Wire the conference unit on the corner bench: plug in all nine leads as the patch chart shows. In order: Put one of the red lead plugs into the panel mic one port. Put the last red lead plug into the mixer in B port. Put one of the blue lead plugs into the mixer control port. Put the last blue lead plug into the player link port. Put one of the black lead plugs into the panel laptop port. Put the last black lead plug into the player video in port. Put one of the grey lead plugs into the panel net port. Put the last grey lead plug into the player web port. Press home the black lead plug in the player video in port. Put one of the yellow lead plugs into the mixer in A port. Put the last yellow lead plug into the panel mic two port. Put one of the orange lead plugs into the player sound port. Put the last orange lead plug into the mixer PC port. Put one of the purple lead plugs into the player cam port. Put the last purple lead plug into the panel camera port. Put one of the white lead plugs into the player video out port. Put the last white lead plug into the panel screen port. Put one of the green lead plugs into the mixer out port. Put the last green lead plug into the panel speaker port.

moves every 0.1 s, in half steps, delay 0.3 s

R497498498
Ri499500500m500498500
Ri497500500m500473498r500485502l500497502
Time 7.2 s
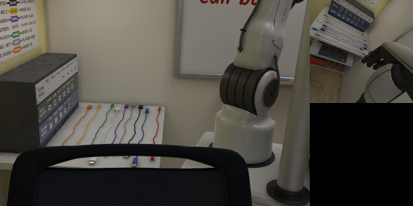C519 R624536550501600501407500536136t521485675i530648677m506649678r482650673l460647646e580478474

Ri494500500m501437479r501441491l502469509
Ri493500499m502422446r502416458l509424494
Rm503444439r503428424l511413455
Rm502476456r501467433l506445432
Rm501495483r501494464l502484451
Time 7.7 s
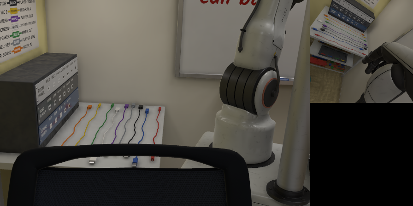C519 R624536550500600501407500536119t521485675i525648677m506601667r483609671l461627653e580478474

R497500501m500498491l501501481
Rm500500493r501500498l501502495
Rl500501495 B498496500
Rl500501496 B492486500
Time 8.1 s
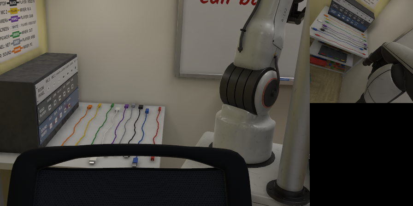C519 R624536550500600501407500536097t521484675i522643678m509562612r485557596l469555590e580478473

B484472500
Rl501500499 B478461500
B475454500
B473453501
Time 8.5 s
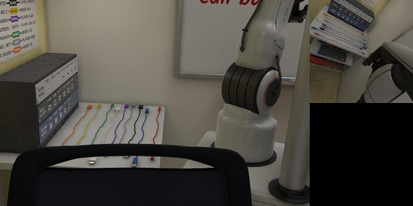C519 R626536552501600501407500536097t521484675i522643678m509562606r486557594l469556586e582478475

B474455501
B479463500
B486473500
R492496495 B493486500
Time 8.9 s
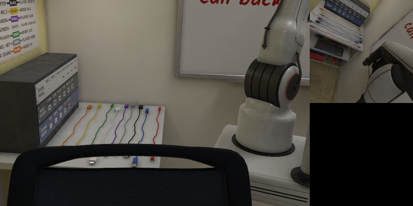C519 R643537566501600501407500536097t521484675i522643678m509562605r486557594l470556585e599478489

hold
hold
hold
hold
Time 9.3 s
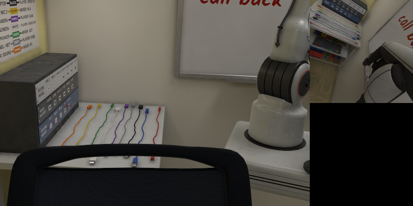C519 R654537576500600500407500536097t521484675i522643678m509562605r486557594l470556585e610478498

hold
hold
R481498492t500501500i499501500
R462498485497498501500t500506501i499495500
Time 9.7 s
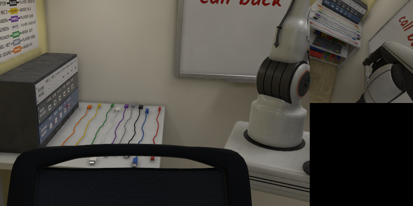C519 R654536575500600501407500536097t521484675i522643678m509562605r486557594l470556585e610478498

R437498475496496502500t500512501i500490500
R419498471494494501500t500515501i500488500
R406498465494494501500t500513501i500489500
R402498464493494503500t500513500i500488500
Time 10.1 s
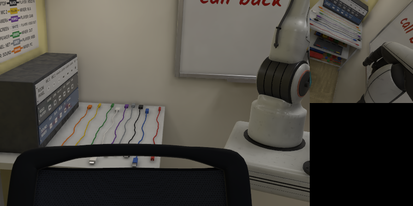C519 R648537573500600499406500535091t522488676i521640678m509562605r486557594l470556585e607477496

R400498463492494504500t500512500i500488500
R402498464494496506500t500511500i500489500
R402498464494496506500t500511500i500488495
R401498461492494504500t500510498i500488488
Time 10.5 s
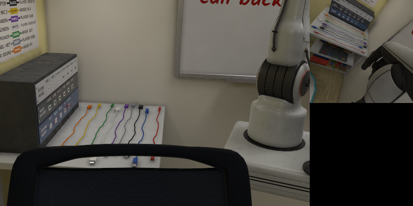C519 R628537565500600495405501531066t522506677i521624678m509562605r486557594l470556585e596473487

R400498463492494504500t500509494i502488481
R400498466492494504500t500509488i502490483
R399498465492494504500t501509484i502490491
R400500466494496506500t500504491i501490497
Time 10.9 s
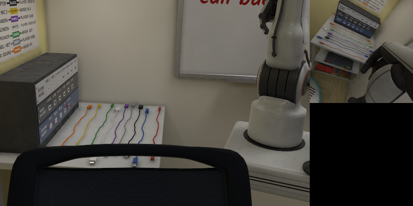C519 R609537558499600491404501527046t522518676i521609673m509562605r486557594l470556585e586473475

R401504468491496506500t501505490i501495500
R399508472488494507500t501509494i500495500
R399514475488494507500t502511495
R401518473488496507500t501509498i500497500
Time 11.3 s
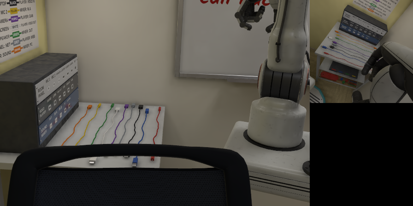C519 R585537549498599485403502523027t522529661i524594657m509562605r486557594l470556585e581474462

R402522471486496507500t501506499
R403524470486496507500t500502499
R404524468486496507500t500501500
R403524465486496507500t500498500i500498499r500500499
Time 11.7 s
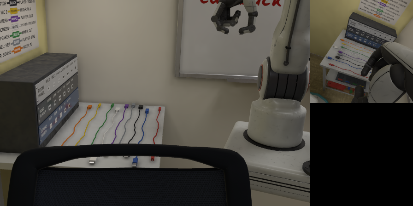C519 R563540542498597476402502518015t524540655i524592657m509562605r486557594l470556585e584475456

R405524462486496507500t500502499i501494498m500500498r500501497l500500498
R407524460486498507500t500500499i500498499m500500501r500500499l500500499
R408524461486498507500t501504499i501496499m500500499r500500498l500500498
R407524460486496507500t500501501i499502501m500500502r500500502l500500501
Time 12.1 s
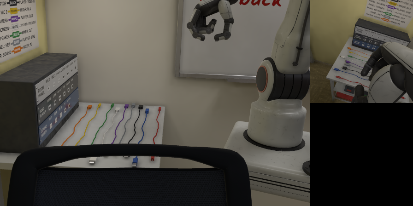C519 R542546534497593464401502513013t524542655i524591657m509562605r486557594l470556585e590475456

R405524462484496506500
R407524463484498506500t500499501
R411524468486498507500i500501500
R421522472487498506500l501500500
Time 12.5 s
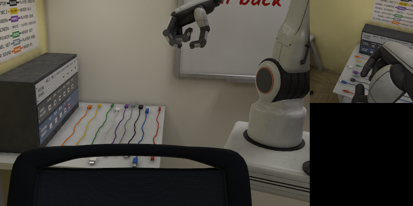C519 R522551525497589454400501509010t524544654i525589656m509561605r486557593l469556584e594474462

R438516478489500505500
R459510485495500504500
R480502494498502503500
hold
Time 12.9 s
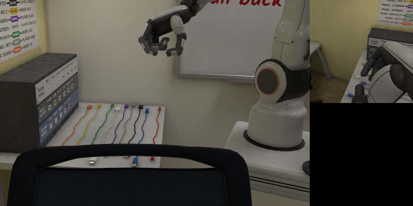C519 R504556518497583444400500505011t524543655i525590657m509561606r486557594l470556585e591473472

hold
R500500500
hold
R501506498
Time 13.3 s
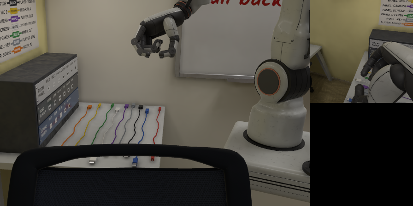C519 R500557516496582443400499505011t524543655i525590657m509561606r486557594l470556585e590473475

R501514498e500514500
R500524500e500528500
R500532500e500538500
R502542501e499540502
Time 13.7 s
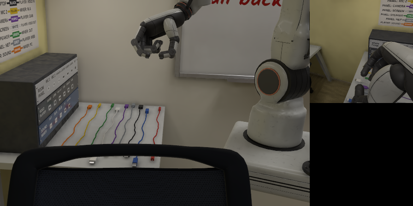C519 R499558516496582443400499506011t524543655i525590657m509561606r486557594l470556585e590473475

R502552501e497542505
R500550500e498542503
R500542500e499542502
R500538500e500540500
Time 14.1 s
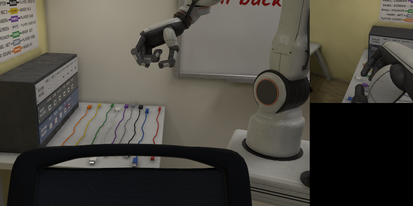C519 R500566516496582443400499506011t524543655i525590657m509561606r486557594l470556585e590480475

R500538500e500540500
R501538498e500540500
R503538499e500540500
R502538501e500540500
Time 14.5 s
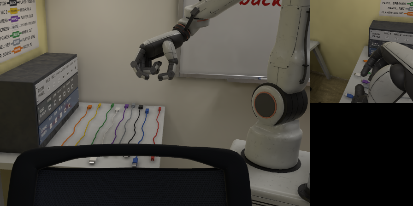C519 R499575516496582443400499506011t524543655i525590657m509561606r486557594l470556585e589489476

R500540500e499540502
R500538500e500540500
R501538498e500540500
R500536500e500540500
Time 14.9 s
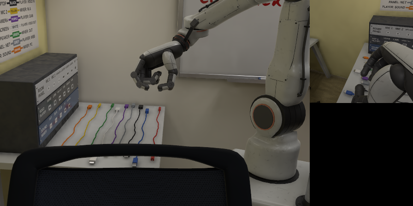C519 R499585516496582443400499506011t524543655i525590657m509561606r486557594l470556585e590498476

R500538500e500540500
R502540501e500540500
R503538499e500540500
R501538498e500540500
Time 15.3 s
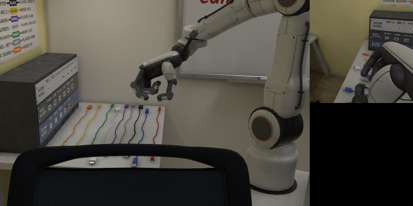C519 R499593516496582443400499506011t524543655i525590657m509561606r486557594l470556585e590506476

R500536500e500540500
R500538500e499540502
R500538500e499540502
R500534500e501540498
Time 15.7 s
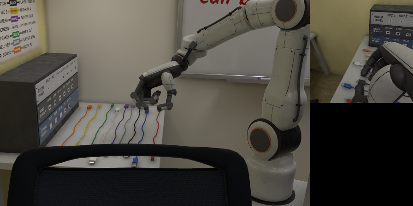C519 R499602516496582443400499506011t524543655i525590657m509561606r486557594l470556585e590515476

R502524501e502538497
R503514499e502524497
hold
R500500500
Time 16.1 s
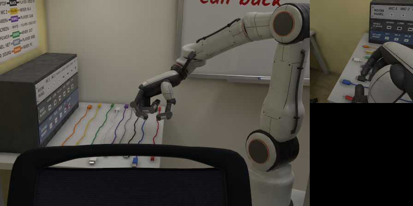C519 R499609516496582443400499506011t524543655i525590657m509561606r486557594l470556585e590524476

hold
hold
R502512497499500502500t500501500i500499500
R503528495
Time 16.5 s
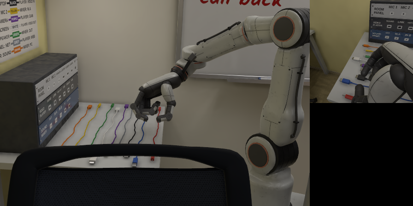C519 R499611516496582443400499506011t524543655i525590657m509561606r486557594l470556585e590527475

R504548493497500501500
R505560492497500501500
R508566488497500501500
R508562488497500501500
R505550492497502501500
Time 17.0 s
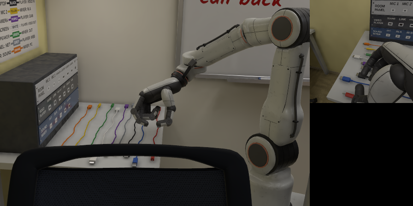C519 R500615516495582443400498506010t525544655i525590657m509561606r486557594l470556585e589527477

R503534495499502502500
R502516497
hold
hold
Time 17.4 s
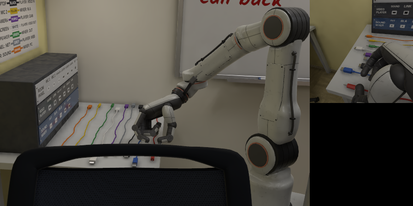C519 R501630513495580440400498506010t525544655i525590657m509561606r486557594l470556585e585527482

R500508488
R500518478
R500524474
R498524477500498500500
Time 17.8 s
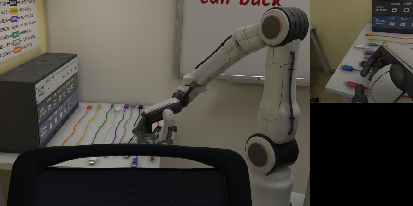C519 R501632513494580440400497506010t525544655i525590657m509561606r486557594l470556585e585527483

R500526486
R501522496
R501512498
hold
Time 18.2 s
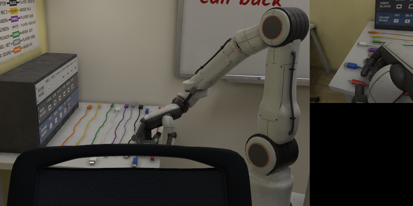C519 R501637508495580440400498505010t525544655i525590657m509561606r486557594l470556585e585527483

hold
R501504498497500498500t500502500i500497500
Rt500504500i501495500
R501504498497502498500i501495500
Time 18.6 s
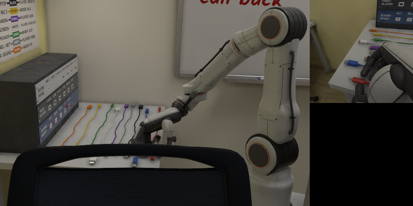C519 R501640507494580441400497505010t525544655i525590657m509561606r486557594l470556584e584527483

Rt499503500i500494500
Rt499503500i500495500
Ri500495500
Rt500503500i501494500
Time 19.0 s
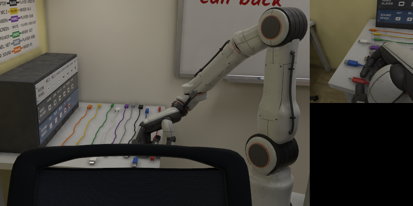C519 R501640507495581441400498506005t525547655i526586657m509561606r486557594l470556584e584527483

Rt500503500i501494499
Rt500499500i500499499
R501502498t500502498i500497497m500501499r500500498l500500499
R502494501t500506497i501494496m500500496r500500496l500500496
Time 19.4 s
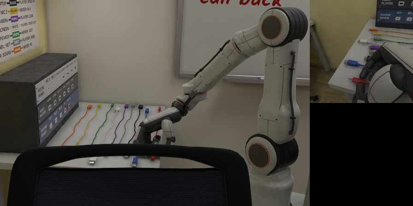C519 R501640507495581441400498506000t525550655i526580657m509561606r486557594l470556584e584527483

R502482504t501509496i502492496m500499495r500500496
R501468506t501507497i501494497m500500495r500500496l501501496
R501462506498500499500t501504499i501496499m500500495r500500496l501501496
R500466507i500497499m500500495r500500496
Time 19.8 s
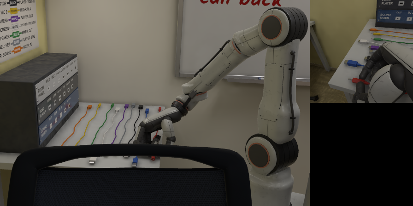C519 R501640507495581441400498506000t525550654i526579656m509562605r486557593l470556584e584527483

R501474506t501505498i501496498m500500496r500501496l500501497
R502486504t500504498i500496498m500500496r500501496l500501497
Ri500497499m500500496r500501496l500501497
R500498500m500501496r499501496l500501497
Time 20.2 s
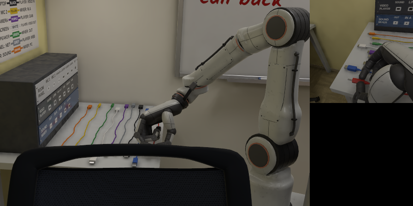C519 R501632509495580440400499506000t525551654i527578657m509561597r486557587l470557578e587527480

Rt501504499
Rm500502498r499502498
hold
Rt501506497i501494497r500502499
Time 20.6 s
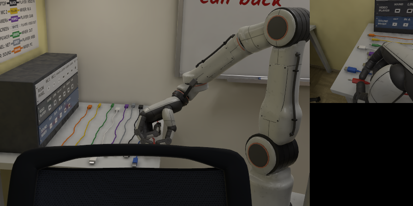C519 R501630509495580440400499506000t524551654i526578657m509561593r486558583l470558575e587527479

R500496500t501507497i501493496r500502499
R497482498499500502500t501508497i501492496m500500499
R491462496499500504500l500501499
R486438493500500507500
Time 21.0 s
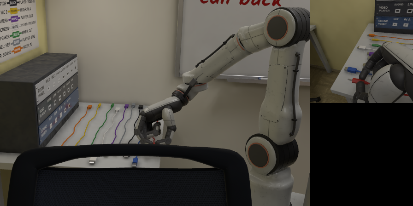C519 R501630509495580440400499506000t525551654i526578657m509564590r486560581l469559573e587527479

R483414489499500509500
R479398488498500511500
R476394486496498509500t502509496i502491496r500500499
R474394488495498511500t502511495i502490495
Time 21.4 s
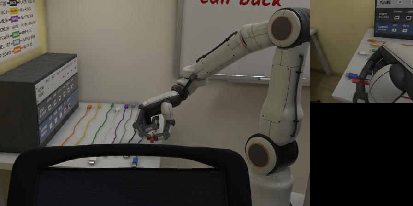C519 R499624508494580440400497506000t525551655i526578657m509564590r486561580l469559573e590527475

R476394489497500512500t502513494i503488494
R477394487497500512500t502515493i503487493
R476394486495500511500t502516492i502485492
R471398490494502513500i501484491
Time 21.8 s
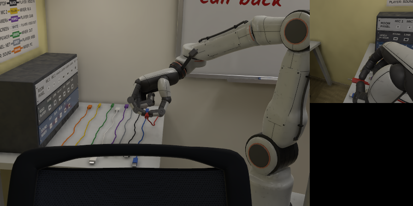C519 R494602505488579439401489506000t525551655i526578657m509564589r486561580l469560572e595527469

R464402496491506513500
R457428507488514514500t502517491i503485491
R453474524484524513500t502515492i503486492m500501499
R450508532482532512500t502517491i503485491
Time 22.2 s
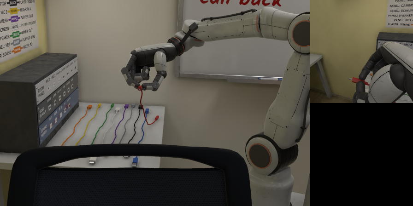C519 R488576502480576438402480506000t525552655i526578657m509564589r486561579l469560572e598528465

R453522536483536511500
R456526534486538510500
R456530534489540509500
R456530534493540507500
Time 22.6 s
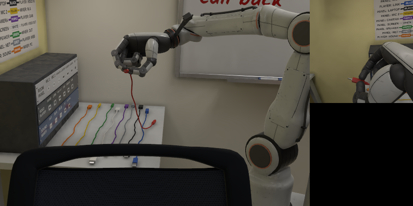C519 R477567506464567435407473524000t525552655i526578657m509564589r486561579l469560572e598528466

R455530535494540506500
R455530535494540501500
R455532535496542499500
R454532534497542498500
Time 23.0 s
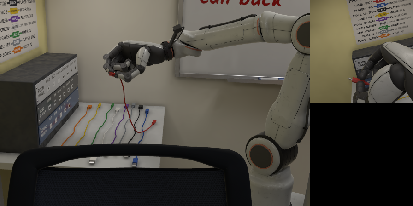C519 R465572513443558442419470550000t525552655i526578657m509565588r486561579l469560572e600528465

R454532534499542494500
R453530531498542492500
R454528530499540490500
R455526525500540486500
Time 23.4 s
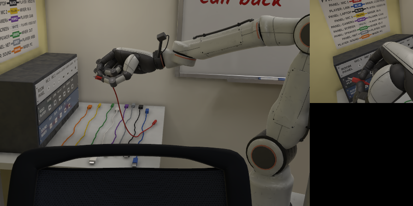C519 R456577521430555455434472570000t525552655i526578657m509565588r486561579l469560572e602528467

R456524524499538483500
R458518520498536482500
R458514520495536482500
R458514516495536482500
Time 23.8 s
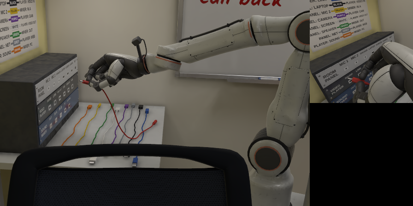C519 R444583529423559475455478586000t525552655i526578657m509565588r486561579l469560572e598527473

R458514513493534481500
R459514511492534480500
R460514510490534482500
R464510507488530485500
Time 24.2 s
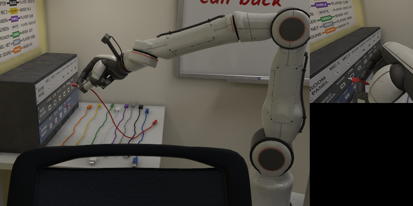C519 R434588534428569495480487597000t525552655i526578657m509565588r486561579l469560572e586527479

R470506506489526488500
R479504503491518492500
R487504501496510495500
hold
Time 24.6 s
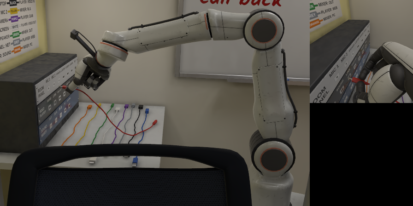C519 R425591537438578505504496600000t525552655i526578657m509565588r486561579l469560572e569529482

R502498501500502500500t503515492i503487492
Rt502511495i502491495r499501499
Rt502508496i501493496
Rt501508496
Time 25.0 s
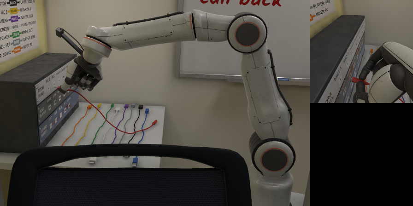C519 R422592537442581507513500599000t525552655i526578657m509565588r486561579l469560572e561531482

hold
hold
R504496501
hold
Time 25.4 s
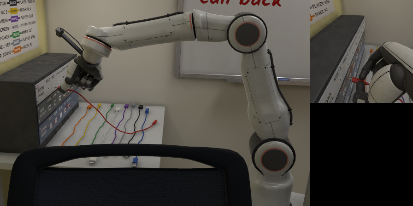C519 R422592537442581508513500599000t525551655i526578657m509565588r485561579l469560572e560531482

hold
hold
R494498498499498494500
R485498497498494489500
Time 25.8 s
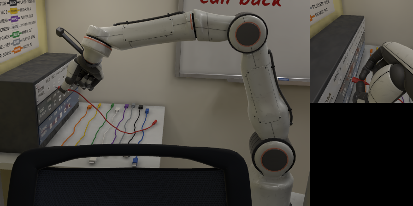C519 R422591537442581508513500599000t525551655i526578657m509565588r485561579l468560572e561531482

R482500498499494487500
R485498497500494488500t501509495
R489498498t501508496i501494497
R494498498
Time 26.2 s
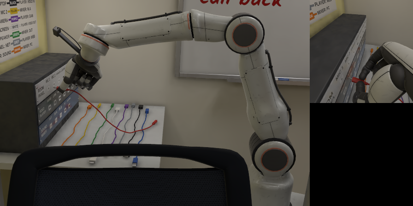C519 R421592537444583506512500599000t525551655i526578657m509565588r485561579l468560572e558532483

R497498501500500500500
R497496501
R499498502
R499500502
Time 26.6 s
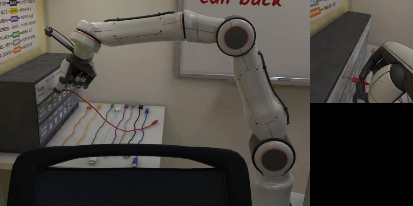C519 R418592536450586505509500600000t525552655i526578657m509565588r485561579l468560572e554534483

R500500500
hold
R501496498t502508496
hold
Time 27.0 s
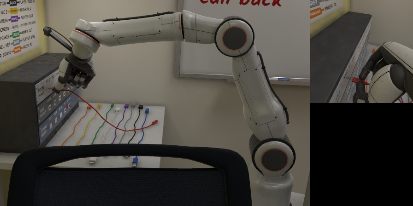C519 R417592536450587505509500600000t525552655i526578657m509565588r485561579l468560572e553534484

R500496500
R499498502
Rt502509495i502493496
Rt502511495i502491496
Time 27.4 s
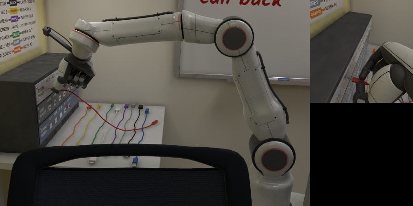C519 R417592536450586505509500600000t525552655i526578657m509565588r485561579l468560572e553534483

Rt502512494i502489495
Rt502514493i501488493
Rt503516492i503486492
R500498500499500502500t503515492i503487493
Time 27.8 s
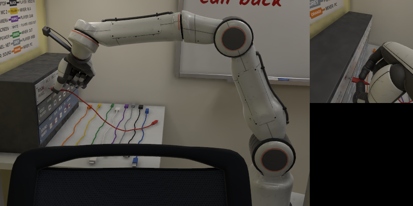C519 R417592536450587505509500600000t525552654i527578657m509565588r485561579l468560572e552534484

R498498499499500504500t503516492i503486492
R495496497501504503500t502517491i500484491
R493496496499506497500
R492494497500500493500
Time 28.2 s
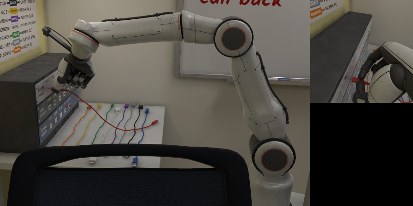C519 R417592536450586505509500600000t525552655i528578658m509565588r485561579l468560572e552534484

R494494501500494493500
R493496503500492500500
R493498503501492506500
R494500498501498510500
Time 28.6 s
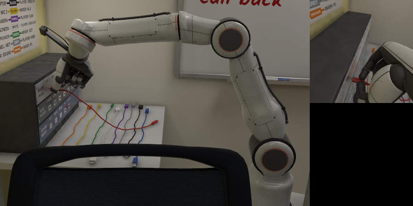C519 R416592536451587505511500599000t524552655i526578657m509565588r485561579l468560572e550535484

R493500496501504510500
R491498496501508503500
R489496495499508494500
R488496497500500493500
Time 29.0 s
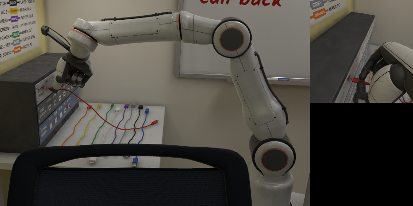C519 R415592536450586504507500600000t524552655i526578658m509565588r485561579l468560572e551535484

R488496500500494493500
R488498500501494498500
R488500500501498503500
hold
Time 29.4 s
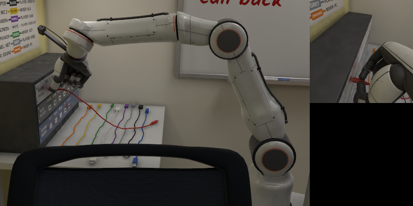C519 R414591536450587506511500599000t523552654i526578658m509565588r485561579l468560572e549536484

R489500498501498503500t504515492i504483490
hold
hold
R495498497t503512495i503487493
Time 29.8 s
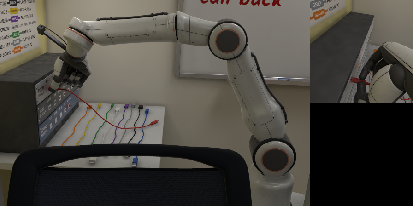C519 R414591536451587505510500600000t522552654i526578658m509565588r485561579l468560572e548536484

R499498497t501504499i501495498
Rt500499500i500501500
Rt500498500
Rt500497500i499502500
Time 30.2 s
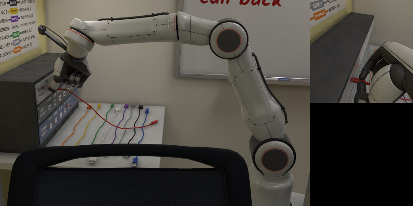C519 R414591536450586505509500600000t522552654i526578658m509565588r485561579l468560572e549536484

R504500498t500497500i499502500
R518496498t500495500i499507500m500499503r500499502l500499502
R535492497t501497500i499507499m500498509l501496504
R560480496t502499500m500497510r500497509l501498504
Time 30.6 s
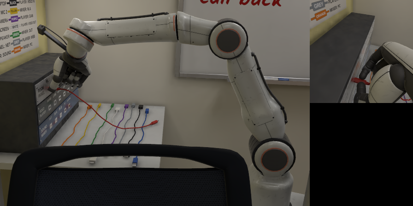C519 R413591536450586505509500600001t522550654i526580658m509565588r485561579l468560572e549536484

R579470497i500501499m500498511r500498505l501498507
R592462498m500500503r500498509l501499505
R599462498i500498500m500500503r500499507
R602462498m500500503l501500502
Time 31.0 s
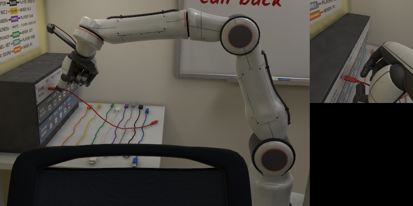C519 R422589535449586505509500600006t523547654i525588657m509562598r485559585l469557576e556533483

R602460498m500500503r500500503l501500502
R601462499498502496500m499500503l501500502
R604464502498504496500m499501502l500500503
R602472505499512497500l500500502
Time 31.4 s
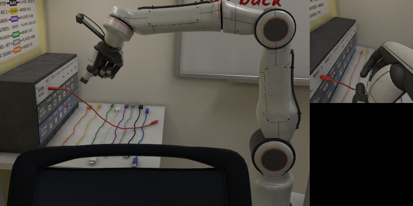C519 R444581534449586505508500600005t524547654i525586657m509561603r486557593l469556581e577527480

R597484509500520500500
R571504516500528500500
R543520521499536497500l501500501
R523532523499538497500
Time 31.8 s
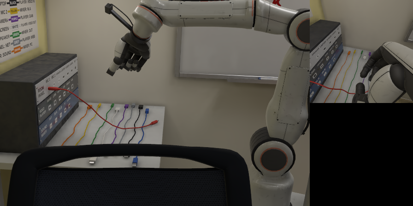C519 R463574535449586506512500599005t524547654i525586657m509561604r486557593l469556584e597527476

R516534523501538498500
R515532522503538499500
R513532523502538501500
R513534523502538501500
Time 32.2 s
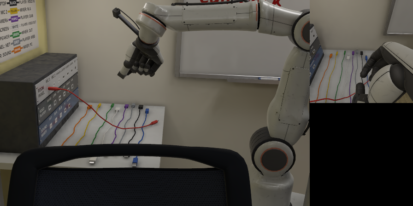C519 R475579540452585520539501592005t524547654i525586657m509562605r486557594l470556585e600527476

R515534524503538499500
R513532523503538499500
R513532523500538500500
R513534523500538500500
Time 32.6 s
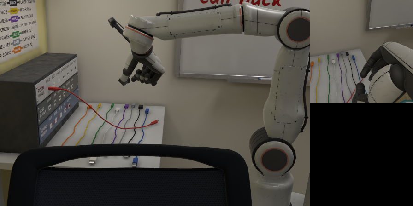C519 R479586545458584534563501578005t524547654i525586657m509562605r486557594l470556585e591527477

R515534524503538499500
R514532526503538499500
R512532525503536499500
R513532523503536499500
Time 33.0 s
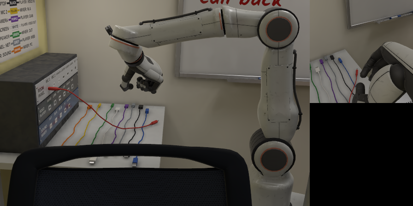C519 R483593551469584545583500556005t524547654i525586657m509562605r486557594l470556585e579527480

R513532523503538499500
R514532526503536499500
R514534526503536499500
R515532524503536499500
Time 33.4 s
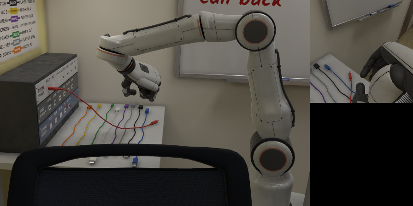C519 R486600556481583552594500534005t524547654i525586657m509562605r486557594l470556585e566529483

R514532526503536499500
R514532526503536499500
R514532526503536499500
R514532526503536499500
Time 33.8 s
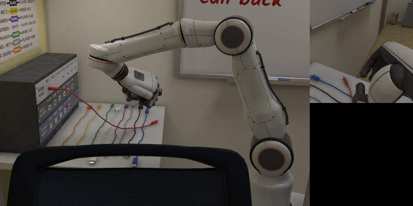C519 R490608562499582557600499503005t524547654i525586657m509562605r486557594l470556585e554534488

R513532528502536501500
R515534529502536501500
R516538530501534498500
R518550531501528498500
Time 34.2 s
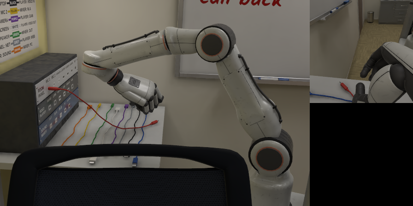C519 R493615568516581557597499475005t524547654i525586657m509562605r486557594l470556585e543541496

R518558531503518499500
R517552525502508501500
R512538518
R506518509
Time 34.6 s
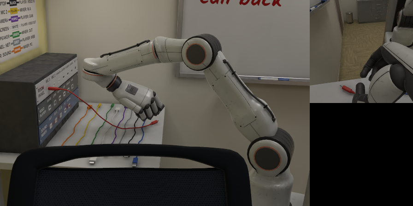C519 R497625574530580552588498452005t524547654i525586657m509562605r486557594l470556585e535549505

R503504502
hold
hold
R502504511498500499500t500497500i500502499
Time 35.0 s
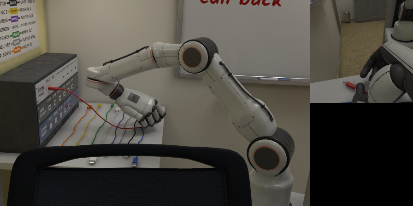C519 R499632578531580552587499450005t524547654i525586657m509562605r486557594l470556585e534552509

R506514523t500496500i499503499
R508522527499500497500m500500501
R507524522499500497500
R504524512i500501500
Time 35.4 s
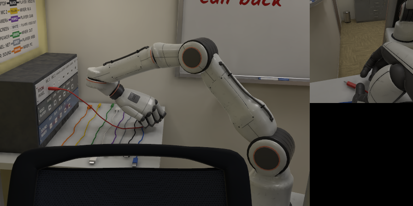C519 R499633579531580551587498451006t524547654i525587657m509562605r486557594l470556585e533553509

R502520504
R503510499
hold
hold
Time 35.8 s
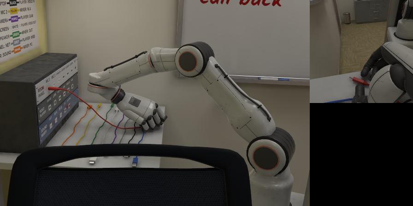C519 R501638584533580550587496450011t524544654i525589656m509562606r486557594l470556585e531556513

R501502498t500503500i500498500
R501504498t500505500i500495500
hold
Ri500495500
Rt499502500i500495500
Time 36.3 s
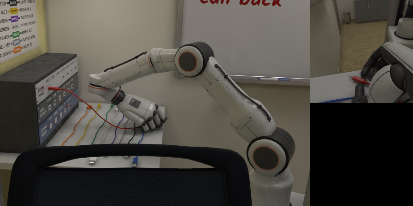C519 R501640584532580551587497450011t524543654i525590656m509562606r486557594l470556585e531557513

Ri501495500
Rt499503501i501495500
Rt499503501i501495500
Rt499504500i500495500
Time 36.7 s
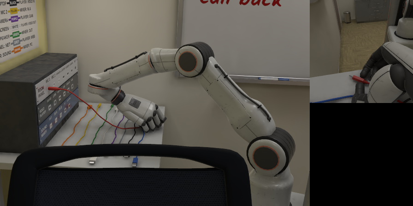C519 R500640584532580550587497451004t525548654i525585657m509561605r486557594l470556585e531557513

R503500499t499501499i500498499
R504494498501494498500t500505498i501495497m500500497r500500498l500500498
R503482495501488498500t500508496i501491495m500499495r500500496l501500496
R501466491500480500500t501509496i502491495r500500496
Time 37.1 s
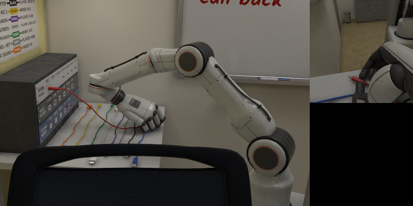C519 R500640584532580550587497451000t525550655i526580657m509561605r486557594l470556585e531556513

R499456490500476500500m500500495r500500496l501501496
R499462490500480500500t501508497i502492496m500500495r500500496l501501496
R502474494500486500500t501509496i501491495r500501496
R502486497500492500500m500500496r500501496l500501497
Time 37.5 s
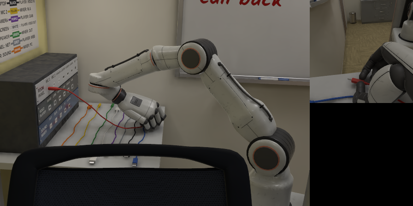C519 R500636583527580553591496459000t525551654i526578657m509561601r486557590l470556581e534552510

Rm500500496r500501496l500501497
Rt501506497i501494497m500500496r500501496l500501497
Rt500504498i501496498m500501496r500501496l500501497
R503496499i501495498
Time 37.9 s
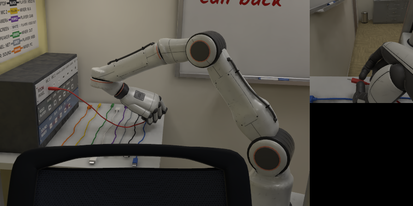C519 R500630582520580556595497470000t525551654i526578657m509561596r486558586l470557577e538547505

R501488498498496499500t500507497i501493496m500502498r499502498
R499476497497488501500t501507497m500502499l500501499
R497458493496480502500t501508497i501492496m500502499r499502499
R497444491494474501500i502491496
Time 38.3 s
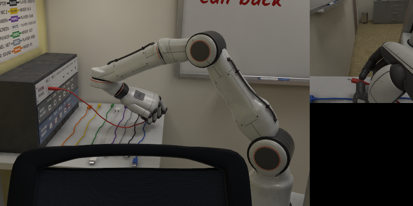C519 R500630582521580556595497470000t524551654i526578657m509562591r486559581l469559573e538547505

R493442488493468500500t501510496i502490495
R489450488494466501500t501512494i502488493
R485462486496464502500t502514493i503487492
R485472483497464501500t502515492i503485491r500501499
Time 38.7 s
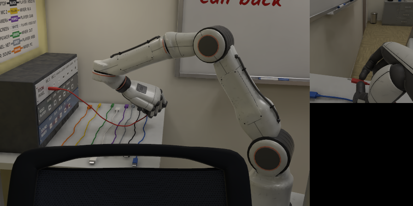C519 R499622581512582556599496484000t524551655i526578657m509564589r485560580l469560573e544541501

R483480482500464500500t502517491i503484490
R480484482499464502500
R482484483499462502500
R483484482499462502500t502516492
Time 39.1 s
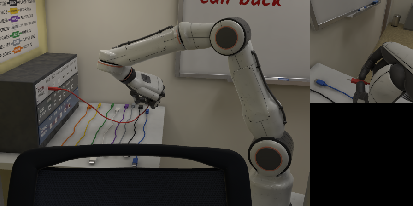C519 R495614577497584554599497511000t525551655i527578657m509564589r485561580l469560573e554535493

R483484482501462503500
R482484483501462503500
R482484483499464502500
R483484486499464502500
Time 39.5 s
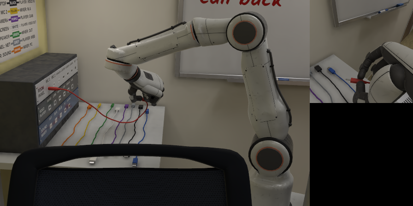C519 R490611574483584551593497536000t525552655i530578657m509564589r486561579l469560572e564530487

R481484485499462502500
R481484485499462502500
R483484486499464502500
R482484488496464502500
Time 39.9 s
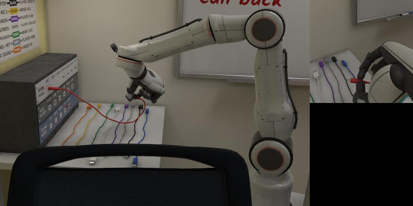C519 R485608570469584545580498560000t525552655i530578657m509564589r486561579l469560572e575528483

R479486488496462502500
R474488488499462502500
R462498489499464502500t503517492
R446508491499464502500
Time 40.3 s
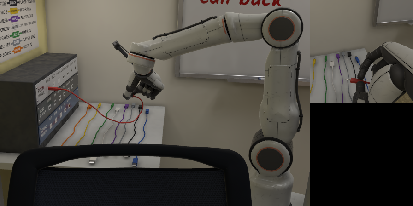C519 R479605566457584533560498580000t525552655i530578657m509564589r486561579l469560572e584527479

R431524495501468503500
R422532499499474504500
R420540502499482504500
R425542505499486504500
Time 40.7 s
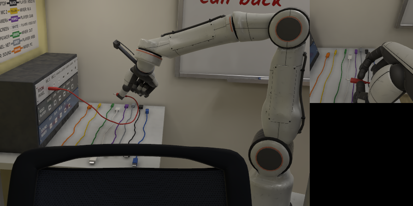C519 R469604563449584517531500595000t525552655i530578657m509564589r486561579l469560572e587527478

R426544504499488504500
R426542504499490504500
R426540504502490504500t504516491
R429536506502490504500
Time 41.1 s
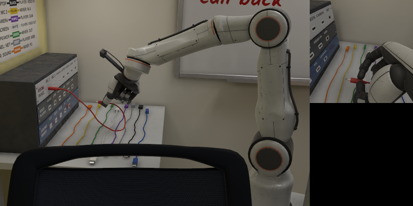C519 R452613562446583508516500599000t525552655i531578657m509564589r486561579l469560572e575528484

R437530504501494503500
R447522504
R456514505501500503500
R466510504
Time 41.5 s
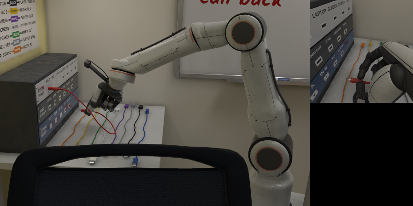C519 R437621563444583505509500600000t525552655i531578657m509564589r486561579l469560572e561532489

R482504502
Rt505515493i499485491
Rt504513493i498486491m500500499
Rt504509496i497491494r500501499l500500499
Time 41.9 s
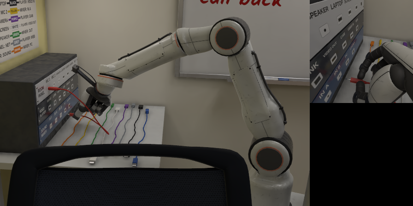C519 R425626563443582503506500600000t525552655i531578657m509564589r486561579l469560572e552536492

Rt503507496i498492495
Rt502508496i501493496
Rl501500500
hold
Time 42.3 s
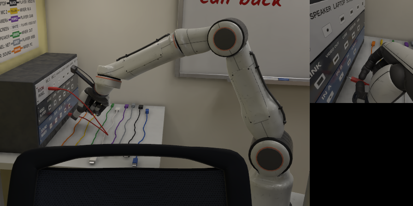C519 R424626564443582504507500600000t526552655i526578657m509564589r486561579l468560572e551536493

R499498502499500497500
R494500501500498493500
R490500501500498486500
R489502502500500481500
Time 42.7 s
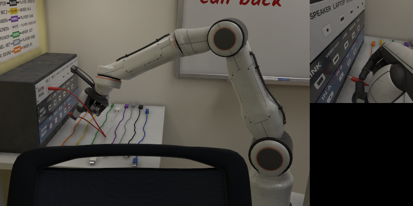C519 R424626564443582504507500600000t527551655i526578657m509564588r486562579l468560571e551536493

R489502502501500484500t501509496m500500501
R493502500500498488500t501511495i502491495
Rt501510495
R502498501498500499500t501508496i501493496
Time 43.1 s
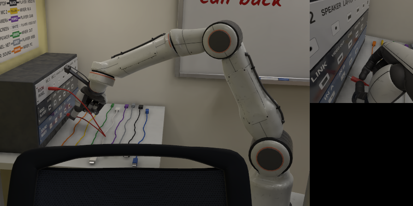C519 R422627564451587503506500600000t527551655i526578657m509564588r486562579l468560571e547538494

hold
hold
hold
R500498500503498499500
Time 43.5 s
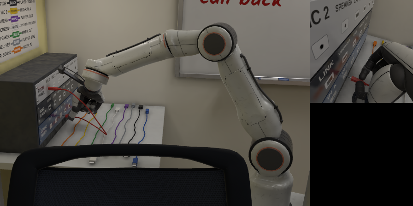C519 R421627564456590503505500600000t526551655i526578657m509564589r486562579l468560572e544540494

R499498502503496499500
R497498501
R496498502
R496498499
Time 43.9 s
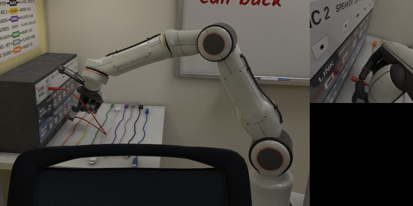C519 R421627564456590503505499600000t526551655i526578657m509564589r486562579l468560572e544540494

R498500499
R500500500
R499500502
hold
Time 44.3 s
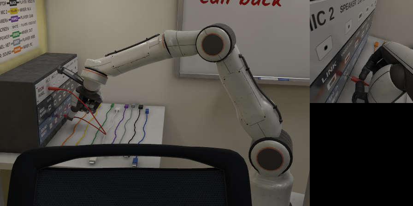C519 R420627564456590503503499600000t526551655i526578657m509564589r486562579l468560572e544540495

R500496500t500508496
R499494497
hold
R500498500
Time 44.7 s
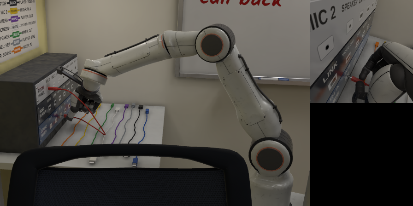C519 R420628564456590503503499600000t526551655i526578657m509564589r486562579l468560572e543541495

R499500502
hold
hold
Rt500509496i501492496
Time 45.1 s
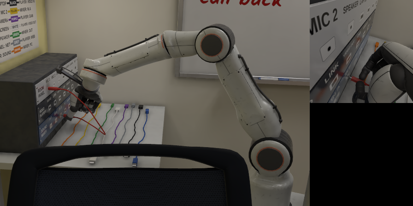C519 R419627564456590503503499600000t526551655i526578657m509564589r486562579l468560572e543541495

Rt500508496i501493496
hold
R498498499
R497498498501500503500
R495498497501502503500i502492496
R495494497499506497500t501510495i502490495
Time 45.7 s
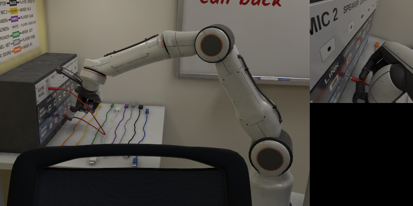C519 R419627564456590503503499600000t525552655i526578657m509564589r486562579l468560572e543541495

R494494498500502493500t501511495i502489494
R493494500500494493500t502513494i502487493
R492496502500490500500t503515493i503486492
R494498501500492507500t503516492i504484491
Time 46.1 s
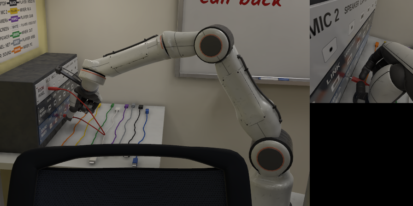C519 R419627564456590503505499600000t524552654i526578657m509564589r486562579l468560572e542541495

R494498498501498510500
R491498496500504507500
R489498491500506500500i491485490
R491498492502506494500t506517491
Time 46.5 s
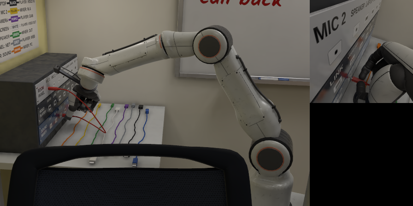C519 R418627565457590502501499600000t524552654i530579658m509564589r486562579l468560571e542542495

R490498493501500491500
R491500496498492492500t508517491
R489502498499490497500
R488504497502490504500t509518490i493487493
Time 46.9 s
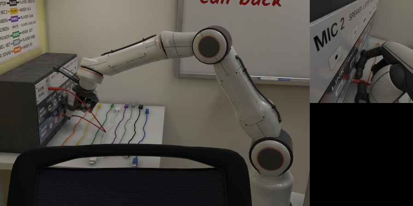C519 R417626565456590504506499600000t521552655i537575655m509564589r486562579l468560572e540542495

R487504494502494504500
R489504495500500500500t504517490i494490496
R496504499t502517492i500491497
hold
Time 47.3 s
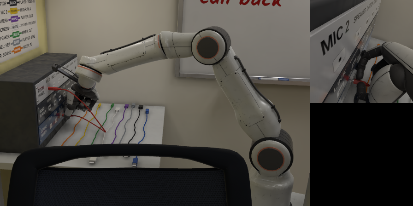C519 R416626565456590503503499600000t522551656i534574654m509564589r486562579l468560572e540543495

hold
hold
hold
hold
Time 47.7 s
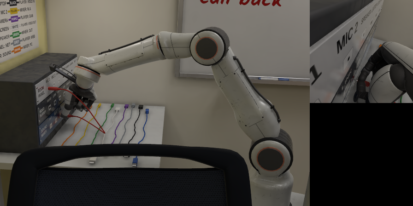C519 R414625564456590503503498600000t524554655i528570653m509564589r486562579l468560572e539543495

Ri502490495
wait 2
R501506498t502515493i501493497m500499501r500499502l501499502
R500502493t501506496i499503500m500498507l501498505
R500502493t501496499i498513503m500498512r500495509l501498507
R501502496t501493501i498515504m500499513r500496512l501498507
Rt501492501i498514504
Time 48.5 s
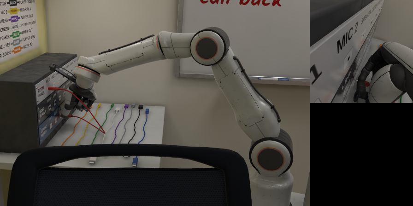C519 R414625564456590503503498600000t524554655i528570653m509564589r486562579l469560572e539543495

Rt500496501i498511504r500500506
R509504501499502502500i498509504m500500502l500500502
R518502502500502507500i499503502r500500502l500500502
R527498503500504514500i500498500l500500502
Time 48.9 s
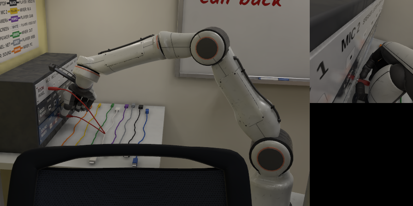C519 R414625563456590503503498600003t525548655i526583655m509562604r486557592l469557580e539543495

R533502505501506517500l500500502
R533502505499504516500l501499502
R528502504498504513500i500498499
R518500502499504509500i500499499
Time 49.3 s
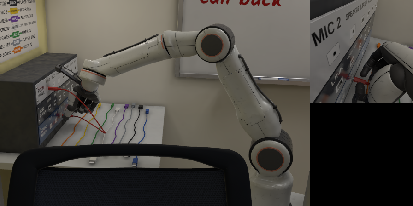C519 R417626564450587504505499600006t525548655i525588658m509562605r486557594l469557582e543541494

R507500500
hold
hold
hold
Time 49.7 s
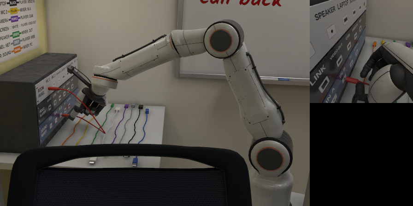C519 R421626564443582505508500600005t525548655i525586657m509562605r486557594l470556584e549537493

R501502498497500501500t500504500i501495500
R501508498494500501500
R501510498492500502500t500504500i501495500
R501508498492500502500t500499499i500499499
Rt500503498i500496498m500500499r500501498l500500499
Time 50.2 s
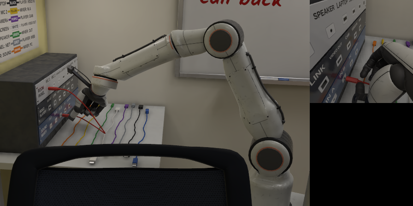C519 R421627564443582504508501600002t525550655i526584657m509562605r486557594l470556584e549537493

Rt500501500i500498500m499500501r500501500l500500501
R500498500t500502499i500498499m499500500r500500499l501500500
R496498499498500499500t500506497i501494497m500500497r500500497l500500498
R495498497t499500500i500499500m500501500r499500500l500499500
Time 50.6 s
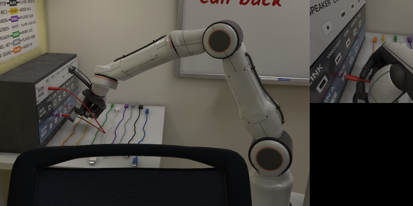C519 R421628564442582500508506600000t525552654i526580656m509561604r486557593l470556584e548538494

R495496497t500502500i500498500m500500499r500500499l500500499
R495496497t501505498i501495498m500500496r500501496l501501497
R494498498t501506497i501494497r500500496l501501496
R491496499t501505498i501495498m500500495r500500496l501501496
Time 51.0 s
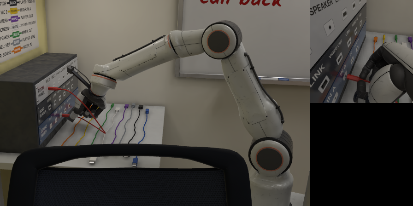C519 R420629564443582500508506599000t524554653i526578655m509561603r486557592l470556583e547538494

R491494499t501504499m500500496r500501496l501501497
R491494496i501496499m500500496r500501496l501501497
R491494496m500500496r500501496l500501497
R488496497t501503499i500497499m500500496r499501496l500501497
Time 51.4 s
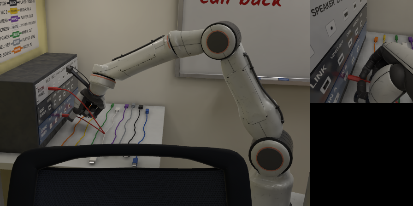C519 R420628564443582500509507599000t523554653i526578655m509562598r486557588l470557579e547538494

R488498497m500500496r499501496l500501497
R491498496t501502499m500501497
Rt501502500i500498500m500502499r500502499l500500499
Rm500501501
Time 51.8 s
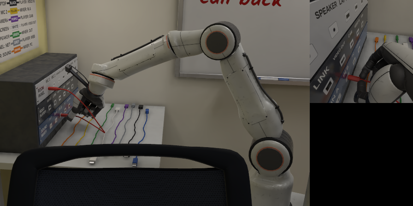C519 R419628564442582500509507599000t523554654i526579656m509562593r486558583l470558575e546539494

Rr500501501l501500501
Rm500500502
Rt501501499r500500501l501499501
R497498498t501499500i500499500m500500503r500499503l501499502
R500498500t501496500i499504500m500500503r500500505l501498505
Rt501493501i499506501m500499510r500500506l500499505
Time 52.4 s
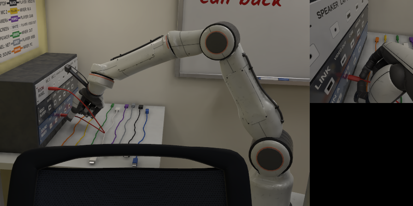C519 R418628563442582500509507599000t523555654i526579656m509563593r486560582l470558575e546539495

Ri499506501r500500506l500499503
Ri499504500m499500507r500499503l500499502
R506498499i500501500m499500503r499500503l500500502
R513496499m500500503r500499502l500500502
R523494498m500500502r500499502l500500503
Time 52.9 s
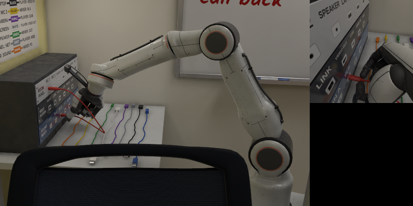C519 R418628563442582499508506599003t524549654i525585657m509562601r486559589l469557580e546539495

R534490499r500499502
R540486498r500499502l501500502
R537486498l501500501
R527488499
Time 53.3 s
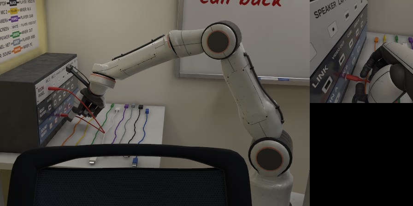C519 R420628563443582500508506599006t524547655i525586657m509562605r486558592l469556582e548538494

R514494500
hold
R503498499
hold
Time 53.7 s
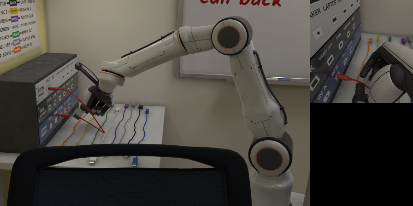C519 R428625563442582500508506599006t524547655i525586657m509562605r486557594l470556584e554535492

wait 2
Rt500495500i499505500
Rt499489500i498511499
Rt499486501i498513499
hold
Rt500496500
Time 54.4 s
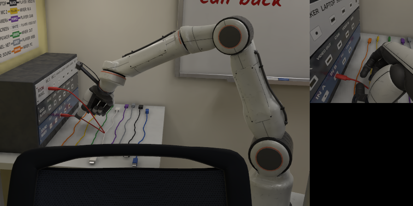C519 R428625563443582500508506599006t524547655i525586657m509562605r486557594l470556584e555534492

hold
Rt500500499
hold
hold
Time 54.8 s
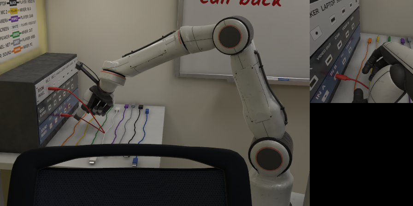C519 R428625563443582500508506599027t524533655i523600656m509562605r486557594l470556584e555534492

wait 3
R510494499
R527490499
R550478497
R570462496503500499500
R583448497
R589442499502498497500
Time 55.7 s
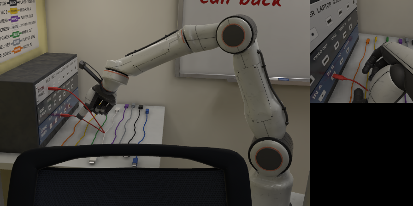C519 R432624563443582500508506599027t523533654i523600656m509562605r486557594l470556584e557533491

R590442497503498495500
R590440497503500495500
R590444502502506497500
R592450510502514497500
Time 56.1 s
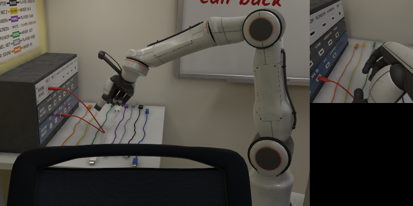C519 R450612562443582502508504600027t523533654i523600656m509562605r486557594l470556584e573528485

R581466519502522497500
R557488526502530497500
R534508532501536498500
R523516534501538498500
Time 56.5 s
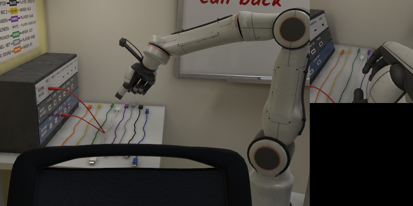C519 R470601564444583508515501599027t523533654i523600656m509562605r486557594l470556584e591527477

R517518535501538498500
R516518534502540501500
R516518534502540501500
R515518536502538501500
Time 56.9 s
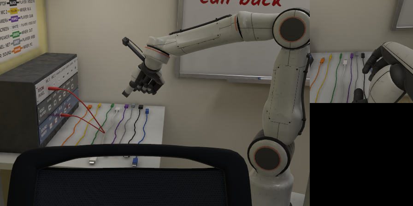C519 R478602571448583522540500592027t523533654i523600656m509562605r486557594l470556584e590527477

R515520536501538498500
R516520534501538498500
R514518533503538499500
R513518535503538499500
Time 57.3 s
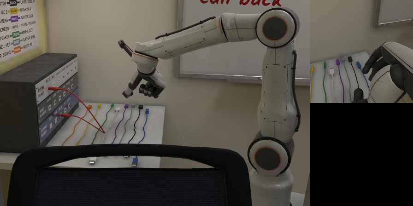C519 R482606579456582536564501576027t523533654i523600656m509562605r486557594l470556584e581527482

R515518536503538499500
R515518536503538499500
R515518536502538501500
R515518536502538501500
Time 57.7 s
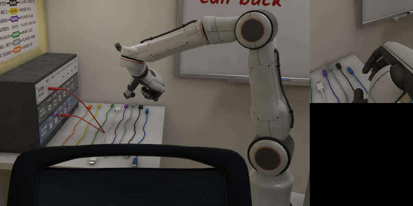C519 R485611587468582548583500555027t523533654i523600656m509562605r486557594l470556584e569529488

R515518536503536499500
R514518538503536499500
R515522539503536499500
R515528543503536499500
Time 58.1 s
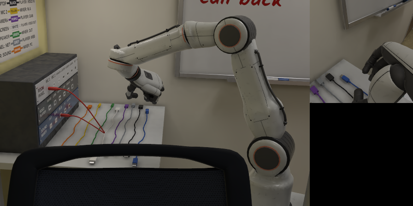C519 R489615596483581556596500529027t523533654i523600656m509562605r486557594l470556584e557534496

R514540545503530499500
R509554544503520499500
R506556538503510499500
R504546527
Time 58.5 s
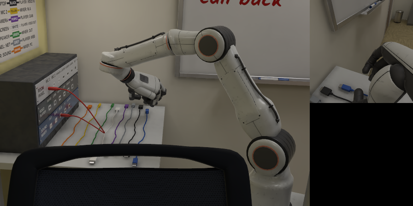C519 R493620605499581559600500502027t523533654i523600656m509562605r486557594l470556584e545543506

R503526517
R501508506
R501500498
hold
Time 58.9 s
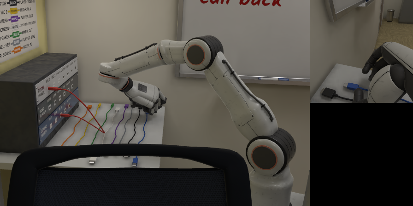C519 R494632613504580560600499495027t523533654i523600656m509562605r486557594l470556584e538551514

hold
hold
hold
R499496497
hold
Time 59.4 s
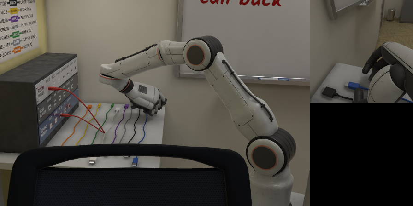C519 R494632613504580560600499495027t523533654i523600656m509562605r486557594l470556584e538552514

R501498498
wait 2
R499506509500498500500t500504500i500498500
R498516518500496500500t501507500i501492500
R498524521500496500500i501490500
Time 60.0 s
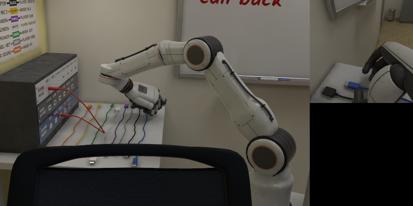C519 R494632613504580560600499495027t523533654i523600656m509562605r486557594l470556584e538552514

R500526519500496500500i501495500
R501526510i500496500
R502522501t500501500i500498500
R501512498t500502500
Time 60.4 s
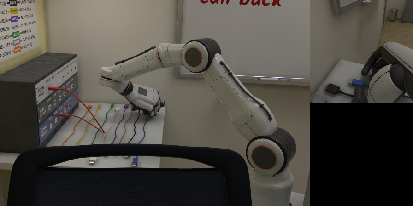C519 R494636616503580560600499497018t524539654i524594656m509562605r486557594l470556584e537554516

Rt499500501i500499500
Rt499501500i501496499m500500499r500500499l500500499
Rt499505498i501492497m500500496r500500496l500500496
Rt499506498m500500495l501500496
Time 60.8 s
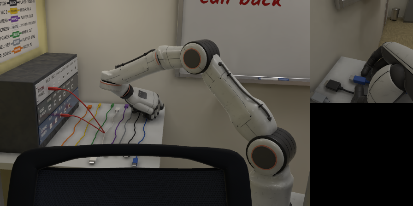C519 R493640618501580560600499499014t525541654i524591656m509562605r486557594l470556584e536555517

R503504499501500496500t500507498i501493498m500500495r500500496l501501496
R503502499502500494500t500506499i501495499m500500495r500500496l501501496
R501502498t500505499i501495499m500500496r500500496
Rt500505499i501495499m500500496r500501496l500501497
Rt499506499i500495499m500500496r500501496l500501497
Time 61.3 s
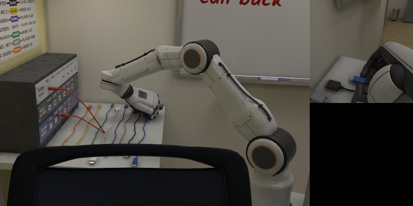C519 R493640618502581559600498499005t525547652i526583654m509562600r486557590l470556580e536555517

Ri500494499m500500496r500501496l500501497
Rt500507499i501494498m500500496r499501496l500501497
Ri501493498m500501497r499501497l500501497
Rr499501497
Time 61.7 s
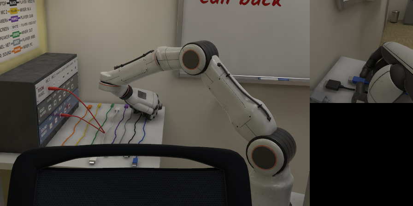C519 R493640617503580560600497499001t526549652i526581655m509562595r486558585l470558576e535556517

R503500499t499508498m500502498r500502498
R503492499
R503480499
R502466497t500507498r499502499
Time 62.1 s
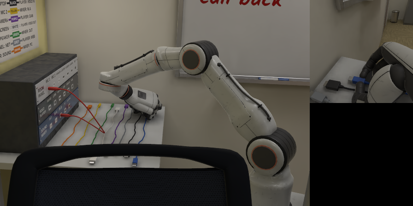C519 R493640617503580560600497499001t526549653i526581655m509562591r486559581l469559573e535556517

R501460496t501504499i501495498
R501464496t501503499i501496498
R502472497m500500501r500500501
R502484497l500500501
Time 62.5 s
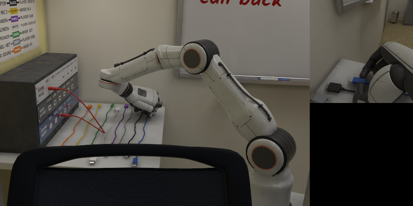C519 R493636617503580560600496499001t524550654i526581656m509564589r486560580l469559572e536555517

hold
hold
hold
hold
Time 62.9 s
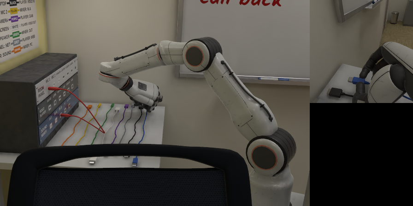C519 R493630617503580560600497499002t525549654i526581656m509564590r486561580l469559572e537553515

R511482502t501506498i501494498m500500501
R523464505502500501500t500508497i501492497l501500500
R539440509503500502500t501509496i502491496m500500499r500500499
R552422512506500502500t500508497i501492496
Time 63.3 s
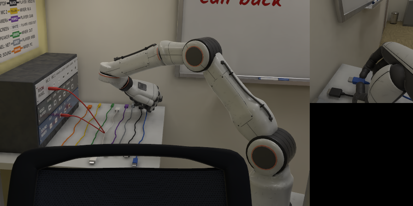C519 R493630617504580560600496499002t525549654i526581656m509564590r486561580l468559573e537553515

R558410514506500502500t501509496i501491495
R558408514505500503500t502511495i502489494l500500499
R558408514505502503500t502513494i502487493
R552412512506498502500t502515493i503486492
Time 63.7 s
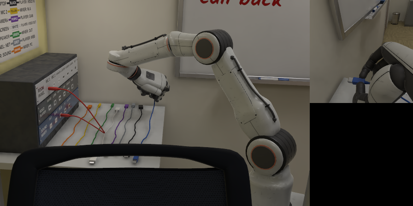C519 R503616619502578563600498499001t524550654i526581657m509564589r486561580l469559573e544546513

R515438503504486501500t502516492i503484491
R474470492500474500500t502517492
R437504483496468499500
R419524478496464499500t503517492
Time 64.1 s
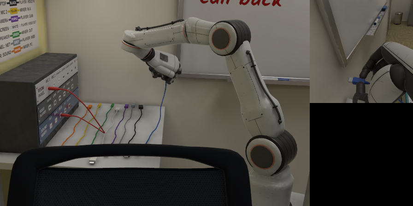C519 R513597622498576565600500502001t524550654i526581657m509564589r486561580l468559572e555538507

R413532476496462499500
R413530476494462498500
R413532476494462498500
R410534477494460498500
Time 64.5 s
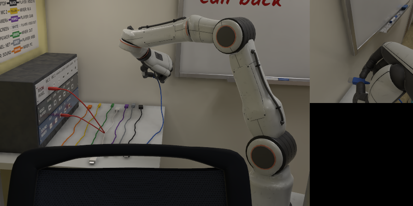C519 R498599619483578561596500527001t524550654i526581657m509564589r486561580l468559572e557536503

R410532477494460498500
R410532477493460500500
R413530476496460499500
R417530477496462499500
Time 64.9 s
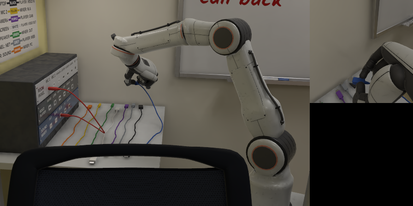C519 R478606614470581550585499553001t524550654i526581657m509564589r486561580l468559572e555537502

R425528472497462501500
R432526469499460502500
R441524466501460503500
R448522463501460503500
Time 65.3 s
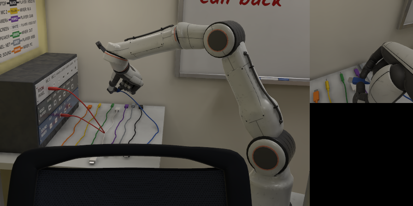C519 R461612609460583539569500572001t524550654i526581657m509564589r486561580l468559572e550539502

R452520461501460506500
R453520462501460506500
R457522464501462506500
R457520467501464506500
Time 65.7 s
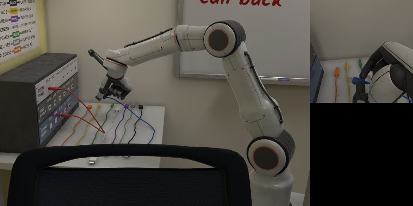C519 R446618601451583526546499589001t524550654i526581657m509564589r486561580l468559572e551538501

R452518475499474504500
R449518486498484503500
R454516494499492502500t502515493i503485491r500501499
R465508499t502516493i503484491
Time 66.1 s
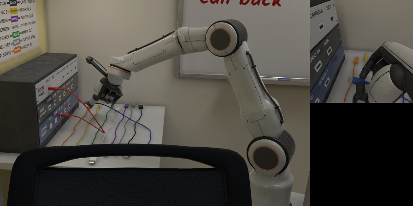C519 R434623592443581511517499599001t524550654i526581657m509564589r486561580l468559572e552538501

R480502501t502515493i503485491
Rt502511496i502489494m500501499
Rt501507497i501492496
Rm500500499
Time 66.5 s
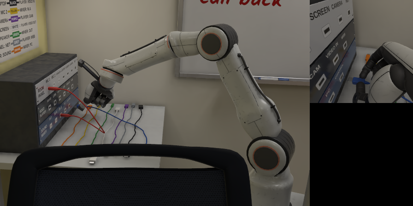C519 R425626591442581507512499599001t524550654i526581657m509564589r486561579l468559572e546541503

R500498500502500501500
R494498501502500504500
R490500501502500504500
R486500503502500504500
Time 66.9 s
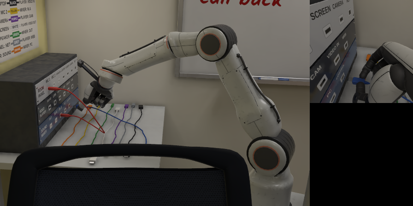C519 R424626591442581507512500599002t524550654i526581657m509565588r486561579l468559572e545542503

R488498504502500504500
R492498502
R493496500
hold
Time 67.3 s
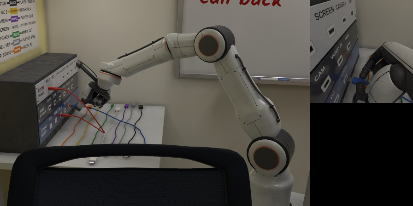C519 R422626592440579509512498599001t524550654i526581657m509564588r486561579l468559572e544543504

R497498501
hold
R500500500
hold
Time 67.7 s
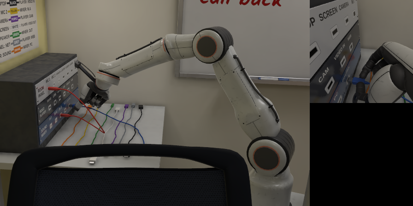C519 R420626592439579509512498599001t524550654i526581657m509564588r486561579l468559572e543543504

R501498498
R499496497
R499494497
R498496499
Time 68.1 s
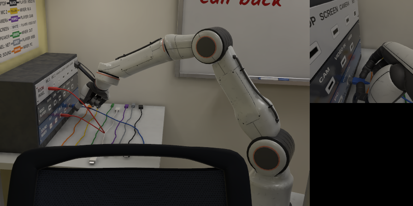C519 R420626592439579509512498599001t524550654i526581657m509564588r486561579l468559572e543544504

R498498499
R500500500
hold
Rt502509497i502490495m500500501
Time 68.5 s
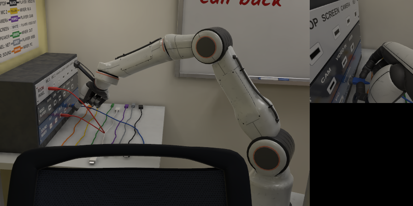C519 R419626592439579509512498599001t524550654i526581657m509564588r486561579l468559572e542544504

Rt501507498i501492496
hold
R498498499499500502500
R497500498499500504500t502509496i502490495
R495500497503504499500t502511496i502489494
R494498494507506497500t502513495i503487493
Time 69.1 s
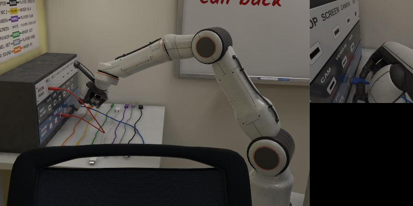C519 R419626592439579509512498599001t524550654i526581657m509564589r486561579l468559572e542544504

R492494495506500494500t502515494i503486492
R491494499502494494500t502516493i503484491
R493498500494492498500t502516492i503483490
R493500500491492506500
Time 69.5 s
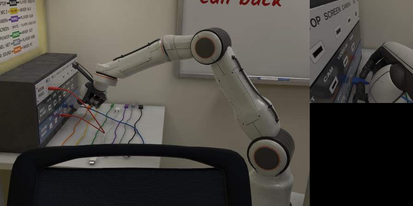C519 R418626592439578512514496599001t525550654i526581657m509564589r486561579l468559572e541544504

R493502500495498508500
R490500493499504509500
R488498490506506502500
R486494488509506494500
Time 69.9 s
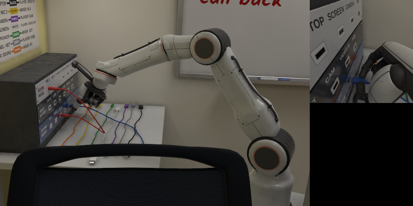C519 R418626592439579507510499599000t525551654i529581656m509564589r486561579l468559572e541545505

R484494492505500492500
R484494495502494494500
R483496496501494498500
R484498495499496502500
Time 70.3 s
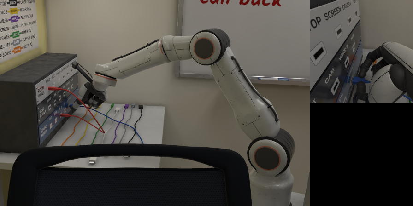C519 R417626592438578512515497599000t524551653i530581656m509564589r486561579l468559572e541545504

hold
R487500494502498501500
R488500492502498501500
R490498493
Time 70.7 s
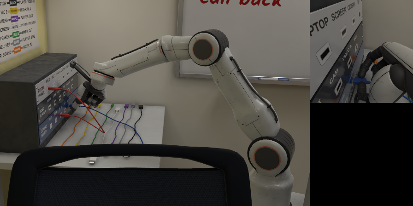C519 R416626592439579510513498599000t522551653i530581656m509564589r486561579l468559572e540546505

hold
Rt503512495i499486493
R496498495t501504498i499495498
R499500497t500499500i501500500
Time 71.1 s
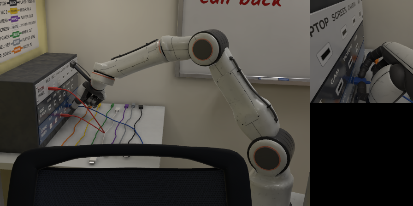C519 R416626592439578510513498599000t522551653i530581656m509564589r486561579l468559572e540546505

Rt501499500i502501500
R499500497t501498500i501502500
Rt500497500i500502500
R504498498t500497500i500502500
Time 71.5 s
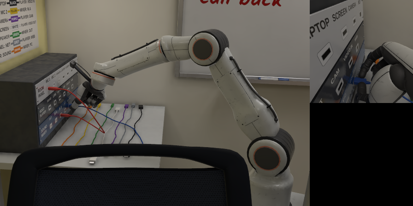C519 R416626592439578510512497599002t521550653i530582657m509564589r486561579l468559572e540546505

R518496498t500499500
R537490498i500501500
R559478498
R574464496498500499500i499501500m500499505r500498503l501498503
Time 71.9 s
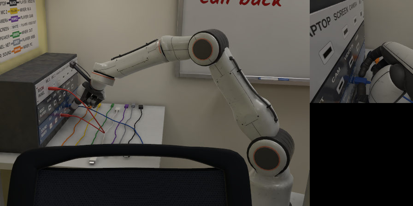C519 R416626592439578510512497599006t522547653i530585657m509564589r486561579l468559572e540545505

R586454497498500496500t501500501i497501500m500498510r500498505l501498505
R593448497497500493500t502499501i497501500m500497511r500497510l501497509
R596448496i497501500m500499510
R596446496496498495500i498501500m500500506r500500505l501499503
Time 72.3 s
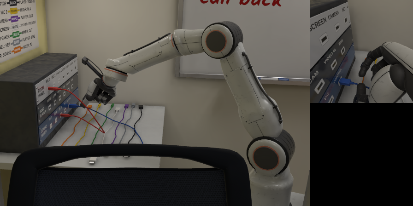C519 R429620591439579510512497599006t522548653i530586657m509563592r486560581l469558573e549539501

R595446498496498492500m500501504r500500503l501500502
R595444498i499500500r500500503l501500502
R595446491497496493500m500500502
R592450484496490492500r500499502l500500503
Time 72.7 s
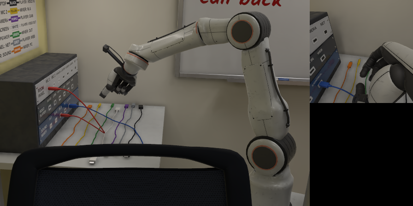C519 R450609591441580508512498599006t524547654i526587657m509562603r486558589l469556581e565531494

R574466475496480492500r500499502
R554480466497470493500
R532492462499466494500
R519498457499464497500
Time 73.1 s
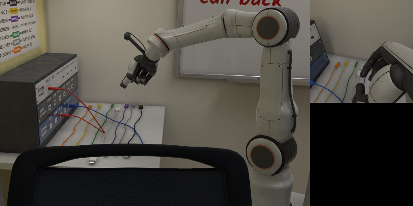C519 R470599588444583504507500600006t524547654i525587657m509562605r486558593l470556584e580527485

R511504457499462497500
R510504456499460497500
R510504456498460499500
R510504456498462499500
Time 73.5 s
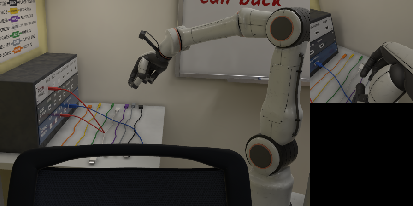C519 R477598579448585491482500598006t524547654i525587657m509562606r486557594l469556585e588527478

R508504455498462499500
R508504455500460500500
R508504455500460500500
R507504457500462500500
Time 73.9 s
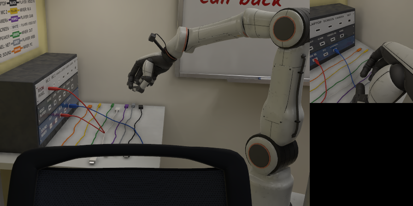C519 R480599568454586477455500589006t524547654i525587657m509562606r486557594l469556585e590527476

R506504454499462497500
R508506455499462497500
R508508455500460500500
R508510455499460502500
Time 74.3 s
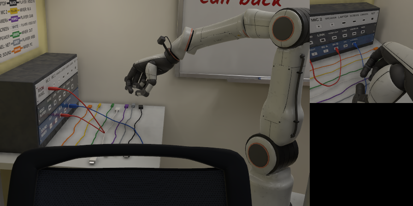C519 R481601559462587468434499575006t524547654i525587657m509562606r486557594l469556585e590527476

R510514452496462502500
R511524450494462501500
R515536448491462503500
R518544447488462504500
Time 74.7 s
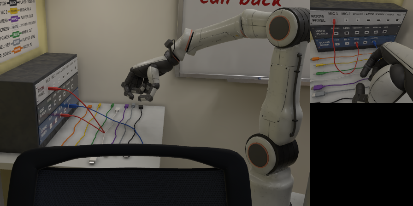C519 R484603548475588459414499551006t524547654i525587657m509562606r486557594l469556585e588527478

R518554447487464506500
R518560447485466505500
R516568451486472503500
R510572459489480502500
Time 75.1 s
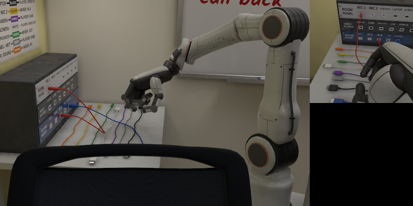C519 R488612536486585449403499525006t524547654i525587657m509562606r486557594l469556585e585527482

R505564470492488502500
R502550482
R501528491
R502510497
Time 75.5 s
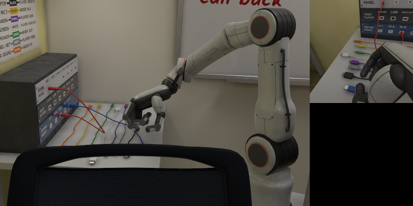C519 R491625526494581441400498508006t524547654i525587657m509562606r486557594l469556585e580528490

hold
hold
R499508490t501499501i500501500
R498516482501500498500t500497500i499503499
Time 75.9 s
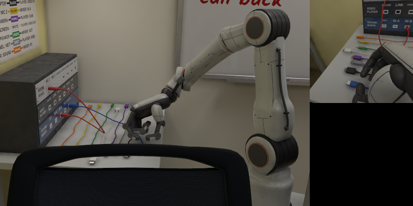C519 R492632524495579440400498506006t524547654i525587657m509562606r486557594l469556585e577529494

R497522479499500497500i499503500
R498524482
R500526488t500499500
R501522496
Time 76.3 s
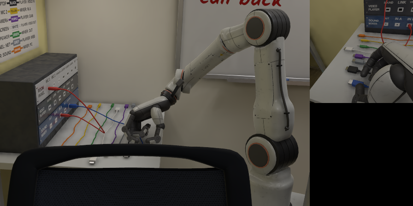C519 R491635521495580440400499506009t524545655i525589656m509562606r486557594l469556585e577529493

hold
hold
R501504498
R501504498498500499500
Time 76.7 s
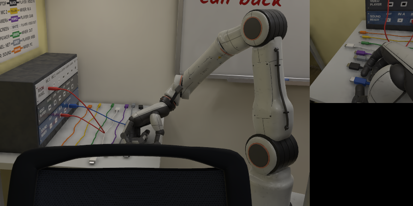C519 R491639519496579439400499506011t524543654i525590657m509562606r486557594l470555584e576529495

hold
Rt500503500i500497500
R503502499497500501500t501506500i501495500
R503502499498500503500i501495500
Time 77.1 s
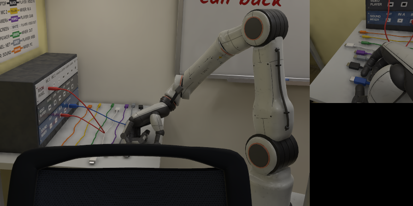C519 R491640519495580441400499506011t524543655i525590657m509562606r486557594l470556585e576529494

Rt500503500i501494500
Rt500502500i501494500
Ri500494500
Rt500499500i500498499
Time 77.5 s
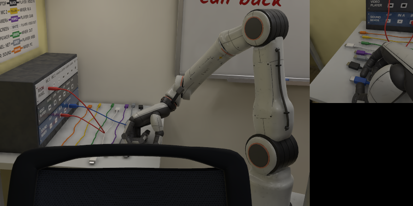C519 R491640519494581441400497506004t525549655i525586657m509562606r486557594l470556585e576529494

Rt500504498i501494497m500500497r500500498l500500498
Rt501508496i502491495m500499495r500500496l501500496
Rt501510496i502490495r500500496l501501496
R503498499m500500495r500500496l501501496
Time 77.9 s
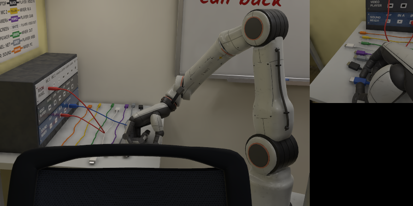C519 R491640519494580441400497506002t525548655i526582657m509562606r486557594l470556585e576529494

R502490504m500500495r500500496l501501496
R502478508r500500496
R501466513t501508497i501492496m500500496r500501496l500501497
R503464514t500505499i500495498m500500496r499501496l500500497
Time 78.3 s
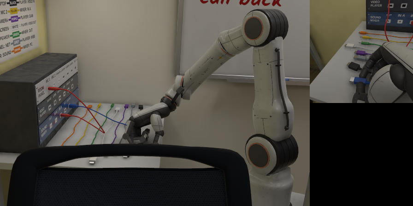C519 R491640519494580441400497506000t525549654i526580657m509561600r486557589l470557580e576529494

R501466513t500504499i500496498m500500496r499501496l500501497
R501472510m500501496r499501497l500501497
R501484506r500502498
Rm500502498l500501499
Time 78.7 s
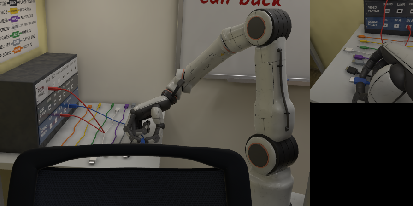C519 R491633522494580440400497507000t524549654i526581657m509561594r486558584l470557576e578528493

Rr500502499
hold
hold
hold
R500500500
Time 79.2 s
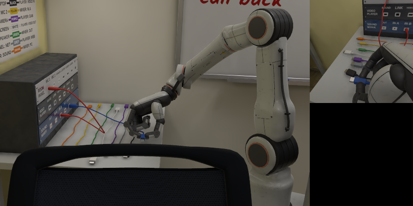C519 R491630523494580440400498507001t524549655i526581657m509563590r486559581l469559573e578528492

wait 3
R501490503502506501500t501506498i501493497m500500501
R499478504502512501500t501508497i502491496
R497460505504518501500m500501499r499501499l500500499
R496448507508526498500t501510496i502490495
R495442508507530497500t502511495i502489494
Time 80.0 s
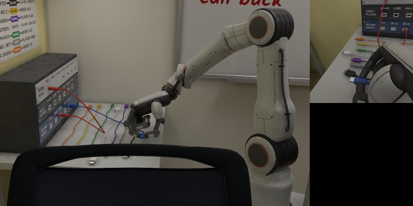C519 R491629524492580441400497510001t524549655i526581657m509563590r486560581l469559573e579528491

R491442513506534499500t502513494i502487493
R488448518506536499500t502515493i503486492
R487456520504536498500t502516493i503484491
R485462523501536498500t502518492i503483490r500501499
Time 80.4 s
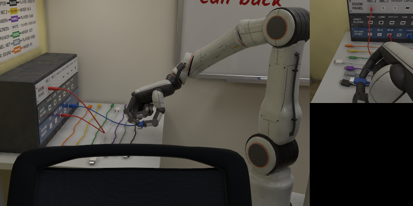C519 R489618526482582446404498529001t524550654i526580657m509564589r485561580l468559572e587527480

R484464525501536498500
R484464525501536498500
R482464524503536499500i504482490
R482464524503536499500
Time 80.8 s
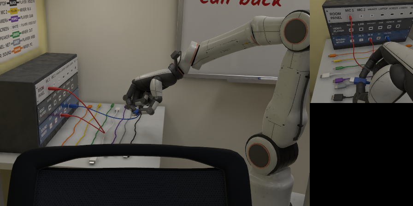C519 R486609531470583453414498552001t524550654i526580657m509564589r485561580l468559572e595527469

R482464524501536498500
R484464525501536498500
R482466524501536498500
R483466522503536499500
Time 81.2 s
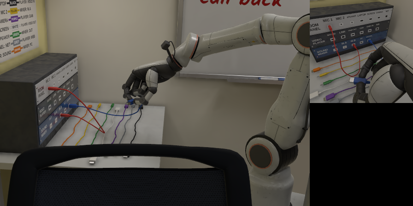C519 R481600537458584464434499575001t524550654i528580657m509564589r485561579l468559572e600529464

R483466522503534499500
R478470522500532500500
R472476520500532500500
R462488518501532498500
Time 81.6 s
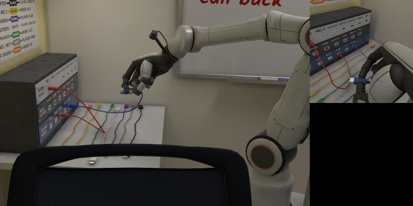C519 R477593543450584476457500590001t524550654i528580657m509564589r485561579l468559572e604529464

R447498515503532499500
R434512514502530501500
R427526509502524504500
R423536504502518504500t504517492
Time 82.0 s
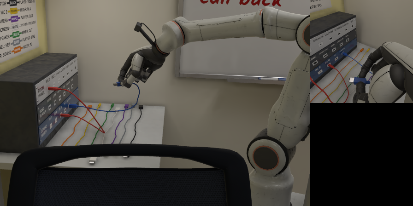C519 R469588548446583488480501598001t524550654i528580657m509564589r485561579l468559572e603528468

R422540502502516504500
R425542501501514506500
R426544499501514506500
R428542500502514504500
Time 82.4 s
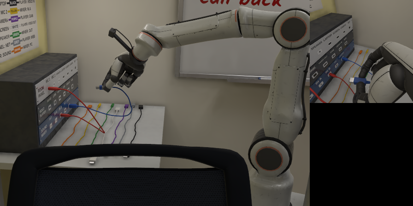C519 R455593550443582497495500600001t524550654i528580657m509564589r485561579l468559572e590527477

R430538502502512504500
R434534502501510503500
R444526501501506503500
R451518501501504503500
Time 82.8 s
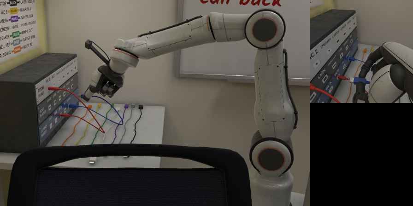C519 R436603550441581505507499600001t524550654i528580657m509564589r485561579l468559572e573528483

R463510502t502518491
R473506501t502517492i501483490
R489502502
Rt502512495i502487493m500500499r500500499l501501499
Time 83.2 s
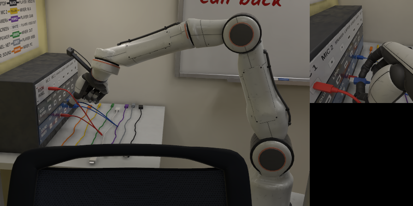C519 R423608551440580507512499599001t524550654i528580657m509564589r485561579l468559572e559532486

Rt502509496i502491495
Rt502510496i502489495
Rt502509496i502491495
Rl500499501
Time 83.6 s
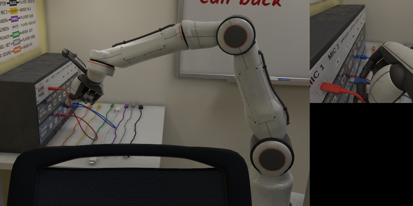C519 R421609551440580508512499599001t523550655i526580657m509564589r486561579l469560572e555533487

hold
R504496501
hold
hold
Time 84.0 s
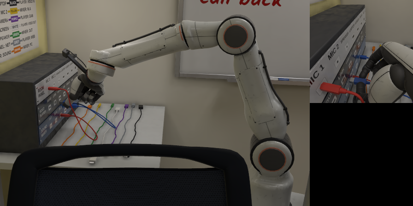C519 R421609551440580508512499599001t524550655i526580657m509564588r486561579l468560572e555533487

hold
R495500497501500503500
R489500495501500506500
R486500496503500507500
R488498497503500507500
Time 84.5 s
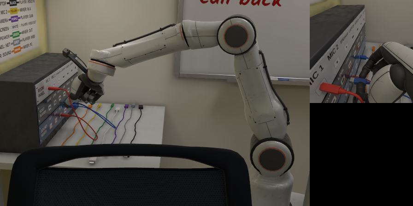C519 R421609551440580508512499599001t524550654i526580657m509564588r486561579l468559572e556533487

R491498496t502510496i502490495m500500501l501500500
R494496498t502512495i502488494
R497496501t502514494i502486493
R497498501t502515493i502485491
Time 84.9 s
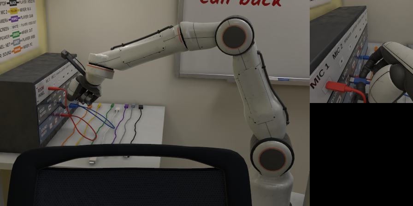C519 R418609550437577509511498599001t524550654i526580657m509564588r486561579l468559572e554534487

Rt503517492i504483490
R500500500t503519491i504481489
R500498500t502517492i502483490
R498496496t503518491i498482489
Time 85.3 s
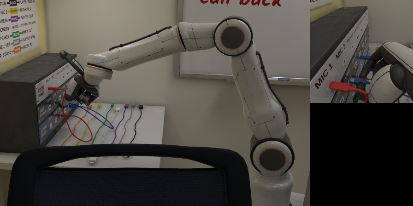C519 R416609550436577509511498599001t523550655i526580657m509564589r486561579l468559572e553534487

R499496497t504516492i503483490m500500499
R499494497t504517492i504482490
R497494498t503518491i502481489
R497496498
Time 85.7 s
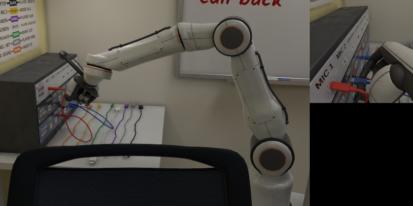C519 R416609550436577509512498599001t523550654i526581657m509564589r486561579l468559572e553534487

hold
hold
Rt504517492i504483490
Rt504518491i504481489
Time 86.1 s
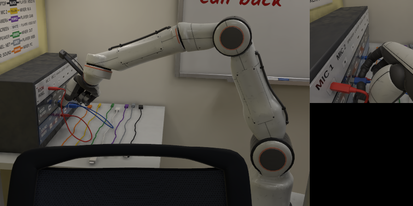C519 R416609550436577509512498599000t523551654i526581658m509564588r486561579l468559572e553534487

hold
hold
Rt503516493i503483491
Rt504518492i504482490
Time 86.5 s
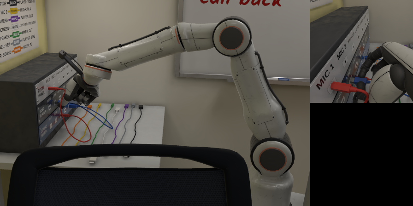C519 R416609551436577509512498599000t524551654i529581658m509564588r486561579l468559572e553534487

R500498500t503518491i503481489
hold
hold
hold
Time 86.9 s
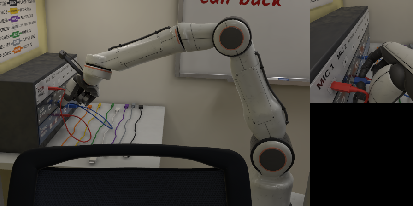C519 R416609551436577509512498599000t524552654i531581658m509564588r486561579l468559572e553534487

hold
R499500497499500502500
R498500496501502503500
R496500495506504499500
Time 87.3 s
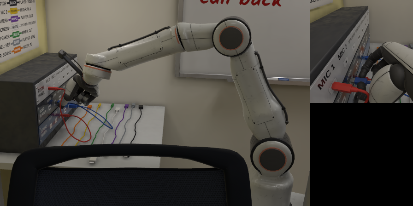C519 R415609550436576509511498599000t523551654i527581658m509564588r486561579l468559572e552534487

R492498495511506495500
R491496496509500494500
R491498496504494493500
R491500499497490498500
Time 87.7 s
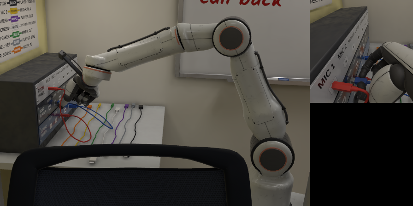C519 R415609550436576511513497599000t523551654i527581658m509564588r486561579l468559572e552535487

R488500500492492504500
R488502497495498508500
R490502493500504507500
R489500491506508499500
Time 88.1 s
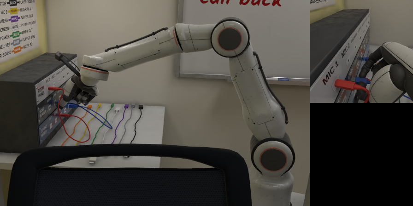C519 R415609550438577511511495599000t522551654i527581658m509564588r486561579l468559572e551535487

R487498491510508492500
R484498495505500492500
R483498496502494494500
R483498496499494497500
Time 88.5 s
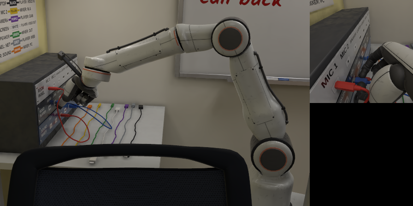C519 R414609550435575512513496599000t522551654i527581658m509564588r486561579l468559572e551535487

R482500495497498501500
R482500495499498502500
hold
hold
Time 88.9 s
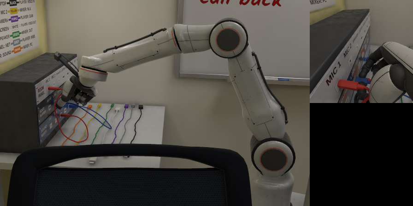C519 R414609550437577513513494599000t522551654i527582658m509564588r486561579l468559572e550536487

hold
R493498496t505517492m500500501
R498498499t504512495i501486492m500499504r500499502l501499502
Rt503502499i500497497m500499508r500497509l502497508
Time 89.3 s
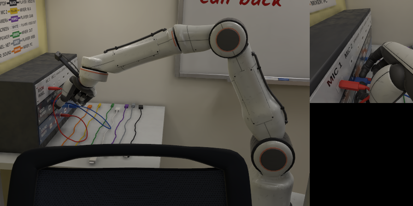C519 R412609550435575511512495599000t522552654i527582658m509564588r486561579l468559572e550536487

Rt503496501i499504499m499498514r500498509l501498508
Rt503495501i500505499r500497511l501498510
R501498498t502494501i499505499
R517494499t502496501m500500503l501499504
R534490499i499500500m500500502r500500502
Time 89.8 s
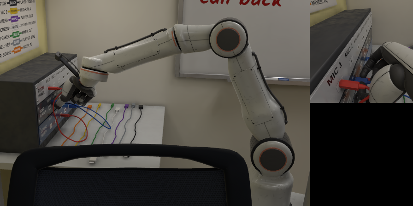C519 R412609550435575511511495599001t523551654i526583657m509563597r486559586l470557578e550536487

R556478499t501499500m500500502
R575468499498502496500t500501500
R588456498497502493500t499502499i500499500
R592450498496500492500
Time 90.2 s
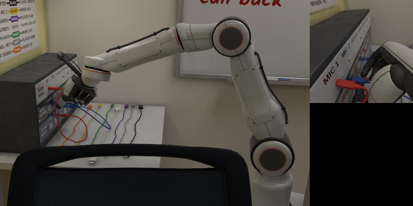C519 R414608549436576511511495599008t525545655i525588656m509562604r486557593l470556584e553534486

R595446498496500492500t499501500
R595448501496500492500
R595448501496500492500
R595446498496500492500
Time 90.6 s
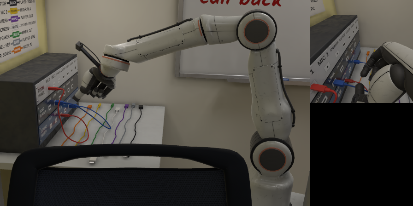C519 R433599549438578510512496599007t525546654i525588657m509561605r486557594l470555585e570529483

R596448496495496489500
R594456495495490489500
R583472495497480491500
R564492490497470493500
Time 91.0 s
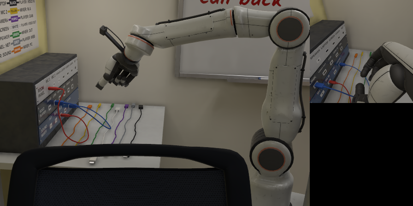C519 R454588548441580508512498599007t524546655i525588657m509561605r486557594l470555585e589527478

R540508490499466494500
R523518491499464494500
R514522490499464497500
R514522490499464497500
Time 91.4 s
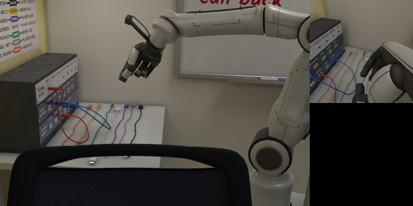C519 R470582546445583500500500600007t524546655i525588657m509561605r486557594l470555585e605529470

R515524491499464497500
R515522488501464498500
R516522487500464500500
R516524487500462500500
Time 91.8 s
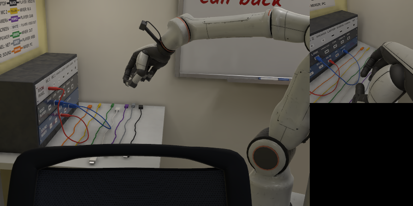C519 R476587543451585484469500595007t524546655i525588657m509561605r486557594l470555585e607530465

R516524487501462498500
R515524484501464498500
R515522484498464499500
R513524484498462499500
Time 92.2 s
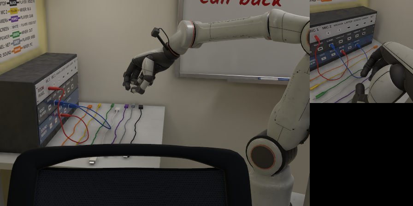C519 R480592539458586472444500583007t524546655i525588657m509561605r486557594l470555585e604529463

R512526486500462500500
R510526485500462500500
R505528484498464499500
R503530485497464501500
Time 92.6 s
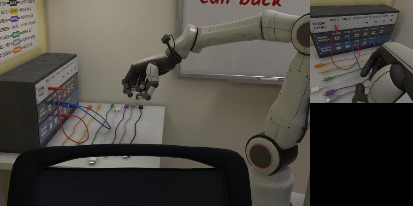C519 R483598535468587463423500564007t524546655i525588657m509561605r486557594l470555585e599528465

R499532483496462502500
R495534482494464501500
R492538483494464501500
R489540481494464501500
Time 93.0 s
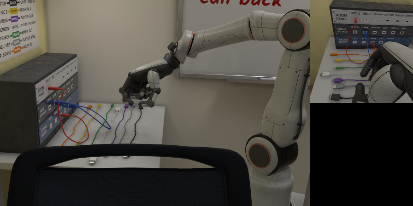C519 R485604532480588456409499540007t524546655i525588657m509561605r486557594l470555585e593527472

R486540481493464500500
R486540481492464502500
R486540481492464502500
R485540478493464500500
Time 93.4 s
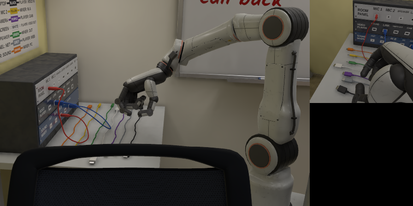C519 R484612527492586450401499513007t524546655i525588657m509561605r486557594l470555585e583527484

R485540478493464500500
R484538480491466499500
R486536481492468497500
R486534481494470498500
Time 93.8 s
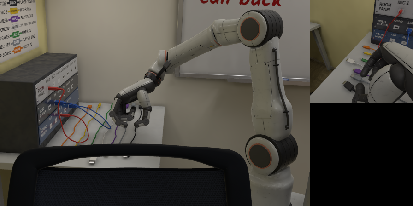C519 R481621523507584445401499485007t524546655i525588657m509561605r486557594l470555585e572530496

R491526485496476499500
R495518489497484501500
R498508496497492501500
hold
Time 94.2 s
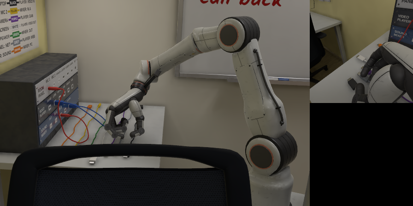C519 R478629519522581445408498461007t524546655i525588657m509561605r486557594l470555585e559536506

hold
hold
R504498498500506500500t500494500i499505500
R505500496500514500500
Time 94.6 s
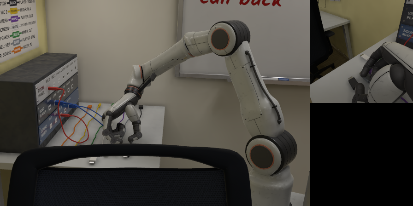C519 R478632517527580446412498453007t524546655i525588657m509561605r486557594l470555585e555539508

R508500496502522501500
R508502496502528501500
R509502497502532501500
R511502495500534500500
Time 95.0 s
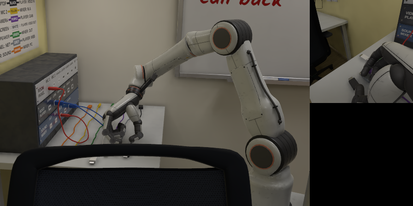C519 R478632517524579444409498458013t524542655i524592657m509562605r486557594l470555585e557538507

R510502492500534500500
R510504492502536501500
R510502492503536502500
R510502492502534501500
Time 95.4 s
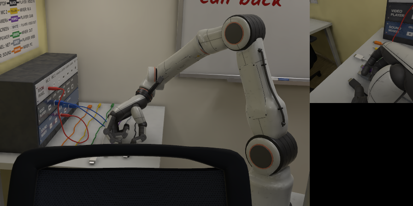C519 R479633516511579440402498480016t524540655i524593657m509562605r486557594l470555585e565533502

R508504491502532501500
R507506493502530501500
R507512493502522501500
R504520493502514501500
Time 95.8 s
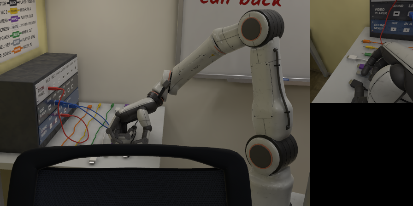C519 R479634515496579439400497504016t524540655i524593657m509562605r486557594l470555585e574529493

R502524494
R501522496
R502518497501500498500
hold
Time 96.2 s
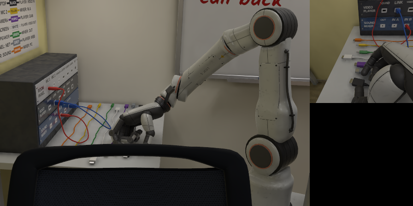C519 R480637513483579442403497524016t524540655i524593657m509562605r486557594l470555585e580527487

hold
Ri498503503
Rt500506500i499501503
R502510497498498492500t500508500i499498502
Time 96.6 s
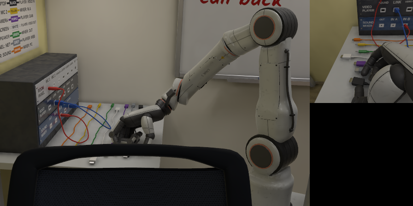C519 R480638513481580442403495525015t524540655i525591655m509562605r486557594l470555585e580527487

R501506496496498488500t500506500
R501506496i500497501
R502508497t500501500i500496501
Rt500502500
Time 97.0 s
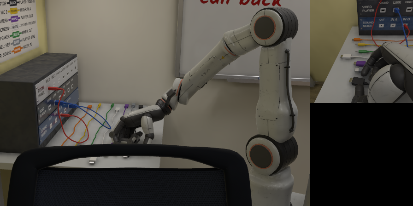C519 R480638513481580443403495525012t524543655i525590655m509562605r486557594l470555585e580527487

Rt500502500i500496501
Rt500503500i500496501
Rt500503500i500496501
Rt500501499i500499499
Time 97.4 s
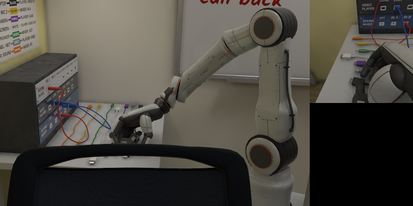C519 R480638513484580442403498525005t524548655i526587656m509562605r486557594l470555585e579528487

R502506497t501504497i501496497m500500497r500501497l500500497
R503498499t501507495i501493495m500499495r500500496l501500496
R502484501t501508496r500500496
R502470504i501493497m500500495r500500496l501501496
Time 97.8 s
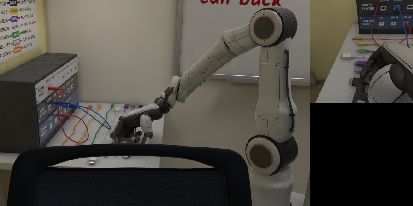C519 R480637513484580442403498525003t524549656i526585657m509562605r486557594l470555585e579528487

R503462507t500505498i500496499m500500495r500500496
R503466507r500501496l501501497
R501472506i500495498m500500496r500501496l500501497
R501486503t501506497i501494497m500500496r500501496l500501497
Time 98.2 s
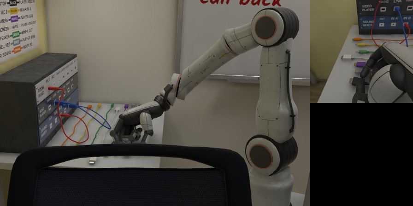C519 R480634513485580441403500525003t524549655i526585656m509561600r486557589l470556580e581527486

R502494501t501505498m500500496r499501496l500501497
Rt501504498i501496498m500501496r499501497l500501497
Rl500501498
Rm500502498r500502498
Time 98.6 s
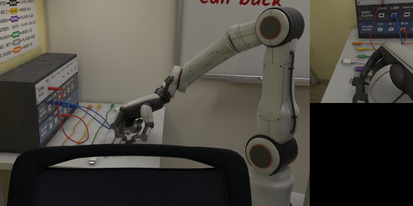C519 R480629514485580442403500525003t524549655i525585657m509561595r486558585l470557577e583527484

hold
R500500500
R498500499
hold
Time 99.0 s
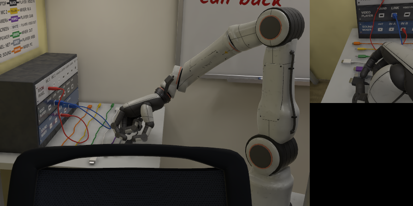C519 R480629514485580441403500524004t525549655i525585656m509563590r486560580l469559573e583527484

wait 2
R500510500503500499500
R500524500
R501532498504500501500
R501532498506500499500
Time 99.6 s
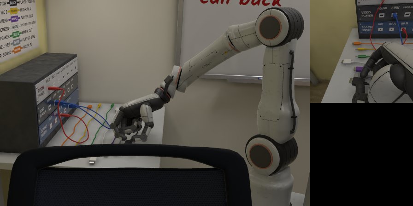C519 R480629514485580441403500524004t525549655i525585657m509563590r486560580l469559573e583527484

R501530498506500499500i501495498
R501526498t500504499i501496498
R503516499503502499500
Rt500506498i500495498r499501499
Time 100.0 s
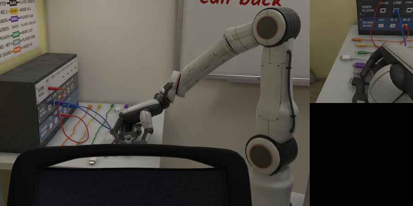C519 R480634514486581443403500524004t525549655i525585656m509563590r486560580l469559573e581527485

Rt500507497l500501499
Rt500508497i500494498
Rt501509496i501493497m500501499
Rt501507497i501494498
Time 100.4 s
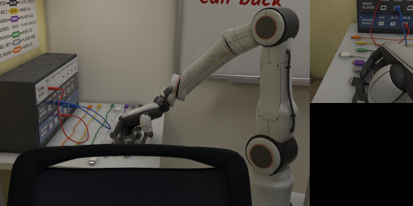C519 R480638514485583446403499525004t524548655i526584656m509563590r486560580l469559573e580527486

Rt500502499i500498499m501500500
Rt500499500i500501500m500499501
Rt500498500i500502500
Rt500497500i500503500
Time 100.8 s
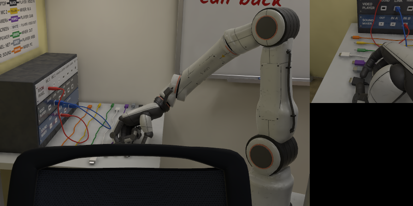C519 R480638514485583446403498525005t524548655i526584656m509564589r485561580l469560572e580527486

Rt500497500i499504501
Rt500494500i498508501m500500502r500499502l500499502
Ri497510502m500499508l501498505
Ri497511502m500499508r500497509l501497507
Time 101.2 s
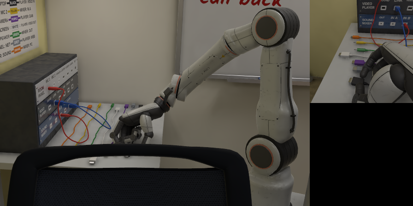C519 R480638515485583446403498525006t524547655i527585655m509563590r485561580l469560572e580527486

Ri497510503m500500509r500498506l501499504
Ri497510503m500500508l501497505
Ri497508503r500500503l501498504
Rl501498504
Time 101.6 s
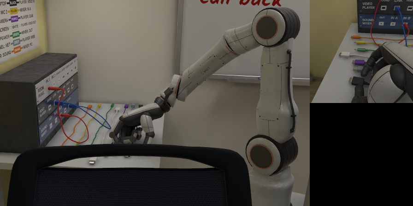C519 R480638514485583446403498525013t524541655i525589654m509562597r485559583l469557577e581527486

Rm500500502r500500503
Ri497506504r500500503l501501502
Rr500500503
R500506500r500500503
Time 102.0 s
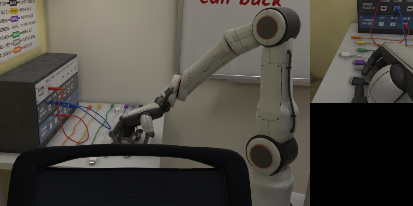C519 R480638514484583446403498525016t524540655i524594655m509562604r486557589l469555582e581527485

R500498500
R499488502
R502478511
R505474522497500501500i500496499
R507480526498500503500i501494498
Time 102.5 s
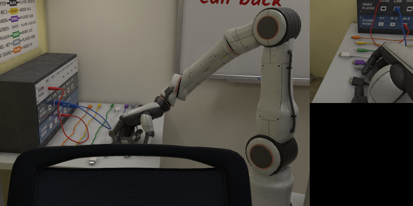C519 R480637514485583446403499525018t524540655i523598659m509562605r486557594l470556584e581527485

R508490524498498503500
R505496515i501497498
hold
hold
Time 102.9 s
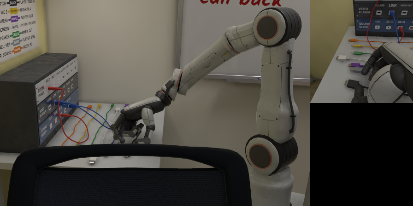C519 R481633519484582445403498525017t524540655i524595658m509562605r486557594l470556584e582527485

Ri500499500
R503500499500502500500t500499500i499500500
R502502494498506499500
R500504488498512499500
R499504480497520501500
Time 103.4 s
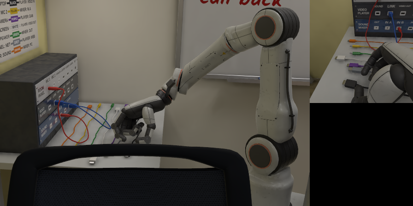C519 R481633520484582445403498524016t524541655i525594656m509562605r486557594l470556584e581527486

R498508474496524499500
R499516476496520499500
R499524483499512502500
R499526490
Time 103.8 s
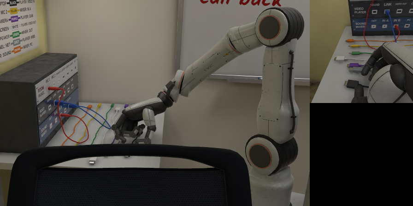C519 R481633518480581445406499533017t524540655i524594657m509562605r486557594l470556584e584527483

R501524496500502500500
R500514500
R501506498
Rl500500501
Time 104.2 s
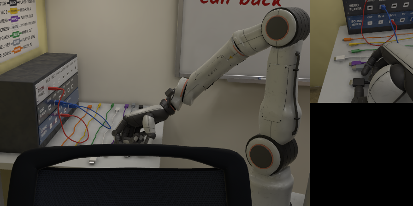C519 R480638514474580445409499542017t524540655i524594657m509562605r486557594l470556584e585527481

hold
Rt500503500i500497500
R501502498t500505500i501495500
Ri501495500
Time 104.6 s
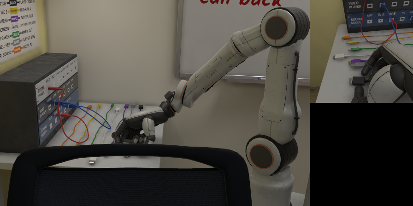C519 R480639514474580447410499543017t524540655i524594657m509562605r486557594l470556584e585527481

Ri501495500
Rt500502500i500495500
Ri500495500
Rt500503500i500495500
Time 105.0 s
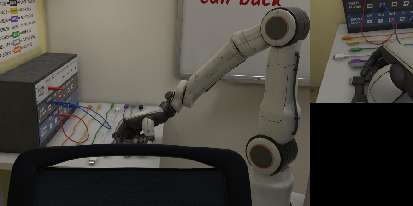C519 R480639514474580447410499543011t524544655i525590657m509562605r486557594l470555585e585527481

Rt500501499i500497499
Rt500505497i501494497m500500497r500500497l500500497
Rt501509496i502490495m500499495r500500496l500500496
R501500498t501510496r500500496l501500496
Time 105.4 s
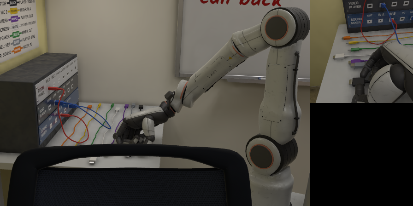C519 R480639514473580447410499543007t524545655i525586658m509562605r486557594l470555585e585527481

R502490501m500500495r500500496l501501496
R503478502m500500495r500500496l501501496
R504468505t500508497r500501496
R504462508t500505498i501495498m500500496r500501496l500501497
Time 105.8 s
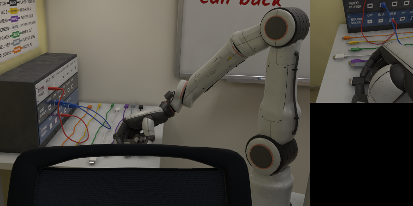C519 R480639514474580446410499543005t525546655i526584656m509561601r486557590l470556581e585527481

R502464508t500506498i501494498m500500496r500501496l500501497
R501472506t500507497i501493497m500500496r500501496l500501497
R503486502t500508497i501492497m500501496r500501496l500501497
R502494501t500505498i501495498
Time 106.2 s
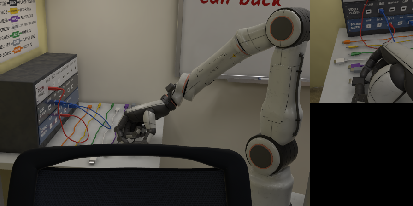C519 R481633515473580446410499543005t525546655i526584656m509561596r486558586l470557577e588527478

Rt500504498i501496498m500502498r499502498l500501498
Rl500501500
hold
R503496499t500506498i500495498m500500501
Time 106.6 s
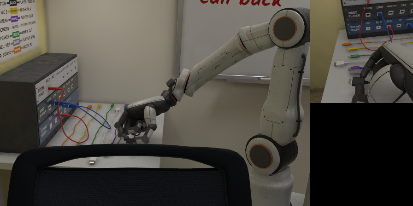C519 R481630516474580446410499543006t525546655i525584657m509562590r486559581l469559573e589527477

R508484503499498502500t501508497i501493497r500501500
R514468507499494502500t500509497i501492497m500501500
R524444511497492501500t501510496i502491496r500501499
R533426515494488501500l500500499
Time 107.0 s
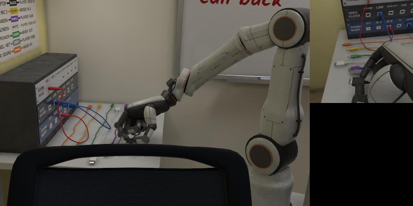C519 R481629515474579445409499542007t525545655i525584656m509563590r486560580l469560573e589527476

R538412518494486501500t501511495i502489495m500500499
R542406520494484501500t501513494i502488494
R543404519493482500500t501515493i502486493l501500500
R543404519493482500500t501517493i503485492
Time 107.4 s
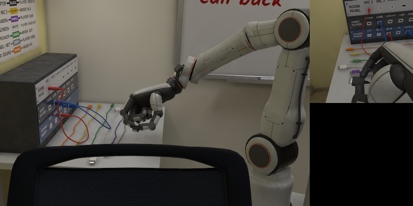C519 R487616518476578442407498537007t525546655i526584656m509564590r486561580l469560572e592527473

R542404520493482500500t501518492i503483491
R542402520491482499500
R542404520491482499500
R542406520491484499500
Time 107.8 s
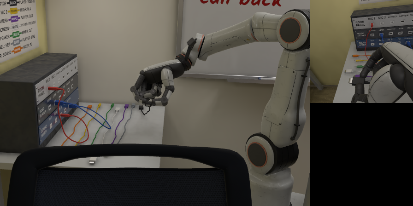C519 R497595521481576438404498526006t525547655i525584656m509564589r486561580l469560572e593527470

R535406528
R525416535494500498500
R504448541497514498500
R483482544501528498500
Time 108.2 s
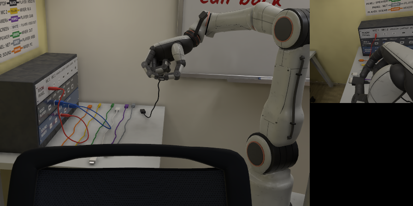C519 R507574525488573433401498517006t525547655i525583656m509564589r486561580l469560572e590527472

R473500542504534498500
R471506541504536498500
R472506539504538498500
R471506541507538497500
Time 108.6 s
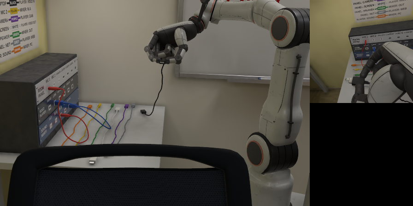C519 R506565533481573434404499527006t525547655i525583656m509564589r486561580l469560572e589527474

R471506541507538497500
R469506540507540497500
R469506540507540497500
R470506538507540497500
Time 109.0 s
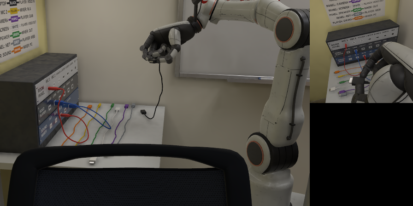C519 R499566543467575443414501552006t525547655i525583656m509564589r486561580l469560572e591527471

R470506538507540497500
R469506540507538497500
R469506540507538497500
R468506538505540496500
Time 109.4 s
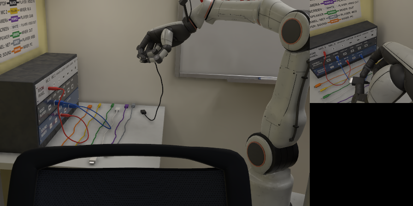C519 R491568554453578458435502576006t525547655i525583656m509564589r486561580l469560572e593527467

R468506538505540496500
R465506539505538496500
R463506538505538496500
R456508538503538495500
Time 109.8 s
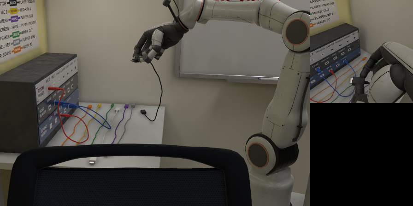C519 R484569563446580474458502591006t525547655i525583656m509564589r486561580l469560572e595528467

R444514535502538497500
R430522530502536501500
R420530519499530504500
R419534511498522506500
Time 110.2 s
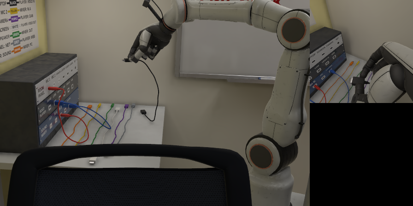C519 R475571572444582490485502599006t525547655i525583656m509564589r486561580l469560572e593527472

R417534505499518509500
R420534502499516509500
R419534499499514509500
R422534499498514511500
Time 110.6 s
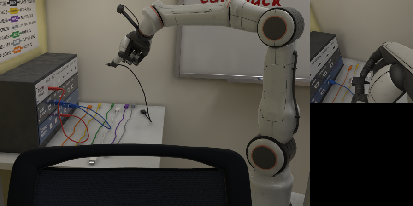C519 R458578577441581500505504600006t525547655i525583656m509564589r486561580l469560572e583527482

R423532500500512512500
R428530500501510510500
R435524500501508506500
R445518500499504504500
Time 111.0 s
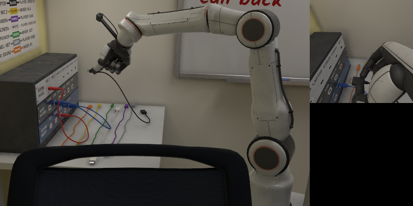C519 R440585578436577505516506598006t525547655i525583656m509564589r486561580l469560572e570529488

R458512501501502503500
R468508501
R483502501t500516493i503484491
R494500501t499511495i502488494m500500499r500501499l500500499
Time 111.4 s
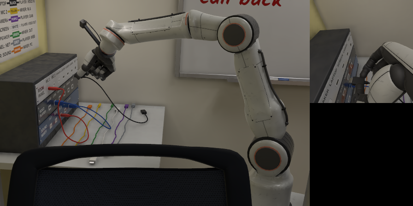C519 R426590578434575508521507598006t525547655i525583656m509564589r486561580l469560572e558533493

Rt499507497i502491496
R503498499
Rl501500500
Rt500508497
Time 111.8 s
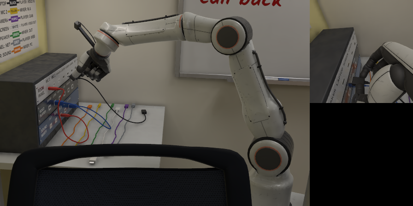C519 R423591579434575509521507598006t525547655i525583656m509564589r486561579l469560572e554535494

R503498499
hold
R503496499
hold
R503498499
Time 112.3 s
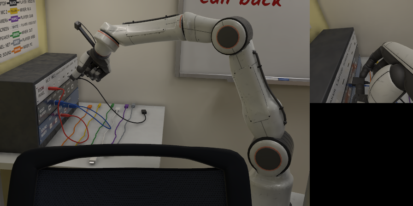C519 R423591578434575509521507598006t524546655i526583656m509564588r486562579l469560571e554535494

hold
R500498500
R494496498500498500500
R488498500500496500500
R487498498503496499500
R488496500503496499500
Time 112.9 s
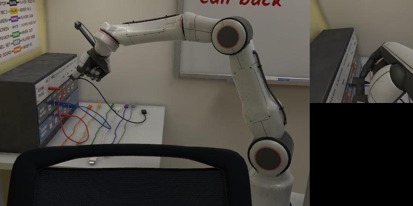C519 R423591579434575509521507598006t524546655i526583656m509564588r486562579l469560571e554535494

R493496500
R497498501
R497498501
R498498499
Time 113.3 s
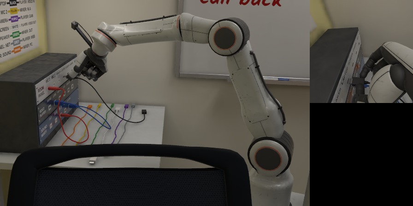C519 R420591578434575508518506598006t524546655i526583656m509564588r486562579l469560571e552536495

R498500499
hold
R500498500
R501496498t501509496i501491495m500500501l500500501
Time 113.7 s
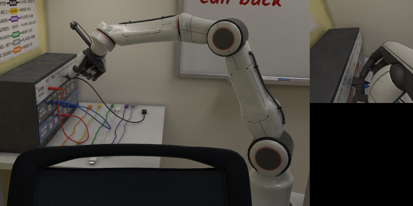C519 R419591578434575508518506598006t524546655i526583656m509564588r486562579l469560571e552536495

R499496497
R498496499t501508497i501492496
R498498499t501509497i502491496
R498500499t501511496i502489495
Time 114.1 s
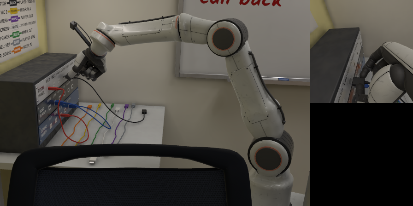C519 R418591578434575508518506598006t524546655i525583656m509564589r486562579l468560572e551536495

Rt501513495i502488494
Rt502514494i503486493
Rt502516494i503484492
Rt502518493i503483491
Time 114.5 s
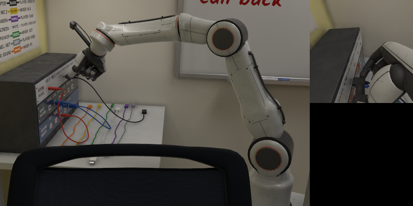C519 R418591578434575508518506598006t524546655i526583656m509564589r486562579l468560572e551536495

R503498499
R512498500t502518492
R514500500t502516493i503484491
R511498498t501511496i502488494m500500499l501500499
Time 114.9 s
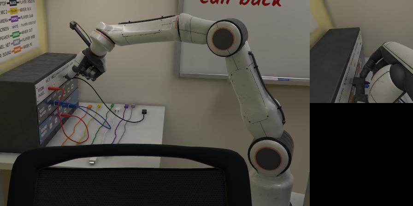C519 R418591578434575508518506598006t524547655i525583656m509564589r486562579l468560572e551536495

Rt501507497i502491496
Rl501500500
Rt501508497
Ri501492496
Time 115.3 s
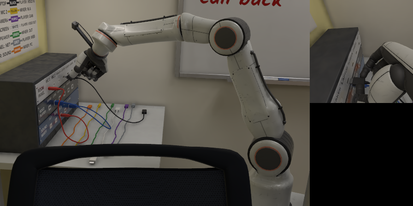C519 R420591578434575508518506598006t524547655i525583656m509564589r486562579l468560572e553536495

hold
R502496501
R500496500502502497500
R500494500503502495500
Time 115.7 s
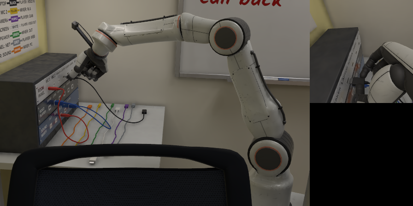C519 R420591578434575508518506598006t525546655i526583657m509564588r486562579l469560572e553536495

R498494499503500495500t501509496i502491495m500500501
R497494501502500497500t501508497i502492496
R496498499
R496500499
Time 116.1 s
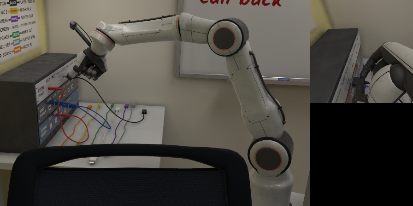C519 R420590578436576509519504598006t525546655i525583656m509564588r486562579l469560572e552536495

R497498501
hold
R500498500
hold
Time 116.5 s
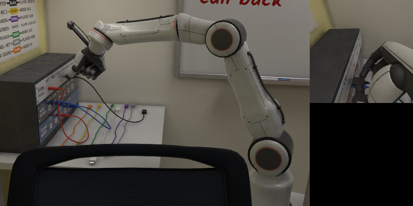C519 R418591578437577510519503598006t525546655i526583656m509564589r486562579l469560572e550537495

R498498499t501509496i501491495
R498496499t501511496i501489495
R498496499t502513495i502488493
Rt502515494i503486492
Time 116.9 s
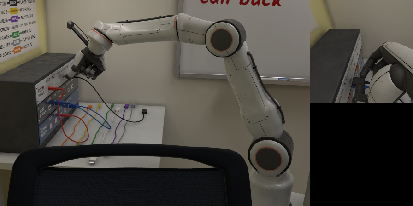C519 R418590578437577510519503598006t525546655i526583656m509564589r486562579l469560572e550537495

R497498498t502516493i503484491
R496500499t502518493i503483491
hold
hold
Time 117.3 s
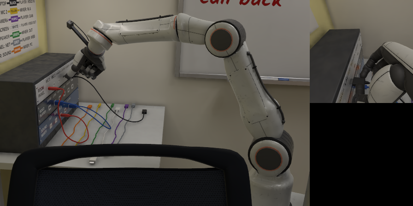C519 R418590578437577510519503598006t524546655i526583656m509564589r486562579l469560572e550537495

Rt503518492
R498500499
R506498499
R513498499
R512498500t502516493i503485491
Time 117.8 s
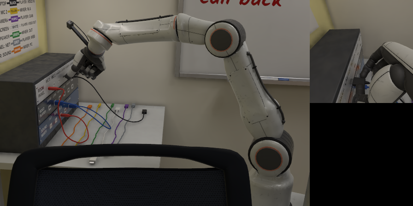C519 R418590578437577510519503598006t524546655i525583656m509564589r486562579l469560572e550537495

R507496500t502512495i502489494m500500499
Rt501508497i501492496
hold
hold
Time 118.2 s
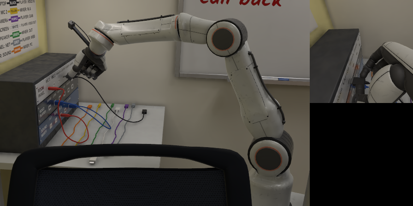C519 R419590578437577510519503598006t525546655i525583656m509564589r486562579l469560572e551536495

hold
R502502501501496503500
R503504502501494506500
R503504502502492508500t501509497i502491496m500500501
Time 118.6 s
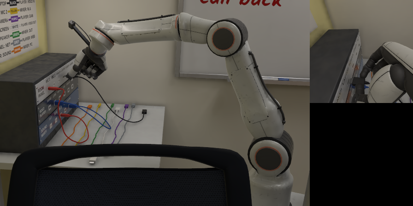C519 R420590578437577510519503598006t525546655i525583656m509564588r486562579l469560572e551536495

R502502501502492508500t501508497i502492496
R502500501t501509497i502491496
R497498501t501511496i502489495
R496498499t501510496i501490495
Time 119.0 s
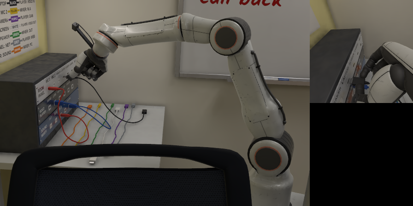C519 R419591578433574507514503599006t525546655i526583656m509564589r486562579l469560572e553535495

R497500501t501508497i501492496
hold
R500498500
hold
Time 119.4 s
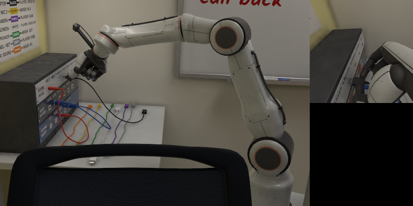C519 R418591579433573507513503599006t525546655i526583656m509564589r486562579l469560572e553535495

hold
R499494497
hold
R498496499t501509496i502491495
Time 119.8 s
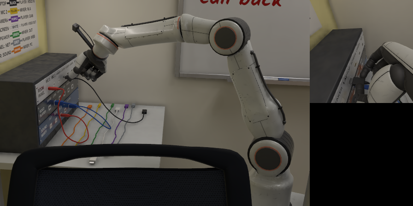C519 R418592579432573507513502599006t525546655i526583656m509564589r486562579l469560572e553536495

R497500501t500508497i501492496
Rt501510496i502490495
Rt501512495i502489494
Rt502513495i503487493
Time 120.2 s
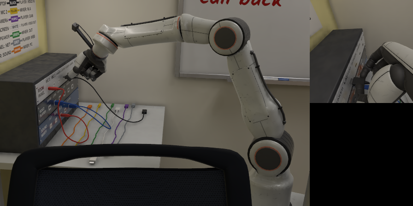C519 R418591579432573507513502599006t525546655i526583656m509564589r486562579l469560572e553536495

Rt502515494i503485492
Rt502518492i503483490
R498498499499500502500
R497498498498500503500
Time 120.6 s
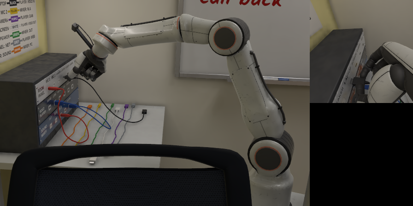C519 R418591579432573507513503599006t525546655i526583656m509564589r486562579l469560572e552536495

R496498495502504501500
R493496493504506498500
R492494495503500495500
R491496496500494493500
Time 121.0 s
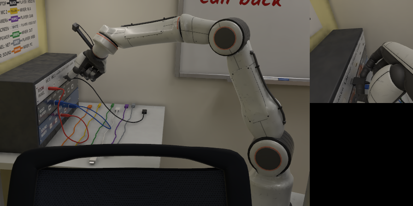C519 R417591579432573506513503599006t524547655i525583656m509564589r486562579l469560572e553536495

R491500499494490498500
R491502499491492506500
R492502497493498510500
R492502495499504509500
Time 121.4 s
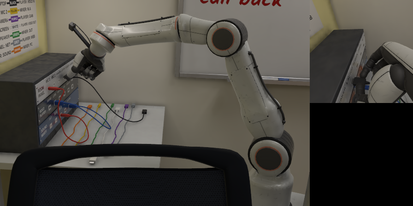C519 R417591578434575507513502599006t524547654i525583656m509564589r486562579l469560572e551537495

R489502491504506501500
R487500491506506494500
R486498493503500495500
R488500497499496497500t505517494
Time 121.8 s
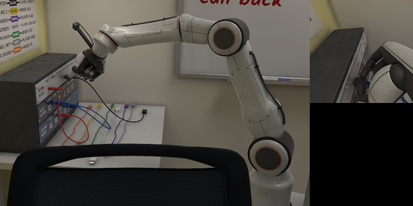C519 R416591578430571505513505599005t523547654i525583656m509564589r486562579l469560572e552536496

hold
hold
R495500497500498500500t504513495i503486493
R499500497t501504498i501495498
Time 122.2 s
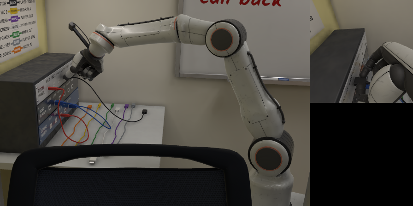C519 R415591578432573507513504599005t523547654i525584656m509564589r486562579l469560572e550537496

Rt500499500i500501500
R499498497t500498500
Rt500498500i500502500
R504500498t500497500i500502500
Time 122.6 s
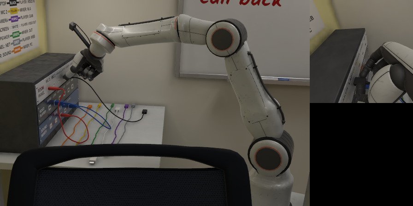C519 R415591578432573506512503599006t523547654i526584656m509564589r486562579l469560572e551537496

R517498497i500502500
R535492497t500499500i499502500
R559480498
R577470496499500497500i499502500m500499502r500499501l500499501
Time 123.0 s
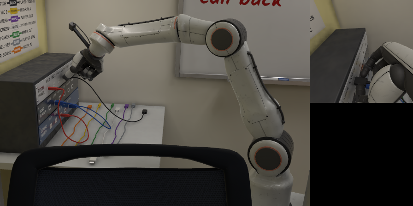C519 R415591578432573506512504599010t523544654i525587656m509564589r486562579l469560572e551537496

R592464496500500493500t501500500i500501500m500499507r500497506l501498505
R596464496499500490500m500499508r500498505l502496506
R600462497500500488500m500500509r500497509l501499506
R601462495499498487500m500500508r500499506l500499503
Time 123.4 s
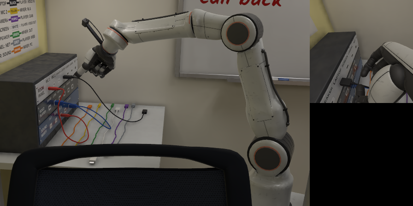C519 R429586577433574506512503599011t523544654i525589656m509563590r486561580l468559572e561532492

R602462498499500487500m500499507r500500505l500499502
R601466499499502487500r500500503l500500502
R600474501500508488500r500500503l501500502
R595488505500518488500m500500501l501500502
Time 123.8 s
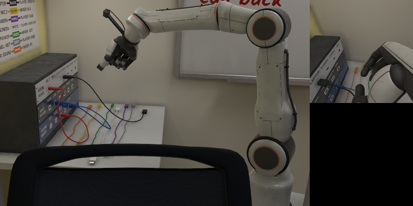C519 R451579576438578506512502599011t524543654i525589656m509563602r486558589l469557579e576528485

R572508511500528493500r500499502l500500502
R546528518499534494500r500499502l500500503
R525540521499536497500
R515542522501538498500
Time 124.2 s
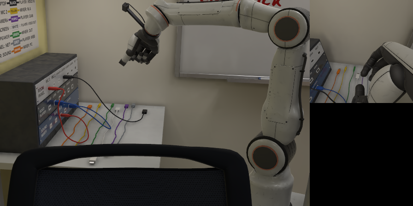C519 R472575577444582512522500598011t524543654i525590656m509562604r486558592l470556581e588527478

R512542522501538498500l501499501
R510542521501538498500
R511542519500538500500
R511544519502538501500
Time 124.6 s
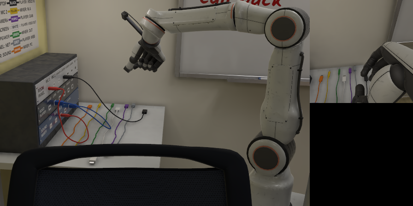C519 R478583583450582527548501588011t524543654i525590656m509562605r486557594l469556584e586527479

R510544521503538499500
R510542521501538498500
R512542522501538498500
R511542524503538499500
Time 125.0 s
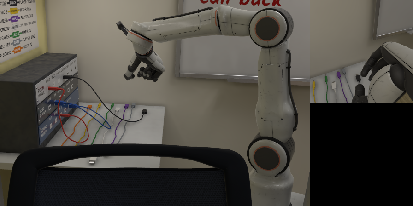C519 R481592588459582540570501571011t524543654i525590656m509562605r486557594l470555585e577527484

R511544524502538501500
R510542521502536501500
R512542522503536499500
R512542522503536499500
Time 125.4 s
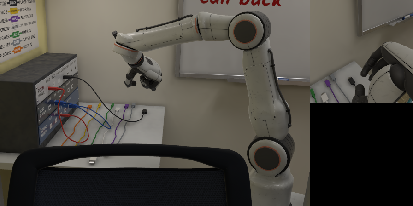C519 R484602593472581551588500548011t524543654i525590656m509562605r486557594l470555585e565531491

R511542524501538498500
R511540524501538498500
R512546525503536499500
R511548527503534499500
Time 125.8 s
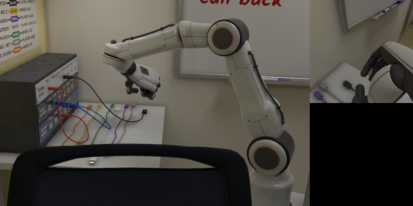C519 R487611598487581557597500522011t524543654i525590656m509562605r486557594l470555585e552537498

R511554531502526501500
R509562534502518501500
R506554528
R504540519500502500500
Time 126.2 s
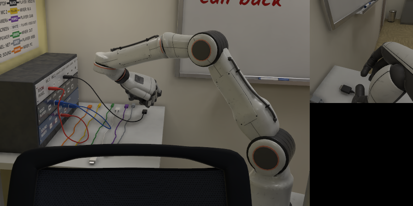C519 R490621604503580560600499495011t524543654i525590656m509562605r486557594l470555585e540547508

R503518507
R502504501
hold
hold
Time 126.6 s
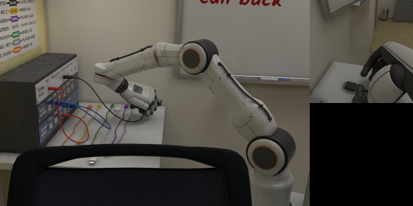C519 R491632610507580560599499489011t524543654i525590656m509562605r486557594l470555585e535555515

R501506510t500497500i499503500
R498516521499498497500
R500522526
R500524522i500501500
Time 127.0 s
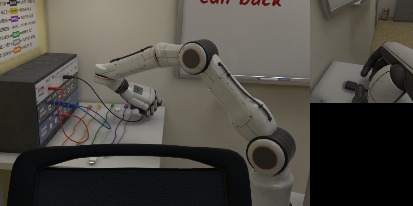C519 R491633610507580560599500489011t524543654i525590656m509562605r486557594l470555585e535555515

R500524512
R501520503500498500500
R501510498
Rt500500501
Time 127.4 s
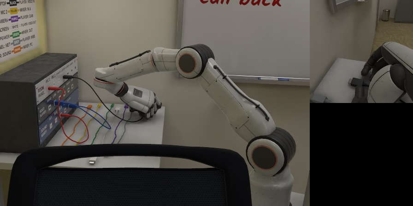C519 R491637615508580559599498490015t524541654i524593657m509562605r486557594l470555585e532559518

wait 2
R503504499501500498500t499505501i500495500
R503502499
Rt499504500i500495500
R503502499501500498500t499503500i501495500
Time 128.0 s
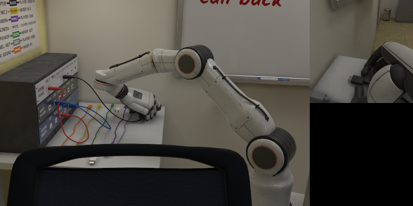C519 R491640615507580559600498491015t525541654i524593657m509562605r486557594l470555584e532560519

Ri501495500
Rt499502500i501495500
R503502499501500498500t499500499i500498499
Rt499504498i500495497m500500498r500501497l500501498
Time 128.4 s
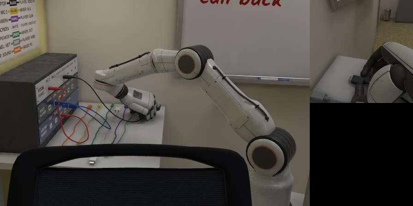C519 R491640616507580559600498491008t526545655i525587657m509562605r486557594l470555584e532560519

Rt499508497i501491496m500500495r500500496l501500496
R501500498t500510497i502491496r500500496l501501496
R501492496m500500495r500500496l501501496
R502480494i501492496m500500496r499500496l501501496
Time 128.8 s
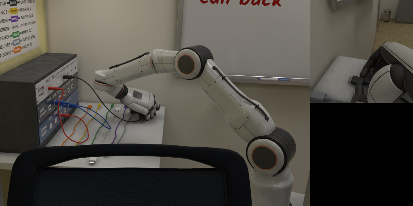C519 R491640616508580559600497491007t525545654i525584657m509562604r486557593l470555584e532560519

R500466493t500508497i501492497m500500496r499500496
R500460493t500505498i501495498m500500496r500501496l500500497
R500464493t500504498i501496498m500500496r500501496l500500497
R502472494t500504499m500500496r500501496l500501497
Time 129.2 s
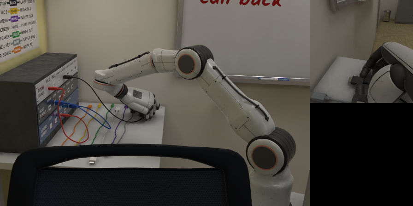C519 R491638615508580559600497491005t525546654i526583656m509562598r486557588l471557579e532559518

R502484497m500501497r499501497
Rm500501497r499502498l500501498
hold
hold
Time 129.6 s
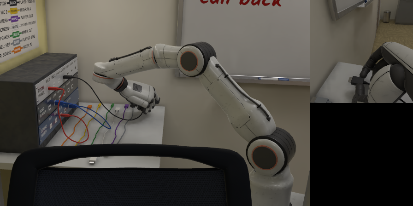C519 R491631614508580559600497491006t524546654i526583657m509562593r486558583l470557575e533557516

Rt501505498m500501500r500502499l500501500
R501492498500498500500t501507497i501494497
R501482496497492501500t501509497i501492497
R497466493496484499500t501509497m500500499r500501499
R496448492494476501500t501510496i501491496l501500499
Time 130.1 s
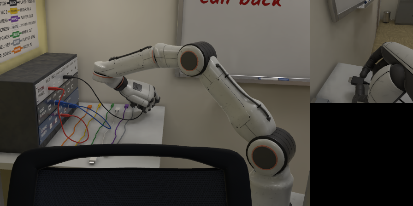C519 R491630614508580559600497491006t524546655i526583657m509563590r486560581l469558573e533557516

R495438489493470500500t501511495i502489494
R493436486493466500500t502513495i503487494
R490444482494464501500t502514494i503486493
R490450479497462501500t502516493i503484491
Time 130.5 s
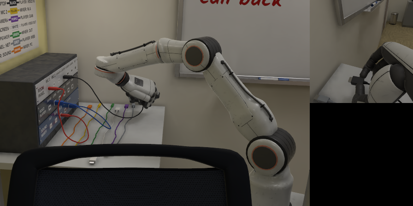C519 R489624613501582558600497502006t524547654i525583657m509564590r486561580l469559573e538551513

R489456476499462502500t502518492i502483490
R489458473499462502500
R489460473499462502500
R489460476499462502500r499500499
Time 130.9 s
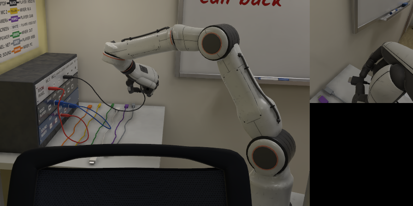C519 R487612609486584553595497530005t524547654i526583657m509564589r486561580l469559572e549540504

R489460476499462502500
R489460476499462502500
R489460476499462502500
R490460479499462502500
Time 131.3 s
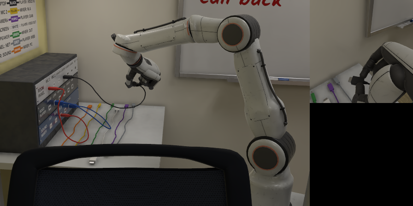C519 R483604604473584547585498553005t524547654i525583657m509564589r486561580l469559572e561533496

R488460478498462503500
R485462478498462503500
R477468480499462502500
R462478482498462503500
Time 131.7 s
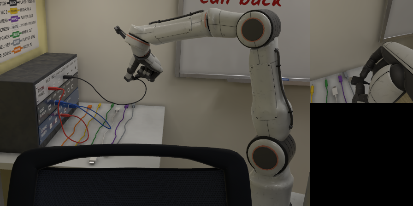C519 R479595598459584535563498578005t524547654i525583657m509564589r485561579l469559572e572529489

R442496486499466504500
R426516492499470504500
R417534498499476504500
R420542502498484506500
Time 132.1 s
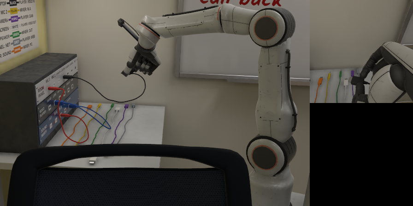C519 R473589592450584521538500592005t524547654i525583657m509564589r485561579l469559572e578527485

R423542504498488506500
R423542504500488507500
R424542503498490506500
R424542503499490504500
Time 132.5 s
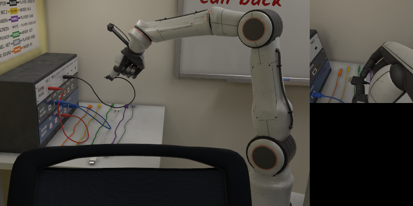C519 R455594591445583511521501598005t524547654i525583657m509564589r485561579l469559572e571529491

R430536504499492504500
R437528504
R450518503501498503500
R458512501
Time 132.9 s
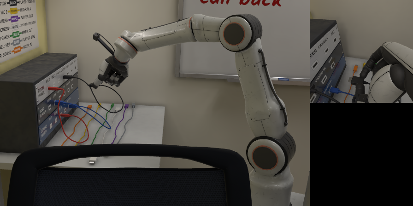C519 R440602591442582506513502599005t524547654i525583657m509564589r485561579l469559572e559534498

R472508503
Rt502517493i503484491l500501500
Rt501512495i502488494m500501499r500501499l500501499
Rt501509497i502491496
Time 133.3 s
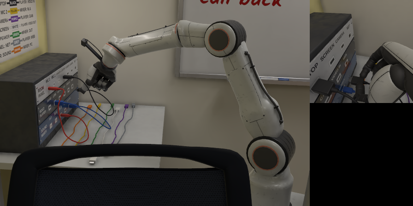C519 R426608592441581503509503600005t524547654i525583657m509564589r485561579l469559572e550539502

hold
Rl501500500
hold
hold
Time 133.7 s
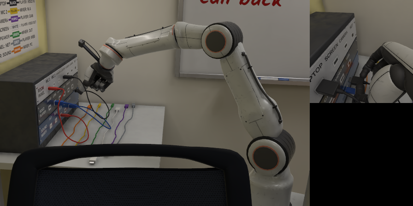C519 R424609592441581504510503600006t524547654i525583657m509564589r485561579l468560571e549539502

R501498498
hold
hold
hold
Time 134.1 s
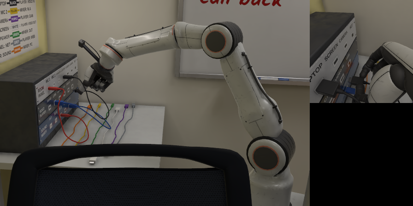C519 R424609592441580504510503600006t524547655i526583657m509565588r486562579l469560571e549539502

hold
R496498499502502501500
R488496500504504501500
R484496499506504499500
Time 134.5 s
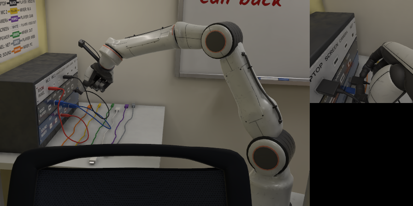C519 R424609592441580504510503600006t524547655i526583657m509565588r486562579l469560571e549539502

R484496499504504501500
R489500498
R494498498t502511496i502489495l501499501
R496496499t502513495i502487494
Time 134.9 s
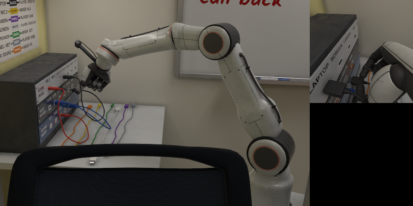C519 R422609593441580507512500599006t524547655i526583657m509565588r486562579l469560571e547540502

R497498501t502514494i502486492
Rt502516493i502484491
R500500500t502518492i503482490
Rt503519492
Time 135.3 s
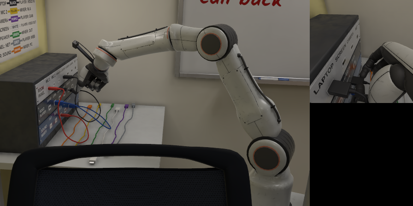C519 R420609592441580508512499599006t524547654i526583657m509565588r486562579l469559572e546541503

R498498499
R498496499
R498496499501500498500
R497498498
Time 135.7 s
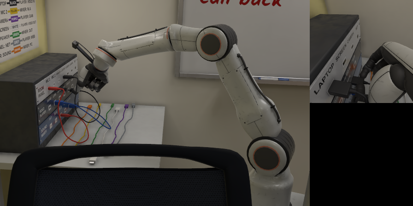C519 R420609593440580508512499599006t524547654i525583657m509565588r486562579l469559572e545542503

hold
hold
hold
R496500499499502502500
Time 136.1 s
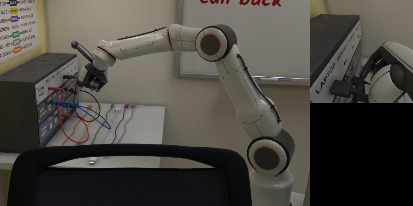C519 R419609593441580508512499599006t524547654i525583657m509565588r486562579l469559572e545542503

R494500498498502503500
R493498496502504501500
R493496493507506497500
R492496495505502492500
R489496498501494491500
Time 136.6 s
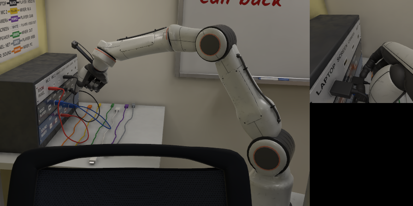C519 R419609593440579508513500599006t523547654i525583657m509565588r486562579l469559572e545542503

R488498500494490498500
R488500500491492506500
R488500497495498508500
R490500493498504506500
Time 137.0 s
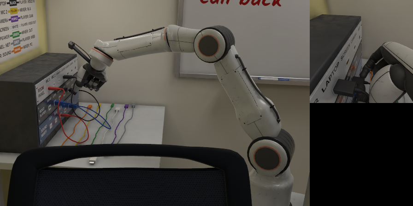C519 R418608592443581510513497599005t523547654i525584657m509565588r486562579l469559572e544543503

R489498491503508499500
R487496491506506494500
R486496496
R485498497499496497500
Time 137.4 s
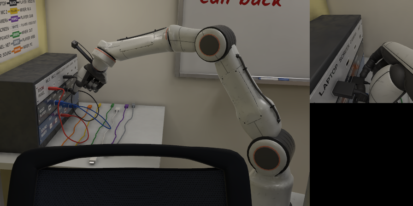C519 R417609592438578508513500599005t523547654i525584657m509565588r486562579l469559572e544542503

hold
hold
hold
R492498497t504516493i503483491m500499502r500499501l500500501
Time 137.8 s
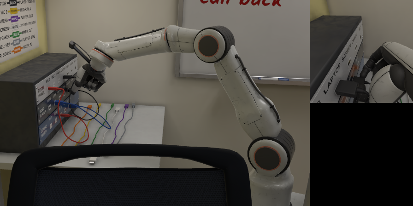C519 R417608592440579509513498599005t522548654i525584657m509565588r486562579l469559572e543543503

R497498498t504508497i502492495m500498507r500497506l501500504
Rt503499500i500502498m500499510r500497511l501497509
R496498499t502496500i499506499m500497512r500497512l501497507
Rt502495501i499506500m500497507l500499504
R503498499t502496501i499505500m499498505r500499504l500500502
R517494499i500501500m499501503r500500502l501500502
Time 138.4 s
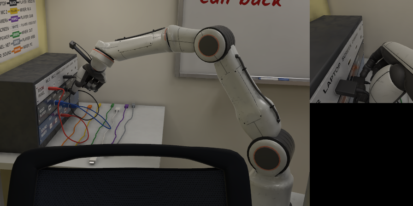C519 R417608592440579509512498599005t522548654i525584657m509563593r486559583l469559574e544543503

R533488498t502499500l501500502
R555478496t502500500m500501502l501500502
R573470495498500496500t501501500m500501502l500500502
R584456496498500496500t499501500i500499500m500501501l500499502
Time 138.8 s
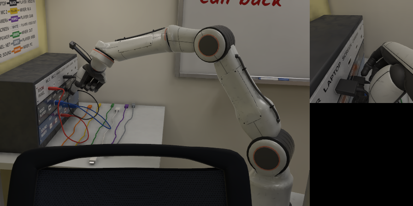C519 R418608592440579509512498599012t524542655i524591656m509560603r486557593l469556581e545542503

R590450497498500496500t499501500
R593448497498500496500t499501500l501499501
R593448497497500493500
R593446497
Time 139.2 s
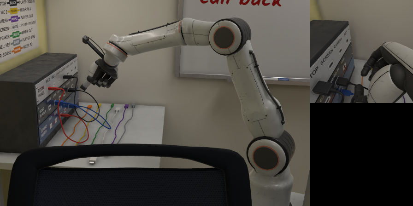C519 R432602591441580509512498599012t526543655i525591656m509561605r486557594l469556584e556535498

R592446498496500495500
R594450499496504495500
R592458503499510494500
R577480510499520494500
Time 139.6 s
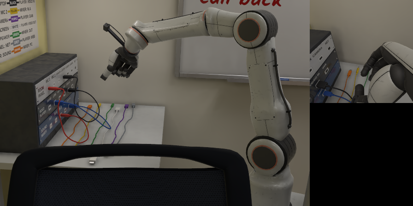C519 R452591591443581508513499599011t525543655i525590657m509562605r486557594l470555585e571529491

R556504517498530496500
R531526523499534497500
R512536525501536498500
R505542525501538498500
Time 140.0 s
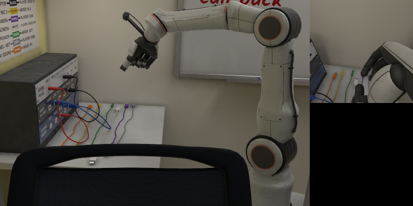C519 R471583592445583512521500598011t525543655i525590657m509562605r486557594l470555585e582527483

R503540524501538498500
R503538524501538498500
R503540524503538499500
R502540526503536499500
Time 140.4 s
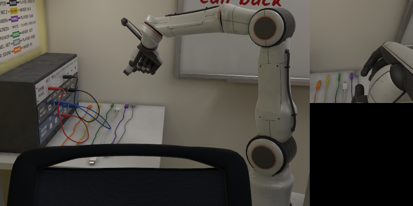C519 R476589597449583523542500591011t525543655i525590657m509562605r486557594l470555585e577528486

R501540524502536501500
R503540524503538499500
R503540524501536498500
R502540526501536498500
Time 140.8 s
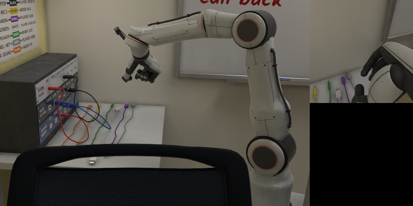C519 R478597603458583537566500575011t525543655i525590657m509562605r486557594l470555585e567530493

R502540526503536499500
R502540526502536501500
R501540527500536500500
R502548530501534498500
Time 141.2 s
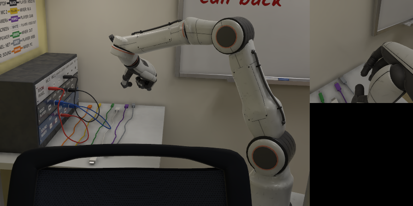C519 R479607610472583549586499551011t525543655i525590657m509562605r486557594l470555585e554536501

R501556534503532499500
R500560536503522499500
R499560535500512500500
R497552529
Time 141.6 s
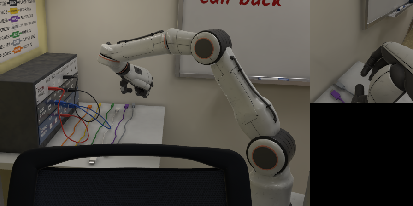C519 R480617616486583555597499526011t525543655i525590657m509562605r486557594l470555585e541547510

R498538521502500501500
R501518510
hold
hold
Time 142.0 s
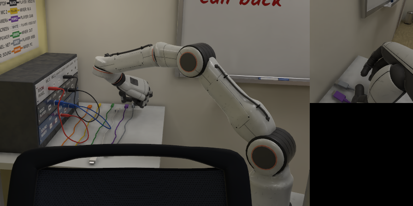C519 R480630624493583556599498514011t525543655i525590657m509562605r486557594l470555585e533559519

hold
hold
hold
R498508511
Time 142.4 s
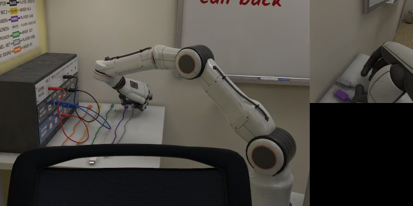C519 R480632625493582557599499515011t525543655i525590657m509562605r486557594l470555585e532560519

R497520522
R498530521
R501528510
R511520505500494500500
R523510505500488500500
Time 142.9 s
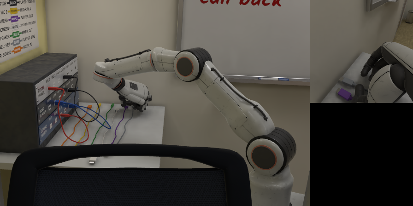C519 R479636629493582557599499515011t525543655i525590657m509562605r486557594l470555585e531562521

R533500505501482503500
R534498503499482502500
R524484504500484500500t499500500
R508470503500486500500
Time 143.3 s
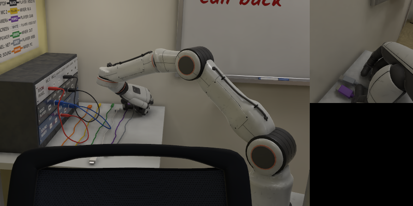C519 R481639630489582556598499521011t525543655i525590657m509562605r486557594l470555585e533561522

R495468504500482500500
R488478507500478500500
R489488505500480500500
R492492504500484500500
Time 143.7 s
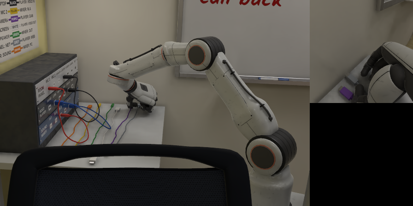C519 R485636631482582555594499533011t524543655i525590657m509562605r486557594l470555585e540553518

R497494501
hold
hold
hold
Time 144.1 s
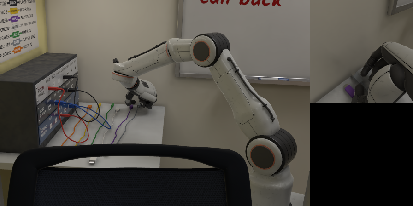C519 R482634633475582551589499546011t524543655i525590657m509562605r486557594l470555585e543549517

hold
R503504507502498501500t500498500i500502500
R506512516503498502500
R510520518503498502500
R507524514503500502500
R506522509503500502500
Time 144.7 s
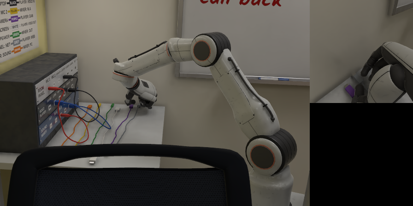C519 R482634633474582552589499546012t524543655i525591657m509562605r486557594l470555585e544549517

R503522502
R503520499t498498501
R503518499t497497502
Rt496497503
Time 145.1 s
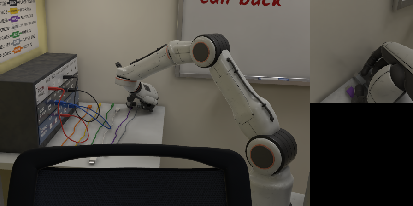C519 R483638636472580553588500547013t526543653i525592657m509562605r486557594l470555585e543550519

Rt495496504
Rt496500503i500497500
R502512501502502494500t497503502i500495500
R500508500504502491500i500495500
Ri500495500
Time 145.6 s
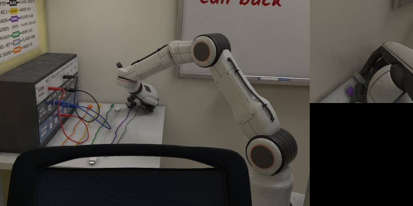C519 R483638636471579553588501547013t527543653i525592657m509562605r486557594l470555585e544550519

Rt497501501i500495500
R504510501t498501501i501495500
Rt498502501i501494499
Ri501494499
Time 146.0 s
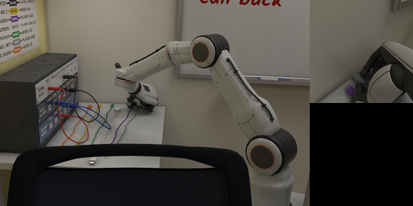C519 R483638636473580554588498547007t527546653i525588657m509562605r486557594l470555585e543551518

Rt497498501i500495500
Rt497499500i500499499
R503508499t498503499i501497498m500500498r500500497l500501498
R503498499t498507498i501494496m500500495r500500496l501500496
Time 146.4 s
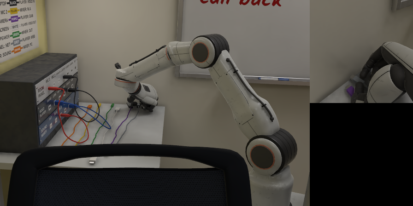C519 R483638636474580555588497547002t527548654i526582657m509562605r486557594l470555585e543551519

R504486498t498508498i501493497r500500496l501501496
R502472497t500508498i501492497m500500495r500500496l501501496
R503460495t501506498i501495498m500500496r500500496l501501496
R503462495t501504499i501497499m500500496r500501496
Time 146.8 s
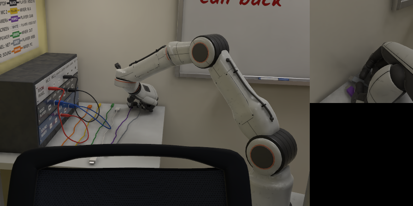C519 R483638636474580555589497546001t527548653i526580656m509562604r486557593l470556584e543551519

R502470497i500497499m500500496r500501496l500501497
R501484498m500500496r500501496l500501497
Rm500500496r500501496l500501497
Rm500501496l500501497
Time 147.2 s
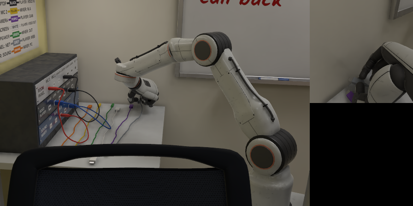C519 R484631636475580555589497546000t525549654i526580657m509562597r486557587l470557578e545548517

R501498498r499502498
hold
hold
hold
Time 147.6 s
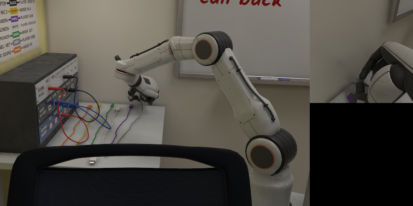C519 R484629636475580555589496546000t525549654i526580657m509562592r486558582l470558574e545548516

R499498497
hold
R501498498
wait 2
R506498494500504500500
R514500490500512500500
R521502483500520500500
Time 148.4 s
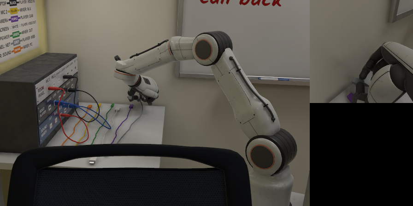C519 R483629636475580555589496546001t525549654i526580657m509563591r486559581l469559573e545548516

R526504479499526502500t502504498r500501499
R531506475499532502500m500501499
R535506475500536500500t502505498i501496498
R535508475500534500500t501506497i501495497r500501499
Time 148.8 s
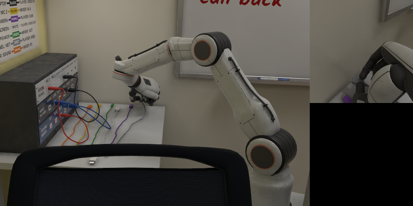C519 R487630633480580557593497536001t525549654i526580657m509563591r486560581l469559573e544548516

R533508476499532502500t501507497i501494497l500501499
R527516482499526502500t501508496m500500499
R519522489500518500500t501509496i501493496
R511526495498510499500t501507497i501494497r499501499
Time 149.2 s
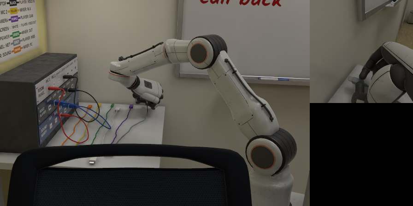C519 R495631628494580560599498512001t527549654i526580657m509564590r486560580l469559573e541551517

R504526498i501495497
R503514499500502500500t500504498i500497498
hold
R501500498m500500501l501499501
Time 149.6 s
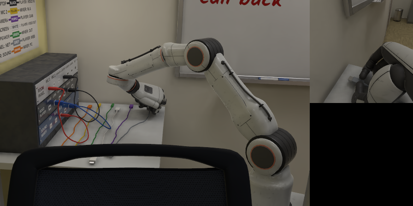C519 R498636626500580560600499501001t527549654i526580657m509564589r486561580l469560572e539554519

Rr500500501
Rt500503499i500498499
Rt500501500i500499500r500500499l500501500
Rt500499500i500501500m500500499r500500499
Rt500498500
Rt500497500i500502500
Rt500497500i500503500
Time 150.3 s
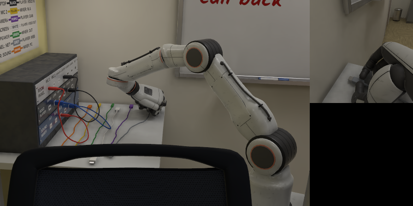C519 R498638626501580560600499500001t527549654i526580657m509564590r485561580l468560572e538555520

Rt500495500i499508500m500499503r500499502l500499501
Rt499498500i499506500m500499508r500498506l501497504
Rt498499500m500497511r500498505l501497508
Rm500498510r500496506l501498504
Rm500500508r500496505l502497505
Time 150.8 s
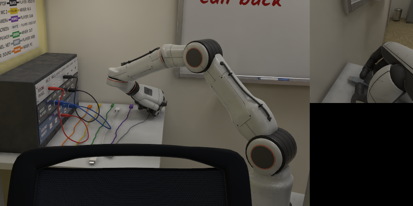C519 R498638626501580560600499500007t527546654i526584657m509564589r486561580l468560573e538555520

Rm500500503r500497505l502498504
Rm500501503r500500503l501499505
R501504498r500501502
R501508498m500501502r500501502
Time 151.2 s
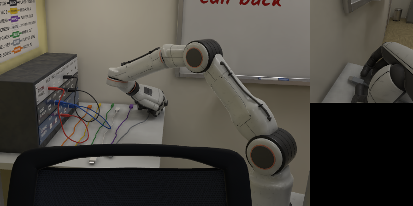C519 R498638626501580560600499500009t525545654i525588657m509561601r486557587l469557579e538555520

R501510498r500501502
R501508498r500501502l500500501
hold
Rt499500501l500501501
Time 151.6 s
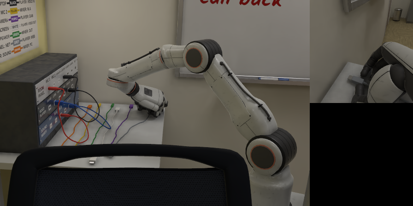C519 R498639626501580560600499500009t525545654i525589657m509562604r486556592l470555584e538555520

R503504499
Rr500500501
Rt499502501i500497500
R504504505501500498500t499504500i500495500
R503504509502500497500
R504504508t499503500i501495500
Ri501495500
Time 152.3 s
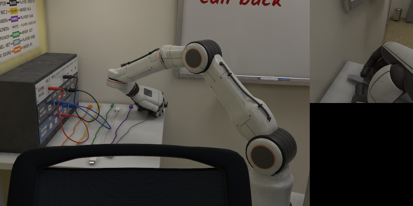C519 R498640626501581559600499500009t525545654i525589657m509562605r486557594l470556585e538555520

Rt499497500i500499499
Rt500501499i500497498m500500499r500500498l500500498
Rt500504498i501494496m500500495r500500496l501500496
Rt501507497i502493496r500500496
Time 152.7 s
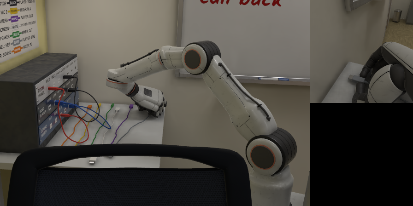C519 R498640627502580560600498500002t525549654i526583657m509562605r486557594l470556585e537556521

Ri501494497m500500495r500500496l501501496
R502500501t501508498i501493498m500500496r500500496l501501496
R501492498m500500496r500500496
R499480497i501493497m500500496r500501496l500501497
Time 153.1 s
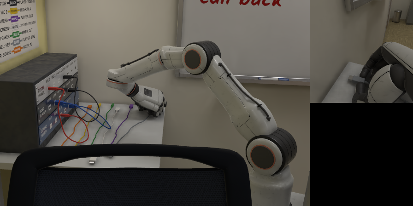C519 R499640627502580559600497500001t525549653i526581656m509562601r486557591l470556582e537556521

R501466496i501493497m500500496r500501496l500501497
R502460497t500504499i500496498m500500496r500501496l500501497
R502464497t500503499m500500496r500501496l500501497
R501472496m500501497l500501497
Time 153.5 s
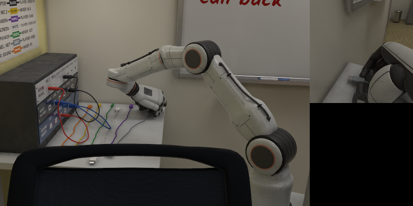C519 R499638627502580560600497500000t525550654i526581657m509562596r486557586l470557578e538556521

R499484497r499502498
R501492498r499502499
R503498499
hold
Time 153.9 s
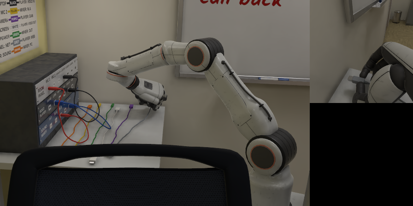C519 R499631626502580560600498500001t525550654i526581657m509563591r486558581l469559574e539554519

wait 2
R513486494t501506498i501494497r500501500l500500501
R529472493502502501500t501508497i501493496
R549454487502504501500t502509497i502492496r500501499l501500500
R563442481503506499500t502510496i502490495m500501499l501500499
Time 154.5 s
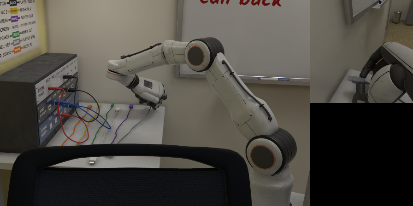C519 R499630626502580560600497500001t525550654i526581657m509563590r486560580l469559573e539553519

R571432480504508501500t501508497i501492496
R575430477504510501500t501510496i501490495
R578428477503510499500t501512495i502488494r499501499
R578428477503510499500t502513494i503487493
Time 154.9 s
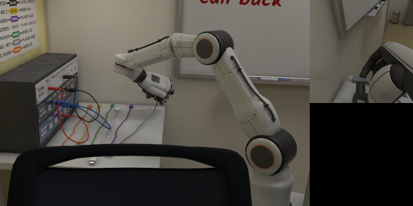C519 R508621624503579561600498498001t525550654i526581657m509563590r486560580l469559573e547546515

R576428478504510501500t503515493i503485492
R578428480504510501500t503517492i503483491
R576428478503510499500
R566430479503506499500
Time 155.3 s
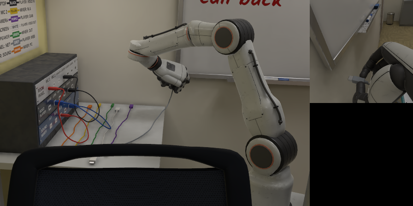C519 R525606619506577564600499492001t524551654i526581657m509564589r485561579l469559572e559536506

R520450484501492498500
R468474491498478499500
R427498498496470499500
R410510503496466499500t502515493i503485492m500500499
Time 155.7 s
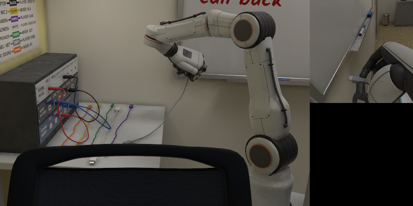C519 R541591615508575565599501487001t525551654i526581657m509564589r485561579l469559572e571530497

R404516504494466498500t502513494i502487493
R402516503496464499500t503515493i503485492
R402516503496462499500t503517492i503484491
R401514504494460501500
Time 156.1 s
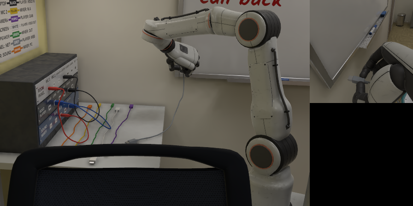C519 R527589614495577564600500508001t525551654i526581657m509564589r485561579l469559572e571530495

R401514504494460501500
R401514504496462499500
R401516504496462499500
R401516504496460499500
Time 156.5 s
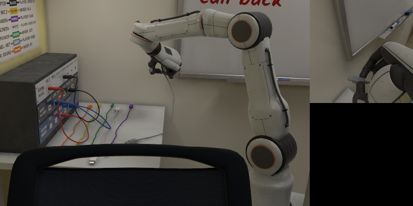C519 R505593615480580557594499534001t525551654i526581657m509564588r485561579l469559572e566531497

R404514504497460501500
R407514503497462501500
R412514499497462501500
R420514495499462502500
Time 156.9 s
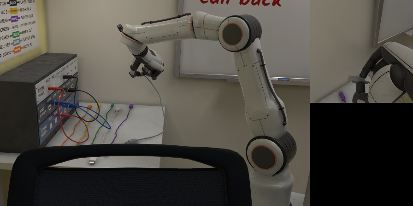C519 R483597616467582546581499559001t525551654i526581657m509564588r485561579l469559572e560534500

R430510490502462504500
R437512487502460504500
R444512483502462504500
R446512481504462505500
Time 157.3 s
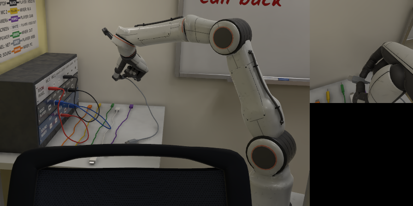C519 R462600615457584534562500579001t525551654i526581657m509564588r485561579l469559572e555537503

R447510479503462507500
R448512480503462507500
R450510481503464507500
R449512483501466506500
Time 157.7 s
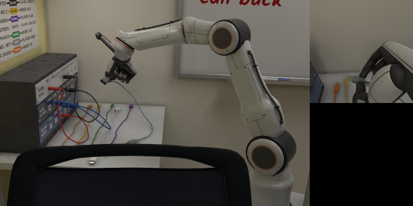C519 R448604611448583522537498593001t525551654i526581657m509564588r485561579l469559572e554537503

R450512489502476504500
R450512496501486503500
R456510497
R466508501
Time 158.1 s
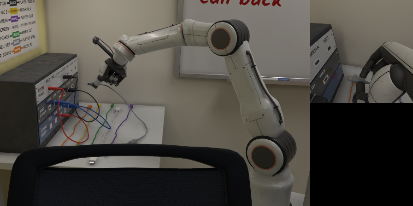C519 R436607606442581508511498599001t525551654i526581657m509564588r485561579l469559572e553538505

R483502501
R496498499t503513494i503487493
Rt502508496i502492496m500500499r500501499l500501499
Rt502507497i501493497
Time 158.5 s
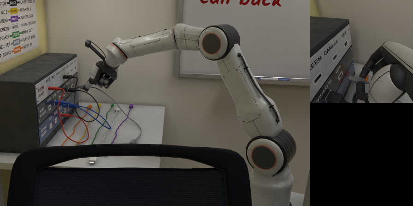C519 R427609606441581505505498600001t525551654i526581657m509564588r485561579l469559572e548542508

Rm499500500
Rm500500501l501499500
R496498499
R490498501502502501500
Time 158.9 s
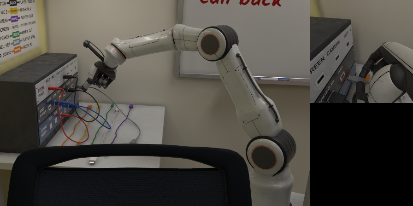C519 R425609606441581505505498600001t525550654i526581657m509564588r486561579l468560572e547543508

R486498500
R486496500500502500500
R488496500t500508497i502491496l500500501
R494498498
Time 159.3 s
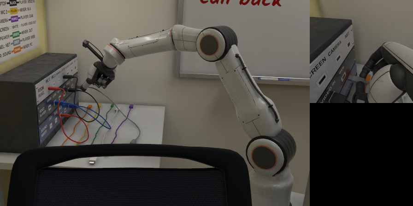C519 R424609606441580505505497600001t525550654i526581657m509564589r486562579l469559572e546543509

R497496498
R498498499
R498500499
R498502499
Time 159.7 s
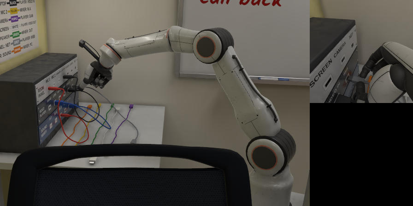C519 R422609606441580506506497600001t525550654i526581657m509564589r486562579l468559572e544545509

R498500499
R498498499t502509496i502489494l501500500
R499496497t502511495i502488493
R498496496t502513495i502486493
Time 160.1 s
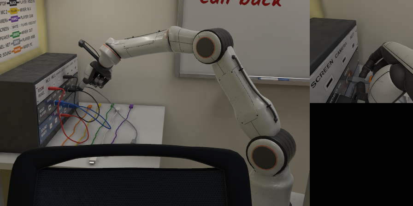C519 R421609606441580506506497600001t524551654i526581657m509564589r486562579l468559572e544545510

Rt502515494i502484492
R497498498t502516493i503483491
Rt503517492i504482490
Ri504482489
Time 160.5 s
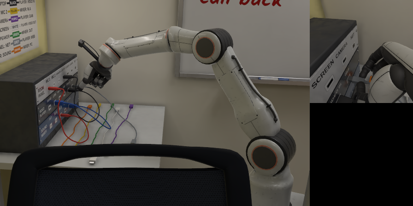C519 R421609606441580506506498600001t524551654i526581657m509564589r486562579l468559572e544545510

hold
R498498496
hold
hold
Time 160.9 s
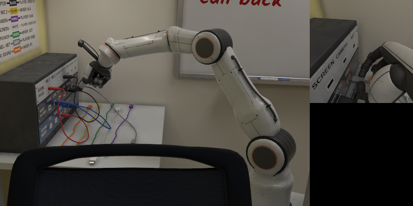C519 R421609607441580506506498600000t525552654i530581657m509564589r486562579l468559572e543545510

R496496495503500502500
R493498493
R492498490507502500500
R490496489512504496500
R488494490512500493500
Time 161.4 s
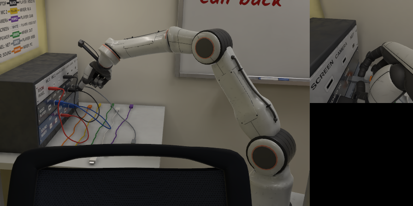C519 R421609607440580506507498600000t525552654i531581657m509564589r486562579l468559572e543545510

R485494490504494493500
R486498493498490499500
R486500493496490507500t504515493
R484500492497496508500t502515493
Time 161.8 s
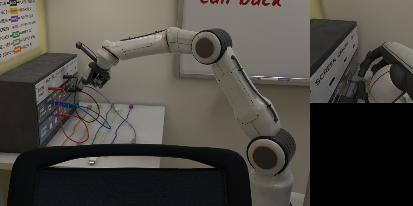C519 R421609606442581511509493599000t525553653i531582657m509564589r486562579l468559572e543545509

R482498488503504507500
R481498485507506500500
R478496486511502495500
R477498487506498494500
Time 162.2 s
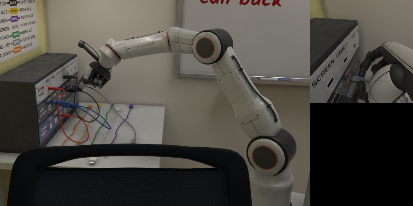C519 R420609607440580506505497600000t524552653i531582657m509564589r486562579l468559572e543546510

R476498489502496497500
hold
hold
hold
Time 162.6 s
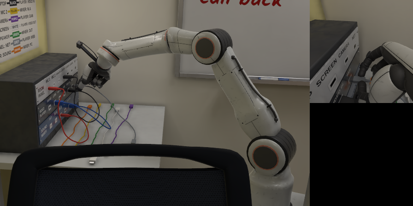C519 R420609606440580509508495600000t522553652i531583657m509564589r486562579l468559572e543546509

R484498495t503507497i499489495
R491498499t501500500i500499500
R491498499t500499500i500501500
Rt500499500i500502500
Rt501497500i500501499
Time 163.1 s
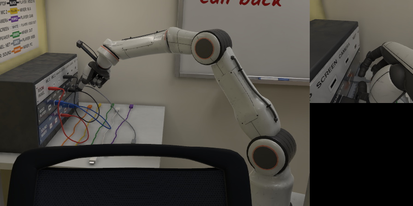C519 R419609607440580508507495600000t521553652i530582657m509564589r486562579l468559572e543546509

R498502496t502496501i500502500
R508502498499502497500t503495501
R522502500498502496500i501501500
R528500502496502495500t502495502
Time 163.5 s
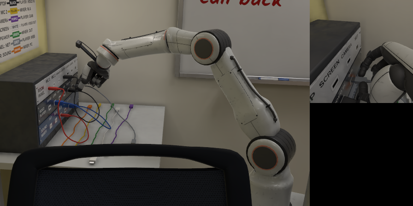C519 R419609607441580508506494600001t519553651i531585657m509564589r486562579l468559572e542546509

R531498501496502495500
R521498502t501499501i497500500m500498506r500498505l501498504
Rt501500501m500497510
Ri495500500m499498512r500497510l501497508
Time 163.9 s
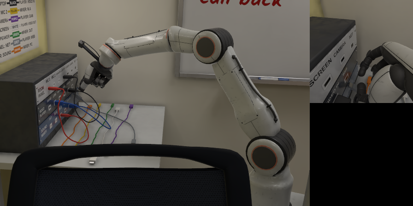C519 R422609607443582507506496600006t522548652i531587657m509564589r486562579l468559572e544545509

Rt501500501i497500499m499500509r500499506l500499505
R501498498499500502500t501503501i497496499m500501507r500498509l501499508
R502500497494502501500t501505501i499494500l501499505
R503502495490502501500i500495500
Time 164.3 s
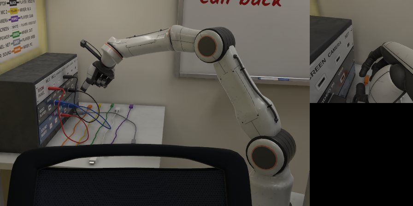C519 R425610607444582506507497600006t523547654i527587657m509561600r486559587l469556578e545544509

R503502492489502502500t500504500i500496500
R503502492489502502500t500500499i500498499
Rt501505497i501494497m500500497r500500497l501501498
R503498499497500501500t500499499i500499499m499500501r500500501l501500500
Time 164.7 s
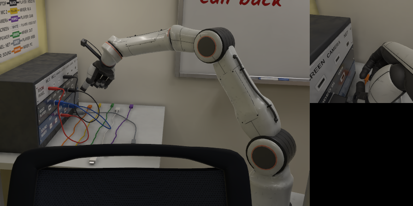C519 R425610606443582503508502600000t524552655i526582657m509562605r486557594l470555584e545544510

R500498500t501503498i501496498m499500499r500500499l500500499
R496496499t500499502i500502502m500500502r500500502l500500501
R495496497t500501500i500499500r500500499
R495498497t500504499i500496499m500500497r500501496l501501497
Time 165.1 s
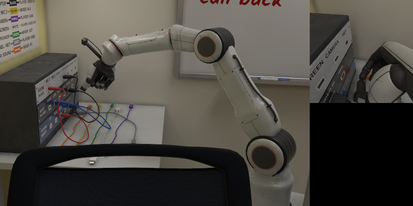C519 R425610605442582500509506599000t525554653i526578655m509562604r486557593l470555584e545545510

R496500499t499500501i499501501m500500501r500500501l501500501
R496500499
R496498499r500500503
R497496501t500499500i500501500
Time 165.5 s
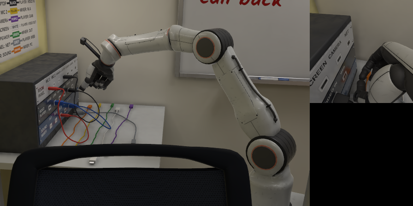C519 R424610605442582500509506599000t525555653i526578656m509562604r486557592l470556583e544545510

R497494501
R497494498
R496498495
R495500497
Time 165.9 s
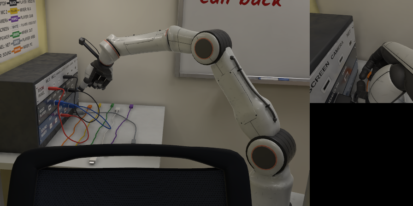C519 R422610605442582500509506599000t524554655i526580657m509562605r486557594l470555585e543546511

R496500499
R496498499
R496498499
hold
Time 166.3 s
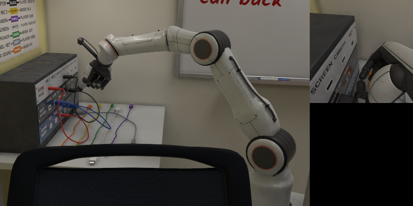C519 R421610605442582500509506599000t524554654i526580657m509562605r486557594l470555585e542547511

R498498499
hold
Rt501499501
hold
Rt502496501i500503500
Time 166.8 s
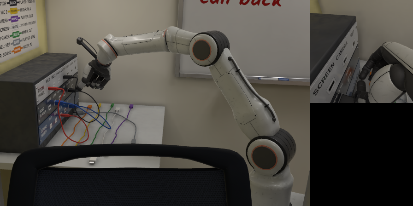C519 R420610605442582500508506599000t523554654i526580657m509562605r486557594l470555585e542547511

R501498498t502491501i499507500
Rt502489501
R501498498t502490501
Rt502492500
Rt501494500
R498500496
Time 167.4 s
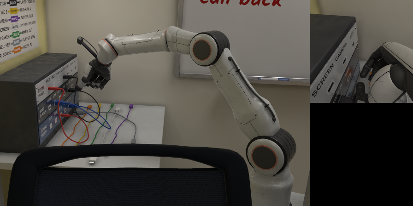C519 R420610606442581500508506599003t524549655i525585657m509562606r486557594l470555585e542547512

hold
Rt500497502
Rt500498502
R501500496t500499502
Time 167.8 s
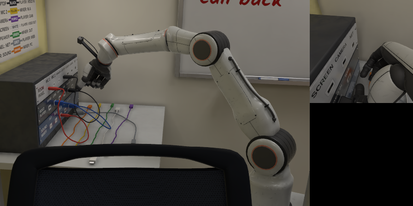C519 R420610606442581499508507599009t525544654i525587657m509562606r486557594l470555585e542547512

R509500494
R520496494t501500501
R533490498
R542484499t500502500
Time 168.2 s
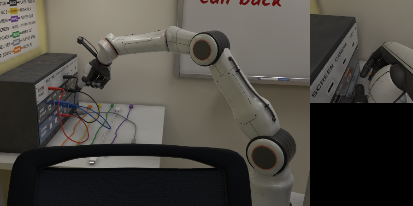C519 R420610606442581499508507599009t524544655i525587657m509562606r486557594l470555585e542547512

R537486498t499503499
R528488497
R516494498
hold
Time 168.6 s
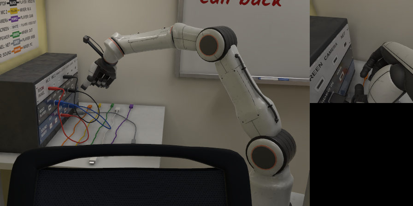C519 R427608605442581500509506599008t525544655i525587657m509562606r486557594l470555585e547543509

hold
R501496498
hold
hold
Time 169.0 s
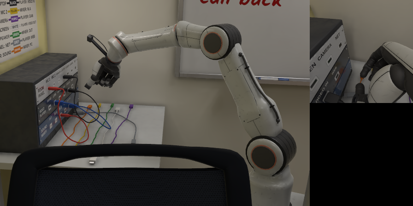C519 R430607605442581500509506599007t524546655i525587657m509562606r486557594l470555585e549541508

R502508504501496498500t500497500i499503500
R503520509502492497500
R506536516506488494500
R506546520507484493500
R498556518507482493500
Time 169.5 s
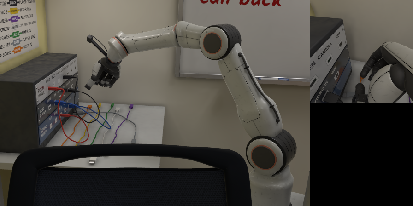C519 R430609605443582499507506600008t524545655i525588657m509562606r486557594l470555585e549542508

R491558511508482496500
R484558502507484500500
R482550498506486502500
R484540495504490501500
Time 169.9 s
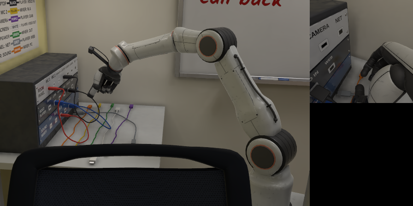C519 R430620609448586497494501600011t524543655i525590657m509562606r486557594l470555585e547545512

R489528495503492502500
R495512497
R500502500
hold
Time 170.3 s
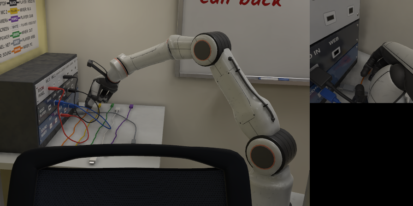C519 R427630609449586495485497599011t524543655i525590657m509562606r486557594l470555585e544548516

hold
R489506491
R477516480
R474524478502500501500
R479524484
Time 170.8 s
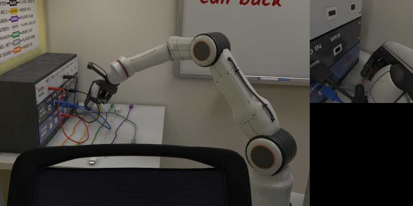C519 R426632609448585495483496599011t524543655i525590657m509562606r486557594l470555585e543549516

R488524490
R494524494
R499514497
hold
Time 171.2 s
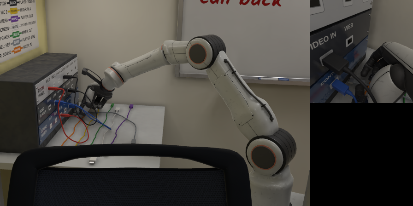C519 R421636605448585495483496598011t524543655i525590657m509562606r486557594l470555585e540551516

hold
Rt499498501
hold
R503504499503500499500t500505501i501495500
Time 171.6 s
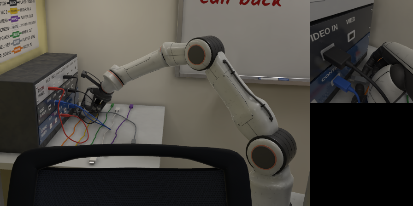C519 R420639605448585495483496598010t525544654i525590657m509562606r486557594l470555585e539552516

R504502501
R504500501504500501500t499504501i501495500
Rt499503501i501494500
R503502499t498502500
Rt498503500i500494500
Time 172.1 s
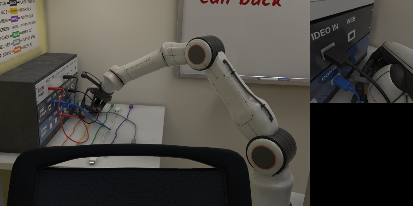C519 R420639605448585496483495598004t526548654i525585657m509562605r486557594l470555585e539552516

Rt499501499i500497498m500500499r500500499l500500499
Rt499505497i501493496m500500496r500500496l500500497
Rt500509496i502490494m500499495l501500496
Ri502490495m500500495r500500496l501501496
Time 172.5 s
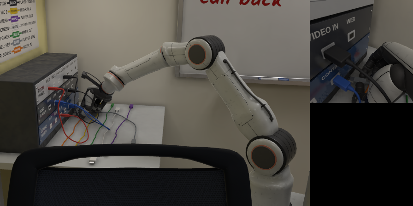C519 R420639605448585497483494598001t526549655i526582658m509562605r486557594l470555585e539551516

R504494501m500500495r500500496l501501496
R511480502m500500495r500500496l501501496
R517464507500504500500t500508497i501492496m500500496r500501496
R523454513500510500500t500505499i501495498m500500496r500501496l500501497
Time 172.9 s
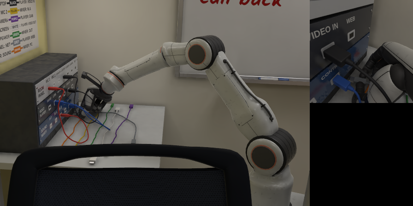C519 R420639605448585497483494598000t526549654i526580656m509561600r486557589l470556581e539551516

R523456515500512500500t500504499m500500496r499501496l500501497
R520464513501510498500m500500496r499501496l500501497
R512478508501508498500t500506498i501494497m500501497l500501497
R506490502i501493497m500502498r500502498l500501498
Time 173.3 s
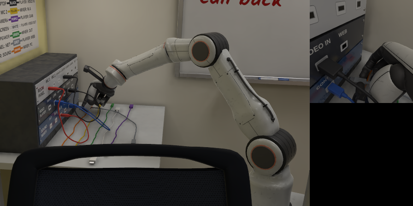C519 R424632607448585499488494599001t525549654i526580657m509562594r486558584l470557576e542549515

R503498499500500500500t500505498i500495498m500502498r500502498
hold
hold
R502488497500506500500t500507497i501493496m500500501r500501500
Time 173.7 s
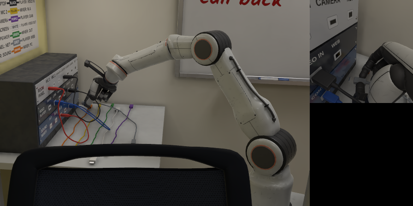C519 R426628608448585502492494600001t525549655i526580657m509563590r486559581l469559573e543547513

R504472498498512499500t501509496i502491495
R505452496497520498500t501510496i502490495m499500500
R508442496497526498500m500500499r499501499
R503438492497528498500t501511495i502488494
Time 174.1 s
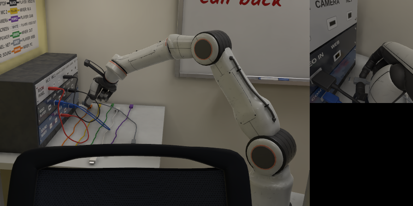C519 R426628609448585502494494600002t525549655i526581657m509564590r486560580l469559573e544547513

R498440492497524498500t501513494i502487493
R486454488498514499500t502515494i503485492
R479470488499506497500t502517493i503484491
R484486492t502518492i504482490
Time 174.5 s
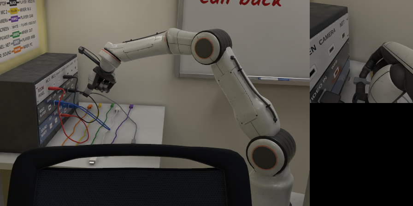C519 R427615608450586510514497599001t525550654i526580657m509564589r485561580l469559573e543546510

R495494497500500500500
hold
Rt502514494i503485492m500501499r500500499l500501499
R500496500t501509496i502490495m500501498r500501498
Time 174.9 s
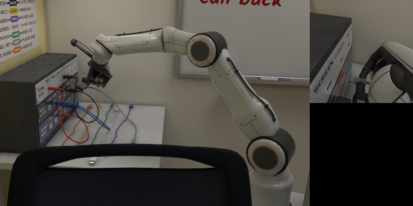C519 R424610606451587511518498598001t525550655i526580657m509564589r485561580l469559573e540548509

R496496499501498503500t501508496i502491495m500500499
R491496499r500500499
R491496499501498503500
R491496499502498504500
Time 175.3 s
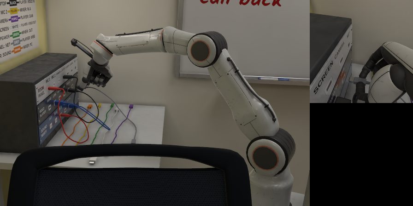C519 R424609606451586511518498598001t525550655i526580657m509565588r486562579l468560572e540548509

R493498500
R493498500t501509496i501490495m500500501
R494498498t502511496i502488494r500500501
R497500498t502513495i502487493
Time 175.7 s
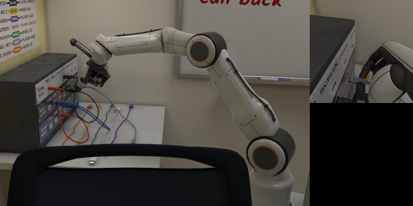C519 R422609607449585511517497599001t524550654i526580657m509564588r486561579l468560572e539548510

R496502499t503515494i503485492
Rt503516493i503484491
Rt503518492i504482490
R498500499
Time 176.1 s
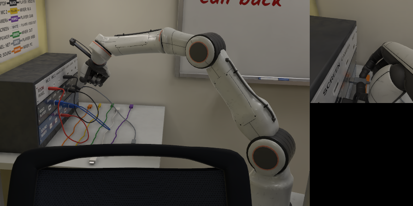C519 R421609607448585511516497599001t524550654i526580657m509564589r486561579l468560572e539549510

R498500496i503482489
hold
R495500497
R494500498
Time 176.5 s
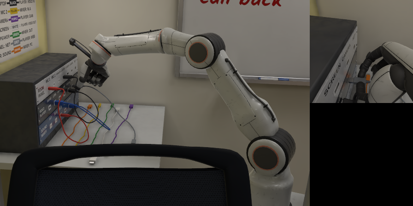C519 R420609607448585511516497599000t524550655i531580657m509564589r486561579l468560572e538549510

Rt504518491
hold
hold
R495502497503500502500
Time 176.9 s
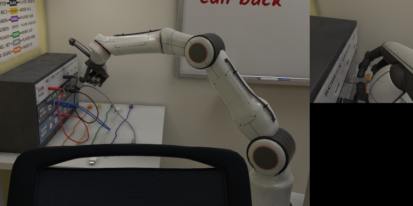C519 R420609607448585511517497599000t523550655i533579657m509564589r486561579l468560572e538549510

R494502494
R492502490507504500500t506518491i497482489
R491500489509506497500
R489500491506502494500
R491502496502496494500i501482490
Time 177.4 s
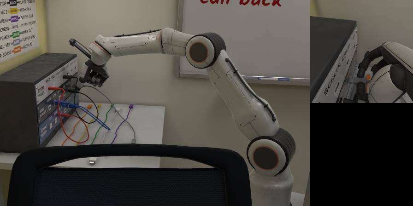C519 R420609607448584512517497599000t523550654i533579657m509564589r486561579l468560572e539549510

R491504499498494499500
R491504496498498503500
hold
hold
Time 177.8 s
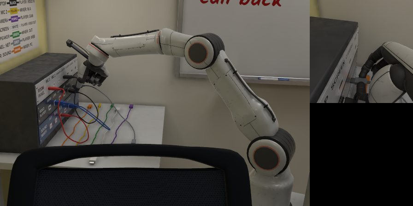C519 R420608606450585515517493598000t523551654i528580657m509564589r486561579l468560572e538549509

Rt507518492i500482489
hold
hold
Ri504483491
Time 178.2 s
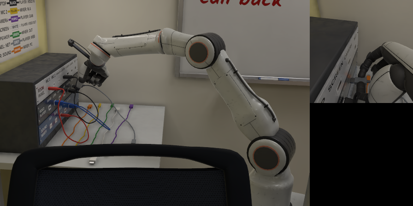C519 R420608606448585514517494598000t524551654i530580657m509564589r486561579l468560572e538549509

hold
R491504496i502482490
Ri499481489
hold
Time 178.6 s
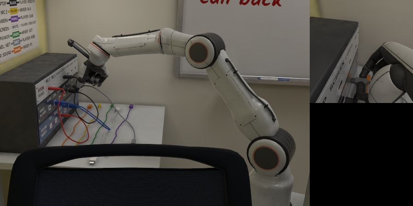C519 R419608606448585514517494598000t524551654i527581657m509564589r486561579l468560572e538549509

Rt508518491i504483490
hold
hold
Rt506518492i499482490
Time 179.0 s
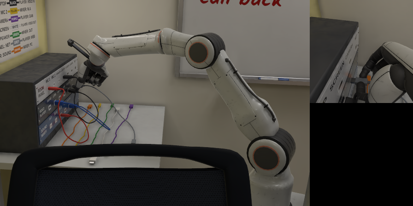C519 R419608606448585514517494598001t524550654i526581657m509564589r486561579l468560572e538549509

R491502496
R498500496
R504500498
R508498498500500500500
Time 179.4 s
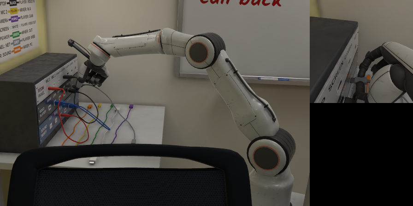C519 R420608606448585514517494598000t525550654i531580656m509564589r486561579l468560572e538549509

R510496499
R508496498t505516492i500484491r500500499
Rt502512495i498488494m500500499r499501499
Rt501508497i498491496
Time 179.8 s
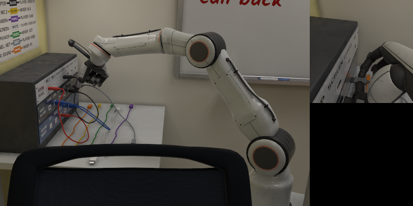C519 R420608606448585513516494598001t527550654i530580657m509564589r486561579l468560572e539548509

hold
Rt500509496i501493497
Rm500500501
R503498499
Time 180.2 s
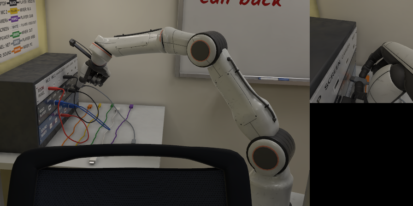C519 R421608606448584514517494598001t528549655i526580657m509564588r485562579l468560572e540547508

R504498501
hold
hold
R500500500
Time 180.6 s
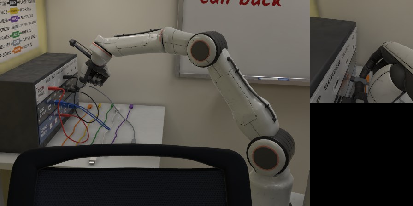C519 R421608606448585514517494598001t527549655i526580657m509564589r485562579l468560572e540547508

R500500500499494502500
R502502501498488506500
R502504504497484512500t501510495i502491496
R502504504495480516500t501512494i502489495
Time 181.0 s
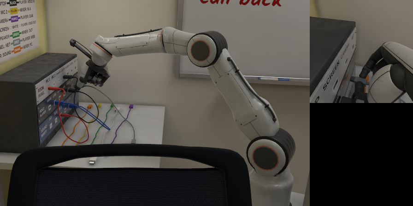C519 R421608606448585513516494599001t527549655i526580657m509564589r485562579l468560572e540547509

R502502504496480514500t500514494i502488494
R502500504498486511500t501515493i503486493
R499498502498494506500t501517492i503485492
R497498501t502519491i503483491
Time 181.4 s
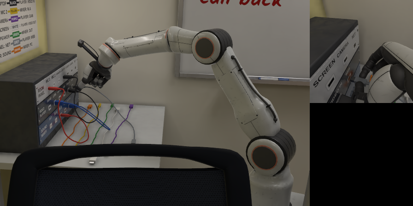C519 R420609606441581505505497600001t527550655i526580657m509564589r485562579l468560572e543545510

R496498499t502515493i502486493m500500499
R497498498t501510495i502491496r500500499
R498498499t501509496i501492496
R498500499t502511495i501490495
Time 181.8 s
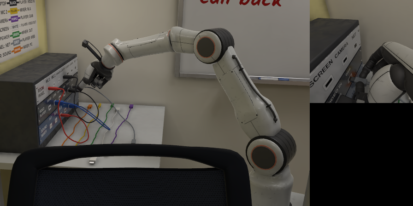C519 R420609607438578500499499600001t526550655i526580657m509564589r485562579l468560572e545545511

Rt502513494i502488494m500500501r500500501
R499498497t503514493i503487493
R498496496500500500500t503516492i503485492
Rt503518491i503483491
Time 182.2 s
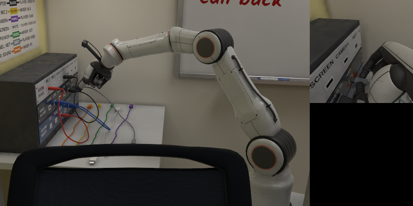C519 R419609607437578500499499600001t525550655i526580657m509564588r485562578l468560572e545545511

R497498498i503482490
R496500499i504483490
hold
hold
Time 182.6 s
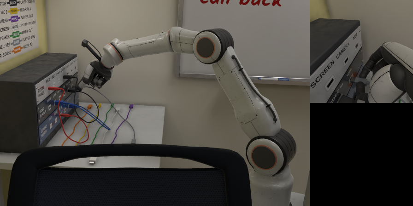C519 R419609606437578500498499600001t525550655i526580657m509564589r486561579l468560572e545545511

hold
Ri496482490
R497498493
R505498496t504518491
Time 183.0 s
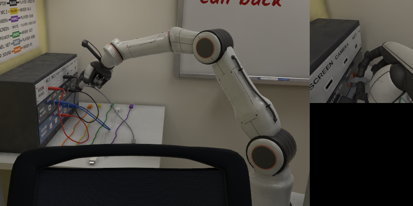C519 R419609607437578500499499600000t525550654i533580657m509564589r486561579l468560572e544546512

R513500499
R512500500500500500500t504517492i496484491r500500499
R507498500t504513494i495488493m500500499
Rt503509496i495491495
Ri498492496
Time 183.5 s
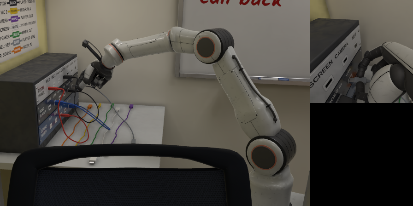C519 R420610607437578500498499600000t526550655i533579657m509564589r486561579l468560572e545545511

hold
Ri501493497
R501496498502500501500
R502494497504502501500
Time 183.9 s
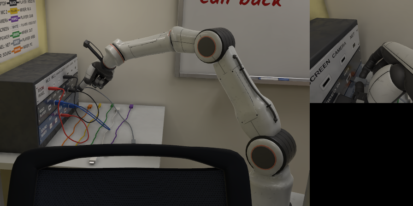C519 R421610607437578500499499600001t527549655i526580657m509564588r486561579l468560572e545545511

R502492494506502502500
R500490493508502503500
R499492494506502502500
R497496498t501511495i502491496m500500501
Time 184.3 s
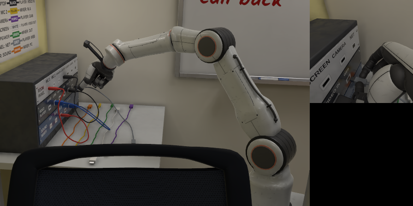C519 R421609607437578501499498600002t527549655i526580657m509564588r486561579l468560572e546544511

R496498499t501510495i502492496
hold
R498498499i501492496
R499500502
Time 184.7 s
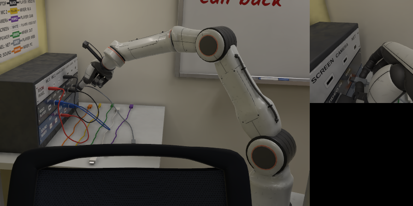C519 R420608606436577505500494600001t527549655i526580657m509564588r486561579l468560572e546544509

R500500500
R501496498
R499496497
R499496497
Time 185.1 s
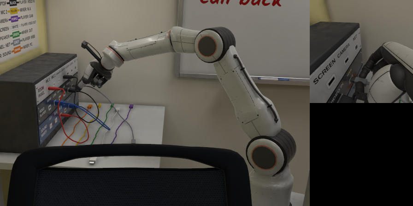C519 R419608606436577505500494600001t527549655i526580657m509564589r486561579l468560572e545544510

R498496499
R498498499
Rt501510496i502491496
Rt501512495i502489495
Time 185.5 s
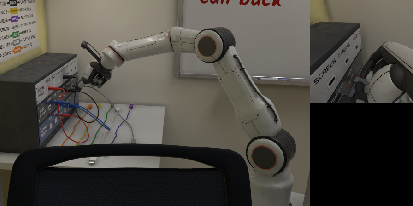C519 R419608606436577505500494600001t526549655i526580657m509564589r486561579l468560572e545544509

Rt501514494i502488494
Rt501516493i502486493
Rt501517492i503484492
R498498499501500503500t502519491i504483491
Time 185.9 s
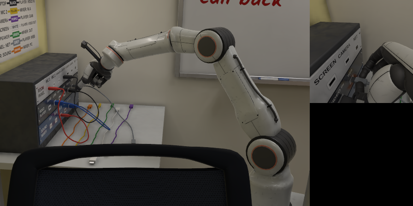C519 R419608606436577505500494600001t526550655i526580657m509564589r486561579l468560572e545544510

R497500498499500504500
R495500497501502503500i502482490
R491498492506506499500t501517491i497482489
R489496491506504494500
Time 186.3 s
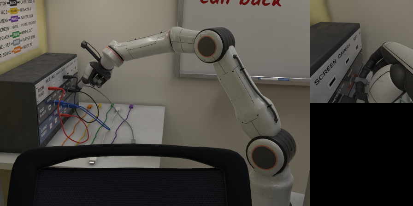C519 R419608606436577505500494600001t526550655i526580657m509564589r486561579l468560572e545544510

R489496495504498491500
R488498497499492494500
R489502498493490503500
R491504496493494507500
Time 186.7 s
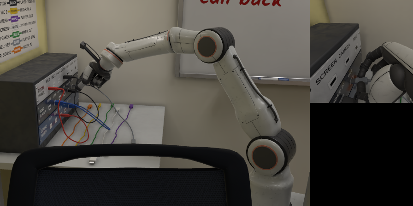C519 R419608606436577508503492600000t523552654i533580658m509564589r486561579l468560572e545544509

R488504492496502509500
R486504488501506506500
R484502487509508497500
R483500489510506492500
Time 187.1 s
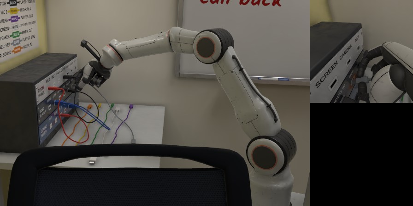C519 R418608607436577502498496600000t520552653i535579657m509564589r486561579l468560572e544545511

R481502492504498493500
R482504495501494496500
R483506496497496501500
R484508495498498503500
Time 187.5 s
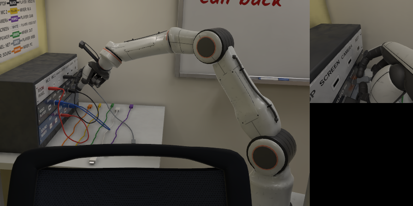C519 R417607606436576508503492600000t519553653i535579657m509564589r486561579l468560572e544545509

hold
hold
hold
hold
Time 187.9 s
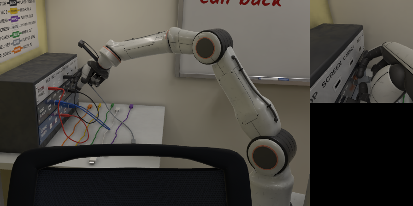C519 R417607606436576506501493600000t518552653i535579657m509564588r486561579l468560572e543546510

hold
hold
hold
hold
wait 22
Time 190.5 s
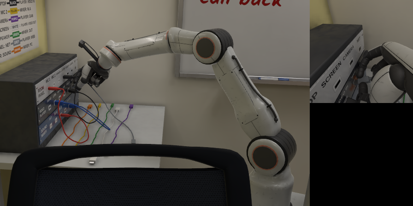C519 R417607606435576506501493600000t518552653i535579657m509564588r486561579l468560572e543545510

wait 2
R502504494t508514494i494485492
R519502496t508513495i494486493
R540498500498500499500t506512495i496486492
R557492504498504499500t506512495i502486492
R567492508499514497500t505510496i502488494
R568500509497526493500t505509497i502490495
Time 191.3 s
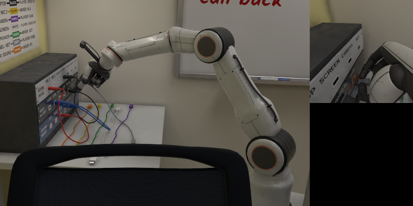C519 R419608605436577505501493600001t520550654i526581658m509564589r486561579l468560572e545544509

R567504511496534492500t505510496i502489494
R566506512494536494500t504512495i502488493
R568508513494538494500i503487493
R569508515496538492500t504513494
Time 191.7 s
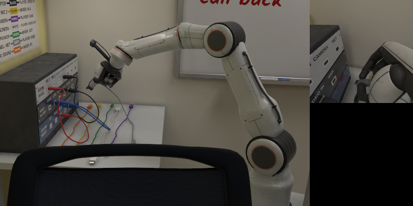C519 R433607608439578513514495599001t521549655i526580658m509564589r486561579l468560572e551539506

R568506513496538492500
R568510513494538494500t504513495
R563512513494538494500
R558516514496538495500
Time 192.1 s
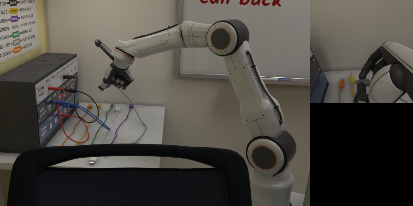C519 R448609612447581525541498591001t522550655i527580658m509564589r486561579l468560572e553538504

R551520514497538498500
R548522515498538499500
R544524512499540497500
R540528512499540497500
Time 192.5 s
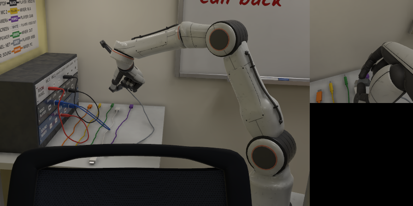C519 R462613615457583536564500577001t522550655i527580658m509564589r486561579l468560572e553538504

R537528513501538498500
R536528514501538498500
R537528513501538498500
R539528514501538498500
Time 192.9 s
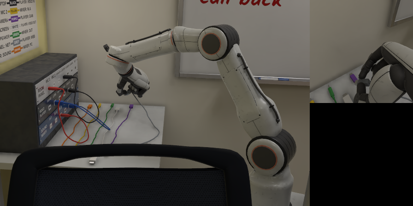C519 R471618619469583545583501555001t522550655i527580658m509564589r486561579l468560572e548542507

R538528515500538500500
R536528514500538500500
R534528513501536498500
R530524513501534498500
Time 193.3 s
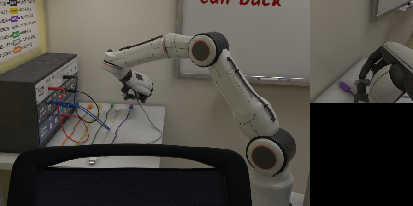C519 R480624622483583553595501530001t522550655i527580658m509564589r486561579l468560572e541548513

R524518511500526500500
R517512507500516500500
R511504502501508498500
Rt503509496i500490495
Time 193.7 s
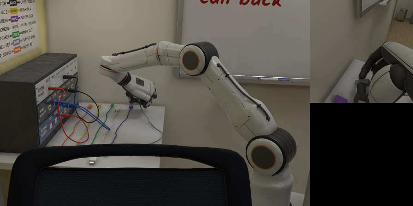C519 R488630625497583555600501504001t522550655i527580658m509564589r486561579l468560572e536557520

R501498498t503507497i500493496
hold
hold
hold
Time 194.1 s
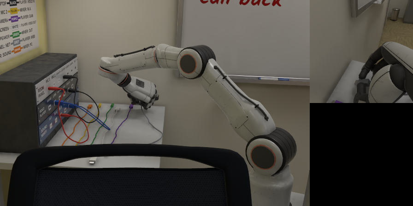C519 R490632626501583556600500499001t522550655i527580658m509564589r486561579l468560572e534560522

hold
R501512498
R501526498
R501532498
R501528498
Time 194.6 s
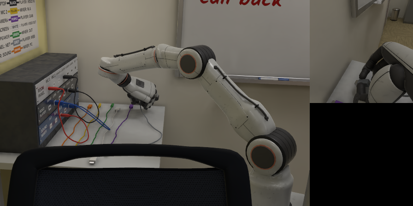C519 R490632626501583556600500499002t522549655i526580658m509564589r486561579l468560572e534560522

R503518499
Rt502509497i501492497
R502504501t502510496
Rt502511496i501491497
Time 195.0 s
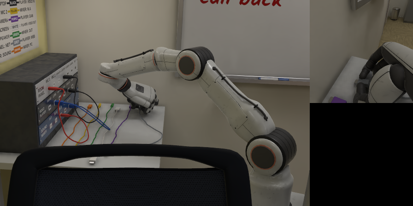C519 R489638626501583556600500499002t523549655i526580657m509564589r486561579l468560572e533562523

Rt501509497i501493497
Rt500503499i500497499
Rt500499500i500501500
Rt500498500
Rt501498500i500502500
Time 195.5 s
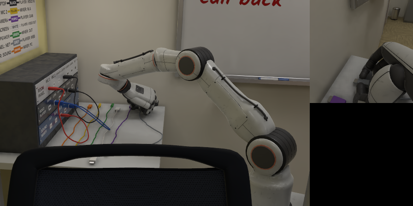C519 R489638626501583556600500499002t523549655i526580657m509564589r486561579l468560572e533562523

Rt501498500i500502500
Rt501494501i499508500m500499502r500499502l500499502
Rt501495500i499508500m500499508l502496504
Rt501498500m500497511r500497509l501498506
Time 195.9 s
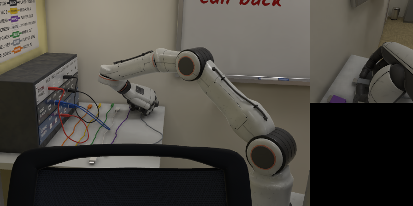C519 R490639626501583556600500499005t523546655i526581657m509564589r486561579l468560572e533562523

Rm500498511r500498505l501498508
Rt500502499m499500508r500498509l501499507
Rm499501505r500499507l500500504
Rr500499506l501500502
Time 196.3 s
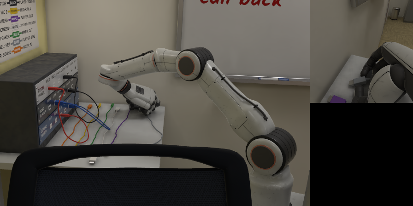C519 R490639626501583556600500499013t524541655i525589657m509562596r486559583l469557575e533562523

Rl501500502
Rm500500501r500500501
Rr500500501l500499502
R501496498
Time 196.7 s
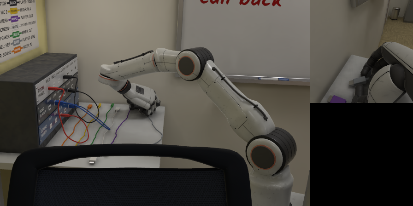C519 R490639626500583556600500499011t524543654i525590657m509562604r486557592l469556582e533562523

R501484498
R502470494
R502470479
R501480465501500498500
R500488460504500498500
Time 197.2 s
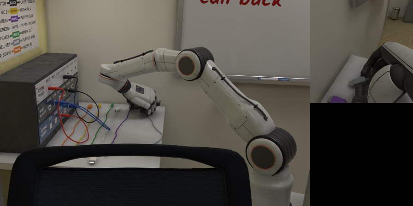C519 R490638626500583556600500499011t524543654i525590657m509561605r486557594l469555584e533562523

R501494465
R502496479501502498500
hold
hold
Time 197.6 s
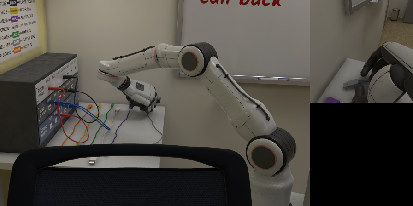C519 R490633620501582557600499499011t524543654i525590657m509561605r486557594l469555585e535557519

R503500502500494500500
R505500503500488500500
R506500506500480500500
R505500511500472500500
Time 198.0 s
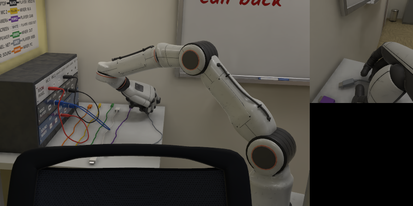C519 R490633618502582557600499499011t524543654i525590657m509561605r486557594l469555585e535556517

R507500512502468501500
R508502513502468501500
R507502512501466503500
R507502512499466502500
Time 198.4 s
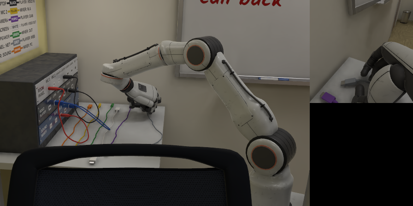C519 R490634620494582557599498513011t524543654i525590657m509561605r486557594l469555585e539551515

R508500513500468500500
R507502512502470501500
R503510509502478501500
R501518506500488500500
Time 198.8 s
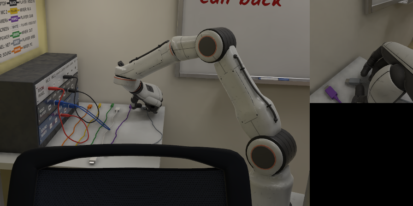C519 R490635623479581554593499538011t524543654i525590657m509561605r486557594l469555585e547544511

R501522503500494500500
R502522501
R500512500
Rl501500500
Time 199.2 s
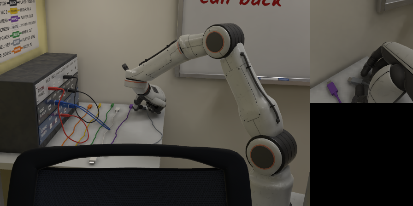C519 R490637625470581550585499553011t524543654i525590657m509561605r486557594l469555585e551541510

Rt500499501
hold
Rt500501501i500497500
R501502498t499504501i500495500
R501500498502502497500
Ri500495500
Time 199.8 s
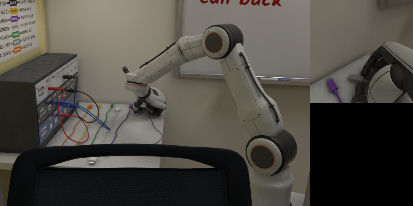C519 R490640625469581550584499554011t525544654i525590656m509562605r486557594l470555585e551542511

Rt499503500i500495500
Ri500495500
R503500499t500503500i501495500
Rt499500500i500498499
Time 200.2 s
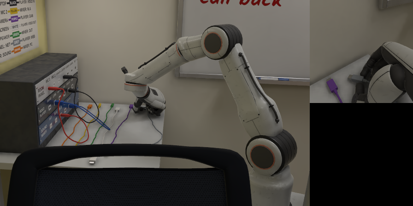C519 R490639625471581551585497553004t525547655i525585657m509561605r486557594l470555584e550542511

Rt500504498i501495497m500500498r500500497l500501498
Rt500508496i501492495m500500495r500500496l501500496
Rt501509496i502491495r500500496l501501496
R501488498t500506498i501493497m500500495r500500496l501501496
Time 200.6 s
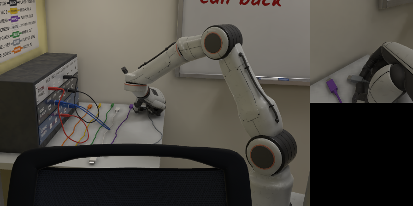C519 R490639625471581551585497553002t525549655i526582657m509562605r486557594l470555584e550542511

R502476497t500503500i501496499m500500496r500500496l501501496
R502464497t500503499m500500496r500500496
R504460498m500500496r500501496l500501497
R502464497m500500496r500501496l500501497
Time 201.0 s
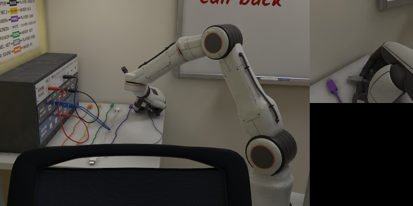C519 R490639625471581551585497553000t525550653i526581656m509562600r486557589l470556580e551542511

R502472497m500500496r500501496l500501497
R502482497m500500496r499501496l500501497
hold
Rt501504499m500502497r499502498l500501498
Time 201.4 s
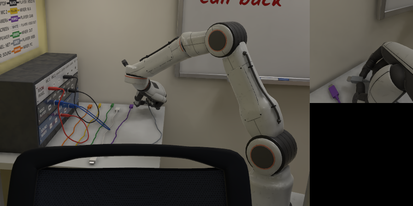C519 R490631624471581551585497553001t525549654i526581657m509562594r486558584l470558575e553540509

hold
R503500499
R503510499r500502499
R501522498
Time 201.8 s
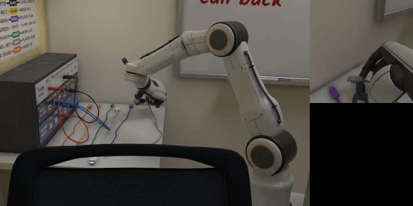C519 R491630624471581551585497553001t525549654i526581657m509563590r486559580l469559572e554539508

R501530498
R501530498
R501528498
R501524498
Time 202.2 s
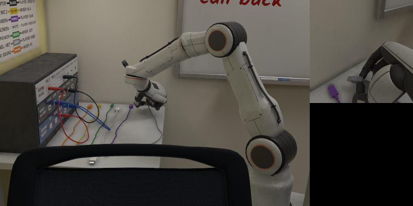C519 R491633624471581551585497553002t525549654i526581657m509564589r486561579l469559572e553540509

R501512498
hold
hold
R503498499t501503499i500497498
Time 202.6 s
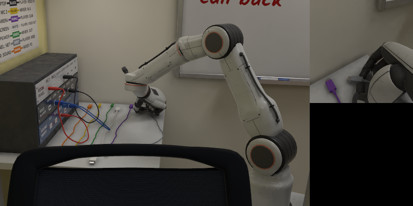C519 R491639624471581551585497553002t525549654i526581657m509564589r486561579l469559572e551541510

Rt500501500i500499500
Rt500499500i500501500
R501498498t500498500i500501500
Rt500498500i500502500
Rt500497500i500502500
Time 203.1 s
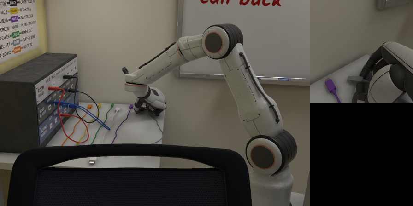C519 R491639624471581551585497553002t525549654i526582657m509564589r486561579l469559572e551542511

Rt500495500i499506499m500499503r500499502l500499502
Rm500499508r500496505
Rm500497510r500497509l500499506
Rm500499510r500499506l502496506
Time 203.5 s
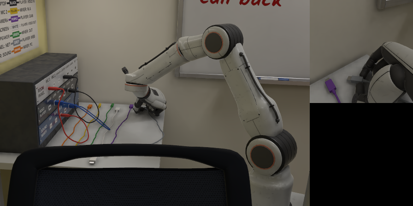C519 R491639624471581551585497553005t525547654i526584657m509564589r486561579l469559572e551542511

Rm500500508r500500504l501498508
Rt499499501r500500503
Rm500500503r500500503l500501504
Rm500500502r500500503l501500503
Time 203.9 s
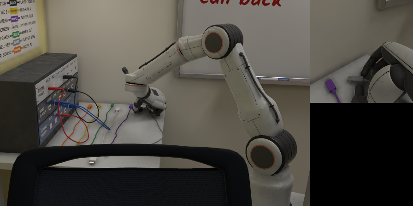C519 R491639624471581551585497553011t525543654i525589656m509561599r486557587l469557578e551542511

Rr500500503
R499498502r500500503
R498496503
Rr500500501
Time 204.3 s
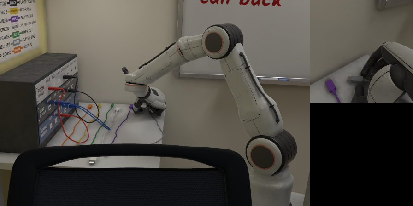C519 R491639624471581551585497553011t525543655i525589656m509561604r486558591l469556584e551542510

hold
Rt500502500
hold
R502498501500498500500
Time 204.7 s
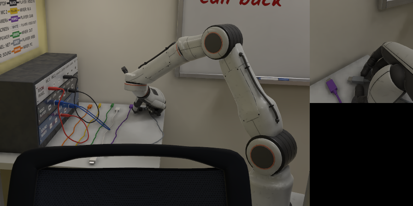C519 R490639625471581551585497553012t524542655i525589656m509561605r486557594l470556585e551542511

R502498501499494502500
R503496499501490503500
R504496501501484503500
R505496503498480503500
R505496503496482502500
R504494501499486502500
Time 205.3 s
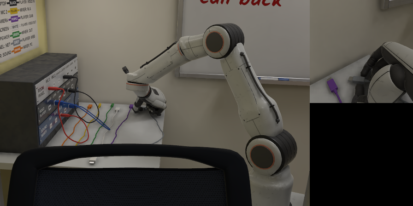C519 R490639625468581550582498557010t524544655i525589656m509561605r486557594l470556585e552541510

hold
hold
hold
Rt500502500i500497500
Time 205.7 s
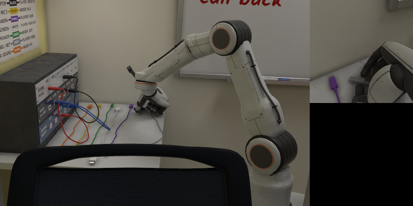C519 R490639626461581544574500567010t524544655i525589656m509561605r486557594l470556585e557538509

Rt500504500i500495500
hold
Rt500504500i501495500
Ri501495500
Rt500503500i501495500
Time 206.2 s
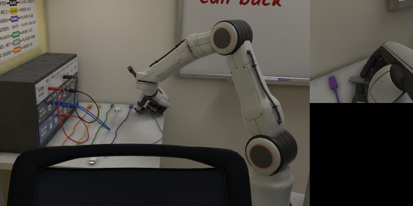C519 R490638626461581544574500567006t524546655i525586657m509561605r486557594l470556585e557538509

Rt500499499i500499499
Rt500502498i500497498m500500498r500500499l500500498
Rt501506496i501494496m500500495r500500496l500500496
Rt501508496i501492496l501500496
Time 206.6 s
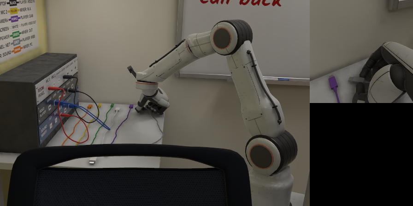C519 R490638626461581544574500567002t524549655i526582657m509561605r486557594l470556585e557538509

Rm500500495r500500496l501501496
Rt501508497i501492497m500500495r500500496l501501496
Rr500500496
Rm500500496r500501496l500501497
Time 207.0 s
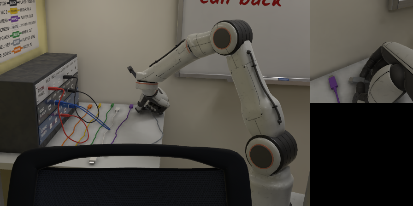C519 R490638626461581544574500567000t524550653i526581656m509562601r486557590l470556581e557538509

Rm500500496r499501496l500501497
hold
Rm500500496r499501496l500501497
hold
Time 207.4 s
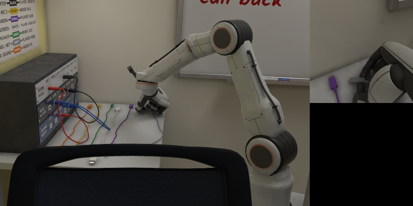C519 R490638626461581544574500567000t524550654i526581656m509562596r486557586l470557577e557538509

Rm500501497l500501498
R503488499m500502498r500502498
R503476499
R504464498
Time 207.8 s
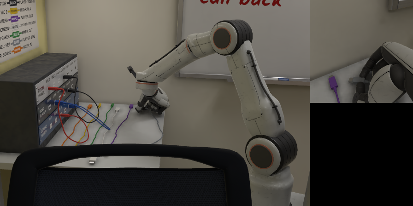C519 R490638626461581544574499567000t524550654i526581656m509562591r486559581l469558574e557538509

R503462495
R502464497
R502472497
R504484498
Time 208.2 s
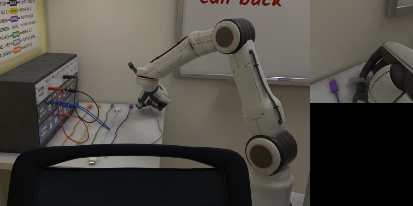C519 R491634625461581544574499567001t524550654i526581656m509564589r486560580l469559573e558537507

hold
hold
R500498500
R498496499499498502500t502510496i502491495r500501500
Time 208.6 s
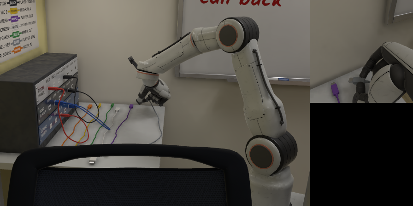C519 R491629625461581544574500567001t524550654i526581656m509564589r486560580l469559573e560536505

R494488498501496503500t503516494i503486492m500500501
R488478497502492501500t503517493i503485491
R474462495502484504500i503483491
R463448495504478505500m500500499
R454434494503474507500t502517492
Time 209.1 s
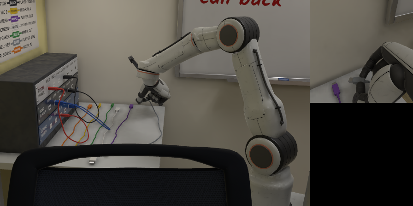C519 R490628625459581543573500568001t524550654i526581656m509564589r486561580l469559573e561535505

R445424493503468509500
R444420494503466509500
R441420495503466509500
R437424494503466509500
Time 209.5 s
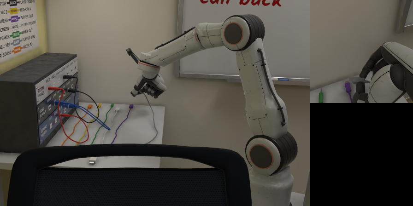C519 R482617624451578538562501579001t524550654i526581656m509564589r486561580l469559573e564533502

R433432497501468510500
R426448497501472510500
R421462496499474509500
R418476497499478509500
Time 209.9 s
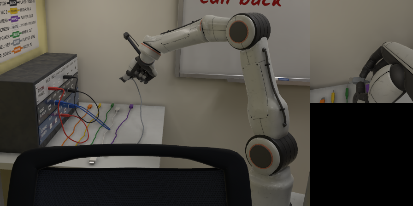C519 R468600622438574526540501592001t524550654i526581657m509564589r486561580l469559573e567532500

R419484499499480509500
R420494498497482508500
R425496498497486508500
R436500499498492506500
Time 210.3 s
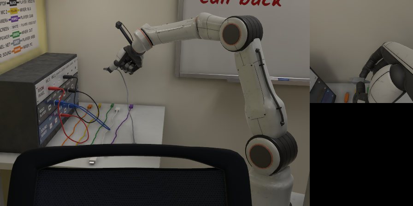C519 R452592621431571514524504597001t524550654i526581657m509564589r486561580l469559573e562535505

R448506499499496504500
R457508500
R467508502
R483502501
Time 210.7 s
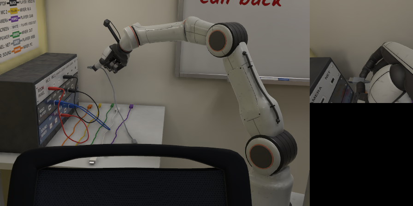C519 R435591620427568505512506599001t524550654i526581657m509564589r486561580l469559573e553541512

R497500498
hold
hold
hold
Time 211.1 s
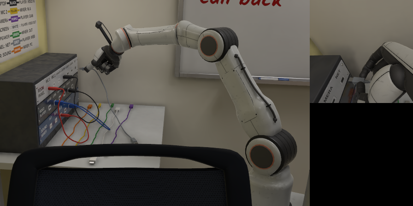C519 R426593621426568504511507599001t524550654i526581657m509564589r486561580l469559573e548545514

hold
R496496499504498501500
R489494498511496502500
R485496497512498503500
R485494497509498504500
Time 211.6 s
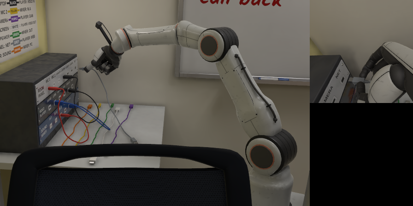C519 R426592620426567504511506599001t524550654i526581657m509564589r486561580l469559573e549544514

R489496498506498502500
R494496498
R497498498
R498498499
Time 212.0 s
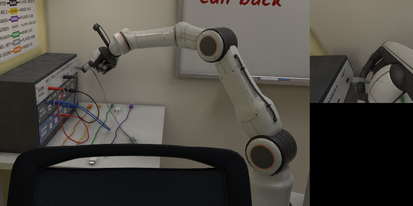C519 R422592620425566507508499600001t524550654i526581657m509564589r486561580l469559573e548545514

R498500499
hold
hold
R499496497
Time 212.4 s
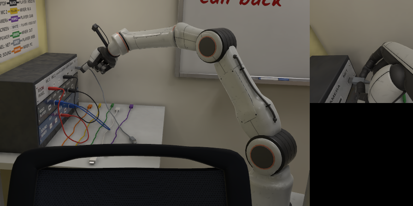C519 R421592620425566508508498600001t524550654i526581657m509564589r486561580l469559573e547545514

hold
R499496497
R498496499
R497498498
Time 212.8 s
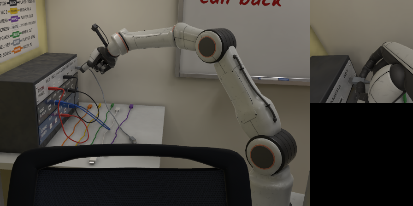C519 R421592620425565508508498600001t524550654i526581657m509564589r486561580l469559573e547545514

hold
hold
hold
hold
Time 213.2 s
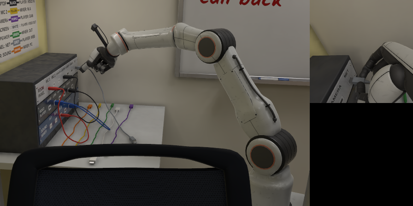C519 R420592620425566508508498600001t524550654i526581657m509564589r486561580l469559573e547546514

hold
R497498498501500503500
R495498497502500504500t503517493i503483490r499501499
R496498495507504500500
R494496494512506496500
R493494496510502492500
R491494499504494493500
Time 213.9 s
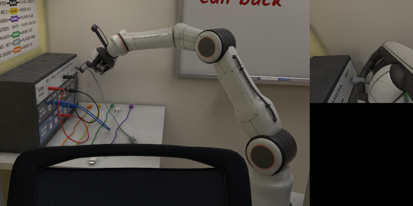C519 R420592620424564509509497600001t524550654i526581657m509564589r486561580l469559573e547546514

R491498499496490499500
R491498499493492507500
R491500499496498509500
R492498495500504507500
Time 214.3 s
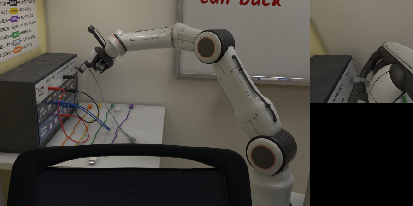C519 R419591620427567511508492599001t524550654i526581656m509564589r485561580l469559573e546546513

R489498491504508501500
R487496491509508494500
R484494495507502493500
R483494496502494494500
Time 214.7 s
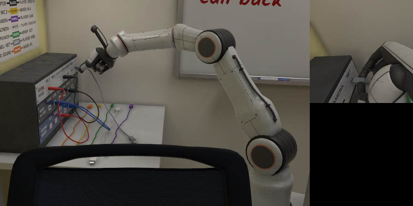C519 R419591620423563510509495600001t523550654i526581656m509564589r485561580l469559573e546546514

R483496496498494499500
R483498496498498503500
R484498495t504517492
R489498495502498501500
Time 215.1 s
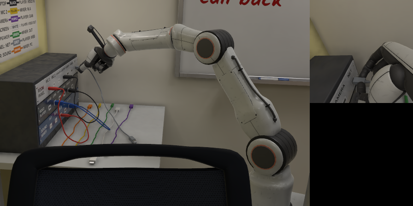C519 R418591620426566512509493599001t523550654i526581656m509564589r485561580l469559573e545546514

hold
hold
R493498496t503513494i503487493
R497498498t501504498i501495498
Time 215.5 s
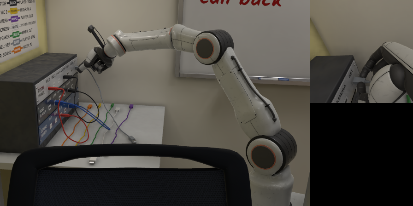C519 R418591620425565511509494599001t523550654i526581656m509564589r485561580l469559573e545547514

Rt500499500i499500500
Rt499498500i499501500
R498498496t500498500i500502500
R502498497t500498500i500502500
R519494496t500498500i500502500
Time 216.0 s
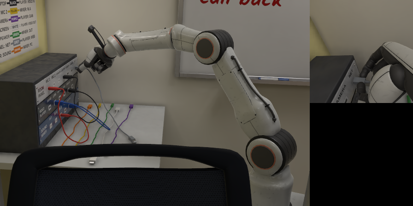C519 R417591620425565511508493599002t523549654i526582656m509564589r485561580l469559573e545547514

R537490495t500499500
R560478496498500499500i500501499
R579470497498500496500m500500501r500500501l500500501
R592462496498500489500t501500501i500502500m500499508r500500504l500500504
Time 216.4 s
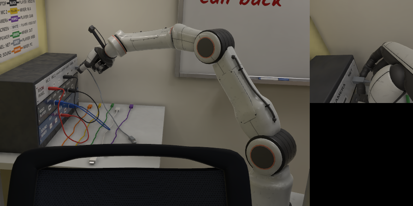C519 R419591620425565511508493599006t523547654i525585657m509564589r485561580l469559573e546546513

R599462496494500484500m500497510r500497508l500499505
R600460497493500481500m500498511r500498505l501497508
R602460498493500481500t501500500m499500508r500497508
R601460495493500481500m499501506r500498506l501499503
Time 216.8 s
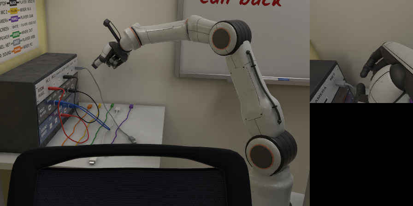C519 R437585619428568510509494599006t523547654i525586656m509563593r485561582l468559575e556538508

R601462492493498481500r501498505l501500502
R597468480493490481500m500500502r500500503l501500502
R592478465495482482500r500500502
R566498447497474486500m500500501l501500502
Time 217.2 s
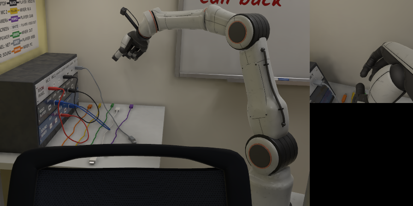C519 R459577618437577508509497600006t524547654i526587656m509562604r486557591l469556582e567533502

R540518433497466491500l501499501
R520530427497462493500
R513530425501462496500
R509532425499460497500
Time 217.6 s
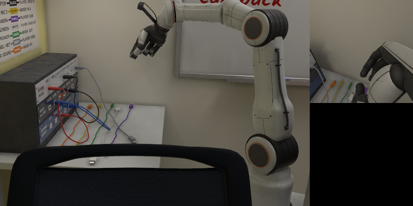C519 R476575609445584497494499600006t524547654i526587656m509561605r486557594l470556584e576529495

R511530426499460497500
R511532426499460497500
R509532425498462499500
R507532423497460498500
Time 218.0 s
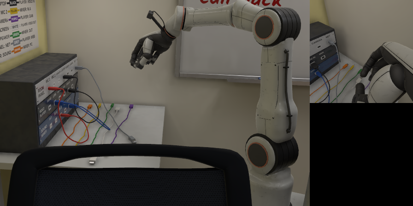C519 R479583592451585483466499594006t524547654i526587656m509561605r486557594l470555584e582527487

R507532423499460497500
R506532425499462497500
R506532425498462499500
R507532423498460499500
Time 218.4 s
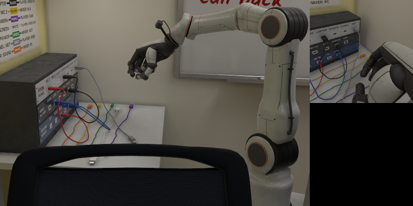C519 R481589577458586472444499583006t524547654i526587656m509561605r486557594l470555584e585527483

R508530426500460500500
R504530436500460500500
R500530445498462499500
R499530458496462499500
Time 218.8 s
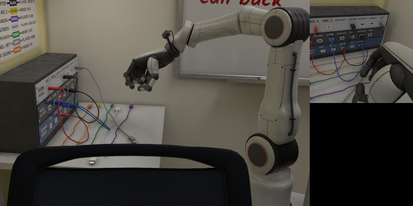C519 R484597559470588462421499561006t524547654i526587656m509561605r486557594l470555584e586527481

R496528469494460501500
R492528483493460503500
R491528492493462503500
R488526500492462502500
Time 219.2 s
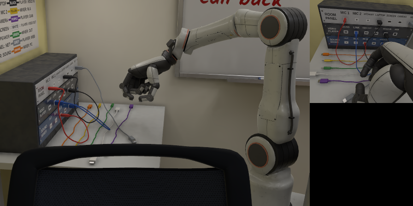C519 R484603548481588456408499539006t524547654i526587656m509561605r486557594l470555584e584527484

R488526504492464502500
R487526506492462502500
R487526506493462500500
R484526506493464500500
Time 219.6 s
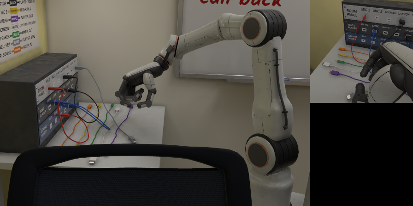C519 R483609545493586449401499511006t524547654i526587656m509561605r486557594l470555584e576529496

R485526505491464499500
R488526504491464499500
R487530501493464500500
R491544496494470498500
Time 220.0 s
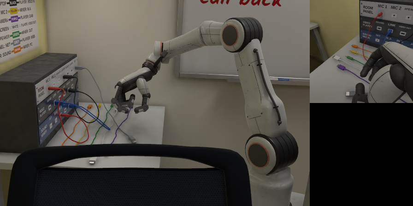C519 R480615547508584446401499483006t524547654i526587656m509561605r486557594l470555584e565536511

R496558492495476497500
R502556489497486498500
R507542490
R504522493
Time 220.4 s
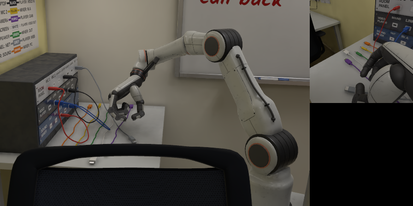C519 R478625547525580446410498456006t524547654i526587656m509561605r486557594l470555584e553546522

hold
hold
hold
R503500495502494501500t500496500i499503500
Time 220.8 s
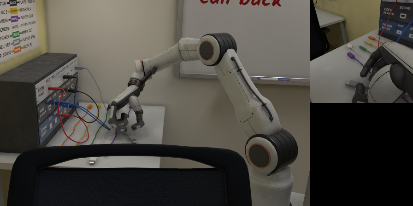C519 R479633545528579446412498452006t524547654i526587656m509561605r486557594l470555584e550550524

R505502492502488504500
R506506487504482505500
R508510484505480503500
R507516486505484503500
R505522489503490502500
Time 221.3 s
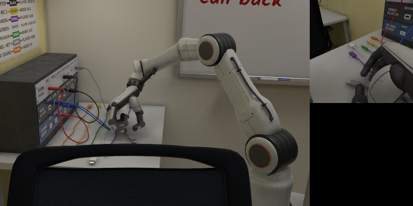C519 R480633544529581449415497447011t524543654i525590656m509562605r486557594l470555584e549550524

R504526493
R503524495
hold
R503502499
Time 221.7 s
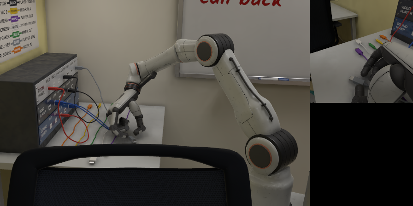C519 R481638542533583455421498439012t524543654i525590657m509562605r486557594l470555584e548550523

Rl500500501
hold
Rt499504501i500497500
Rt500505501i501495500
R501502498
Rt499503500i500495500
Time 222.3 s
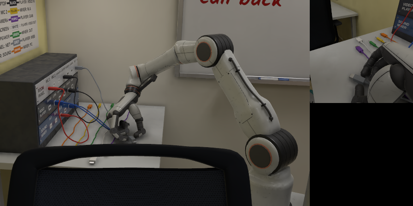C519 R481640542532583455421497439012t525543654i525590657m509562605r486557594l470555585e547551523

Rt499502500i500495500
Rt499502500i500495500
Rt499503500i501494500
Rt499501499i500497498
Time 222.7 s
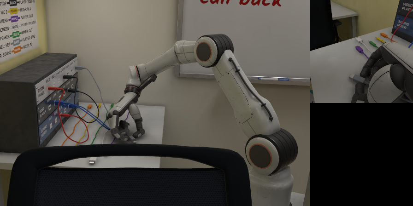C519 R481640542532583455421497439004t525548655i525585657m509561605r486557594l470555585e547551523

Rt500505498i501494497m500500497r500501497l501501497
Rt500509496i501491495m500500495r500500496l501501496
Ri502490495r500500496
R501492503i502491496m500500495r500500496l501501496
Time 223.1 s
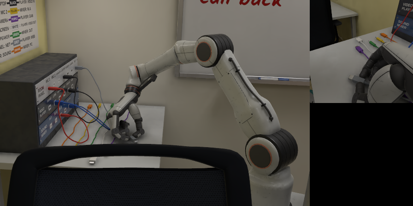C519 R481640542532583455421497439002t525549655i526582657m509561605r486557594l470555585e547551523

R498478506m500500496r500500496
R493466510t501507497i501493496m500500496r500501496l501501497
R491462511t501504499i501495498m500500496r500501496l500501497
R493466510i500496498m500500496r500501496l500501497
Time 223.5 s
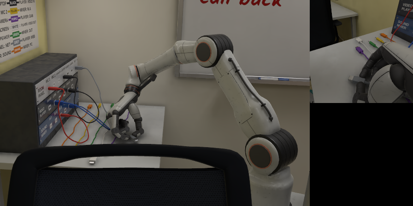C519 R481639542532583455421497439000t524550654i526581657m509562599r486557589l470557580e547551524

R496472507m500500496r500501496l500501497
R498482503m500501497r500501497l500501497
Rm500501497r499501497
Rm500502498r499502498
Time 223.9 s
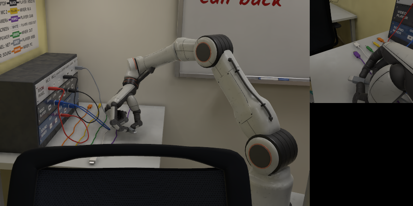C519 R479632545532583455421498439001t524550654i526581657m509562594r486558584l470558576e547551524

hold
R501496498i501495497m500501500
R500488500500504500500t501507497i502492496
R499476504502512501500t501508497r500501499
R497458508505520503500i502491496m500500499l500500499
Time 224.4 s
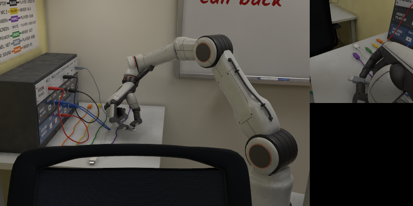C519 R479630545533583455421498439002t524550654i526581657m509564590r486560581l469559573e547551524

R498446511507528504500
R497442515507532504500t501509496
R498446521506536502500t501511495i501489494
R501456527504538501500t502513495i502488493
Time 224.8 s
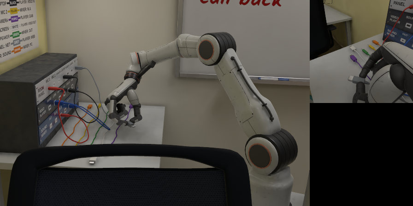C519 R478625546528584453416498446001t524550654i526581657m509564590r486560580l469559573e550548522

R505468532502538501500t502514494i502486492
R506474535502538501500t502516493i503484491r500501499
R505478537502538501500t503517492i503483490
R505478537500538500500
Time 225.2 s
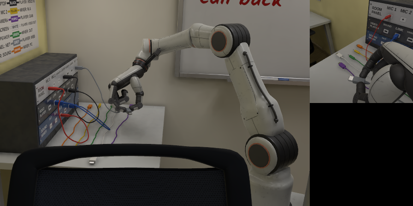C519 R477614551514586451405499469001t524550654i526581657m509564589r486561580l469559572e559541516

R505478537500536500500
R506478535500536500500
R506478535500538500500
R506478535502538501500
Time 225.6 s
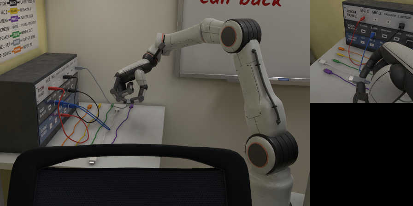C519 R476609559500585448400498498001t524550654i526581657m509564589r486561579l469559572e565537513

R506478535503538499500
R504478534501538498500
R504478534500538500500
R506478535502538501500
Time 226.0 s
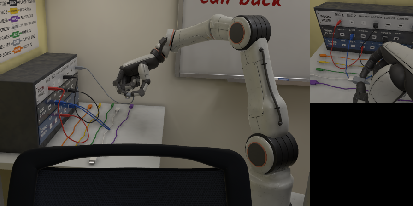C519 R476604567485585449403499526001t524550654i526581657m509564589r486561579l469559572e570534508

R504478534503538499500
R504478534501538498500
R502480533500538500500
R502480533502538501500
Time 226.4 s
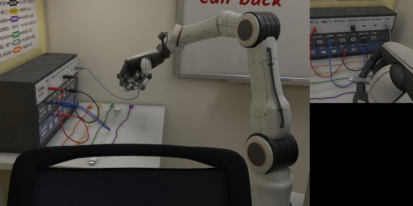C519 R476600575472584454415499552001t524550654i526581657m509564589r486561579l469559572e575531502

R502478533503536499500
R502478533501536498500
R502478533501538498500
R501480532503538499500
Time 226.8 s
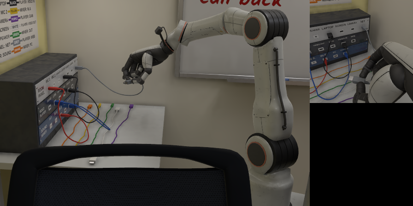C519 R476596582461584462430500572001t524550654i526581657m509564589r486561579l469559572e578529496

R494482532503538499500
R476494532501538498500
R456504534501538498500
R436520528501530498500
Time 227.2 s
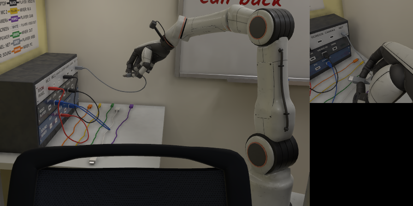C519 R476590592451584476456500590001t524550654i526581657m509564589r486561579l469559572e580528492

R422530520501524498500
R418538515501518498500
R419538514501512498500
R420538512501512498500
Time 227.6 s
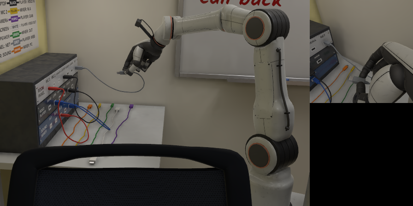C519 R467591599446584488481502598001t524550654i526581657m509564589r486561579l469559572e575529494

R421538510501512498500
R422538509500510500500
R425536508500508500500
R435528508502506501500
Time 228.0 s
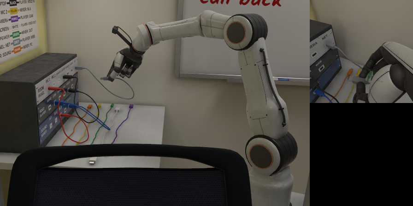C519 R452598603447584493491503600001t524550654i526581657m509564589r486561579l469559572e563534502

R445520504502504501500
R456514502
R464510500
R480504501
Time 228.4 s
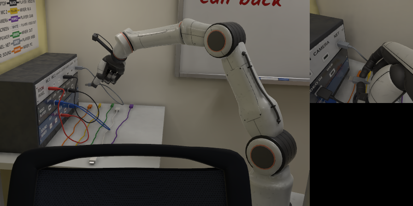C519 R433607606447585496498504600001t524550654i526581657m509564589r486561579l469559572e551541509

R496500499t502516493i503484491
Rt502512495i502488493m500501499l500501500
Rt502508497i502491496r499501499l500501499
Rm500500499
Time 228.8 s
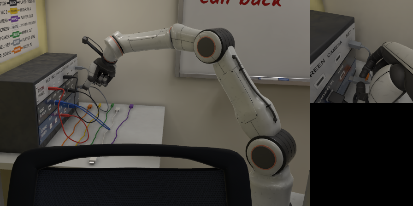C519 R426609606447585496499504600001t524550654i526581657m509564589r486561579l469559572e545545512

Rl501500500
hold
hold
hold
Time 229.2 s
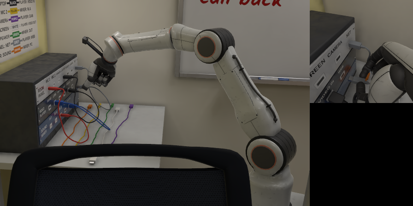C519 R426609606446584497499503600001t524550654i526581657m509565588r485562579l468560571e545545511

hold
hold
hold
R496498499498504499500
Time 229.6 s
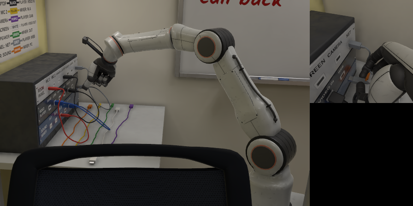C519 R426609606446584497499503600001t524550654i526581657m509564588r485562579l468560572e545545511

R488496500498508499500
R484498499498510499500t501509496i501490495m500500501r500499500
R484496499498508499500t502511496i502489494
R488498500498504499500t502513495i502487493
R493498500t502515494i503485492
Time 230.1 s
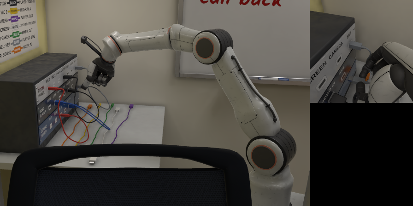C519 R425609606447585497501504600001t524550654i526581657m509564588r485562579l468560572e544546512

R496496499t502516493i503484491
R497498498500500500500t503518492i504482490
R498500499
R497498501
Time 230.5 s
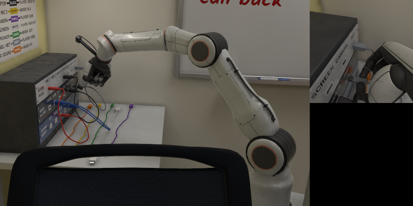C519 R421609607447585499506506600001t524550654i526581657m509564589r485561579l468560572e541549513

hold
R496492495
hold
R494490494
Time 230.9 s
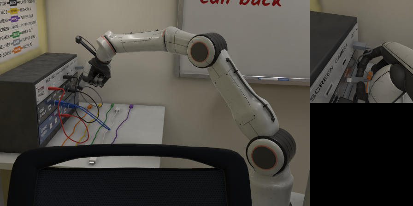C519 R421610607447585498507506600000t523551655i536579657m509564589r485561579l468560572e540549513

R493492496t504518491
R493494496
R493494496
hold
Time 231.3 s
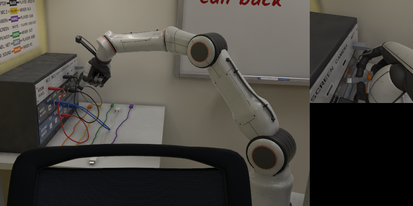C519 R421609607446584498507506600000t523551655i536579657m509564589r485561579l468560572e540549513

hold
R503496495
R512498496
R511498498
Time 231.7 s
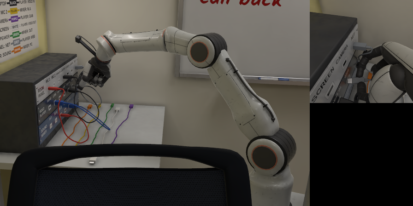C519 R421609607446584499507506600000t522551654i536579657m509564589r485561579l468560572e540549513

hold
R503496499
hold
hold
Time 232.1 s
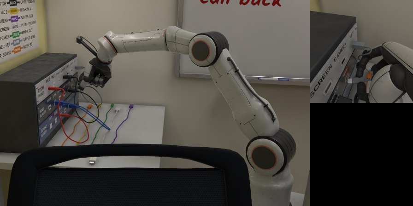C519 R422610606446584498507506600000t522551655i536579657m509564589r485561579l468560572e541548512

R504496498t505517492i493485491
R506496499t504514494i492487493
Rt504512494i494488493
Rt503508497i499490495m500500499r500501500
Rt503505498i501493497
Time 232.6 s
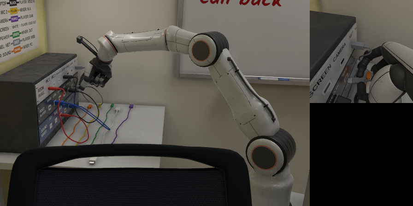C519 R422610606447585498506506600000t522551655i534579657m509564589r485561579l468560572e542548512

Ri501494497
Rm500500501l501499501
Rm500500502r500499501
hold
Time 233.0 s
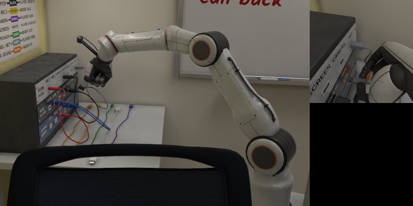C519 R423609607447585498506506600001t523550655i525581658m509564588r486562579l468560572e542548512

Rm500499502r500499501l501500501
Rt501505498m500499502r500500501l501500501
hold
Rr500500501l501499501
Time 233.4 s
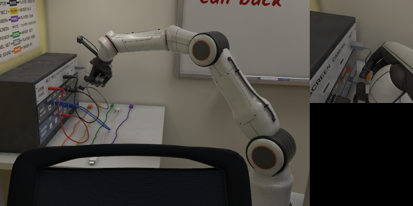C519 R423609607447585498506506600001t523550655i525581658m509564590r486561580l469559573e542548512

Rm500500501
R499496497502502504500
R498494496506502506500
R499492494506502506500
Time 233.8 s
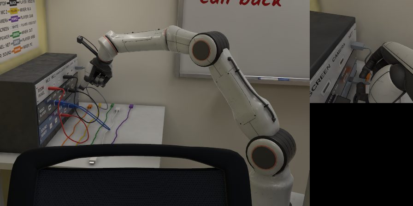C519 R423609607447585498506506600001t523550655i526581658m509563591r486561581l469558574e542548512

R498494496504502508500
R495496497
R495498497
R497498498
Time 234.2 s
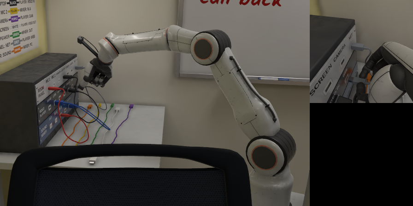C519 R422609606444583501507503600001t523550655i526581658m509563592r486560582l469558574e543546511

R497498501
hold
R500500500
R501498498
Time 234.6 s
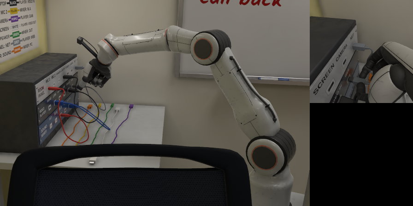C519 R421608606443582503508502600001t523550655i526581658m509563592r486560582l469558574e543546511

R499496497
R499494497
hold
R498498499
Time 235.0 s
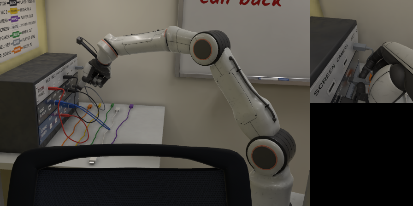C519 R420608606443582503508502600001t523550655i526581658m509563592r486560582l469558574e542547511

hold
hold
Rt502506498
R498500499499500502500t502507497i501493496m500501499r500500499l500501499
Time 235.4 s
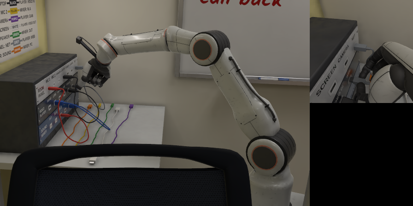C519 R420608606442582503508503600001t523550655i526581658m509563592r486560582l469558574e542547511

R497500498496500502500t502508497i501492496m500501498r500500498
R497500498496502499500t503509497i502491496r500501498
R494498498495502497500t503509497i502490495m500500498l500501499
R492498497495500497500
R491496499495496497500
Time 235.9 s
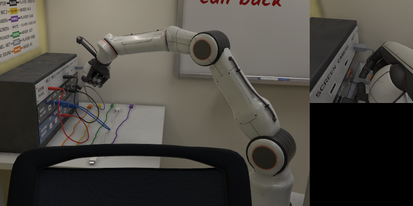C519 R420608606442581502508504600001t522550654i526581658m509564591r486560581l469559573e542547511

R491498499
R489500498499496502500
hold
R489500495499500502500
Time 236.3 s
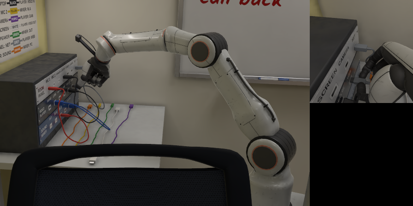C519 R419608606443582499509507599001t522550654i526581657m509564589r486561580l468560572e540549513

hold
hold
hold
R494502494t505512495i503487493
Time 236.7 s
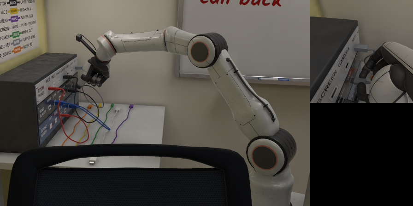C519 R419608607442581498508508599001t521550654i526581657m509564589r486561580l468560572e540549513

R494504494t505514495i503486493
R494506494
hold
R492504495498498499500
R492504495497498501500i502485492
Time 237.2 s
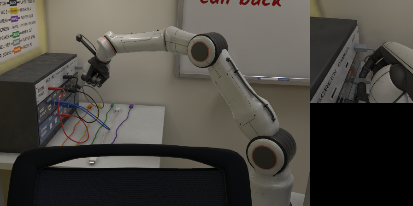C519 R419608607442581498508508599000t522551654i527581657m509564589r486561580l468560572e541549513

R488504492501502498500
R487502491505504496500
R484502492504500493500
R484502495501494491500
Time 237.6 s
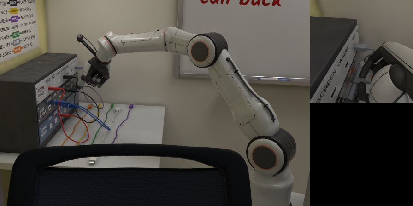C519 R419608606441581497508509599000t521551654i527581657m509564589r486561580l468560572e541549513

R486502496495490497500
R485502497492490504500
R486504496494496506500
R486502493499502502500
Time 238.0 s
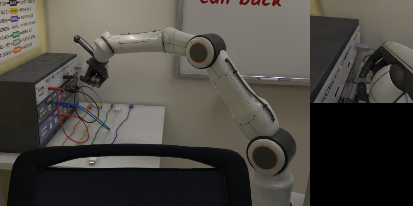C519 R418609606443582500510506599000t521551654i526581657m509564589r486561580l468560572e539550513

R481502492501502498500
R481502492503500495500
R483502493
hold
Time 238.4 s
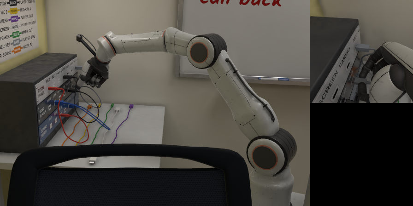C519 R418609607440580497508510599000t520551654i526581657m509564589r486561580l468560572e540550513

hold
R491500496
R495498497t506509497i501490495m500499503r500499502l501499502
R497498498t505502499i499499497m500499508r500497508l501497507
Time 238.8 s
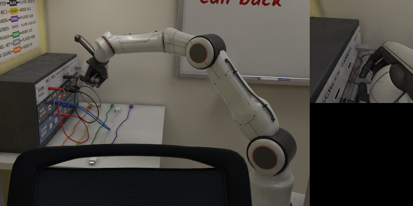C519 R417608607441581499509508599000t519551653i526581657m509564589r486561580l468560572e539550513

Rt505496501i499505499m500496512r500498508l501498507
Rt505496501i500506499m500499507r500498505l501498505
Rt503496501i499505500m500500503r500500503l500500502
R508500498i500503500m500500503r500500503l500500502
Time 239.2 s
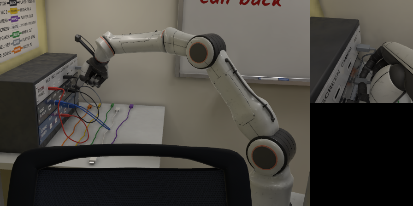C519 R417608606441581498509508599001t521550654i526582657m509562594r486559585l469557577e539550513

R516500498501496496500t500499500m500500503r500500503l500500502
R522498500t499500500i500501500m500500503r500500503l501500502
R526500500m500501503l501500502
R526500500501498498500i500499500r500499502l501500502
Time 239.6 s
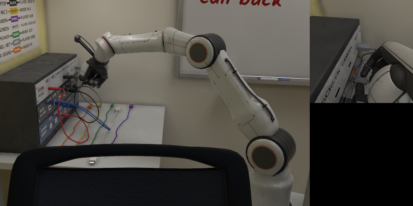C519 R418609606442581498509508599007t525546655i525588656m509561601r486559590l469557581e540550513

R522498500l500499502
R513498499501500498500i500498500r500499502
Rl500499501
hold
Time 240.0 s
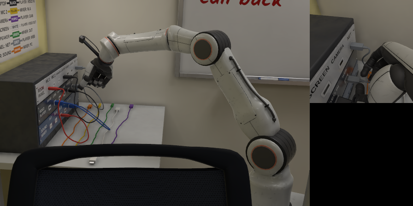C519 R423609607443582498507507600007t524546655i525588656m509561605r486558593l470556583e543547512

hold
R503502499499500502500t500502500i500497500
R503506499498502503500t500505500i500495500
R500504500
Rt500504500i501495500
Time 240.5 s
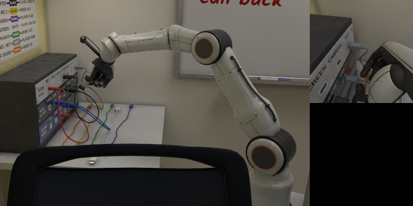C519 R424609607444583498507507600007t524546655i525587657m509561605r486557594l469555585e544546512

Rt500503500
Rt500503500
R499498497t500500499i500498499r500500499
R496498495t501503497i501496497m500500497r500500496l501501497
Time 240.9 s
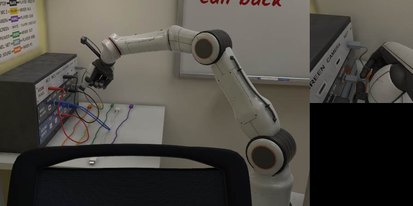C519 R423610607442582498508508599000t524551655i525582657m509561605r486557594l469555585e544546512

R494498494m500500495l501501496
R494498494r500500496
Rt501504498i500495497m500500495r500500496l501501496
R495498497t501506498i501493497m500500496r500500496
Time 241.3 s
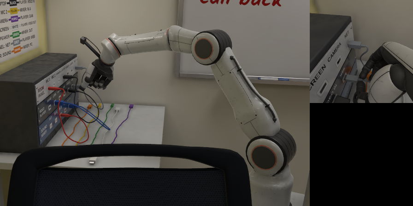C519 R423610606442582498508508599000t524552654i526580656m509561604r486557593l470555584e543546512

R493496496t501508497i501491496m500500496r500500496l501501497
R493496496m500500496r499501496l500501497
R491494496t502509497i502490496m500500496r499501496l500501497
R489494495t502508497i502491496m500500496r500501496l500501497
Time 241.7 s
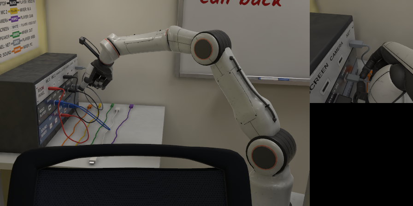C519 R422611606442582498508508599000t524552653i526580656m509562598r486557587l470557579e543547512

R489494495m500501496r500501496l500501497
R487496494t502507497i501492496
Rt502506498i501492497m500502498r499502498l500501498
Rt502505498i501493497
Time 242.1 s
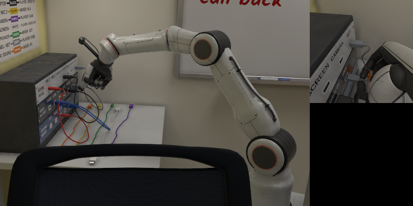C519 R422610606442582498508508599000t523553654i526580656m509562593r486558583l470558575e542547512

R492496497m500501499r499502499
Ri501494497r500502499
Rt501503498i501495498
R497496498t500501500i500498500r500499500
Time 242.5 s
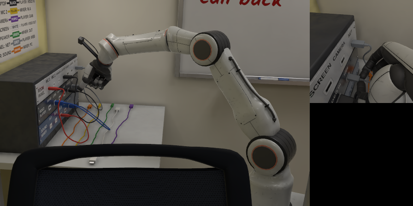C519 R421610605442582498508508599000t524553654i526580656m509564589r486560580l469560572e542547512

R501496498t500499500i500501500
Rt500499500
Rt500498500i500502500
Rt500497500i499502500
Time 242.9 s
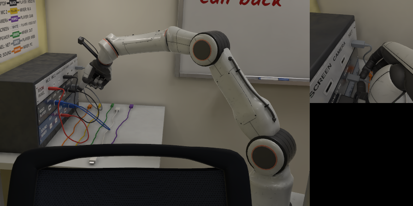C519 R421610606442582498508508599000t524552654i526580656m509564589r486561579l469560572e542547512

R501498498t500494500i499506500m500499503r500499502l500499502
R514496497t501494500i499508500m500499508
R530492498m500499508r500498508l501497507
R545476496i500502500m499500509r500499506l501498504
R555464493m499500508l501498508
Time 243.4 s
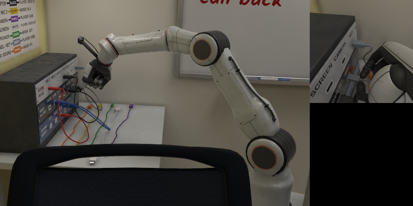C519 R421610605442582498508508599003t523549654i525584656m509564590r486559580l469559572e542547512

R555456481m500499507r500500503l501499506
R550456468i500499500r500500503
R531468456501500498500m500500502r500500503
R510488449r500500503l500500501
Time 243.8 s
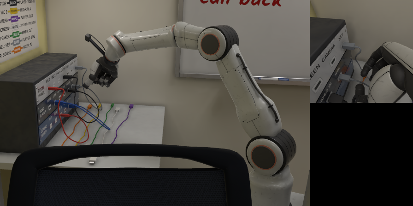C519 R430606605442581498508508599010t524545654i525590656m509562601r486558587l469556579e549542508

R485510454501498498500r500500503
R470522466r500500503
R465528480
R471526490500500500500
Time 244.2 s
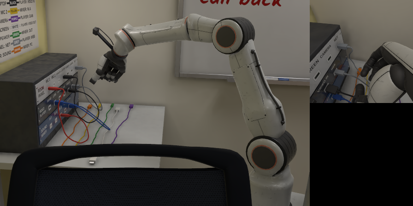C519 R436600596442581499508507599010t524544654i525589656m509562605r486557591l470555584e557536501

R476524496
R481518500
R490512501
hold
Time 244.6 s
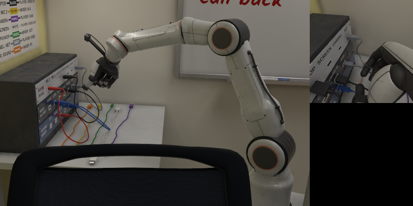C519 R430606591443582499508506600010t524544654i525589656m509562605r486557593l469555584e553537501

hold
hold
R493502500t500502500i500497500
R483506501t500504500i500495500
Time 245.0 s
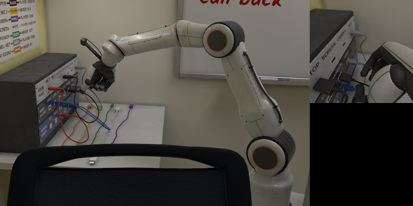C519 R427609591442582499508506600010t524544654i525589656m509562605r486557593l469555584e550539502

R478508500
R481506500500502500500t500503501i501495500
R489502498t500502501i501495500
R497500498t500502500i501495500
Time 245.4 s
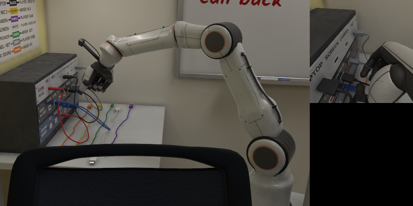C519 R424610592442582499508506600006t524547654i525586657m509562605r486557593l469555584e549540503

R498496499t500503500i500497500
R496494499t500504500
R492494497t500501499i500498499l501500500
R491496496t501504497i501493497m500500497r500500497l501500498
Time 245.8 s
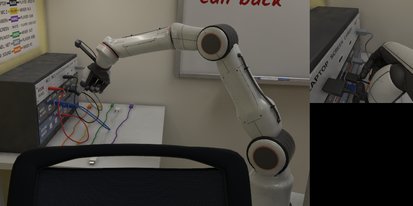C519 R422611591443582500508506599001t524549655i526581657m509562605r486557593l469555584e546541504

R491498496t501508495i502489494m500500495r500500496l501501496
R489496495r500500496
R486496496t501510496i502490495m500500495r500500496l501501496
R485496497m500500496r500500496l501501497
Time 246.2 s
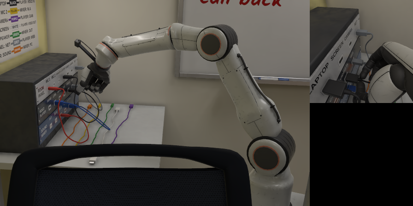C519 R421610592443582500509506599000t524551654i526581656m509562603r486557592l470556583e546542504

Ri502490497m500500496r500501496l501501497
Rm500500496r500501496l500501497
Rm500500496r500501496l500501497
Ri501492497m500500496r499501496l500501497
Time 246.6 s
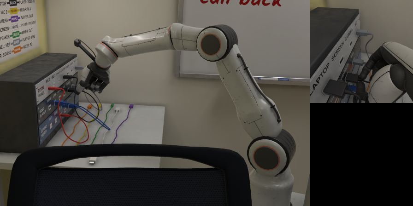C519 R421610592442582500509507599000t524551654i526578655m509562598r486557587l470557579e546542504

R486498496t501510495
R492498495t501506497i501497499m500500501r500500501l501499501
R496498492t500499499i499506501m500497505r500499503l500500504
R497498493t500493501i498511502m500500511r500499509l500498505
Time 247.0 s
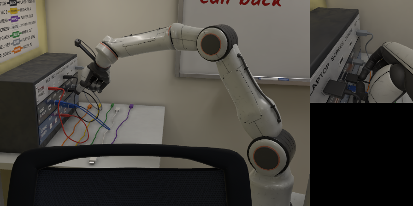C519 R421610592442582500509507599000t524550655i526578655m509562593r486558583l470558575e546542504

Rt500491501i498512502m500500509r500499508l500499504
Rt500494500i498511502l500499503
R498498499i499508502m499500503r500500503l500500502
R508496498i499506502m499501503r500500503l500500502
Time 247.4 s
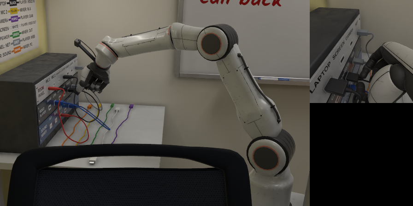C519 R421610591442582500509506599003t524547655i526584655m509561600r486557588l469557579e546541504

R523494498i500500501l500500502
R537488498l501500502
R541488496i500497499l501500502
R535486497i500497499
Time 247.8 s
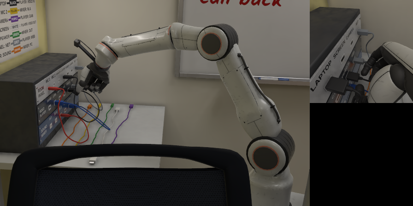C519 R422610590442582500508506599013t524543654i524593657m508562605r486557593l469557581e546541503

R527488499l500499501
R516494498l500499501
hold
hold
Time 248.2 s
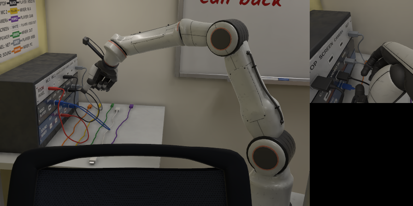C519 R430607590442582500508506599012t524543654i524591657m508562605r486557594l470557584e552537501

hold
Rt499493501i499505500
Rt499489501i499509500
hold
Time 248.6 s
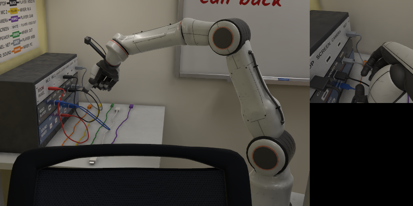C519 R431607590442582500508506599011t524544654i525591657m508562605r486557594l469556584e554537500

Rt500495500
hold
hold
hold
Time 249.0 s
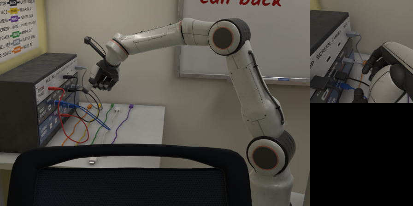C519 R431607590442582500508506599026t523534655i524599657m508562606r486557594l469556584e554537500

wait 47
R512494500
R527488499
R547476497
R567462496503500499500
R582450496504500498500
R589444496502500497500
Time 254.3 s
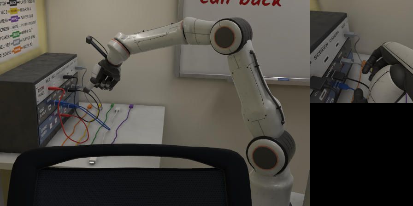C519 R433606590442582500508506599027t523533655i524600657m508562606r486557594l469556584e556536500

R589442496502498497500
R589440496503498495500
R589442489503494495500
R588450479502488494500
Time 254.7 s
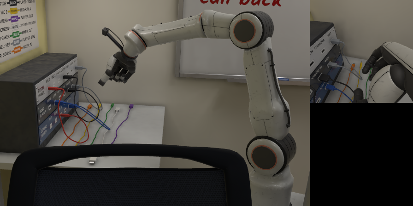C519 R450596589443582502509504600027t523533655i524600657m508562606r486557594l469556584e569530493

R577468467501478496500
R552490453501470496500
R531510446501464496500
R517520444499462497500
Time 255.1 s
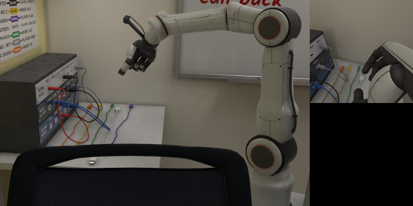C519 R469585587445583502504501600027t523533655i524600657m508562606r486557594l469556584e583527483

R513522444499462497500
R513522444499462497500
R513522444499462497500
R510522444498462499500
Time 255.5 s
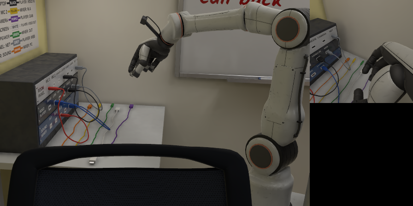C519 R477586575448585489479499598027t523533655i524600657m508562606r486557594l469556584e591527474

R510522444498462499500
R510522444499462497500
R511522443499462497500
R509522443498462499500
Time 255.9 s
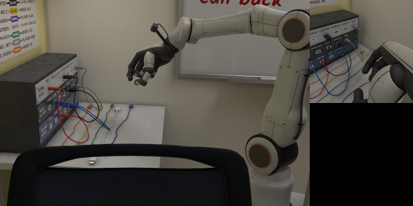C519 R480591562454586477453499588027t523533655i524600657m508562606r486557594l469556584e594527471

R510524442498462499500
R510524442498462499500
R505528434498464499500
R498536422497470501500
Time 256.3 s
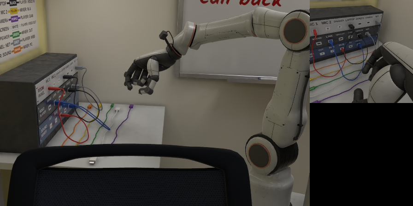C519 R483596550464587466431499572027t523533655i524600657m508562606r486557594l469556584e594527470

R487544415493482503500
R473548413492498504500
R465550415489512505500
R458550418488522507500
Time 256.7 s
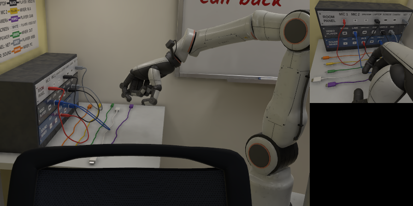C519 R484603535474588459415499552027t523533655i524600657m508562606r486557594l469556584e595527469

R450550431490524508500
R441546452492522509500
R435540472493518507500
R433534489497512505500
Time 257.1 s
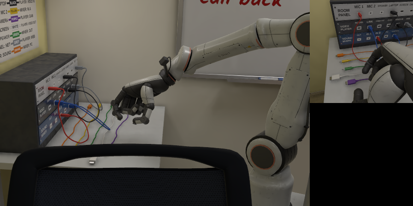C519 R478612518471584455416500555027t523533655i524600657m508562606r486557594l469556584e601528467

R434526502
R437522509
R439518513501502503500
R440516515
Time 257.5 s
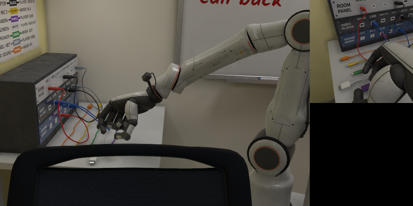C519 R462622509460580455425500566027t523533655i524600657m508562606r486557594l469556584e595527474

R440516515502502504500
R438516514
R443516513
R453512512
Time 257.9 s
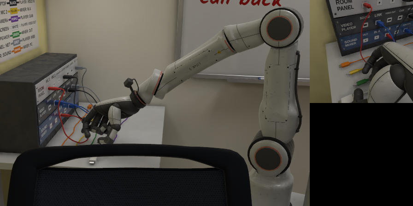C519 R449627511460580455425500567027t523533655i524600657m508562606r486557594l469556584e581527481

R468506508
R486500503
R497496501
hold
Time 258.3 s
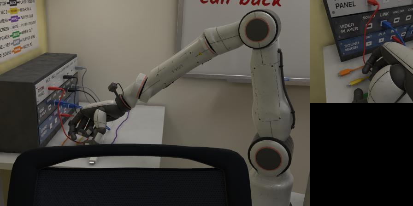C519 R437632514459580456426499567027t523533655i524600657m508562606r486557594l469556584e570529486

hold
hold
hold
R499498502
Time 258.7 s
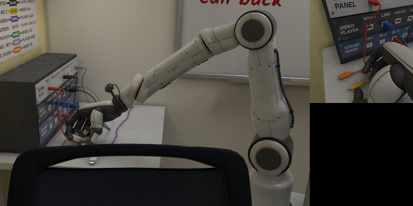C519 R435632514458580456426498567027t523533655i524600657m508562606r486557594l469556584e568529487

hold
hold
hold
R497508493t501507500i500497500
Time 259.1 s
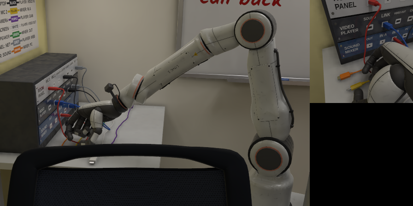C519 R434632515458580456426498567027t523533655i524600657m508562606r486557594l469556584e568529487

R493518488500502500500t501509500i501495500
R491526485500504500500i501495500
R492524487t500503500i500494500
R496526492i500495500
R501524498
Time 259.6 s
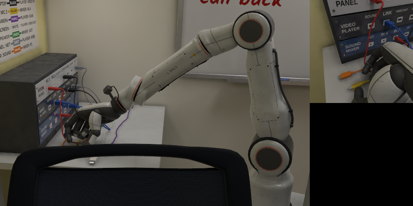C519 R433634513458580457426498568020t524538655i524598657m508562606r486557594l469556584e566530487

R503514499t500498499i500497499
Rt500503498i501493498m500500497r500500497l501500498
Rt500508497i501490496m501500495r500500496l501501496
Rt500508497i501490496r500500496
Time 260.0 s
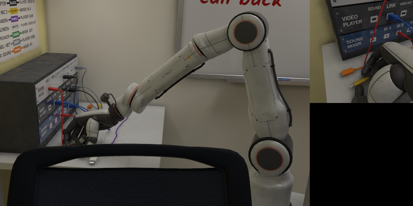C519 R432639512457580457427498569015t524541655i524593657m508562605r486557594l469556584e563531488

Rt499498501i499503501m500500503r500500502l500500502
Ri499508503m500500503
Rt498493503i498509504m499500503l500499504
Rt499496502i499505502m500500502l500499503
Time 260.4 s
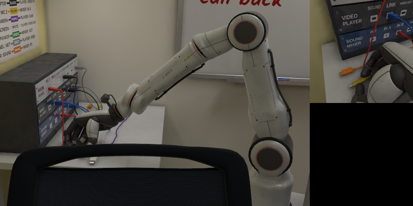C519 R432639512457580458427497569005t525547653i526585654m509562601r486557590l470557581e563531488

Rl500500503
Rl500500502
Ri500499501
Rt500501500i500499500l500500499
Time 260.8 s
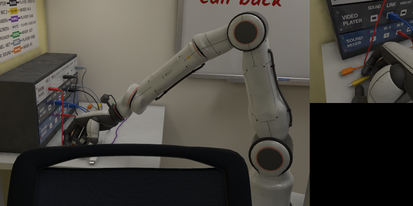C519 R432639512457580458428498569016t524541655i524594657m509562604r486557594l470555585e563531488

Rt500504498i500496498m500500498r500500498l500501497
Rt501508497i501493497m500499495r500500496l501500496
R502504497t501510496i502491496r500500496l501501496
R502500494497500498500m500500495r500500496l501501496
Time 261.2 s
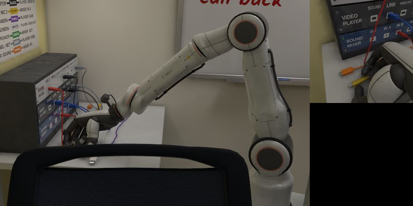C519 R432639512457580458428498569016t524540655i524594658m509562606r486557594l470555586e563531488

Rt500505499i501496499m500500495r500500496l501501496
R502500497i500497500r500500496
Rm500500496r499501496l500501497
Rt499499502i499499501m500500496r499501496l500500497
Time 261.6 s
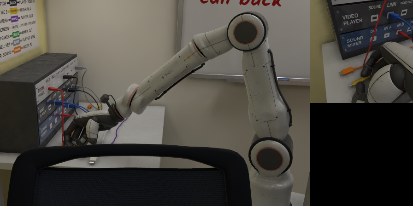C519 R432639512458580457427498569002t525550651i526586654m509561600r486557589l470556581e563531488

Rm500502498r499502498l500501498
Rt500500501i500499501m500501501r500502500
Ri500498500r500501502l500500501
Rt500501500m500500503l500499502
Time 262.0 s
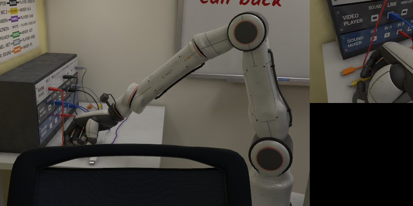C519 R432639511458580457427499569000t525552652i526585654m509561595r486557584l470557577e563531488

R504494498t500502500r500500502
R504482498
R508470491i500498500
R511462483t500502500i500497500m500500499r500500499l501500499
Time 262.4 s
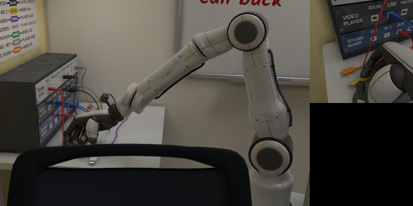C519 R432639511458580457427499569001t525551653i525585655m509562596r486559585l469557577e563531488

R513464477t499500502i500500502m500500509r500498508l501499507
R512472479t499502501i500497501
R507482486t499503501i500496501
Rt500504500
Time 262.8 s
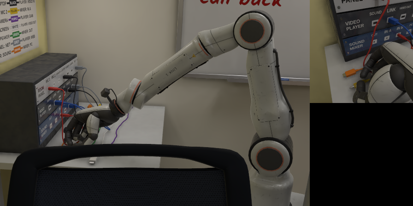C519 R433633509458580457428499569000t525553653i526583655m509562597r486559586l469557578e568529486

R501498498t500504500i500495500
Rt500503500i500495500
Rt500503500i501495500
Rt500504500i501495499
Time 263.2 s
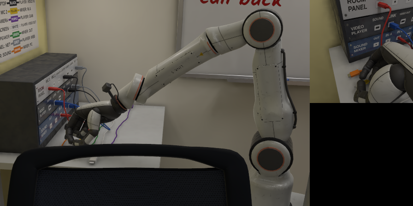C519 R435629506458580457428499569000t524556654i526580657m509562605r486557594l470556585e572528484

Ri501494499
Rt501503498i501496498m499500499r500501499l500500499
Rt501505497i501494497m500500496r500501496l500500496
Rt501506496i501493495m500499495r500500496
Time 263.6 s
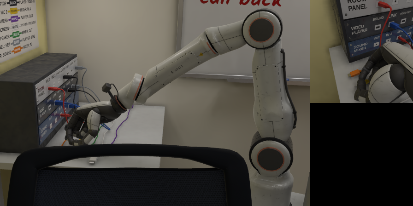C519 R435629506458580457427499569000t524559655i526576658m509562605r486557594l470556585e572528484

Rt501509496i501491495m500500495r500500496l501501496
Rt501509496m500500495r500500496l501501496
Rt502510496i502490495m500500496r500500496
Rt502508496i502491495m500500496r499501496l500501497
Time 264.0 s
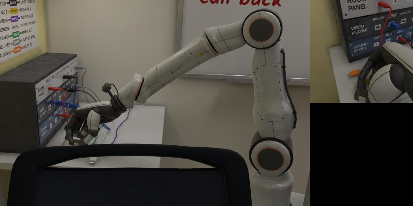C519 R435629506458580457427499569000t524559655i527575658m509562603r486557592l470556583e572528484

Rt501507496i501492495m500500496r499501496l500501497
Ri501493496m500500496l500501497
Ri501492495m500500497r500501498
Rt501505497i501495496m500501500r500501500
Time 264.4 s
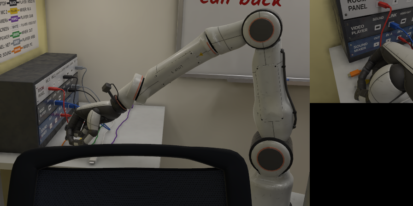C519 R435629506458580457427499569000t524559655i527575657m509562597r486557586l470557578e572528484

Rt501496499i500504498m500500506r500500504l501499502
Rt500487502i498512499r500499506l501498508
Rt500485503i498513500m500497507
Rt500489500m499498506
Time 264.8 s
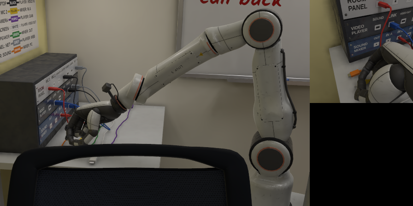C519 R435629506458580457427499569000t524559655i526575657m509562593r486558583l469558575e572528484

Rr500500503l500500503
Rm500501503r500500503
Rr500500503
Rm500502502r500500503
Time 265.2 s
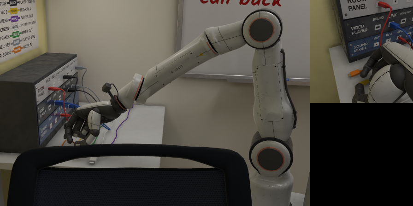C519 R435629506458580457427499569006t524546656i525587656m509560600r486557589l470556582e572528484

hold
Rr500500501
hold
hold
R499502504502494501500t500498500i500502500
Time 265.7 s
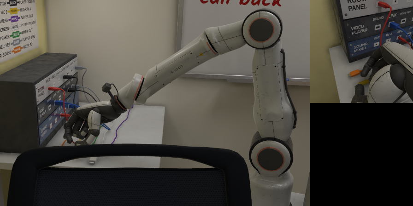C519 R435629506458580457427499569010t525544654i525589656m509562605r486557594l470556584e572528484

R495508508503488499500
R490516515506482499500
R488520518509478501500
R490524515506482502500
R495528508503490502500
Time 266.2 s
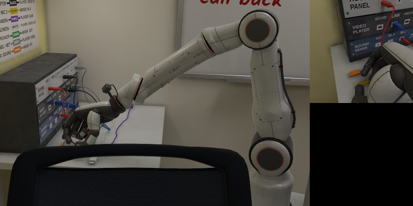C519 R434630507460580456424499565012t525543654i525591656m509562605r486557594l470556584e570529485

R497528501502496501500
R499524497
R501512498
hold
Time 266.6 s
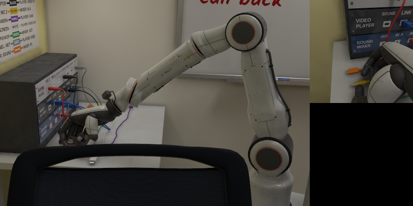C519 R432637509466583455416495554013t525542654i525591657m509562606r486557594l470556584e563531489

hold
hold
hold
R503502499t500504501i500497500
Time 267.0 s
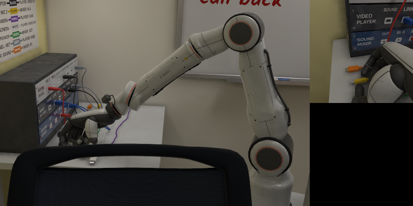C519 R432639509466583456416495554013t525542654i525591657m509562606r486557594l470556584e561532490

R502500501497500498500t500506500i500495500
hold
R502502501t500503500i501495500
Ri501495500
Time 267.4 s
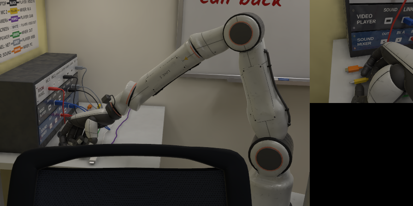C519 R432639509466583456416495554011t525544655i525590657m509562605r486557594l470556584e561532490

Rt500501500i501495500
Rt499502500i500495500
Rt500504500i499500500
Rt500502499i500497498
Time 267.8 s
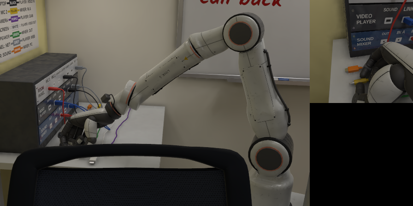C519 R431639510467583456416495554004t525548655i526584657m509562605r486557594l470556584e561532490

R503500499t501505498i501493497m500500496r500501497l500500497
R504490501t501507496i502490495r500500496l501500496
R507478497t501508497i502491496m500500495r500500496l501501496
R509464489t500506498i501493497m500500495r500500496l501501496
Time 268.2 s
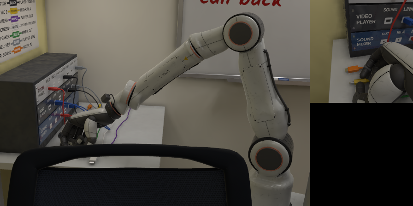C519 R431639510467583455416496554001t524550655i525583657m509562605r486557593l470556584e561532490

R512460479t500503499i501496499r500500496
R513466477m500500496r500501496l500501497
R510474481t500505498i501495498m500500496r500501496l500501497
R505484489t500506497i500494497m500500496r500501496l500501497
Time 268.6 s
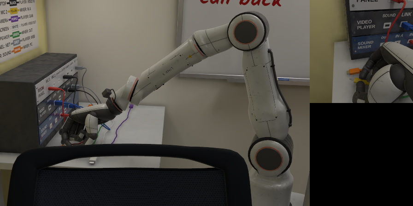C519 R433634508467583455416496554000t525551654i526579656m509562599r486557588l470557579e564531488

R503496495t500507497m500500496r500501496l500501497
Rt500506497i501494497m500501496r499501496l500501497
R502498501t500503499i501496499r499501497
Rm500502498r499502498
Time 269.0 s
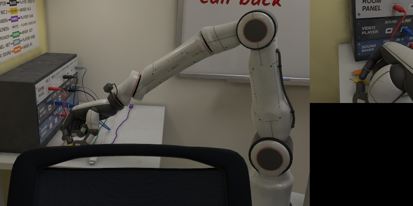C519 R434629504467583455416496554000t525551654i526579656m509562594r486558583l469558575e569529486

hold
Rt500504498i500497498r500502500
hold
hold
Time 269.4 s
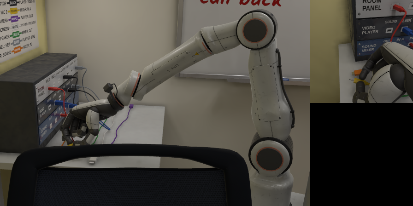C519 R434629504467583455416496554000t525551655i526578657m509563590r486559580l469559573e569529486

R507486497497496501500
R514470493497490501500t500505498i501495497
R522448488496484502500
R530430484493478500500r500500499
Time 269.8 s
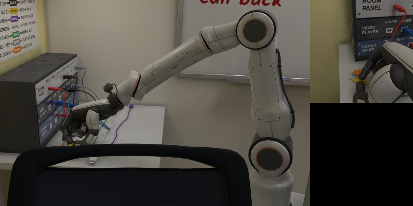C519 R434629504467583454416496554000t525551654i526579657m509564590r486561580l469559573e569529486

R536414481490472501500t500507497i501493496
R541406481490470501500t501508496i502492496
R544402491491470499500t501509496i502491495m500500499
R548402503492474497500t501510495i502490494
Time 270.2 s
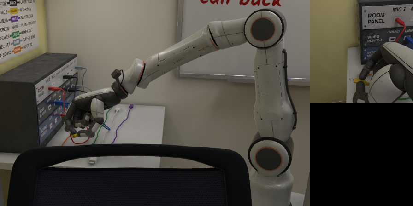C519 R439619501471581449411497545000t525551654i526579657m509564590r486561580l469559573e574528484

R552412530495482497500t501512495i502489494
R553422554
R553432573501498498500i502488494
R551438579502502497500
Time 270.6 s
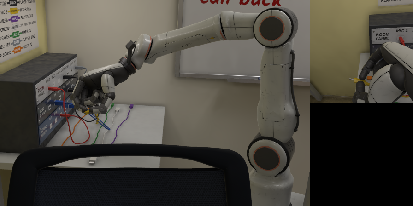C519 R449599499482578440404498526000t525551654i526578657m509564589r486561580l469559573e580527483

R553440580502504497500
R553444580504504498500
R552444582504504498500
R552442582505506496500
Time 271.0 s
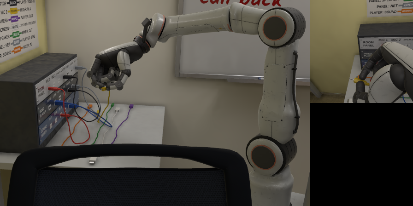C519 R462582515484579441403499525000t525552655i526578657m509564589r486561580l469559573e583527482

R552442582505506496500
R552442582504504498500
R552444582504504498500
R552444582505506496500
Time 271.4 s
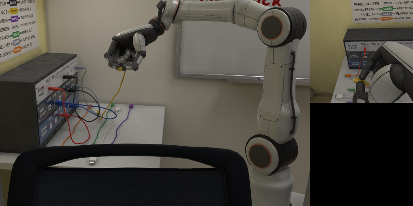C519 R472571531482581444405499530000t525552655i526578657m509564589r486561580l469559573e584527483

R552442582505506496500
R553444580504504498500
R560450576504504498500
R572456569502504497500
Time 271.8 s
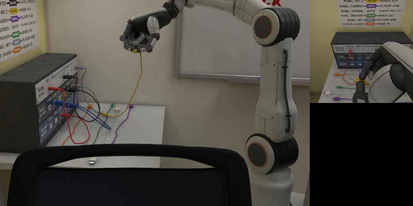C519 R484557551480583448406499535000t525552655i526578657m509564589r486561580l469559573e582527488

R587470553502502497500
R601488535
R607506515501496498500
R608520499500494500500
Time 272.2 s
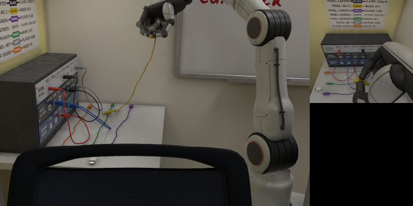C519 R499547566479585451408499538000t525552655i526578657m509564589r486561580l469559573e580529498

R608526489498494499500
R608528485499494497500
R605528485499492497500
R599532481498490496500
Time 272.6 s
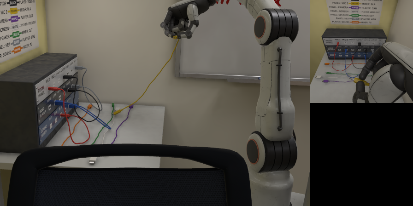C519 R522549569479585452407498537000t525552655i526578657m509564589r486561580l469559573e584528496

R567540463492486497500
R528546442487482498500
R480544432484480499500
R442540428483480501500
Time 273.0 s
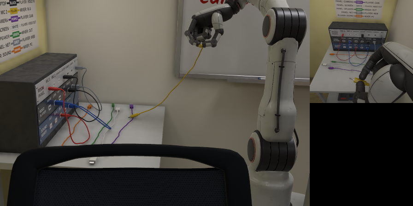C519 R544556565481585451406498533000t525552655i526578657m509564589r486561580l469559573e588527489

R426538427484482502500
R421538427484484502500
R421538431487488501500
R420540436492492502500
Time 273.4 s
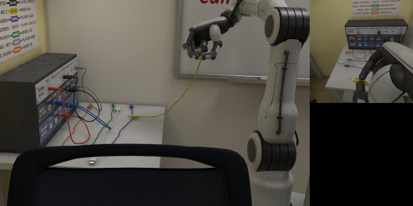C519 R538565549487579440402499520000t525552655i526578657m509564589r486561580l469559573e588527484

R418544436
R417546441502504501500
R416548445506508502500
R415548447508510503500
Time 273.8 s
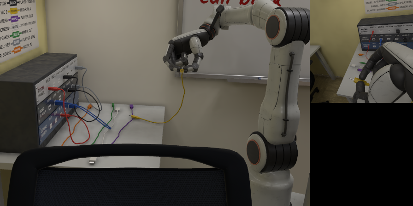C519 R521574534493574433401501511000t525552655i526578657m509564589r486561580l469559573e588527480

R420546450511510502500
R425544453511512502500
R442534464508510503500
R462522475505508503500
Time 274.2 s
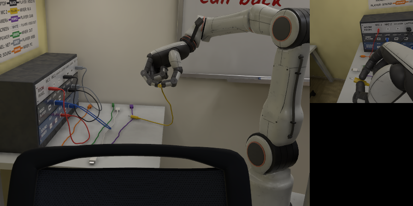C519 R502584523492576435401501514000t525552655i526578657m509564589r486561580l469559573e590527474

R482510488
hold
Rt500510495i502490494r499501499l500500499
Rt499506497i501493496
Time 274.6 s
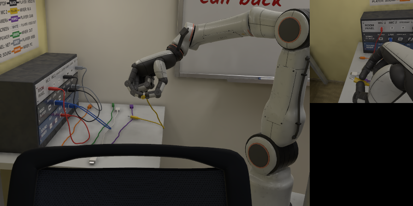C519 R492591516490578439402501518000t525552655i526578657m509564589r486561580l469559573e592527472

R500500500t499505498i501494497
hold
hold
R500502500
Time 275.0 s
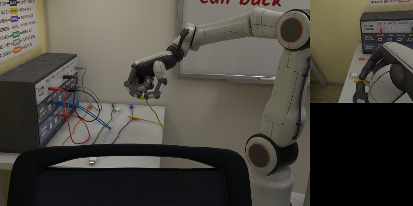C519 R491591516488578439402499519000t525552655i526578657m509564589r485561579l468559572e593527471

hold
hold
hold
R512492493500496500500
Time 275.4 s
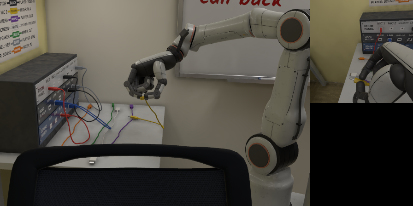C519 R491591516487579439402499519000t524552655i526578657m509564589r485561579l468559572e593527471

R526482486500492500500
R546470478497488501500t500506497i501494496
R560462470496482499500t500507496i501493495
R572454464496476499500t501508496i502491495
R579450461496472499500t501510496i502490495
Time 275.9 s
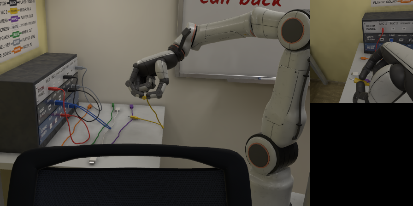C519 R492590515489579439402499517000t524552655i526578657m509564589r485561579l468559572e594527470

R581448460494470498500t501511495i502489494
R579448461492470497500t501512494i503488493
R570452462493474496500
R551460466495480497500i502488493
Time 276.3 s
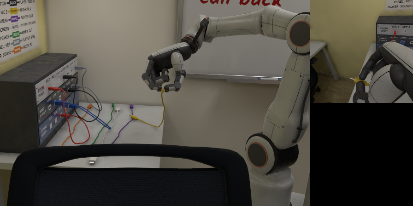C519 R507582508496577437400498504000t525552655i526578657m509564589r485561579l468559572e597528463

R493492486498496496500
R433526507499514497500
R408542516499522497500
R405542517503528499500
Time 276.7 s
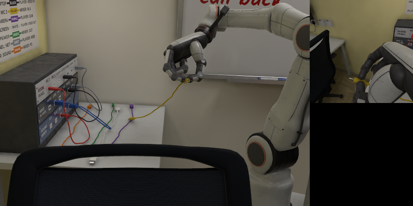C519 R525571498508576436401498486000t525552655i528578657m509564589r485561579l468559572e599530457

R407542518506532502500
R411540523508536503500
R423538530508540503500
R436534535508542503500
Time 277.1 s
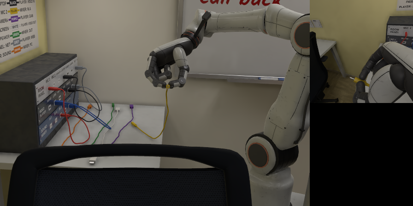C519 R507578500502576435400501499000t525552655i526578657m509564589r485561579l468559572e599529463

R454528541508542503500
R469522544508542503500
R479516546508542503500
R483516548507540500500
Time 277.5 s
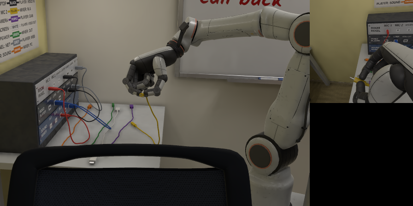C519 R489587507486578439403502524000t525552655i526578657m509564589r485561579l468559572e599528465

R484516549508540498500
R483516548508540498500
R484514547506540499500
R484516547507540497500
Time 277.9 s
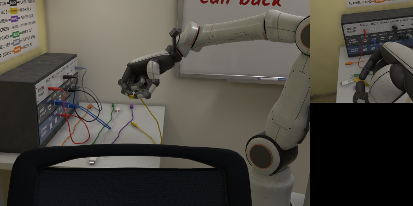C519 R482591517470580448414501551000t525552655i526578657m509564589r485561579l468559572e602529463

R485518545507540497500
R486516543507538497500
R488514540505538496500
R490514537505536496500
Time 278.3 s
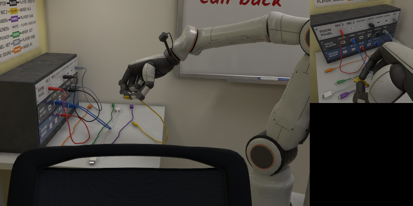C519 R478595528459583461432501573000t525552655i526578657m509564589r485561579l468559572e605530463

R487516534505534496500
R484516535504532498500
R476518532504532498500
R465522527504530498500
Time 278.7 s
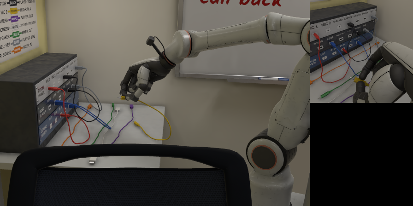C519 R475599538453584475455501589000t525552655i526578657m509564589r485561579l468559572e605529465

R455526525504528498500
R442532519504526498500
R429538513503524499500
R421542508503520499500
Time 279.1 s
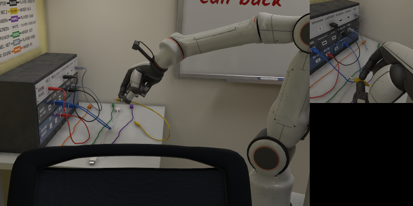C519 R471602544450586486474501596000t525552655i526578657m509564589r485561579l468559572e600528471

R420542502502516501500
R421542500503516502500
R423540500503516502500
R423538500502514501500
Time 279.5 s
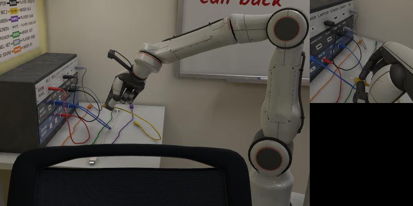C519 R455611549450587496493500600000t525552655i526578657m509564589r485561579l468559572e584527480

R425536501502512501500
R432532501502508501500
R442522500501506503500
R454514501
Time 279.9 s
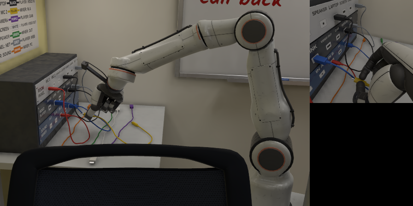C519 R438621549450587503505500600000t525552655i526578657m509564589r485561579l468559572e564530485

R465510503
R477506502
Rt501511495i502490495
R500498500t500507497i501493497
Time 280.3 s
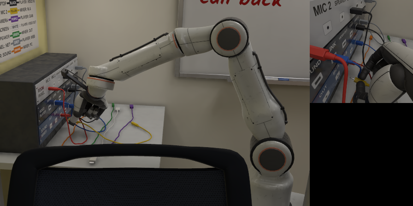C519 R425626550450587505510499600000t525552655i526578657m509564589r485561579l468559572e550536488

Rt500506497i501494497
hold
hold
hold
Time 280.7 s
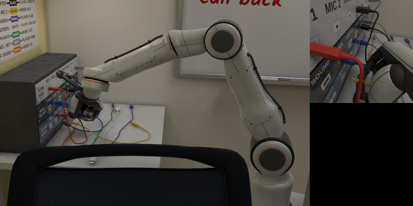C519 R421627550450586506510499600000t525552655i526578657m509564589r485561579l468559572e548537488

R503496502
hold
hold
R503498499
hold
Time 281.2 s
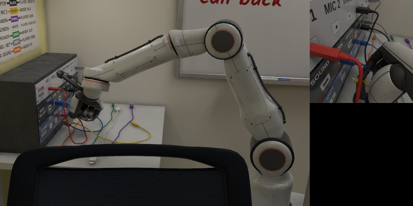C519 R421627550450586506510499600000t525552655i526578657m509564589r485561579l468559572e548537488

R500498500
R493498500501496498500
R488500500503494499500
R486500500503494499500
R487498501503494499500
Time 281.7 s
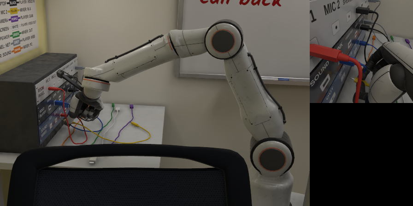C519 R421627550450586506509499600000t525552655i526578657m509564589r485561579l468559572e548537488

R490498501
R494500501
R496500499
R497498501
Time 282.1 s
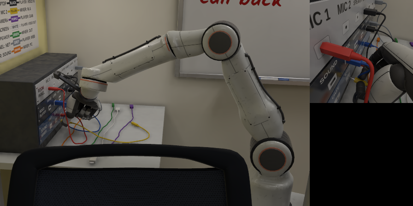C519 R418627550450587505505497600000t524552655i526578657m509564589r485561579l468559572e546538489

hold
R500500500
R500500500
R498498499
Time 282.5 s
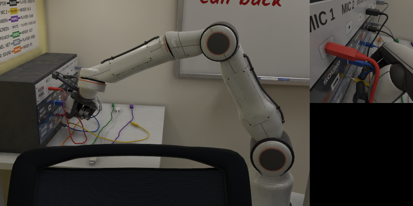C519 R417627550450587505505497600000t524552655i526578657m509564589r485561579l468559572e545539489

R498496499
hold
Rt501508496i502492496
R498498499t501509496i502491495
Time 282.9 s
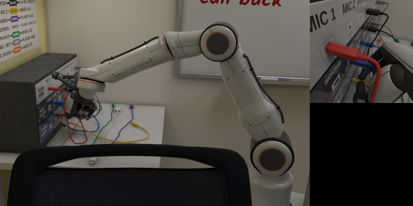C519 R416627550450587505505497600000t524552655i526578657m509564589r485561579l468559572e545539489

Rt501511496i502490495
R498498499t502512495i502489494
Rt501513494i502488493
Ri502487493
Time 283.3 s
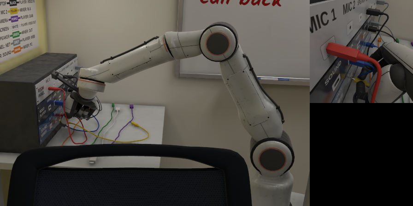C519 R416627550450587505505497600000t524552655i526578657m509564589r485561579l468559572e545539489

Rt502515493i503485492
R498498499499500502500t502516492i503484491
R496498499
R493496496500504500500
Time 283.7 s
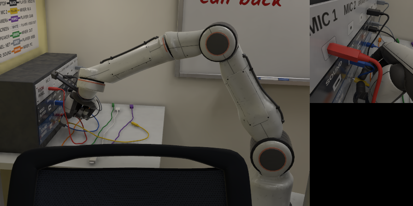C519 R416627550450587505505497600000t524552655i526578657m509564589r485561579l468559572e544539489

R493496496501506498500
R492494497501498496500
R490492501499492494500
R492494502500490500500
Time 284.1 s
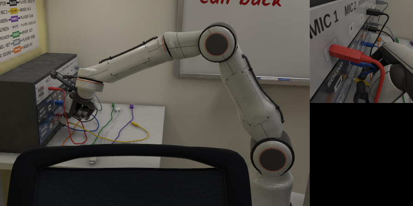C519 R416627550450587506507497600000t524553655i526578658m509564589r485561579l468559572e544539489

R493498500500492507500
R492498497501500510500
R491496496500506507500
R489496495500508500500
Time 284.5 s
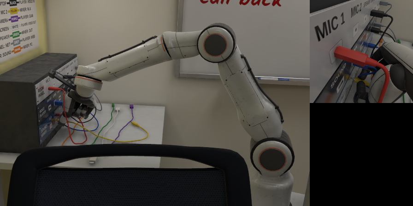C519 R415627550452588504504497600000t523553655i526578658m509564589r485561579l468559572e543540490

R487494494501506496500
R486494496500498493500
R487496498500492493500
R488496500500490500500
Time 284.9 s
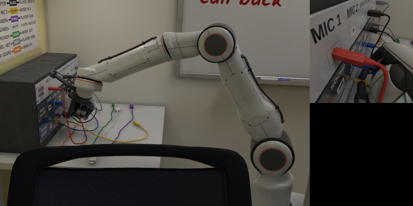C519 R414627550450586506508498600000t522553655i526579658m509564589r485561579l468559572e543540489

R489498498501494506500
R491498496501500506500
R489498495
hold
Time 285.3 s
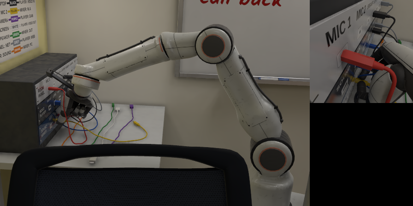C519 R413626551452587504504497600000t522553655i526579658m509564589r485561579l468559572e542541490

R491498496500500500500
hold
hold
R495498497i503484491m500500501r500500501l500500501
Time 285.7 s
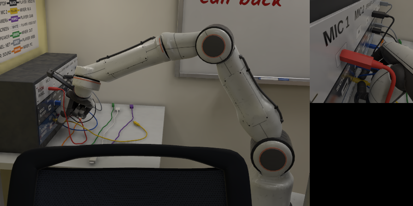C519 R413626550450587505505497600000t522553655i526579658m509564589r485561579l468559572e542541490

R499498497t504509495i502491494m500498504r500498503l501499504
Rt503500498i500501497m500500508r500497509l502496506
R499498497t502495500i499507499m500499514l501498508
Rt501494501i499507500l501499505
R504498498t500494501i499507501r500500503l501500503
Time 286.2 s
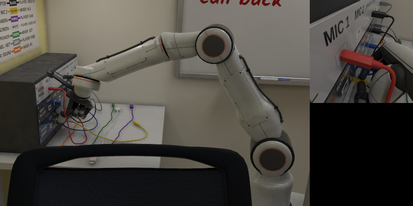C519 R413626550450587505505497600000t523553655i526579657m509563591r485560581l468558574e542540490

R520496499t500498500m499500503r500500503l501500502
R536490500i500500499l501500502
R559476498i500498500r500500503l500500503
R576466497m500500501r500500503
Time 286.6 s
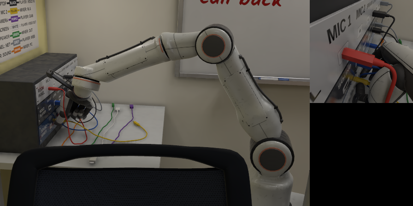C519 R413626550450587505505497600006t524547655i525587657m509562604r485558589l469556581e542540489

R589454496
R595450498497500498500r500499502l501500501
R597446499
R597448499497500498500
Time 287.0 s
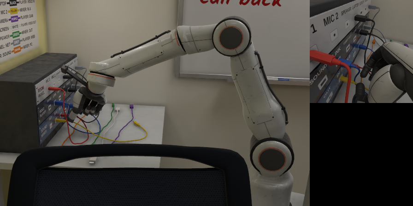C519 R426621549450586505505497600006t524547654i525587657m509562605r486558593l469556584e553534487

R598448497
R598448497
R600452501498504499500
R598460507497510501500
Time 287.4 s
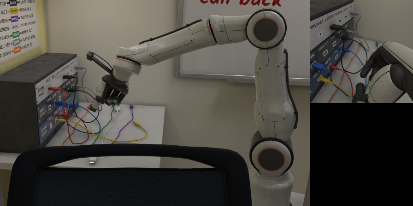C519 R447610549450586504505498600005t524547654i525586657m509562605r486557594l470556584e574528483

R587480514497522501500
R571502520499532502500
R548522525501536503500
R533532526502538501500
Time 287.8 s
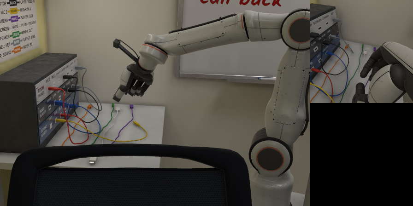C519 R466601549449586505508499600005t524547654i525586657m509562605r486557594l470556584e594527476

R526536526502538501500
R526536526503538502500
R526536526503538502500
R523536527503538502500
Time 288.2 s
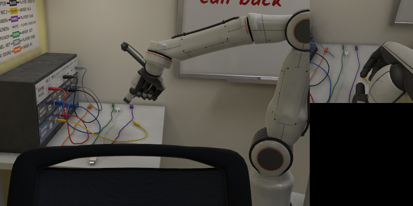C519 R478605555450584519536500593005t524547654i525586657m509562605r486557594l470556584e597527475

R523536527503538502500
R524536525503538502500
R521536526505538503500
R519540529506536502500
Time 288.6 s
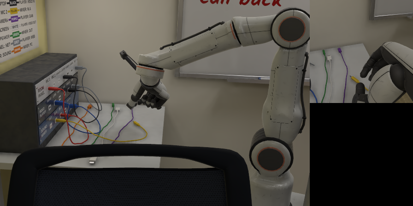C519 R484613562455582535561500579005t524547654i525586657m509562605r486557594l470556584e588527478

R511554531504530501500
R501560532502520501500
R495556526500510500500
R492540519500504500500
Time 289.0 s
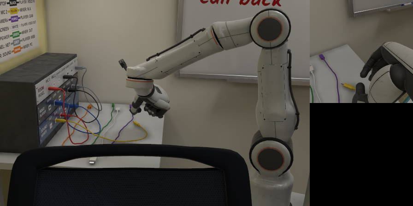C519 R489622569465580548580499560005t524547654i525586657m509562605r486557594l470556584e576528482

R496520509
hold
hold
hold
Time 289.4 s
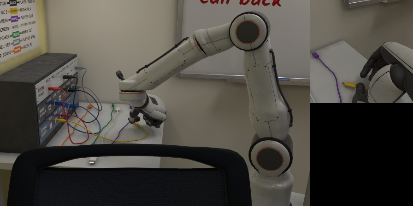C519 R488633574468580551584499554005t524547654i525586657m509562605r486557594l470556584e564530487

R495506508501500498500t500497500i500502499
R486514517502500497500
R482522520
R483524518501500498500
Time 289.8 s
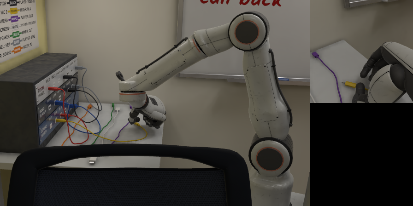C519 R488633574468580551584499554005t524547654i525586657m509562605r486557594l470556584e564531488

R492524512
R498522503
R503512499
hold
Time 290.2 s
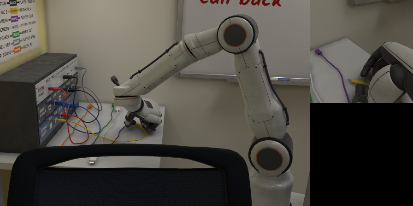C519 R484638578470580552584497554009t524545654i525588656m509562606r486557594l470556584e557533491

Rt499499501l500499500
R503504499i500501500
Rt499503501i500498500
R503504499503500499500t499505501i500496501
Rt499504501
Rt498503500i500495500
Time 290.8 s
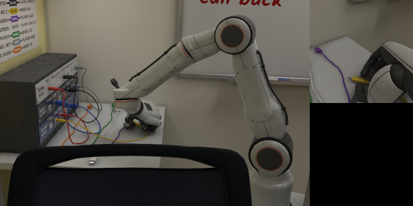C519 R484640578470580552584497554009t525545654i525589656m509562606r486557594l470555585e556534491

R502504501501500498500t499502500i501494499
hold
R503504499t499502501i501495500
Rt499503501i499500500
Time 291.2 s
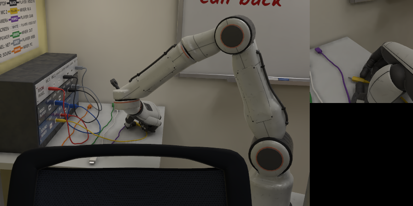C519 R484640578470580552584496554002t526549654i525584657m509562605r486557594l470555585e556534491

Rt499499500i500499499
Rt499502498i501496497m500500497r500500497l500501498
R503502499t499505497i501492496m500499495r500500496l501501496
R504492498t499507497i501492496r500500496
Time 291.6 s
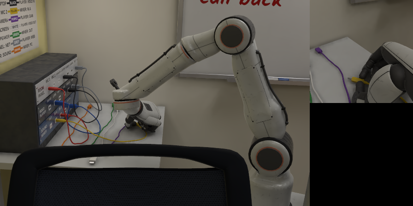C519 R484640578470580552584496554000t526551655i526580657m509562605r486557594l470555585e555534491

R505480496t500508497i501493497m500500495r500500496l501501496
R506468494t500507498i501494498m500500495r500500496l501501496
R506462494t500504499i500497499r500501496
R503464495t500503499i500497499m500500496r500501496l500501497
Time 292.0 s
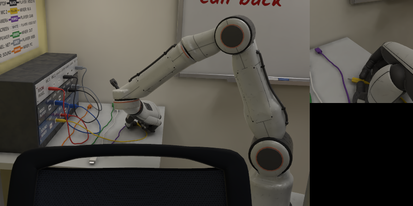C519 R484639578471580552584495554000t525551654i526579655m509561601r486557590l470556581e556534491

R503472495m500500496r500501496l500501497
R502486497m500500496r500501496l500501497
Rm500501497r500501497l500501497
R502498501
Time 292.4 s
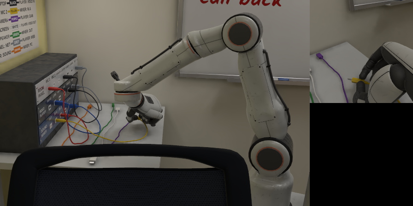C519 R485632577471580552584495554000t525552654i526579656m509562596r486558586l470557577e560532489

Rm500502498r499502498
R503496499t501504498
R501488498500496500500i501496498
R498478496498490499500t501505498i501495498m500500499r500501499
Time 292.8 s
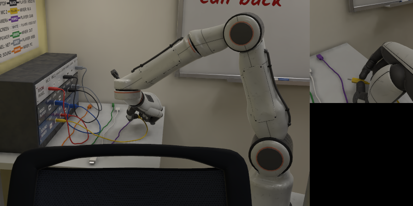C519 R485630577471580553584495554000t525552654i526579656m509562592r486559582l469559573e561532489

R496460495495482497500
R494446494493474496500r500501499l500501499
R492428487495468497500t501506498i501495498
R488418478495468497500
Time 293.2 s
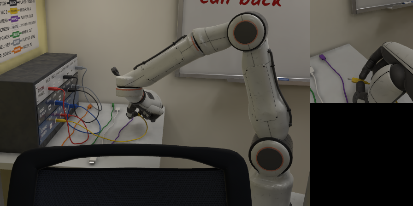C519 R484627576469581550581495558000t525552654i526579656m509564590r486560580l469559573e563531488

R484412466496470499500t501507497i501494497
R483412457497472501500t501508496i501493496
R481410452497472501500t501505498i501495498m500501499r500501499
R481412449496474502500t501507497i501494497
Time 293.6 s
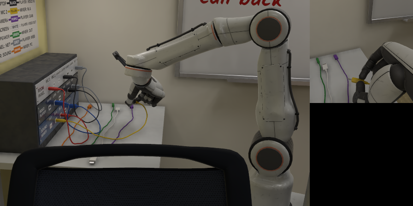C519 R482611572461583539565496576000t525552655i526579657m509564590r486561580l469560572e576528483

R481410449496474502500i501493497
R477414451496474502500t501509496i501492496
R462424456495474504500t502510495i502491495
R444442461492472504500t502511494i502490494
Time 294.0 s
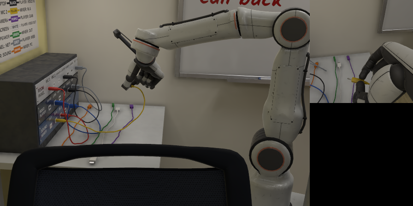C519 R477592560453584528548497587000t525552655i526579657m509564589r486561579l469560572e590527477

R429470473489474505500t502512494i502489494
R419500485488480507500
R416524497488484507500
R418532504490488508500
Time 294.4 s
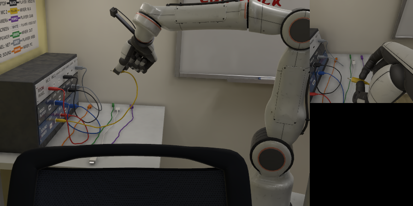C519 R467577550447584515530502595000t526552654i526579657m509565589r486561579l469560572e594527476

R423536507490490508500
R423538507491490506500
R425536508491490506500
R428534508491492506500
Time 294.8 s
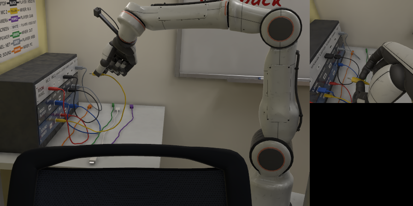C519 R449581549444582502519510598000t525552654i526578657m509565589r486561579l469560572e582527480

R438528507495494504500
R446522505498498503500
R457514503
R467512502499500502500
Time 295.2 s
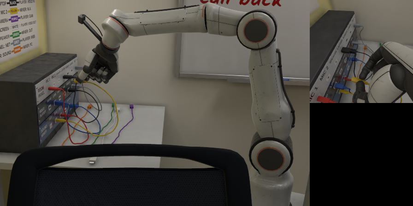C519 R434588549442581494512516598000t525552654i526578657m509565589r486561579l469560572e569529485

R482506502t502511495i502491496
Rt501510495
Rt501508496i501493497
Rt501506497i501495498
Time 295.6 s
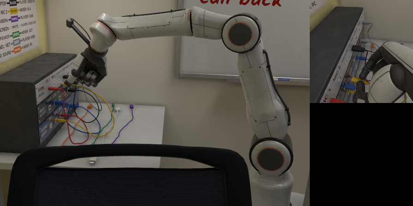C519 R423592550442581492511518598000t525552654i526578657m509565589r486561579l469560572e559532488

hold
Ri501495498
hold
hold
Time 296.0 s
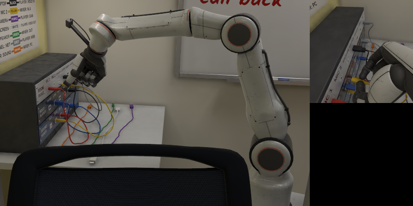C519 R423592550441580492511518598000t526552654i526579657m509565589r486561579l469560572e559532488

hold
hold
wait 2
R497496501501498498500
R491496499501496496500
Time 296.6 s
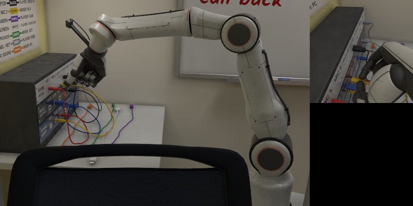C519 R423592550441580492511518598000t526552654i526579657m509565589r486561579l469560572e559532488

R487496498500496493500
R488496500502496494500
R491498499499496497500
R494496501500498500500
R496498502
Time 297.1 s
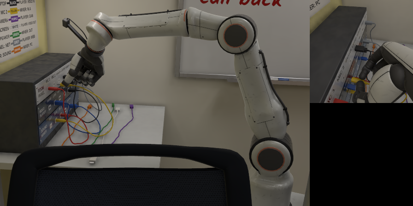C519 R421592550443582491509517598000t526552654i526579657m509565589r486561579l469560572e556533489

hold
R498498499
R500498500
R500498500
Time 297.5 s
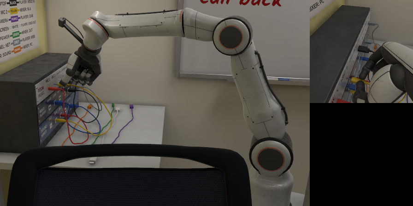C519 R419592550445583490508517598000t526552654i526579657m509565589r486561579l469560572e554534490

hold
R501496498
R501496498
R500496500
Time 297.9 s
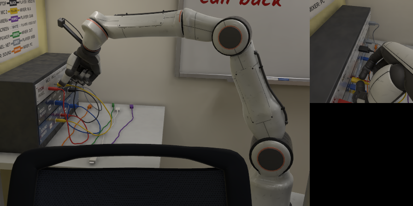C519 R418592550445583490508517598000t526552654i526579657m509565589r486561579l469560572e553535490

R499498502
R500500500
hold
hold
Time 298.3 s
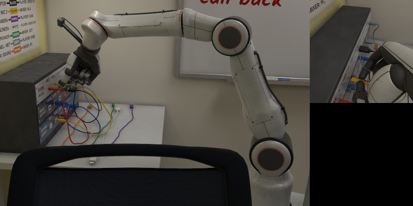C519 R418591550445583490508517598000t526552654i526579657m509565589r486561579l469560572e553535490

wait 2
R500498500499500502500t502507497i501494497
R498500499501500503500
R497498498500504500500t502509496i501492496
R495496497499506497500t502510495i502491495
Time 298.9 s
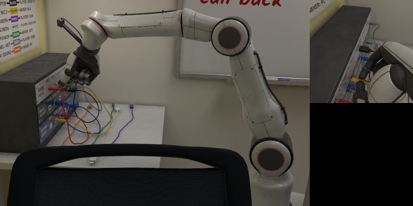C519 R418591550445583490508517598000t525552654i526579657m509565589r486561579l469560572e553535490

R494496498499502494500t502512494i502489494
R493498500500494493500t502513494i502488494
R494498501500490500500t502515493i502487493
R496498502500492507500t503515492i503486492
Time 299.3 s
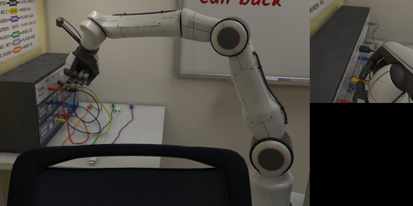C519 R417591550445583491510517598000t525552654i526579657m509565589r486561579l469560572e552535490

R496500499502498508500
R493500496500504507500
R493498493499508502500
R492496495501508496500
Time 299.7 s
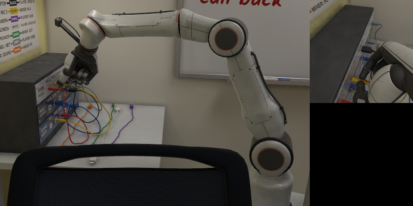C519 R416591550446583489506517598000t525552654i526579657m509565589r486561579l469560572e551535490

R489496498501502491500
R487496498500494493500
R490498501498492499500
R493498500499494504500
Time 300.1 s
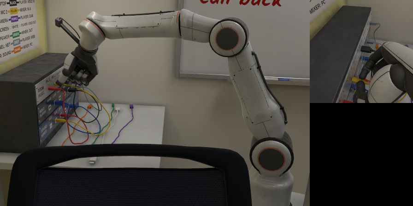C519 R416591550444583491510517598000t525552654i526579657m509565589r486561579l469560572e551536490

R491498499501498506500
R489498498501502503500
hold
R491498496
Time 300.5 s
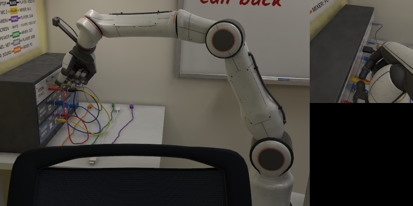C519 R415591550446584489507517598000t525552654i526579657m509565589r486561579l469560572e549537491

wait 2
R495498497t503508497i501492497
R499498497t501500500i500499500
Rt500499500i500501500
Rt500498500i500502500
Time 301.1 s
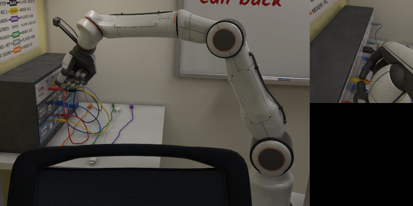C519 R415591550445583490508517598000t524552654i526579657m509565589r486561579l469560572e549537491

R501500496t500497500i500502500
R505500496t500496500i500503500
R518496498i499506499m500498506r500498505l501498504
R537492498i499506499m500497510l500499505
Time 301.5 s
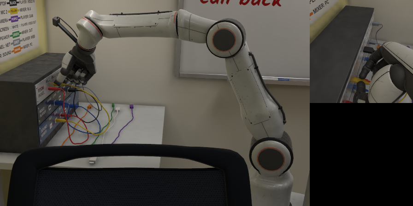C519 R414591550445583490508517598000t524551654i526581657m509565589r486561579l469560572e549536490

R562478497502500501500m500498512r500497510l500498505
R582468496504500501500i499500500m500500509r500499506l501496505
R596462496507500497500i500498500m500500506r500500505l502497505
R603460496509500497500i500498500r500500503l501500504
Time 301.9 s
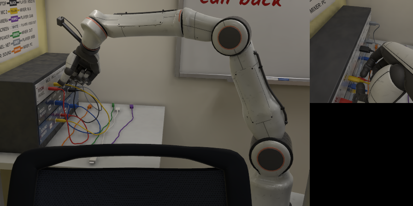C519 R420590549445583490508517598005t524548654i525587656m509562596r486559584l469558576e553535489

R606460495511500498500m499500503r500500503l500501504
R607460494509500497500l500500503
R607462494509500497500r500499502
R606466495509496497500
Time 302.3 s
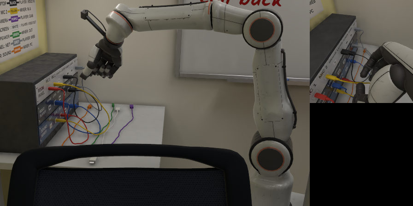C519 R438583548445583494508512599005t524547654i525586657m509561604r486559590l470555581e572528484

R598478493508486496500r500499501
R587494488506476494500
R560512489505468496500
R534526489502464497500
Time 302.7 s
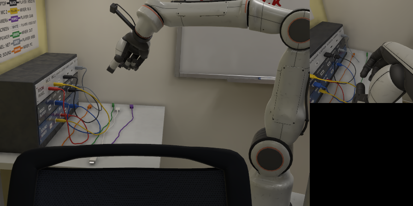C519 R463575547445584500505503600005t524548654i525586657m509561605r486557593l469555584e594527476

R518532490499462497500
R514532490499462497500
R514534490499462497500
R515532488499462497500
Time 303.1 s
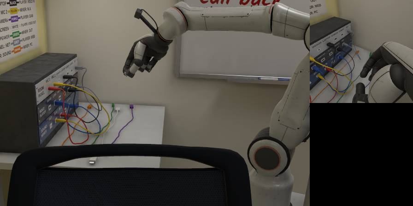C519 R475579544448585490480500598005t524548654i525586657m509561605r486557593l469555584e607529467

R516532487500462500500
R517532485500462500500
R517534485501462498500
R515534484501462498500
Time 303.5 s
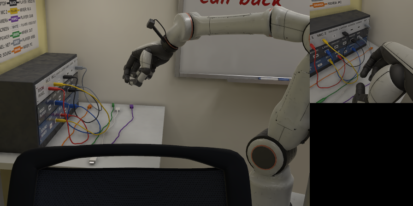C519 R478586540456586476452500588005t524548654i525586657m509561605r486557593l469555584e606530463

R514534485498462499500
R514534483498464499500
R509542472501466498500
R500552460501470498500
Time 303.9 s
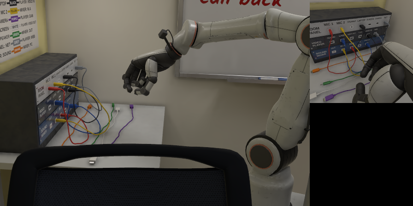C519 R482593537464587467432499573005t524548654i525586657m509561605r486557593l469555584e602529463

R486556445502492497500
R474552437505518496500
R472538444505528496500
R475524457503526499500
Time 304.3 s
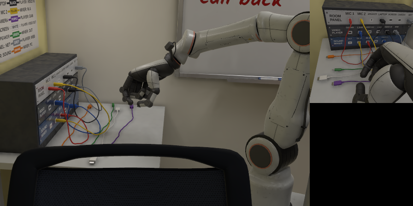C519 R484602531474588460415499553005t524548654i525586657m509561605r486557593l469555584e598528467

R475518465503526499500
R480516468503524499500
R482514469503520499500
R484512473503518499500
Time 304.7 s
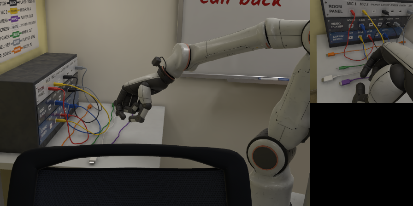C519 R478612519471590466425501566005t524548654i525586657m509561605r486557593l469555584e606529465

R484512473501518498500
R477516473501518498500
R467518474501516498500
R463520473501516498500
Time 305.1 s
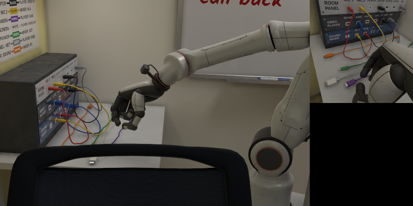C519 R473616512467591474438500578005t524548654i525586657m509561605r486557593l469555584e610530468

R458520477500516500500
R444522487502512501500
R435522498500506500500
R433520504
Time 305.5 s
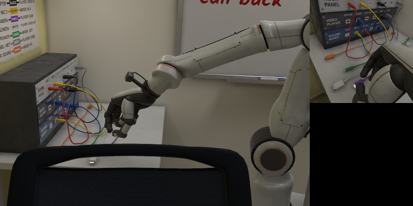C519 R467619507465591478447500585005t524548654i525586657m509561605r486557593l469555584e606529474

R436516506501502503500
R436514506501502503500
R435514508
R437514509
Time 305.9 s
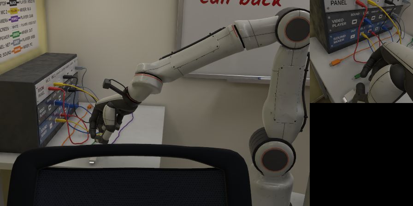C519 R451625506465591480452501588005t524548654i525586657m509561605r486557593l469555584e590527478

R437514509
R438514510
R441512509
R450510508
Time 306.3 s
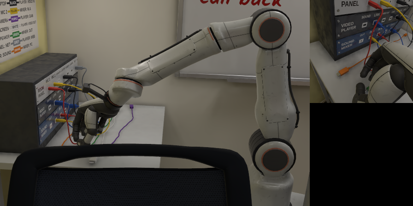C519 R437628507465591480452501588005t524548654i525586657m509561605r486557593l469555584e574528480

R463506505
R483502503
hold
hold
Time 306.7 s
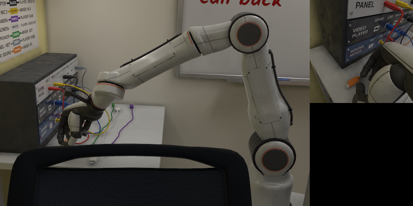C519 R424632508465591480452501588005t524548654i525586657m509561605r486557593l469555584e561531482

R503496502
R500500500t500495501i499504500
R492510490t500489501i499510500
R487522487t499485502i498513500
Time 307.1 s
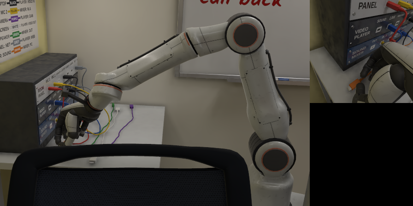C519 R423632508464591480452500588005t524548654i525586657m509561605r486557593l469555584e559532482

R491528492
R499524497500498500500t500495500
R510518499500496500500t500499499
R516510501499492502500
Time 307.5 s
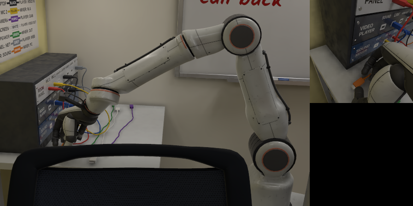C519 R421636506464591480452500588023t523535656i524598657m508562605r486557593l469555584e556533482

R523502501499488502500t500500499
R529496500500486500500
R528492501500486500500
R519486503500486500500
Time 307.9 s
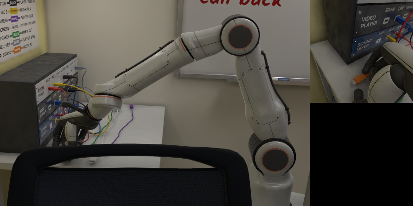C519 R423639506465591479448500585027t523533655i523600657m508562606r486557593l469555584e556533482

R508478505499486502500
R503478507499486502500
R503486507499486502500
R503492507499484502500
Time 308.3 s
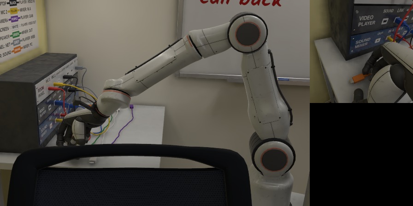C519 R427637506467591475439499579027t523533654i523600657m508562605r486557593l469555584e561531483

R503494507498484503500
R500494507498484503500
R502494508499484502500
R503494507498484503500
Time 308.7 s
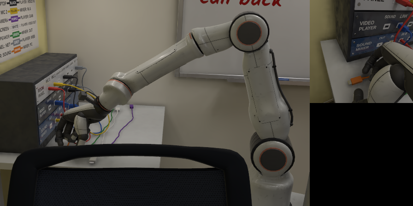C519 R428635507469591471430499572027t523533654i523600657m508562606r486557593l469555584e563531484

R503494507498484503500
R503494507498484503500
R502494508498480503500
R501494510497474505500
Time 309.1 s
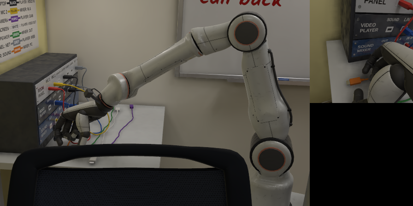C519 R428634509471590467422498563027t523533654i523600657m508562606r486557593l469555584e562531486

R501492510497476505500
R500492507499482504500
R502496504498488503500
hold
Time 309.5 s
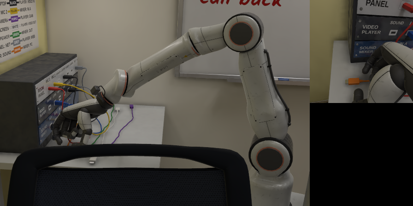C519 R428633511475589461413497550027t523533654i523600657m508562606r486557593l469555584e560532489

hold
R503496499500500500500
hold
hold
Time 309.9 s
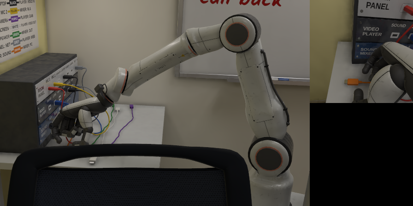C519 R428632511476588459410496543027t523533654i523600657m508562606r486557593l469555584e559532491

R498500496497498501500t501507500i501495500
R493504493493494503500
R489508491488492504500i501495500
R488510490485492505500i500496500
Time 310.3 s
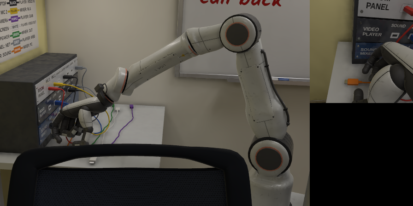C519 R428632511476588459410496543027t523533654i523600657m508562605r486557593l469555584e559532491

R489516491489494502500t500501500
R496524492494496501500t500501500
R499524494t500500499i501496498m500500499
R502520497t500500501i500499499m501500500
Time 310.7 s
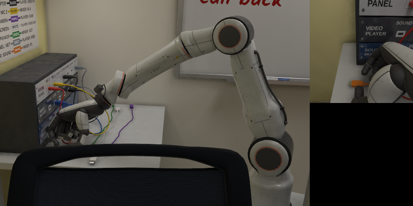C519 R425634509477584450407497538017t524540654i524594657m508562605r486557593l469555584e555534493

Rt500501500i500497499
Rt500505499i500495499m500500496r500500496l501501497
Rt500501500i500500501m499500501r500500501l501500501
R501504498
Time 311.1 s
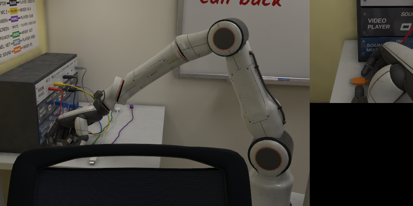C519 R425639508477583449407497537015t524540655i525592656m509562605r486557593l470555584e552536495

Rm500501504
hold
Rt500499500
Rt500503500i500497500
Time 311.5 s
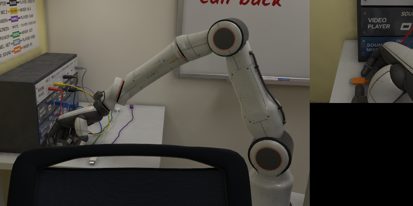C519 R424639508477583449407497537013t524542655i525591657m508561605r486557594l470555585e552536495

R504498498t500506500i500495500m500500499
R503494499t500505500i500494500
R501496498t500503500i501494500
Rt500502500i501494500
Ri501494500
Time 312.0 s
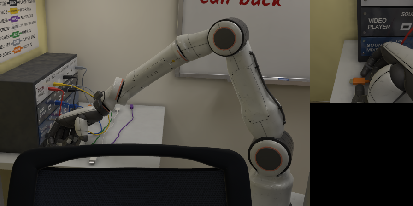C519 R425639508477583449407497537009t524545655i525589657m509562606r486557594l470555585e552536495

Rt500503500i500494500
Rt500501499i500497498r500500499l500500499
Rt501508496i502491495m500500497r500500496l500501497
R503500499498500499500t502514493i503486492m500499495l501500496
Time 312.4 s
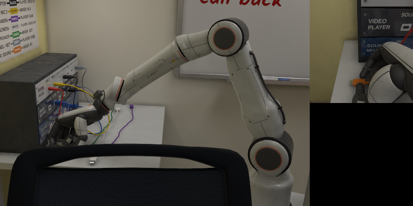C519 R424638507477583449407497537004t524547655i526583657m509562605r486557594l470555585e552536495

R503498499t502515493i503485492r500500496l501501496
R503486499m500500495r500500496l501501496
R505474496m500500495r500500496
R509464489t501514494i502487494r500500496l500501497
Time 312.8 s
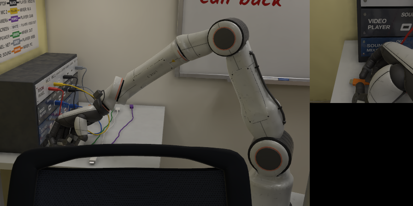C519 R425638507478583449407498537002t525548655i526581656m509561602r486557591l470556582e552536495

R513460480t500509496i501491496m500500496r500501496l500501497
R513466477t500508496i501492496m500500496r500501496l500501497
R510474481t500510495i501490495m500500496r500501496l500501497
R505486489t501512494i502489494m500501496r499501496l500501497
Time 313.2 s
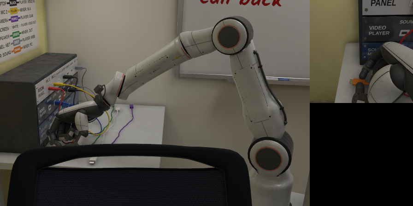C519 R426633506478583449407498537001t525548655i526580657m509561596r486557586l470557578e554535493

Rt501514494i502487493l500501497
R503498499t501513494i502488494m500502498r499502498l500501498
Rt500508496i501492496m500502498r500502498
hold
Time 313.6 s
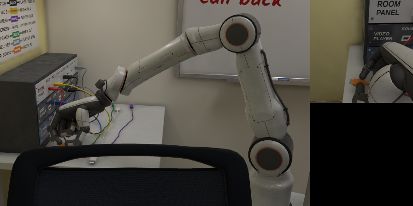C519 R427628502477583449407498537002t525548655i526580657m509562592r486558582l469559574e559533491

Rr500502499
R503500499502496501500
R506506502503492499500
R509518501506490499500
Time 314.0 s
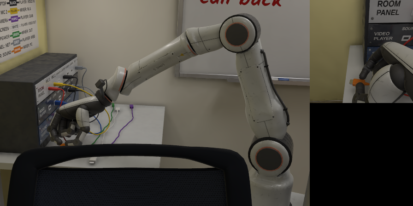C519 R427628502478583448407498537003t524548655i526580657m509564589r486560579l469560572e559533491

R507528500507488497500
R506532499506490499500t501509496i502491496
R504532501i502492496
R504524501500500500500t501510496i502491495
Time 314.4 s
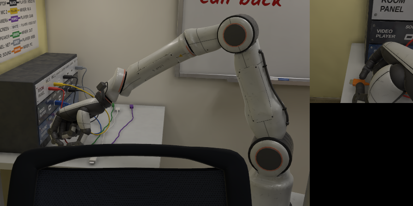C519 R429632502482585450405498531003t524548655i526580657m509564589r486561579l469560572e558533491

Rt501512495i502489494
Rt501510496i502490495
Rt500508496i501492496
hold
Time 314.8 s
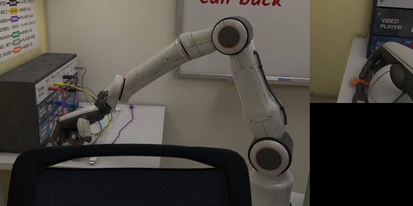C519 R429638502484585451404498528003t525548655i526580657m509564589r486561579l469560572e554535493

Rt500507497i500493497m500499502r500500501l501500501
Rt500503498i500500498m500498507r500499502l501499502
Rt500497499i499507499m500498514r500497508l501497506
Rt500495500i499509499r500496512l501497510
Ri499508500m500500508l501498509
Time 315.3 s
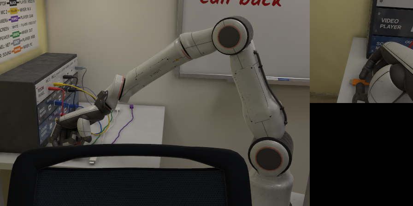C519 R429638502484585451404498528003t524548655i526580657m509564589r486561579l469560572e554535493

Rt500497500r500499506l500499505
Ri500501500m500500503r500500503l500500502
Rl500499502
hold
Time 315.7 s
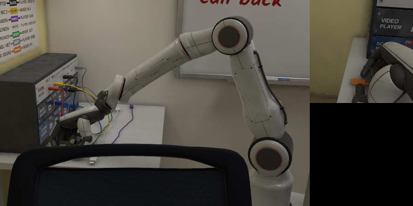C519 R429638502484585451404498528010t524544655i525589656m509562603r486557591l470556582e554535493

hold
R503500499
R503504499
R502506501
R502508501
hold
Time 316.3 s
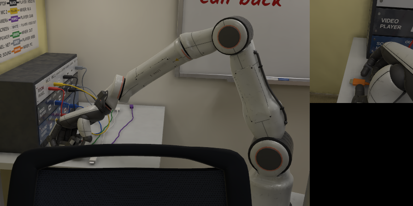C519 R429638502484585451404498528011t524543654i525590656m509562605r486557594l470555585e554535493

R501502498
hold
R503500499t500500501l501501500
hold
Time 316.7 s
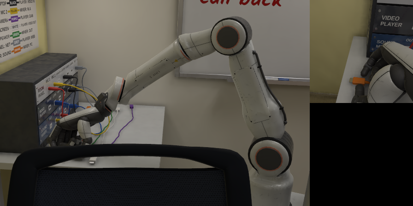C519 R429639502484586451404498528011t524544654i525590656m509562605r486557594l470555585e554535493

Rt500504501i501495500
R502500501501500503500
R502500504i500495500
Rt499503500i500495500
Ri500495500
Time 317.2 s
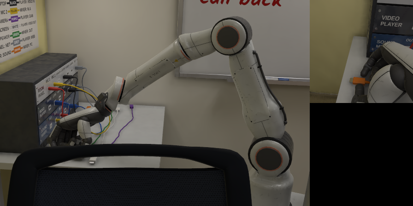C519 R429639502484586451404498528010t525544655i525589657m509562605r486557594l470556585e554535493

Rt499498500i500499500
Rt500502498i501496498m500500499r500500499l500500499
Rt500507497i501493496m500500495r500500496l500500496
Rt500510496i502490495
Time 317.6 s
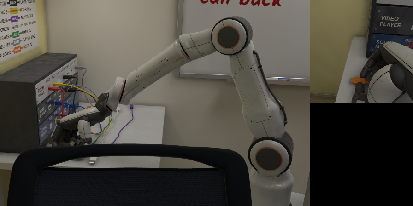C519 R429639503483586451404497528003t525548655i525583657m509562605r486557594l470556585e554535493

Rm500500495r500500496l501500496
R503494499m500500495r500500496l501501496
R503482499r500500496
R507470497t500506498i501494498m500500496r500501496l500501497
R511460491t500503499i500496499m500500496r500501496l500501497
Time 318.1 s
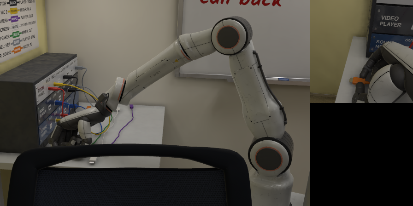C519 R429640503483586451404497528002t525549654i526582656m509562601r486557590l470556581e554535493

R514460485m500500496r499501496l500501497
R512466486t500505498i501495498m500500496r499501496l500501497
R509480489t500506498i501494497m500501497l500501497
Rt500507498i501493497m500501497r500502498l500501498
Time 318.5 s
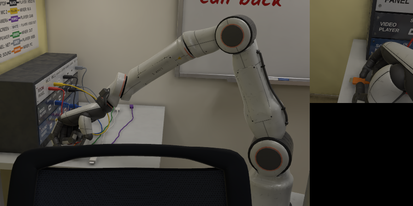C519 R430635502483586451404496528002t525549654i526582656m509562596r487557585l470557577e557533492

Rt500506498i501494497m500502498
Rt500504498i501496498r500502499
Rr499502499
R506488499t501506498i501494498
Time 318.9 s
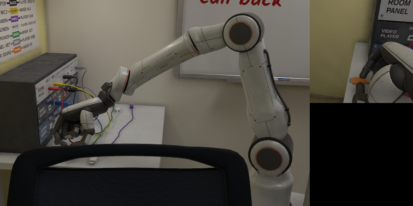C519 R432630500482586451404496528003t525549654i526582657m509563590r486558581l469559573e561532490

R514474497497498501500
R525452495493496500500
R538428494490494501500i501494497
R546412492487494501500t500507497i501493496
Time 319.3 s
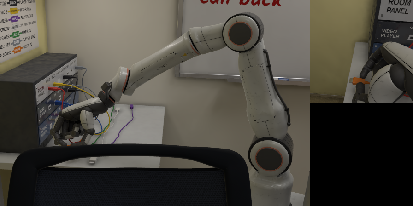C519 R432629500483586451404497528003t524548654i526582657m509564589r486561580l469559573e561532490

R550404492486492500500t501509496i502492495
R552404498488492500500t501510496i502490495
R556404510489494498500t501511495i502489495
R558410528t501512495i502488494r500501499
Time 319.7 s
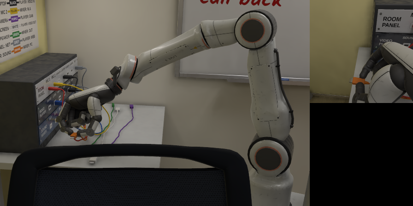C519 R440615498483582445403497525003t525549655i526582657m509564589r485561580l469559573e570529487

R559416548497500498500t501513494
R558424562499502497500
R558432569502504497500
R557434573504504498500
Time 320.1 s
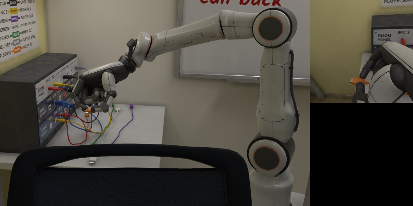C519 R451595500485578440403499523003t525549655i526581657m509564589r485561580l469559573e581527482

R559434575504504498500
R557436573505504496500
R556436575505506496500
R556434575505506496500
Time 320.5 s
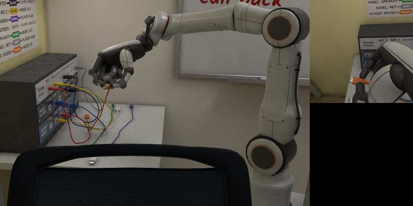C519 R464580514483579441404498527003t525549655i526581657m509564589r486561579l469559573e586527480

R557434573505504496500
R557436573505504496500
R556438575505506496500
R561440571505506496500
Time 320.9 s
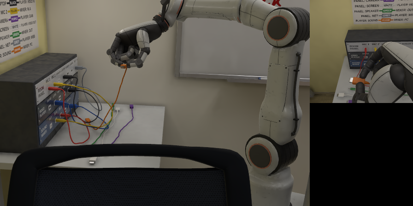C519 R476566530481581445405499532003t525549655i526582657m509564589r486561579l469559573e587527480

R568444568504504498500
R580454560504502498500
R593470547
R604484530
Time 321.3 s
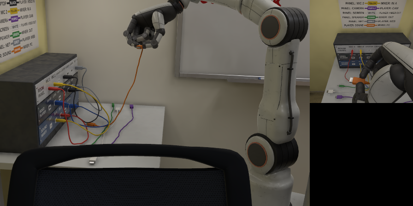C519 R487554544480584449407499536003t525549655i526582657m509564589r486561579l469559573e585527484

R607500515498496499500
R610514503497492498500
R611520499497492498500
R609520498497492498500
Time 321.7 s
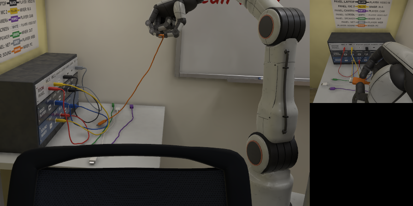C519 R509546557479585452408498538003t525549655i526582657m509564589r486561579l469559573e585527486

R608520497498490496500
R598524483497488498500
R580526459494484498500
R541526434492480497500
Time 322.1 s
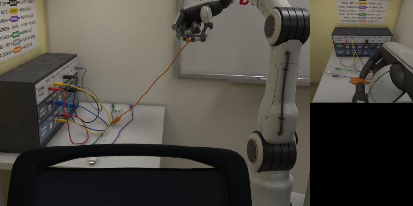C519 R530549557479584450407498535003t525549654i526582657m509564589r486561579l469559573e588527482

R490520417491478496500
R457516405489476498500
R448516401489476498500
R452518402491476499500
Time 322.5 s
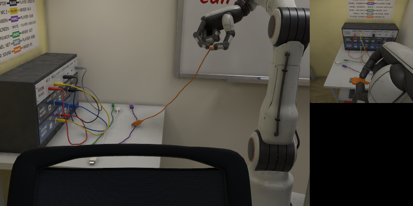C519 R549555548483583447404498527003t525549654i526582657m509564589r486561579l469559573e588527477

R455518401492474502500
R459522399492472502500
R464526398490468501500
R462530405491472499500
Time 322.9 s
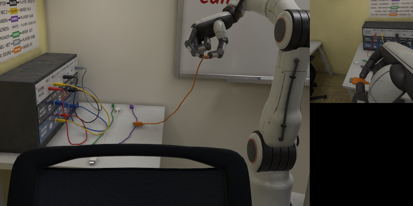C519 R540559527494579440400500510003t525549654i526582657m509564589r486561579l469559573e589528465

R446534422494482501500
R430540449496496502500
R416544486501514503500
R408546509505528503500
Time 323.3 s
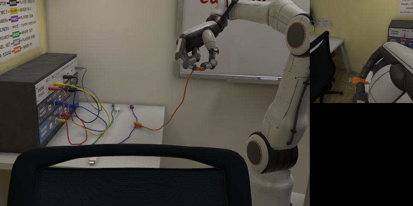C519 R532565505509576435401501487003t525549654i526581657m509564589r486561579l469559573e595529459

R404546516505534503500
R406544519507536504500
R406542522508538505500
R415536528508540505500
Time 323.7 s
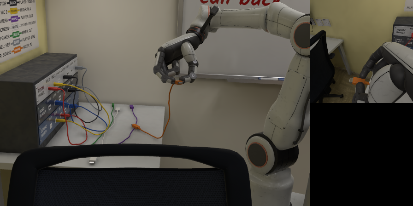C519 R515574499507575435400502491003t525549654i526581657m509564589r486561579l469559573e599529461

R429528532508542503500
R444516538508544503500
R458506539508544503500
R465502542506542502500
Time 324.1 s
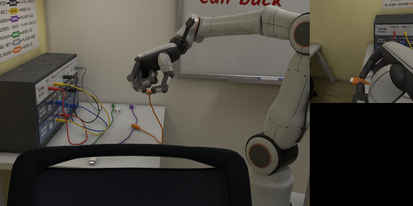C519 R493583504492578438401502515003t525549654i526581657m509564589r486561579l469559573e599528465

R467498543506542502500
R470498542506542502500
R472498539504542501500
R471498536506542499500
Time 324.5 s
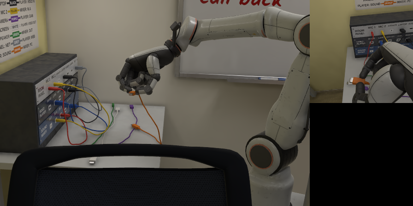C519 R482586513475579445410502544003t525549654i526581657m509564589r486561579l469559573e602529464

R472496535506540499500
R475496531506540499500
R478496526506540499500
R481496521504538498500
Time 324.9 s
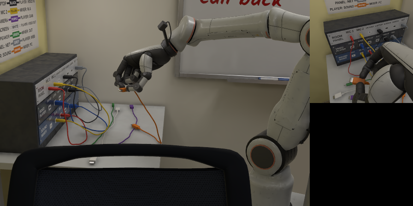C519 R476586521462581454424501566003t525549654i526581657m509564589r486561579l469559573e605530463

R486496517504536498500
R490496515504536498500
R493496514504538498500
R491498513504538498500
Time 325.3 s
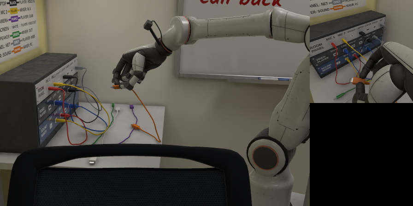C519 R470585528452582469446501584003t525549654i526581657m509564589r486561579l469559573e608530465

R484506513502538497500
R471516512502538497500
R448532506502536497500
R428542503503530499500
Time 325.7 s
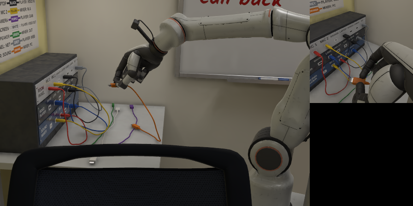C519 R468585533447583485475501597003t525549654i526581657m509564589r486561579l469559573e608530469

R420546502503524499500
R421544500500518500500
R422544499500514500500
R423544500502514501500
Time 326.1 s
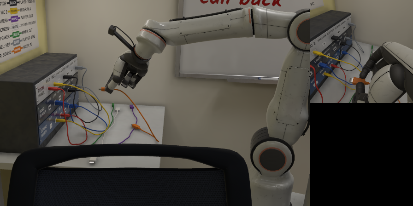C519 R457591535446584500501501600003t525549655i526581657m509564589r486561579l469559573e595527476

R423540500501512503500
R428534500501510503500
R437528501502508501500
R446520503
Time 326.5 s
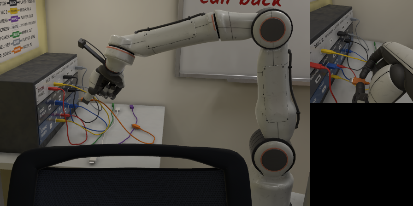C519 R440601536448585507514500599003t525549655i526581657m509564589r486561579l469559573e573528481

R457512503
R470506502
R486502500
R497500501499500502500
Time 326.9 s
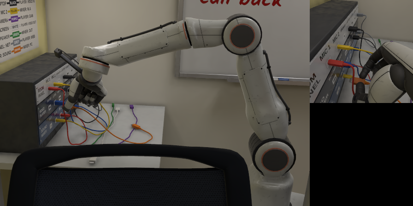C519 R425608536448585511520500598003t524549655i526581657m509564589r486561579l469559573e555533482

Rt501509497i502491496m500500499l500500499
Rt501506498i501494497
hold
hold
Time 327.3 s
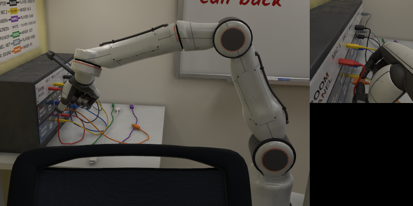C519 R420609536448585511520500598003t524549654i526581657m509564589r486561579l469559573e551535483

Rm500500501
hold
hold
R494496501501498498500
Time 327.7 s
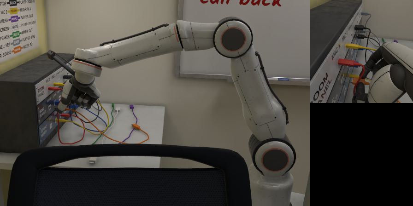C519 R420609536448585510520500598003t525549655i526582657m509564588r486561579l468559572e551535483

R487494501501496498500
R486494500501494496500
R487494501501494496500
R492496502
R494496501t500508497i501492497
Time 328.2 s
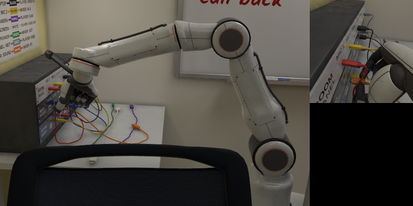C519 R418609536449585510518500598003t525549655i526582657m509564589r486561579l468559572e550535483

R497498501t501509496i502491496
R497500501t501511496i502490495
R497500501t501512495i502488494
Rt501513494i502487493
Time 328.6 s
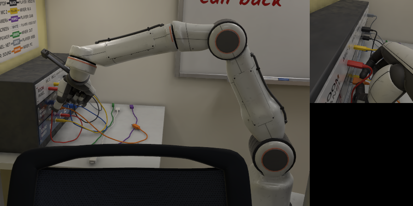C519 R416608536450586509516499599003t525549655i526582657m509564589r486561579l468559572e548536483

R500498500t502514494
R500496500
R498496499
R498496499
hold
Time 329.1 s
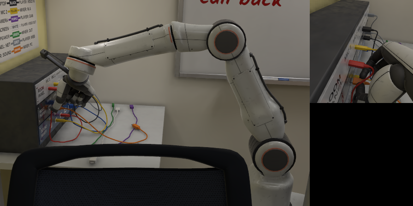C519 R416609536450586509516499599002t524549655i526581657m509564589r486561579l468559572e547537483

R497498501
hold
hold
hold
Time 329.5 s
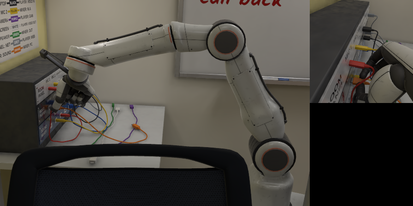C519 R416608536450586509516499599002t524549655i526582657m509564589r486561579l468559572e547537483

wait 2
R498498499499498502500t502517492i503484491
R495498497498500503500i503483491
R493496496503504499500
R492496495508504496500
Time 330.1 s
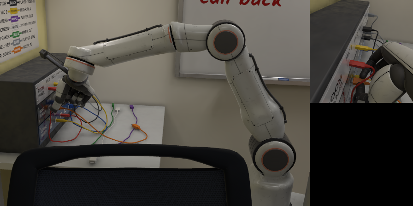C519 R415609536450586509516499599002t524549655i526582657m509564589r486561579l468559572e547537483

R489496495506500494500t503517492
R489496498500494493500
R490498501494490498500
R492500502491490506500
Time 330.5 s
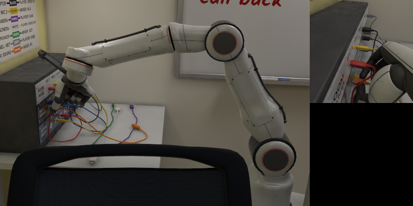C519 R415608536450586512519497598002t523550655i525582658m509564589r486561579l468559572e546537483

R491500499495496508500
R491500496499504504500
R489500495503504499500
R488500497502500497500
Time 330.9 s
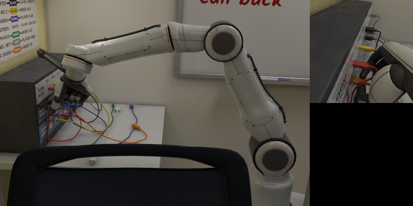C519 R414608536450586507514500599002t522550655i525582658m509564589r486561579l468559572e546537484

hold
R492500497501498498500
R493500496
hold
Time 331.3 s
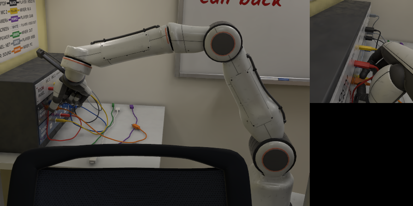C519 R413608536449585509517499599002t522550655i525582658m509564589r486561579l468559572e545538483

hold
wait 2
R497498498i504482490l500500501
R499498497t504512495i503488493m500499503r500499502l501499502
R499498497t503503498i501498497m500497510r500498505l501498504
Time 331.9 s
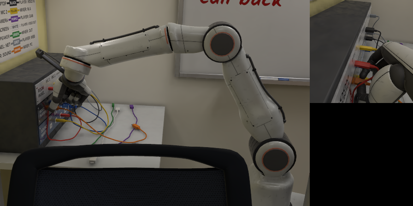C519 R413608536449586510517499599002t522550655i525582658m509564589r486561579l468559572e545538483

Rt502496500i498505499m499500511r500496511l502497510
Rt502495500i499506499m499500509r500498507l501498507
R503496499t501494501i498505500m500500508
R517494499t501495501i499504500m500499505r500500503l500500502
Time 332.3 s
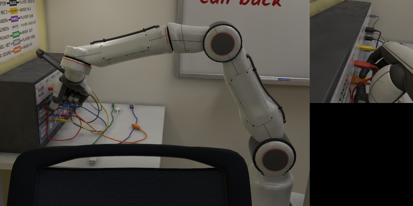C519 R413608536449586510517499599000t523551654i526583657m509562596r486560583l469558575e545538483

R534490499l500500503
R559478498t500499500r500500503
R576466497t500501500r500500503l501500502
R585456498498500499500i500499500
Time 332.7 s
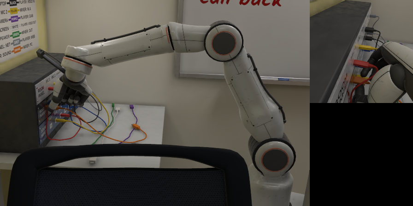C519 R414608535449586510516498599010t525544655i525589657m509562605r486558590l469556582e546537483

R590452497i500498500
R595448498t499501500
R597448499
R597448499
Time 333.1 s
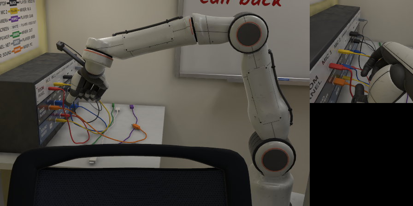C519 R431600535449585509516499599010t525545655i525590657m509562605r486558593l470556584e561531482

R597448499497502498500
R597454502497504498500
R597466506498508499500
R591494519500516500500
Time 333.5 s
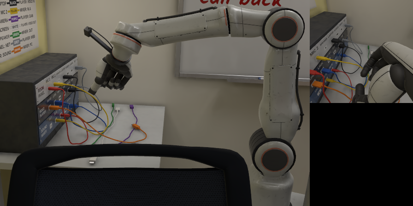C519 R451589534449585509516499599009t524545655i525589657m509562605r486558594l470556584e582527479

R582526532501526503500
R562556541501534503500
R545570544502536501500
R539580547503538502500
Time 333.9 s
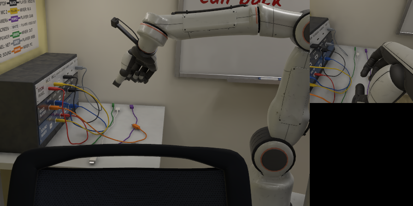C519 R472585537448585513524500597009t524545655i525589657m509562605r486558594l470556584e601528476

R537580546505538503500
R537578546503538502500
R535578545504538501500
R532578545506536502500
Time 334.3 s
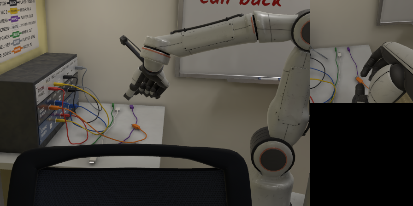C519 R482600547451583527549500587009t524545655i525589657m509562605r486558594l470556584e600528475

R527578542506532502500
R515576539502524501500
R501570532502516501500
R493556524
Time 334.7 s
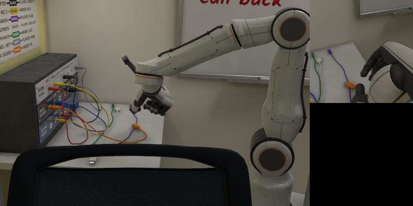C519 R489617558458580542570499571009t524545655i525589657m509562605r486558594l470556584e588527478

R492540516
R495518508
R499504502
hold
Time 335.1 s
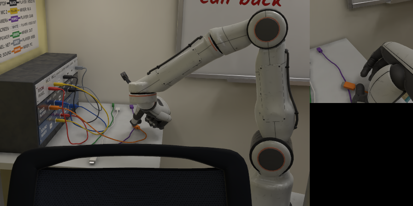C519 R490630564462580547577499564009t524545655i525589657m509562605r486558594l470556584e574528482

hold
R500502500498494499500t501497500i500503500
R499506502497488498500
R495510504495480497500t500497500
R494512506495476497500
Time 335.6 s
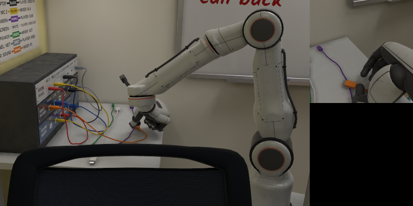C519 R489633565462580547577499564009t524545655i525589657m509562605r486558594l470556584e572528483

R498518503495482497500
R499522502497490498500
R494520506
R491512511500498500500
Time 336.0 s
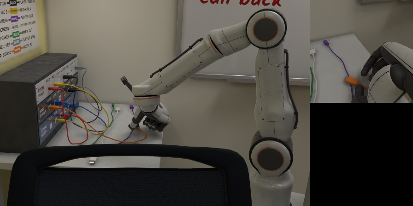C519 R487635566458582539568499574013t524542655i525592657m509562605r486558594l470556584e575528483

R492506512
R493504510
R496504507t500499500
R498504503
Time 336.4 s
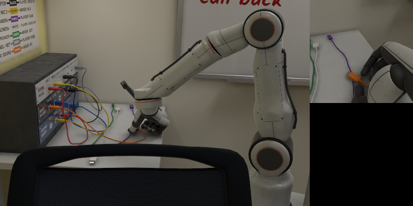C519 R486640567457583536564500577013t524542655i525592657m509562605r486558594l470556584e572528484

hold
Ri499501500
Rt500502501i500498500
R498504503503500499500t500504501i500496501
R497504505504500498500
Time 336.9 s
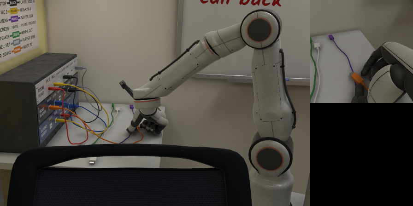C519 R485640568457583536564500577013t525542654i525591656m509562605r486558594l470556584e571529485

Rt499503500i500495500
Rt499502500i500495500
R502506501501500498500t499502500i501495500
Rt499502501i501495500
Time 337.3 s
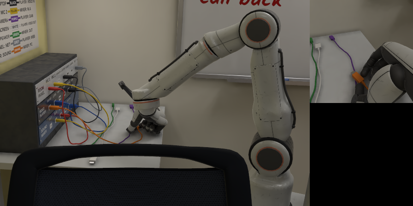C519 R484640569457583537564498577008t525546654i525588657m509562605r486558594l470556584e570529485

Rt499500500i500498499
Rt499504499i500495498m500500498r500500497l500500498
Rt500508497i501492496m500500495r500500496l501500496
R503502499t500509497i502491496r500500496
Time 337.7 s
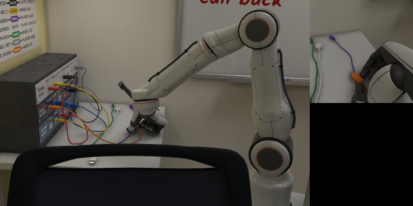C519 R484640569458583537563498577004t525547654i526583657m509562605r486558594l470556584e570529485

R506492499m500500495r500500496l501501496
R507482497t500509497i502492496m500500496r500500496l501501496
R509468494t500507498i501493497m500500496r500501496
R510462492t500504499i500496498m500500496r500501496l500501497
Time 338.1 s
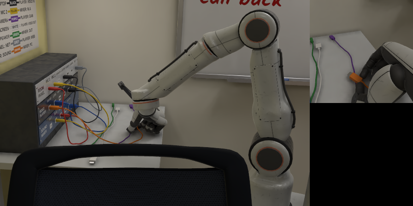C519 R484640569458583537564498577002t525548654i526581656m509562600r486557590l470556581e570529485

R509466494t500503499i500497499m500500496r500501496l500501497
R507474497m500500496r499501496l500501497
R504484498m500501496l500501497
Rr499502498
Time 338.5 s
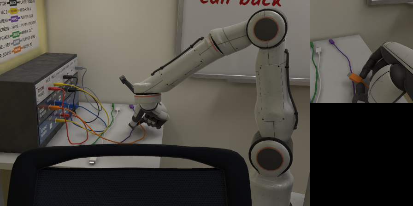C519 R486633567458583537564497577002t524548654i526581656m509562595r486558585l470558576e575528483

Rm500502498
Rr500502499
R502500501500502500500
R510500507500506500500
R519502515500510500500
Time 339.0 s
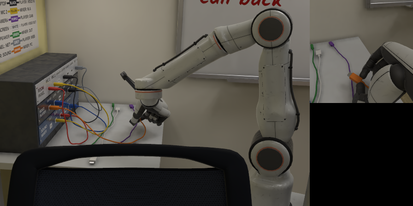C519 R487630567458583537564497577003t524548654i526581657m509564590r485560581l469559573e577527482

R528506526499516502500
R537510534499522502500
R538516532499522502500
R531524525500518500500i501496498
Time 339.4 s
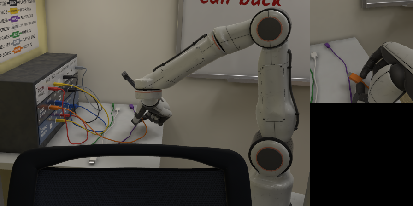C519 R489631569460583539568498573003t524548654i526581657m509564590r486561580l469559573e577527483

R517530514500512500500
R507530504
R503518499
R501506498
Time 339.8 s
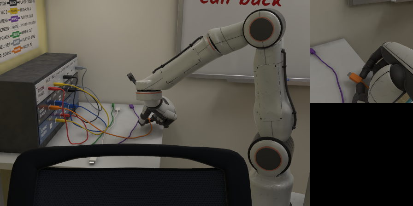C519 R497636576465583544578499563003t524548654i526581657m509564590r486561580l469559573e573528485

hold
hold
Rt500502499i500497498
Rt500501500i500499500
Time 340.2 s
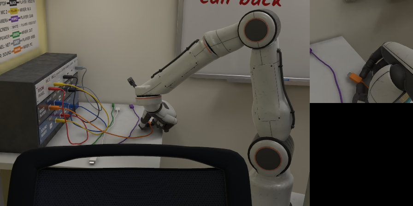C519 R497639576466583544579499562003t524548654i526581657m509564590r486561580l469559573e570529487

Rt500499500i500501500
Ri500502500
Rt500497500i500503500
Rt500496500i499505500m500499502r500499501l500499501
Rt500494500i499508500m500499507r500499502l500499502
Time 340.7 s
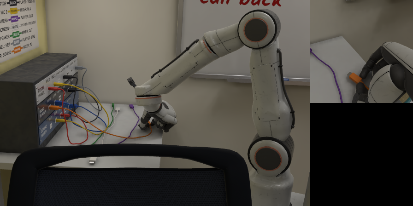C519 R497639576466583544579499562003t524548654i526581657m509564590r486561580l469559573e570529487

Rt500497500m500499508r500497509l501497507
Rm500500509l500499506
Rm500500508r500499505l500499504
Rm500499507r500500503l500500502
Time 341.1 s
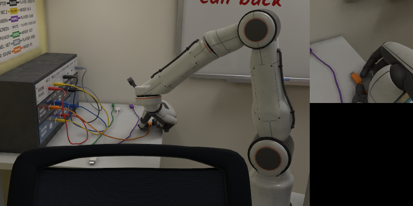C519 R497639576466583544579499562008t524545654i525586657m509563591r486560581l469558573e570529487

Rr500500503l501500502
Rl501500502
Rr500500503l501500502
R502496501l500500502
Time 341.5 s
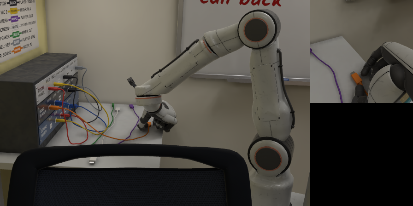C519 R497639576466583544579499562013t524542654i525591656m509562603r486558589l469556580e570529487

R502484501l500500502
R501472498500502500500
R502474494502510501500l501499501
R501482491503520502500l501499501
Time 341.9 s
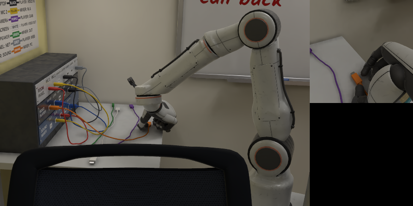C519 R497639576466583544579499562013t524542654i525591657m509562605r486557593l469556583e570529487

R499492490503526502500
R500496488503526502500
R501498491502522501500
R502498494503516499500
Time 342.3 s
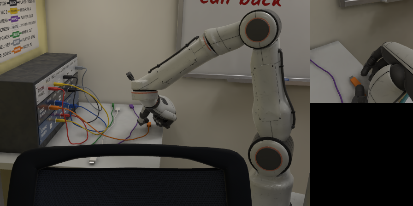C519 R498634575469582548583499556013t524542654i525591657m509562605r486557594l470555584e571529486

hold
R500500500500502500500
hold
hold
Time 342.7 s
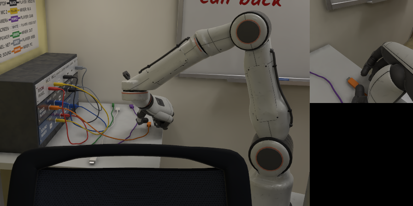C519 R498633574477581554591499541013t524542654i525591657m509562605r486557594l470555584e565530488

R500500500500506500500
R499500502500512500500
R497502505502518501500
R496502507502526501500
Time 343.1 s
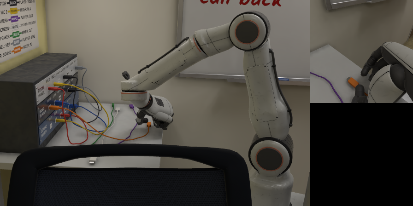C519 R498633574478581554592499540013t524542654i525591657m509562605r486557594l470555584e564530488

R496504507502530501500
R495504508500532500500
R495504508500532500500
R494506506502528501500
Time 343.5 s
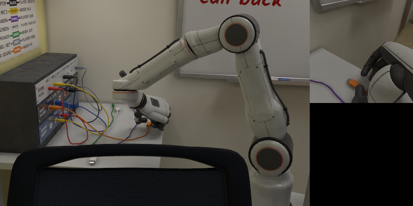C519 R498634575485580557596499527013t524542654i525591657m509562605r486557594l470555584e558533490

R497514505502518501500
R500522507500510500500
R501524506500504500500
R502522504
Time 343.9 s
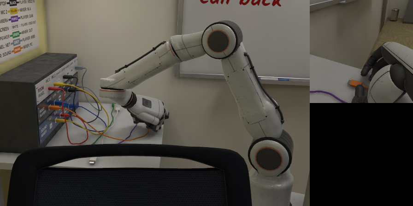C519 R497635576498580560600499504013t524542654i525591657m509562605r486557594l470555584e548538496

R502512501
hold
hold
R503506502503500499500t499504501i500495500
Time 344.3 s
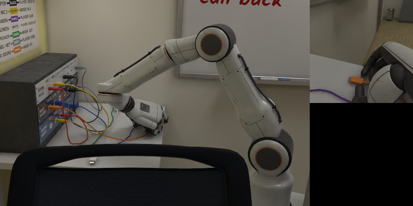C519 R497640577501580559600499499012t525543654i525591657m509562605r486557594l470555584e544541498

R502506504
R502506504501500498500i500495500
Rt499503500i500495500
Ri501495500
Ri501495500
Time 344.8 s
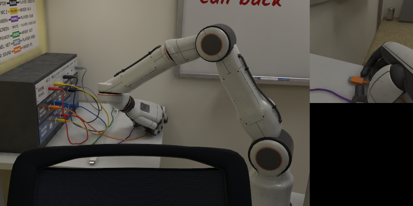C519 R496640577501580559600499499008t525545654i525588657m509562605r486557594l470555584e544541498

Rt499503500i500498500
Rt499502499i500497498r500500499l500500499
Rt500506498i501493497m500500496r500500496l500501497
R503504502t500509496i502490495l501501496
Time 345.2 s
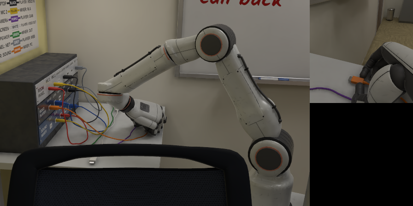C519 R496640578501581559600499499004t525547654i526584657m509562605r486557594l470555584e544541498

R503494499m500500495r500500496l501501496
R502482494t500509497m500500495r500500496l501501496
R502468489t500507498i501493497r500500496
R502462489t500504499i501495498m500500496r500501496l500501497
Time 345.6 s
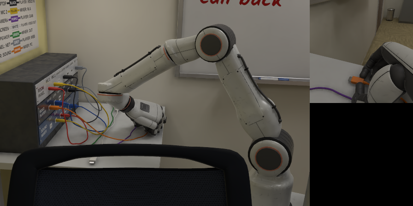C519 R497640578502581559600499499002t526548654i526581656m509562602r486557591l470556582e544541498

R501464491t500503499i500496498m500500496r500501496l500501497
R500472493t500504499i501495498m500500496r500501496l500501497
R502484494t500504499i500496498m500500496r499501496l500501497
Ri501496498m500501497
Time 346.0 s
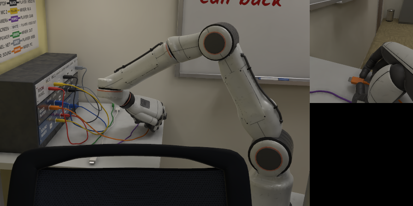C519 R497634576502580559600499499002t525548654i526581657m509562597r486557586l470557577e546539497

Rr499502498
Rm500502499
R502498501t501505498i501495498m500501499r500502499
R501488498500496500500t501506498m500501499l500500499
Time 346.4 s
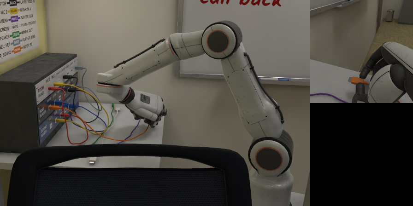C519 R497631575502580559600499499003t524548655i526581657m509562592r486559582l469559574e548538495

R499476497498488499500i501494497m500500499r500501499
R499458494496480499500
R496446495493474500500t501507498i501493497m500500499
R492442495493470500500t501508497i501492496
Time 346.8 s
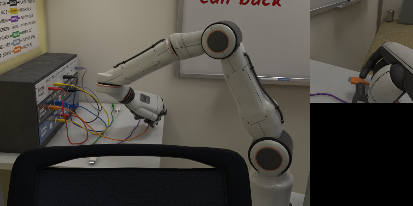C519 R497630575501580560600498500003t524548654i526581657m509564590r486560580l469559573e548538495

R488448497494466498500t501509496i502491495
R486460500496464499500t501508497i502492496r500501499l500501499
R483470503497462501500t501509496i502491495
R481476507499462502500t501510496i501489495
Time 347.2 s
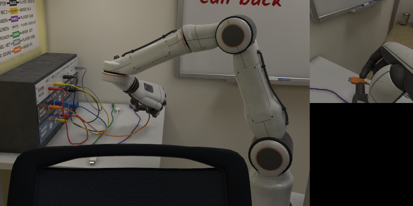C519 R494620574490583555598498519003t525548655i526581657m509564589r486561580l469559573e558533491

R480480508501464503500t501511495i501488494l501500500
R480482508501464503500t501513495i502487493
R482482510501462503500
R482480510499462502500
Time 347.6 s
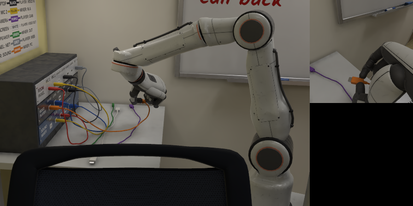C519 R490613574478584549590499543003t525549654i526581657m509564589r486561579l468560572e568529486

R480480508499464502500
R479480510501464503500
R477482509501462503500
R477484509499462502500
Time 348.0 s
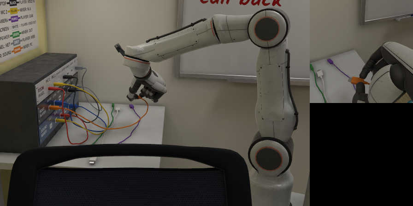C519 R485609576464584541574499567002t524549654i526581657m509564589r486561579l469560572e577528483

R470488509499464502500
R455498511499464504500
R438510510499464504500
R428524508499470504500
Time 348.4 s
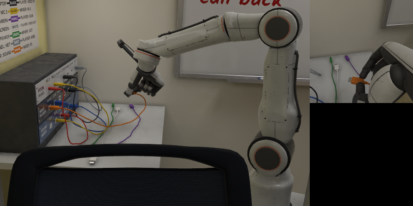C519 R478605577453584527549500587002t524549654i526581657m509564589r486561579l469560572e583527481

R422532506498478506500
R421540503498484506500
R422542502498488506500
R423542500498490506500
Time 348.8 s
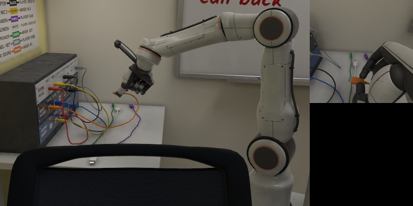C519 R465607578446583513525501597002t524549654i526581657m509564589r486561579l469560572e579527484

R425542501498490506500
R427540502498490506500
R428538500498490506500
R435530500499494504500
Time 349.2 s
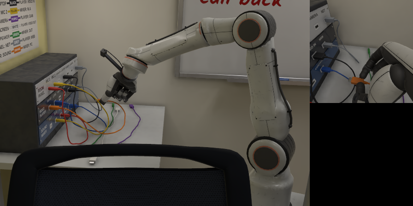C519 R447616578443582506515503599002t524549654i526581657m509564589r486561579l469560572e566530491

R445522500
R458512499501500503500
R465510499
R479504498t501511495i502488494
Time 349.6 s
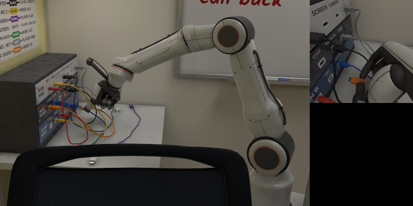C519 R431624579441581501507505600002t524549654i526581657m509564589r486561579l469560572e554535497

Rt501510496i502489495
Rt501511495i502488494
Rt501507497i502492496
Rt501506498i501493497
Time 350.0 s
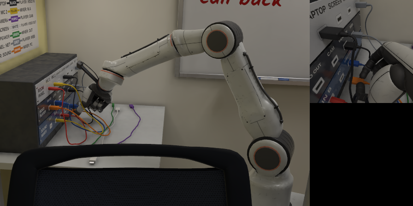C519 R424627578440580501507505600002t524549654i526581657m509564589r486561579l469560572e548539499

R496498499503502499500
R488496500504504501500
R482496498504504501500t501507497i502492496
R482494498506504499500
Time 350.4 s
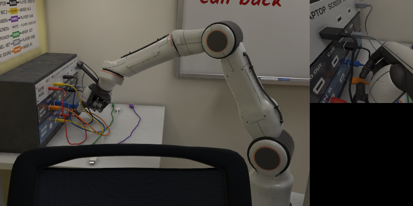C519 R424626578440580501507504600003t524549654i526581657m509564589r486561579l469560572e549539499

R489496498t501508497i502491496
R494496498t501510497i501490495
R496498499t502511496i502488494
R496498499t502512495i503487493
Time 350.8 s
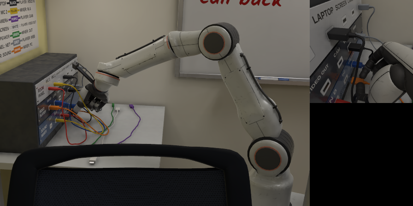C519 R421626579440580504510502599003t524549654i526581657m509564589r486561579l469560572e546540499

R496500499t502513494i503486492
hold
hold
R499496497
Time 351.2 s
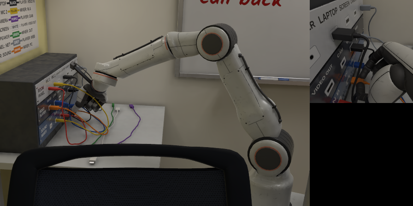C519 R419626579440580506511501599002t524549655i526581658m509564589r486561579l469560572e545541499

hold
R497494498
R497496498
R497498498
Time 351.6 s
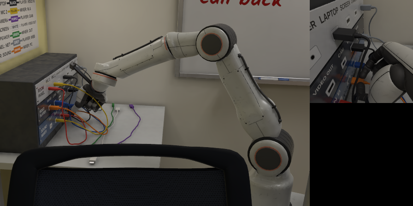C519 R419626579440580506511501599002t524549654i526581657m509564589r486561579l469560572e545541499

hold
hold
R497498498501498503500t502515493i503484491
R495500497501500503500t502516492i503483490
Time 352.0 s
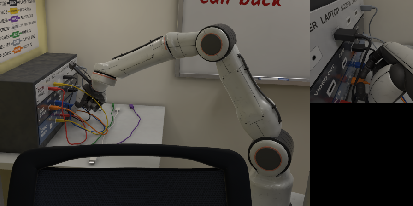C519 R419626578440580506511501599002t524549654i526581657m509564589r486561579l469560572e544541499

R492500495504504498500t503517492i503482490
R491498492508506496500
R488496492507500493500
R487498494503494492500
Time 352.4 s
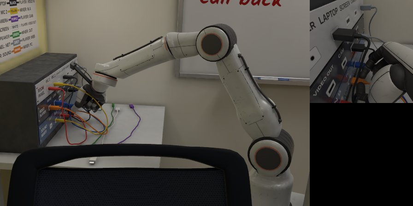C519 R418626579439579506511502599002t523549654i526581657m509564589r486561579l469560572e544541499

R488500497497490498500
R487502498492490504500
R486502496496498507500
R486500493502504504500
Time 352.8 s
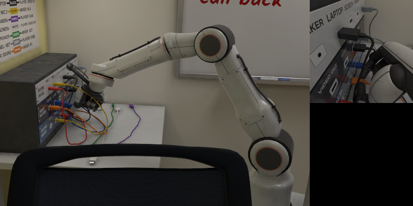C519 R418626578442581509512498599002t523550654i525582658m509564589r486561579l469560572e543542499

R482500491504502498500
R482498491503500495500
hold
R486500493504498498500
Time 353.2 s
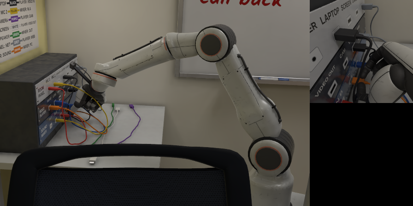C519 R417626579438579504510503599002t522550654i525582658m509564589r486561579l469560572e544541499

hold
R487502491502498497500
hold
hold
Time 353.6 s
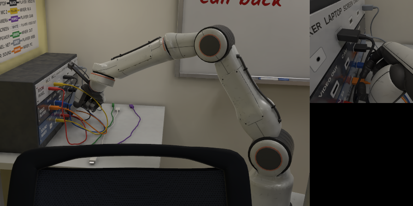C519 R417626579439579506512502599002t522550654i525582658m509564589r486561579l469560572e543542499

R492500495
R497500498t504511495i503487492m500499504r500499502l501499502
R498500499t503502498i501498496m500499508r500498506l502497508
Rt502496500i499505498m500496512r500495510l501498508
Rt502495501i499506499m499499512r500497511l501497510
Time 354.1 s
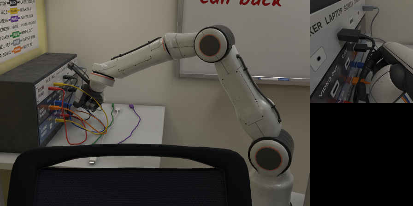C519 R417626579439579506511501599002t522550654i525582658m509564589r486561579l469560572e543542499

Ri499505500m500498506
R507500497503498495500t502494502i499505501m500500503r500500503
R516502498503496492500t503494502m500501502r500500502
R520502499503496492500t501494502
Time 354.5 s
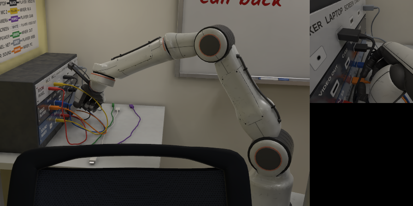C519 R417626579439579506510501599002t523549653i525585656m509560601r486557589l470557581e543542499

R521502497503496492500t500495501
R516500498i500499501
Ri500498500
Rt499500500
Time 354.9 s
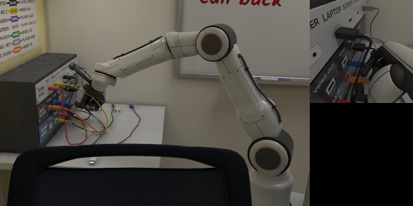C519 R419626578442581505508499600009t526545655i525590657m509561605r486557593l470555584e545541499

R503498499t498501500
hold
Rt498501500
R502500501497500501500t499505500i501495500
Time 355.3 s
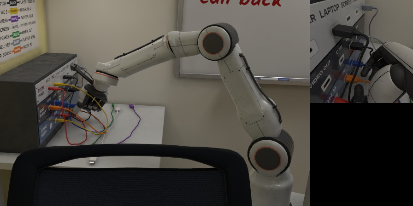C519 R421627578444582505507498600012t526542655i525589657m509561605r486557594l470555584e546540499

R502502501494500501500t500510500
R502504504492500502500t500505500i501495500
R502504504491502503500t500503500i500495500
R501502503492502502500t500501500i500495500
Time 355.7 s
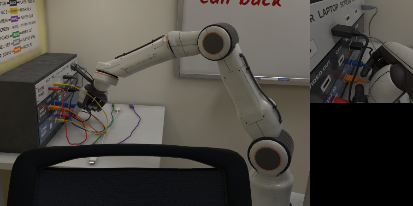C519 R421627578444582504508500600007t524546655i525587657m509561605r486557594l470555584e546540499

hold
R501498498t500499499i500499499
R498498496t500501498i500497498m500500499r500500499l500500499
R496498495t500506497i501493497m500500496r500500496l500500497
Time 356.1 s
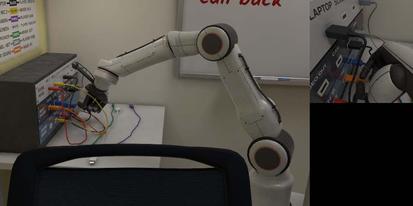C519 R421628579443582500508506599000t524551655i526581657m509561605r486557594l470555584e545541500

R494498494t501509496i502491496m500500495l501500496
R496498495m500500495r500500496l501501496
R493498496t501508497m500500495r500500496l501501496
R492498495t501507497i501493497m500500496r500500496l501501496
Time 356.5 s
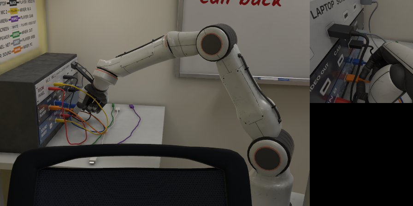C519 R421628578443582500509506599000t524551654i526579656m509561603r486557592l470555583e545541500

R491496496t501506498i501494498m500500496r500501496
R489496495m500500496r500501496l500501497
R489496495502498501500t501505498i501495498m500500496r499501496l500501497
R487496494m500500496r499501496l500501497
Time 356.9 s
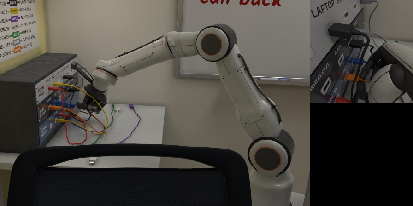C519 R420628578443582500509507599000t524552654i526578656m509562597r486557586l471556577e545541500

Rt501504498m500501497l500501498
Ri501496499r500502498l500501498
R491496496500498500500m500502498l500501499
Rr500502499l500501499
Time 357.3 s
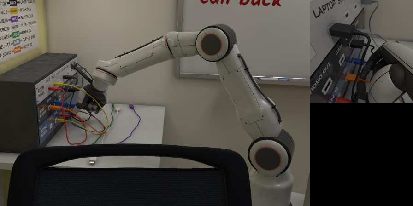C519 R420628578442582500509506599000t524552654i526578656m509562591r486558582l470558574e544541500

hold
R492496495t501503499i500497499m500500501r499501500l500500501
R498498496t501499499i500502500m500499507r500498503l502497503
R499498497t501495500i499507501m500498512r500498507l501498506
R499498497t500493501i499509501m499499513r500498512l501498507
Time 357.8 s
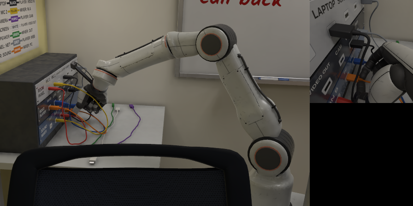C519 R420628578442582500509507599000t524552654i526578656m509564589r486560580l469559572e544541500

Rt500493501i499508501l500499505
Rt500493501i499504500
R505496496t500493501i499501500m500500502r500500503l500500502
R515496495t500493502m500500502l500500502
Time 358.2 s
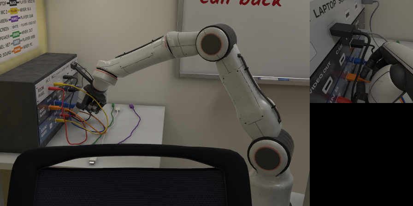C519 R420628578442582499508506599002t524550654i526585656m509562600r486558587l470557578e545541500

R528494494t500494502r500500501l500500502
R538490496i500499500l501500502
R540484498l501500502
R533486498t500502500
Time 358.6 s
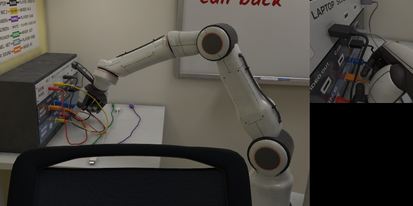C519 R421628577442582499508507599009t525545654i525588657m509562605r486557594l469556582e546540500

R520492499t500504500
R510496499t500504499
hold
hold
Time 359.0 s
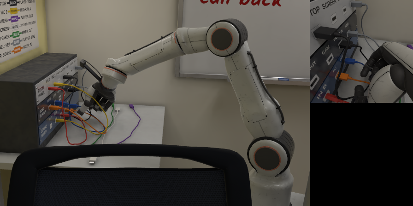C519 R429625577442581500508506599012t524542655i525588657m509562605r486557594l470556584e552537497

hold
Rt499494500i499506500
Rt499488500i499511499
hold
Ri499506500
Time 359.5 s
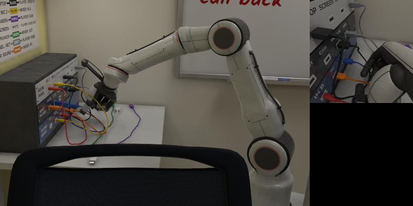C519 R430625577442582499508506599008t524545654i525588657m509562605r486557594l470556584e553536497

hold
hold
hold
hold
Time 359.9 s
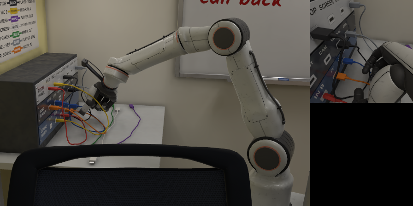C519 R430625577442582499508506599026t523534654i523600657m509562606r486557594l470556584e553536497

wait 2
R511494498
R528490497
R552476498
R570460498501500498500
R583446497504500498500
R591442496504500498500
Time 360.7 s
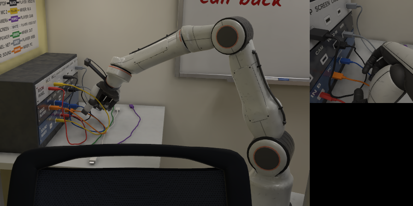C519 R432624576442582500508506599026t523533654i523600657m509562606r486557594l470556584e555535496

R593440497502500497500
R593438497502498497500
R590442490503492495500
R588446479502484494500
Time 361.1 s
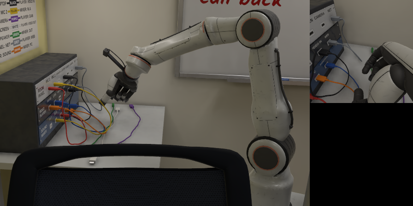C519 R452612576443582502508503600026t523533654i523600657m509562606r486557594l470556584e570529489

R572462471502476494500
R547480464501470496500
R528496461498466496500
R516500461499464497500
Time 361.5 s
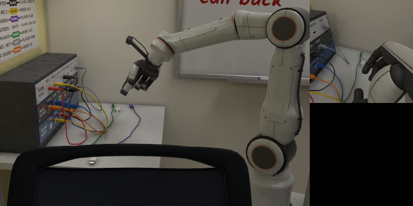C519 R471601573445583500500500600026t523533654i523600657m509562606r486557594l470556584e588527478

R514502461499464497500
R512502460499464497500
R512504460499462497500
R510504459498462499500
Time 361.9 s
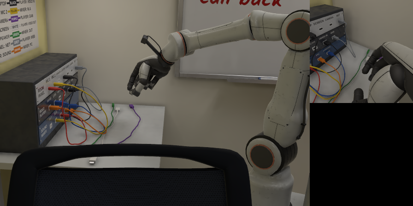C519 R478600563449585487475500597026t523533654i523600657m509562606r486557594l470556584e595527471

R511504457500460500500
R510502456500460500500
R510502456500462500500
R511504457499462497500
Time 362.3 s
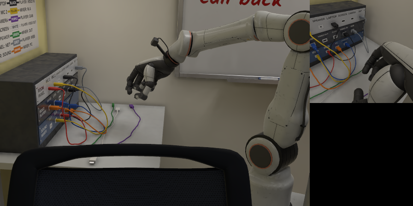C519 R481601554456586475450500586026t523533654i523600657m509562606r486557594l470556584e597528469

R511504454499460497500
R511506454498460499500
R510508452497462501500
R506518437496464502500
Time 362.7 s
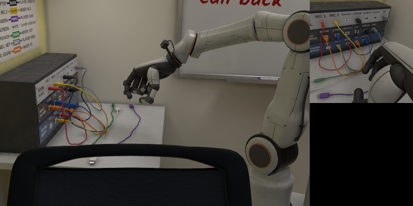C519 R483602545465587466430499571026t523533654i523600657m509562606r486557594l470556584e596528468

R501532419493466503500
R493544412489476505500
R485552414487488506500
R475562426484494506500
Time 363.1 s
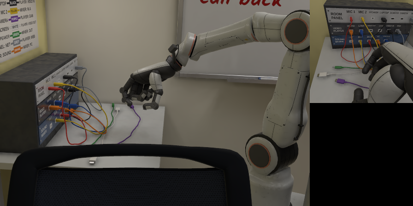C519 R486606531477587457411499546026t523533654i523600657m509562606r486557594l470556584e595527469

R465564448486498507500
R457560486491500506500
R453550517496500507500
R454540534498500506500
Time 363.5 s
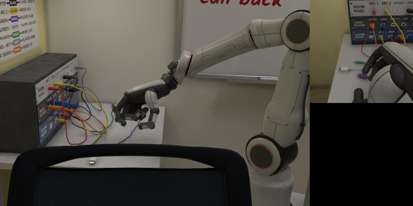C519 R481618513478582447407499538026t523533654i523600657m509562606r486557594l470556584e595527471

R458534539501502506500
R465526539
R473520530501502506500
R485512516
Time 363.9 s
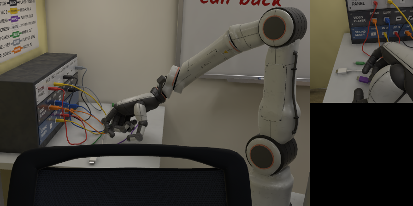C519 R473627515476580445407497536026t523533654i523600657m509562606r486557594l470556584e584527482

R496504507
hold
R500498500500502500500
hold
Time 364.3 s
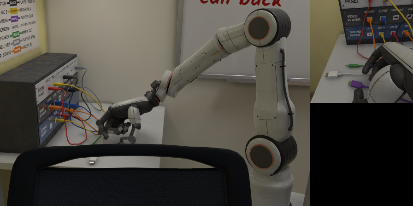C519 R466632521474579445407495537026t523533654i523600657m509562606r486557594l470556584e577528489

hold
R499508494501498498500t501505500i501497500
R498516489501494496500t501507500i501495500
R494524487501494496500i501495500
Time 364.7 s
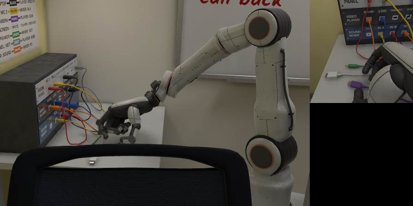C519 R466632522473579445407495537026t523533654i523600657m509562606r486557594l470556584e577528489

R493528488501494496500i500495500
R497526493i500496500
R501522498t500501500
R503512499t500502500
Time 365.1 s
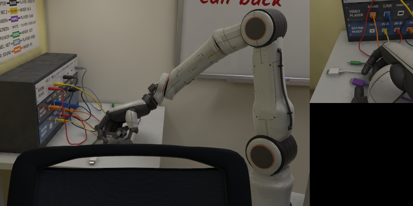C519 R466635520477580445406497535018t524539654i524596657m509562606r486557594l470556584e574529491

Rt500501499i501496498m500500499r500500499
Rt500505498i501492497m500500495r500500496l500500497
Rt500508497i502489496
Rt500505499i501494499m500500495r500500496l501501496
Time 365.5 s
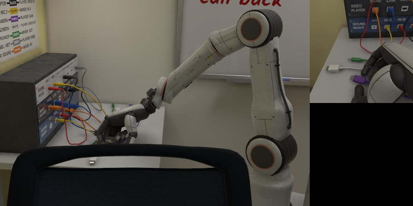C519 R465640519479581445406498533014t525542654i524592657m509562605r486557594l470556584e572529492

Rt500504499i500495499m500500496r500500496l501501496
Rt500503499i500496499m500500496r500500496
Rm500500496r500501496l500501497
Rt501506499i501494499m500500496r500501496l500501497
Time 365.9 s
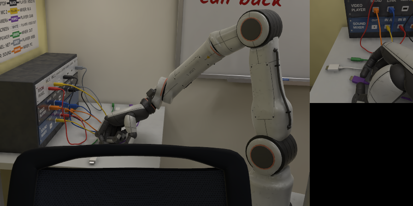C519 R465640519479581446405497533004t525548652i526583654m509562599r486557590l470557580e572529492

Rm500500496r500501496l500501497
Rt501507499i501494499m500500496r499501496l500501497
Ri501493498m500501496r499501496l500501497
Rt500507498
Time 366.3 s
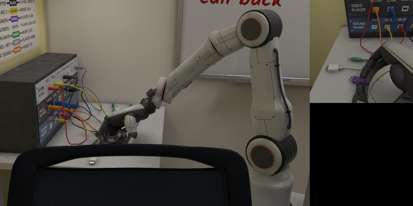C519 R465640519479581445405498533002t525548652i526582654m509562594r486558585l470558576e572529492

Ri501492497m500502498r500502498l500500498
R501502498500500500500l500500499
R502492501
R504480505r499502499
R504468508t501506498i501494497
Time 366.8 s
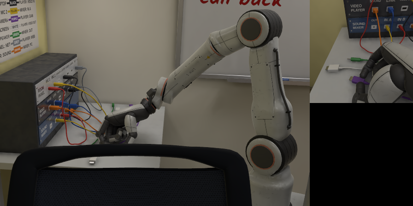C519 R465640519479581445406498533002t525549653i526582655m509563590r486559580l469559573e572529492

R505462511t501503499i501497498
R505464511
R504472508t501504499i501496498
R502484504t500503499i500497499
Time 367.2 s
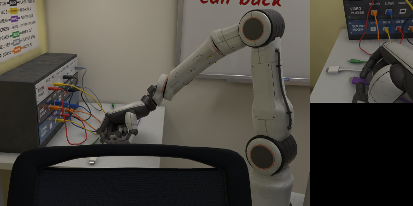C519 R465636520479581445406498533003t524549654i526582656m509564589r485561579l469559572e574529491

hold
Rm500500501l501500501
Ri501496498r500500501
hold
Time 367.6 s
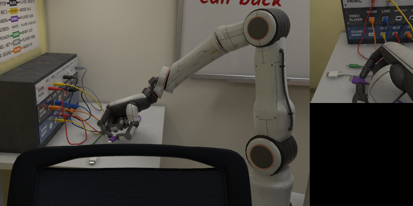C519 R466630522479581445406498533003t525548654i526582656m509564589r485561579l469559572e576528489

hold
R512484503t501505499i501495498
R526466508499498502500i501494498r500500499
R543444514497496501500t501506498m500500499
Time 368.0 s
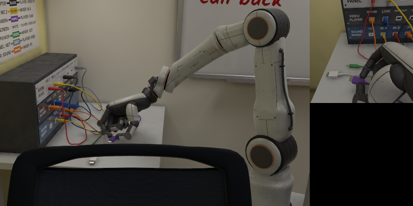C519 R466630522479581445406498533003t524548654i526582656m509564590r485561580l469559573e576528490

R554430516498494499500t501507497i501493496
R562418519498492499500t501509497i501492496
R566414520496490499500t501510496i501490495
R568414521496490499500t502511495i502489494
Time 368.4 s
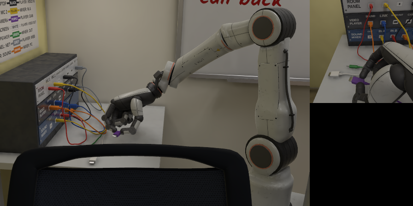C519 R471624523479580444405497532003t524549654i526581656m509564590r486561580l469559573e580527487

R568414521495492497500t502512495i503488494
R567414522495490497500l500500499
R567412522495490497500
R565414521495490497500i501488493
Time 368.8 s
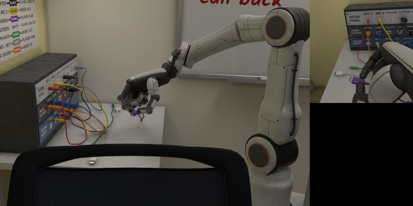C519 R484608527480579442404497528003t524549654i526581656m509564589r486561580l469559573e587527479

R568412521494490498500
R567414522494490498500
R565414526
R548428544499500497500
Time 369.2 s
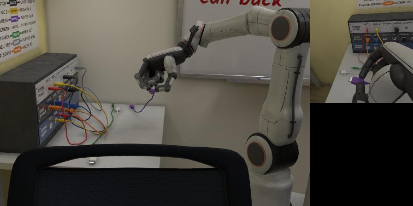C519 R501587532484578440403498523002t524549654i527581656m509564589r486561580l468559572e589527475

R529446562502510497500
R498478575504522493500
R475504582509532494500
R463518581511536495500
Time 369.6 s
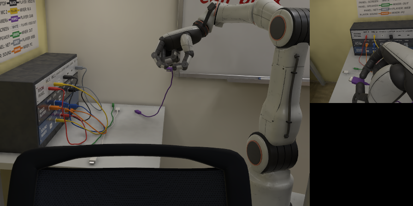C519 R514569538485578439402498522003t525549655i526581656m509564589r486561580l468559572e589527476

R461518577511536495500
R458518571511538495500
R455520561509540497500
R454522549508540498500
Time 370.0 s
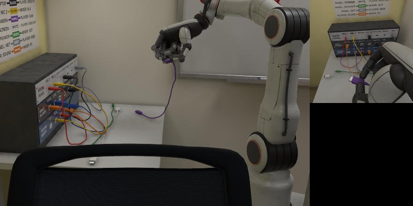C519 R510568556476582447409500541003t525549655i526581656m509564589r486561580l468559572e587527482

R452522540507542500500
R450520532504542501500
R450522522503540502500
R449524516503540502500
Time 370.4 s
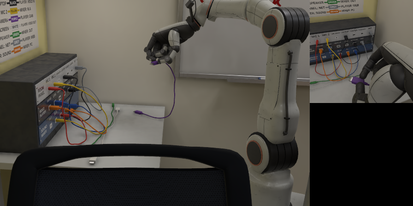C519 R500573570467585458424502564003t525549655i526581656m509564589r486561580l468559572e586527483

R448524514503542502500
R445524511503542502500
R440526511502540504500
R435530508502534504500
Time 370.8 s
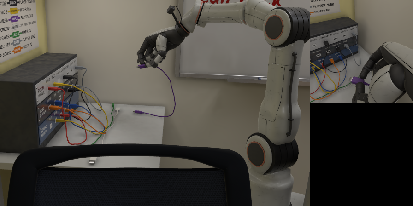C519 R489578577456585470446502584003t525549655i526581656m509564589r486561580l468559572e587527480

R430536504504530505500
R425536501505528503500
R418540497504524505500
R418540494506520506500
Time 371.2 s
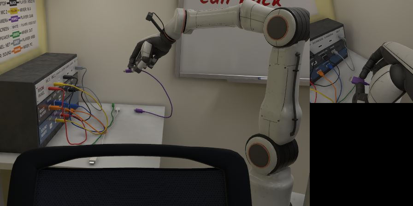C519 R475584580448584483471501596003t525549655i526581656m509564589r486561580l468559572e586527480

R419542492506516506500
R419542492506514506500
R419544492507514504500
R422540492507514504500
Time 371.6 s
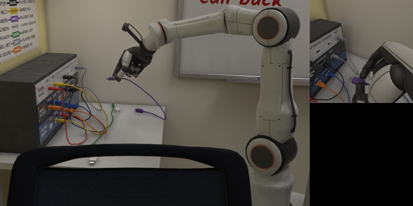C519 R461591581444583493487499599003t525549655i526581656m509564589r486561580l468559572e580527485

R423536493504514505500
R429532492502510504500
R439524491503506502500
R452516490
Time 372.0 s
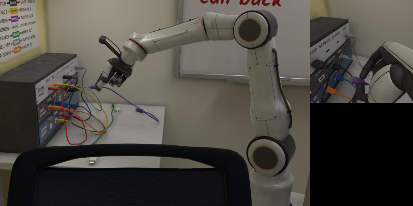C519 R441602580442581504499495600003t525549655i526581656m509564589r486561580l468559572e567530491

R461510491
R474506495501500503500
Rt501508496i502492495r500501499
R501498498t500507497i501493496
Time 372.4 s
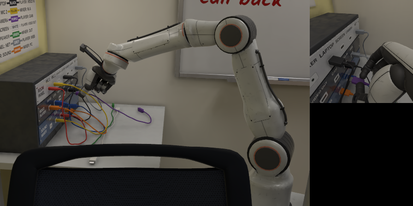C519 R427608579441580508505494600003t525549655i526581656m509564589r486561580l468559572e556534495

Rt500505498i501495497
hold
hold
hold
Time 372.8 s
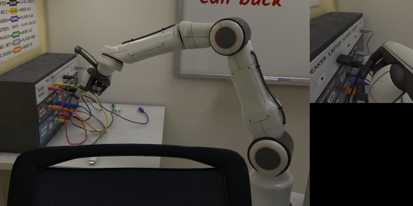C519 R423609578440580508505494600003t525549655i526581656m509564589r486561579l468559572e553535495

hold
hold
hold
hold
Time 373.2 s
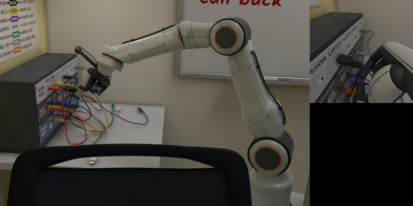C519 R423609578440580508505494600003t524549655i526581656m509564589r486562579l468559572e553535495

R494496501499500497500
R487492501496500495500
R484492499497500493500
R485494497499500494500t501507497i501494497
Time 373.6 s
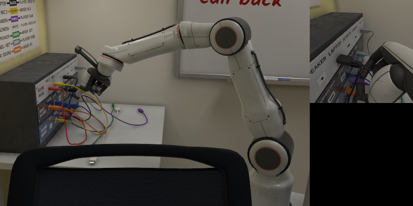C519 R423609578440580508505494600003t524549655i526581656m509564589r486562579l468559572e553535495

R488496500t501506498i501494498
R494496501498500499500
R496498499
hold
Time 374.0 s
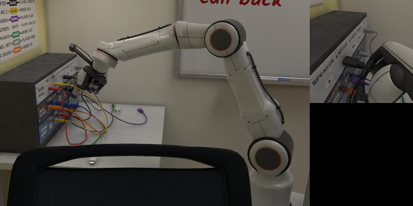C519 R420608578444582506505495600003t524549655i526581656m509564589r486562579l468559572e550537496

R500498500t500507497
R500498500
hold
R498498499
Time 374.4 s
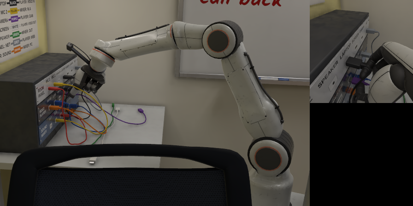C519 R419608578444583506505496600003t525549655i526581657m509564589r486562579l468559572e548538497

R498496499t501508497i501492497
R498496496t502509496i502491496
Rt502511496i502490495
R497498498t502512495i502488494
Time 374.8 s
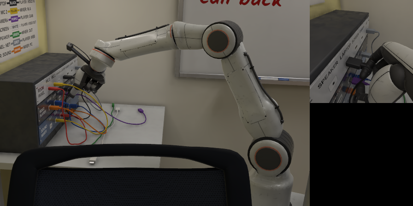C519 R419608578444583506505496600002t524549655i526581657m509564589r486562579l468559572e548538497

Rt502513494i502487493
Rt503514494
R498498499
hold
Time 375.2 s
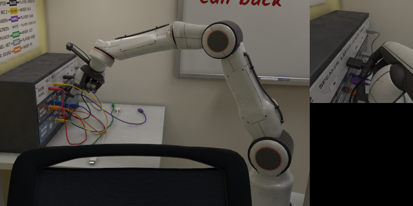C519 R418608578444583506505496600002t523549655i526581657m509564589r486562579l468559572e548538497

hold
R499500497501500503500
R498500496499502504500
R496500495503504499500
R493498493507506497500
R492498495505500496500
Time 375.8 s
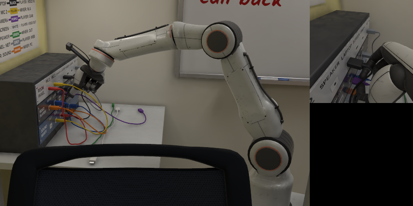C519 R418608578444582506505496600002t523549655i526581657m509564589r486562579l468559572e548538497

R492496497501494496500
R493498500498496499500
R494500498498498503500
hold
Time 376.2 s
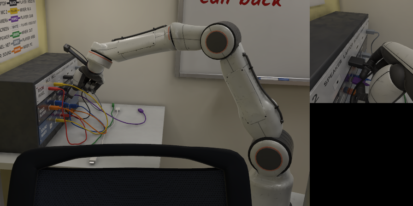C519 R417608578445583509507493600002t524549655i526581657m509564589r486562579l468559572e547539496

hold
R494500498499498502500t503516493i503485492
R492500497499500504500t503517492i503483491
R489500495504504501500
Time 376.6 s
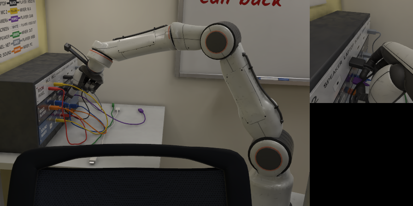C519 R417608578444583507505495600002t523549655i526581657m509564589r486562579l468559572e547539497

R487498494508506496500t504518492
R486496496506500494500
R488496497502492494500
R488498500496492499500
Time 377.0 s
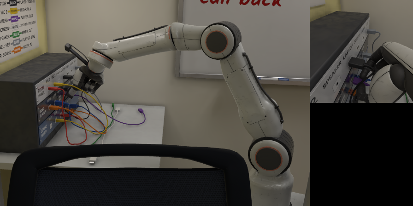C519 R417608578443582509507494600002t522549655i525582657m509564589r486562579l468559572e547539497

R490500501494494506500
R492500497497498505500
R492498495501502503500
hold
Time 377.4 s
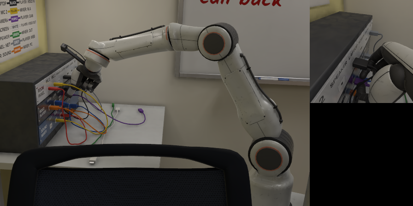C519 R415608578446584508505493600002t522550655i525582658m509564589r486562579l468559572e545540497

hold
hold
hold
R498500496i504482490l500500501
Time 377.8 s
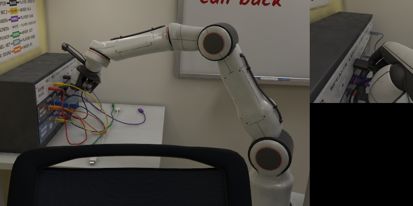C519 R415607578444582507505494600002t523550655i525582658m509564589r486562579l468559572e545540498

R499498497t503512494i503487493m500499504r500499502l501499502
R501498498t502503497i501498496m500497510r500498505l501498504
Rt501496499i499505498m500499510r500496511l502497510
Rt501495500i499506499m500500509r500498507l501498507
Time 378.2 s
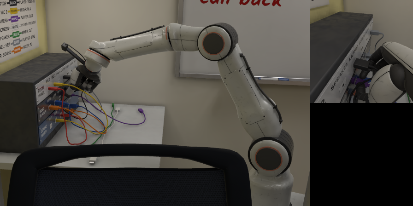C519 R414607578444582508505494600002t523550655i525582658m509564589r486562579l468559572e545540498

Rt500494501i498506500m500500504
R510498499500502500500t500495501i499502501m500500503r500500503l500500502
R520500499497502501500m500500503l500500502
R524500499494502501500t500501500i500499500m500500503r500500503l500500502
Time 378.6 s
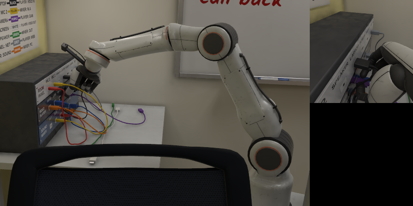C519 R414608578444582507505494600002t525549654i526584656m509562599r486558587l470556579e545540497

R526500500494504501500m500500503r500500503l501500502
R526502498
R521498497497502501500r500499502
R513498499497502501500l500499501
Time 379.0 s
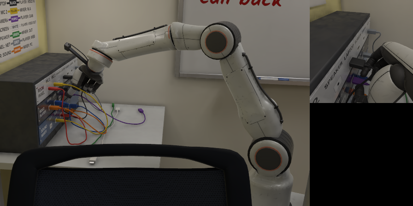C519 R417607578443582507506496600010t525543655i525588657m509562603r486558591l469556582e548539497

hold
hold
hold
R502502501496500499500t500504500i501495500
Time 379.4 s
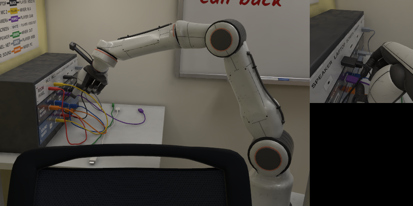C519 R421608577443582506508498600008t525546655i525588657m509562605r486557594l470556584e550537496

R500506500492500502500
R500510500489500502500t500504500i501495500
R502508501490500501500t500503500i500495500
R502504501t500503500
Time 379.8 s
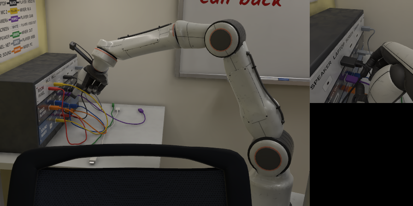C519 R421609577443582504508501600005t525548655i525586657m509562605r486557594l469555585e550537496

Rt500503500
R499498497t500500499i500498499
R497496498t500503497i501495497m500500497r500501497l501501498
R494498498t500504498i501494497m500499495r500500496l501501496
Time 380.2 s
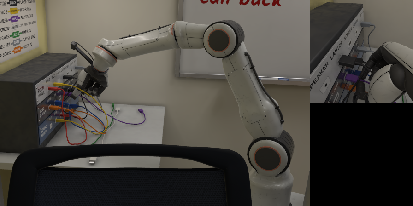C519 R421610577443582500508506599000t525552655i526581657m509562605r486557594l469555585e549538498

Rt500503499i501495498r500500496
R496498499m500500495r500500496l501501496
R494498498t501504498i501495498m500500495r500500496l501501496
R491498499r500500496
R491496499t501505498i501495498m500500496r500501496l500501497
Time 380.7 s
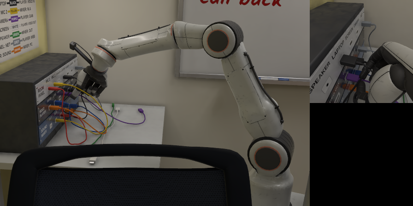C519 R420611577443582500509506599000t524552654i526579656m509561601r486557591l470556581e549538498

R489496498m500500496r500501496l500501497
R491496496500498500500t501506498i501494498m500500496r500501496l500501497
R491496496m500501496r499501496l500501497
Rt501505498
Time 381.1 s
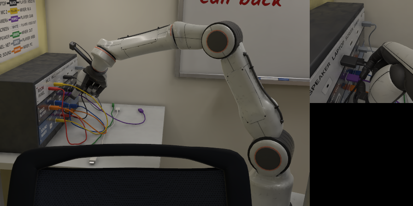C519 R420611578443582500509507599000t524552654i526579656m509561596r486557586l470557577e548539498

hold
Ri501495498m500502498r500502498l500501499
Rm500501499r500501499
R495498497t501502499i500499500m500500502r500500502l501499502
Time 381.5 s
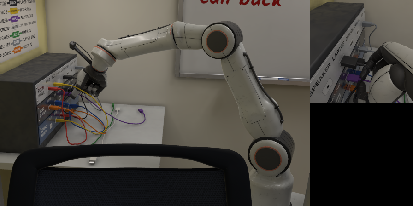C519 R420610578442582499509507599000t524552654i526579656m509562591r486558581l470559574e548539498

R498498496t501497500i500505501m500499508r500499505l502496505
R499498494t501494501i499509501m499499514r500498511l501497510
Rt500493501i499509501l501498508
Ri499507501m500500507
R504498501m500500503r500500503l500500503
R513496502i499502500m500500502r500500503l500500502
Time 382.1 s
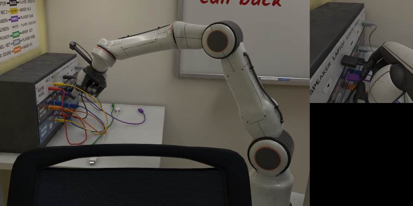C519 R420610577442582499508507599000t524551654i526581656m509562594r486558584l470557576e548538498

R524492499
R534488499m500500501
R540488498
R537488498i500498500
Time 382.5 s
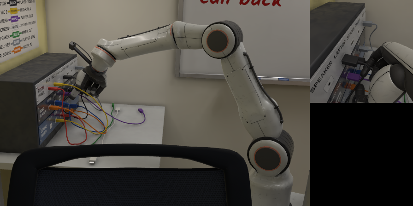C519 R420610577443582499508506599009t524545655i525589657m509562604r486557593l470556584e549538498

R527488499
R516492498
hold
hold
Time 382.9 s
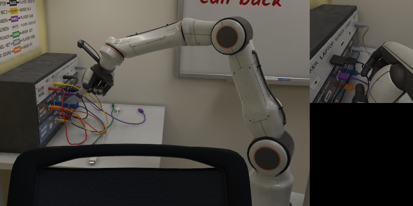C519 R428608577442582499508506599009t524545655i525590657m509562605r486557594l470556585e555535496

hold
hold
hold
hold
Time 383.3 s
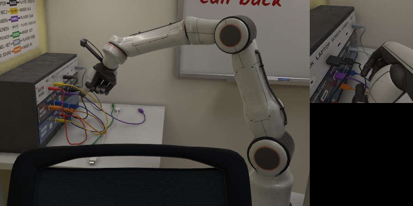C519 R430607577443582499508507599009t524545655i525589657m509562605r486557594l470556585e557534495

hold
hold
Rt500494500i499505500
Rt500488501i499511499
Rt499489501
R501498498t499493500
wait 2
Rt500500499
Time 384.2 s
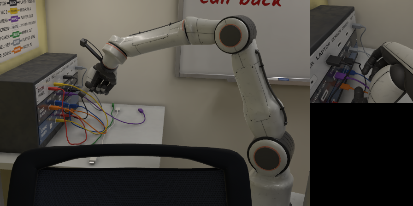C519 R430607577443582499508507599023t524535656i524598656m509562605r486557594l470556585e557534495

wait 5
R512494500
R527490499
R550476497
R570460496503500499500
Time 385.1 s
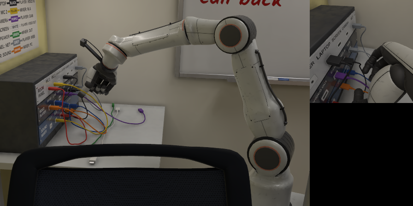C519 R430607576443582499508507599026t523533654i524600656m509562605r486557594l470556585e557534495

R583448497
R589444496502500497500
R593440497503500495500
R592438498503500495500
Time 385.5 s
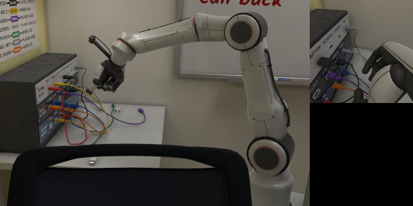C519 R437604576442582500508506600026t523533654i524600656m509562605r486557594l470556585e565531491

R593446504502506497500
R594460509502514497500
R581486519502524497500
R556516527504532498500
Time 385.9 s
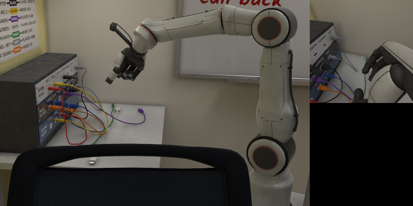C519 R456592575443582502508503600026t523533654i524600656m509562605r486557594l470556585e581527483

R534538532501536498500
R523546534500538500500
R519546536502538501500
R517550535503538499500
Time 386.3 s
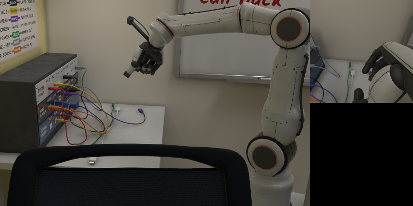C519 R476587580445583514524500597026t523533654i524600656m509562605r486557594l470556585e590527477

R519550534503540499500
R520548535502540501500
R517548535502538501500
R517548535503538499500
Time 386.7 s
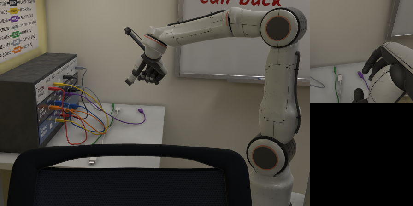C519 R481595587449582526547501588026t523533654i524600656m509562605r486557594l470556585e583527481

R517548535503538499500
R517546535503538499500
R516550537503538499500
R516552537503538499500
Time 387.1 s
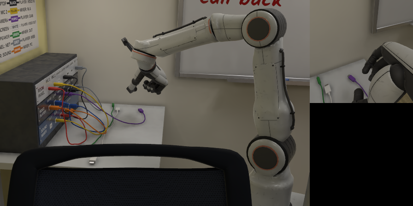C519 R486608597460581542573501568026t523533654i524600656m509562605r486557594l470556585e572529489

R512556537503532499500
R505562537502522501500
R500560533502512501500
R498548525502506501500
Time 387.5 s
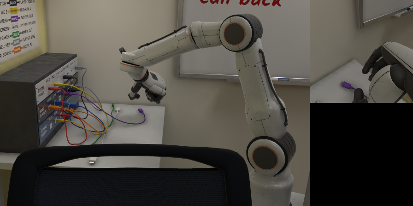C519 R490618605473581553589500545026t523533654i524600656m509562605r486557594l470556585e559534498

R498528513
R499510504
hold
hold
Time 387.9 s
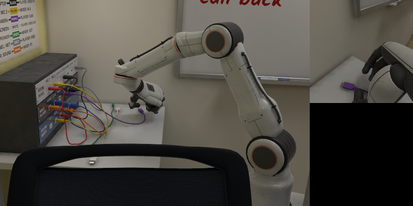C519 R490631613480580556594500534026t523533654i524600656m509562605r486557594l470556585e549540506

hold
R493506510498498499500t501507500i500496500
R488514521
R488522526499500497500i501496500
R490524522499500497500i500496500
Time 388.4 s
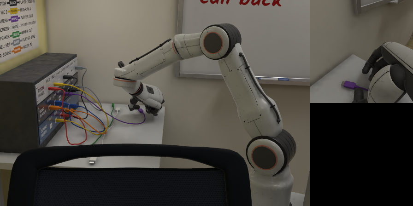C519 R490633614479580557594500534026t523533654i524600656m509562605r486557594l470556585e549541507

R493524514i500496500
R499520504t500501500i500496500
R501510498t500502500
Rt499501500i500497499m500500499r500500499l500500499
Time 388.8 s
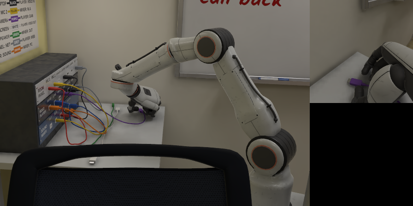C519 R488637618481581556594499534018t524540654i524596656m509562605r486557594l470556585e544545511

R503506499t499507498i501491497m500500496r500500496l500500496
Rt500512496i502487495m500500495l501500496
Rt500509497i502491497m500500495r500500496l501501496
R500504500502500497500t500503500i500497500m500500495r500500496l501501496
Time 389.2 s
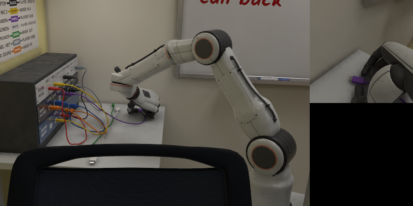C519 R487640619480581555594499535014t525542654i524591656m509562605r486557594l470556585e543546512

R497504501503502495500t500503500i500497500m500500496r500500496
Rt500504500i500496500m500500496r500501496l500501497
R500504500503500499500t500505500i501494499m500500496r500501496l500501497
Ri501493498m500500496r500501496l500501497
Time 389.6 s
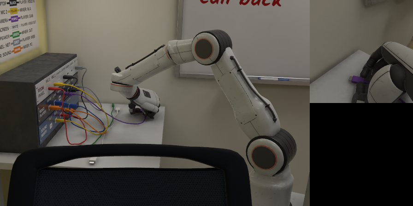C519 R487640619481582555594498535002t525549652i526583653m509562599r486557589l470557580e543547512

Rt500505499i501492497m500500496r499501496l500501497
Rt500506499m500501497r499501497l500501497
Rm500501497r499501497
hold
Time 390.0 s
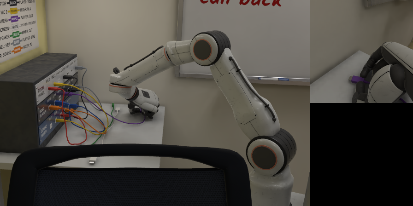C519 R487640620482581556594496535001t525550652i526584655m509562593r486558584l470558575e542547512

R501504498m500502499r500502499l500501499
R502496497
R504484493
R507470490t500505498i501494498r499501499
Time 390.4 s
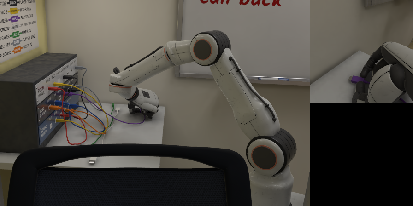C519 R487640620482581556594496535002t525550653i526584655m509563589r486559580l469559573e542547512

R506460487t500502499i501497499m500500499
R505462489t500501499m500499500
R503470492r500501500l501499501
R502482497t500503499i500496499m500500501r500500501
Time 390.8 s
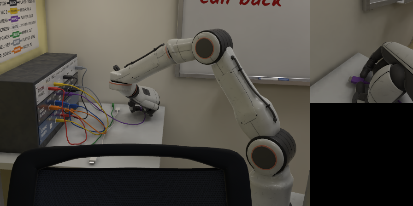C519 R487636618483581556594496535003t525550654i526583655m509564589r486561579l469560572e544546511

Rm500500501
hold
hold
R501488498498496499500t501505498i501496498
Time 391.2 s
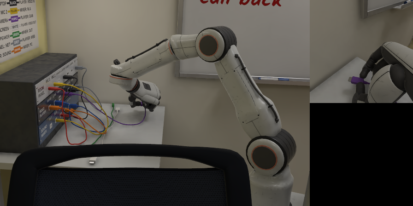C519 R488631617483581556594496535003t525548654i526582655m509564589r485561580l469559573e546543509

R498474496498488499500t501506498i501495498
R497456493496480499500t501507498r500501499
R496444492494474498500t501506499m500500499
R494430491492470497500t501507498i501493497
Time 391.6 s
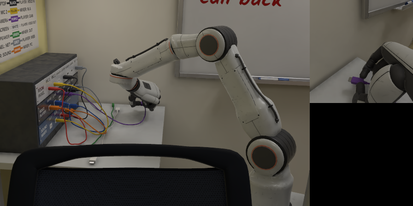C519 R488629617482581555593496537003t525549654i526582656m509564590r486560580l469559573e546543508

R492422487494466498500t501508497l500500499
R488416482496464499500t501509496i502491495
R484410480497462501500t501508497i502492496
R485408478498462503500t501509496i502491495
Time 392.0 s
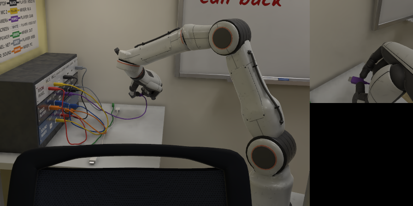C519 R485616615473584547583496556002t525550655i526582656m509564589r486561580l469559573e555537503

R485408478499462504500t501510496i501490495
R485408478499464504500t501511495i501489494
R481410478498464503500t501512495i502488494
R469420482498462503500t501513494i502487493
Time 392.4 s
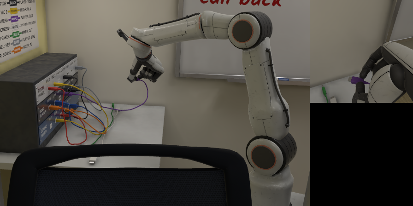C519 R481597610460585536564498577002t525550654i526582656m509564589r486561580l468559572e567531495

R452436485499462504500
R432468491499468504500
R417496496501474506500
R413522501502480504500
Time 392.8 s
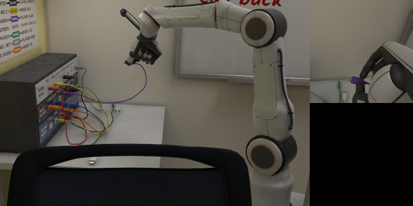C519 R475579605451584522540499592002t525550655i526582656m509564589r486561580l468559572e574529490

R417530503502486504500
R420536505503488507500
R420536505503488507500
R421534503502488504500
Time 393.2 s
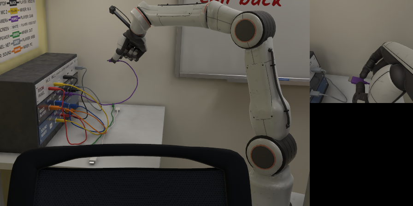C519 R457579604447583514522498597002t525550654i526582656m509564589r486561580l468559572e568530494

R426532504502490504500
R436528503502494504500
R445520504
R456514505
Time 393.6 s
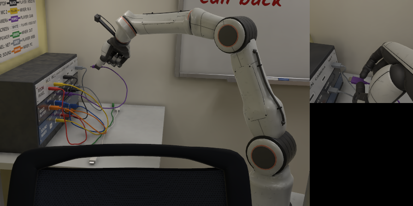C519 R439586605444582510513497599002t525550654i526582656m509564589r486561580l468559572e558535501

R465512503501500503500
R480506501
Rt502509496i502491495
Rt501505498i501494497m500501499r500501499
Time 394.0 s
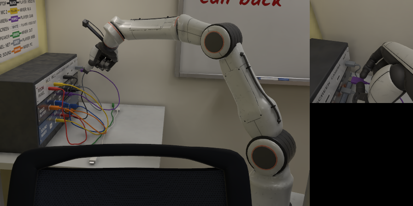C519 R428591606443582509511497599002t525550654i526582656m509564589r486561580l468559572e549540506

hold
hold
hold
R494496498
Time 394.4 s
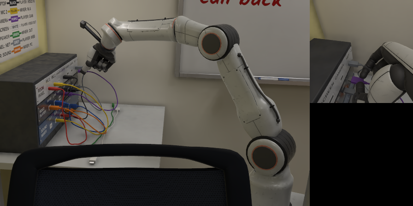C519 R426591606442581509511496599002t525550655i526582656m509564589r486562579l468559572e548542507

R487494498502498501500
R482496498503496499500
R484496499503496499500
R489496498
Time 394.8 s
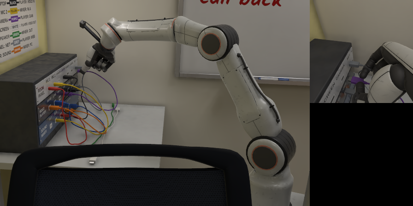C519 R425591606442581509511496599003t525550655i526582656m509565588r486562579l468559572e547542507

R496496499
R496498499
hold
R498500499
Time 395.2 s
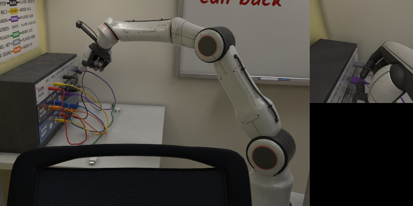C519 R422591606442581509509495599003t525550655i526582656m509565588r486562579l468559572e545544508

hold
hold
R499496497
Rm500499501
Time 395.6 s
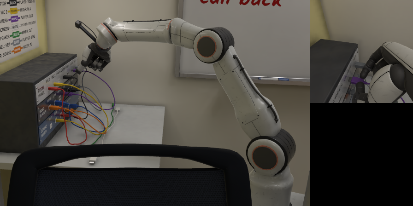C519 R421591606442581509509495599003t525550655i526582656m509565588r486562579l468559572e544544508

R499496497t501507497i501492496
R498498499t501508497i502491496
R497500498t501509496i502490495
R498500499t501511495i502489494
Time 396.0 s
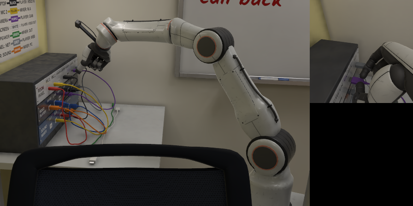C519 R421590606442581509509495599002t525550655i526582656m509564589r486562579l468559572e544544508

R498498499t502512495i502488494
Ri502487493
hold
hold
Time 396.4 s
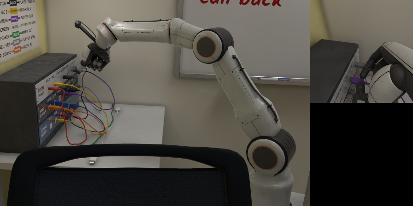C519 R420590606442581509509495599002t524550654i526582656m509564589r486562579l468559572e544544508

hold
R497498498501500503500t503514493i503486492
R495500497t503516493i503484492
R494500494506504499500
R493498493512506496500i503484491
R489496495509500494500
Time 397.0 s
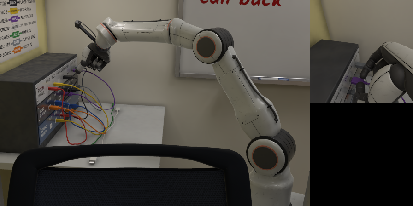C519 R420590606442581509509495599002t524550654i526582656m509564589r486562579l468559572e544544508

R489496498503494492500
R492498502496492499500
R492500502491492506500
R491502499493498510500
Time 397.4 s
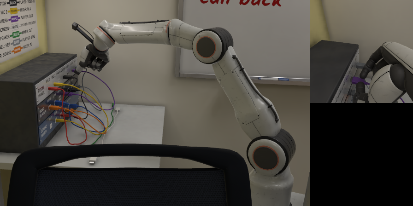C519 R420591606443581515511490599002t524550654i526582656m509564589r486562579l468559572e543545507

R490502493499504509500
R488500492506506502500
R488498492509506494500
R487498494503502495500
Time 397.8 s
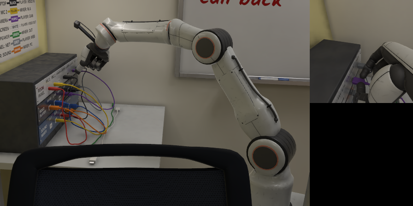C519 R419591606441580509507494600002t523550655i526582656m509564589r486562579l468559572e543545509

R488498497498496499500
hold
hold
R495500497
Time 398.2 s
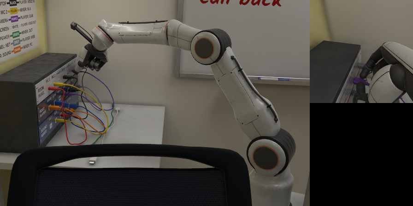C519 R418590606443581514511491599002t524550655i526582656m509564589r486562579l468559572e542546508

hold
hold
hold
hold
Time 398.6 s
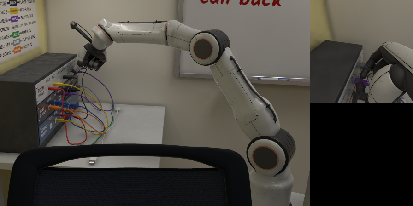C519 R417590606442581512509492599002t525550655i526582656m509564589r486562579l468559572e541546508

hold
R499498497t502513494i503486493
R501498498t501506497i501494497
Rt500499500i500501500
hold
Rt500498500i500502500
Rt500497500i500503500
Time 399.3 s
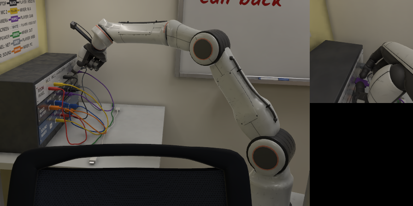C519 R417590606442581512509491599002t525550655i526582656m509564589r486562579l468559572e541546508

R510498499498500499500t500496500i499504500
R518498498496500499500m500499503r500499502l500499502
R526498498493500500500m500499508
R526500498491500499500t499499500m500497510r500498507l501499506
R523500498491498499500t499500500m500499510r500497510l502496506
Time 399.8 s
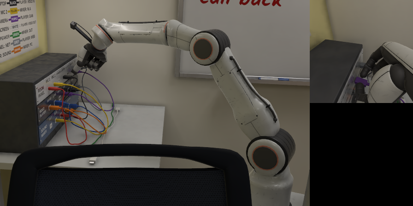C519 R418590605443581511509492599007t525547655i525586656m509564589r486562579l468559572e542546508

R520498499494498498500m500500508l502498508
R513498499r500500505
Rr500500503l500501504
Rm500500502r500500503l500500503
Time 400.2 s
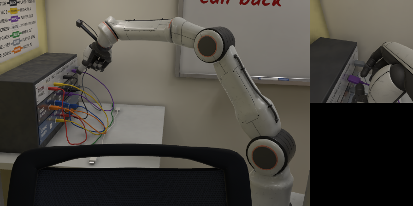C519 R422591605443582506508498600008t524545655i525588656m509561601r486558588l469556578e545544508

R503498499
R503500499497500501500t500503500i500498500r500499502
R503504499494500501500t500505500i500495500
R500508500492500502500
R500510500490502501500t500504500i501495500
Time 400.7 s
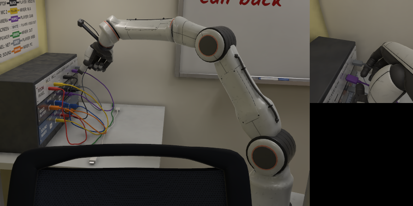C519 R423591605443582506508499600008t524545655i525588656m509561605r486558593l470556584e546543508

R500510500492502502500i501495500
R501504498494500501500t500503500
Rt500499499i500499499
R500496500t501504498i501495498m500501498r500500497l501500498
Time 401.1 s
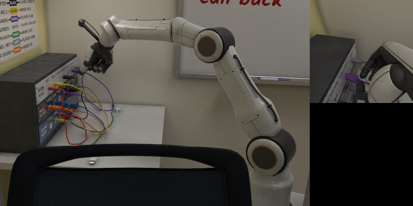C519 R423593605443582501509505600001t524550655i525583657m509561605r486557594l470555584e545544509

R497494501t500500499i500499500m499501500r500500499l501500500
R496496499t500504499i500496499m500500498r500500498l500500498
R494496498t501506498i501494497m500500495r500500496l500500496
R493496500l501501496
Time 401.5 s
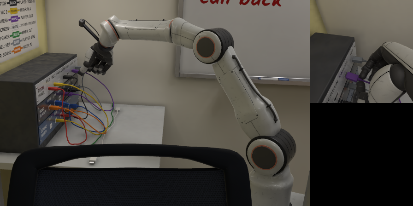C519 R423594605442582499509507599000t524552654i526580656m509561605r486557594l470555584e544545510

R491496499i501495498m500500495r500500496l501501496
R491496499t502503499i501496498m500500496r500500496l501501497
R489494498t502502500i500496499m500500496r500501496l501501497
R489494498i500497499m500500496r500501496l500501497
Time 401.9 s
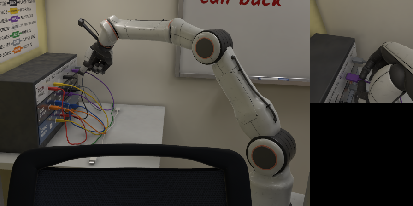C519 R422593605442582499509507599000t523554653i526578656m509562600r486557589l470556580e544546511

R489496495t502501500m500500496r499501496l500501497
Ri500498499m500501497r499501497
Rm500501499r499502499
Rt502500501m500500501r500501501l500500501
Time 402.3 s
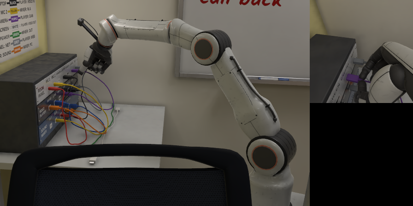C519 R422593606442582499509507599000t522554653i526578656m509562595r487558585l470557576e543547511

Rm500500502l500500502
Rt503501501
hold
R495498497t503499501i500501500m500500503r500500502l501499502
R498498499t502494502i499506501m499501505r500498507l500500504
R500498500t502491502i499509501m499502506r500499506l501498507
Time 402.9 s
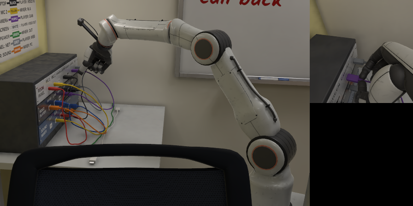C519 R422593606442582499509507599000t522555653i526578656m509563594r486559584l469558576e543547511

Rt503491502i499508500m499502505r500500505
Rt503492502m500500503r500500503l501498504
Rm500500502r500500503
R511496498t500499500m500499502r500499502l500500501
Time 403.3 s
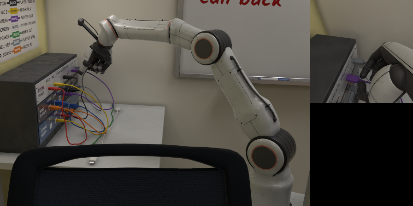C519 R422593606442582499508507599003t522550653i525585657m509564599r486558590l470556582e543546511

R523494498t500501500i500501501
R535488497m500499502
R541486496m500499502
R538486496i500499500
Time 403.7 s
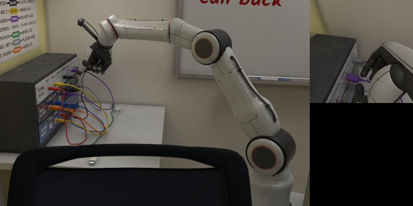C519 R423593605442582499508507599010t525544655i525588656m509564602r486557593l470555584e543546511

R528488497m500499502
R516494498
Rt499500500
hold
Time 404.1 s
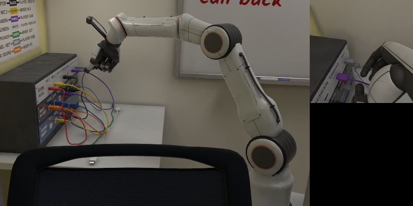C519 R431591605442582499509507599009t525545655i525588657m509562605r486557593l470555584e550541508

hold
Rt500497500i499503500
Rt500492500i499508500
Rt499488500i498511499
Rt499491500
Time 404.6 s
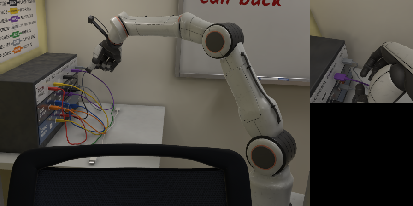C519 R432590605442582499508507599008t524545655i525588657m509562606r486557593l470555584e551540507

hold
hold
Ri500501500
hold
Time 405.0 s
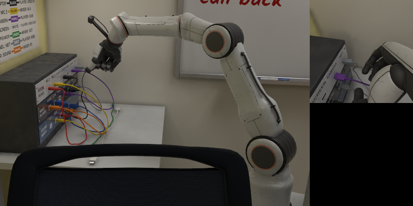C519 R432590605442582499508507599024t524535655i524598656m509562606r486557593l470555584e551540508

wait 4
R504496498
R518492498
R537484498
R562472497503500499500
R582464496
R594458495504500498500
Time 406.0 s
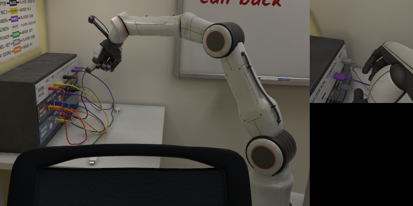C519 R433590605443582499509507599026t523533655i523600656m509562606r486557593l470555584e552540507

R599456496
R598456493503498495500
R597460487503494495500
R592472469503486495500
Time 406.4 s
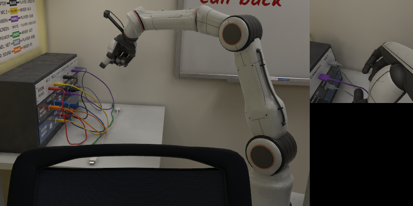C519 R449583604443582501509504600026t523533655i523600656m509562606r486557593l470555584e564533500

R581486453503478495500
R554506440501470496500
R528522432501464496500
R516530429501462496500
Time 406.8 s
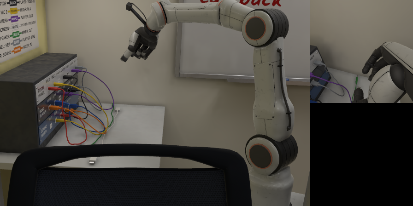C519 R468576602444583502506502600026t523533655i523600656m509562606r486557593l470555584e577528490

R511530428498462496500
R510532427498462496500
R510532427499462497500
R511532428498460499500
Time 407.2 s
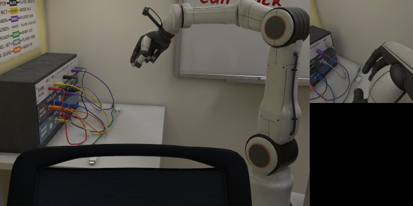C519 R478579586448585490479499598026t523533655i523600656m509562606r486557593l470555584e587527480

R511532428498460499500
R510532427498462499500
R508530426499462497500
R510532427499462497500
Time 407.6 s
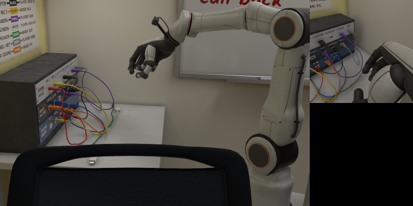C519 R481586570455586477453499588026t523533655i523600656m509562606r486557593l470555584e590527475

R510532427498462499500
R508532426498462499500
R505534424498462499500
R498538415498466499500
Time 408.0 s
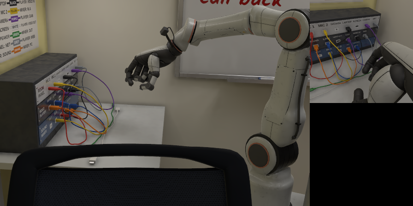C519 R484594554464587467430499572026t523533655i523600656m509562606r486557593l470555584e593527472

R491542408498470499500
R481542406497478501500
R472542408496488502500
R465542408496494502500
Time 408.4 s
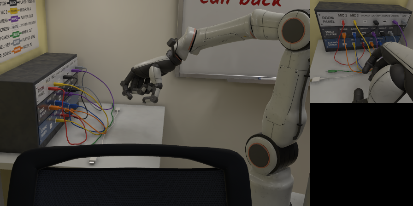C519 R485602536475588459414499551026t523533655i523600656m509562606r486557593l470555584e594527470

R462542413496498502500
R455544420496502502500
R449546435496502502500
R445548457498502503500
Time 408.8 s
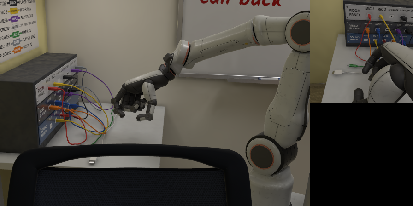C519 R480611516480587455409499541026t523533655i523600656m509562606r486557593l470555584e598528469

R442548476498502506500
R442544493
R445540507499502504500
R455530511
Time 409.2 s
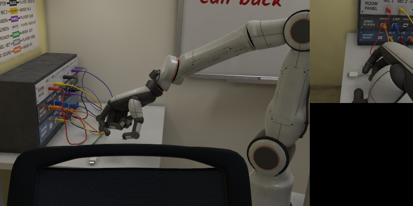C519 R469621502479586454409500541026t523533655i523600656m509562606r486557593l470555584e595527474

R465524510501502506500
R480512508
hold
hold
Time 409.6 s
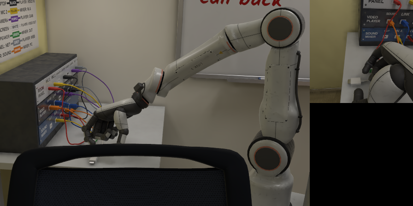C519 R457630502478586453409498541026t523533655i523600656m509562606r486557593l470555584e583527481

hold
hold
hold
hold
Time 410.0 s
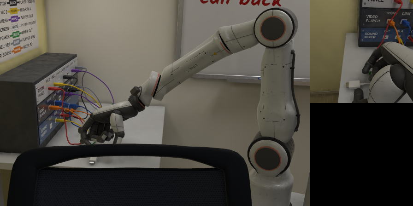C519 R454632503475585454409496542026t523533655i523600656m509562606r486557593l470555584e580527482

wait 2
R498508496498496499500t501506500i501495500
R495518489498494499500
R494526487497492501500
R496526488497492501500t500501499m500500499
R497526493t500505498i500495498m500500496r500500497l501500498
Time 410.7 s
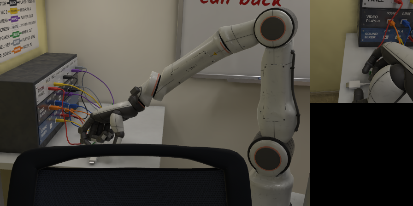C519 R454633503476585454409497541025t523534655i524599656m509562606r486557593l470555584e579527483

R499522497t500498500i499500500m500500499r500500501l501500500
R503512499t500502499i500495499m500500499r500500499l500500499
Rt500498501i500501501m500500503r500500502l500500501
Rt499498502l500500501
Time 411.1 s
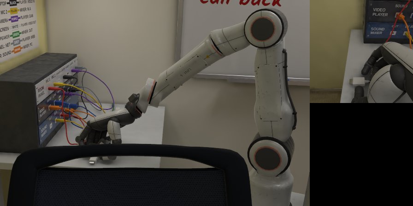C519 R453638500479585451407497536018t524539654i524595656m509562605r486557593l470555584e574528485

R502504501498500499500t499497502
Rt498496502m500501502
Rt498496502i499501501
Rt498496502
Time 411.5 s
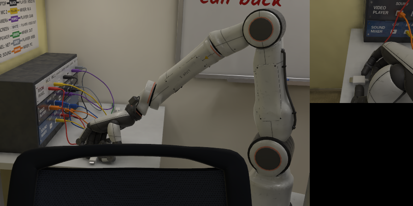C519 R453640500478585451407497536014t525541653i525593656m509561605r486557593l470555584e573528485

Rt498496502m500500499
Rm500500499
hold
Rt497496502
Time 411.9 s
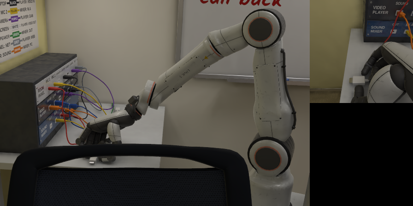C519 R453640500479584451407498536016t525540654i524594656m509562607r486557594l470555585e573528486

Rt498499502i500499501
R503506499501500503500t499504501i500496501
R503504502503500507500t499505500i500495500
Ri500495500
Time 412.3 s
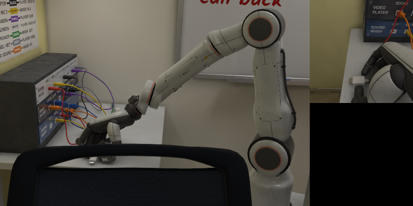C519 R453640500479584451407498536017t525540654i524594656m509562606r486557594l470555585e573528486

Ri501494500
R502504501i501495500
Rt499502501i501494500
Rt498498500i500498499
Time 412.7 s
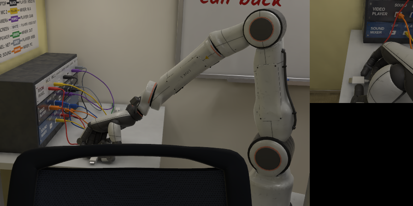C519 R453639501477584452407495536011t526543654i525590657m509562605r486557594l470555585e574528485

Rt499502499i501496498m500500498r500500498l500500498
Rt499505497i501493496m500499495r500500496l501500496
Rt499507497i501492496r500500496l501501496
R507490500m500500495r500500496l501501496
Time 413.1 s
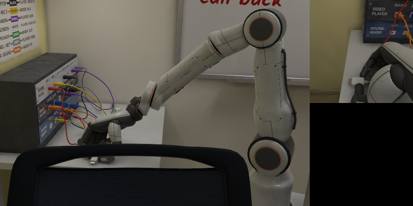C519 R453639501477584452407495536008t526544655i525585657m509562605r486557594l470555585e574528485

R513476502500498500500t499509498i501492497m500500495r500500496l501501496
R534472506500492500500t500506499i501494499r500500496
R556478510499484497500t500507498i501494498m500500496r499501496l500501497
R573482512498476496500t500507497i501493497m500500496r499501496l500501497
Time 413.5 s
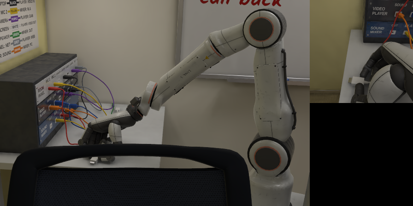C519 R454639501477584452407495536006t526545653i526583656m509561600r486557589l470556580e574528485

R586484516498470496500t500509497i501492496m500500496r500501496l500501497
R586486516498472496500m500500496r500501496l500501497
R575488513497476493500t500510496i501491496m500501497l500501497
R556492510497480493500i502491496r499502498l500501498
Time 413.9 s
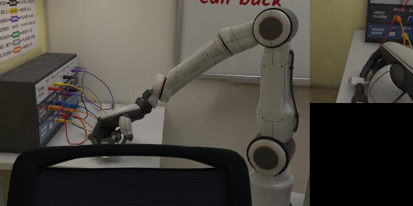C519 R465634502483585450404496526006t525545654i525583657m509561595r486557584l470557576e581527483

R539494506499484494500m500502498l500501499
R519496503
R506498502r500502499
Rt500509497
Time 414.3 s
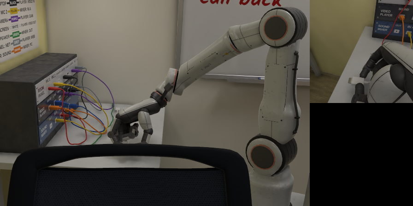C519 R481632505493585447401498510006t525546654i525583657m509562590r486559580l469559573e584527481

R500500500498498499500t500506498i500494498
Rt500505499i500496499
hold
R503498499t500505498i501495498m500500501
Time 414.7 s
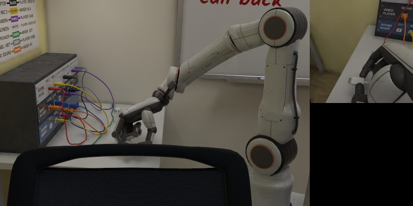C519 R484632506496585447400499506006t525546654i526583657m509564589r486561579l469559572e584527482

R512490508t500506497i501493497
R523480520500502500500
R539464535500504500500t501506497m500500499
R553448547500506500500t501508497i501493496
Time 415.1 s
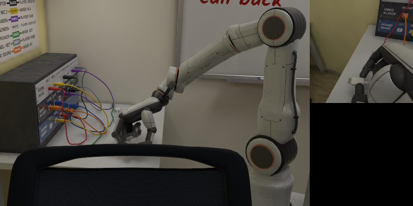C519 R484632505497585447400500506007t525546655i525584658m509564589r486561579l469559572e584527482

R564440556501506498500t501509497i502491496
R567438561501506498500t501511496i502490495
R569436562501506498500t501512495i502489495
R569436562499504497500t501513494i502488494
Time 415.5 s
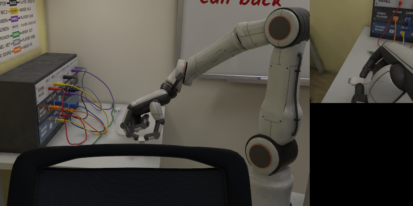C519 R492624512494585447400499509006t526546654i525583657m509564589r486561579l469559572e588527478

R569436562499504497500i502487494
R568436564499504497500
R569436562499504497500
R569436562501504496500
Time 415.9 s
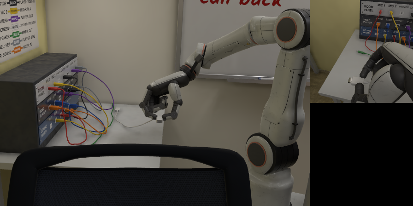C519 R505612524491585449401498514006t526546654i525583657m509564589r486561579l469559572e591527472

R569436562501504496500
R568436564499504497500
R566438563499504497500
R569438562499504497500
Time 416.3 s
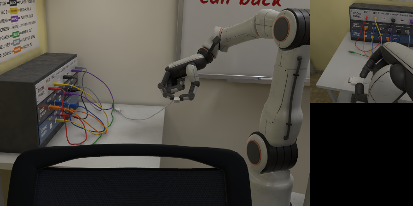C519 R522597539488586450402498520006t526546654i525583657m509564589r486561579l469559572e590527471

R569436562499506497500
R569436562499506497500
R566436560497504498500
R559436556
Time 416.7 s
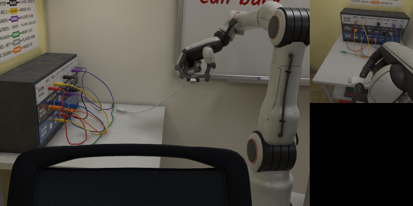C519 R537583553486586451403498525006t526546654i525583657m509564589r486561579l469559572e588527478

R511458519490494501500
R452490471482486502500
R417512441479480503500t501512495i502488494
R411520435482482502500t501510496i502491496
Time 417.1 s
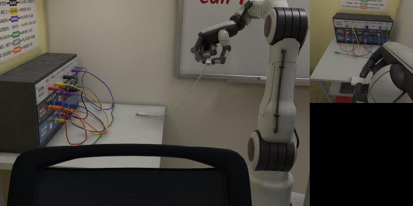C519 R551569566484586451404499529006t526546654i525583657m509564589r486561579l469559572e589527489

R411524435483486503500t501511495i502489495
R413528436488490504500t501513495i502488494
R414534438493494503500
R413538440t501513494
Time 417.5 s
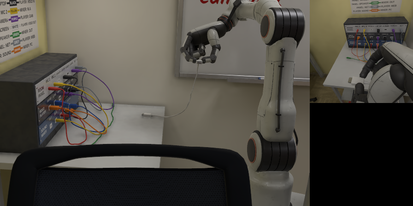C519 R538569555489578438402500518006t526546654i525583657m509564589r486561579l469559572e587528491

R414542446503504502500
R415546447506510502500
R413548450509516501500
R413544457511520502500
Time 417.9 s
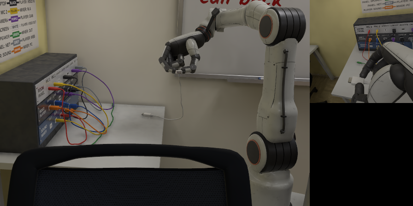C519 R521575543493574433401501511006t526546654i525583657m509564589r486561579l469559572e585527487

R423534476511528502500
R439522498509536501500
R459506519509542501500
R475496531507544500500
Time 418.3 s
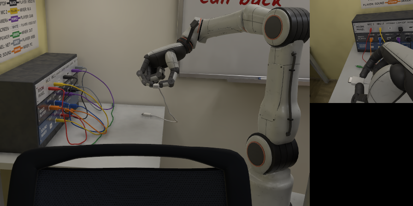C519 R501586533490576436401501517006t526546654i525583657m509564589r486561579l469559572e587527480

R485490538506544502500
R486488539506542502500
R485488541504542501500
R484488539506540499500
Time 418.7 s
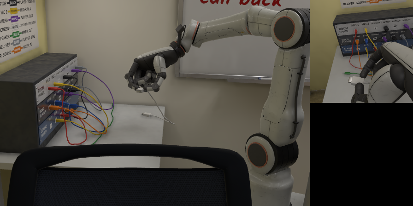C519 R488589535474579445410502544006t526546654i525583657m509564589r486561579l469559572e591527473

R484488539506540499500
R484488539504542498500
R485488541504542498500
R484488539504540498500
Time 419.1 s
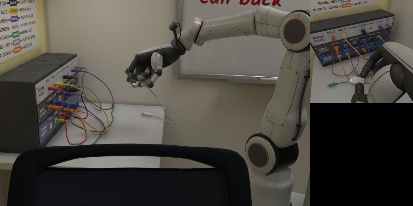C519 R484587544460580456427501568006t526546654i525583657m509564589r486561579l469559572e595527468

R484488539505540496500
R484488539505540496500
R480488537506538499500
R477490535504538498500
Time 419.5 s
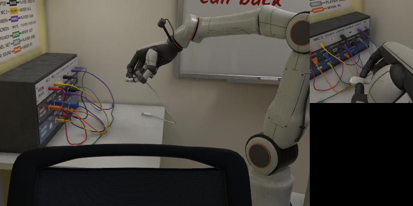C519 R480585553450581470450502587006t526546654i525583657m509564589r486561579l469559572e598528466

R467496531504536498500
R456504524503534499500
R444510516503532502500
R428520508503528502500
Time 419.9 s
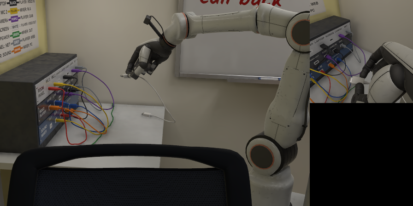C519 R476584562446583486477502597006t526546654i525583657m509564589r486561579l469559572e597528469

R416528500503524502500
R412534495503520502500
R415534492502518504500
R418534489502516504500
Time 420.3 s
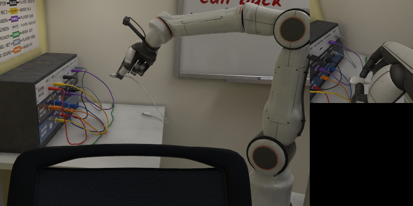C519 R464586566444583499500501600006t526546654i525583657m509564589r486561579l469559572e590527477

R419534488502514504500
R427532490502512504500
R436530492502508504500
R448524495501504503500
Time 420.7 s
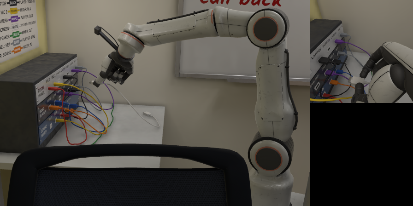C519 R444594565444582508515500599006t526546654i525583657m509564589r486561579l469559572e573528485

R457520496t500513495i503486493
R464518496
R473514497t500509497i502490495
R487506498t500506498i501492497m500501500
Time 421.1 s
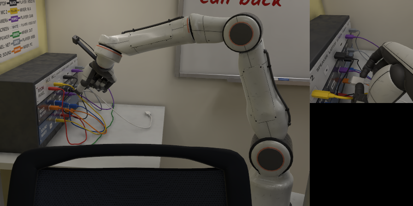C519 R430601563443581513521499598006t526546654i525583657m509564589r486561579l469559572e559532488

hold
hold
hold
hold
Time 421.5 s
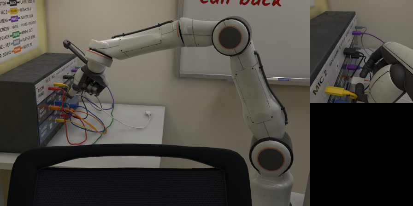C519 R423604563443581513521499598006t525546655i526583657m509564589r486561579l469559572e553535489

R493496503497500498500
R486496503493498496500
R483500503492498495500t500508497i501491496
R482504505493498496500t500507497i501492496
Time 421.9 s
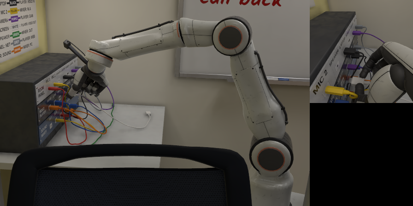C519 R423604563443581513521500598007t525546655i526583658m509564589r486561579l469559572e553534489

R489508505495498497500t501509497i502491496
R497514505t501510496i502489495
R501516506t501511496i502488494
R501516506t501513495i502487493
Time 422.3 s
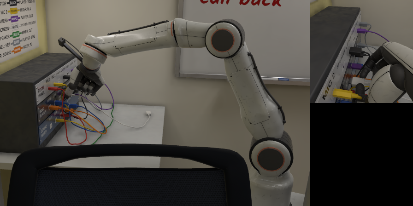C519 R419605563446584507519504598007t524546655i525583658m509564589r486561579l469559572e549537491

R502510504t502514494i503486492
Rt502513495i503487493
Rt501509497i502491496
Rt500507497i501492496
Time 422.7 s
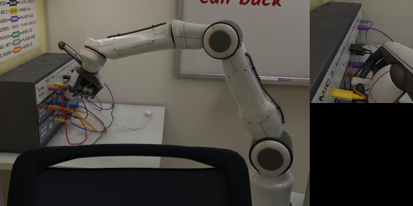C519 R419608565446584506519505598006t524546655i525583658m509564589r486561579l469559572e548538492

hold
hold
R502498504503504499500
R506498509504510501500
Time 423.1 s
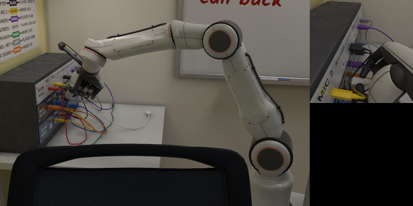C519 R419609565446584507519505598006t524546655i526583658m509564589r486561579l469559572e548538492

R507498514508516498500t501508497
R508498520511518498500
R507498519513518499500t501510496i502490495
R506498513510514499500t501511496i502489495
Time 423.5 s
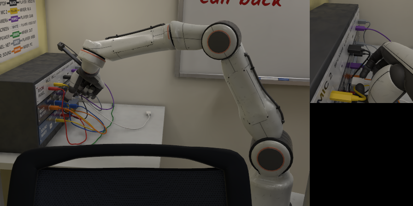C519 R420609566446584511524502597007t524546655i525583658m509565589r486561579l469559572e547538492

R502498501500502500500t501512496i502488494
R499498490493490500500t501513495i502487493
R498498484490484501500t502515494i503486492
R495498482488484500500
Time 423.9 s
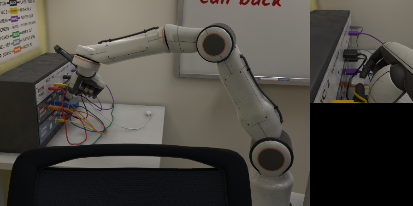C519 R421608570449583522534495594006t524546655i525582658m509565589r486561579l469559572e543540492

R497498486491486499500
R498496489494488498500t501514494
R500496493
hold
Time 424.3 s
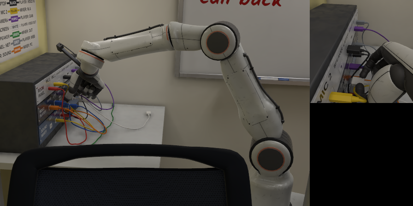C519 R420609566447584511523502597006t525546655i526583658m509565589r486561579l469559572e546538492

hold
hold
R501496498499500497500
R501496498499502494500
R501496498500502493500
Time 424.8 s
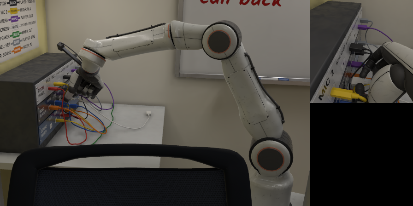C519 R419609565447585507519504598006t525546655i526583658m509565589r486561579l469559572e547538492

R498496499502502494500
R496496499
R496498499
R496498499
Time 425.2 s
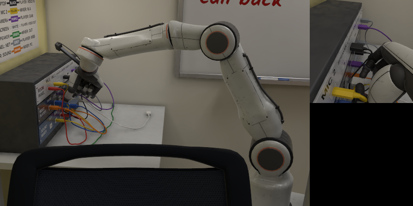C519 R420609564450586507520503598006t525546655i526583658m509565589r486561579l469559572e546539493

R496498499
R496498499
R497500501
R496498499
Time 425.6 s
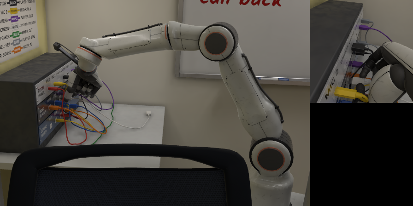C519 R419609564451587508520502598006t523546655i526583658m509565589r486561579l469559572e545539493

hold
R496496499
R496496499
R496498499
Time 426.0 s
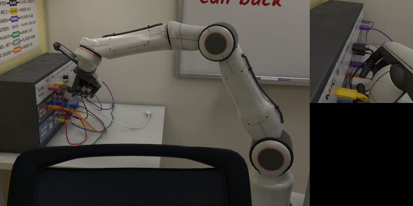C519 R418609564450586508520503598006t523547655i526583658m509565589r486561579l469559572e545539493

R496500499
hold
hold
R511498498
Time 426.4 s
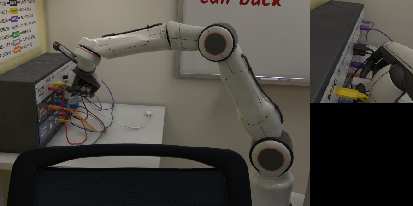C519 R418608564450586508520503598006t522547655i526583658m509565589r486561579l469559572e544539493

R528496497
R544490498
R559480498
R569468497t502513495i502487494
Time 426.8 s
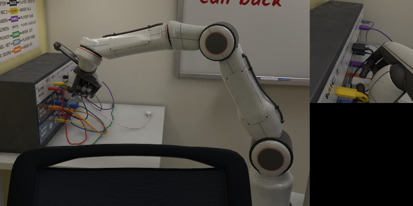C519 R419608564450586508520503598006t523546655i526582657m509565589r486561579l469559572e545539493

R574460493499498497500t502514494i503486493
R580462491499492497500
R587468488500484500500
R588480483501474503500
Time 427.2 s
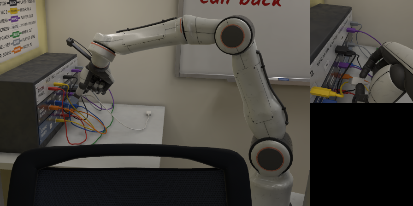C519 R432603563450586508520502598006t524546655i526582658m509565589r486561579l469559572e555534490

R585488480501468503500
R582494477499464502500
R579496478499464502500
R569504476501466503500
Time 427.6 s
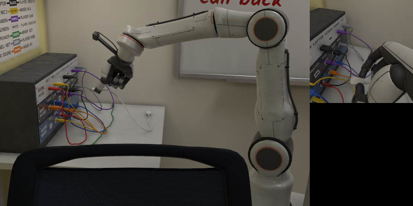C519 R450598560449586501505501600006t525546655i528582658m509565589r486561579l469559572e575528484

R556514472501468503500
R543530468499470502500
R529544464499470502500
R518550462499472502500
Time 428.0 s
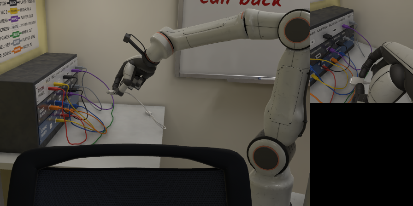C519 R466598554448585489479500598006t525546655i528582658m509565589r486561579l469559572e594527474

R513552463499474502500
R511556462499474502500
R508558462498474503500
R508556462498476503500
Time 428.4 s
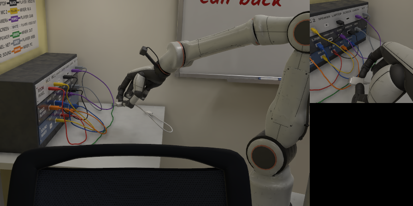C519 R471606546450584479460499592006t525546655i528582658m509565589r486561579l469559572e599528470

R506556461497474501500
R506562458497472501500
R505562463498474503500
R506558468498478503500
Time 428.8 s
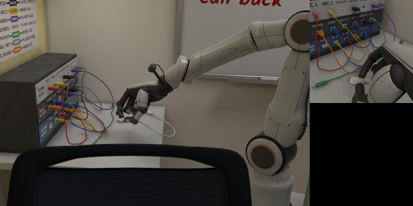C519 R474620537454584469442498581006t525546655i528582658m509565589r486561579l469559572e597527470

R505550477498486503500
R505542484
R505530492
R504514498
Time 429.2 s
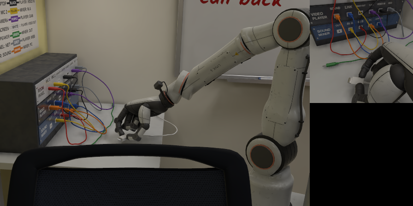C519 R475634529460583461428498570006t525546655i528582658m509565589r486561579l469559572e591527475

Rt502511496i500488494
Rt501507497i499492496
hold
hold
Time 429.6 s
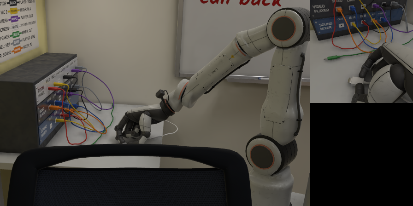C519 R476639528459582460428498569006t525546655i528582658m509565589r486561579l469559572e588527478

hold
Rt500505499i501495498
Rt500501500i500499500
Rt500499500i500501500
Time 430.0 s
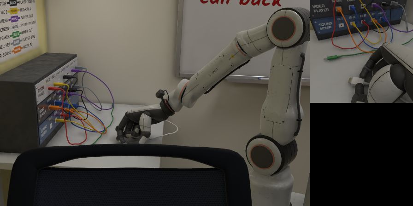C519 R476639528460582460428498569006t526546655i525582658m509565589r486561579l469559572e588527478

Rt500498500i500501500
Rt500498499i500502499
Rt500497500i500502500
Rt499493500i499510499m500499505r500498503l501498503
Rt499494500i499509499m500497510r500499505l501497504
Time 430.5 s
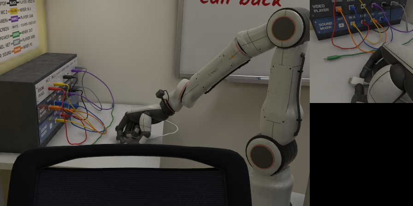C519 R476639528460582460428498569009t526544655i525584658m509565589r486561579l469559572e588527478

Rt499498500i499506499m500497510r500496507l501497508
Rt500502500m500499510r500498508l500499505
Rm500500507r500500506l500499504
Rr500501505l500500502
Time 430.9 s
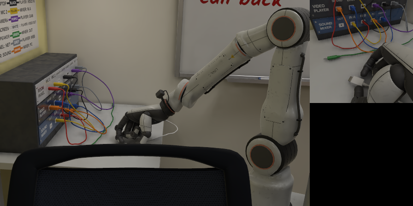C519 R476639528460582460428498569018t525538655i524592657m509563594r486559582l469558575e588527478

Rr500500503l501500502
Rm500500501r500500503l501500502
R500494500r500499502l501500502
R499482502t499500500l500500502
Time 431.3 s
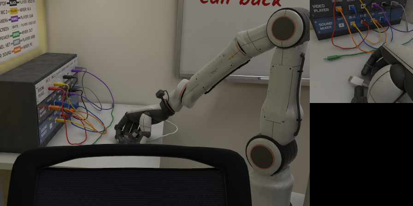C519 R476639528460582460428498569016t525540655i524593657m509561604r486558590l469556581e588527478

R498474506500496500500l500500502
R501476510500488500500
R504482512497482501500
R510490514496478502500
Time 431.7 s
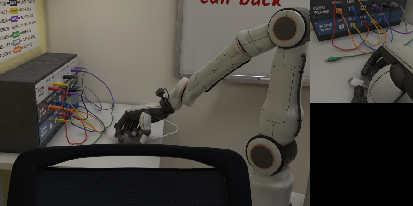C519 R476637528460582460427498569016t524540655i524593657m509561605r486557594l469556583e589527477

R513496513495478504500
R511498509496482502500
R507498504497488501500
hold
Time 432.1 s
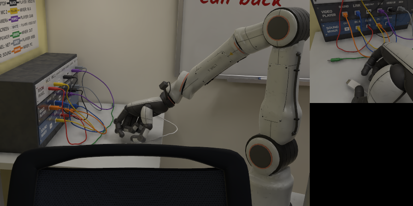C519 R477633530465582454419498558016t524540655i524594657m509561605r486557594l469556584e586527480

hold
R499500497500506500500
R500500493500514500500
R500502488501524498500
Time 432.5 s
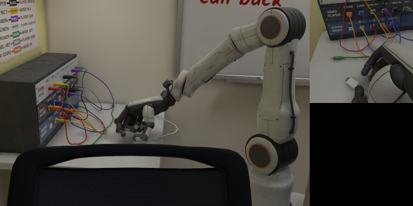C519 R479633531468581450415498552016t524540655i524594657m509561605r486557594l469556584e584527483

R503504485501532498500
R503504485503536499500
R503506485503536499500
R500512486501528498500
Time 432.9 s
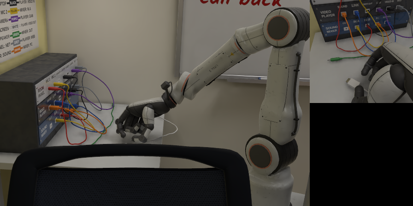C519 R478634530464581454420499560016t524540655i524594657m509561605r486557594l469556584e587527479

R499520490501518498500
R499524494
R499524497
R498516499
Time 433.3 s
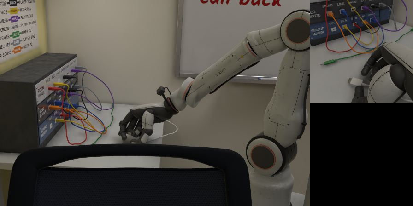C519 R478636527453581465439499579016t524540655i524594657m509561605r486557594l469556584e595527472

hold
hold
Rt499502500i500498500
R501504498502500501500t500504500i501495500
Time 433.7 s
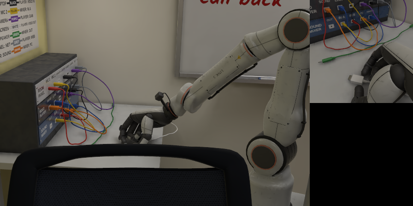C519 R477639527453581466440499580016t525540654i524593656m509561605r486557594l469556584e594527473

hold
R500504500i500496500
Rt499502501i500496501
Ri500496501
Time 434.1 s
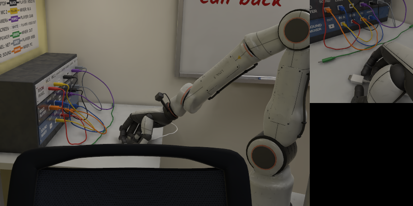C519 R478640526452582467440498580012t525542654i525590656m509561605r486557594l469556584e594527473

Rt498503500i500496500
Rt499504500i501495500
Rt498501499i500498499
R501502498t499504498i501496498m500500497r500501497l501500498
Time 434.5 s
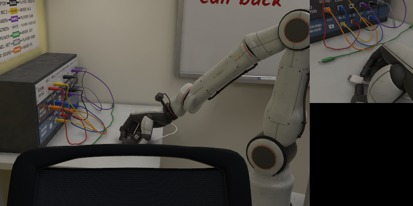C519 R477640527452582467441498580008t526544655i525586657m509561605r486557594l469556584e594527473

R497494498t499507497i501493496m500499495r500500496l501501496
R494480498501500498500t500508497r500500496
R491466499t501507498i501493497m500500495r500500496l501501496
R489462498t501506499i501494498m500500495r500500496l501501497
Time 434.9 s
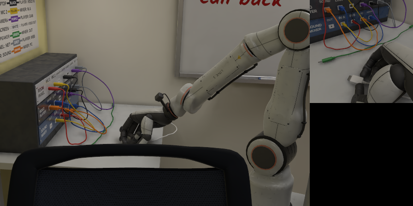C519 R477640526453582467441498580006t525546654i526584656m509561603r486557592l470556583e594527473

R489466498t501507498i501493497r500500496l501501497
R492472497501500498500i502492497m500500496r499501496l500501497
R496484499t501508497i502491496m500500496r499501496l500500497
Rt501509497m500500496r500501496l500500497
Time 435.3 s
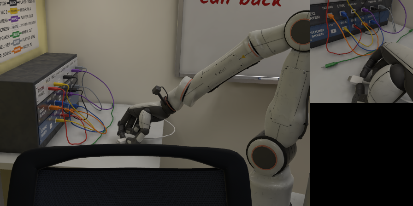C519 R475633526453582468441498580005t525546654i525584656m509561597r486557587l470557578e597527471

R500498500t501507498i501492497m500501497r500501496l500501497
Rt501505499i500495498m500501497l500501497
Rt501504499m500502498r499502498l500501498
R499498502m500502499r499502499
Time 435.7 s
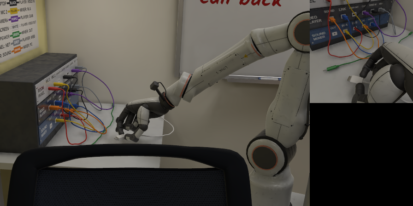C519 R474630526454583468441498581004t525547654i526583656m509561592r486558582l470558575e599528470

R492490509500502500500t501506498i501494497r499502499
R482480520500504500500
R479464529501508498500m500501499
R478452533499512497500
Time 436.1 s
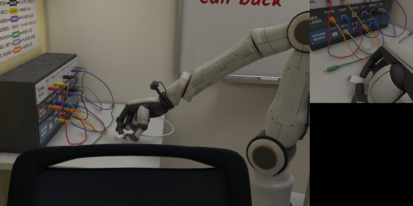C519 R474630526453583468441498581006t525546655i525583657m509563590r486560580l469559572e599528470

R479444532499514497500t501507497i501493497
R484444528499514497500t501508497i501492497
R489442528501514498500t501509497i501491496
R486440532501516498500t501511496i502489495
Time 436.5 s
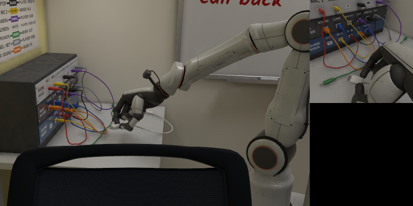C519 R469621532452583471447499585007t525546655i525583657m509564589r485560580l469559572e597527471

R475434541501520498500t501512495i502488494
R466434552499524497500t502513495
R456444560498530499500
R447456563499534502500
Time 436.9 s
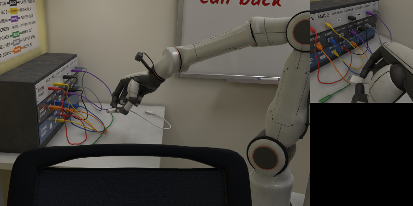C519 R466610538451583475455500589006t525546654i525583657m509564589r485560580l469559572e598527471

R439464563501536503500
R437472564501536503500
R430490552501534503500
R423510538501530503500
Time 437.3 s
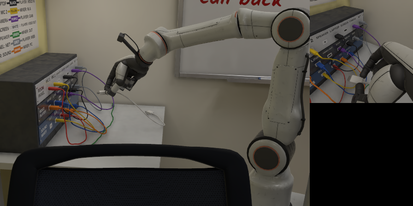C519 R455597553446583487479502598006t525547654i525583657m509564589r485560580l469559572e590527477

R421530518502524501500
R427540505502518501500
R436540499502510501500
R447532496502506501500
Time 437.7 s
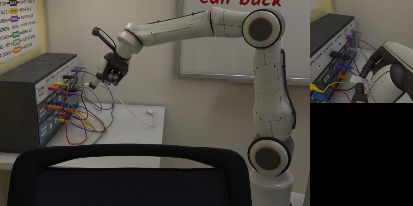C519 R439596564444583499502503600006t525547654i525583657m509564589r485560580l469559572e573528485

R457522496
R469512496
R485504497501500503500
Rt502510496i502489495r500501499
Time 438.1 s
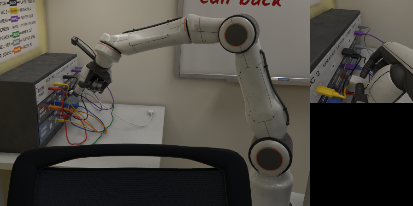C519 R426604564444583504510502600006t525547654i525583657m509564589r485560580l469559572e558533490

Rt501507497i501493496
Rt501505498i501494497
hold
hold
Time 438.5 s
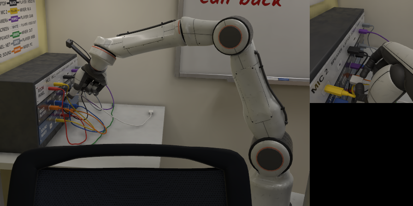C519 R422605564443582504510502600006t526547655i525583657m509564589r486561579l469559572e554534491

R497498501498498499500
R488498500498496496500
R486504500496496495500
R493512500t499507498
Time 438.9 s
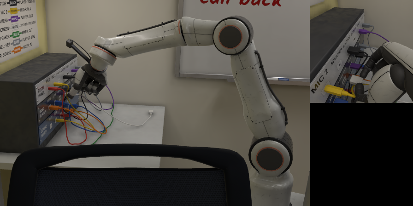C519 R422605564443582504510502600007t526546655i525583657m509564589r486561579l469559572e554534491

R501516503i501493497
R501516503
R502512501
hold
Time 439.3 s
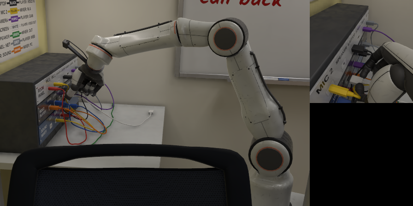C519 R420607564446584501508504600006t525546655i525583657m509564589r486561579l469559572e551536492

hold
hold
hold
R502498501501502503500
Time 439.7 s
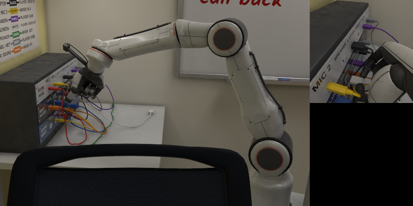C519 R420609564445584501507504600006t524546655i525583657m509564589r486561579l469559572e551536493

hold
R500498500501502503500
R497496501
R496498499
hold
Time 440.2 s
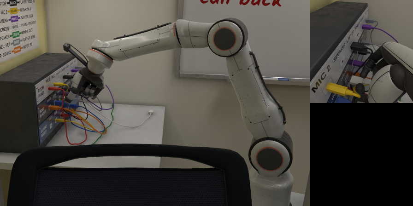C519 R420609564444583502508504600006t524546655i525583657m509564589r486561579l469559572e551536492

R500500500
R499500502
hold
R498498499
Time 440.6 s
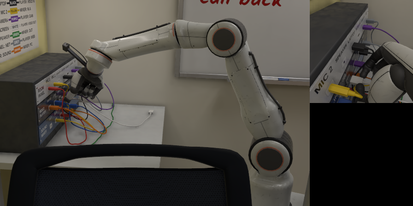C519 R419609564444583502509504600006t524546655i525583657m509564589r486561579l469559572e550536493

R499496497t502508497i502492496
R499496497t502509497i502491496
R498498499t502511496i502489495
Rt502512495i502488494
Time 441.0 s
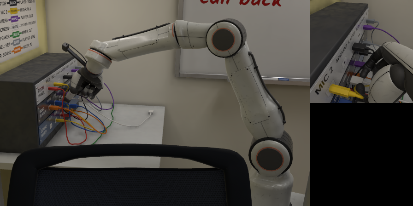C519 R418609564444583502509504600006t524546655i525583657m509564589r486561579l469559572e550536493

R498500499t502513495i502487494
hold
Rt502513495i503486493
hold
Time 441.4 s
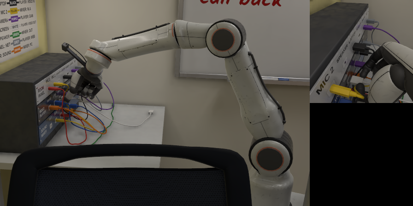C519 R418609564444583502509504600006t524547654i525583657m509564589r486561579l469559572e550537493

Rt502515494i503485492
R497500498499500502500t502516493i502483491
R495500497501500503500
R495500497506504499500t503517493
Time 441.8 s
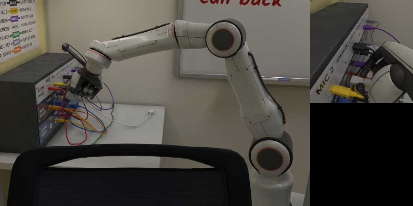C519 R418609564443582502509504600006t524547654i526583657m509564589r486561579l469559572e550537493

R492498495511506495500
R491498496509500494500
R489500498502494494500
R488502500496492499500
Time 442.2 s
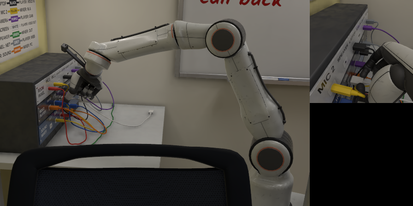C519 R418609564444582505511502599006t523547654i525583657m509564589r486561579l469559572e549537492

R487502501492492504500
R488502500496496507500
R486502496499502504500
R484502495503502499500
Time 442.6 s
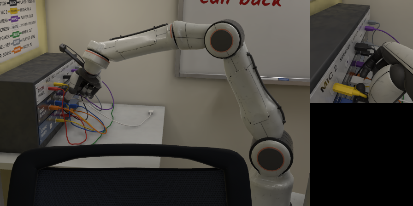C519 R417609564445583504509501600005t523547654i525583657m509564589r486561579l469559572e549537493

R483502496503500495500
hold
hold
R492502497t504516493
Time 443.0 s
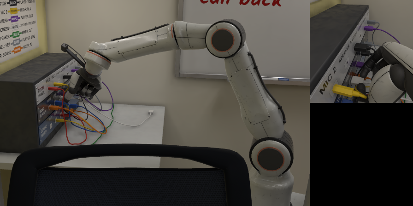C519 R417608564442582504510502600005t522547654i525584657m509564589r486561579l469559572e549537493

R497500498t504511495i503488493m500499504r500499502l501499502
R498500499t503503498i501498497m500499508r500497509l501497507
Rt502497500i500505499m500496512l501498508
Rt502496501i499506500m499498511r500498511l501498509
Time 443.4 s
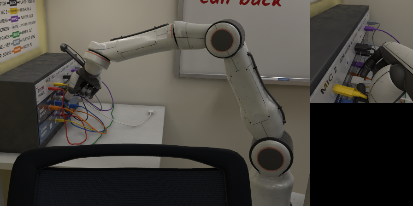C519 R417608564443582504509502600005t522547654i525584657m509564589r486561579l469559572e549537493

Rt502495501i499506500m500498506
R504502501502500497500t502495502m500500503r500499504l501499504
R514504500504498498500i499504501m500501503r500500502
R522502500504498498500t501496502l500500501
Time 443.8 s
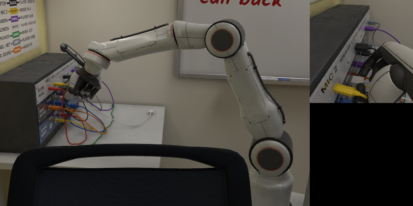C519 R417608564443582504509502600007t523546653i525588656m509561602r486557591l470556582e549537492

R522500500504498498500i500500501
R516500501i500498499
R507498500t499500500
Rt499502499i500498499
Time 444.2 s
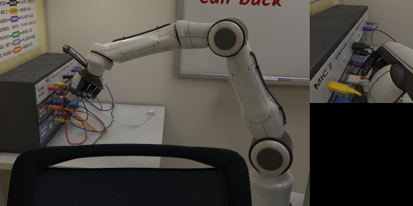C519 R419609564443582505508500600014t525542655i524593657m509561605r486557594l470555584e551536492

Rt499503499
hold
Ri500499500
hold
R504498501
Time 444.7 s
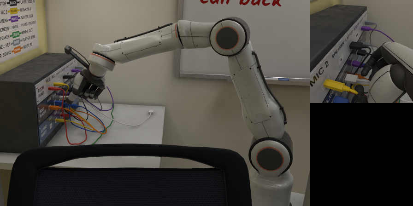C519 R421609564444583505508499600012t525543655i525591656m509562605r486557594l470556585e552535492

hold
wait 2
R500498500496500502500t500504500i501495500
R498498499491500503500t500510500i501489500
R498498499489500502500t500502499i500497499m500500499r500500499l500500499
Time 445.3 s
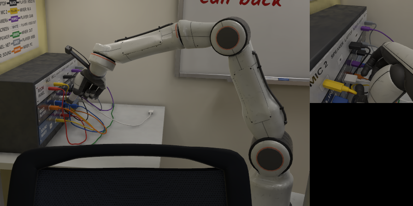C519 R421609564444583505508499600011t525544655i525590656m509562605r486557594l470556585e553535491

R499498497491500503500t500499500i500499500m500500501r500499500l501500500
Rt500501500i501497500m500500501r500500501
Rt500502501i501496501r500500501
R500498500t500504500i500495500
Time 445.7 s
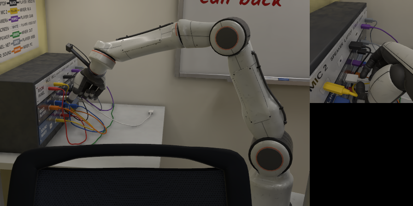C519 R420609564443582500508505600002t525549654i525584656m509562605r486557593l469556584e552535492

R494500498t500502499i500498499
R492502497t501507497i501493497m500500497r500501497l500500498
R492500495500500500500t501512494i502489494m500499495r500500496l500500496
R492500495t502513494i503487493r500500496l501500496
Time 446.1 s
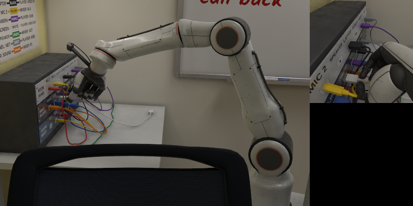C519 R420609564442581499508507599000t525550655i526581657m509561606r486557594l470556585e553535492

R491500496m500500495r500500496l501501496
R489500498i502489495m500500495r500500496l501501496
R487498498t501511495r500500496
R485496497i501490496m500500496r500501496l500501497
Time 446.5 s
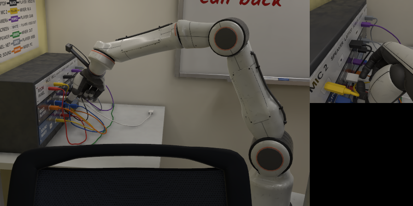C519 R420610564442582499509507599000t525552654i526580655m509561601r486557590l470556581e552536493

R485496497m500500496r500501496l500501497
Rm500500496r500501496l500501497
Rt501510495m500501496r499501496l500501497
Ri501491497m500501497
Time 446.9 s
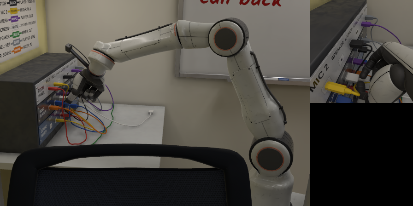C519 R420610563442581499509507599000t524552654i526579655m509561596r486557586l470557577e551536493

Rm500502498r499502498l500501498
Ri501492497m500501499l500501499
R491498499t501506497i501496499m500500502r500500502l501500502
R495498497t500498499i499504501m500499510r500499506l501498507
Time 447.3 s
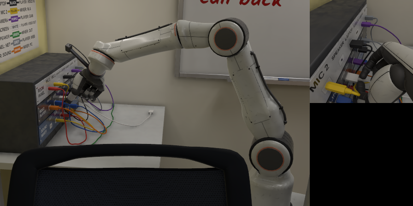C519 R420610563442581499509507599000t525552654i526579655m509562591r486559581l469559573e551536493

R497498498t500493500i499510502m500499508r500498511l501498507
Rt499491500i498511502
Ri498511503m499500503r500499506l500499502
R498498499t500496501i499509502m499500503r500500503l500500502
R509498497i499503501m500500503r500500503l500500502
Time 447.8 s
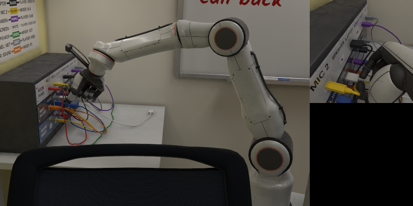C519 R419610563442581499508507599000t525550654i526581654m509561598r486558587l470557578e552536492

R523496498i500499500m500500503l500500502
R534490499i500497499m500500503r500500501l500500502
R540486498m500500503l501499502
R537486498t500501500i500498500m500501503
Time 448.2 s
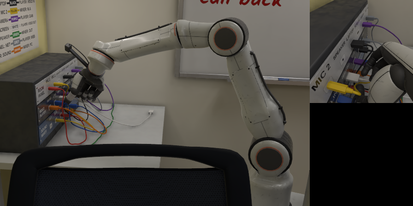C519 R420610563442582499508507599013t525543655i524593657m509562601r486557593l469557582e552535492

R530490498i500499500
R516494498
Rl500500501
hold
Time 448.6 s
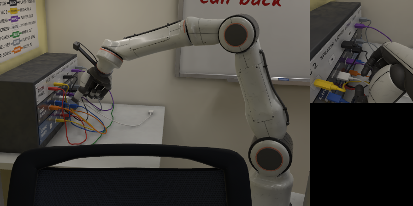C519 R427608562442581499508506599012t524543655i525591656m509561605r486557594l470556584e559533490

hold
Rt500497500i500503500
Rt499491500i499508500
Rt499490500i499509500
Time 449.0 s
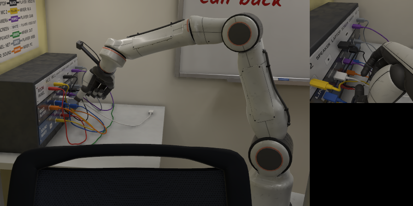C519 R429607562442581499508507599012t524543655i525590657m509562606r486557594l470556584e560532490

hold
hold
hold
hold
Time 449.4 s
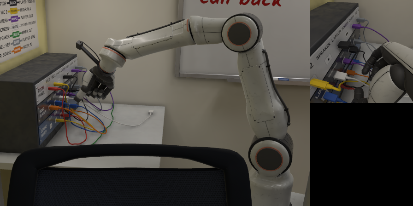C519 R429607562442582499508507599024t524535655i524599657m509562606r486557594l469556585e560532490

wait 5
R506496499
R520492499
R539484499
R562466497
R579452497501500498500
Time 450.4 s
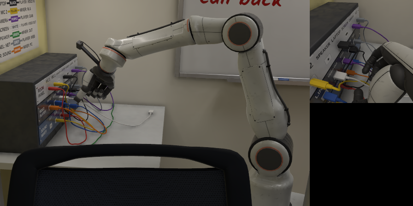C519 R429607562442582499508507599027t523533655i524600657m509562606r486557594l469556585e560532490

R589444496505500496500
R590440497
R592440498503500495500
R594440499503502495500
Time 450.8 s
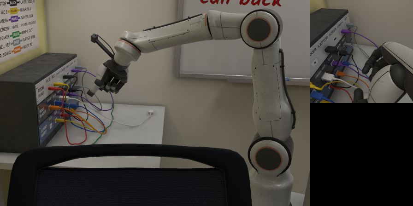C519 R444599562442582501508505600027t523533655i524600657m509562606r486557594l469556585e572528486

R594450507502512497500
R588468515502520497500
R567494522502528497500
R543516529501536498500
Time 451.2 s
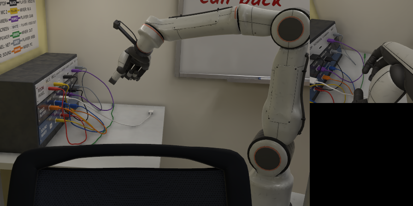C519 R464587562444583504510502599027t523533655i524600657m509562606r486557594l469556585e589527477

R525530531501540498500
R520534532501540498500
R518534531503538499500
R518536531503538499500
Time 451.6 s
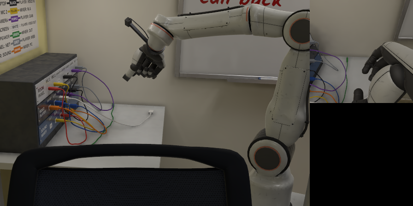C519 R477586566446583516529501596027t523533655i524600657m509562606r486557594l469556585e596527474

R518534531503540499500
R517534533501540498500
R517534533500538500500
R519536534502538501500
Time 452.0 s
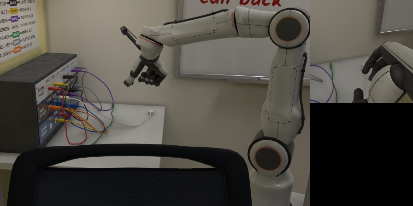C519 R482594575453582533558500582027t523533655i524600657m509562606r486557594l469556585e588527478

R517536533503538499500
R517534533503538499500
R517534533503538499500
R517534533503538499500
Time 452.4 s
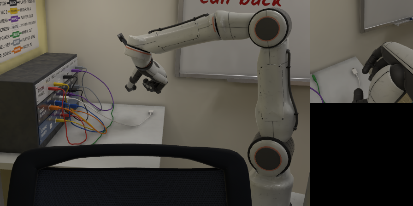C519 R486602583464582545579500562027t523533655i524600657m509562606r486557594l469556585e577528484

R517534533501538498500
R519534534501538498500
R519534534503538499500
R519534534503538499500
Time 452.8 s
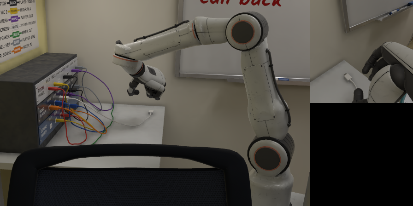C519 R490608589477581554592499540027t523533655i524600657m509562606r486557594l469556585e563531491

R517536535503538499500
R516540537503536499500
R515550539501528498500
R512558539501518498500
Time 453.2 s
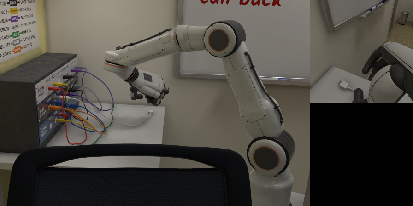C519 R495617598496581559600499508027t523533655i524600657m509562606r486557594l469556585e551538500

R508554532502508501500
R506540520502502501500
R503518509
R502504501
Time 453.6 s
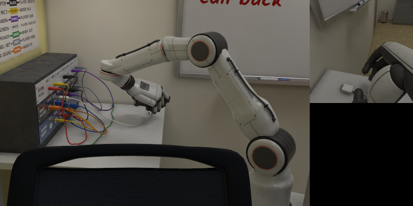C519 R499629607509580559599498488027t523533655i524600657m509562606r486557594l469556585e540548511

hold
hold
hold
hold
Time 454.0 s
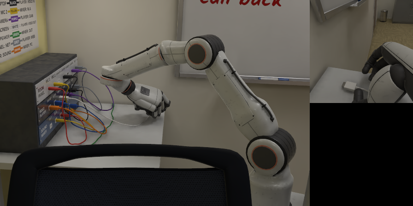C519 R499633609509580560599498488027t523533655i524600657m509562606r486557594l469556585e539551513

hold
R499498497
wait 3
R501506510499502502500t501507500i501495500
R500516522
R500524526497502501500i500495500
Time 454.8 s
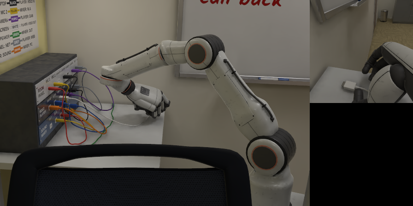C519 R499633609509580559599498488027t523533655i524600657m509562606r486557594l469556585e539551513

R498524521497502501500t500501499i500499499m500500499r500500499l501500499
R500522512499502502500t500505498i500495498m500500496r500500497l501500497
R501520503t500501500i500498500m500499500r500500499l501500500
R501510498t500501499i501495499m500499499r500500499l500500499
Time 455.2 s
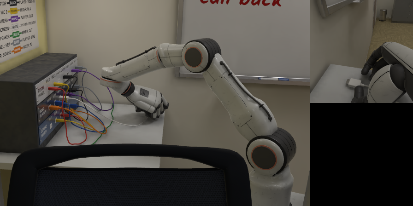C519 R498637613509581558599498487018t524540655i524595657m509562606r486557594l469556585e537554516

Rt500506498i502491497m500500496r500501496l500501497
R503506499t499497501i500501501m500501501r500500502l500500502
Rt498496502
Rt498493503m500500503r500500504
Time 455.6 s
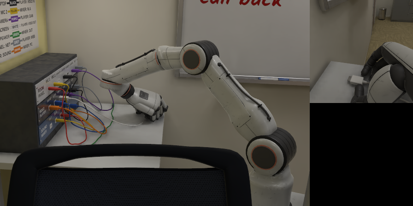C519 R498640614509581558599499486012t526542653i525591655m509561604r486557592l470556583e536556518

Rt499499502i500498501m500500501
R502508501t499504502i500496501m500500501
Rt499506501
R503510502i500495500r500500499
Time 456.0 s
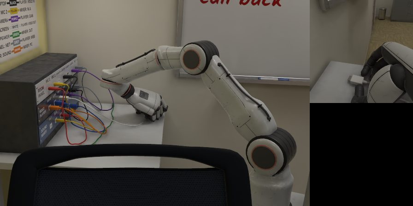C519 R498640614509582557599499486013t525542654i525591656m509562605r486557594l470556585e536556518

Ri500495500l500500499
Rt499497500i499500500
Rt499500499i501498499m500500498r500500498l500500498
Rt499504498i501496498m500499495r500500496l500500496
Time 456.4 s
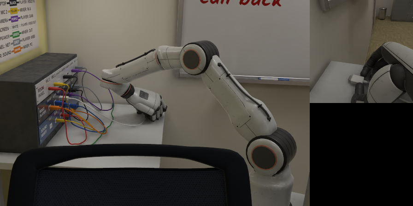C519 R498640614509581557599499486006t526547654i525587656m509562605r486557594l470556585e536556518

Rt499507497i501493497r500500496l501501496
Rt499507498m500500495r500500496l501501496
R503506499t499508498i501493497m500500495r500500496l501501496
R502496497i501493498r500500496
R500484493m500500496r500501496l500501497
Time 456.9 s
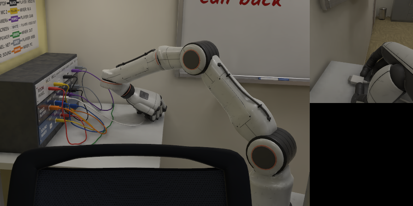C519 R498640614509582557599499486005t526547653i526585655m509561601r486557590l470556581e536556518

R499470490m500500496r500501496l500501497
R500460488t501504499i501495498m500500496r500501496l500501497
R500464488t501502500i501497499m500500496r499501496l500501497
R501472491m500501497r499501497
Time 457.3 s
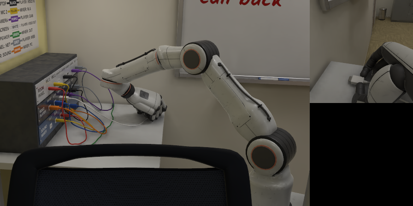C519 R498639614509582557599499486004t525548653i525585656m509561596r486557586l470557577e536556518

R501484496t500503499m500502498r499502498
R501494498r500502499
hold
hold
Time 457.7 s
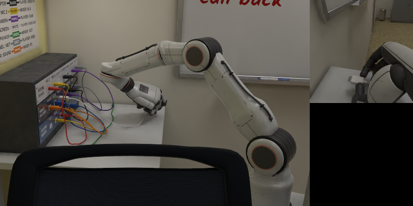C519 R498632612509581558599499486005t525547654i526585656m509562591r486558581l469559573e538553516

R501488498500494500500t500504498i500496498
R501474496497488501500t501505498
R497454493494480501500i501495497m500501499r499501499l500500499
R494442491493472500500t501507498i501494497
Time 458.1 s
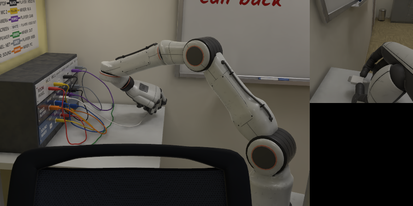C519 R498631612509581558599499487006t525547654i526585656m509563590r486560580l469559573e538553516

R492434487493468500500t501508497i501492496
R489434483493466500500t501509496
R484436480497462501500t501510496i502490496
R483440479499462502500t501511496i502489495
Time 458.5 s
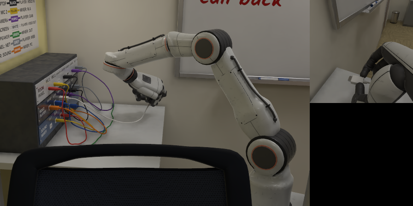C519 R497623610500583556600499501006t525547654i526584656m509564589r485561580l469559573e543546511

R481442478499462502500
R481444478502462501500t501512496i502488495
R482444476502462501500
R482444476501462503500
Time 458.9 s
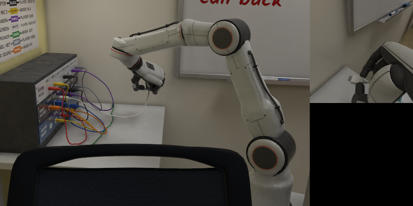C519 R492609606485585551596499529006t525547654i525584656m509564589r485561580l469559572e554537502

R479444477499462502500
R481444478499462502500
R480444480501462503500
R480444480501462503500
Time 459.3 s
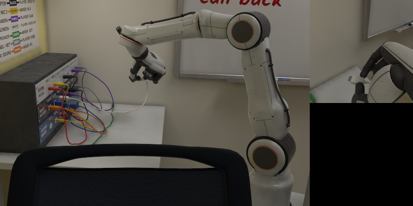C519 R486596601469584544581499558005t525548654i525584657m509564589r485561580l469559572e565531493

R480444480499462502500
R477448480499462502500
R463454483499462504500
R447466486499462504500
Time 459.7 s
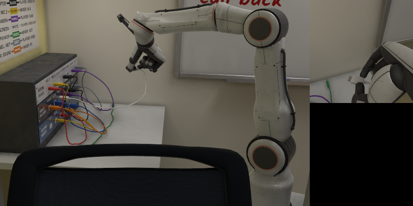C519 R481584595458584533561499579005t525548654i525584657m509564589r485561580l469559572e575528487

R429488492498468503500
R416508497498474503500
R411522501498480503500
R414528503499484504500
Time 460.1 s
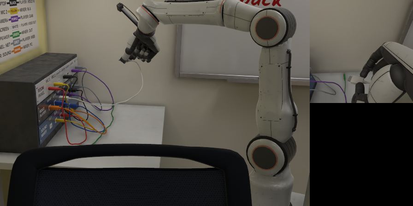C519 R470575591449584519536500593005t525548654i525584657m509564589r485561580l469559572e579527485

R417530503499486504500
R417532503499488504500
R420532505498490503500
R425532505498490503500
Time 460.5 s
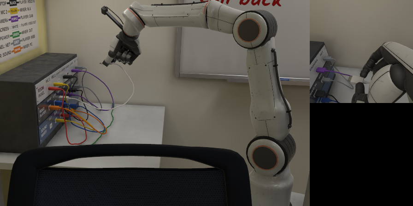C519 R451580591446584511522502598005t525548654i525584657m509564589r485561580l469559572e569530491

R437528504
R448524502501498503500
R458520501
R467518502501500503500t502510496i502490495r500501499
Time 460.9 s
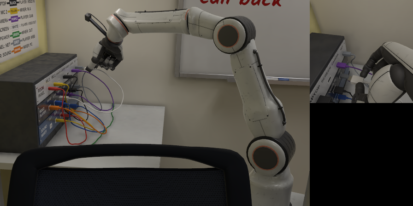C519 R435586591445583505515503599005t525548654i525584657m509564589r485561580l469559572e557535498

R482510502t502512495i502489494
Rt501508497i501492496m500500499
Rt501505498i501495497
hold
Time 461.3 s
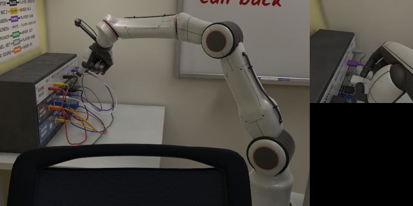C519 R425591592444583505513503599005t526548654i525584657m509564589r485561579l469559572e549539501

hold
hold
hold
hold
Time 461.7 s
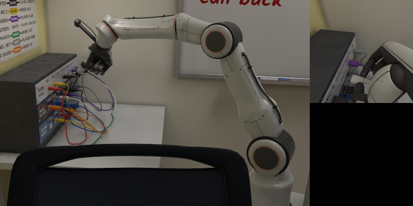C519 R425591592444583505513503599006t526547654i525585656m509564588r486561579l469559572e549539502

hold
R496498499500496500500
R489498498500494500500
R487498498500492500500
R487498498500492500500
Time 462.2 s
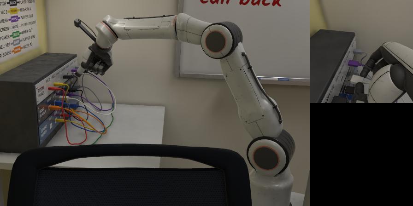C519 R424591592444583505513503599006t526547654i525585656m509564588r486561579l469559572e549539502

R491498499t499505498i501494498m500500501
R494498498
R496498499502500501500
R496500499
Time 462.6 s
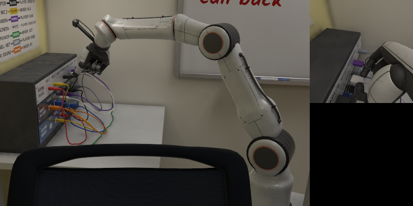C519 R421591592444583502508503600006t526547654i525585656m509564588r486561579l469559572e547541503

hold
R500500500
R498500499t500506498i501492497
R499498497i501493497
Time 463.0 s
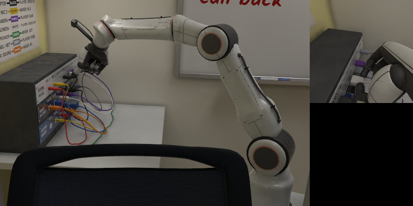C519 R420592592444583502508503600006t525548654i525585657m509564589r486561579l469559572e546541503

R499496497t501507497i502492496
R498496496t501508497i502491496
Rt501510496i502490495
R497498498t502511496i502488495
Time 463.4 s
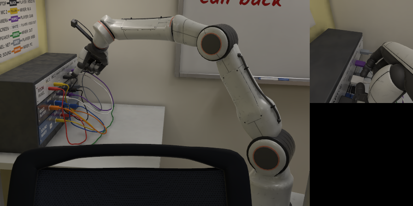C519 R420592592444583502508503600006t524548654i525585657m509564589r486561579l469559572e546541503

Rt502512495i502487494
hold
hold
hold
R497500498502500501500t502515494i503485493
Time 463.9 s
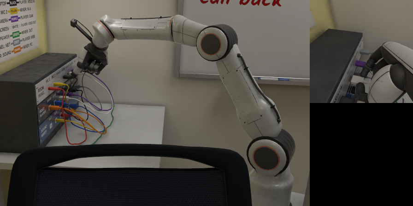C519 R420591592444583502508503600005t524548654i525585656m509564589r486561579l469559572e546542503

R495500497503500502500i503484492
R493500493509504501500
R491500492512506496500
R490498493509500494500
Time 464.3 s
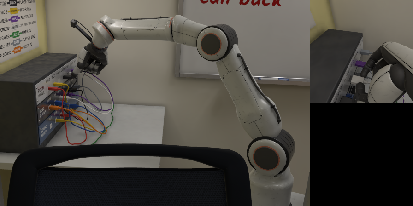C519 R419591592443582503508502600005t524548654i525584656m509564589r486561579l469559572e546541503

R488500497503494492500
R488504497497492498500
R488504500492492504500
R488504497495498508500
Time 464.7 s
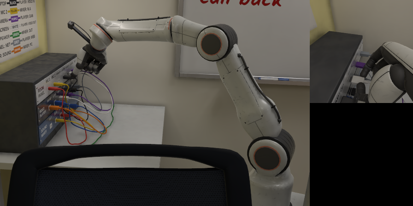C519 R419591592445583509510496599005t523549654i525585657m509564589r486561579l469559572e545541502

R487504494498504506500
R487504491503504499500
R486504493503502495500
R486504493502500497500
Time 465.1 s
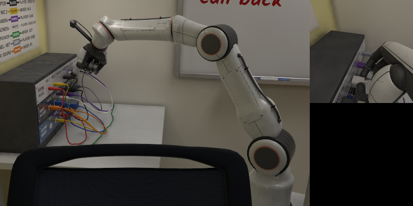C519 R418591592442582504507500600005t523548654i525585657m509564589r486561579l469559572e545542503

hold
hold
hold
hold
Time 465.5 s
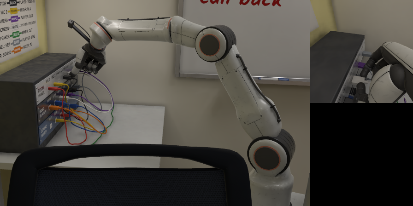C519 R418591592444582506508498600005t523549654i525585657m509564589r486561579l469559572e544542503

R495502497t502511495i502487494
R498500499t501504498i501495498
R500500500t500499500i500501500
Rt500499500
Rt500498500i500502500
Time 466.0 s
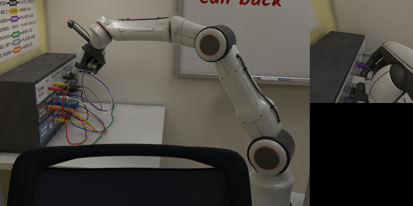C519 R418591592444582506508499600005t523548654i525585657m509564589r486561579l469559572e544542503

R501500498t500497500i500502500
R517498497t500497500i499503500
R535492497t500497500
R562480497t500497500
R582468496t500499500m500498506r500499502l500499502
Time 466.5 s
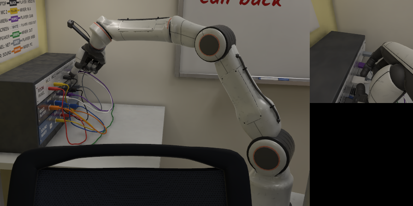C519 R418591592444583506508498600009t523546654i525588657m509564589r486561579l469559572e545542503

R599462496498500499500t501500501m500499508r500497509l501497508
R603462496m500499508r500498506l501498506
R605462497498500496500m500500509r500498509l502497506
R606462495i500500499m500499508r500499507l501498504
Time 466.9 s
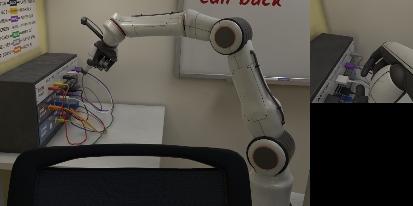C519 R432586591444582506508498600012t523543654i525590657m509563592r486561580l468558573e555536499

R607462494497498498500m500499505
R606466491497496498500m499500503l501500503
R599476477498486496500r500500502
R589492460496476495500
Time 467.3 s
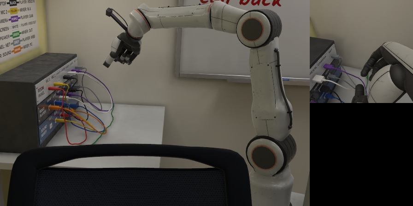C519 R455578590444583506508499600011t524544655i525590657m509562603r486558591l470555582e571529491

R562510450498468496500m500500501l500501501
R532524444499464494500
R517532442499462494500
R512532441499460497500
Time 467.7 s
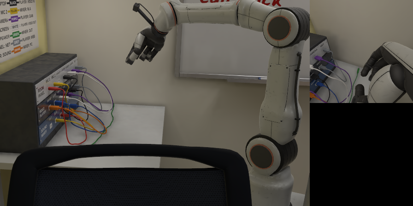C519 R473575585445583499498500600011t524544655i525590656m508562605r486558594l470555584e586527479

R512532441499460497500
R511532443499462497500
R510532442498462499500
R511532440498460499500
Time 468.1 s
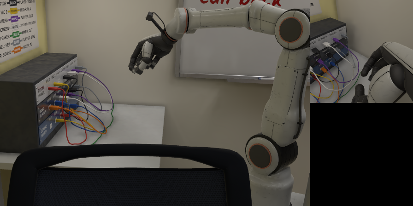C519 R479582570450585483467499594011t524544655i525590656m509562605r486558594l470555584e592527473

R511532440499460497500
R511532440499460497500
R511532440500460500500
R510534437500460500500
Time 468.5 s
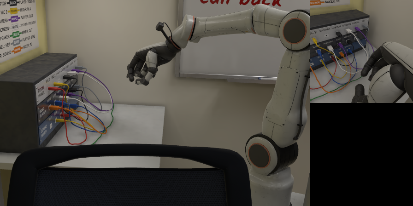C519 R482589558457586472445499583011t524544655i525590656m509562605r486558594l470555584e594527470

R508534436499460497500
R503538433498462499500
R492544425497464501500
R478550416494468501500
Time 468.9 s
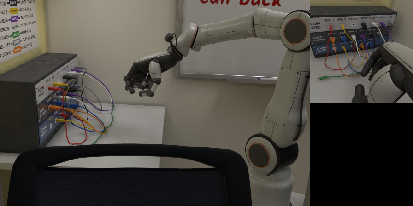C519 R485598543470588462421499561011t524544655i525590656m509562605r486558594l470555584e595527469

R463554414492476502500
R453552419491484503500
R445552430491490503500
R439552443492494504500
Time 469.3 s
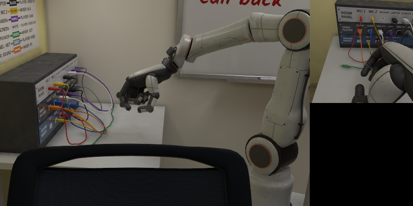C519 R482608525480587455408500539011t524544655i525590656m509562605r486558594l470555584e594527471

R434548469492496504500
R433544492495498504500
R435538512
R440530523499502504500
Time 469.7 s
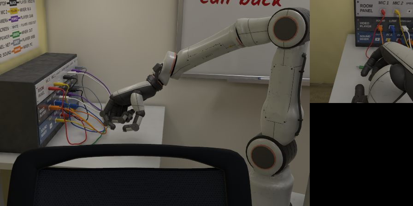C519 R472618512483584449405500532011t524544655i525590656m509562605r486558594l470555584e589527477

R442526529
R446524531
R454522527
R462516521
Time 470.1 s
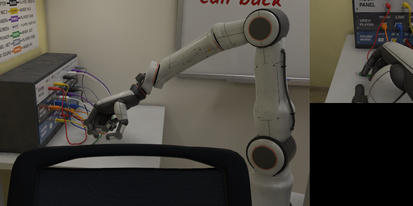C519 R456627514483583447405500531011t524544655i525590656m509561605r486558594l470555584e575528487

R479508510
R493502503
hold
R500496500501500503500
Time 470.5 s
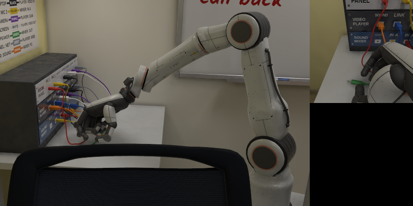C519 R447632519482583447405499531011t524544655i525590656m509562605r486558594l470555584e565531494

hold
hold
R499508494500498500500
R496518488500496500500i500499500
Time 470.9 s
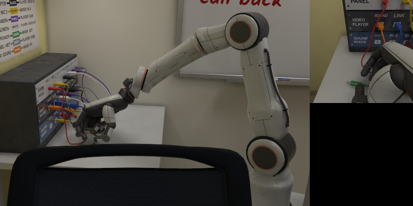C519 R447632519481583447405498531011t524544655i525590656m509561605r486558594l470555584e564531495

R494526484502496501500
R495528485501496503500
R499526490
R501522496
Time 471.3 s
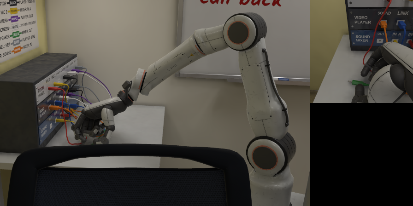C519 R446634518482583447404498529011t524544655i525590656m509561605r486558594l470555584e563532495

R501512498
hold
hold
R503504502t499504500i500495500
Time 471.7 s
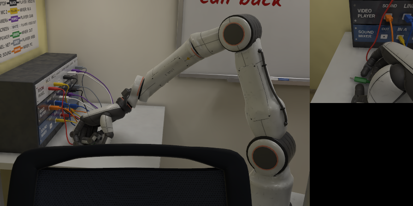C519 R445640516482583446404497528011t525544654i525590656m509561605r486558594l470555584e560533497

R504502505
hold
R502502501t499502500i501495500
Rt499502501
Ri501495500
Rt499503501i500495500
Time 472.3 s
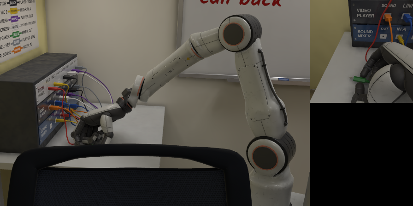C519 R445640517482583447404497528005t525547654i525586656m509561605r486558594l470555584e560533497

Rt499503500i500495500
Rt498504500i500495500
R503500499t498501499i500498499
R510488499t499505498i501494497m500500497r500500497l500500498
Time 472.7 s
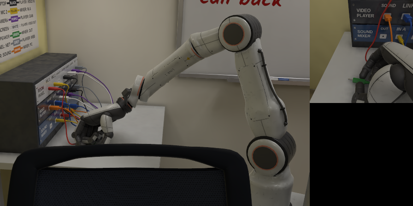C519 R445640517482583447404497528001t526549654i526581657m509562605r486558594l470555584e560533497

R524474499500498500500t500508496i502491495m500499495r500500496l501501496
R553470496500492500500t501508497r500500496
R581478493501486498500t501507497i501493497m500500495r500500496l501501496
R598484490499482497500t501508497i501493497m500500495r500500496l501501497
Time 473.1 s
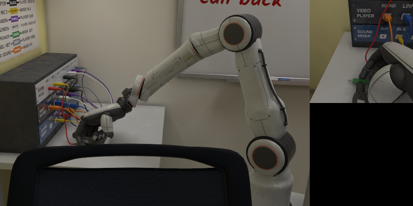C519 R445639517482583447404497528000t525550654i526579657m509561605r486558594l470555584e561533497

R605484490499480497500t501509496i501492496r500500496l501501497
R602486490499480497500t501510496m500500496r500501496l500501497
R592488491501482496500i502491496m500500496r500501496l500501497
R572490492499484494500m500500496r500501496l500501497
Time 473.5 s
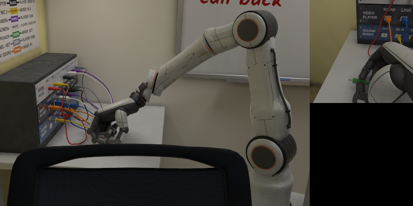C519 R459635515486583446402497521000t525550655i526577656m509561599r486558589l470557579e571529492

R548492493498488496500m500501496r500501496l500501497
R526498498
Rm500502498r499501497l500501498
Rt501509496i501493496m500502498r499502498
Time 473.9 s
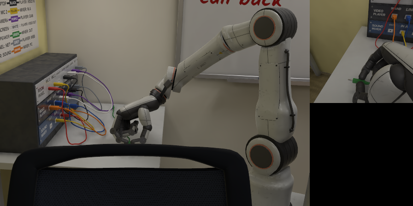C519 R481632513493584446400498509000t525551655i527577657m509561593r486558583l470558575e580527486

R500498500499498497500t500506497i500495497
R500498500t500505498i500496498
Rm500500501r500501500l500500501
hold
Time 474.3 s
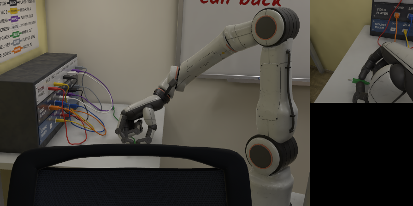C519 R485632513496584445400499506000t525551655i527577657m509563590r486560580l469559572e581527486

hold
R512486503t501506497i501495497
R527470506497500501500
R543450511494502501500m500500499l501500500
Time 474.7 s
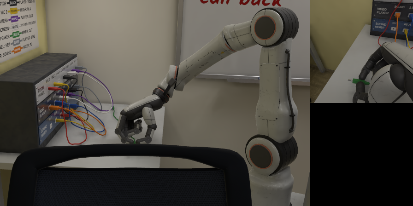C519 R485631513497584445400500505000t524550655i526577657m509564589r486561580l468560573e580527486

R557434516t501508497i501493497
R564424518496500499500t501509496i501492496
R567420518491500499500t501510495i501491495
R569420519491500499500t501511495i502490495
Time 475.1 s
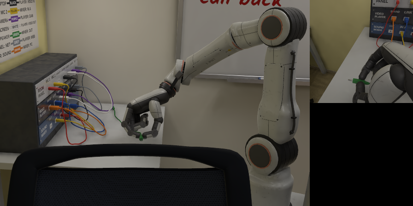C519 R491624515495582444400499507000t525551655i526577657m509564589r486561580l469560573e584527483

R569418519492498497500t501512494i502489494
R569418519492498497500t501513494
R569420519489498498500
R569418519489498498500t502513494
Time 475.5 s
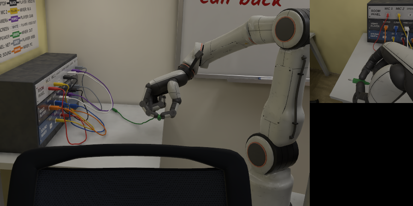C519 R506606518493580441400498509000t525551655i526577657m509564589r486561580l469560573e591527473

R566418520491498496500
R568418521491498496500
R568420521491498499500
R563418525491500499500
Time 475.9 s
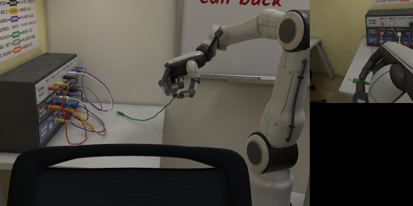C519 R522588522492577437401498510000t525551655i526577657m509564589r486561580l469560573e592527467

R549422527492504497500
R504450534501516496500
R456482538506526494500
R428500536511530495500
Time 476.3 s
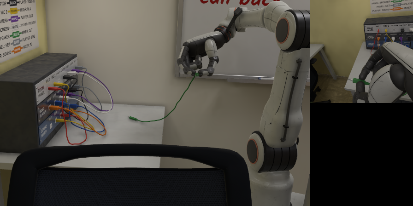C519 R536571527490575434401498513000t525551655i526577657m509564589r486561580l469560573e590527466

R419510535512534496500
R415512535515536495500
R416514533515538495500
R416518529514540497500
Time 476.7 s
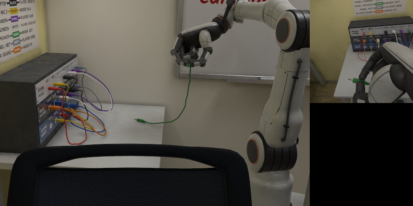C519 R526567535481578440405501531000t525551655i526577657m509564589r486561580l469560573e590527466

R421524522513540499500
R422528516511540498500
R426532511508542498500
R427538502506542502500
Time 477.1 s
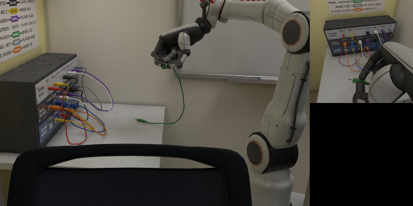C519 R509571542473583451414502551000t525551655i526577657m509564589r486561580l469560573e593528464

R429542492505540503500
R438540485505538503500
R444538480504534505500
R452534475502530504500
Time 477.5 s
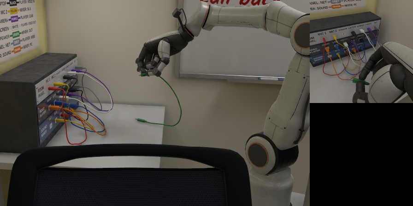C519 R492578545463585463432503573000t525551655i526577657m509564589r486561580l469560573e599529462

R459532471502528504500
R465530472502526504500
R467530471501526503500
R469532470501524503500
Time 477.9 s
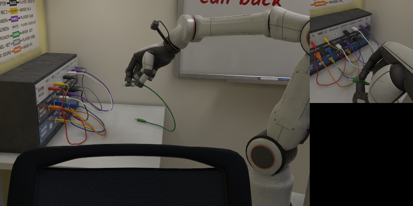C519 R478588541454585475454502589000t525551655i526577657m509564589r486561580l469560573e605530463

R472532470501522503500
R468534472501524503500
R462540477501524503500
R456548480501524503500
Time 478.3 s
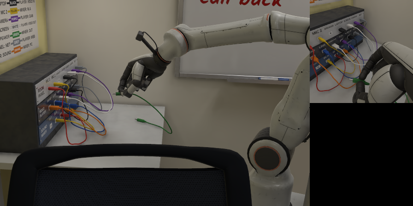C519 R471595535448584484472500596000t525551655i526577657m509564589r486561580l469560573e608530467

R447550486498524503500
R435552493499520504500
R430552502499518504500
R429550506499516504500t501512494i503488493
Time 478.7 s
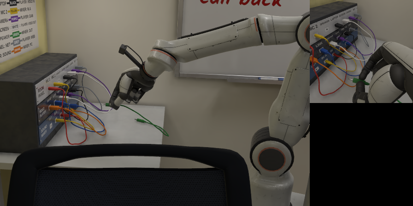C519 R462604531445583494490500599000t525551655i526577657m509564589r486561580l469560573e603528473

R431546507499514504500
R431546507499514504500
R432540508502512504500
R436534510502510504500
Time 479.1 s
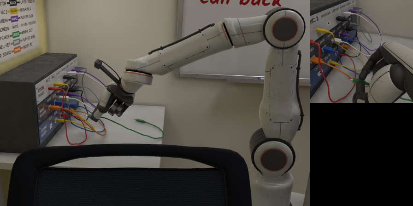C519 R446615531443582501503501600000t525551655i527577657m509564589r486561580l469560573e583527479

R443526513501508503500
R451518513
R460510514501502503500
R467506514
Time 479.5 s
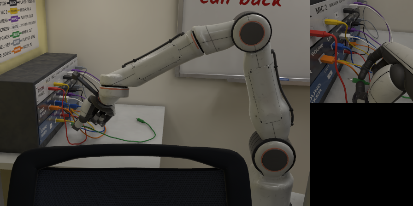C519 R431624533442581506511501599000t525551655i528577657m509564589r486561580l469560573e563530482

R479504510
Rt500510495i500491495r500501499l500500499
R502498501t500507497i499494497
hold
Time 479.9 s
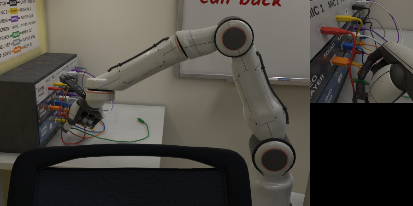C519 R423627536441581507513501599000t525551655i528577657m509564589r486561580l469560573e552534483

R502498501
hold
hold
R503496502
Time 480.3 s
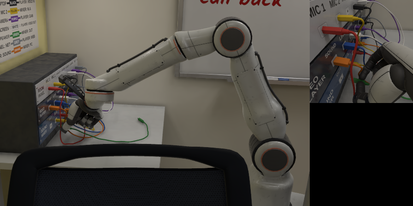C519 R421627537441580507513500599000t525551655i526577657m509564589r486562579l468560572e551535484

hold
R502498501
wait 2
R496496499499498494500
R488496500499496490500
R483494501499494490500
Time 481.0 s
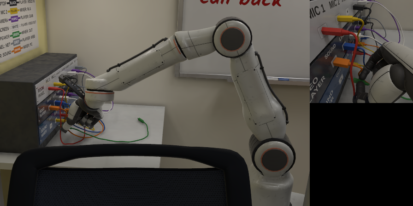C519 R421627537441580507513500599000t525551655i526577657m509564589r486562579l468560572e551535484

R484496499499494490500
hold
R498498499
hold
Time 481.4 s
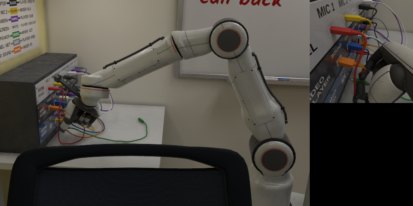C519 R419627537445584505510500599000t525551655i526577657m509564589r486562579l468560572e549536484

hold
hold
R500496500500498500500
R497496501
R496498502
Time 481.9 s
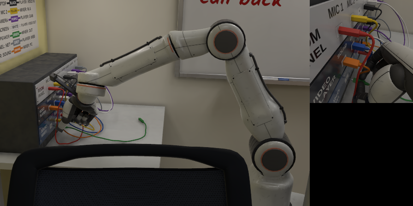C519 R418627536447585505509500600000t525551655i526577657m509564589r486562579l468560572e548537484

R497498501t501508496i502493496
R497498501t501509496i502491496
Rt501510495i502490495
R499498502t501512495i501489494
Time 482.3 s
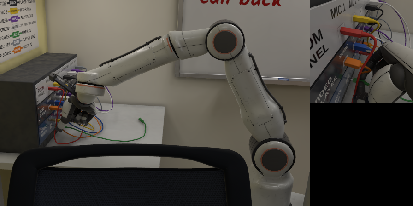C519 R417627537447585504508500600000t525551655i526577657m509564589r486562579l468560572e547537485

R498498499t501513494i502488493
hold
R498496499
R498494499i502487493
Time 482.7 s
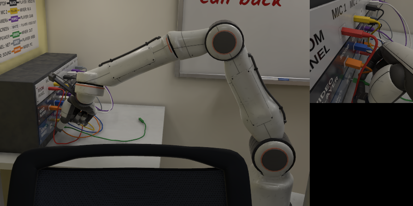C519 R417627537447585504509500600000t524551655i526577657m509564589r486562579l468560572e547537485

R498496499
R498498499
hold
hold
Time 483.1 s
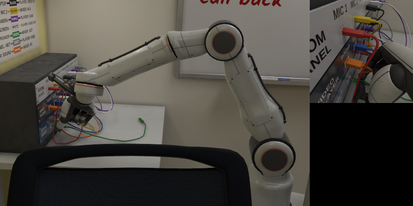C519 R416627537447585504509500600000t524551655i526577657m509564589r486562579l468560572e547537485

R497498501502498501500t502515493i503486492
R496498499501500503500t502516492i503485491
R495496497500504500500
R493496496501504496500
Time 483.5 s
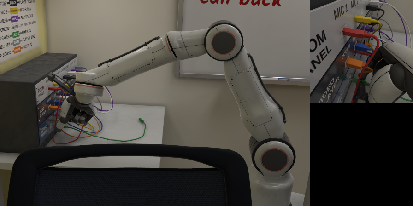C519 R416627537447585505509500600000t524551655i526577657m509564589r486562579l468560572e546537485

R489496498502500494500i503484491
R490494501500494493500
R492494502501490498500
R491496499501488506500
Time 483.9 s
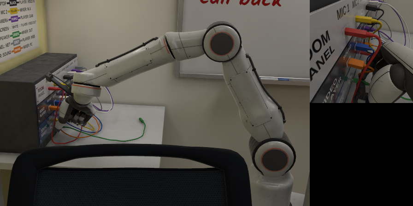C519 R415627536447585506511500599000t524552655i526577657m509564589r486562579l468560572e545538484

R491496496502494508500
R489496495501502506500
R486496493501504498500
R484494495501504491500
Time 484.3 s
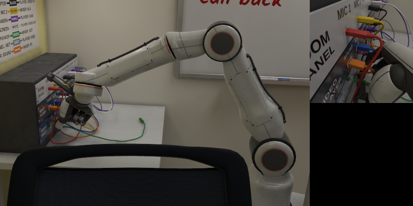C519 R415627537446584504507500600000t523552655i530578658m509564589r486562579l468560572e545538485

R484494495502498489500
R485494497501492491500
R484496499501490496500
R482498498501492498500
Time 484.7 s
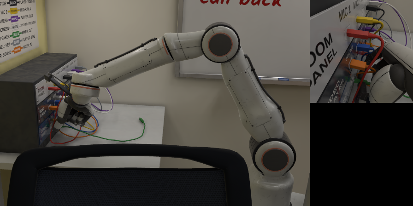C519 R414626537447584507513500599000t521552654i530578658m509564589r486562579l468560572e544539485

hold
hold
hold
hold
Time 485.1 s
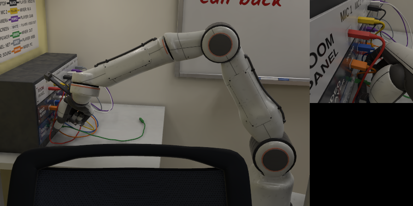C519 R413626537446584506511501599000t521552654i530578658m509564589r486562579l468560572e544539485

R491496496502492494500t505514494i499485491m500500501r500499501l501499501
R497496498t505506497i499493494m500499507r500497504l500500504
Rt504498500i499504498m500497511r500498508l501497509
R500500500501496496500t503495500i499508498m500499509r500498508l501497507
Rt502494501i498508500m500500504l501498505
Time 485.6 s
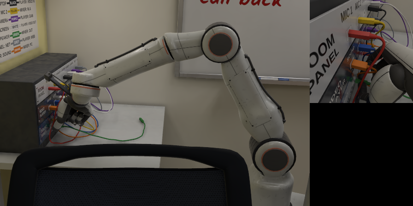C519 R413626536445584506510500599000t520552654i526578658m509564589r486561580l469559572e544539485

Rt501495501i498507500m500501507r500500503l500500502
R507498500t500499500i499504500m500499505r500500503l501500502
R516498501501494498500l501500502
R523498501502494501500t500501500m500500502r500500503l501500502
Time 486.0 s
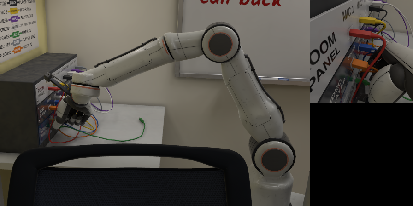C519 R413626536446584505510500600005t524548655i525586656m509562599r486558588l469556580e544538485

R528500502501496503500r500499502l500500502
R526500500499496502500i500499500r500499502l500499502
R522500500500496500500i500497500r500499502
R514500500
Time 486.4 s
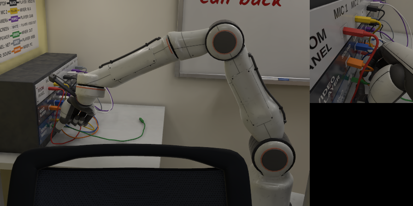C519 R416627536445583505507499600006t524547655i525589656m509561605r486558592l470556583e547537484

hold
Ri500499500
R502498501
Rt500502500i500497500
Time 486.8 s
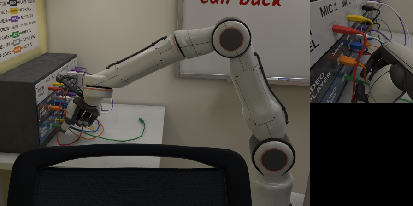C519 R420627536445583504505499600005t524547655i525587656m509561605r486557594l469555585e551535484

R502502501496502502500t500504500i501495500
R501504503492504504500t500504500
R499506502489504505500t500504500i501495500
R499506502491504503500t500499500i500499500
R502504501494502501500t500503498i500496498m500500498r500500498l501500499
Rt501508496i501492496m500500495r500500496l501501496
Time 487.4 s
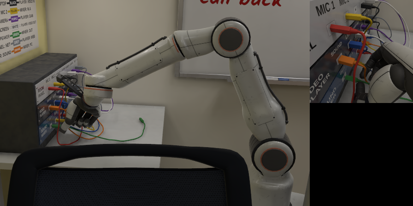C519 R420628536443582502506502600000t524551655i526582657m509561605r486557594l469555585e551535485

R498496499t501512495i502489495r500500496
R497494498m500500495r500500496l501501496
R495494497t501505499i501496499m500500495r500500496l501501496
R493494496t501503499i500497499r500500496
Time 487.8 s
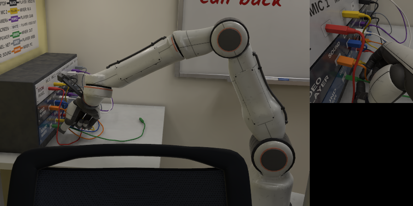C519 R419629536442582499508506599000t525553654i526578655m509561603r486557592l470556583e550535485

R492496497i500497499m500500496r500501496l500501497
R491496496t501502500i500498500m500500496r499501496l500501497
R489496498t501501500m500500496r499501496l500501497
R491494499500500500500i500499500m500501498r499502498
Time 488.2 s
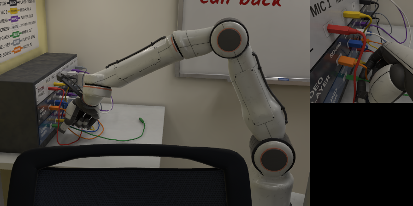C519 R419629536442582499508506599000t524555653i527577655m509562597r486557587l470557578e550535485

R491492499m500501501r500501500l500500501
R489494498t501501500m500501503r500501502l501499503
R488496497t501500500i500499500m499500505r500500504l501498504
Rm499500505r500499504
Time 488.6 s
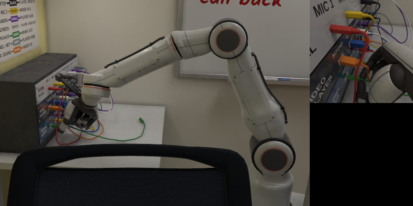C519 R418628536442582500508507599000t524554654i526578656m510562592r486558582l469558575e549536485

R489496498r500499503l500499502
Rt502502500i501497499
Ri501496498m500500499r500500499
Rt502504499i501495498m500500498r500501498l501501498
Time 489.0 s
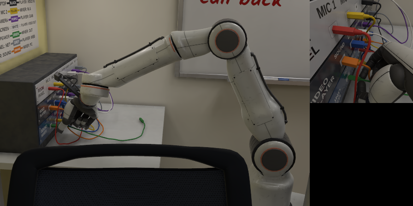C519 R417628536442582500508507599000t523553654i526580657m509562597r486558586l470557578e549536485

Rm500500497
R497496501t502502499i500498498m501500500r499500500l501500500
R499496502t502497500i500502499m500499505r500498504l501498503
Rt502495501i499506500m500497506r500497505l501498504
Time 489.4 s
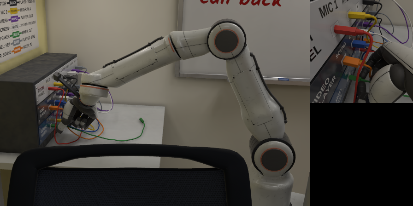C519 R416628536442582499508507599000t523553654i526580657m509562598r486558587l469556579e548536485

R502496501t502495501m500498506r500498505l501498504
R507496500t501496501i499504500m500500503r500500503l500500503
R514496500t500498500m500501502r500501502
R517496499m499501502r500501502l500501502
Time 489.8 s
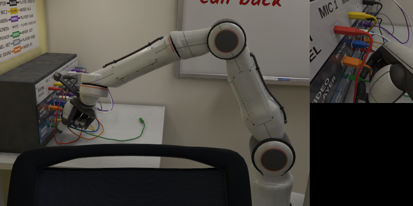C519 R416628536442582499508507599000t524550654i526582656m509561600r486557589l470555581e548536485

R516496498m500501502
R510498499t500501500i500499500m500501502
Ri500499500
hold
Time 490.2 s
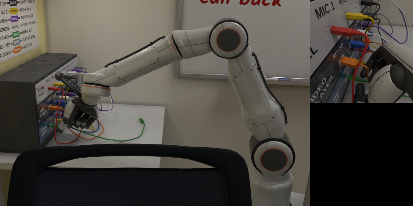C519 R418628536442582499508506599005t524547655i525587657m509560604r486557593l470555584e550535485

R503498499
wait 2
R499498502t500504500i501495500
R496500502
Rt500504500i501495500
Rt500503500i500497500
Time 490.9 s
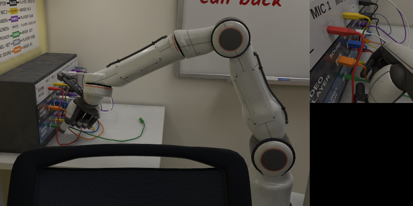C519 R419628535442582499508506599005t524548655i525586657m509561605r486557594l470555585e551535485

Rt500502498i500497498m500500499r500500499l500500499
Rt499500500i500499500m500501500r500500501l501500500
R498498499t500501499i500497499m500501499r499500500
R496496499t501505498i501494498m500500496r500501497l501501497
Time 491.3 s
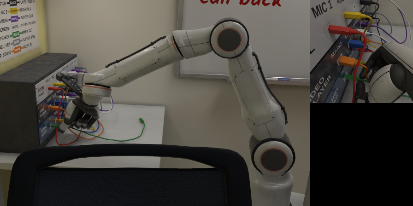C519 R419628536442582499508506599000t524552655i526581657m509561606r486557594l470555585e550535485

R497496498t502509496i502490495m500499495r500500496l501500496
R495498497t501505498i501495497m500500495r500500496l501501496
Rt500503499i500497499m500500495r500500496l501501496
R494498498t501502500m500500496r500500496
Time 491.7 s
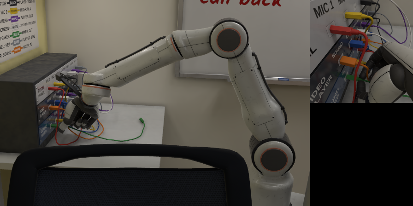C519 R418628536442582499508506599000t524554654i526578656m509562604r486557593l470556584e550536485

R491498499m500500496r500501496l500500497
R488496500i500497499m500500496r500501496l500500497
R489496498t501501500i500498500m500501496l500501497
R489496498m500501498r499502498
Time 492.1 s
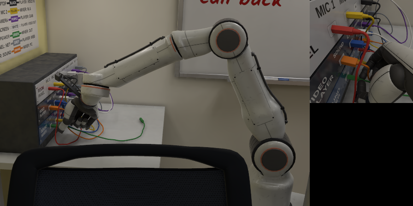C519 R418628535442582500509507599000t524554653i526578656m509562597r486557587l470557578e549536485

Ri500498500m500501501r499502500l500501500
Rt501500500m500500503r500501501l500500502
Ri500499500m500500504r500500502l500499503
Rr500499503
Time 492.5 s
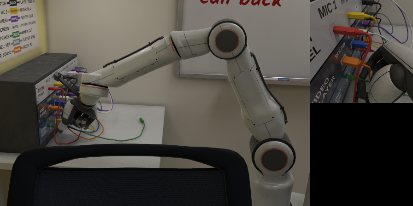C519 R417628535442582500509507599000t524554654i526578656m510562593r486558583l470558575e548536485

R492498497m499500503
R496498499t501499500i500501500m499500503r500500503l501500502
R500498500t501496501i500504500m500498505r500500503l501498504
Rt500494501i499506500m500500507r500501505l501499506
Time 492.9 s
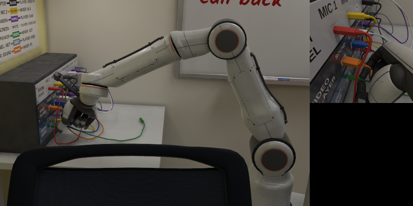C519 R417628535442582500509507599000t524554654i526579656m510562596r486559586l469557578e548536485

Rt500495501i499505500m500499505r500500503l501498504
R502498501i499504500m500500503r500500503l500500503
R504498501i500501500m500500502r500499502
R514496500
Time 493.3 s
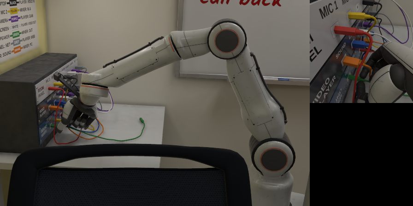C519 R416628535442581499508507599000t524550654i526583656m509561602r486558590l470556582e548536485

R524494499r500499501
R534488499
R540486498
R537486498
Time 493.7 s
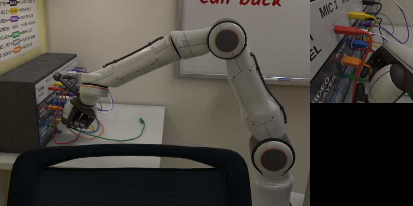C519 R417628535442582499508507599005t524548655i525586656m509561605r486558593l470555585e549536485

R527490499
R514494500
hold
hold
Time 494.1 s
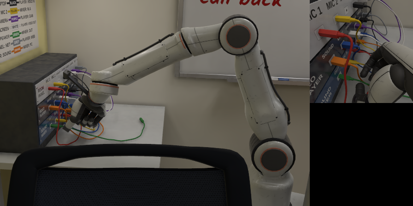C519 R425625535442581500508506599005t524547655i525586656m509561606r486557594l470555585e556533484

hold
R503498499
Rt500497500i499503500
Rt500491500i499508500
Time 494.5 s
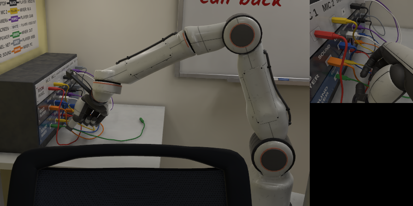C519 R426625535442582499508506599005t524547655i525586656m509561606r486557594l470555585e558532484

Rt499486501i498513500
hold
hold
Rt500498499
hold
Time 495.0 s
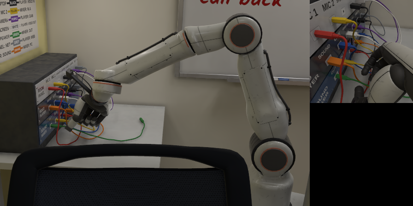C519 R426625535442582499508506599017t524540655i524594656m509561606r486557594l470555585e558532484

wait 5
R504498501
R519492500
R537484498
R559470498
R573458498501500498500
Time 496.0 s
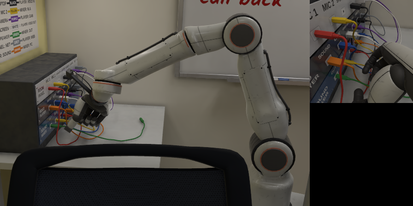C519 R427625535442582499508506599026t523533655i523600656m509561606r486557594l470555585e558532484

R583448497502500497500
R588444498505500496500
R589442499
R589444499502502497500
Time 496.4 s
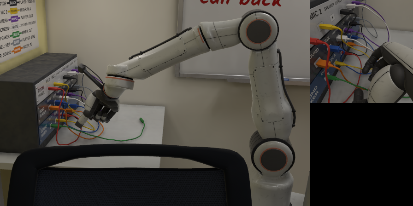C519 R438619534442582500508506599026t523533655i523600656m509561606r486557594l470555585e570529482

R590448504503506495500
R588456512503512495500
R576476526502522497500
R558498538501530498500
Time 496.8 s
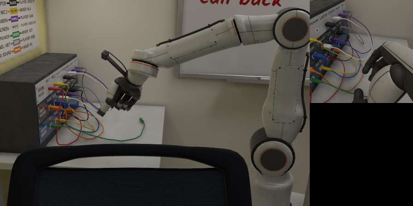C519 R457607534443582503509503600026t523533655i523600656m509561606r486557594l470555585e592527477

R539516542501536498500
R526522544503538499500
R521524545503538499500
R521526545503538499500
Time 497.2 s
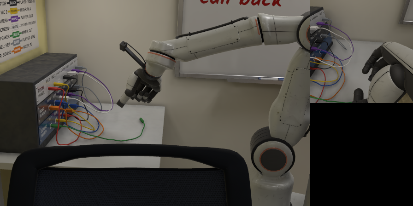C519 R474602539445583512524501597026t523533655i523600656m509561606r486557594l470555585e603528474

R521526545503538499500
R521526545502538501500
R521526545502536501500
R521526545503536499500
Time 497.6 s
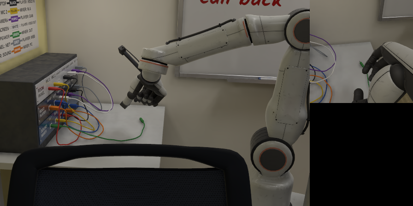C519 R480607550450582528549500587026t523533655i523600656m509561606r486557594l470555585e594527476

R521526545503536499500
R520524546503538499500
R521524545503538499500
R519526544503536499500
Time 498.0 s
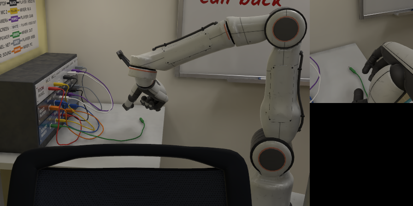C519 R484612559458582539569501573026t523533655i523600656m509561606r486557594l470555585e583527480

R520528546504536501500
R517532547504534501500
R511544545503526499500
R504554541500516500500
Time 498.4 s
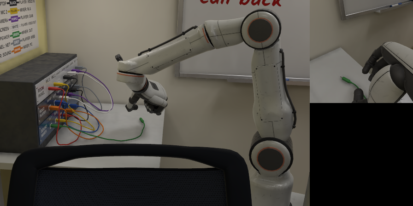C519 R489617569471581551586500551026t523533655i523600656m509561606r486557594l470555585e569529485

R499550531500508500500
R498538521
R499518509
hold
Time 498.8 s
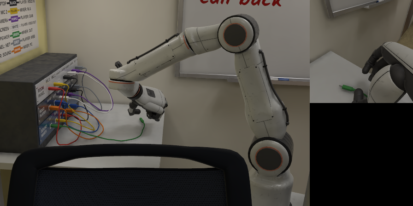C519 R492628581483580557596499529026t523533655i523600656m509561606r486557594l470555585e557534492

hold
hold
hold
hold
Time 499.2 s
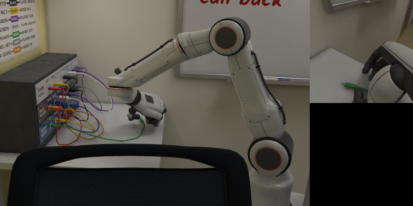C519 R492633584484580558596499528026t523533655i523600656m509561606r486557594l470555585e553535495

R501498498
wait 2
R500500500
hold
R499502504t501507500i501494500
R495508516500502500500i501489500
R490518522498504499500i501494500
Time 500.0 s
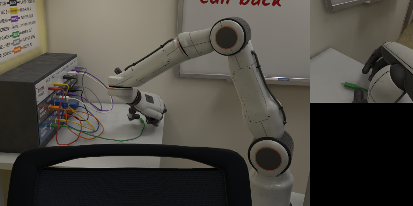C519 R492633583484580558596499528026t523533655i523600656m509561606r486557594l470555585e553535494

R490524522i500495500
R493524517t500501500i500498500
R499524509499500502500t500501500
R502518501t500503500
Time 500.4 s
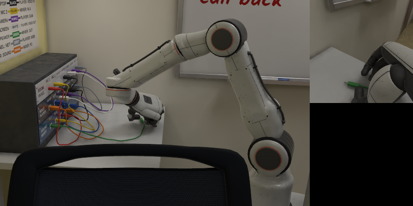C519 R490635586485581557596499527016t524539655i524592657m509561606r486557594l470555585e550537497

R502508497500500500500t499500500i500498499
Rt499504499i501494498m500500497r500500498l501500498
Rt500509497i502490496m500499495r500500496l501500496
R503506499t500511497i502490496r500500496
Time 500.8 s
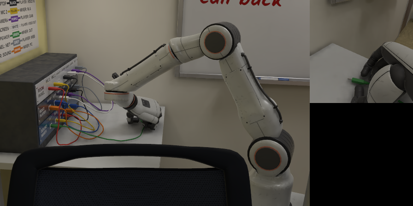C519 R489640589485581557597499526013t525541654i525590656m509561606r486557594l470555585e547539499

Rt499505499i500496499m500500495r500500496l501501496
Rt499503500i500497500m500500495r500500496l501501496
Ri500497500r500500496
Rt500504500i501495500m500500496r500501496l500501497
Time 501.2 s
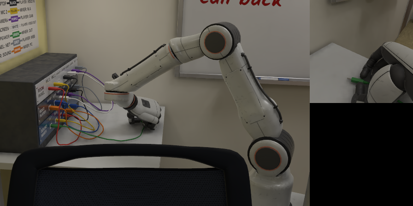C519 R490640589486582556596499526000t526549652i526581653m509560601r486557590l470556582e547540499

Rt500505499i501495499m500500496r500501496l500501497
Ri501494499m500500496r499501496l500501497
R500506500t500506499i501493498m500501496r499501496l500501497
Rl500501497
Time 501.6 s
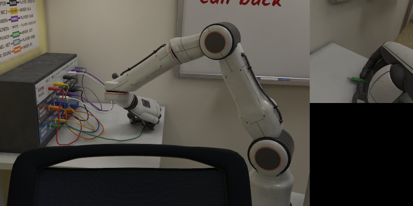C519 R490640589486582556596499526000t525551652i526579654m509561596r486557586l470557578e547540499

Rm500502498r500502498l500501498
Rm500502498r500502498
hold
hold
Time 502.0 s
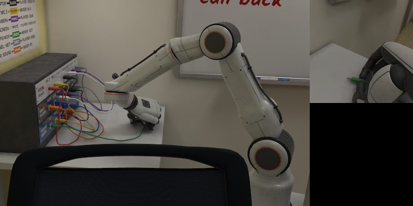C519 R489640589485581557597499526000t525552653i527579655m509561591r486558582l470558574e547539499

R501500498
R503490495
R503476492
R504464491t500507498i501493497r499501499
R505462489t500504499i500496498
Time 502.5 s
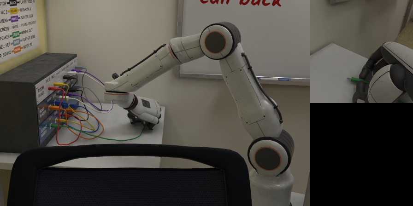C519 R490640588485581557597499526000t525551653i526579655m509564589r486560580l469559572e547539499

R504466491t500503499i500496499r500501500
R503478495m500500501
R501490498
hold
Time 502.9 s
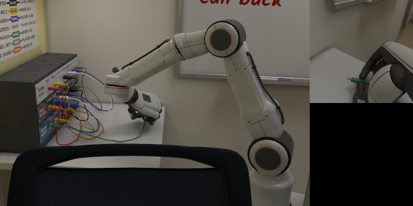C519 R490633586485581557597499526000t525551654i526579656m509564589r485561579l469559572e550537497

R503498499
R503498499
R501492498500498500500t501504498i501495497
R499484497498492499500
R498468496496484499500t501506498i501494497
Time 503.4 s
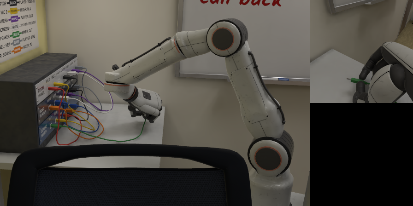C519 R490631586486581557597499526000t525551654i526578656m509564590r486561580l469559572e551537496

R496452495494478498500m500500499
R496438492494472498500t500507498i501493497
R492430487494466498500t500506498
R487426480494464498500t501507497i502492496
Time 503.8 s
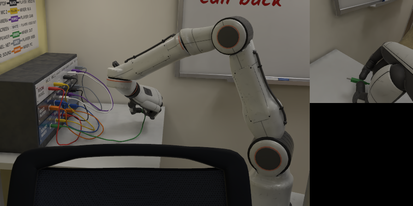C519 R489626585481582554594499534000t525551654i526578656m509564590r486561580l469559572e555535494

R484424473497464501500t501509496i502491495
R481422471499464502500t501510495i502490494
R480422468502464501500t501511495i502489494
R479424467502464501500t501510495i502490494
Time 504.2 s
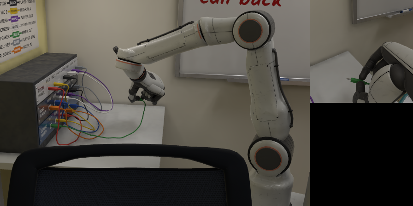C519 R486611581470585544582499557000t525551655i526578657m509564589r486561580l469559572e567530488

R479424467499462502500t501506497i501494496m500501500r499501499l500500499
R479424470498462503500t501507497i501493496
R479424470499462504500t501509496i501491495
R469432470501464503500t501510496l501500500
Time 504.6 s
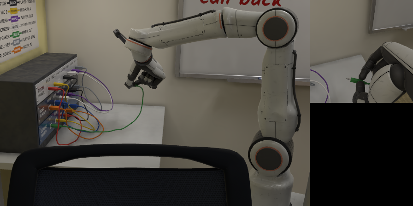C519 R481594573459584535563499577000t525551655i527578656m509564589r486561580l469559572e581527481

R453442474499464504500t501511495i502489494
R436466482499466504500t501512495i502488493
R423492490499472504500
R414514496498478506500
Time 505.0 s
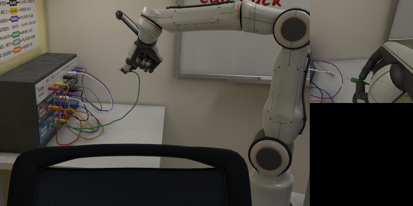C519 R474579566450584522539500592000t525551655i526578656m509564589r485562579l469559572e590527477

R415526502498482506500
R420532505498486506500
R420532505498488506500
R423532504500490507500
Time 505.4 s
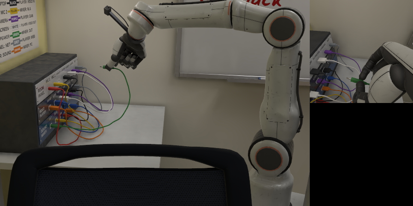C519 R459577563445583512522501598000t525551655i526578656m509564589r485562579l469559572e584527480

R427532505500490507500
R436530503499492504500
R446526503
R457522503
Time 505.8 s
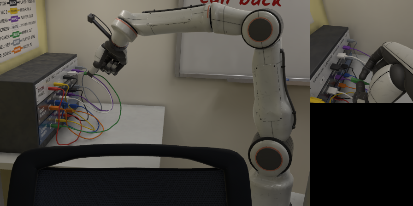C519 R439585564442581505511502599000t525551655i526578656m509564589r485562579l469559572e572528485

R465520503501500503500
R477512502t501510496i502490494
R492504502t501509496
Rt501508497i502492495
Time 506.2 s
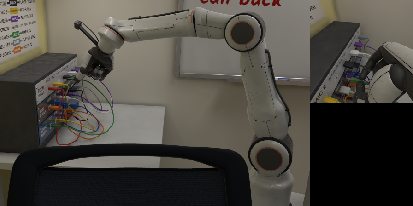C519 R427590564441581503508502600000t525551655i526578656m509564589r485562579l469559572e562531489

Rt501505498i501494496
hold
hold
hold
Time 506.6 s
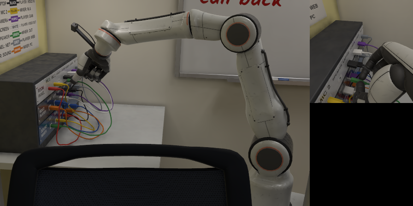C519 R425591565441581503508502600000t525551655i526578656m509564589r485562579l469559572e559532490

hold
hold
hold
R498498499499500497500
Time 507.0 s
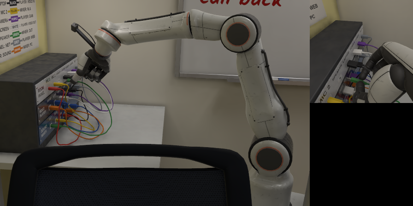C519 R424591565441580503508502600000t525551655i526578656m509564589r485562579l469559572e559532490

R494496498500498493500
R488496500502498489500
R487496498502498487500
R488498497502498487500
R491498499502500489500
R493498500
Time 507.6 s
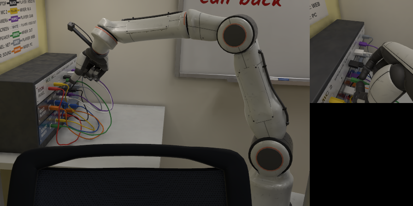C519 R423591565445583503507501600000t525551655i526578656m509564589r485562579l469559572e556533491

R494498501
R497496501
R498498499
R498500499
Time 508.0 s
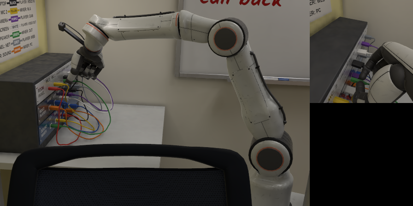C519 R421592564451587504507500600000t525551655i526578656m509564589r485562579l469559572e551536492

R499500502
hold
R500498500
R501496498
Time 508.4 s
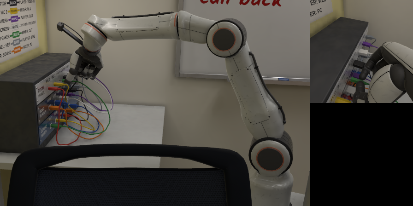C519 R420592564451587504507500600000t525551655i526578656m509564589r485562579l469559572e550536492

R501496498
R500496500
R500498500
R500500500
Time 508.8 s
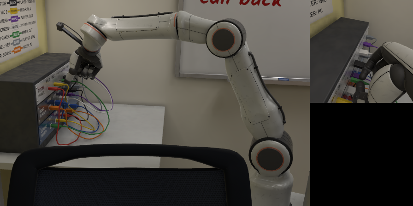C519 R420591564451587504507500600000t525551655i526578656m509564589r485562579l469559572e550536492

Ri501493496
hold
Rt501507497i502492496
Rt501508497i502491495
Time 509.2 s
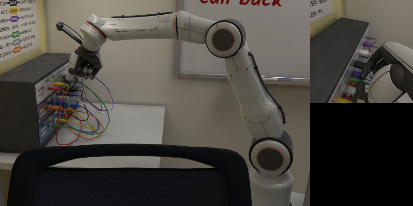C519 R419591564451587504507500600000t525551655i526578656m509564589r485562579l469559572e550537492

R500498500t501511495i502489493
R498498499501500503500t502514494i503486492
R498498499t502515493i503485491
R497498498500504500500
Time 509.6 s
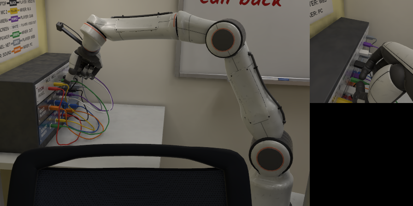C519 R419591564451587504507500600000t525551655i527578656m509564589r485562579l469559572e550537492

R493496496499506497500
R494496498499500494500t503513494i502486492
R494494501499494494500t503515493i503485491
R496498502500492500500
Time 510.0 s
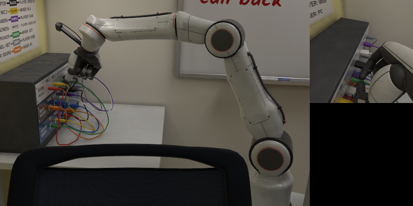C519 R418592564451587505509500600000t524552655i526578656m509564589r485562579l469559572e549537492

R494500501501492506500
R494502498502498508500
R493500496500504507500
R492498495499508502500
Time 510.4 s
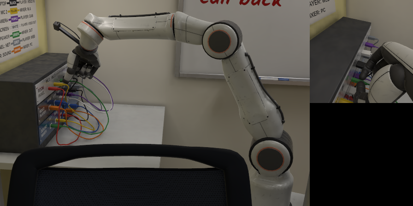C519 R418591564452588503505500600000t524552655i526578656m509564589r485562579l469559572e547538493

R489496495501508496500
R489496498500502493500
R488498500499494494500
R490498501500494500500t505514493i503484490
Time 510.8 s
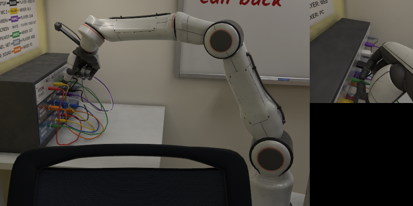C519 R417591564449586504508500600000t523552655i526578657m509564589r485562579l469559572e548537493

R491500499501498503500
hold
hold
hold
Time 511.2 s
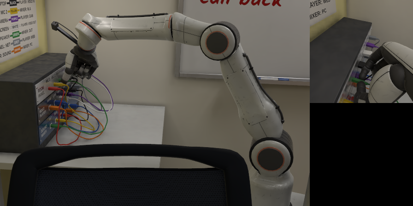C519 R416591564452588503507500600000t523552655i529578657m509564589r485562579l469559572e546539493

R492498497502498501500
Rt505511495i499486491
R497498498t502504499i499496498l500500501
R499498497t500499500i500501500l500500501
R501498496t500498500l501500500
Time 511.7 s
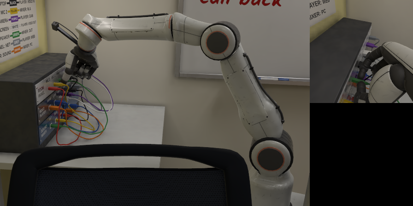C519 R416591565451587504508500600000t523552654i531578657m509564589r485562579l469559572e546539493

Rt500497500i501502500l501500500
R501500498t500496500i500503500
R504498498t500494501i500505500
R518496498t500493501i500503500
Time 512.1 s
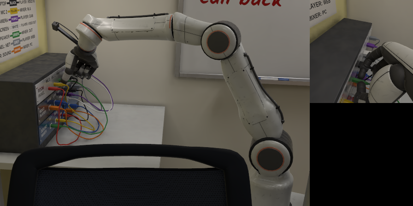C519 R416591564451587504507500600000t523552654i530579657m509564589r485562579l468559572e547538493

R535492497t500493501
R557482497i500501500m500500501r500500501
R574470496t501502500i498502500m500499507r500500504l500500504
R589464496i497502500m500499508r500497508l501497507
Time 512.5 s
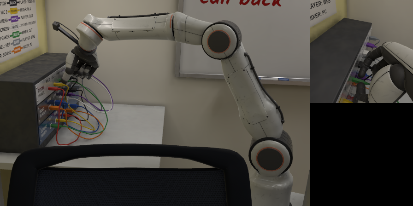C519 R417591564451587503507500600006t523547654i531584657m509564589r485562579l468559572e548537493

R598464497498500499500i496501500m500500508r500496510l502495506
R600464497t501502500m499500508r500498506l501498506
R602462498i498500500m499499507l500501504
R603462496m500498506r500500503l500501504
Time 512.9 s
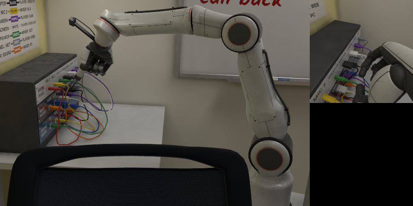C519 R429587563450587504507499600008t523545655i530585657m509564593r485561582l468559574e562531488

R597466499m500500502r500499504
R560480499i499500500m500500502
R520494499498500496500l501499501
hold
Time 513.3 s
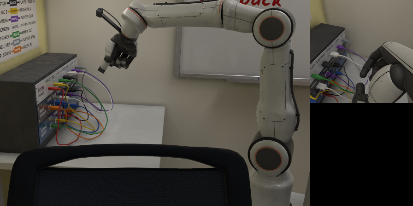C519 R454578563450586504506499600005t524547655i526586657m509562603r485559590l469557582e581527481

hold
R543490507499500497500t500497500i500502499
R588482515498498496500t500492500i499508499
R605484526499496494500t499487501i498513500
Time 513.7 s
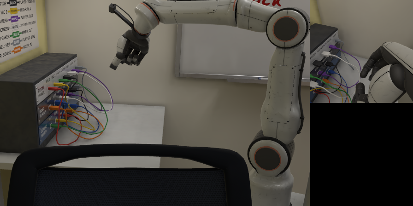C519 R462576562451587503507500600005t524548655i525586657m509562605r486557593l469555584e587527479

R600498534499496490500t498484506i497516506
R594510543499494487500t495484514i497517516
R590514549499492487500t498485519i499513519
R582518549500494488500t500483515i499516514
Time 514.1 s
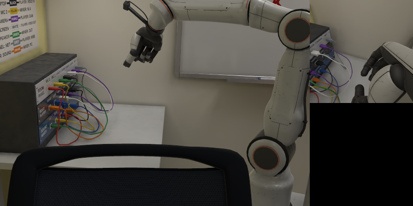C519 R477573565453588502505500600016t524540655i524593656m509562605r486557593l470555584e595527473

R574516544500496488500t502483508i500512505
R557512533500496488500t501484502i500518501
R538508523t501483500i500519500
R518504509t500481500i500518501
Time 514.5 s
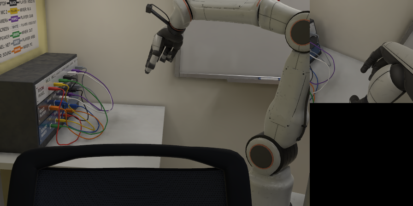C519 R496577575460592499499501600048t521519674i522614677m509562605r486557593l470555584e597528468

Rt500483499i500513500
R500498500501500498500t499488498i500510498
hold
hold
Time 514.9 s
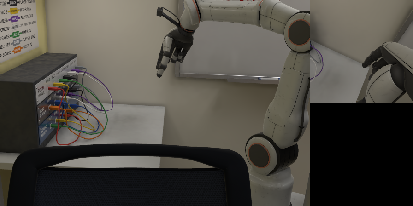C519 R506579581464593498497501600083t522497677i521639678m509562605r486557593l470555584e596528467

hold
Rt500499500
R500500500
R500502500
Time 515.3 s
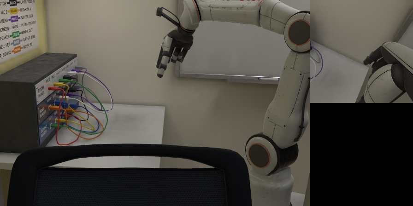C519 R506579581465594499497501600099t521485675i521649676m509562605r486557593l470555584e596528467

hold
hold
hold
hold
hold
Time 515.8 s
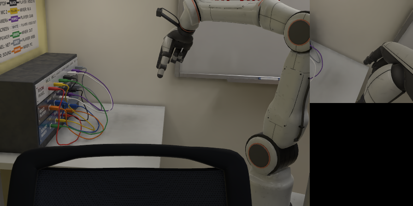C519 R506579581465594498497501600100t521484675i521649676m509562605r486557593l470555584e596528467

hold
hold
hold
hold
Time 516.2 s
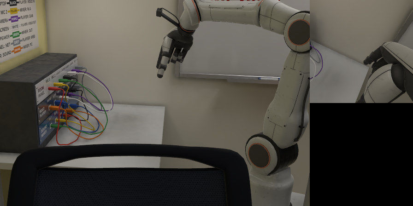C519 R506579581465594499497501600100t521484675i521649676m509562605r486557593l470555584e596528467

hold
hold
hold
hold
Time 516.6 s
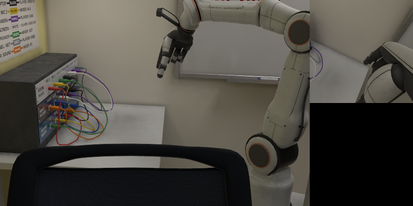C519 R506579581465594499497501600100t521484675i521649676m509562605r486557593l470555584e596528467

done
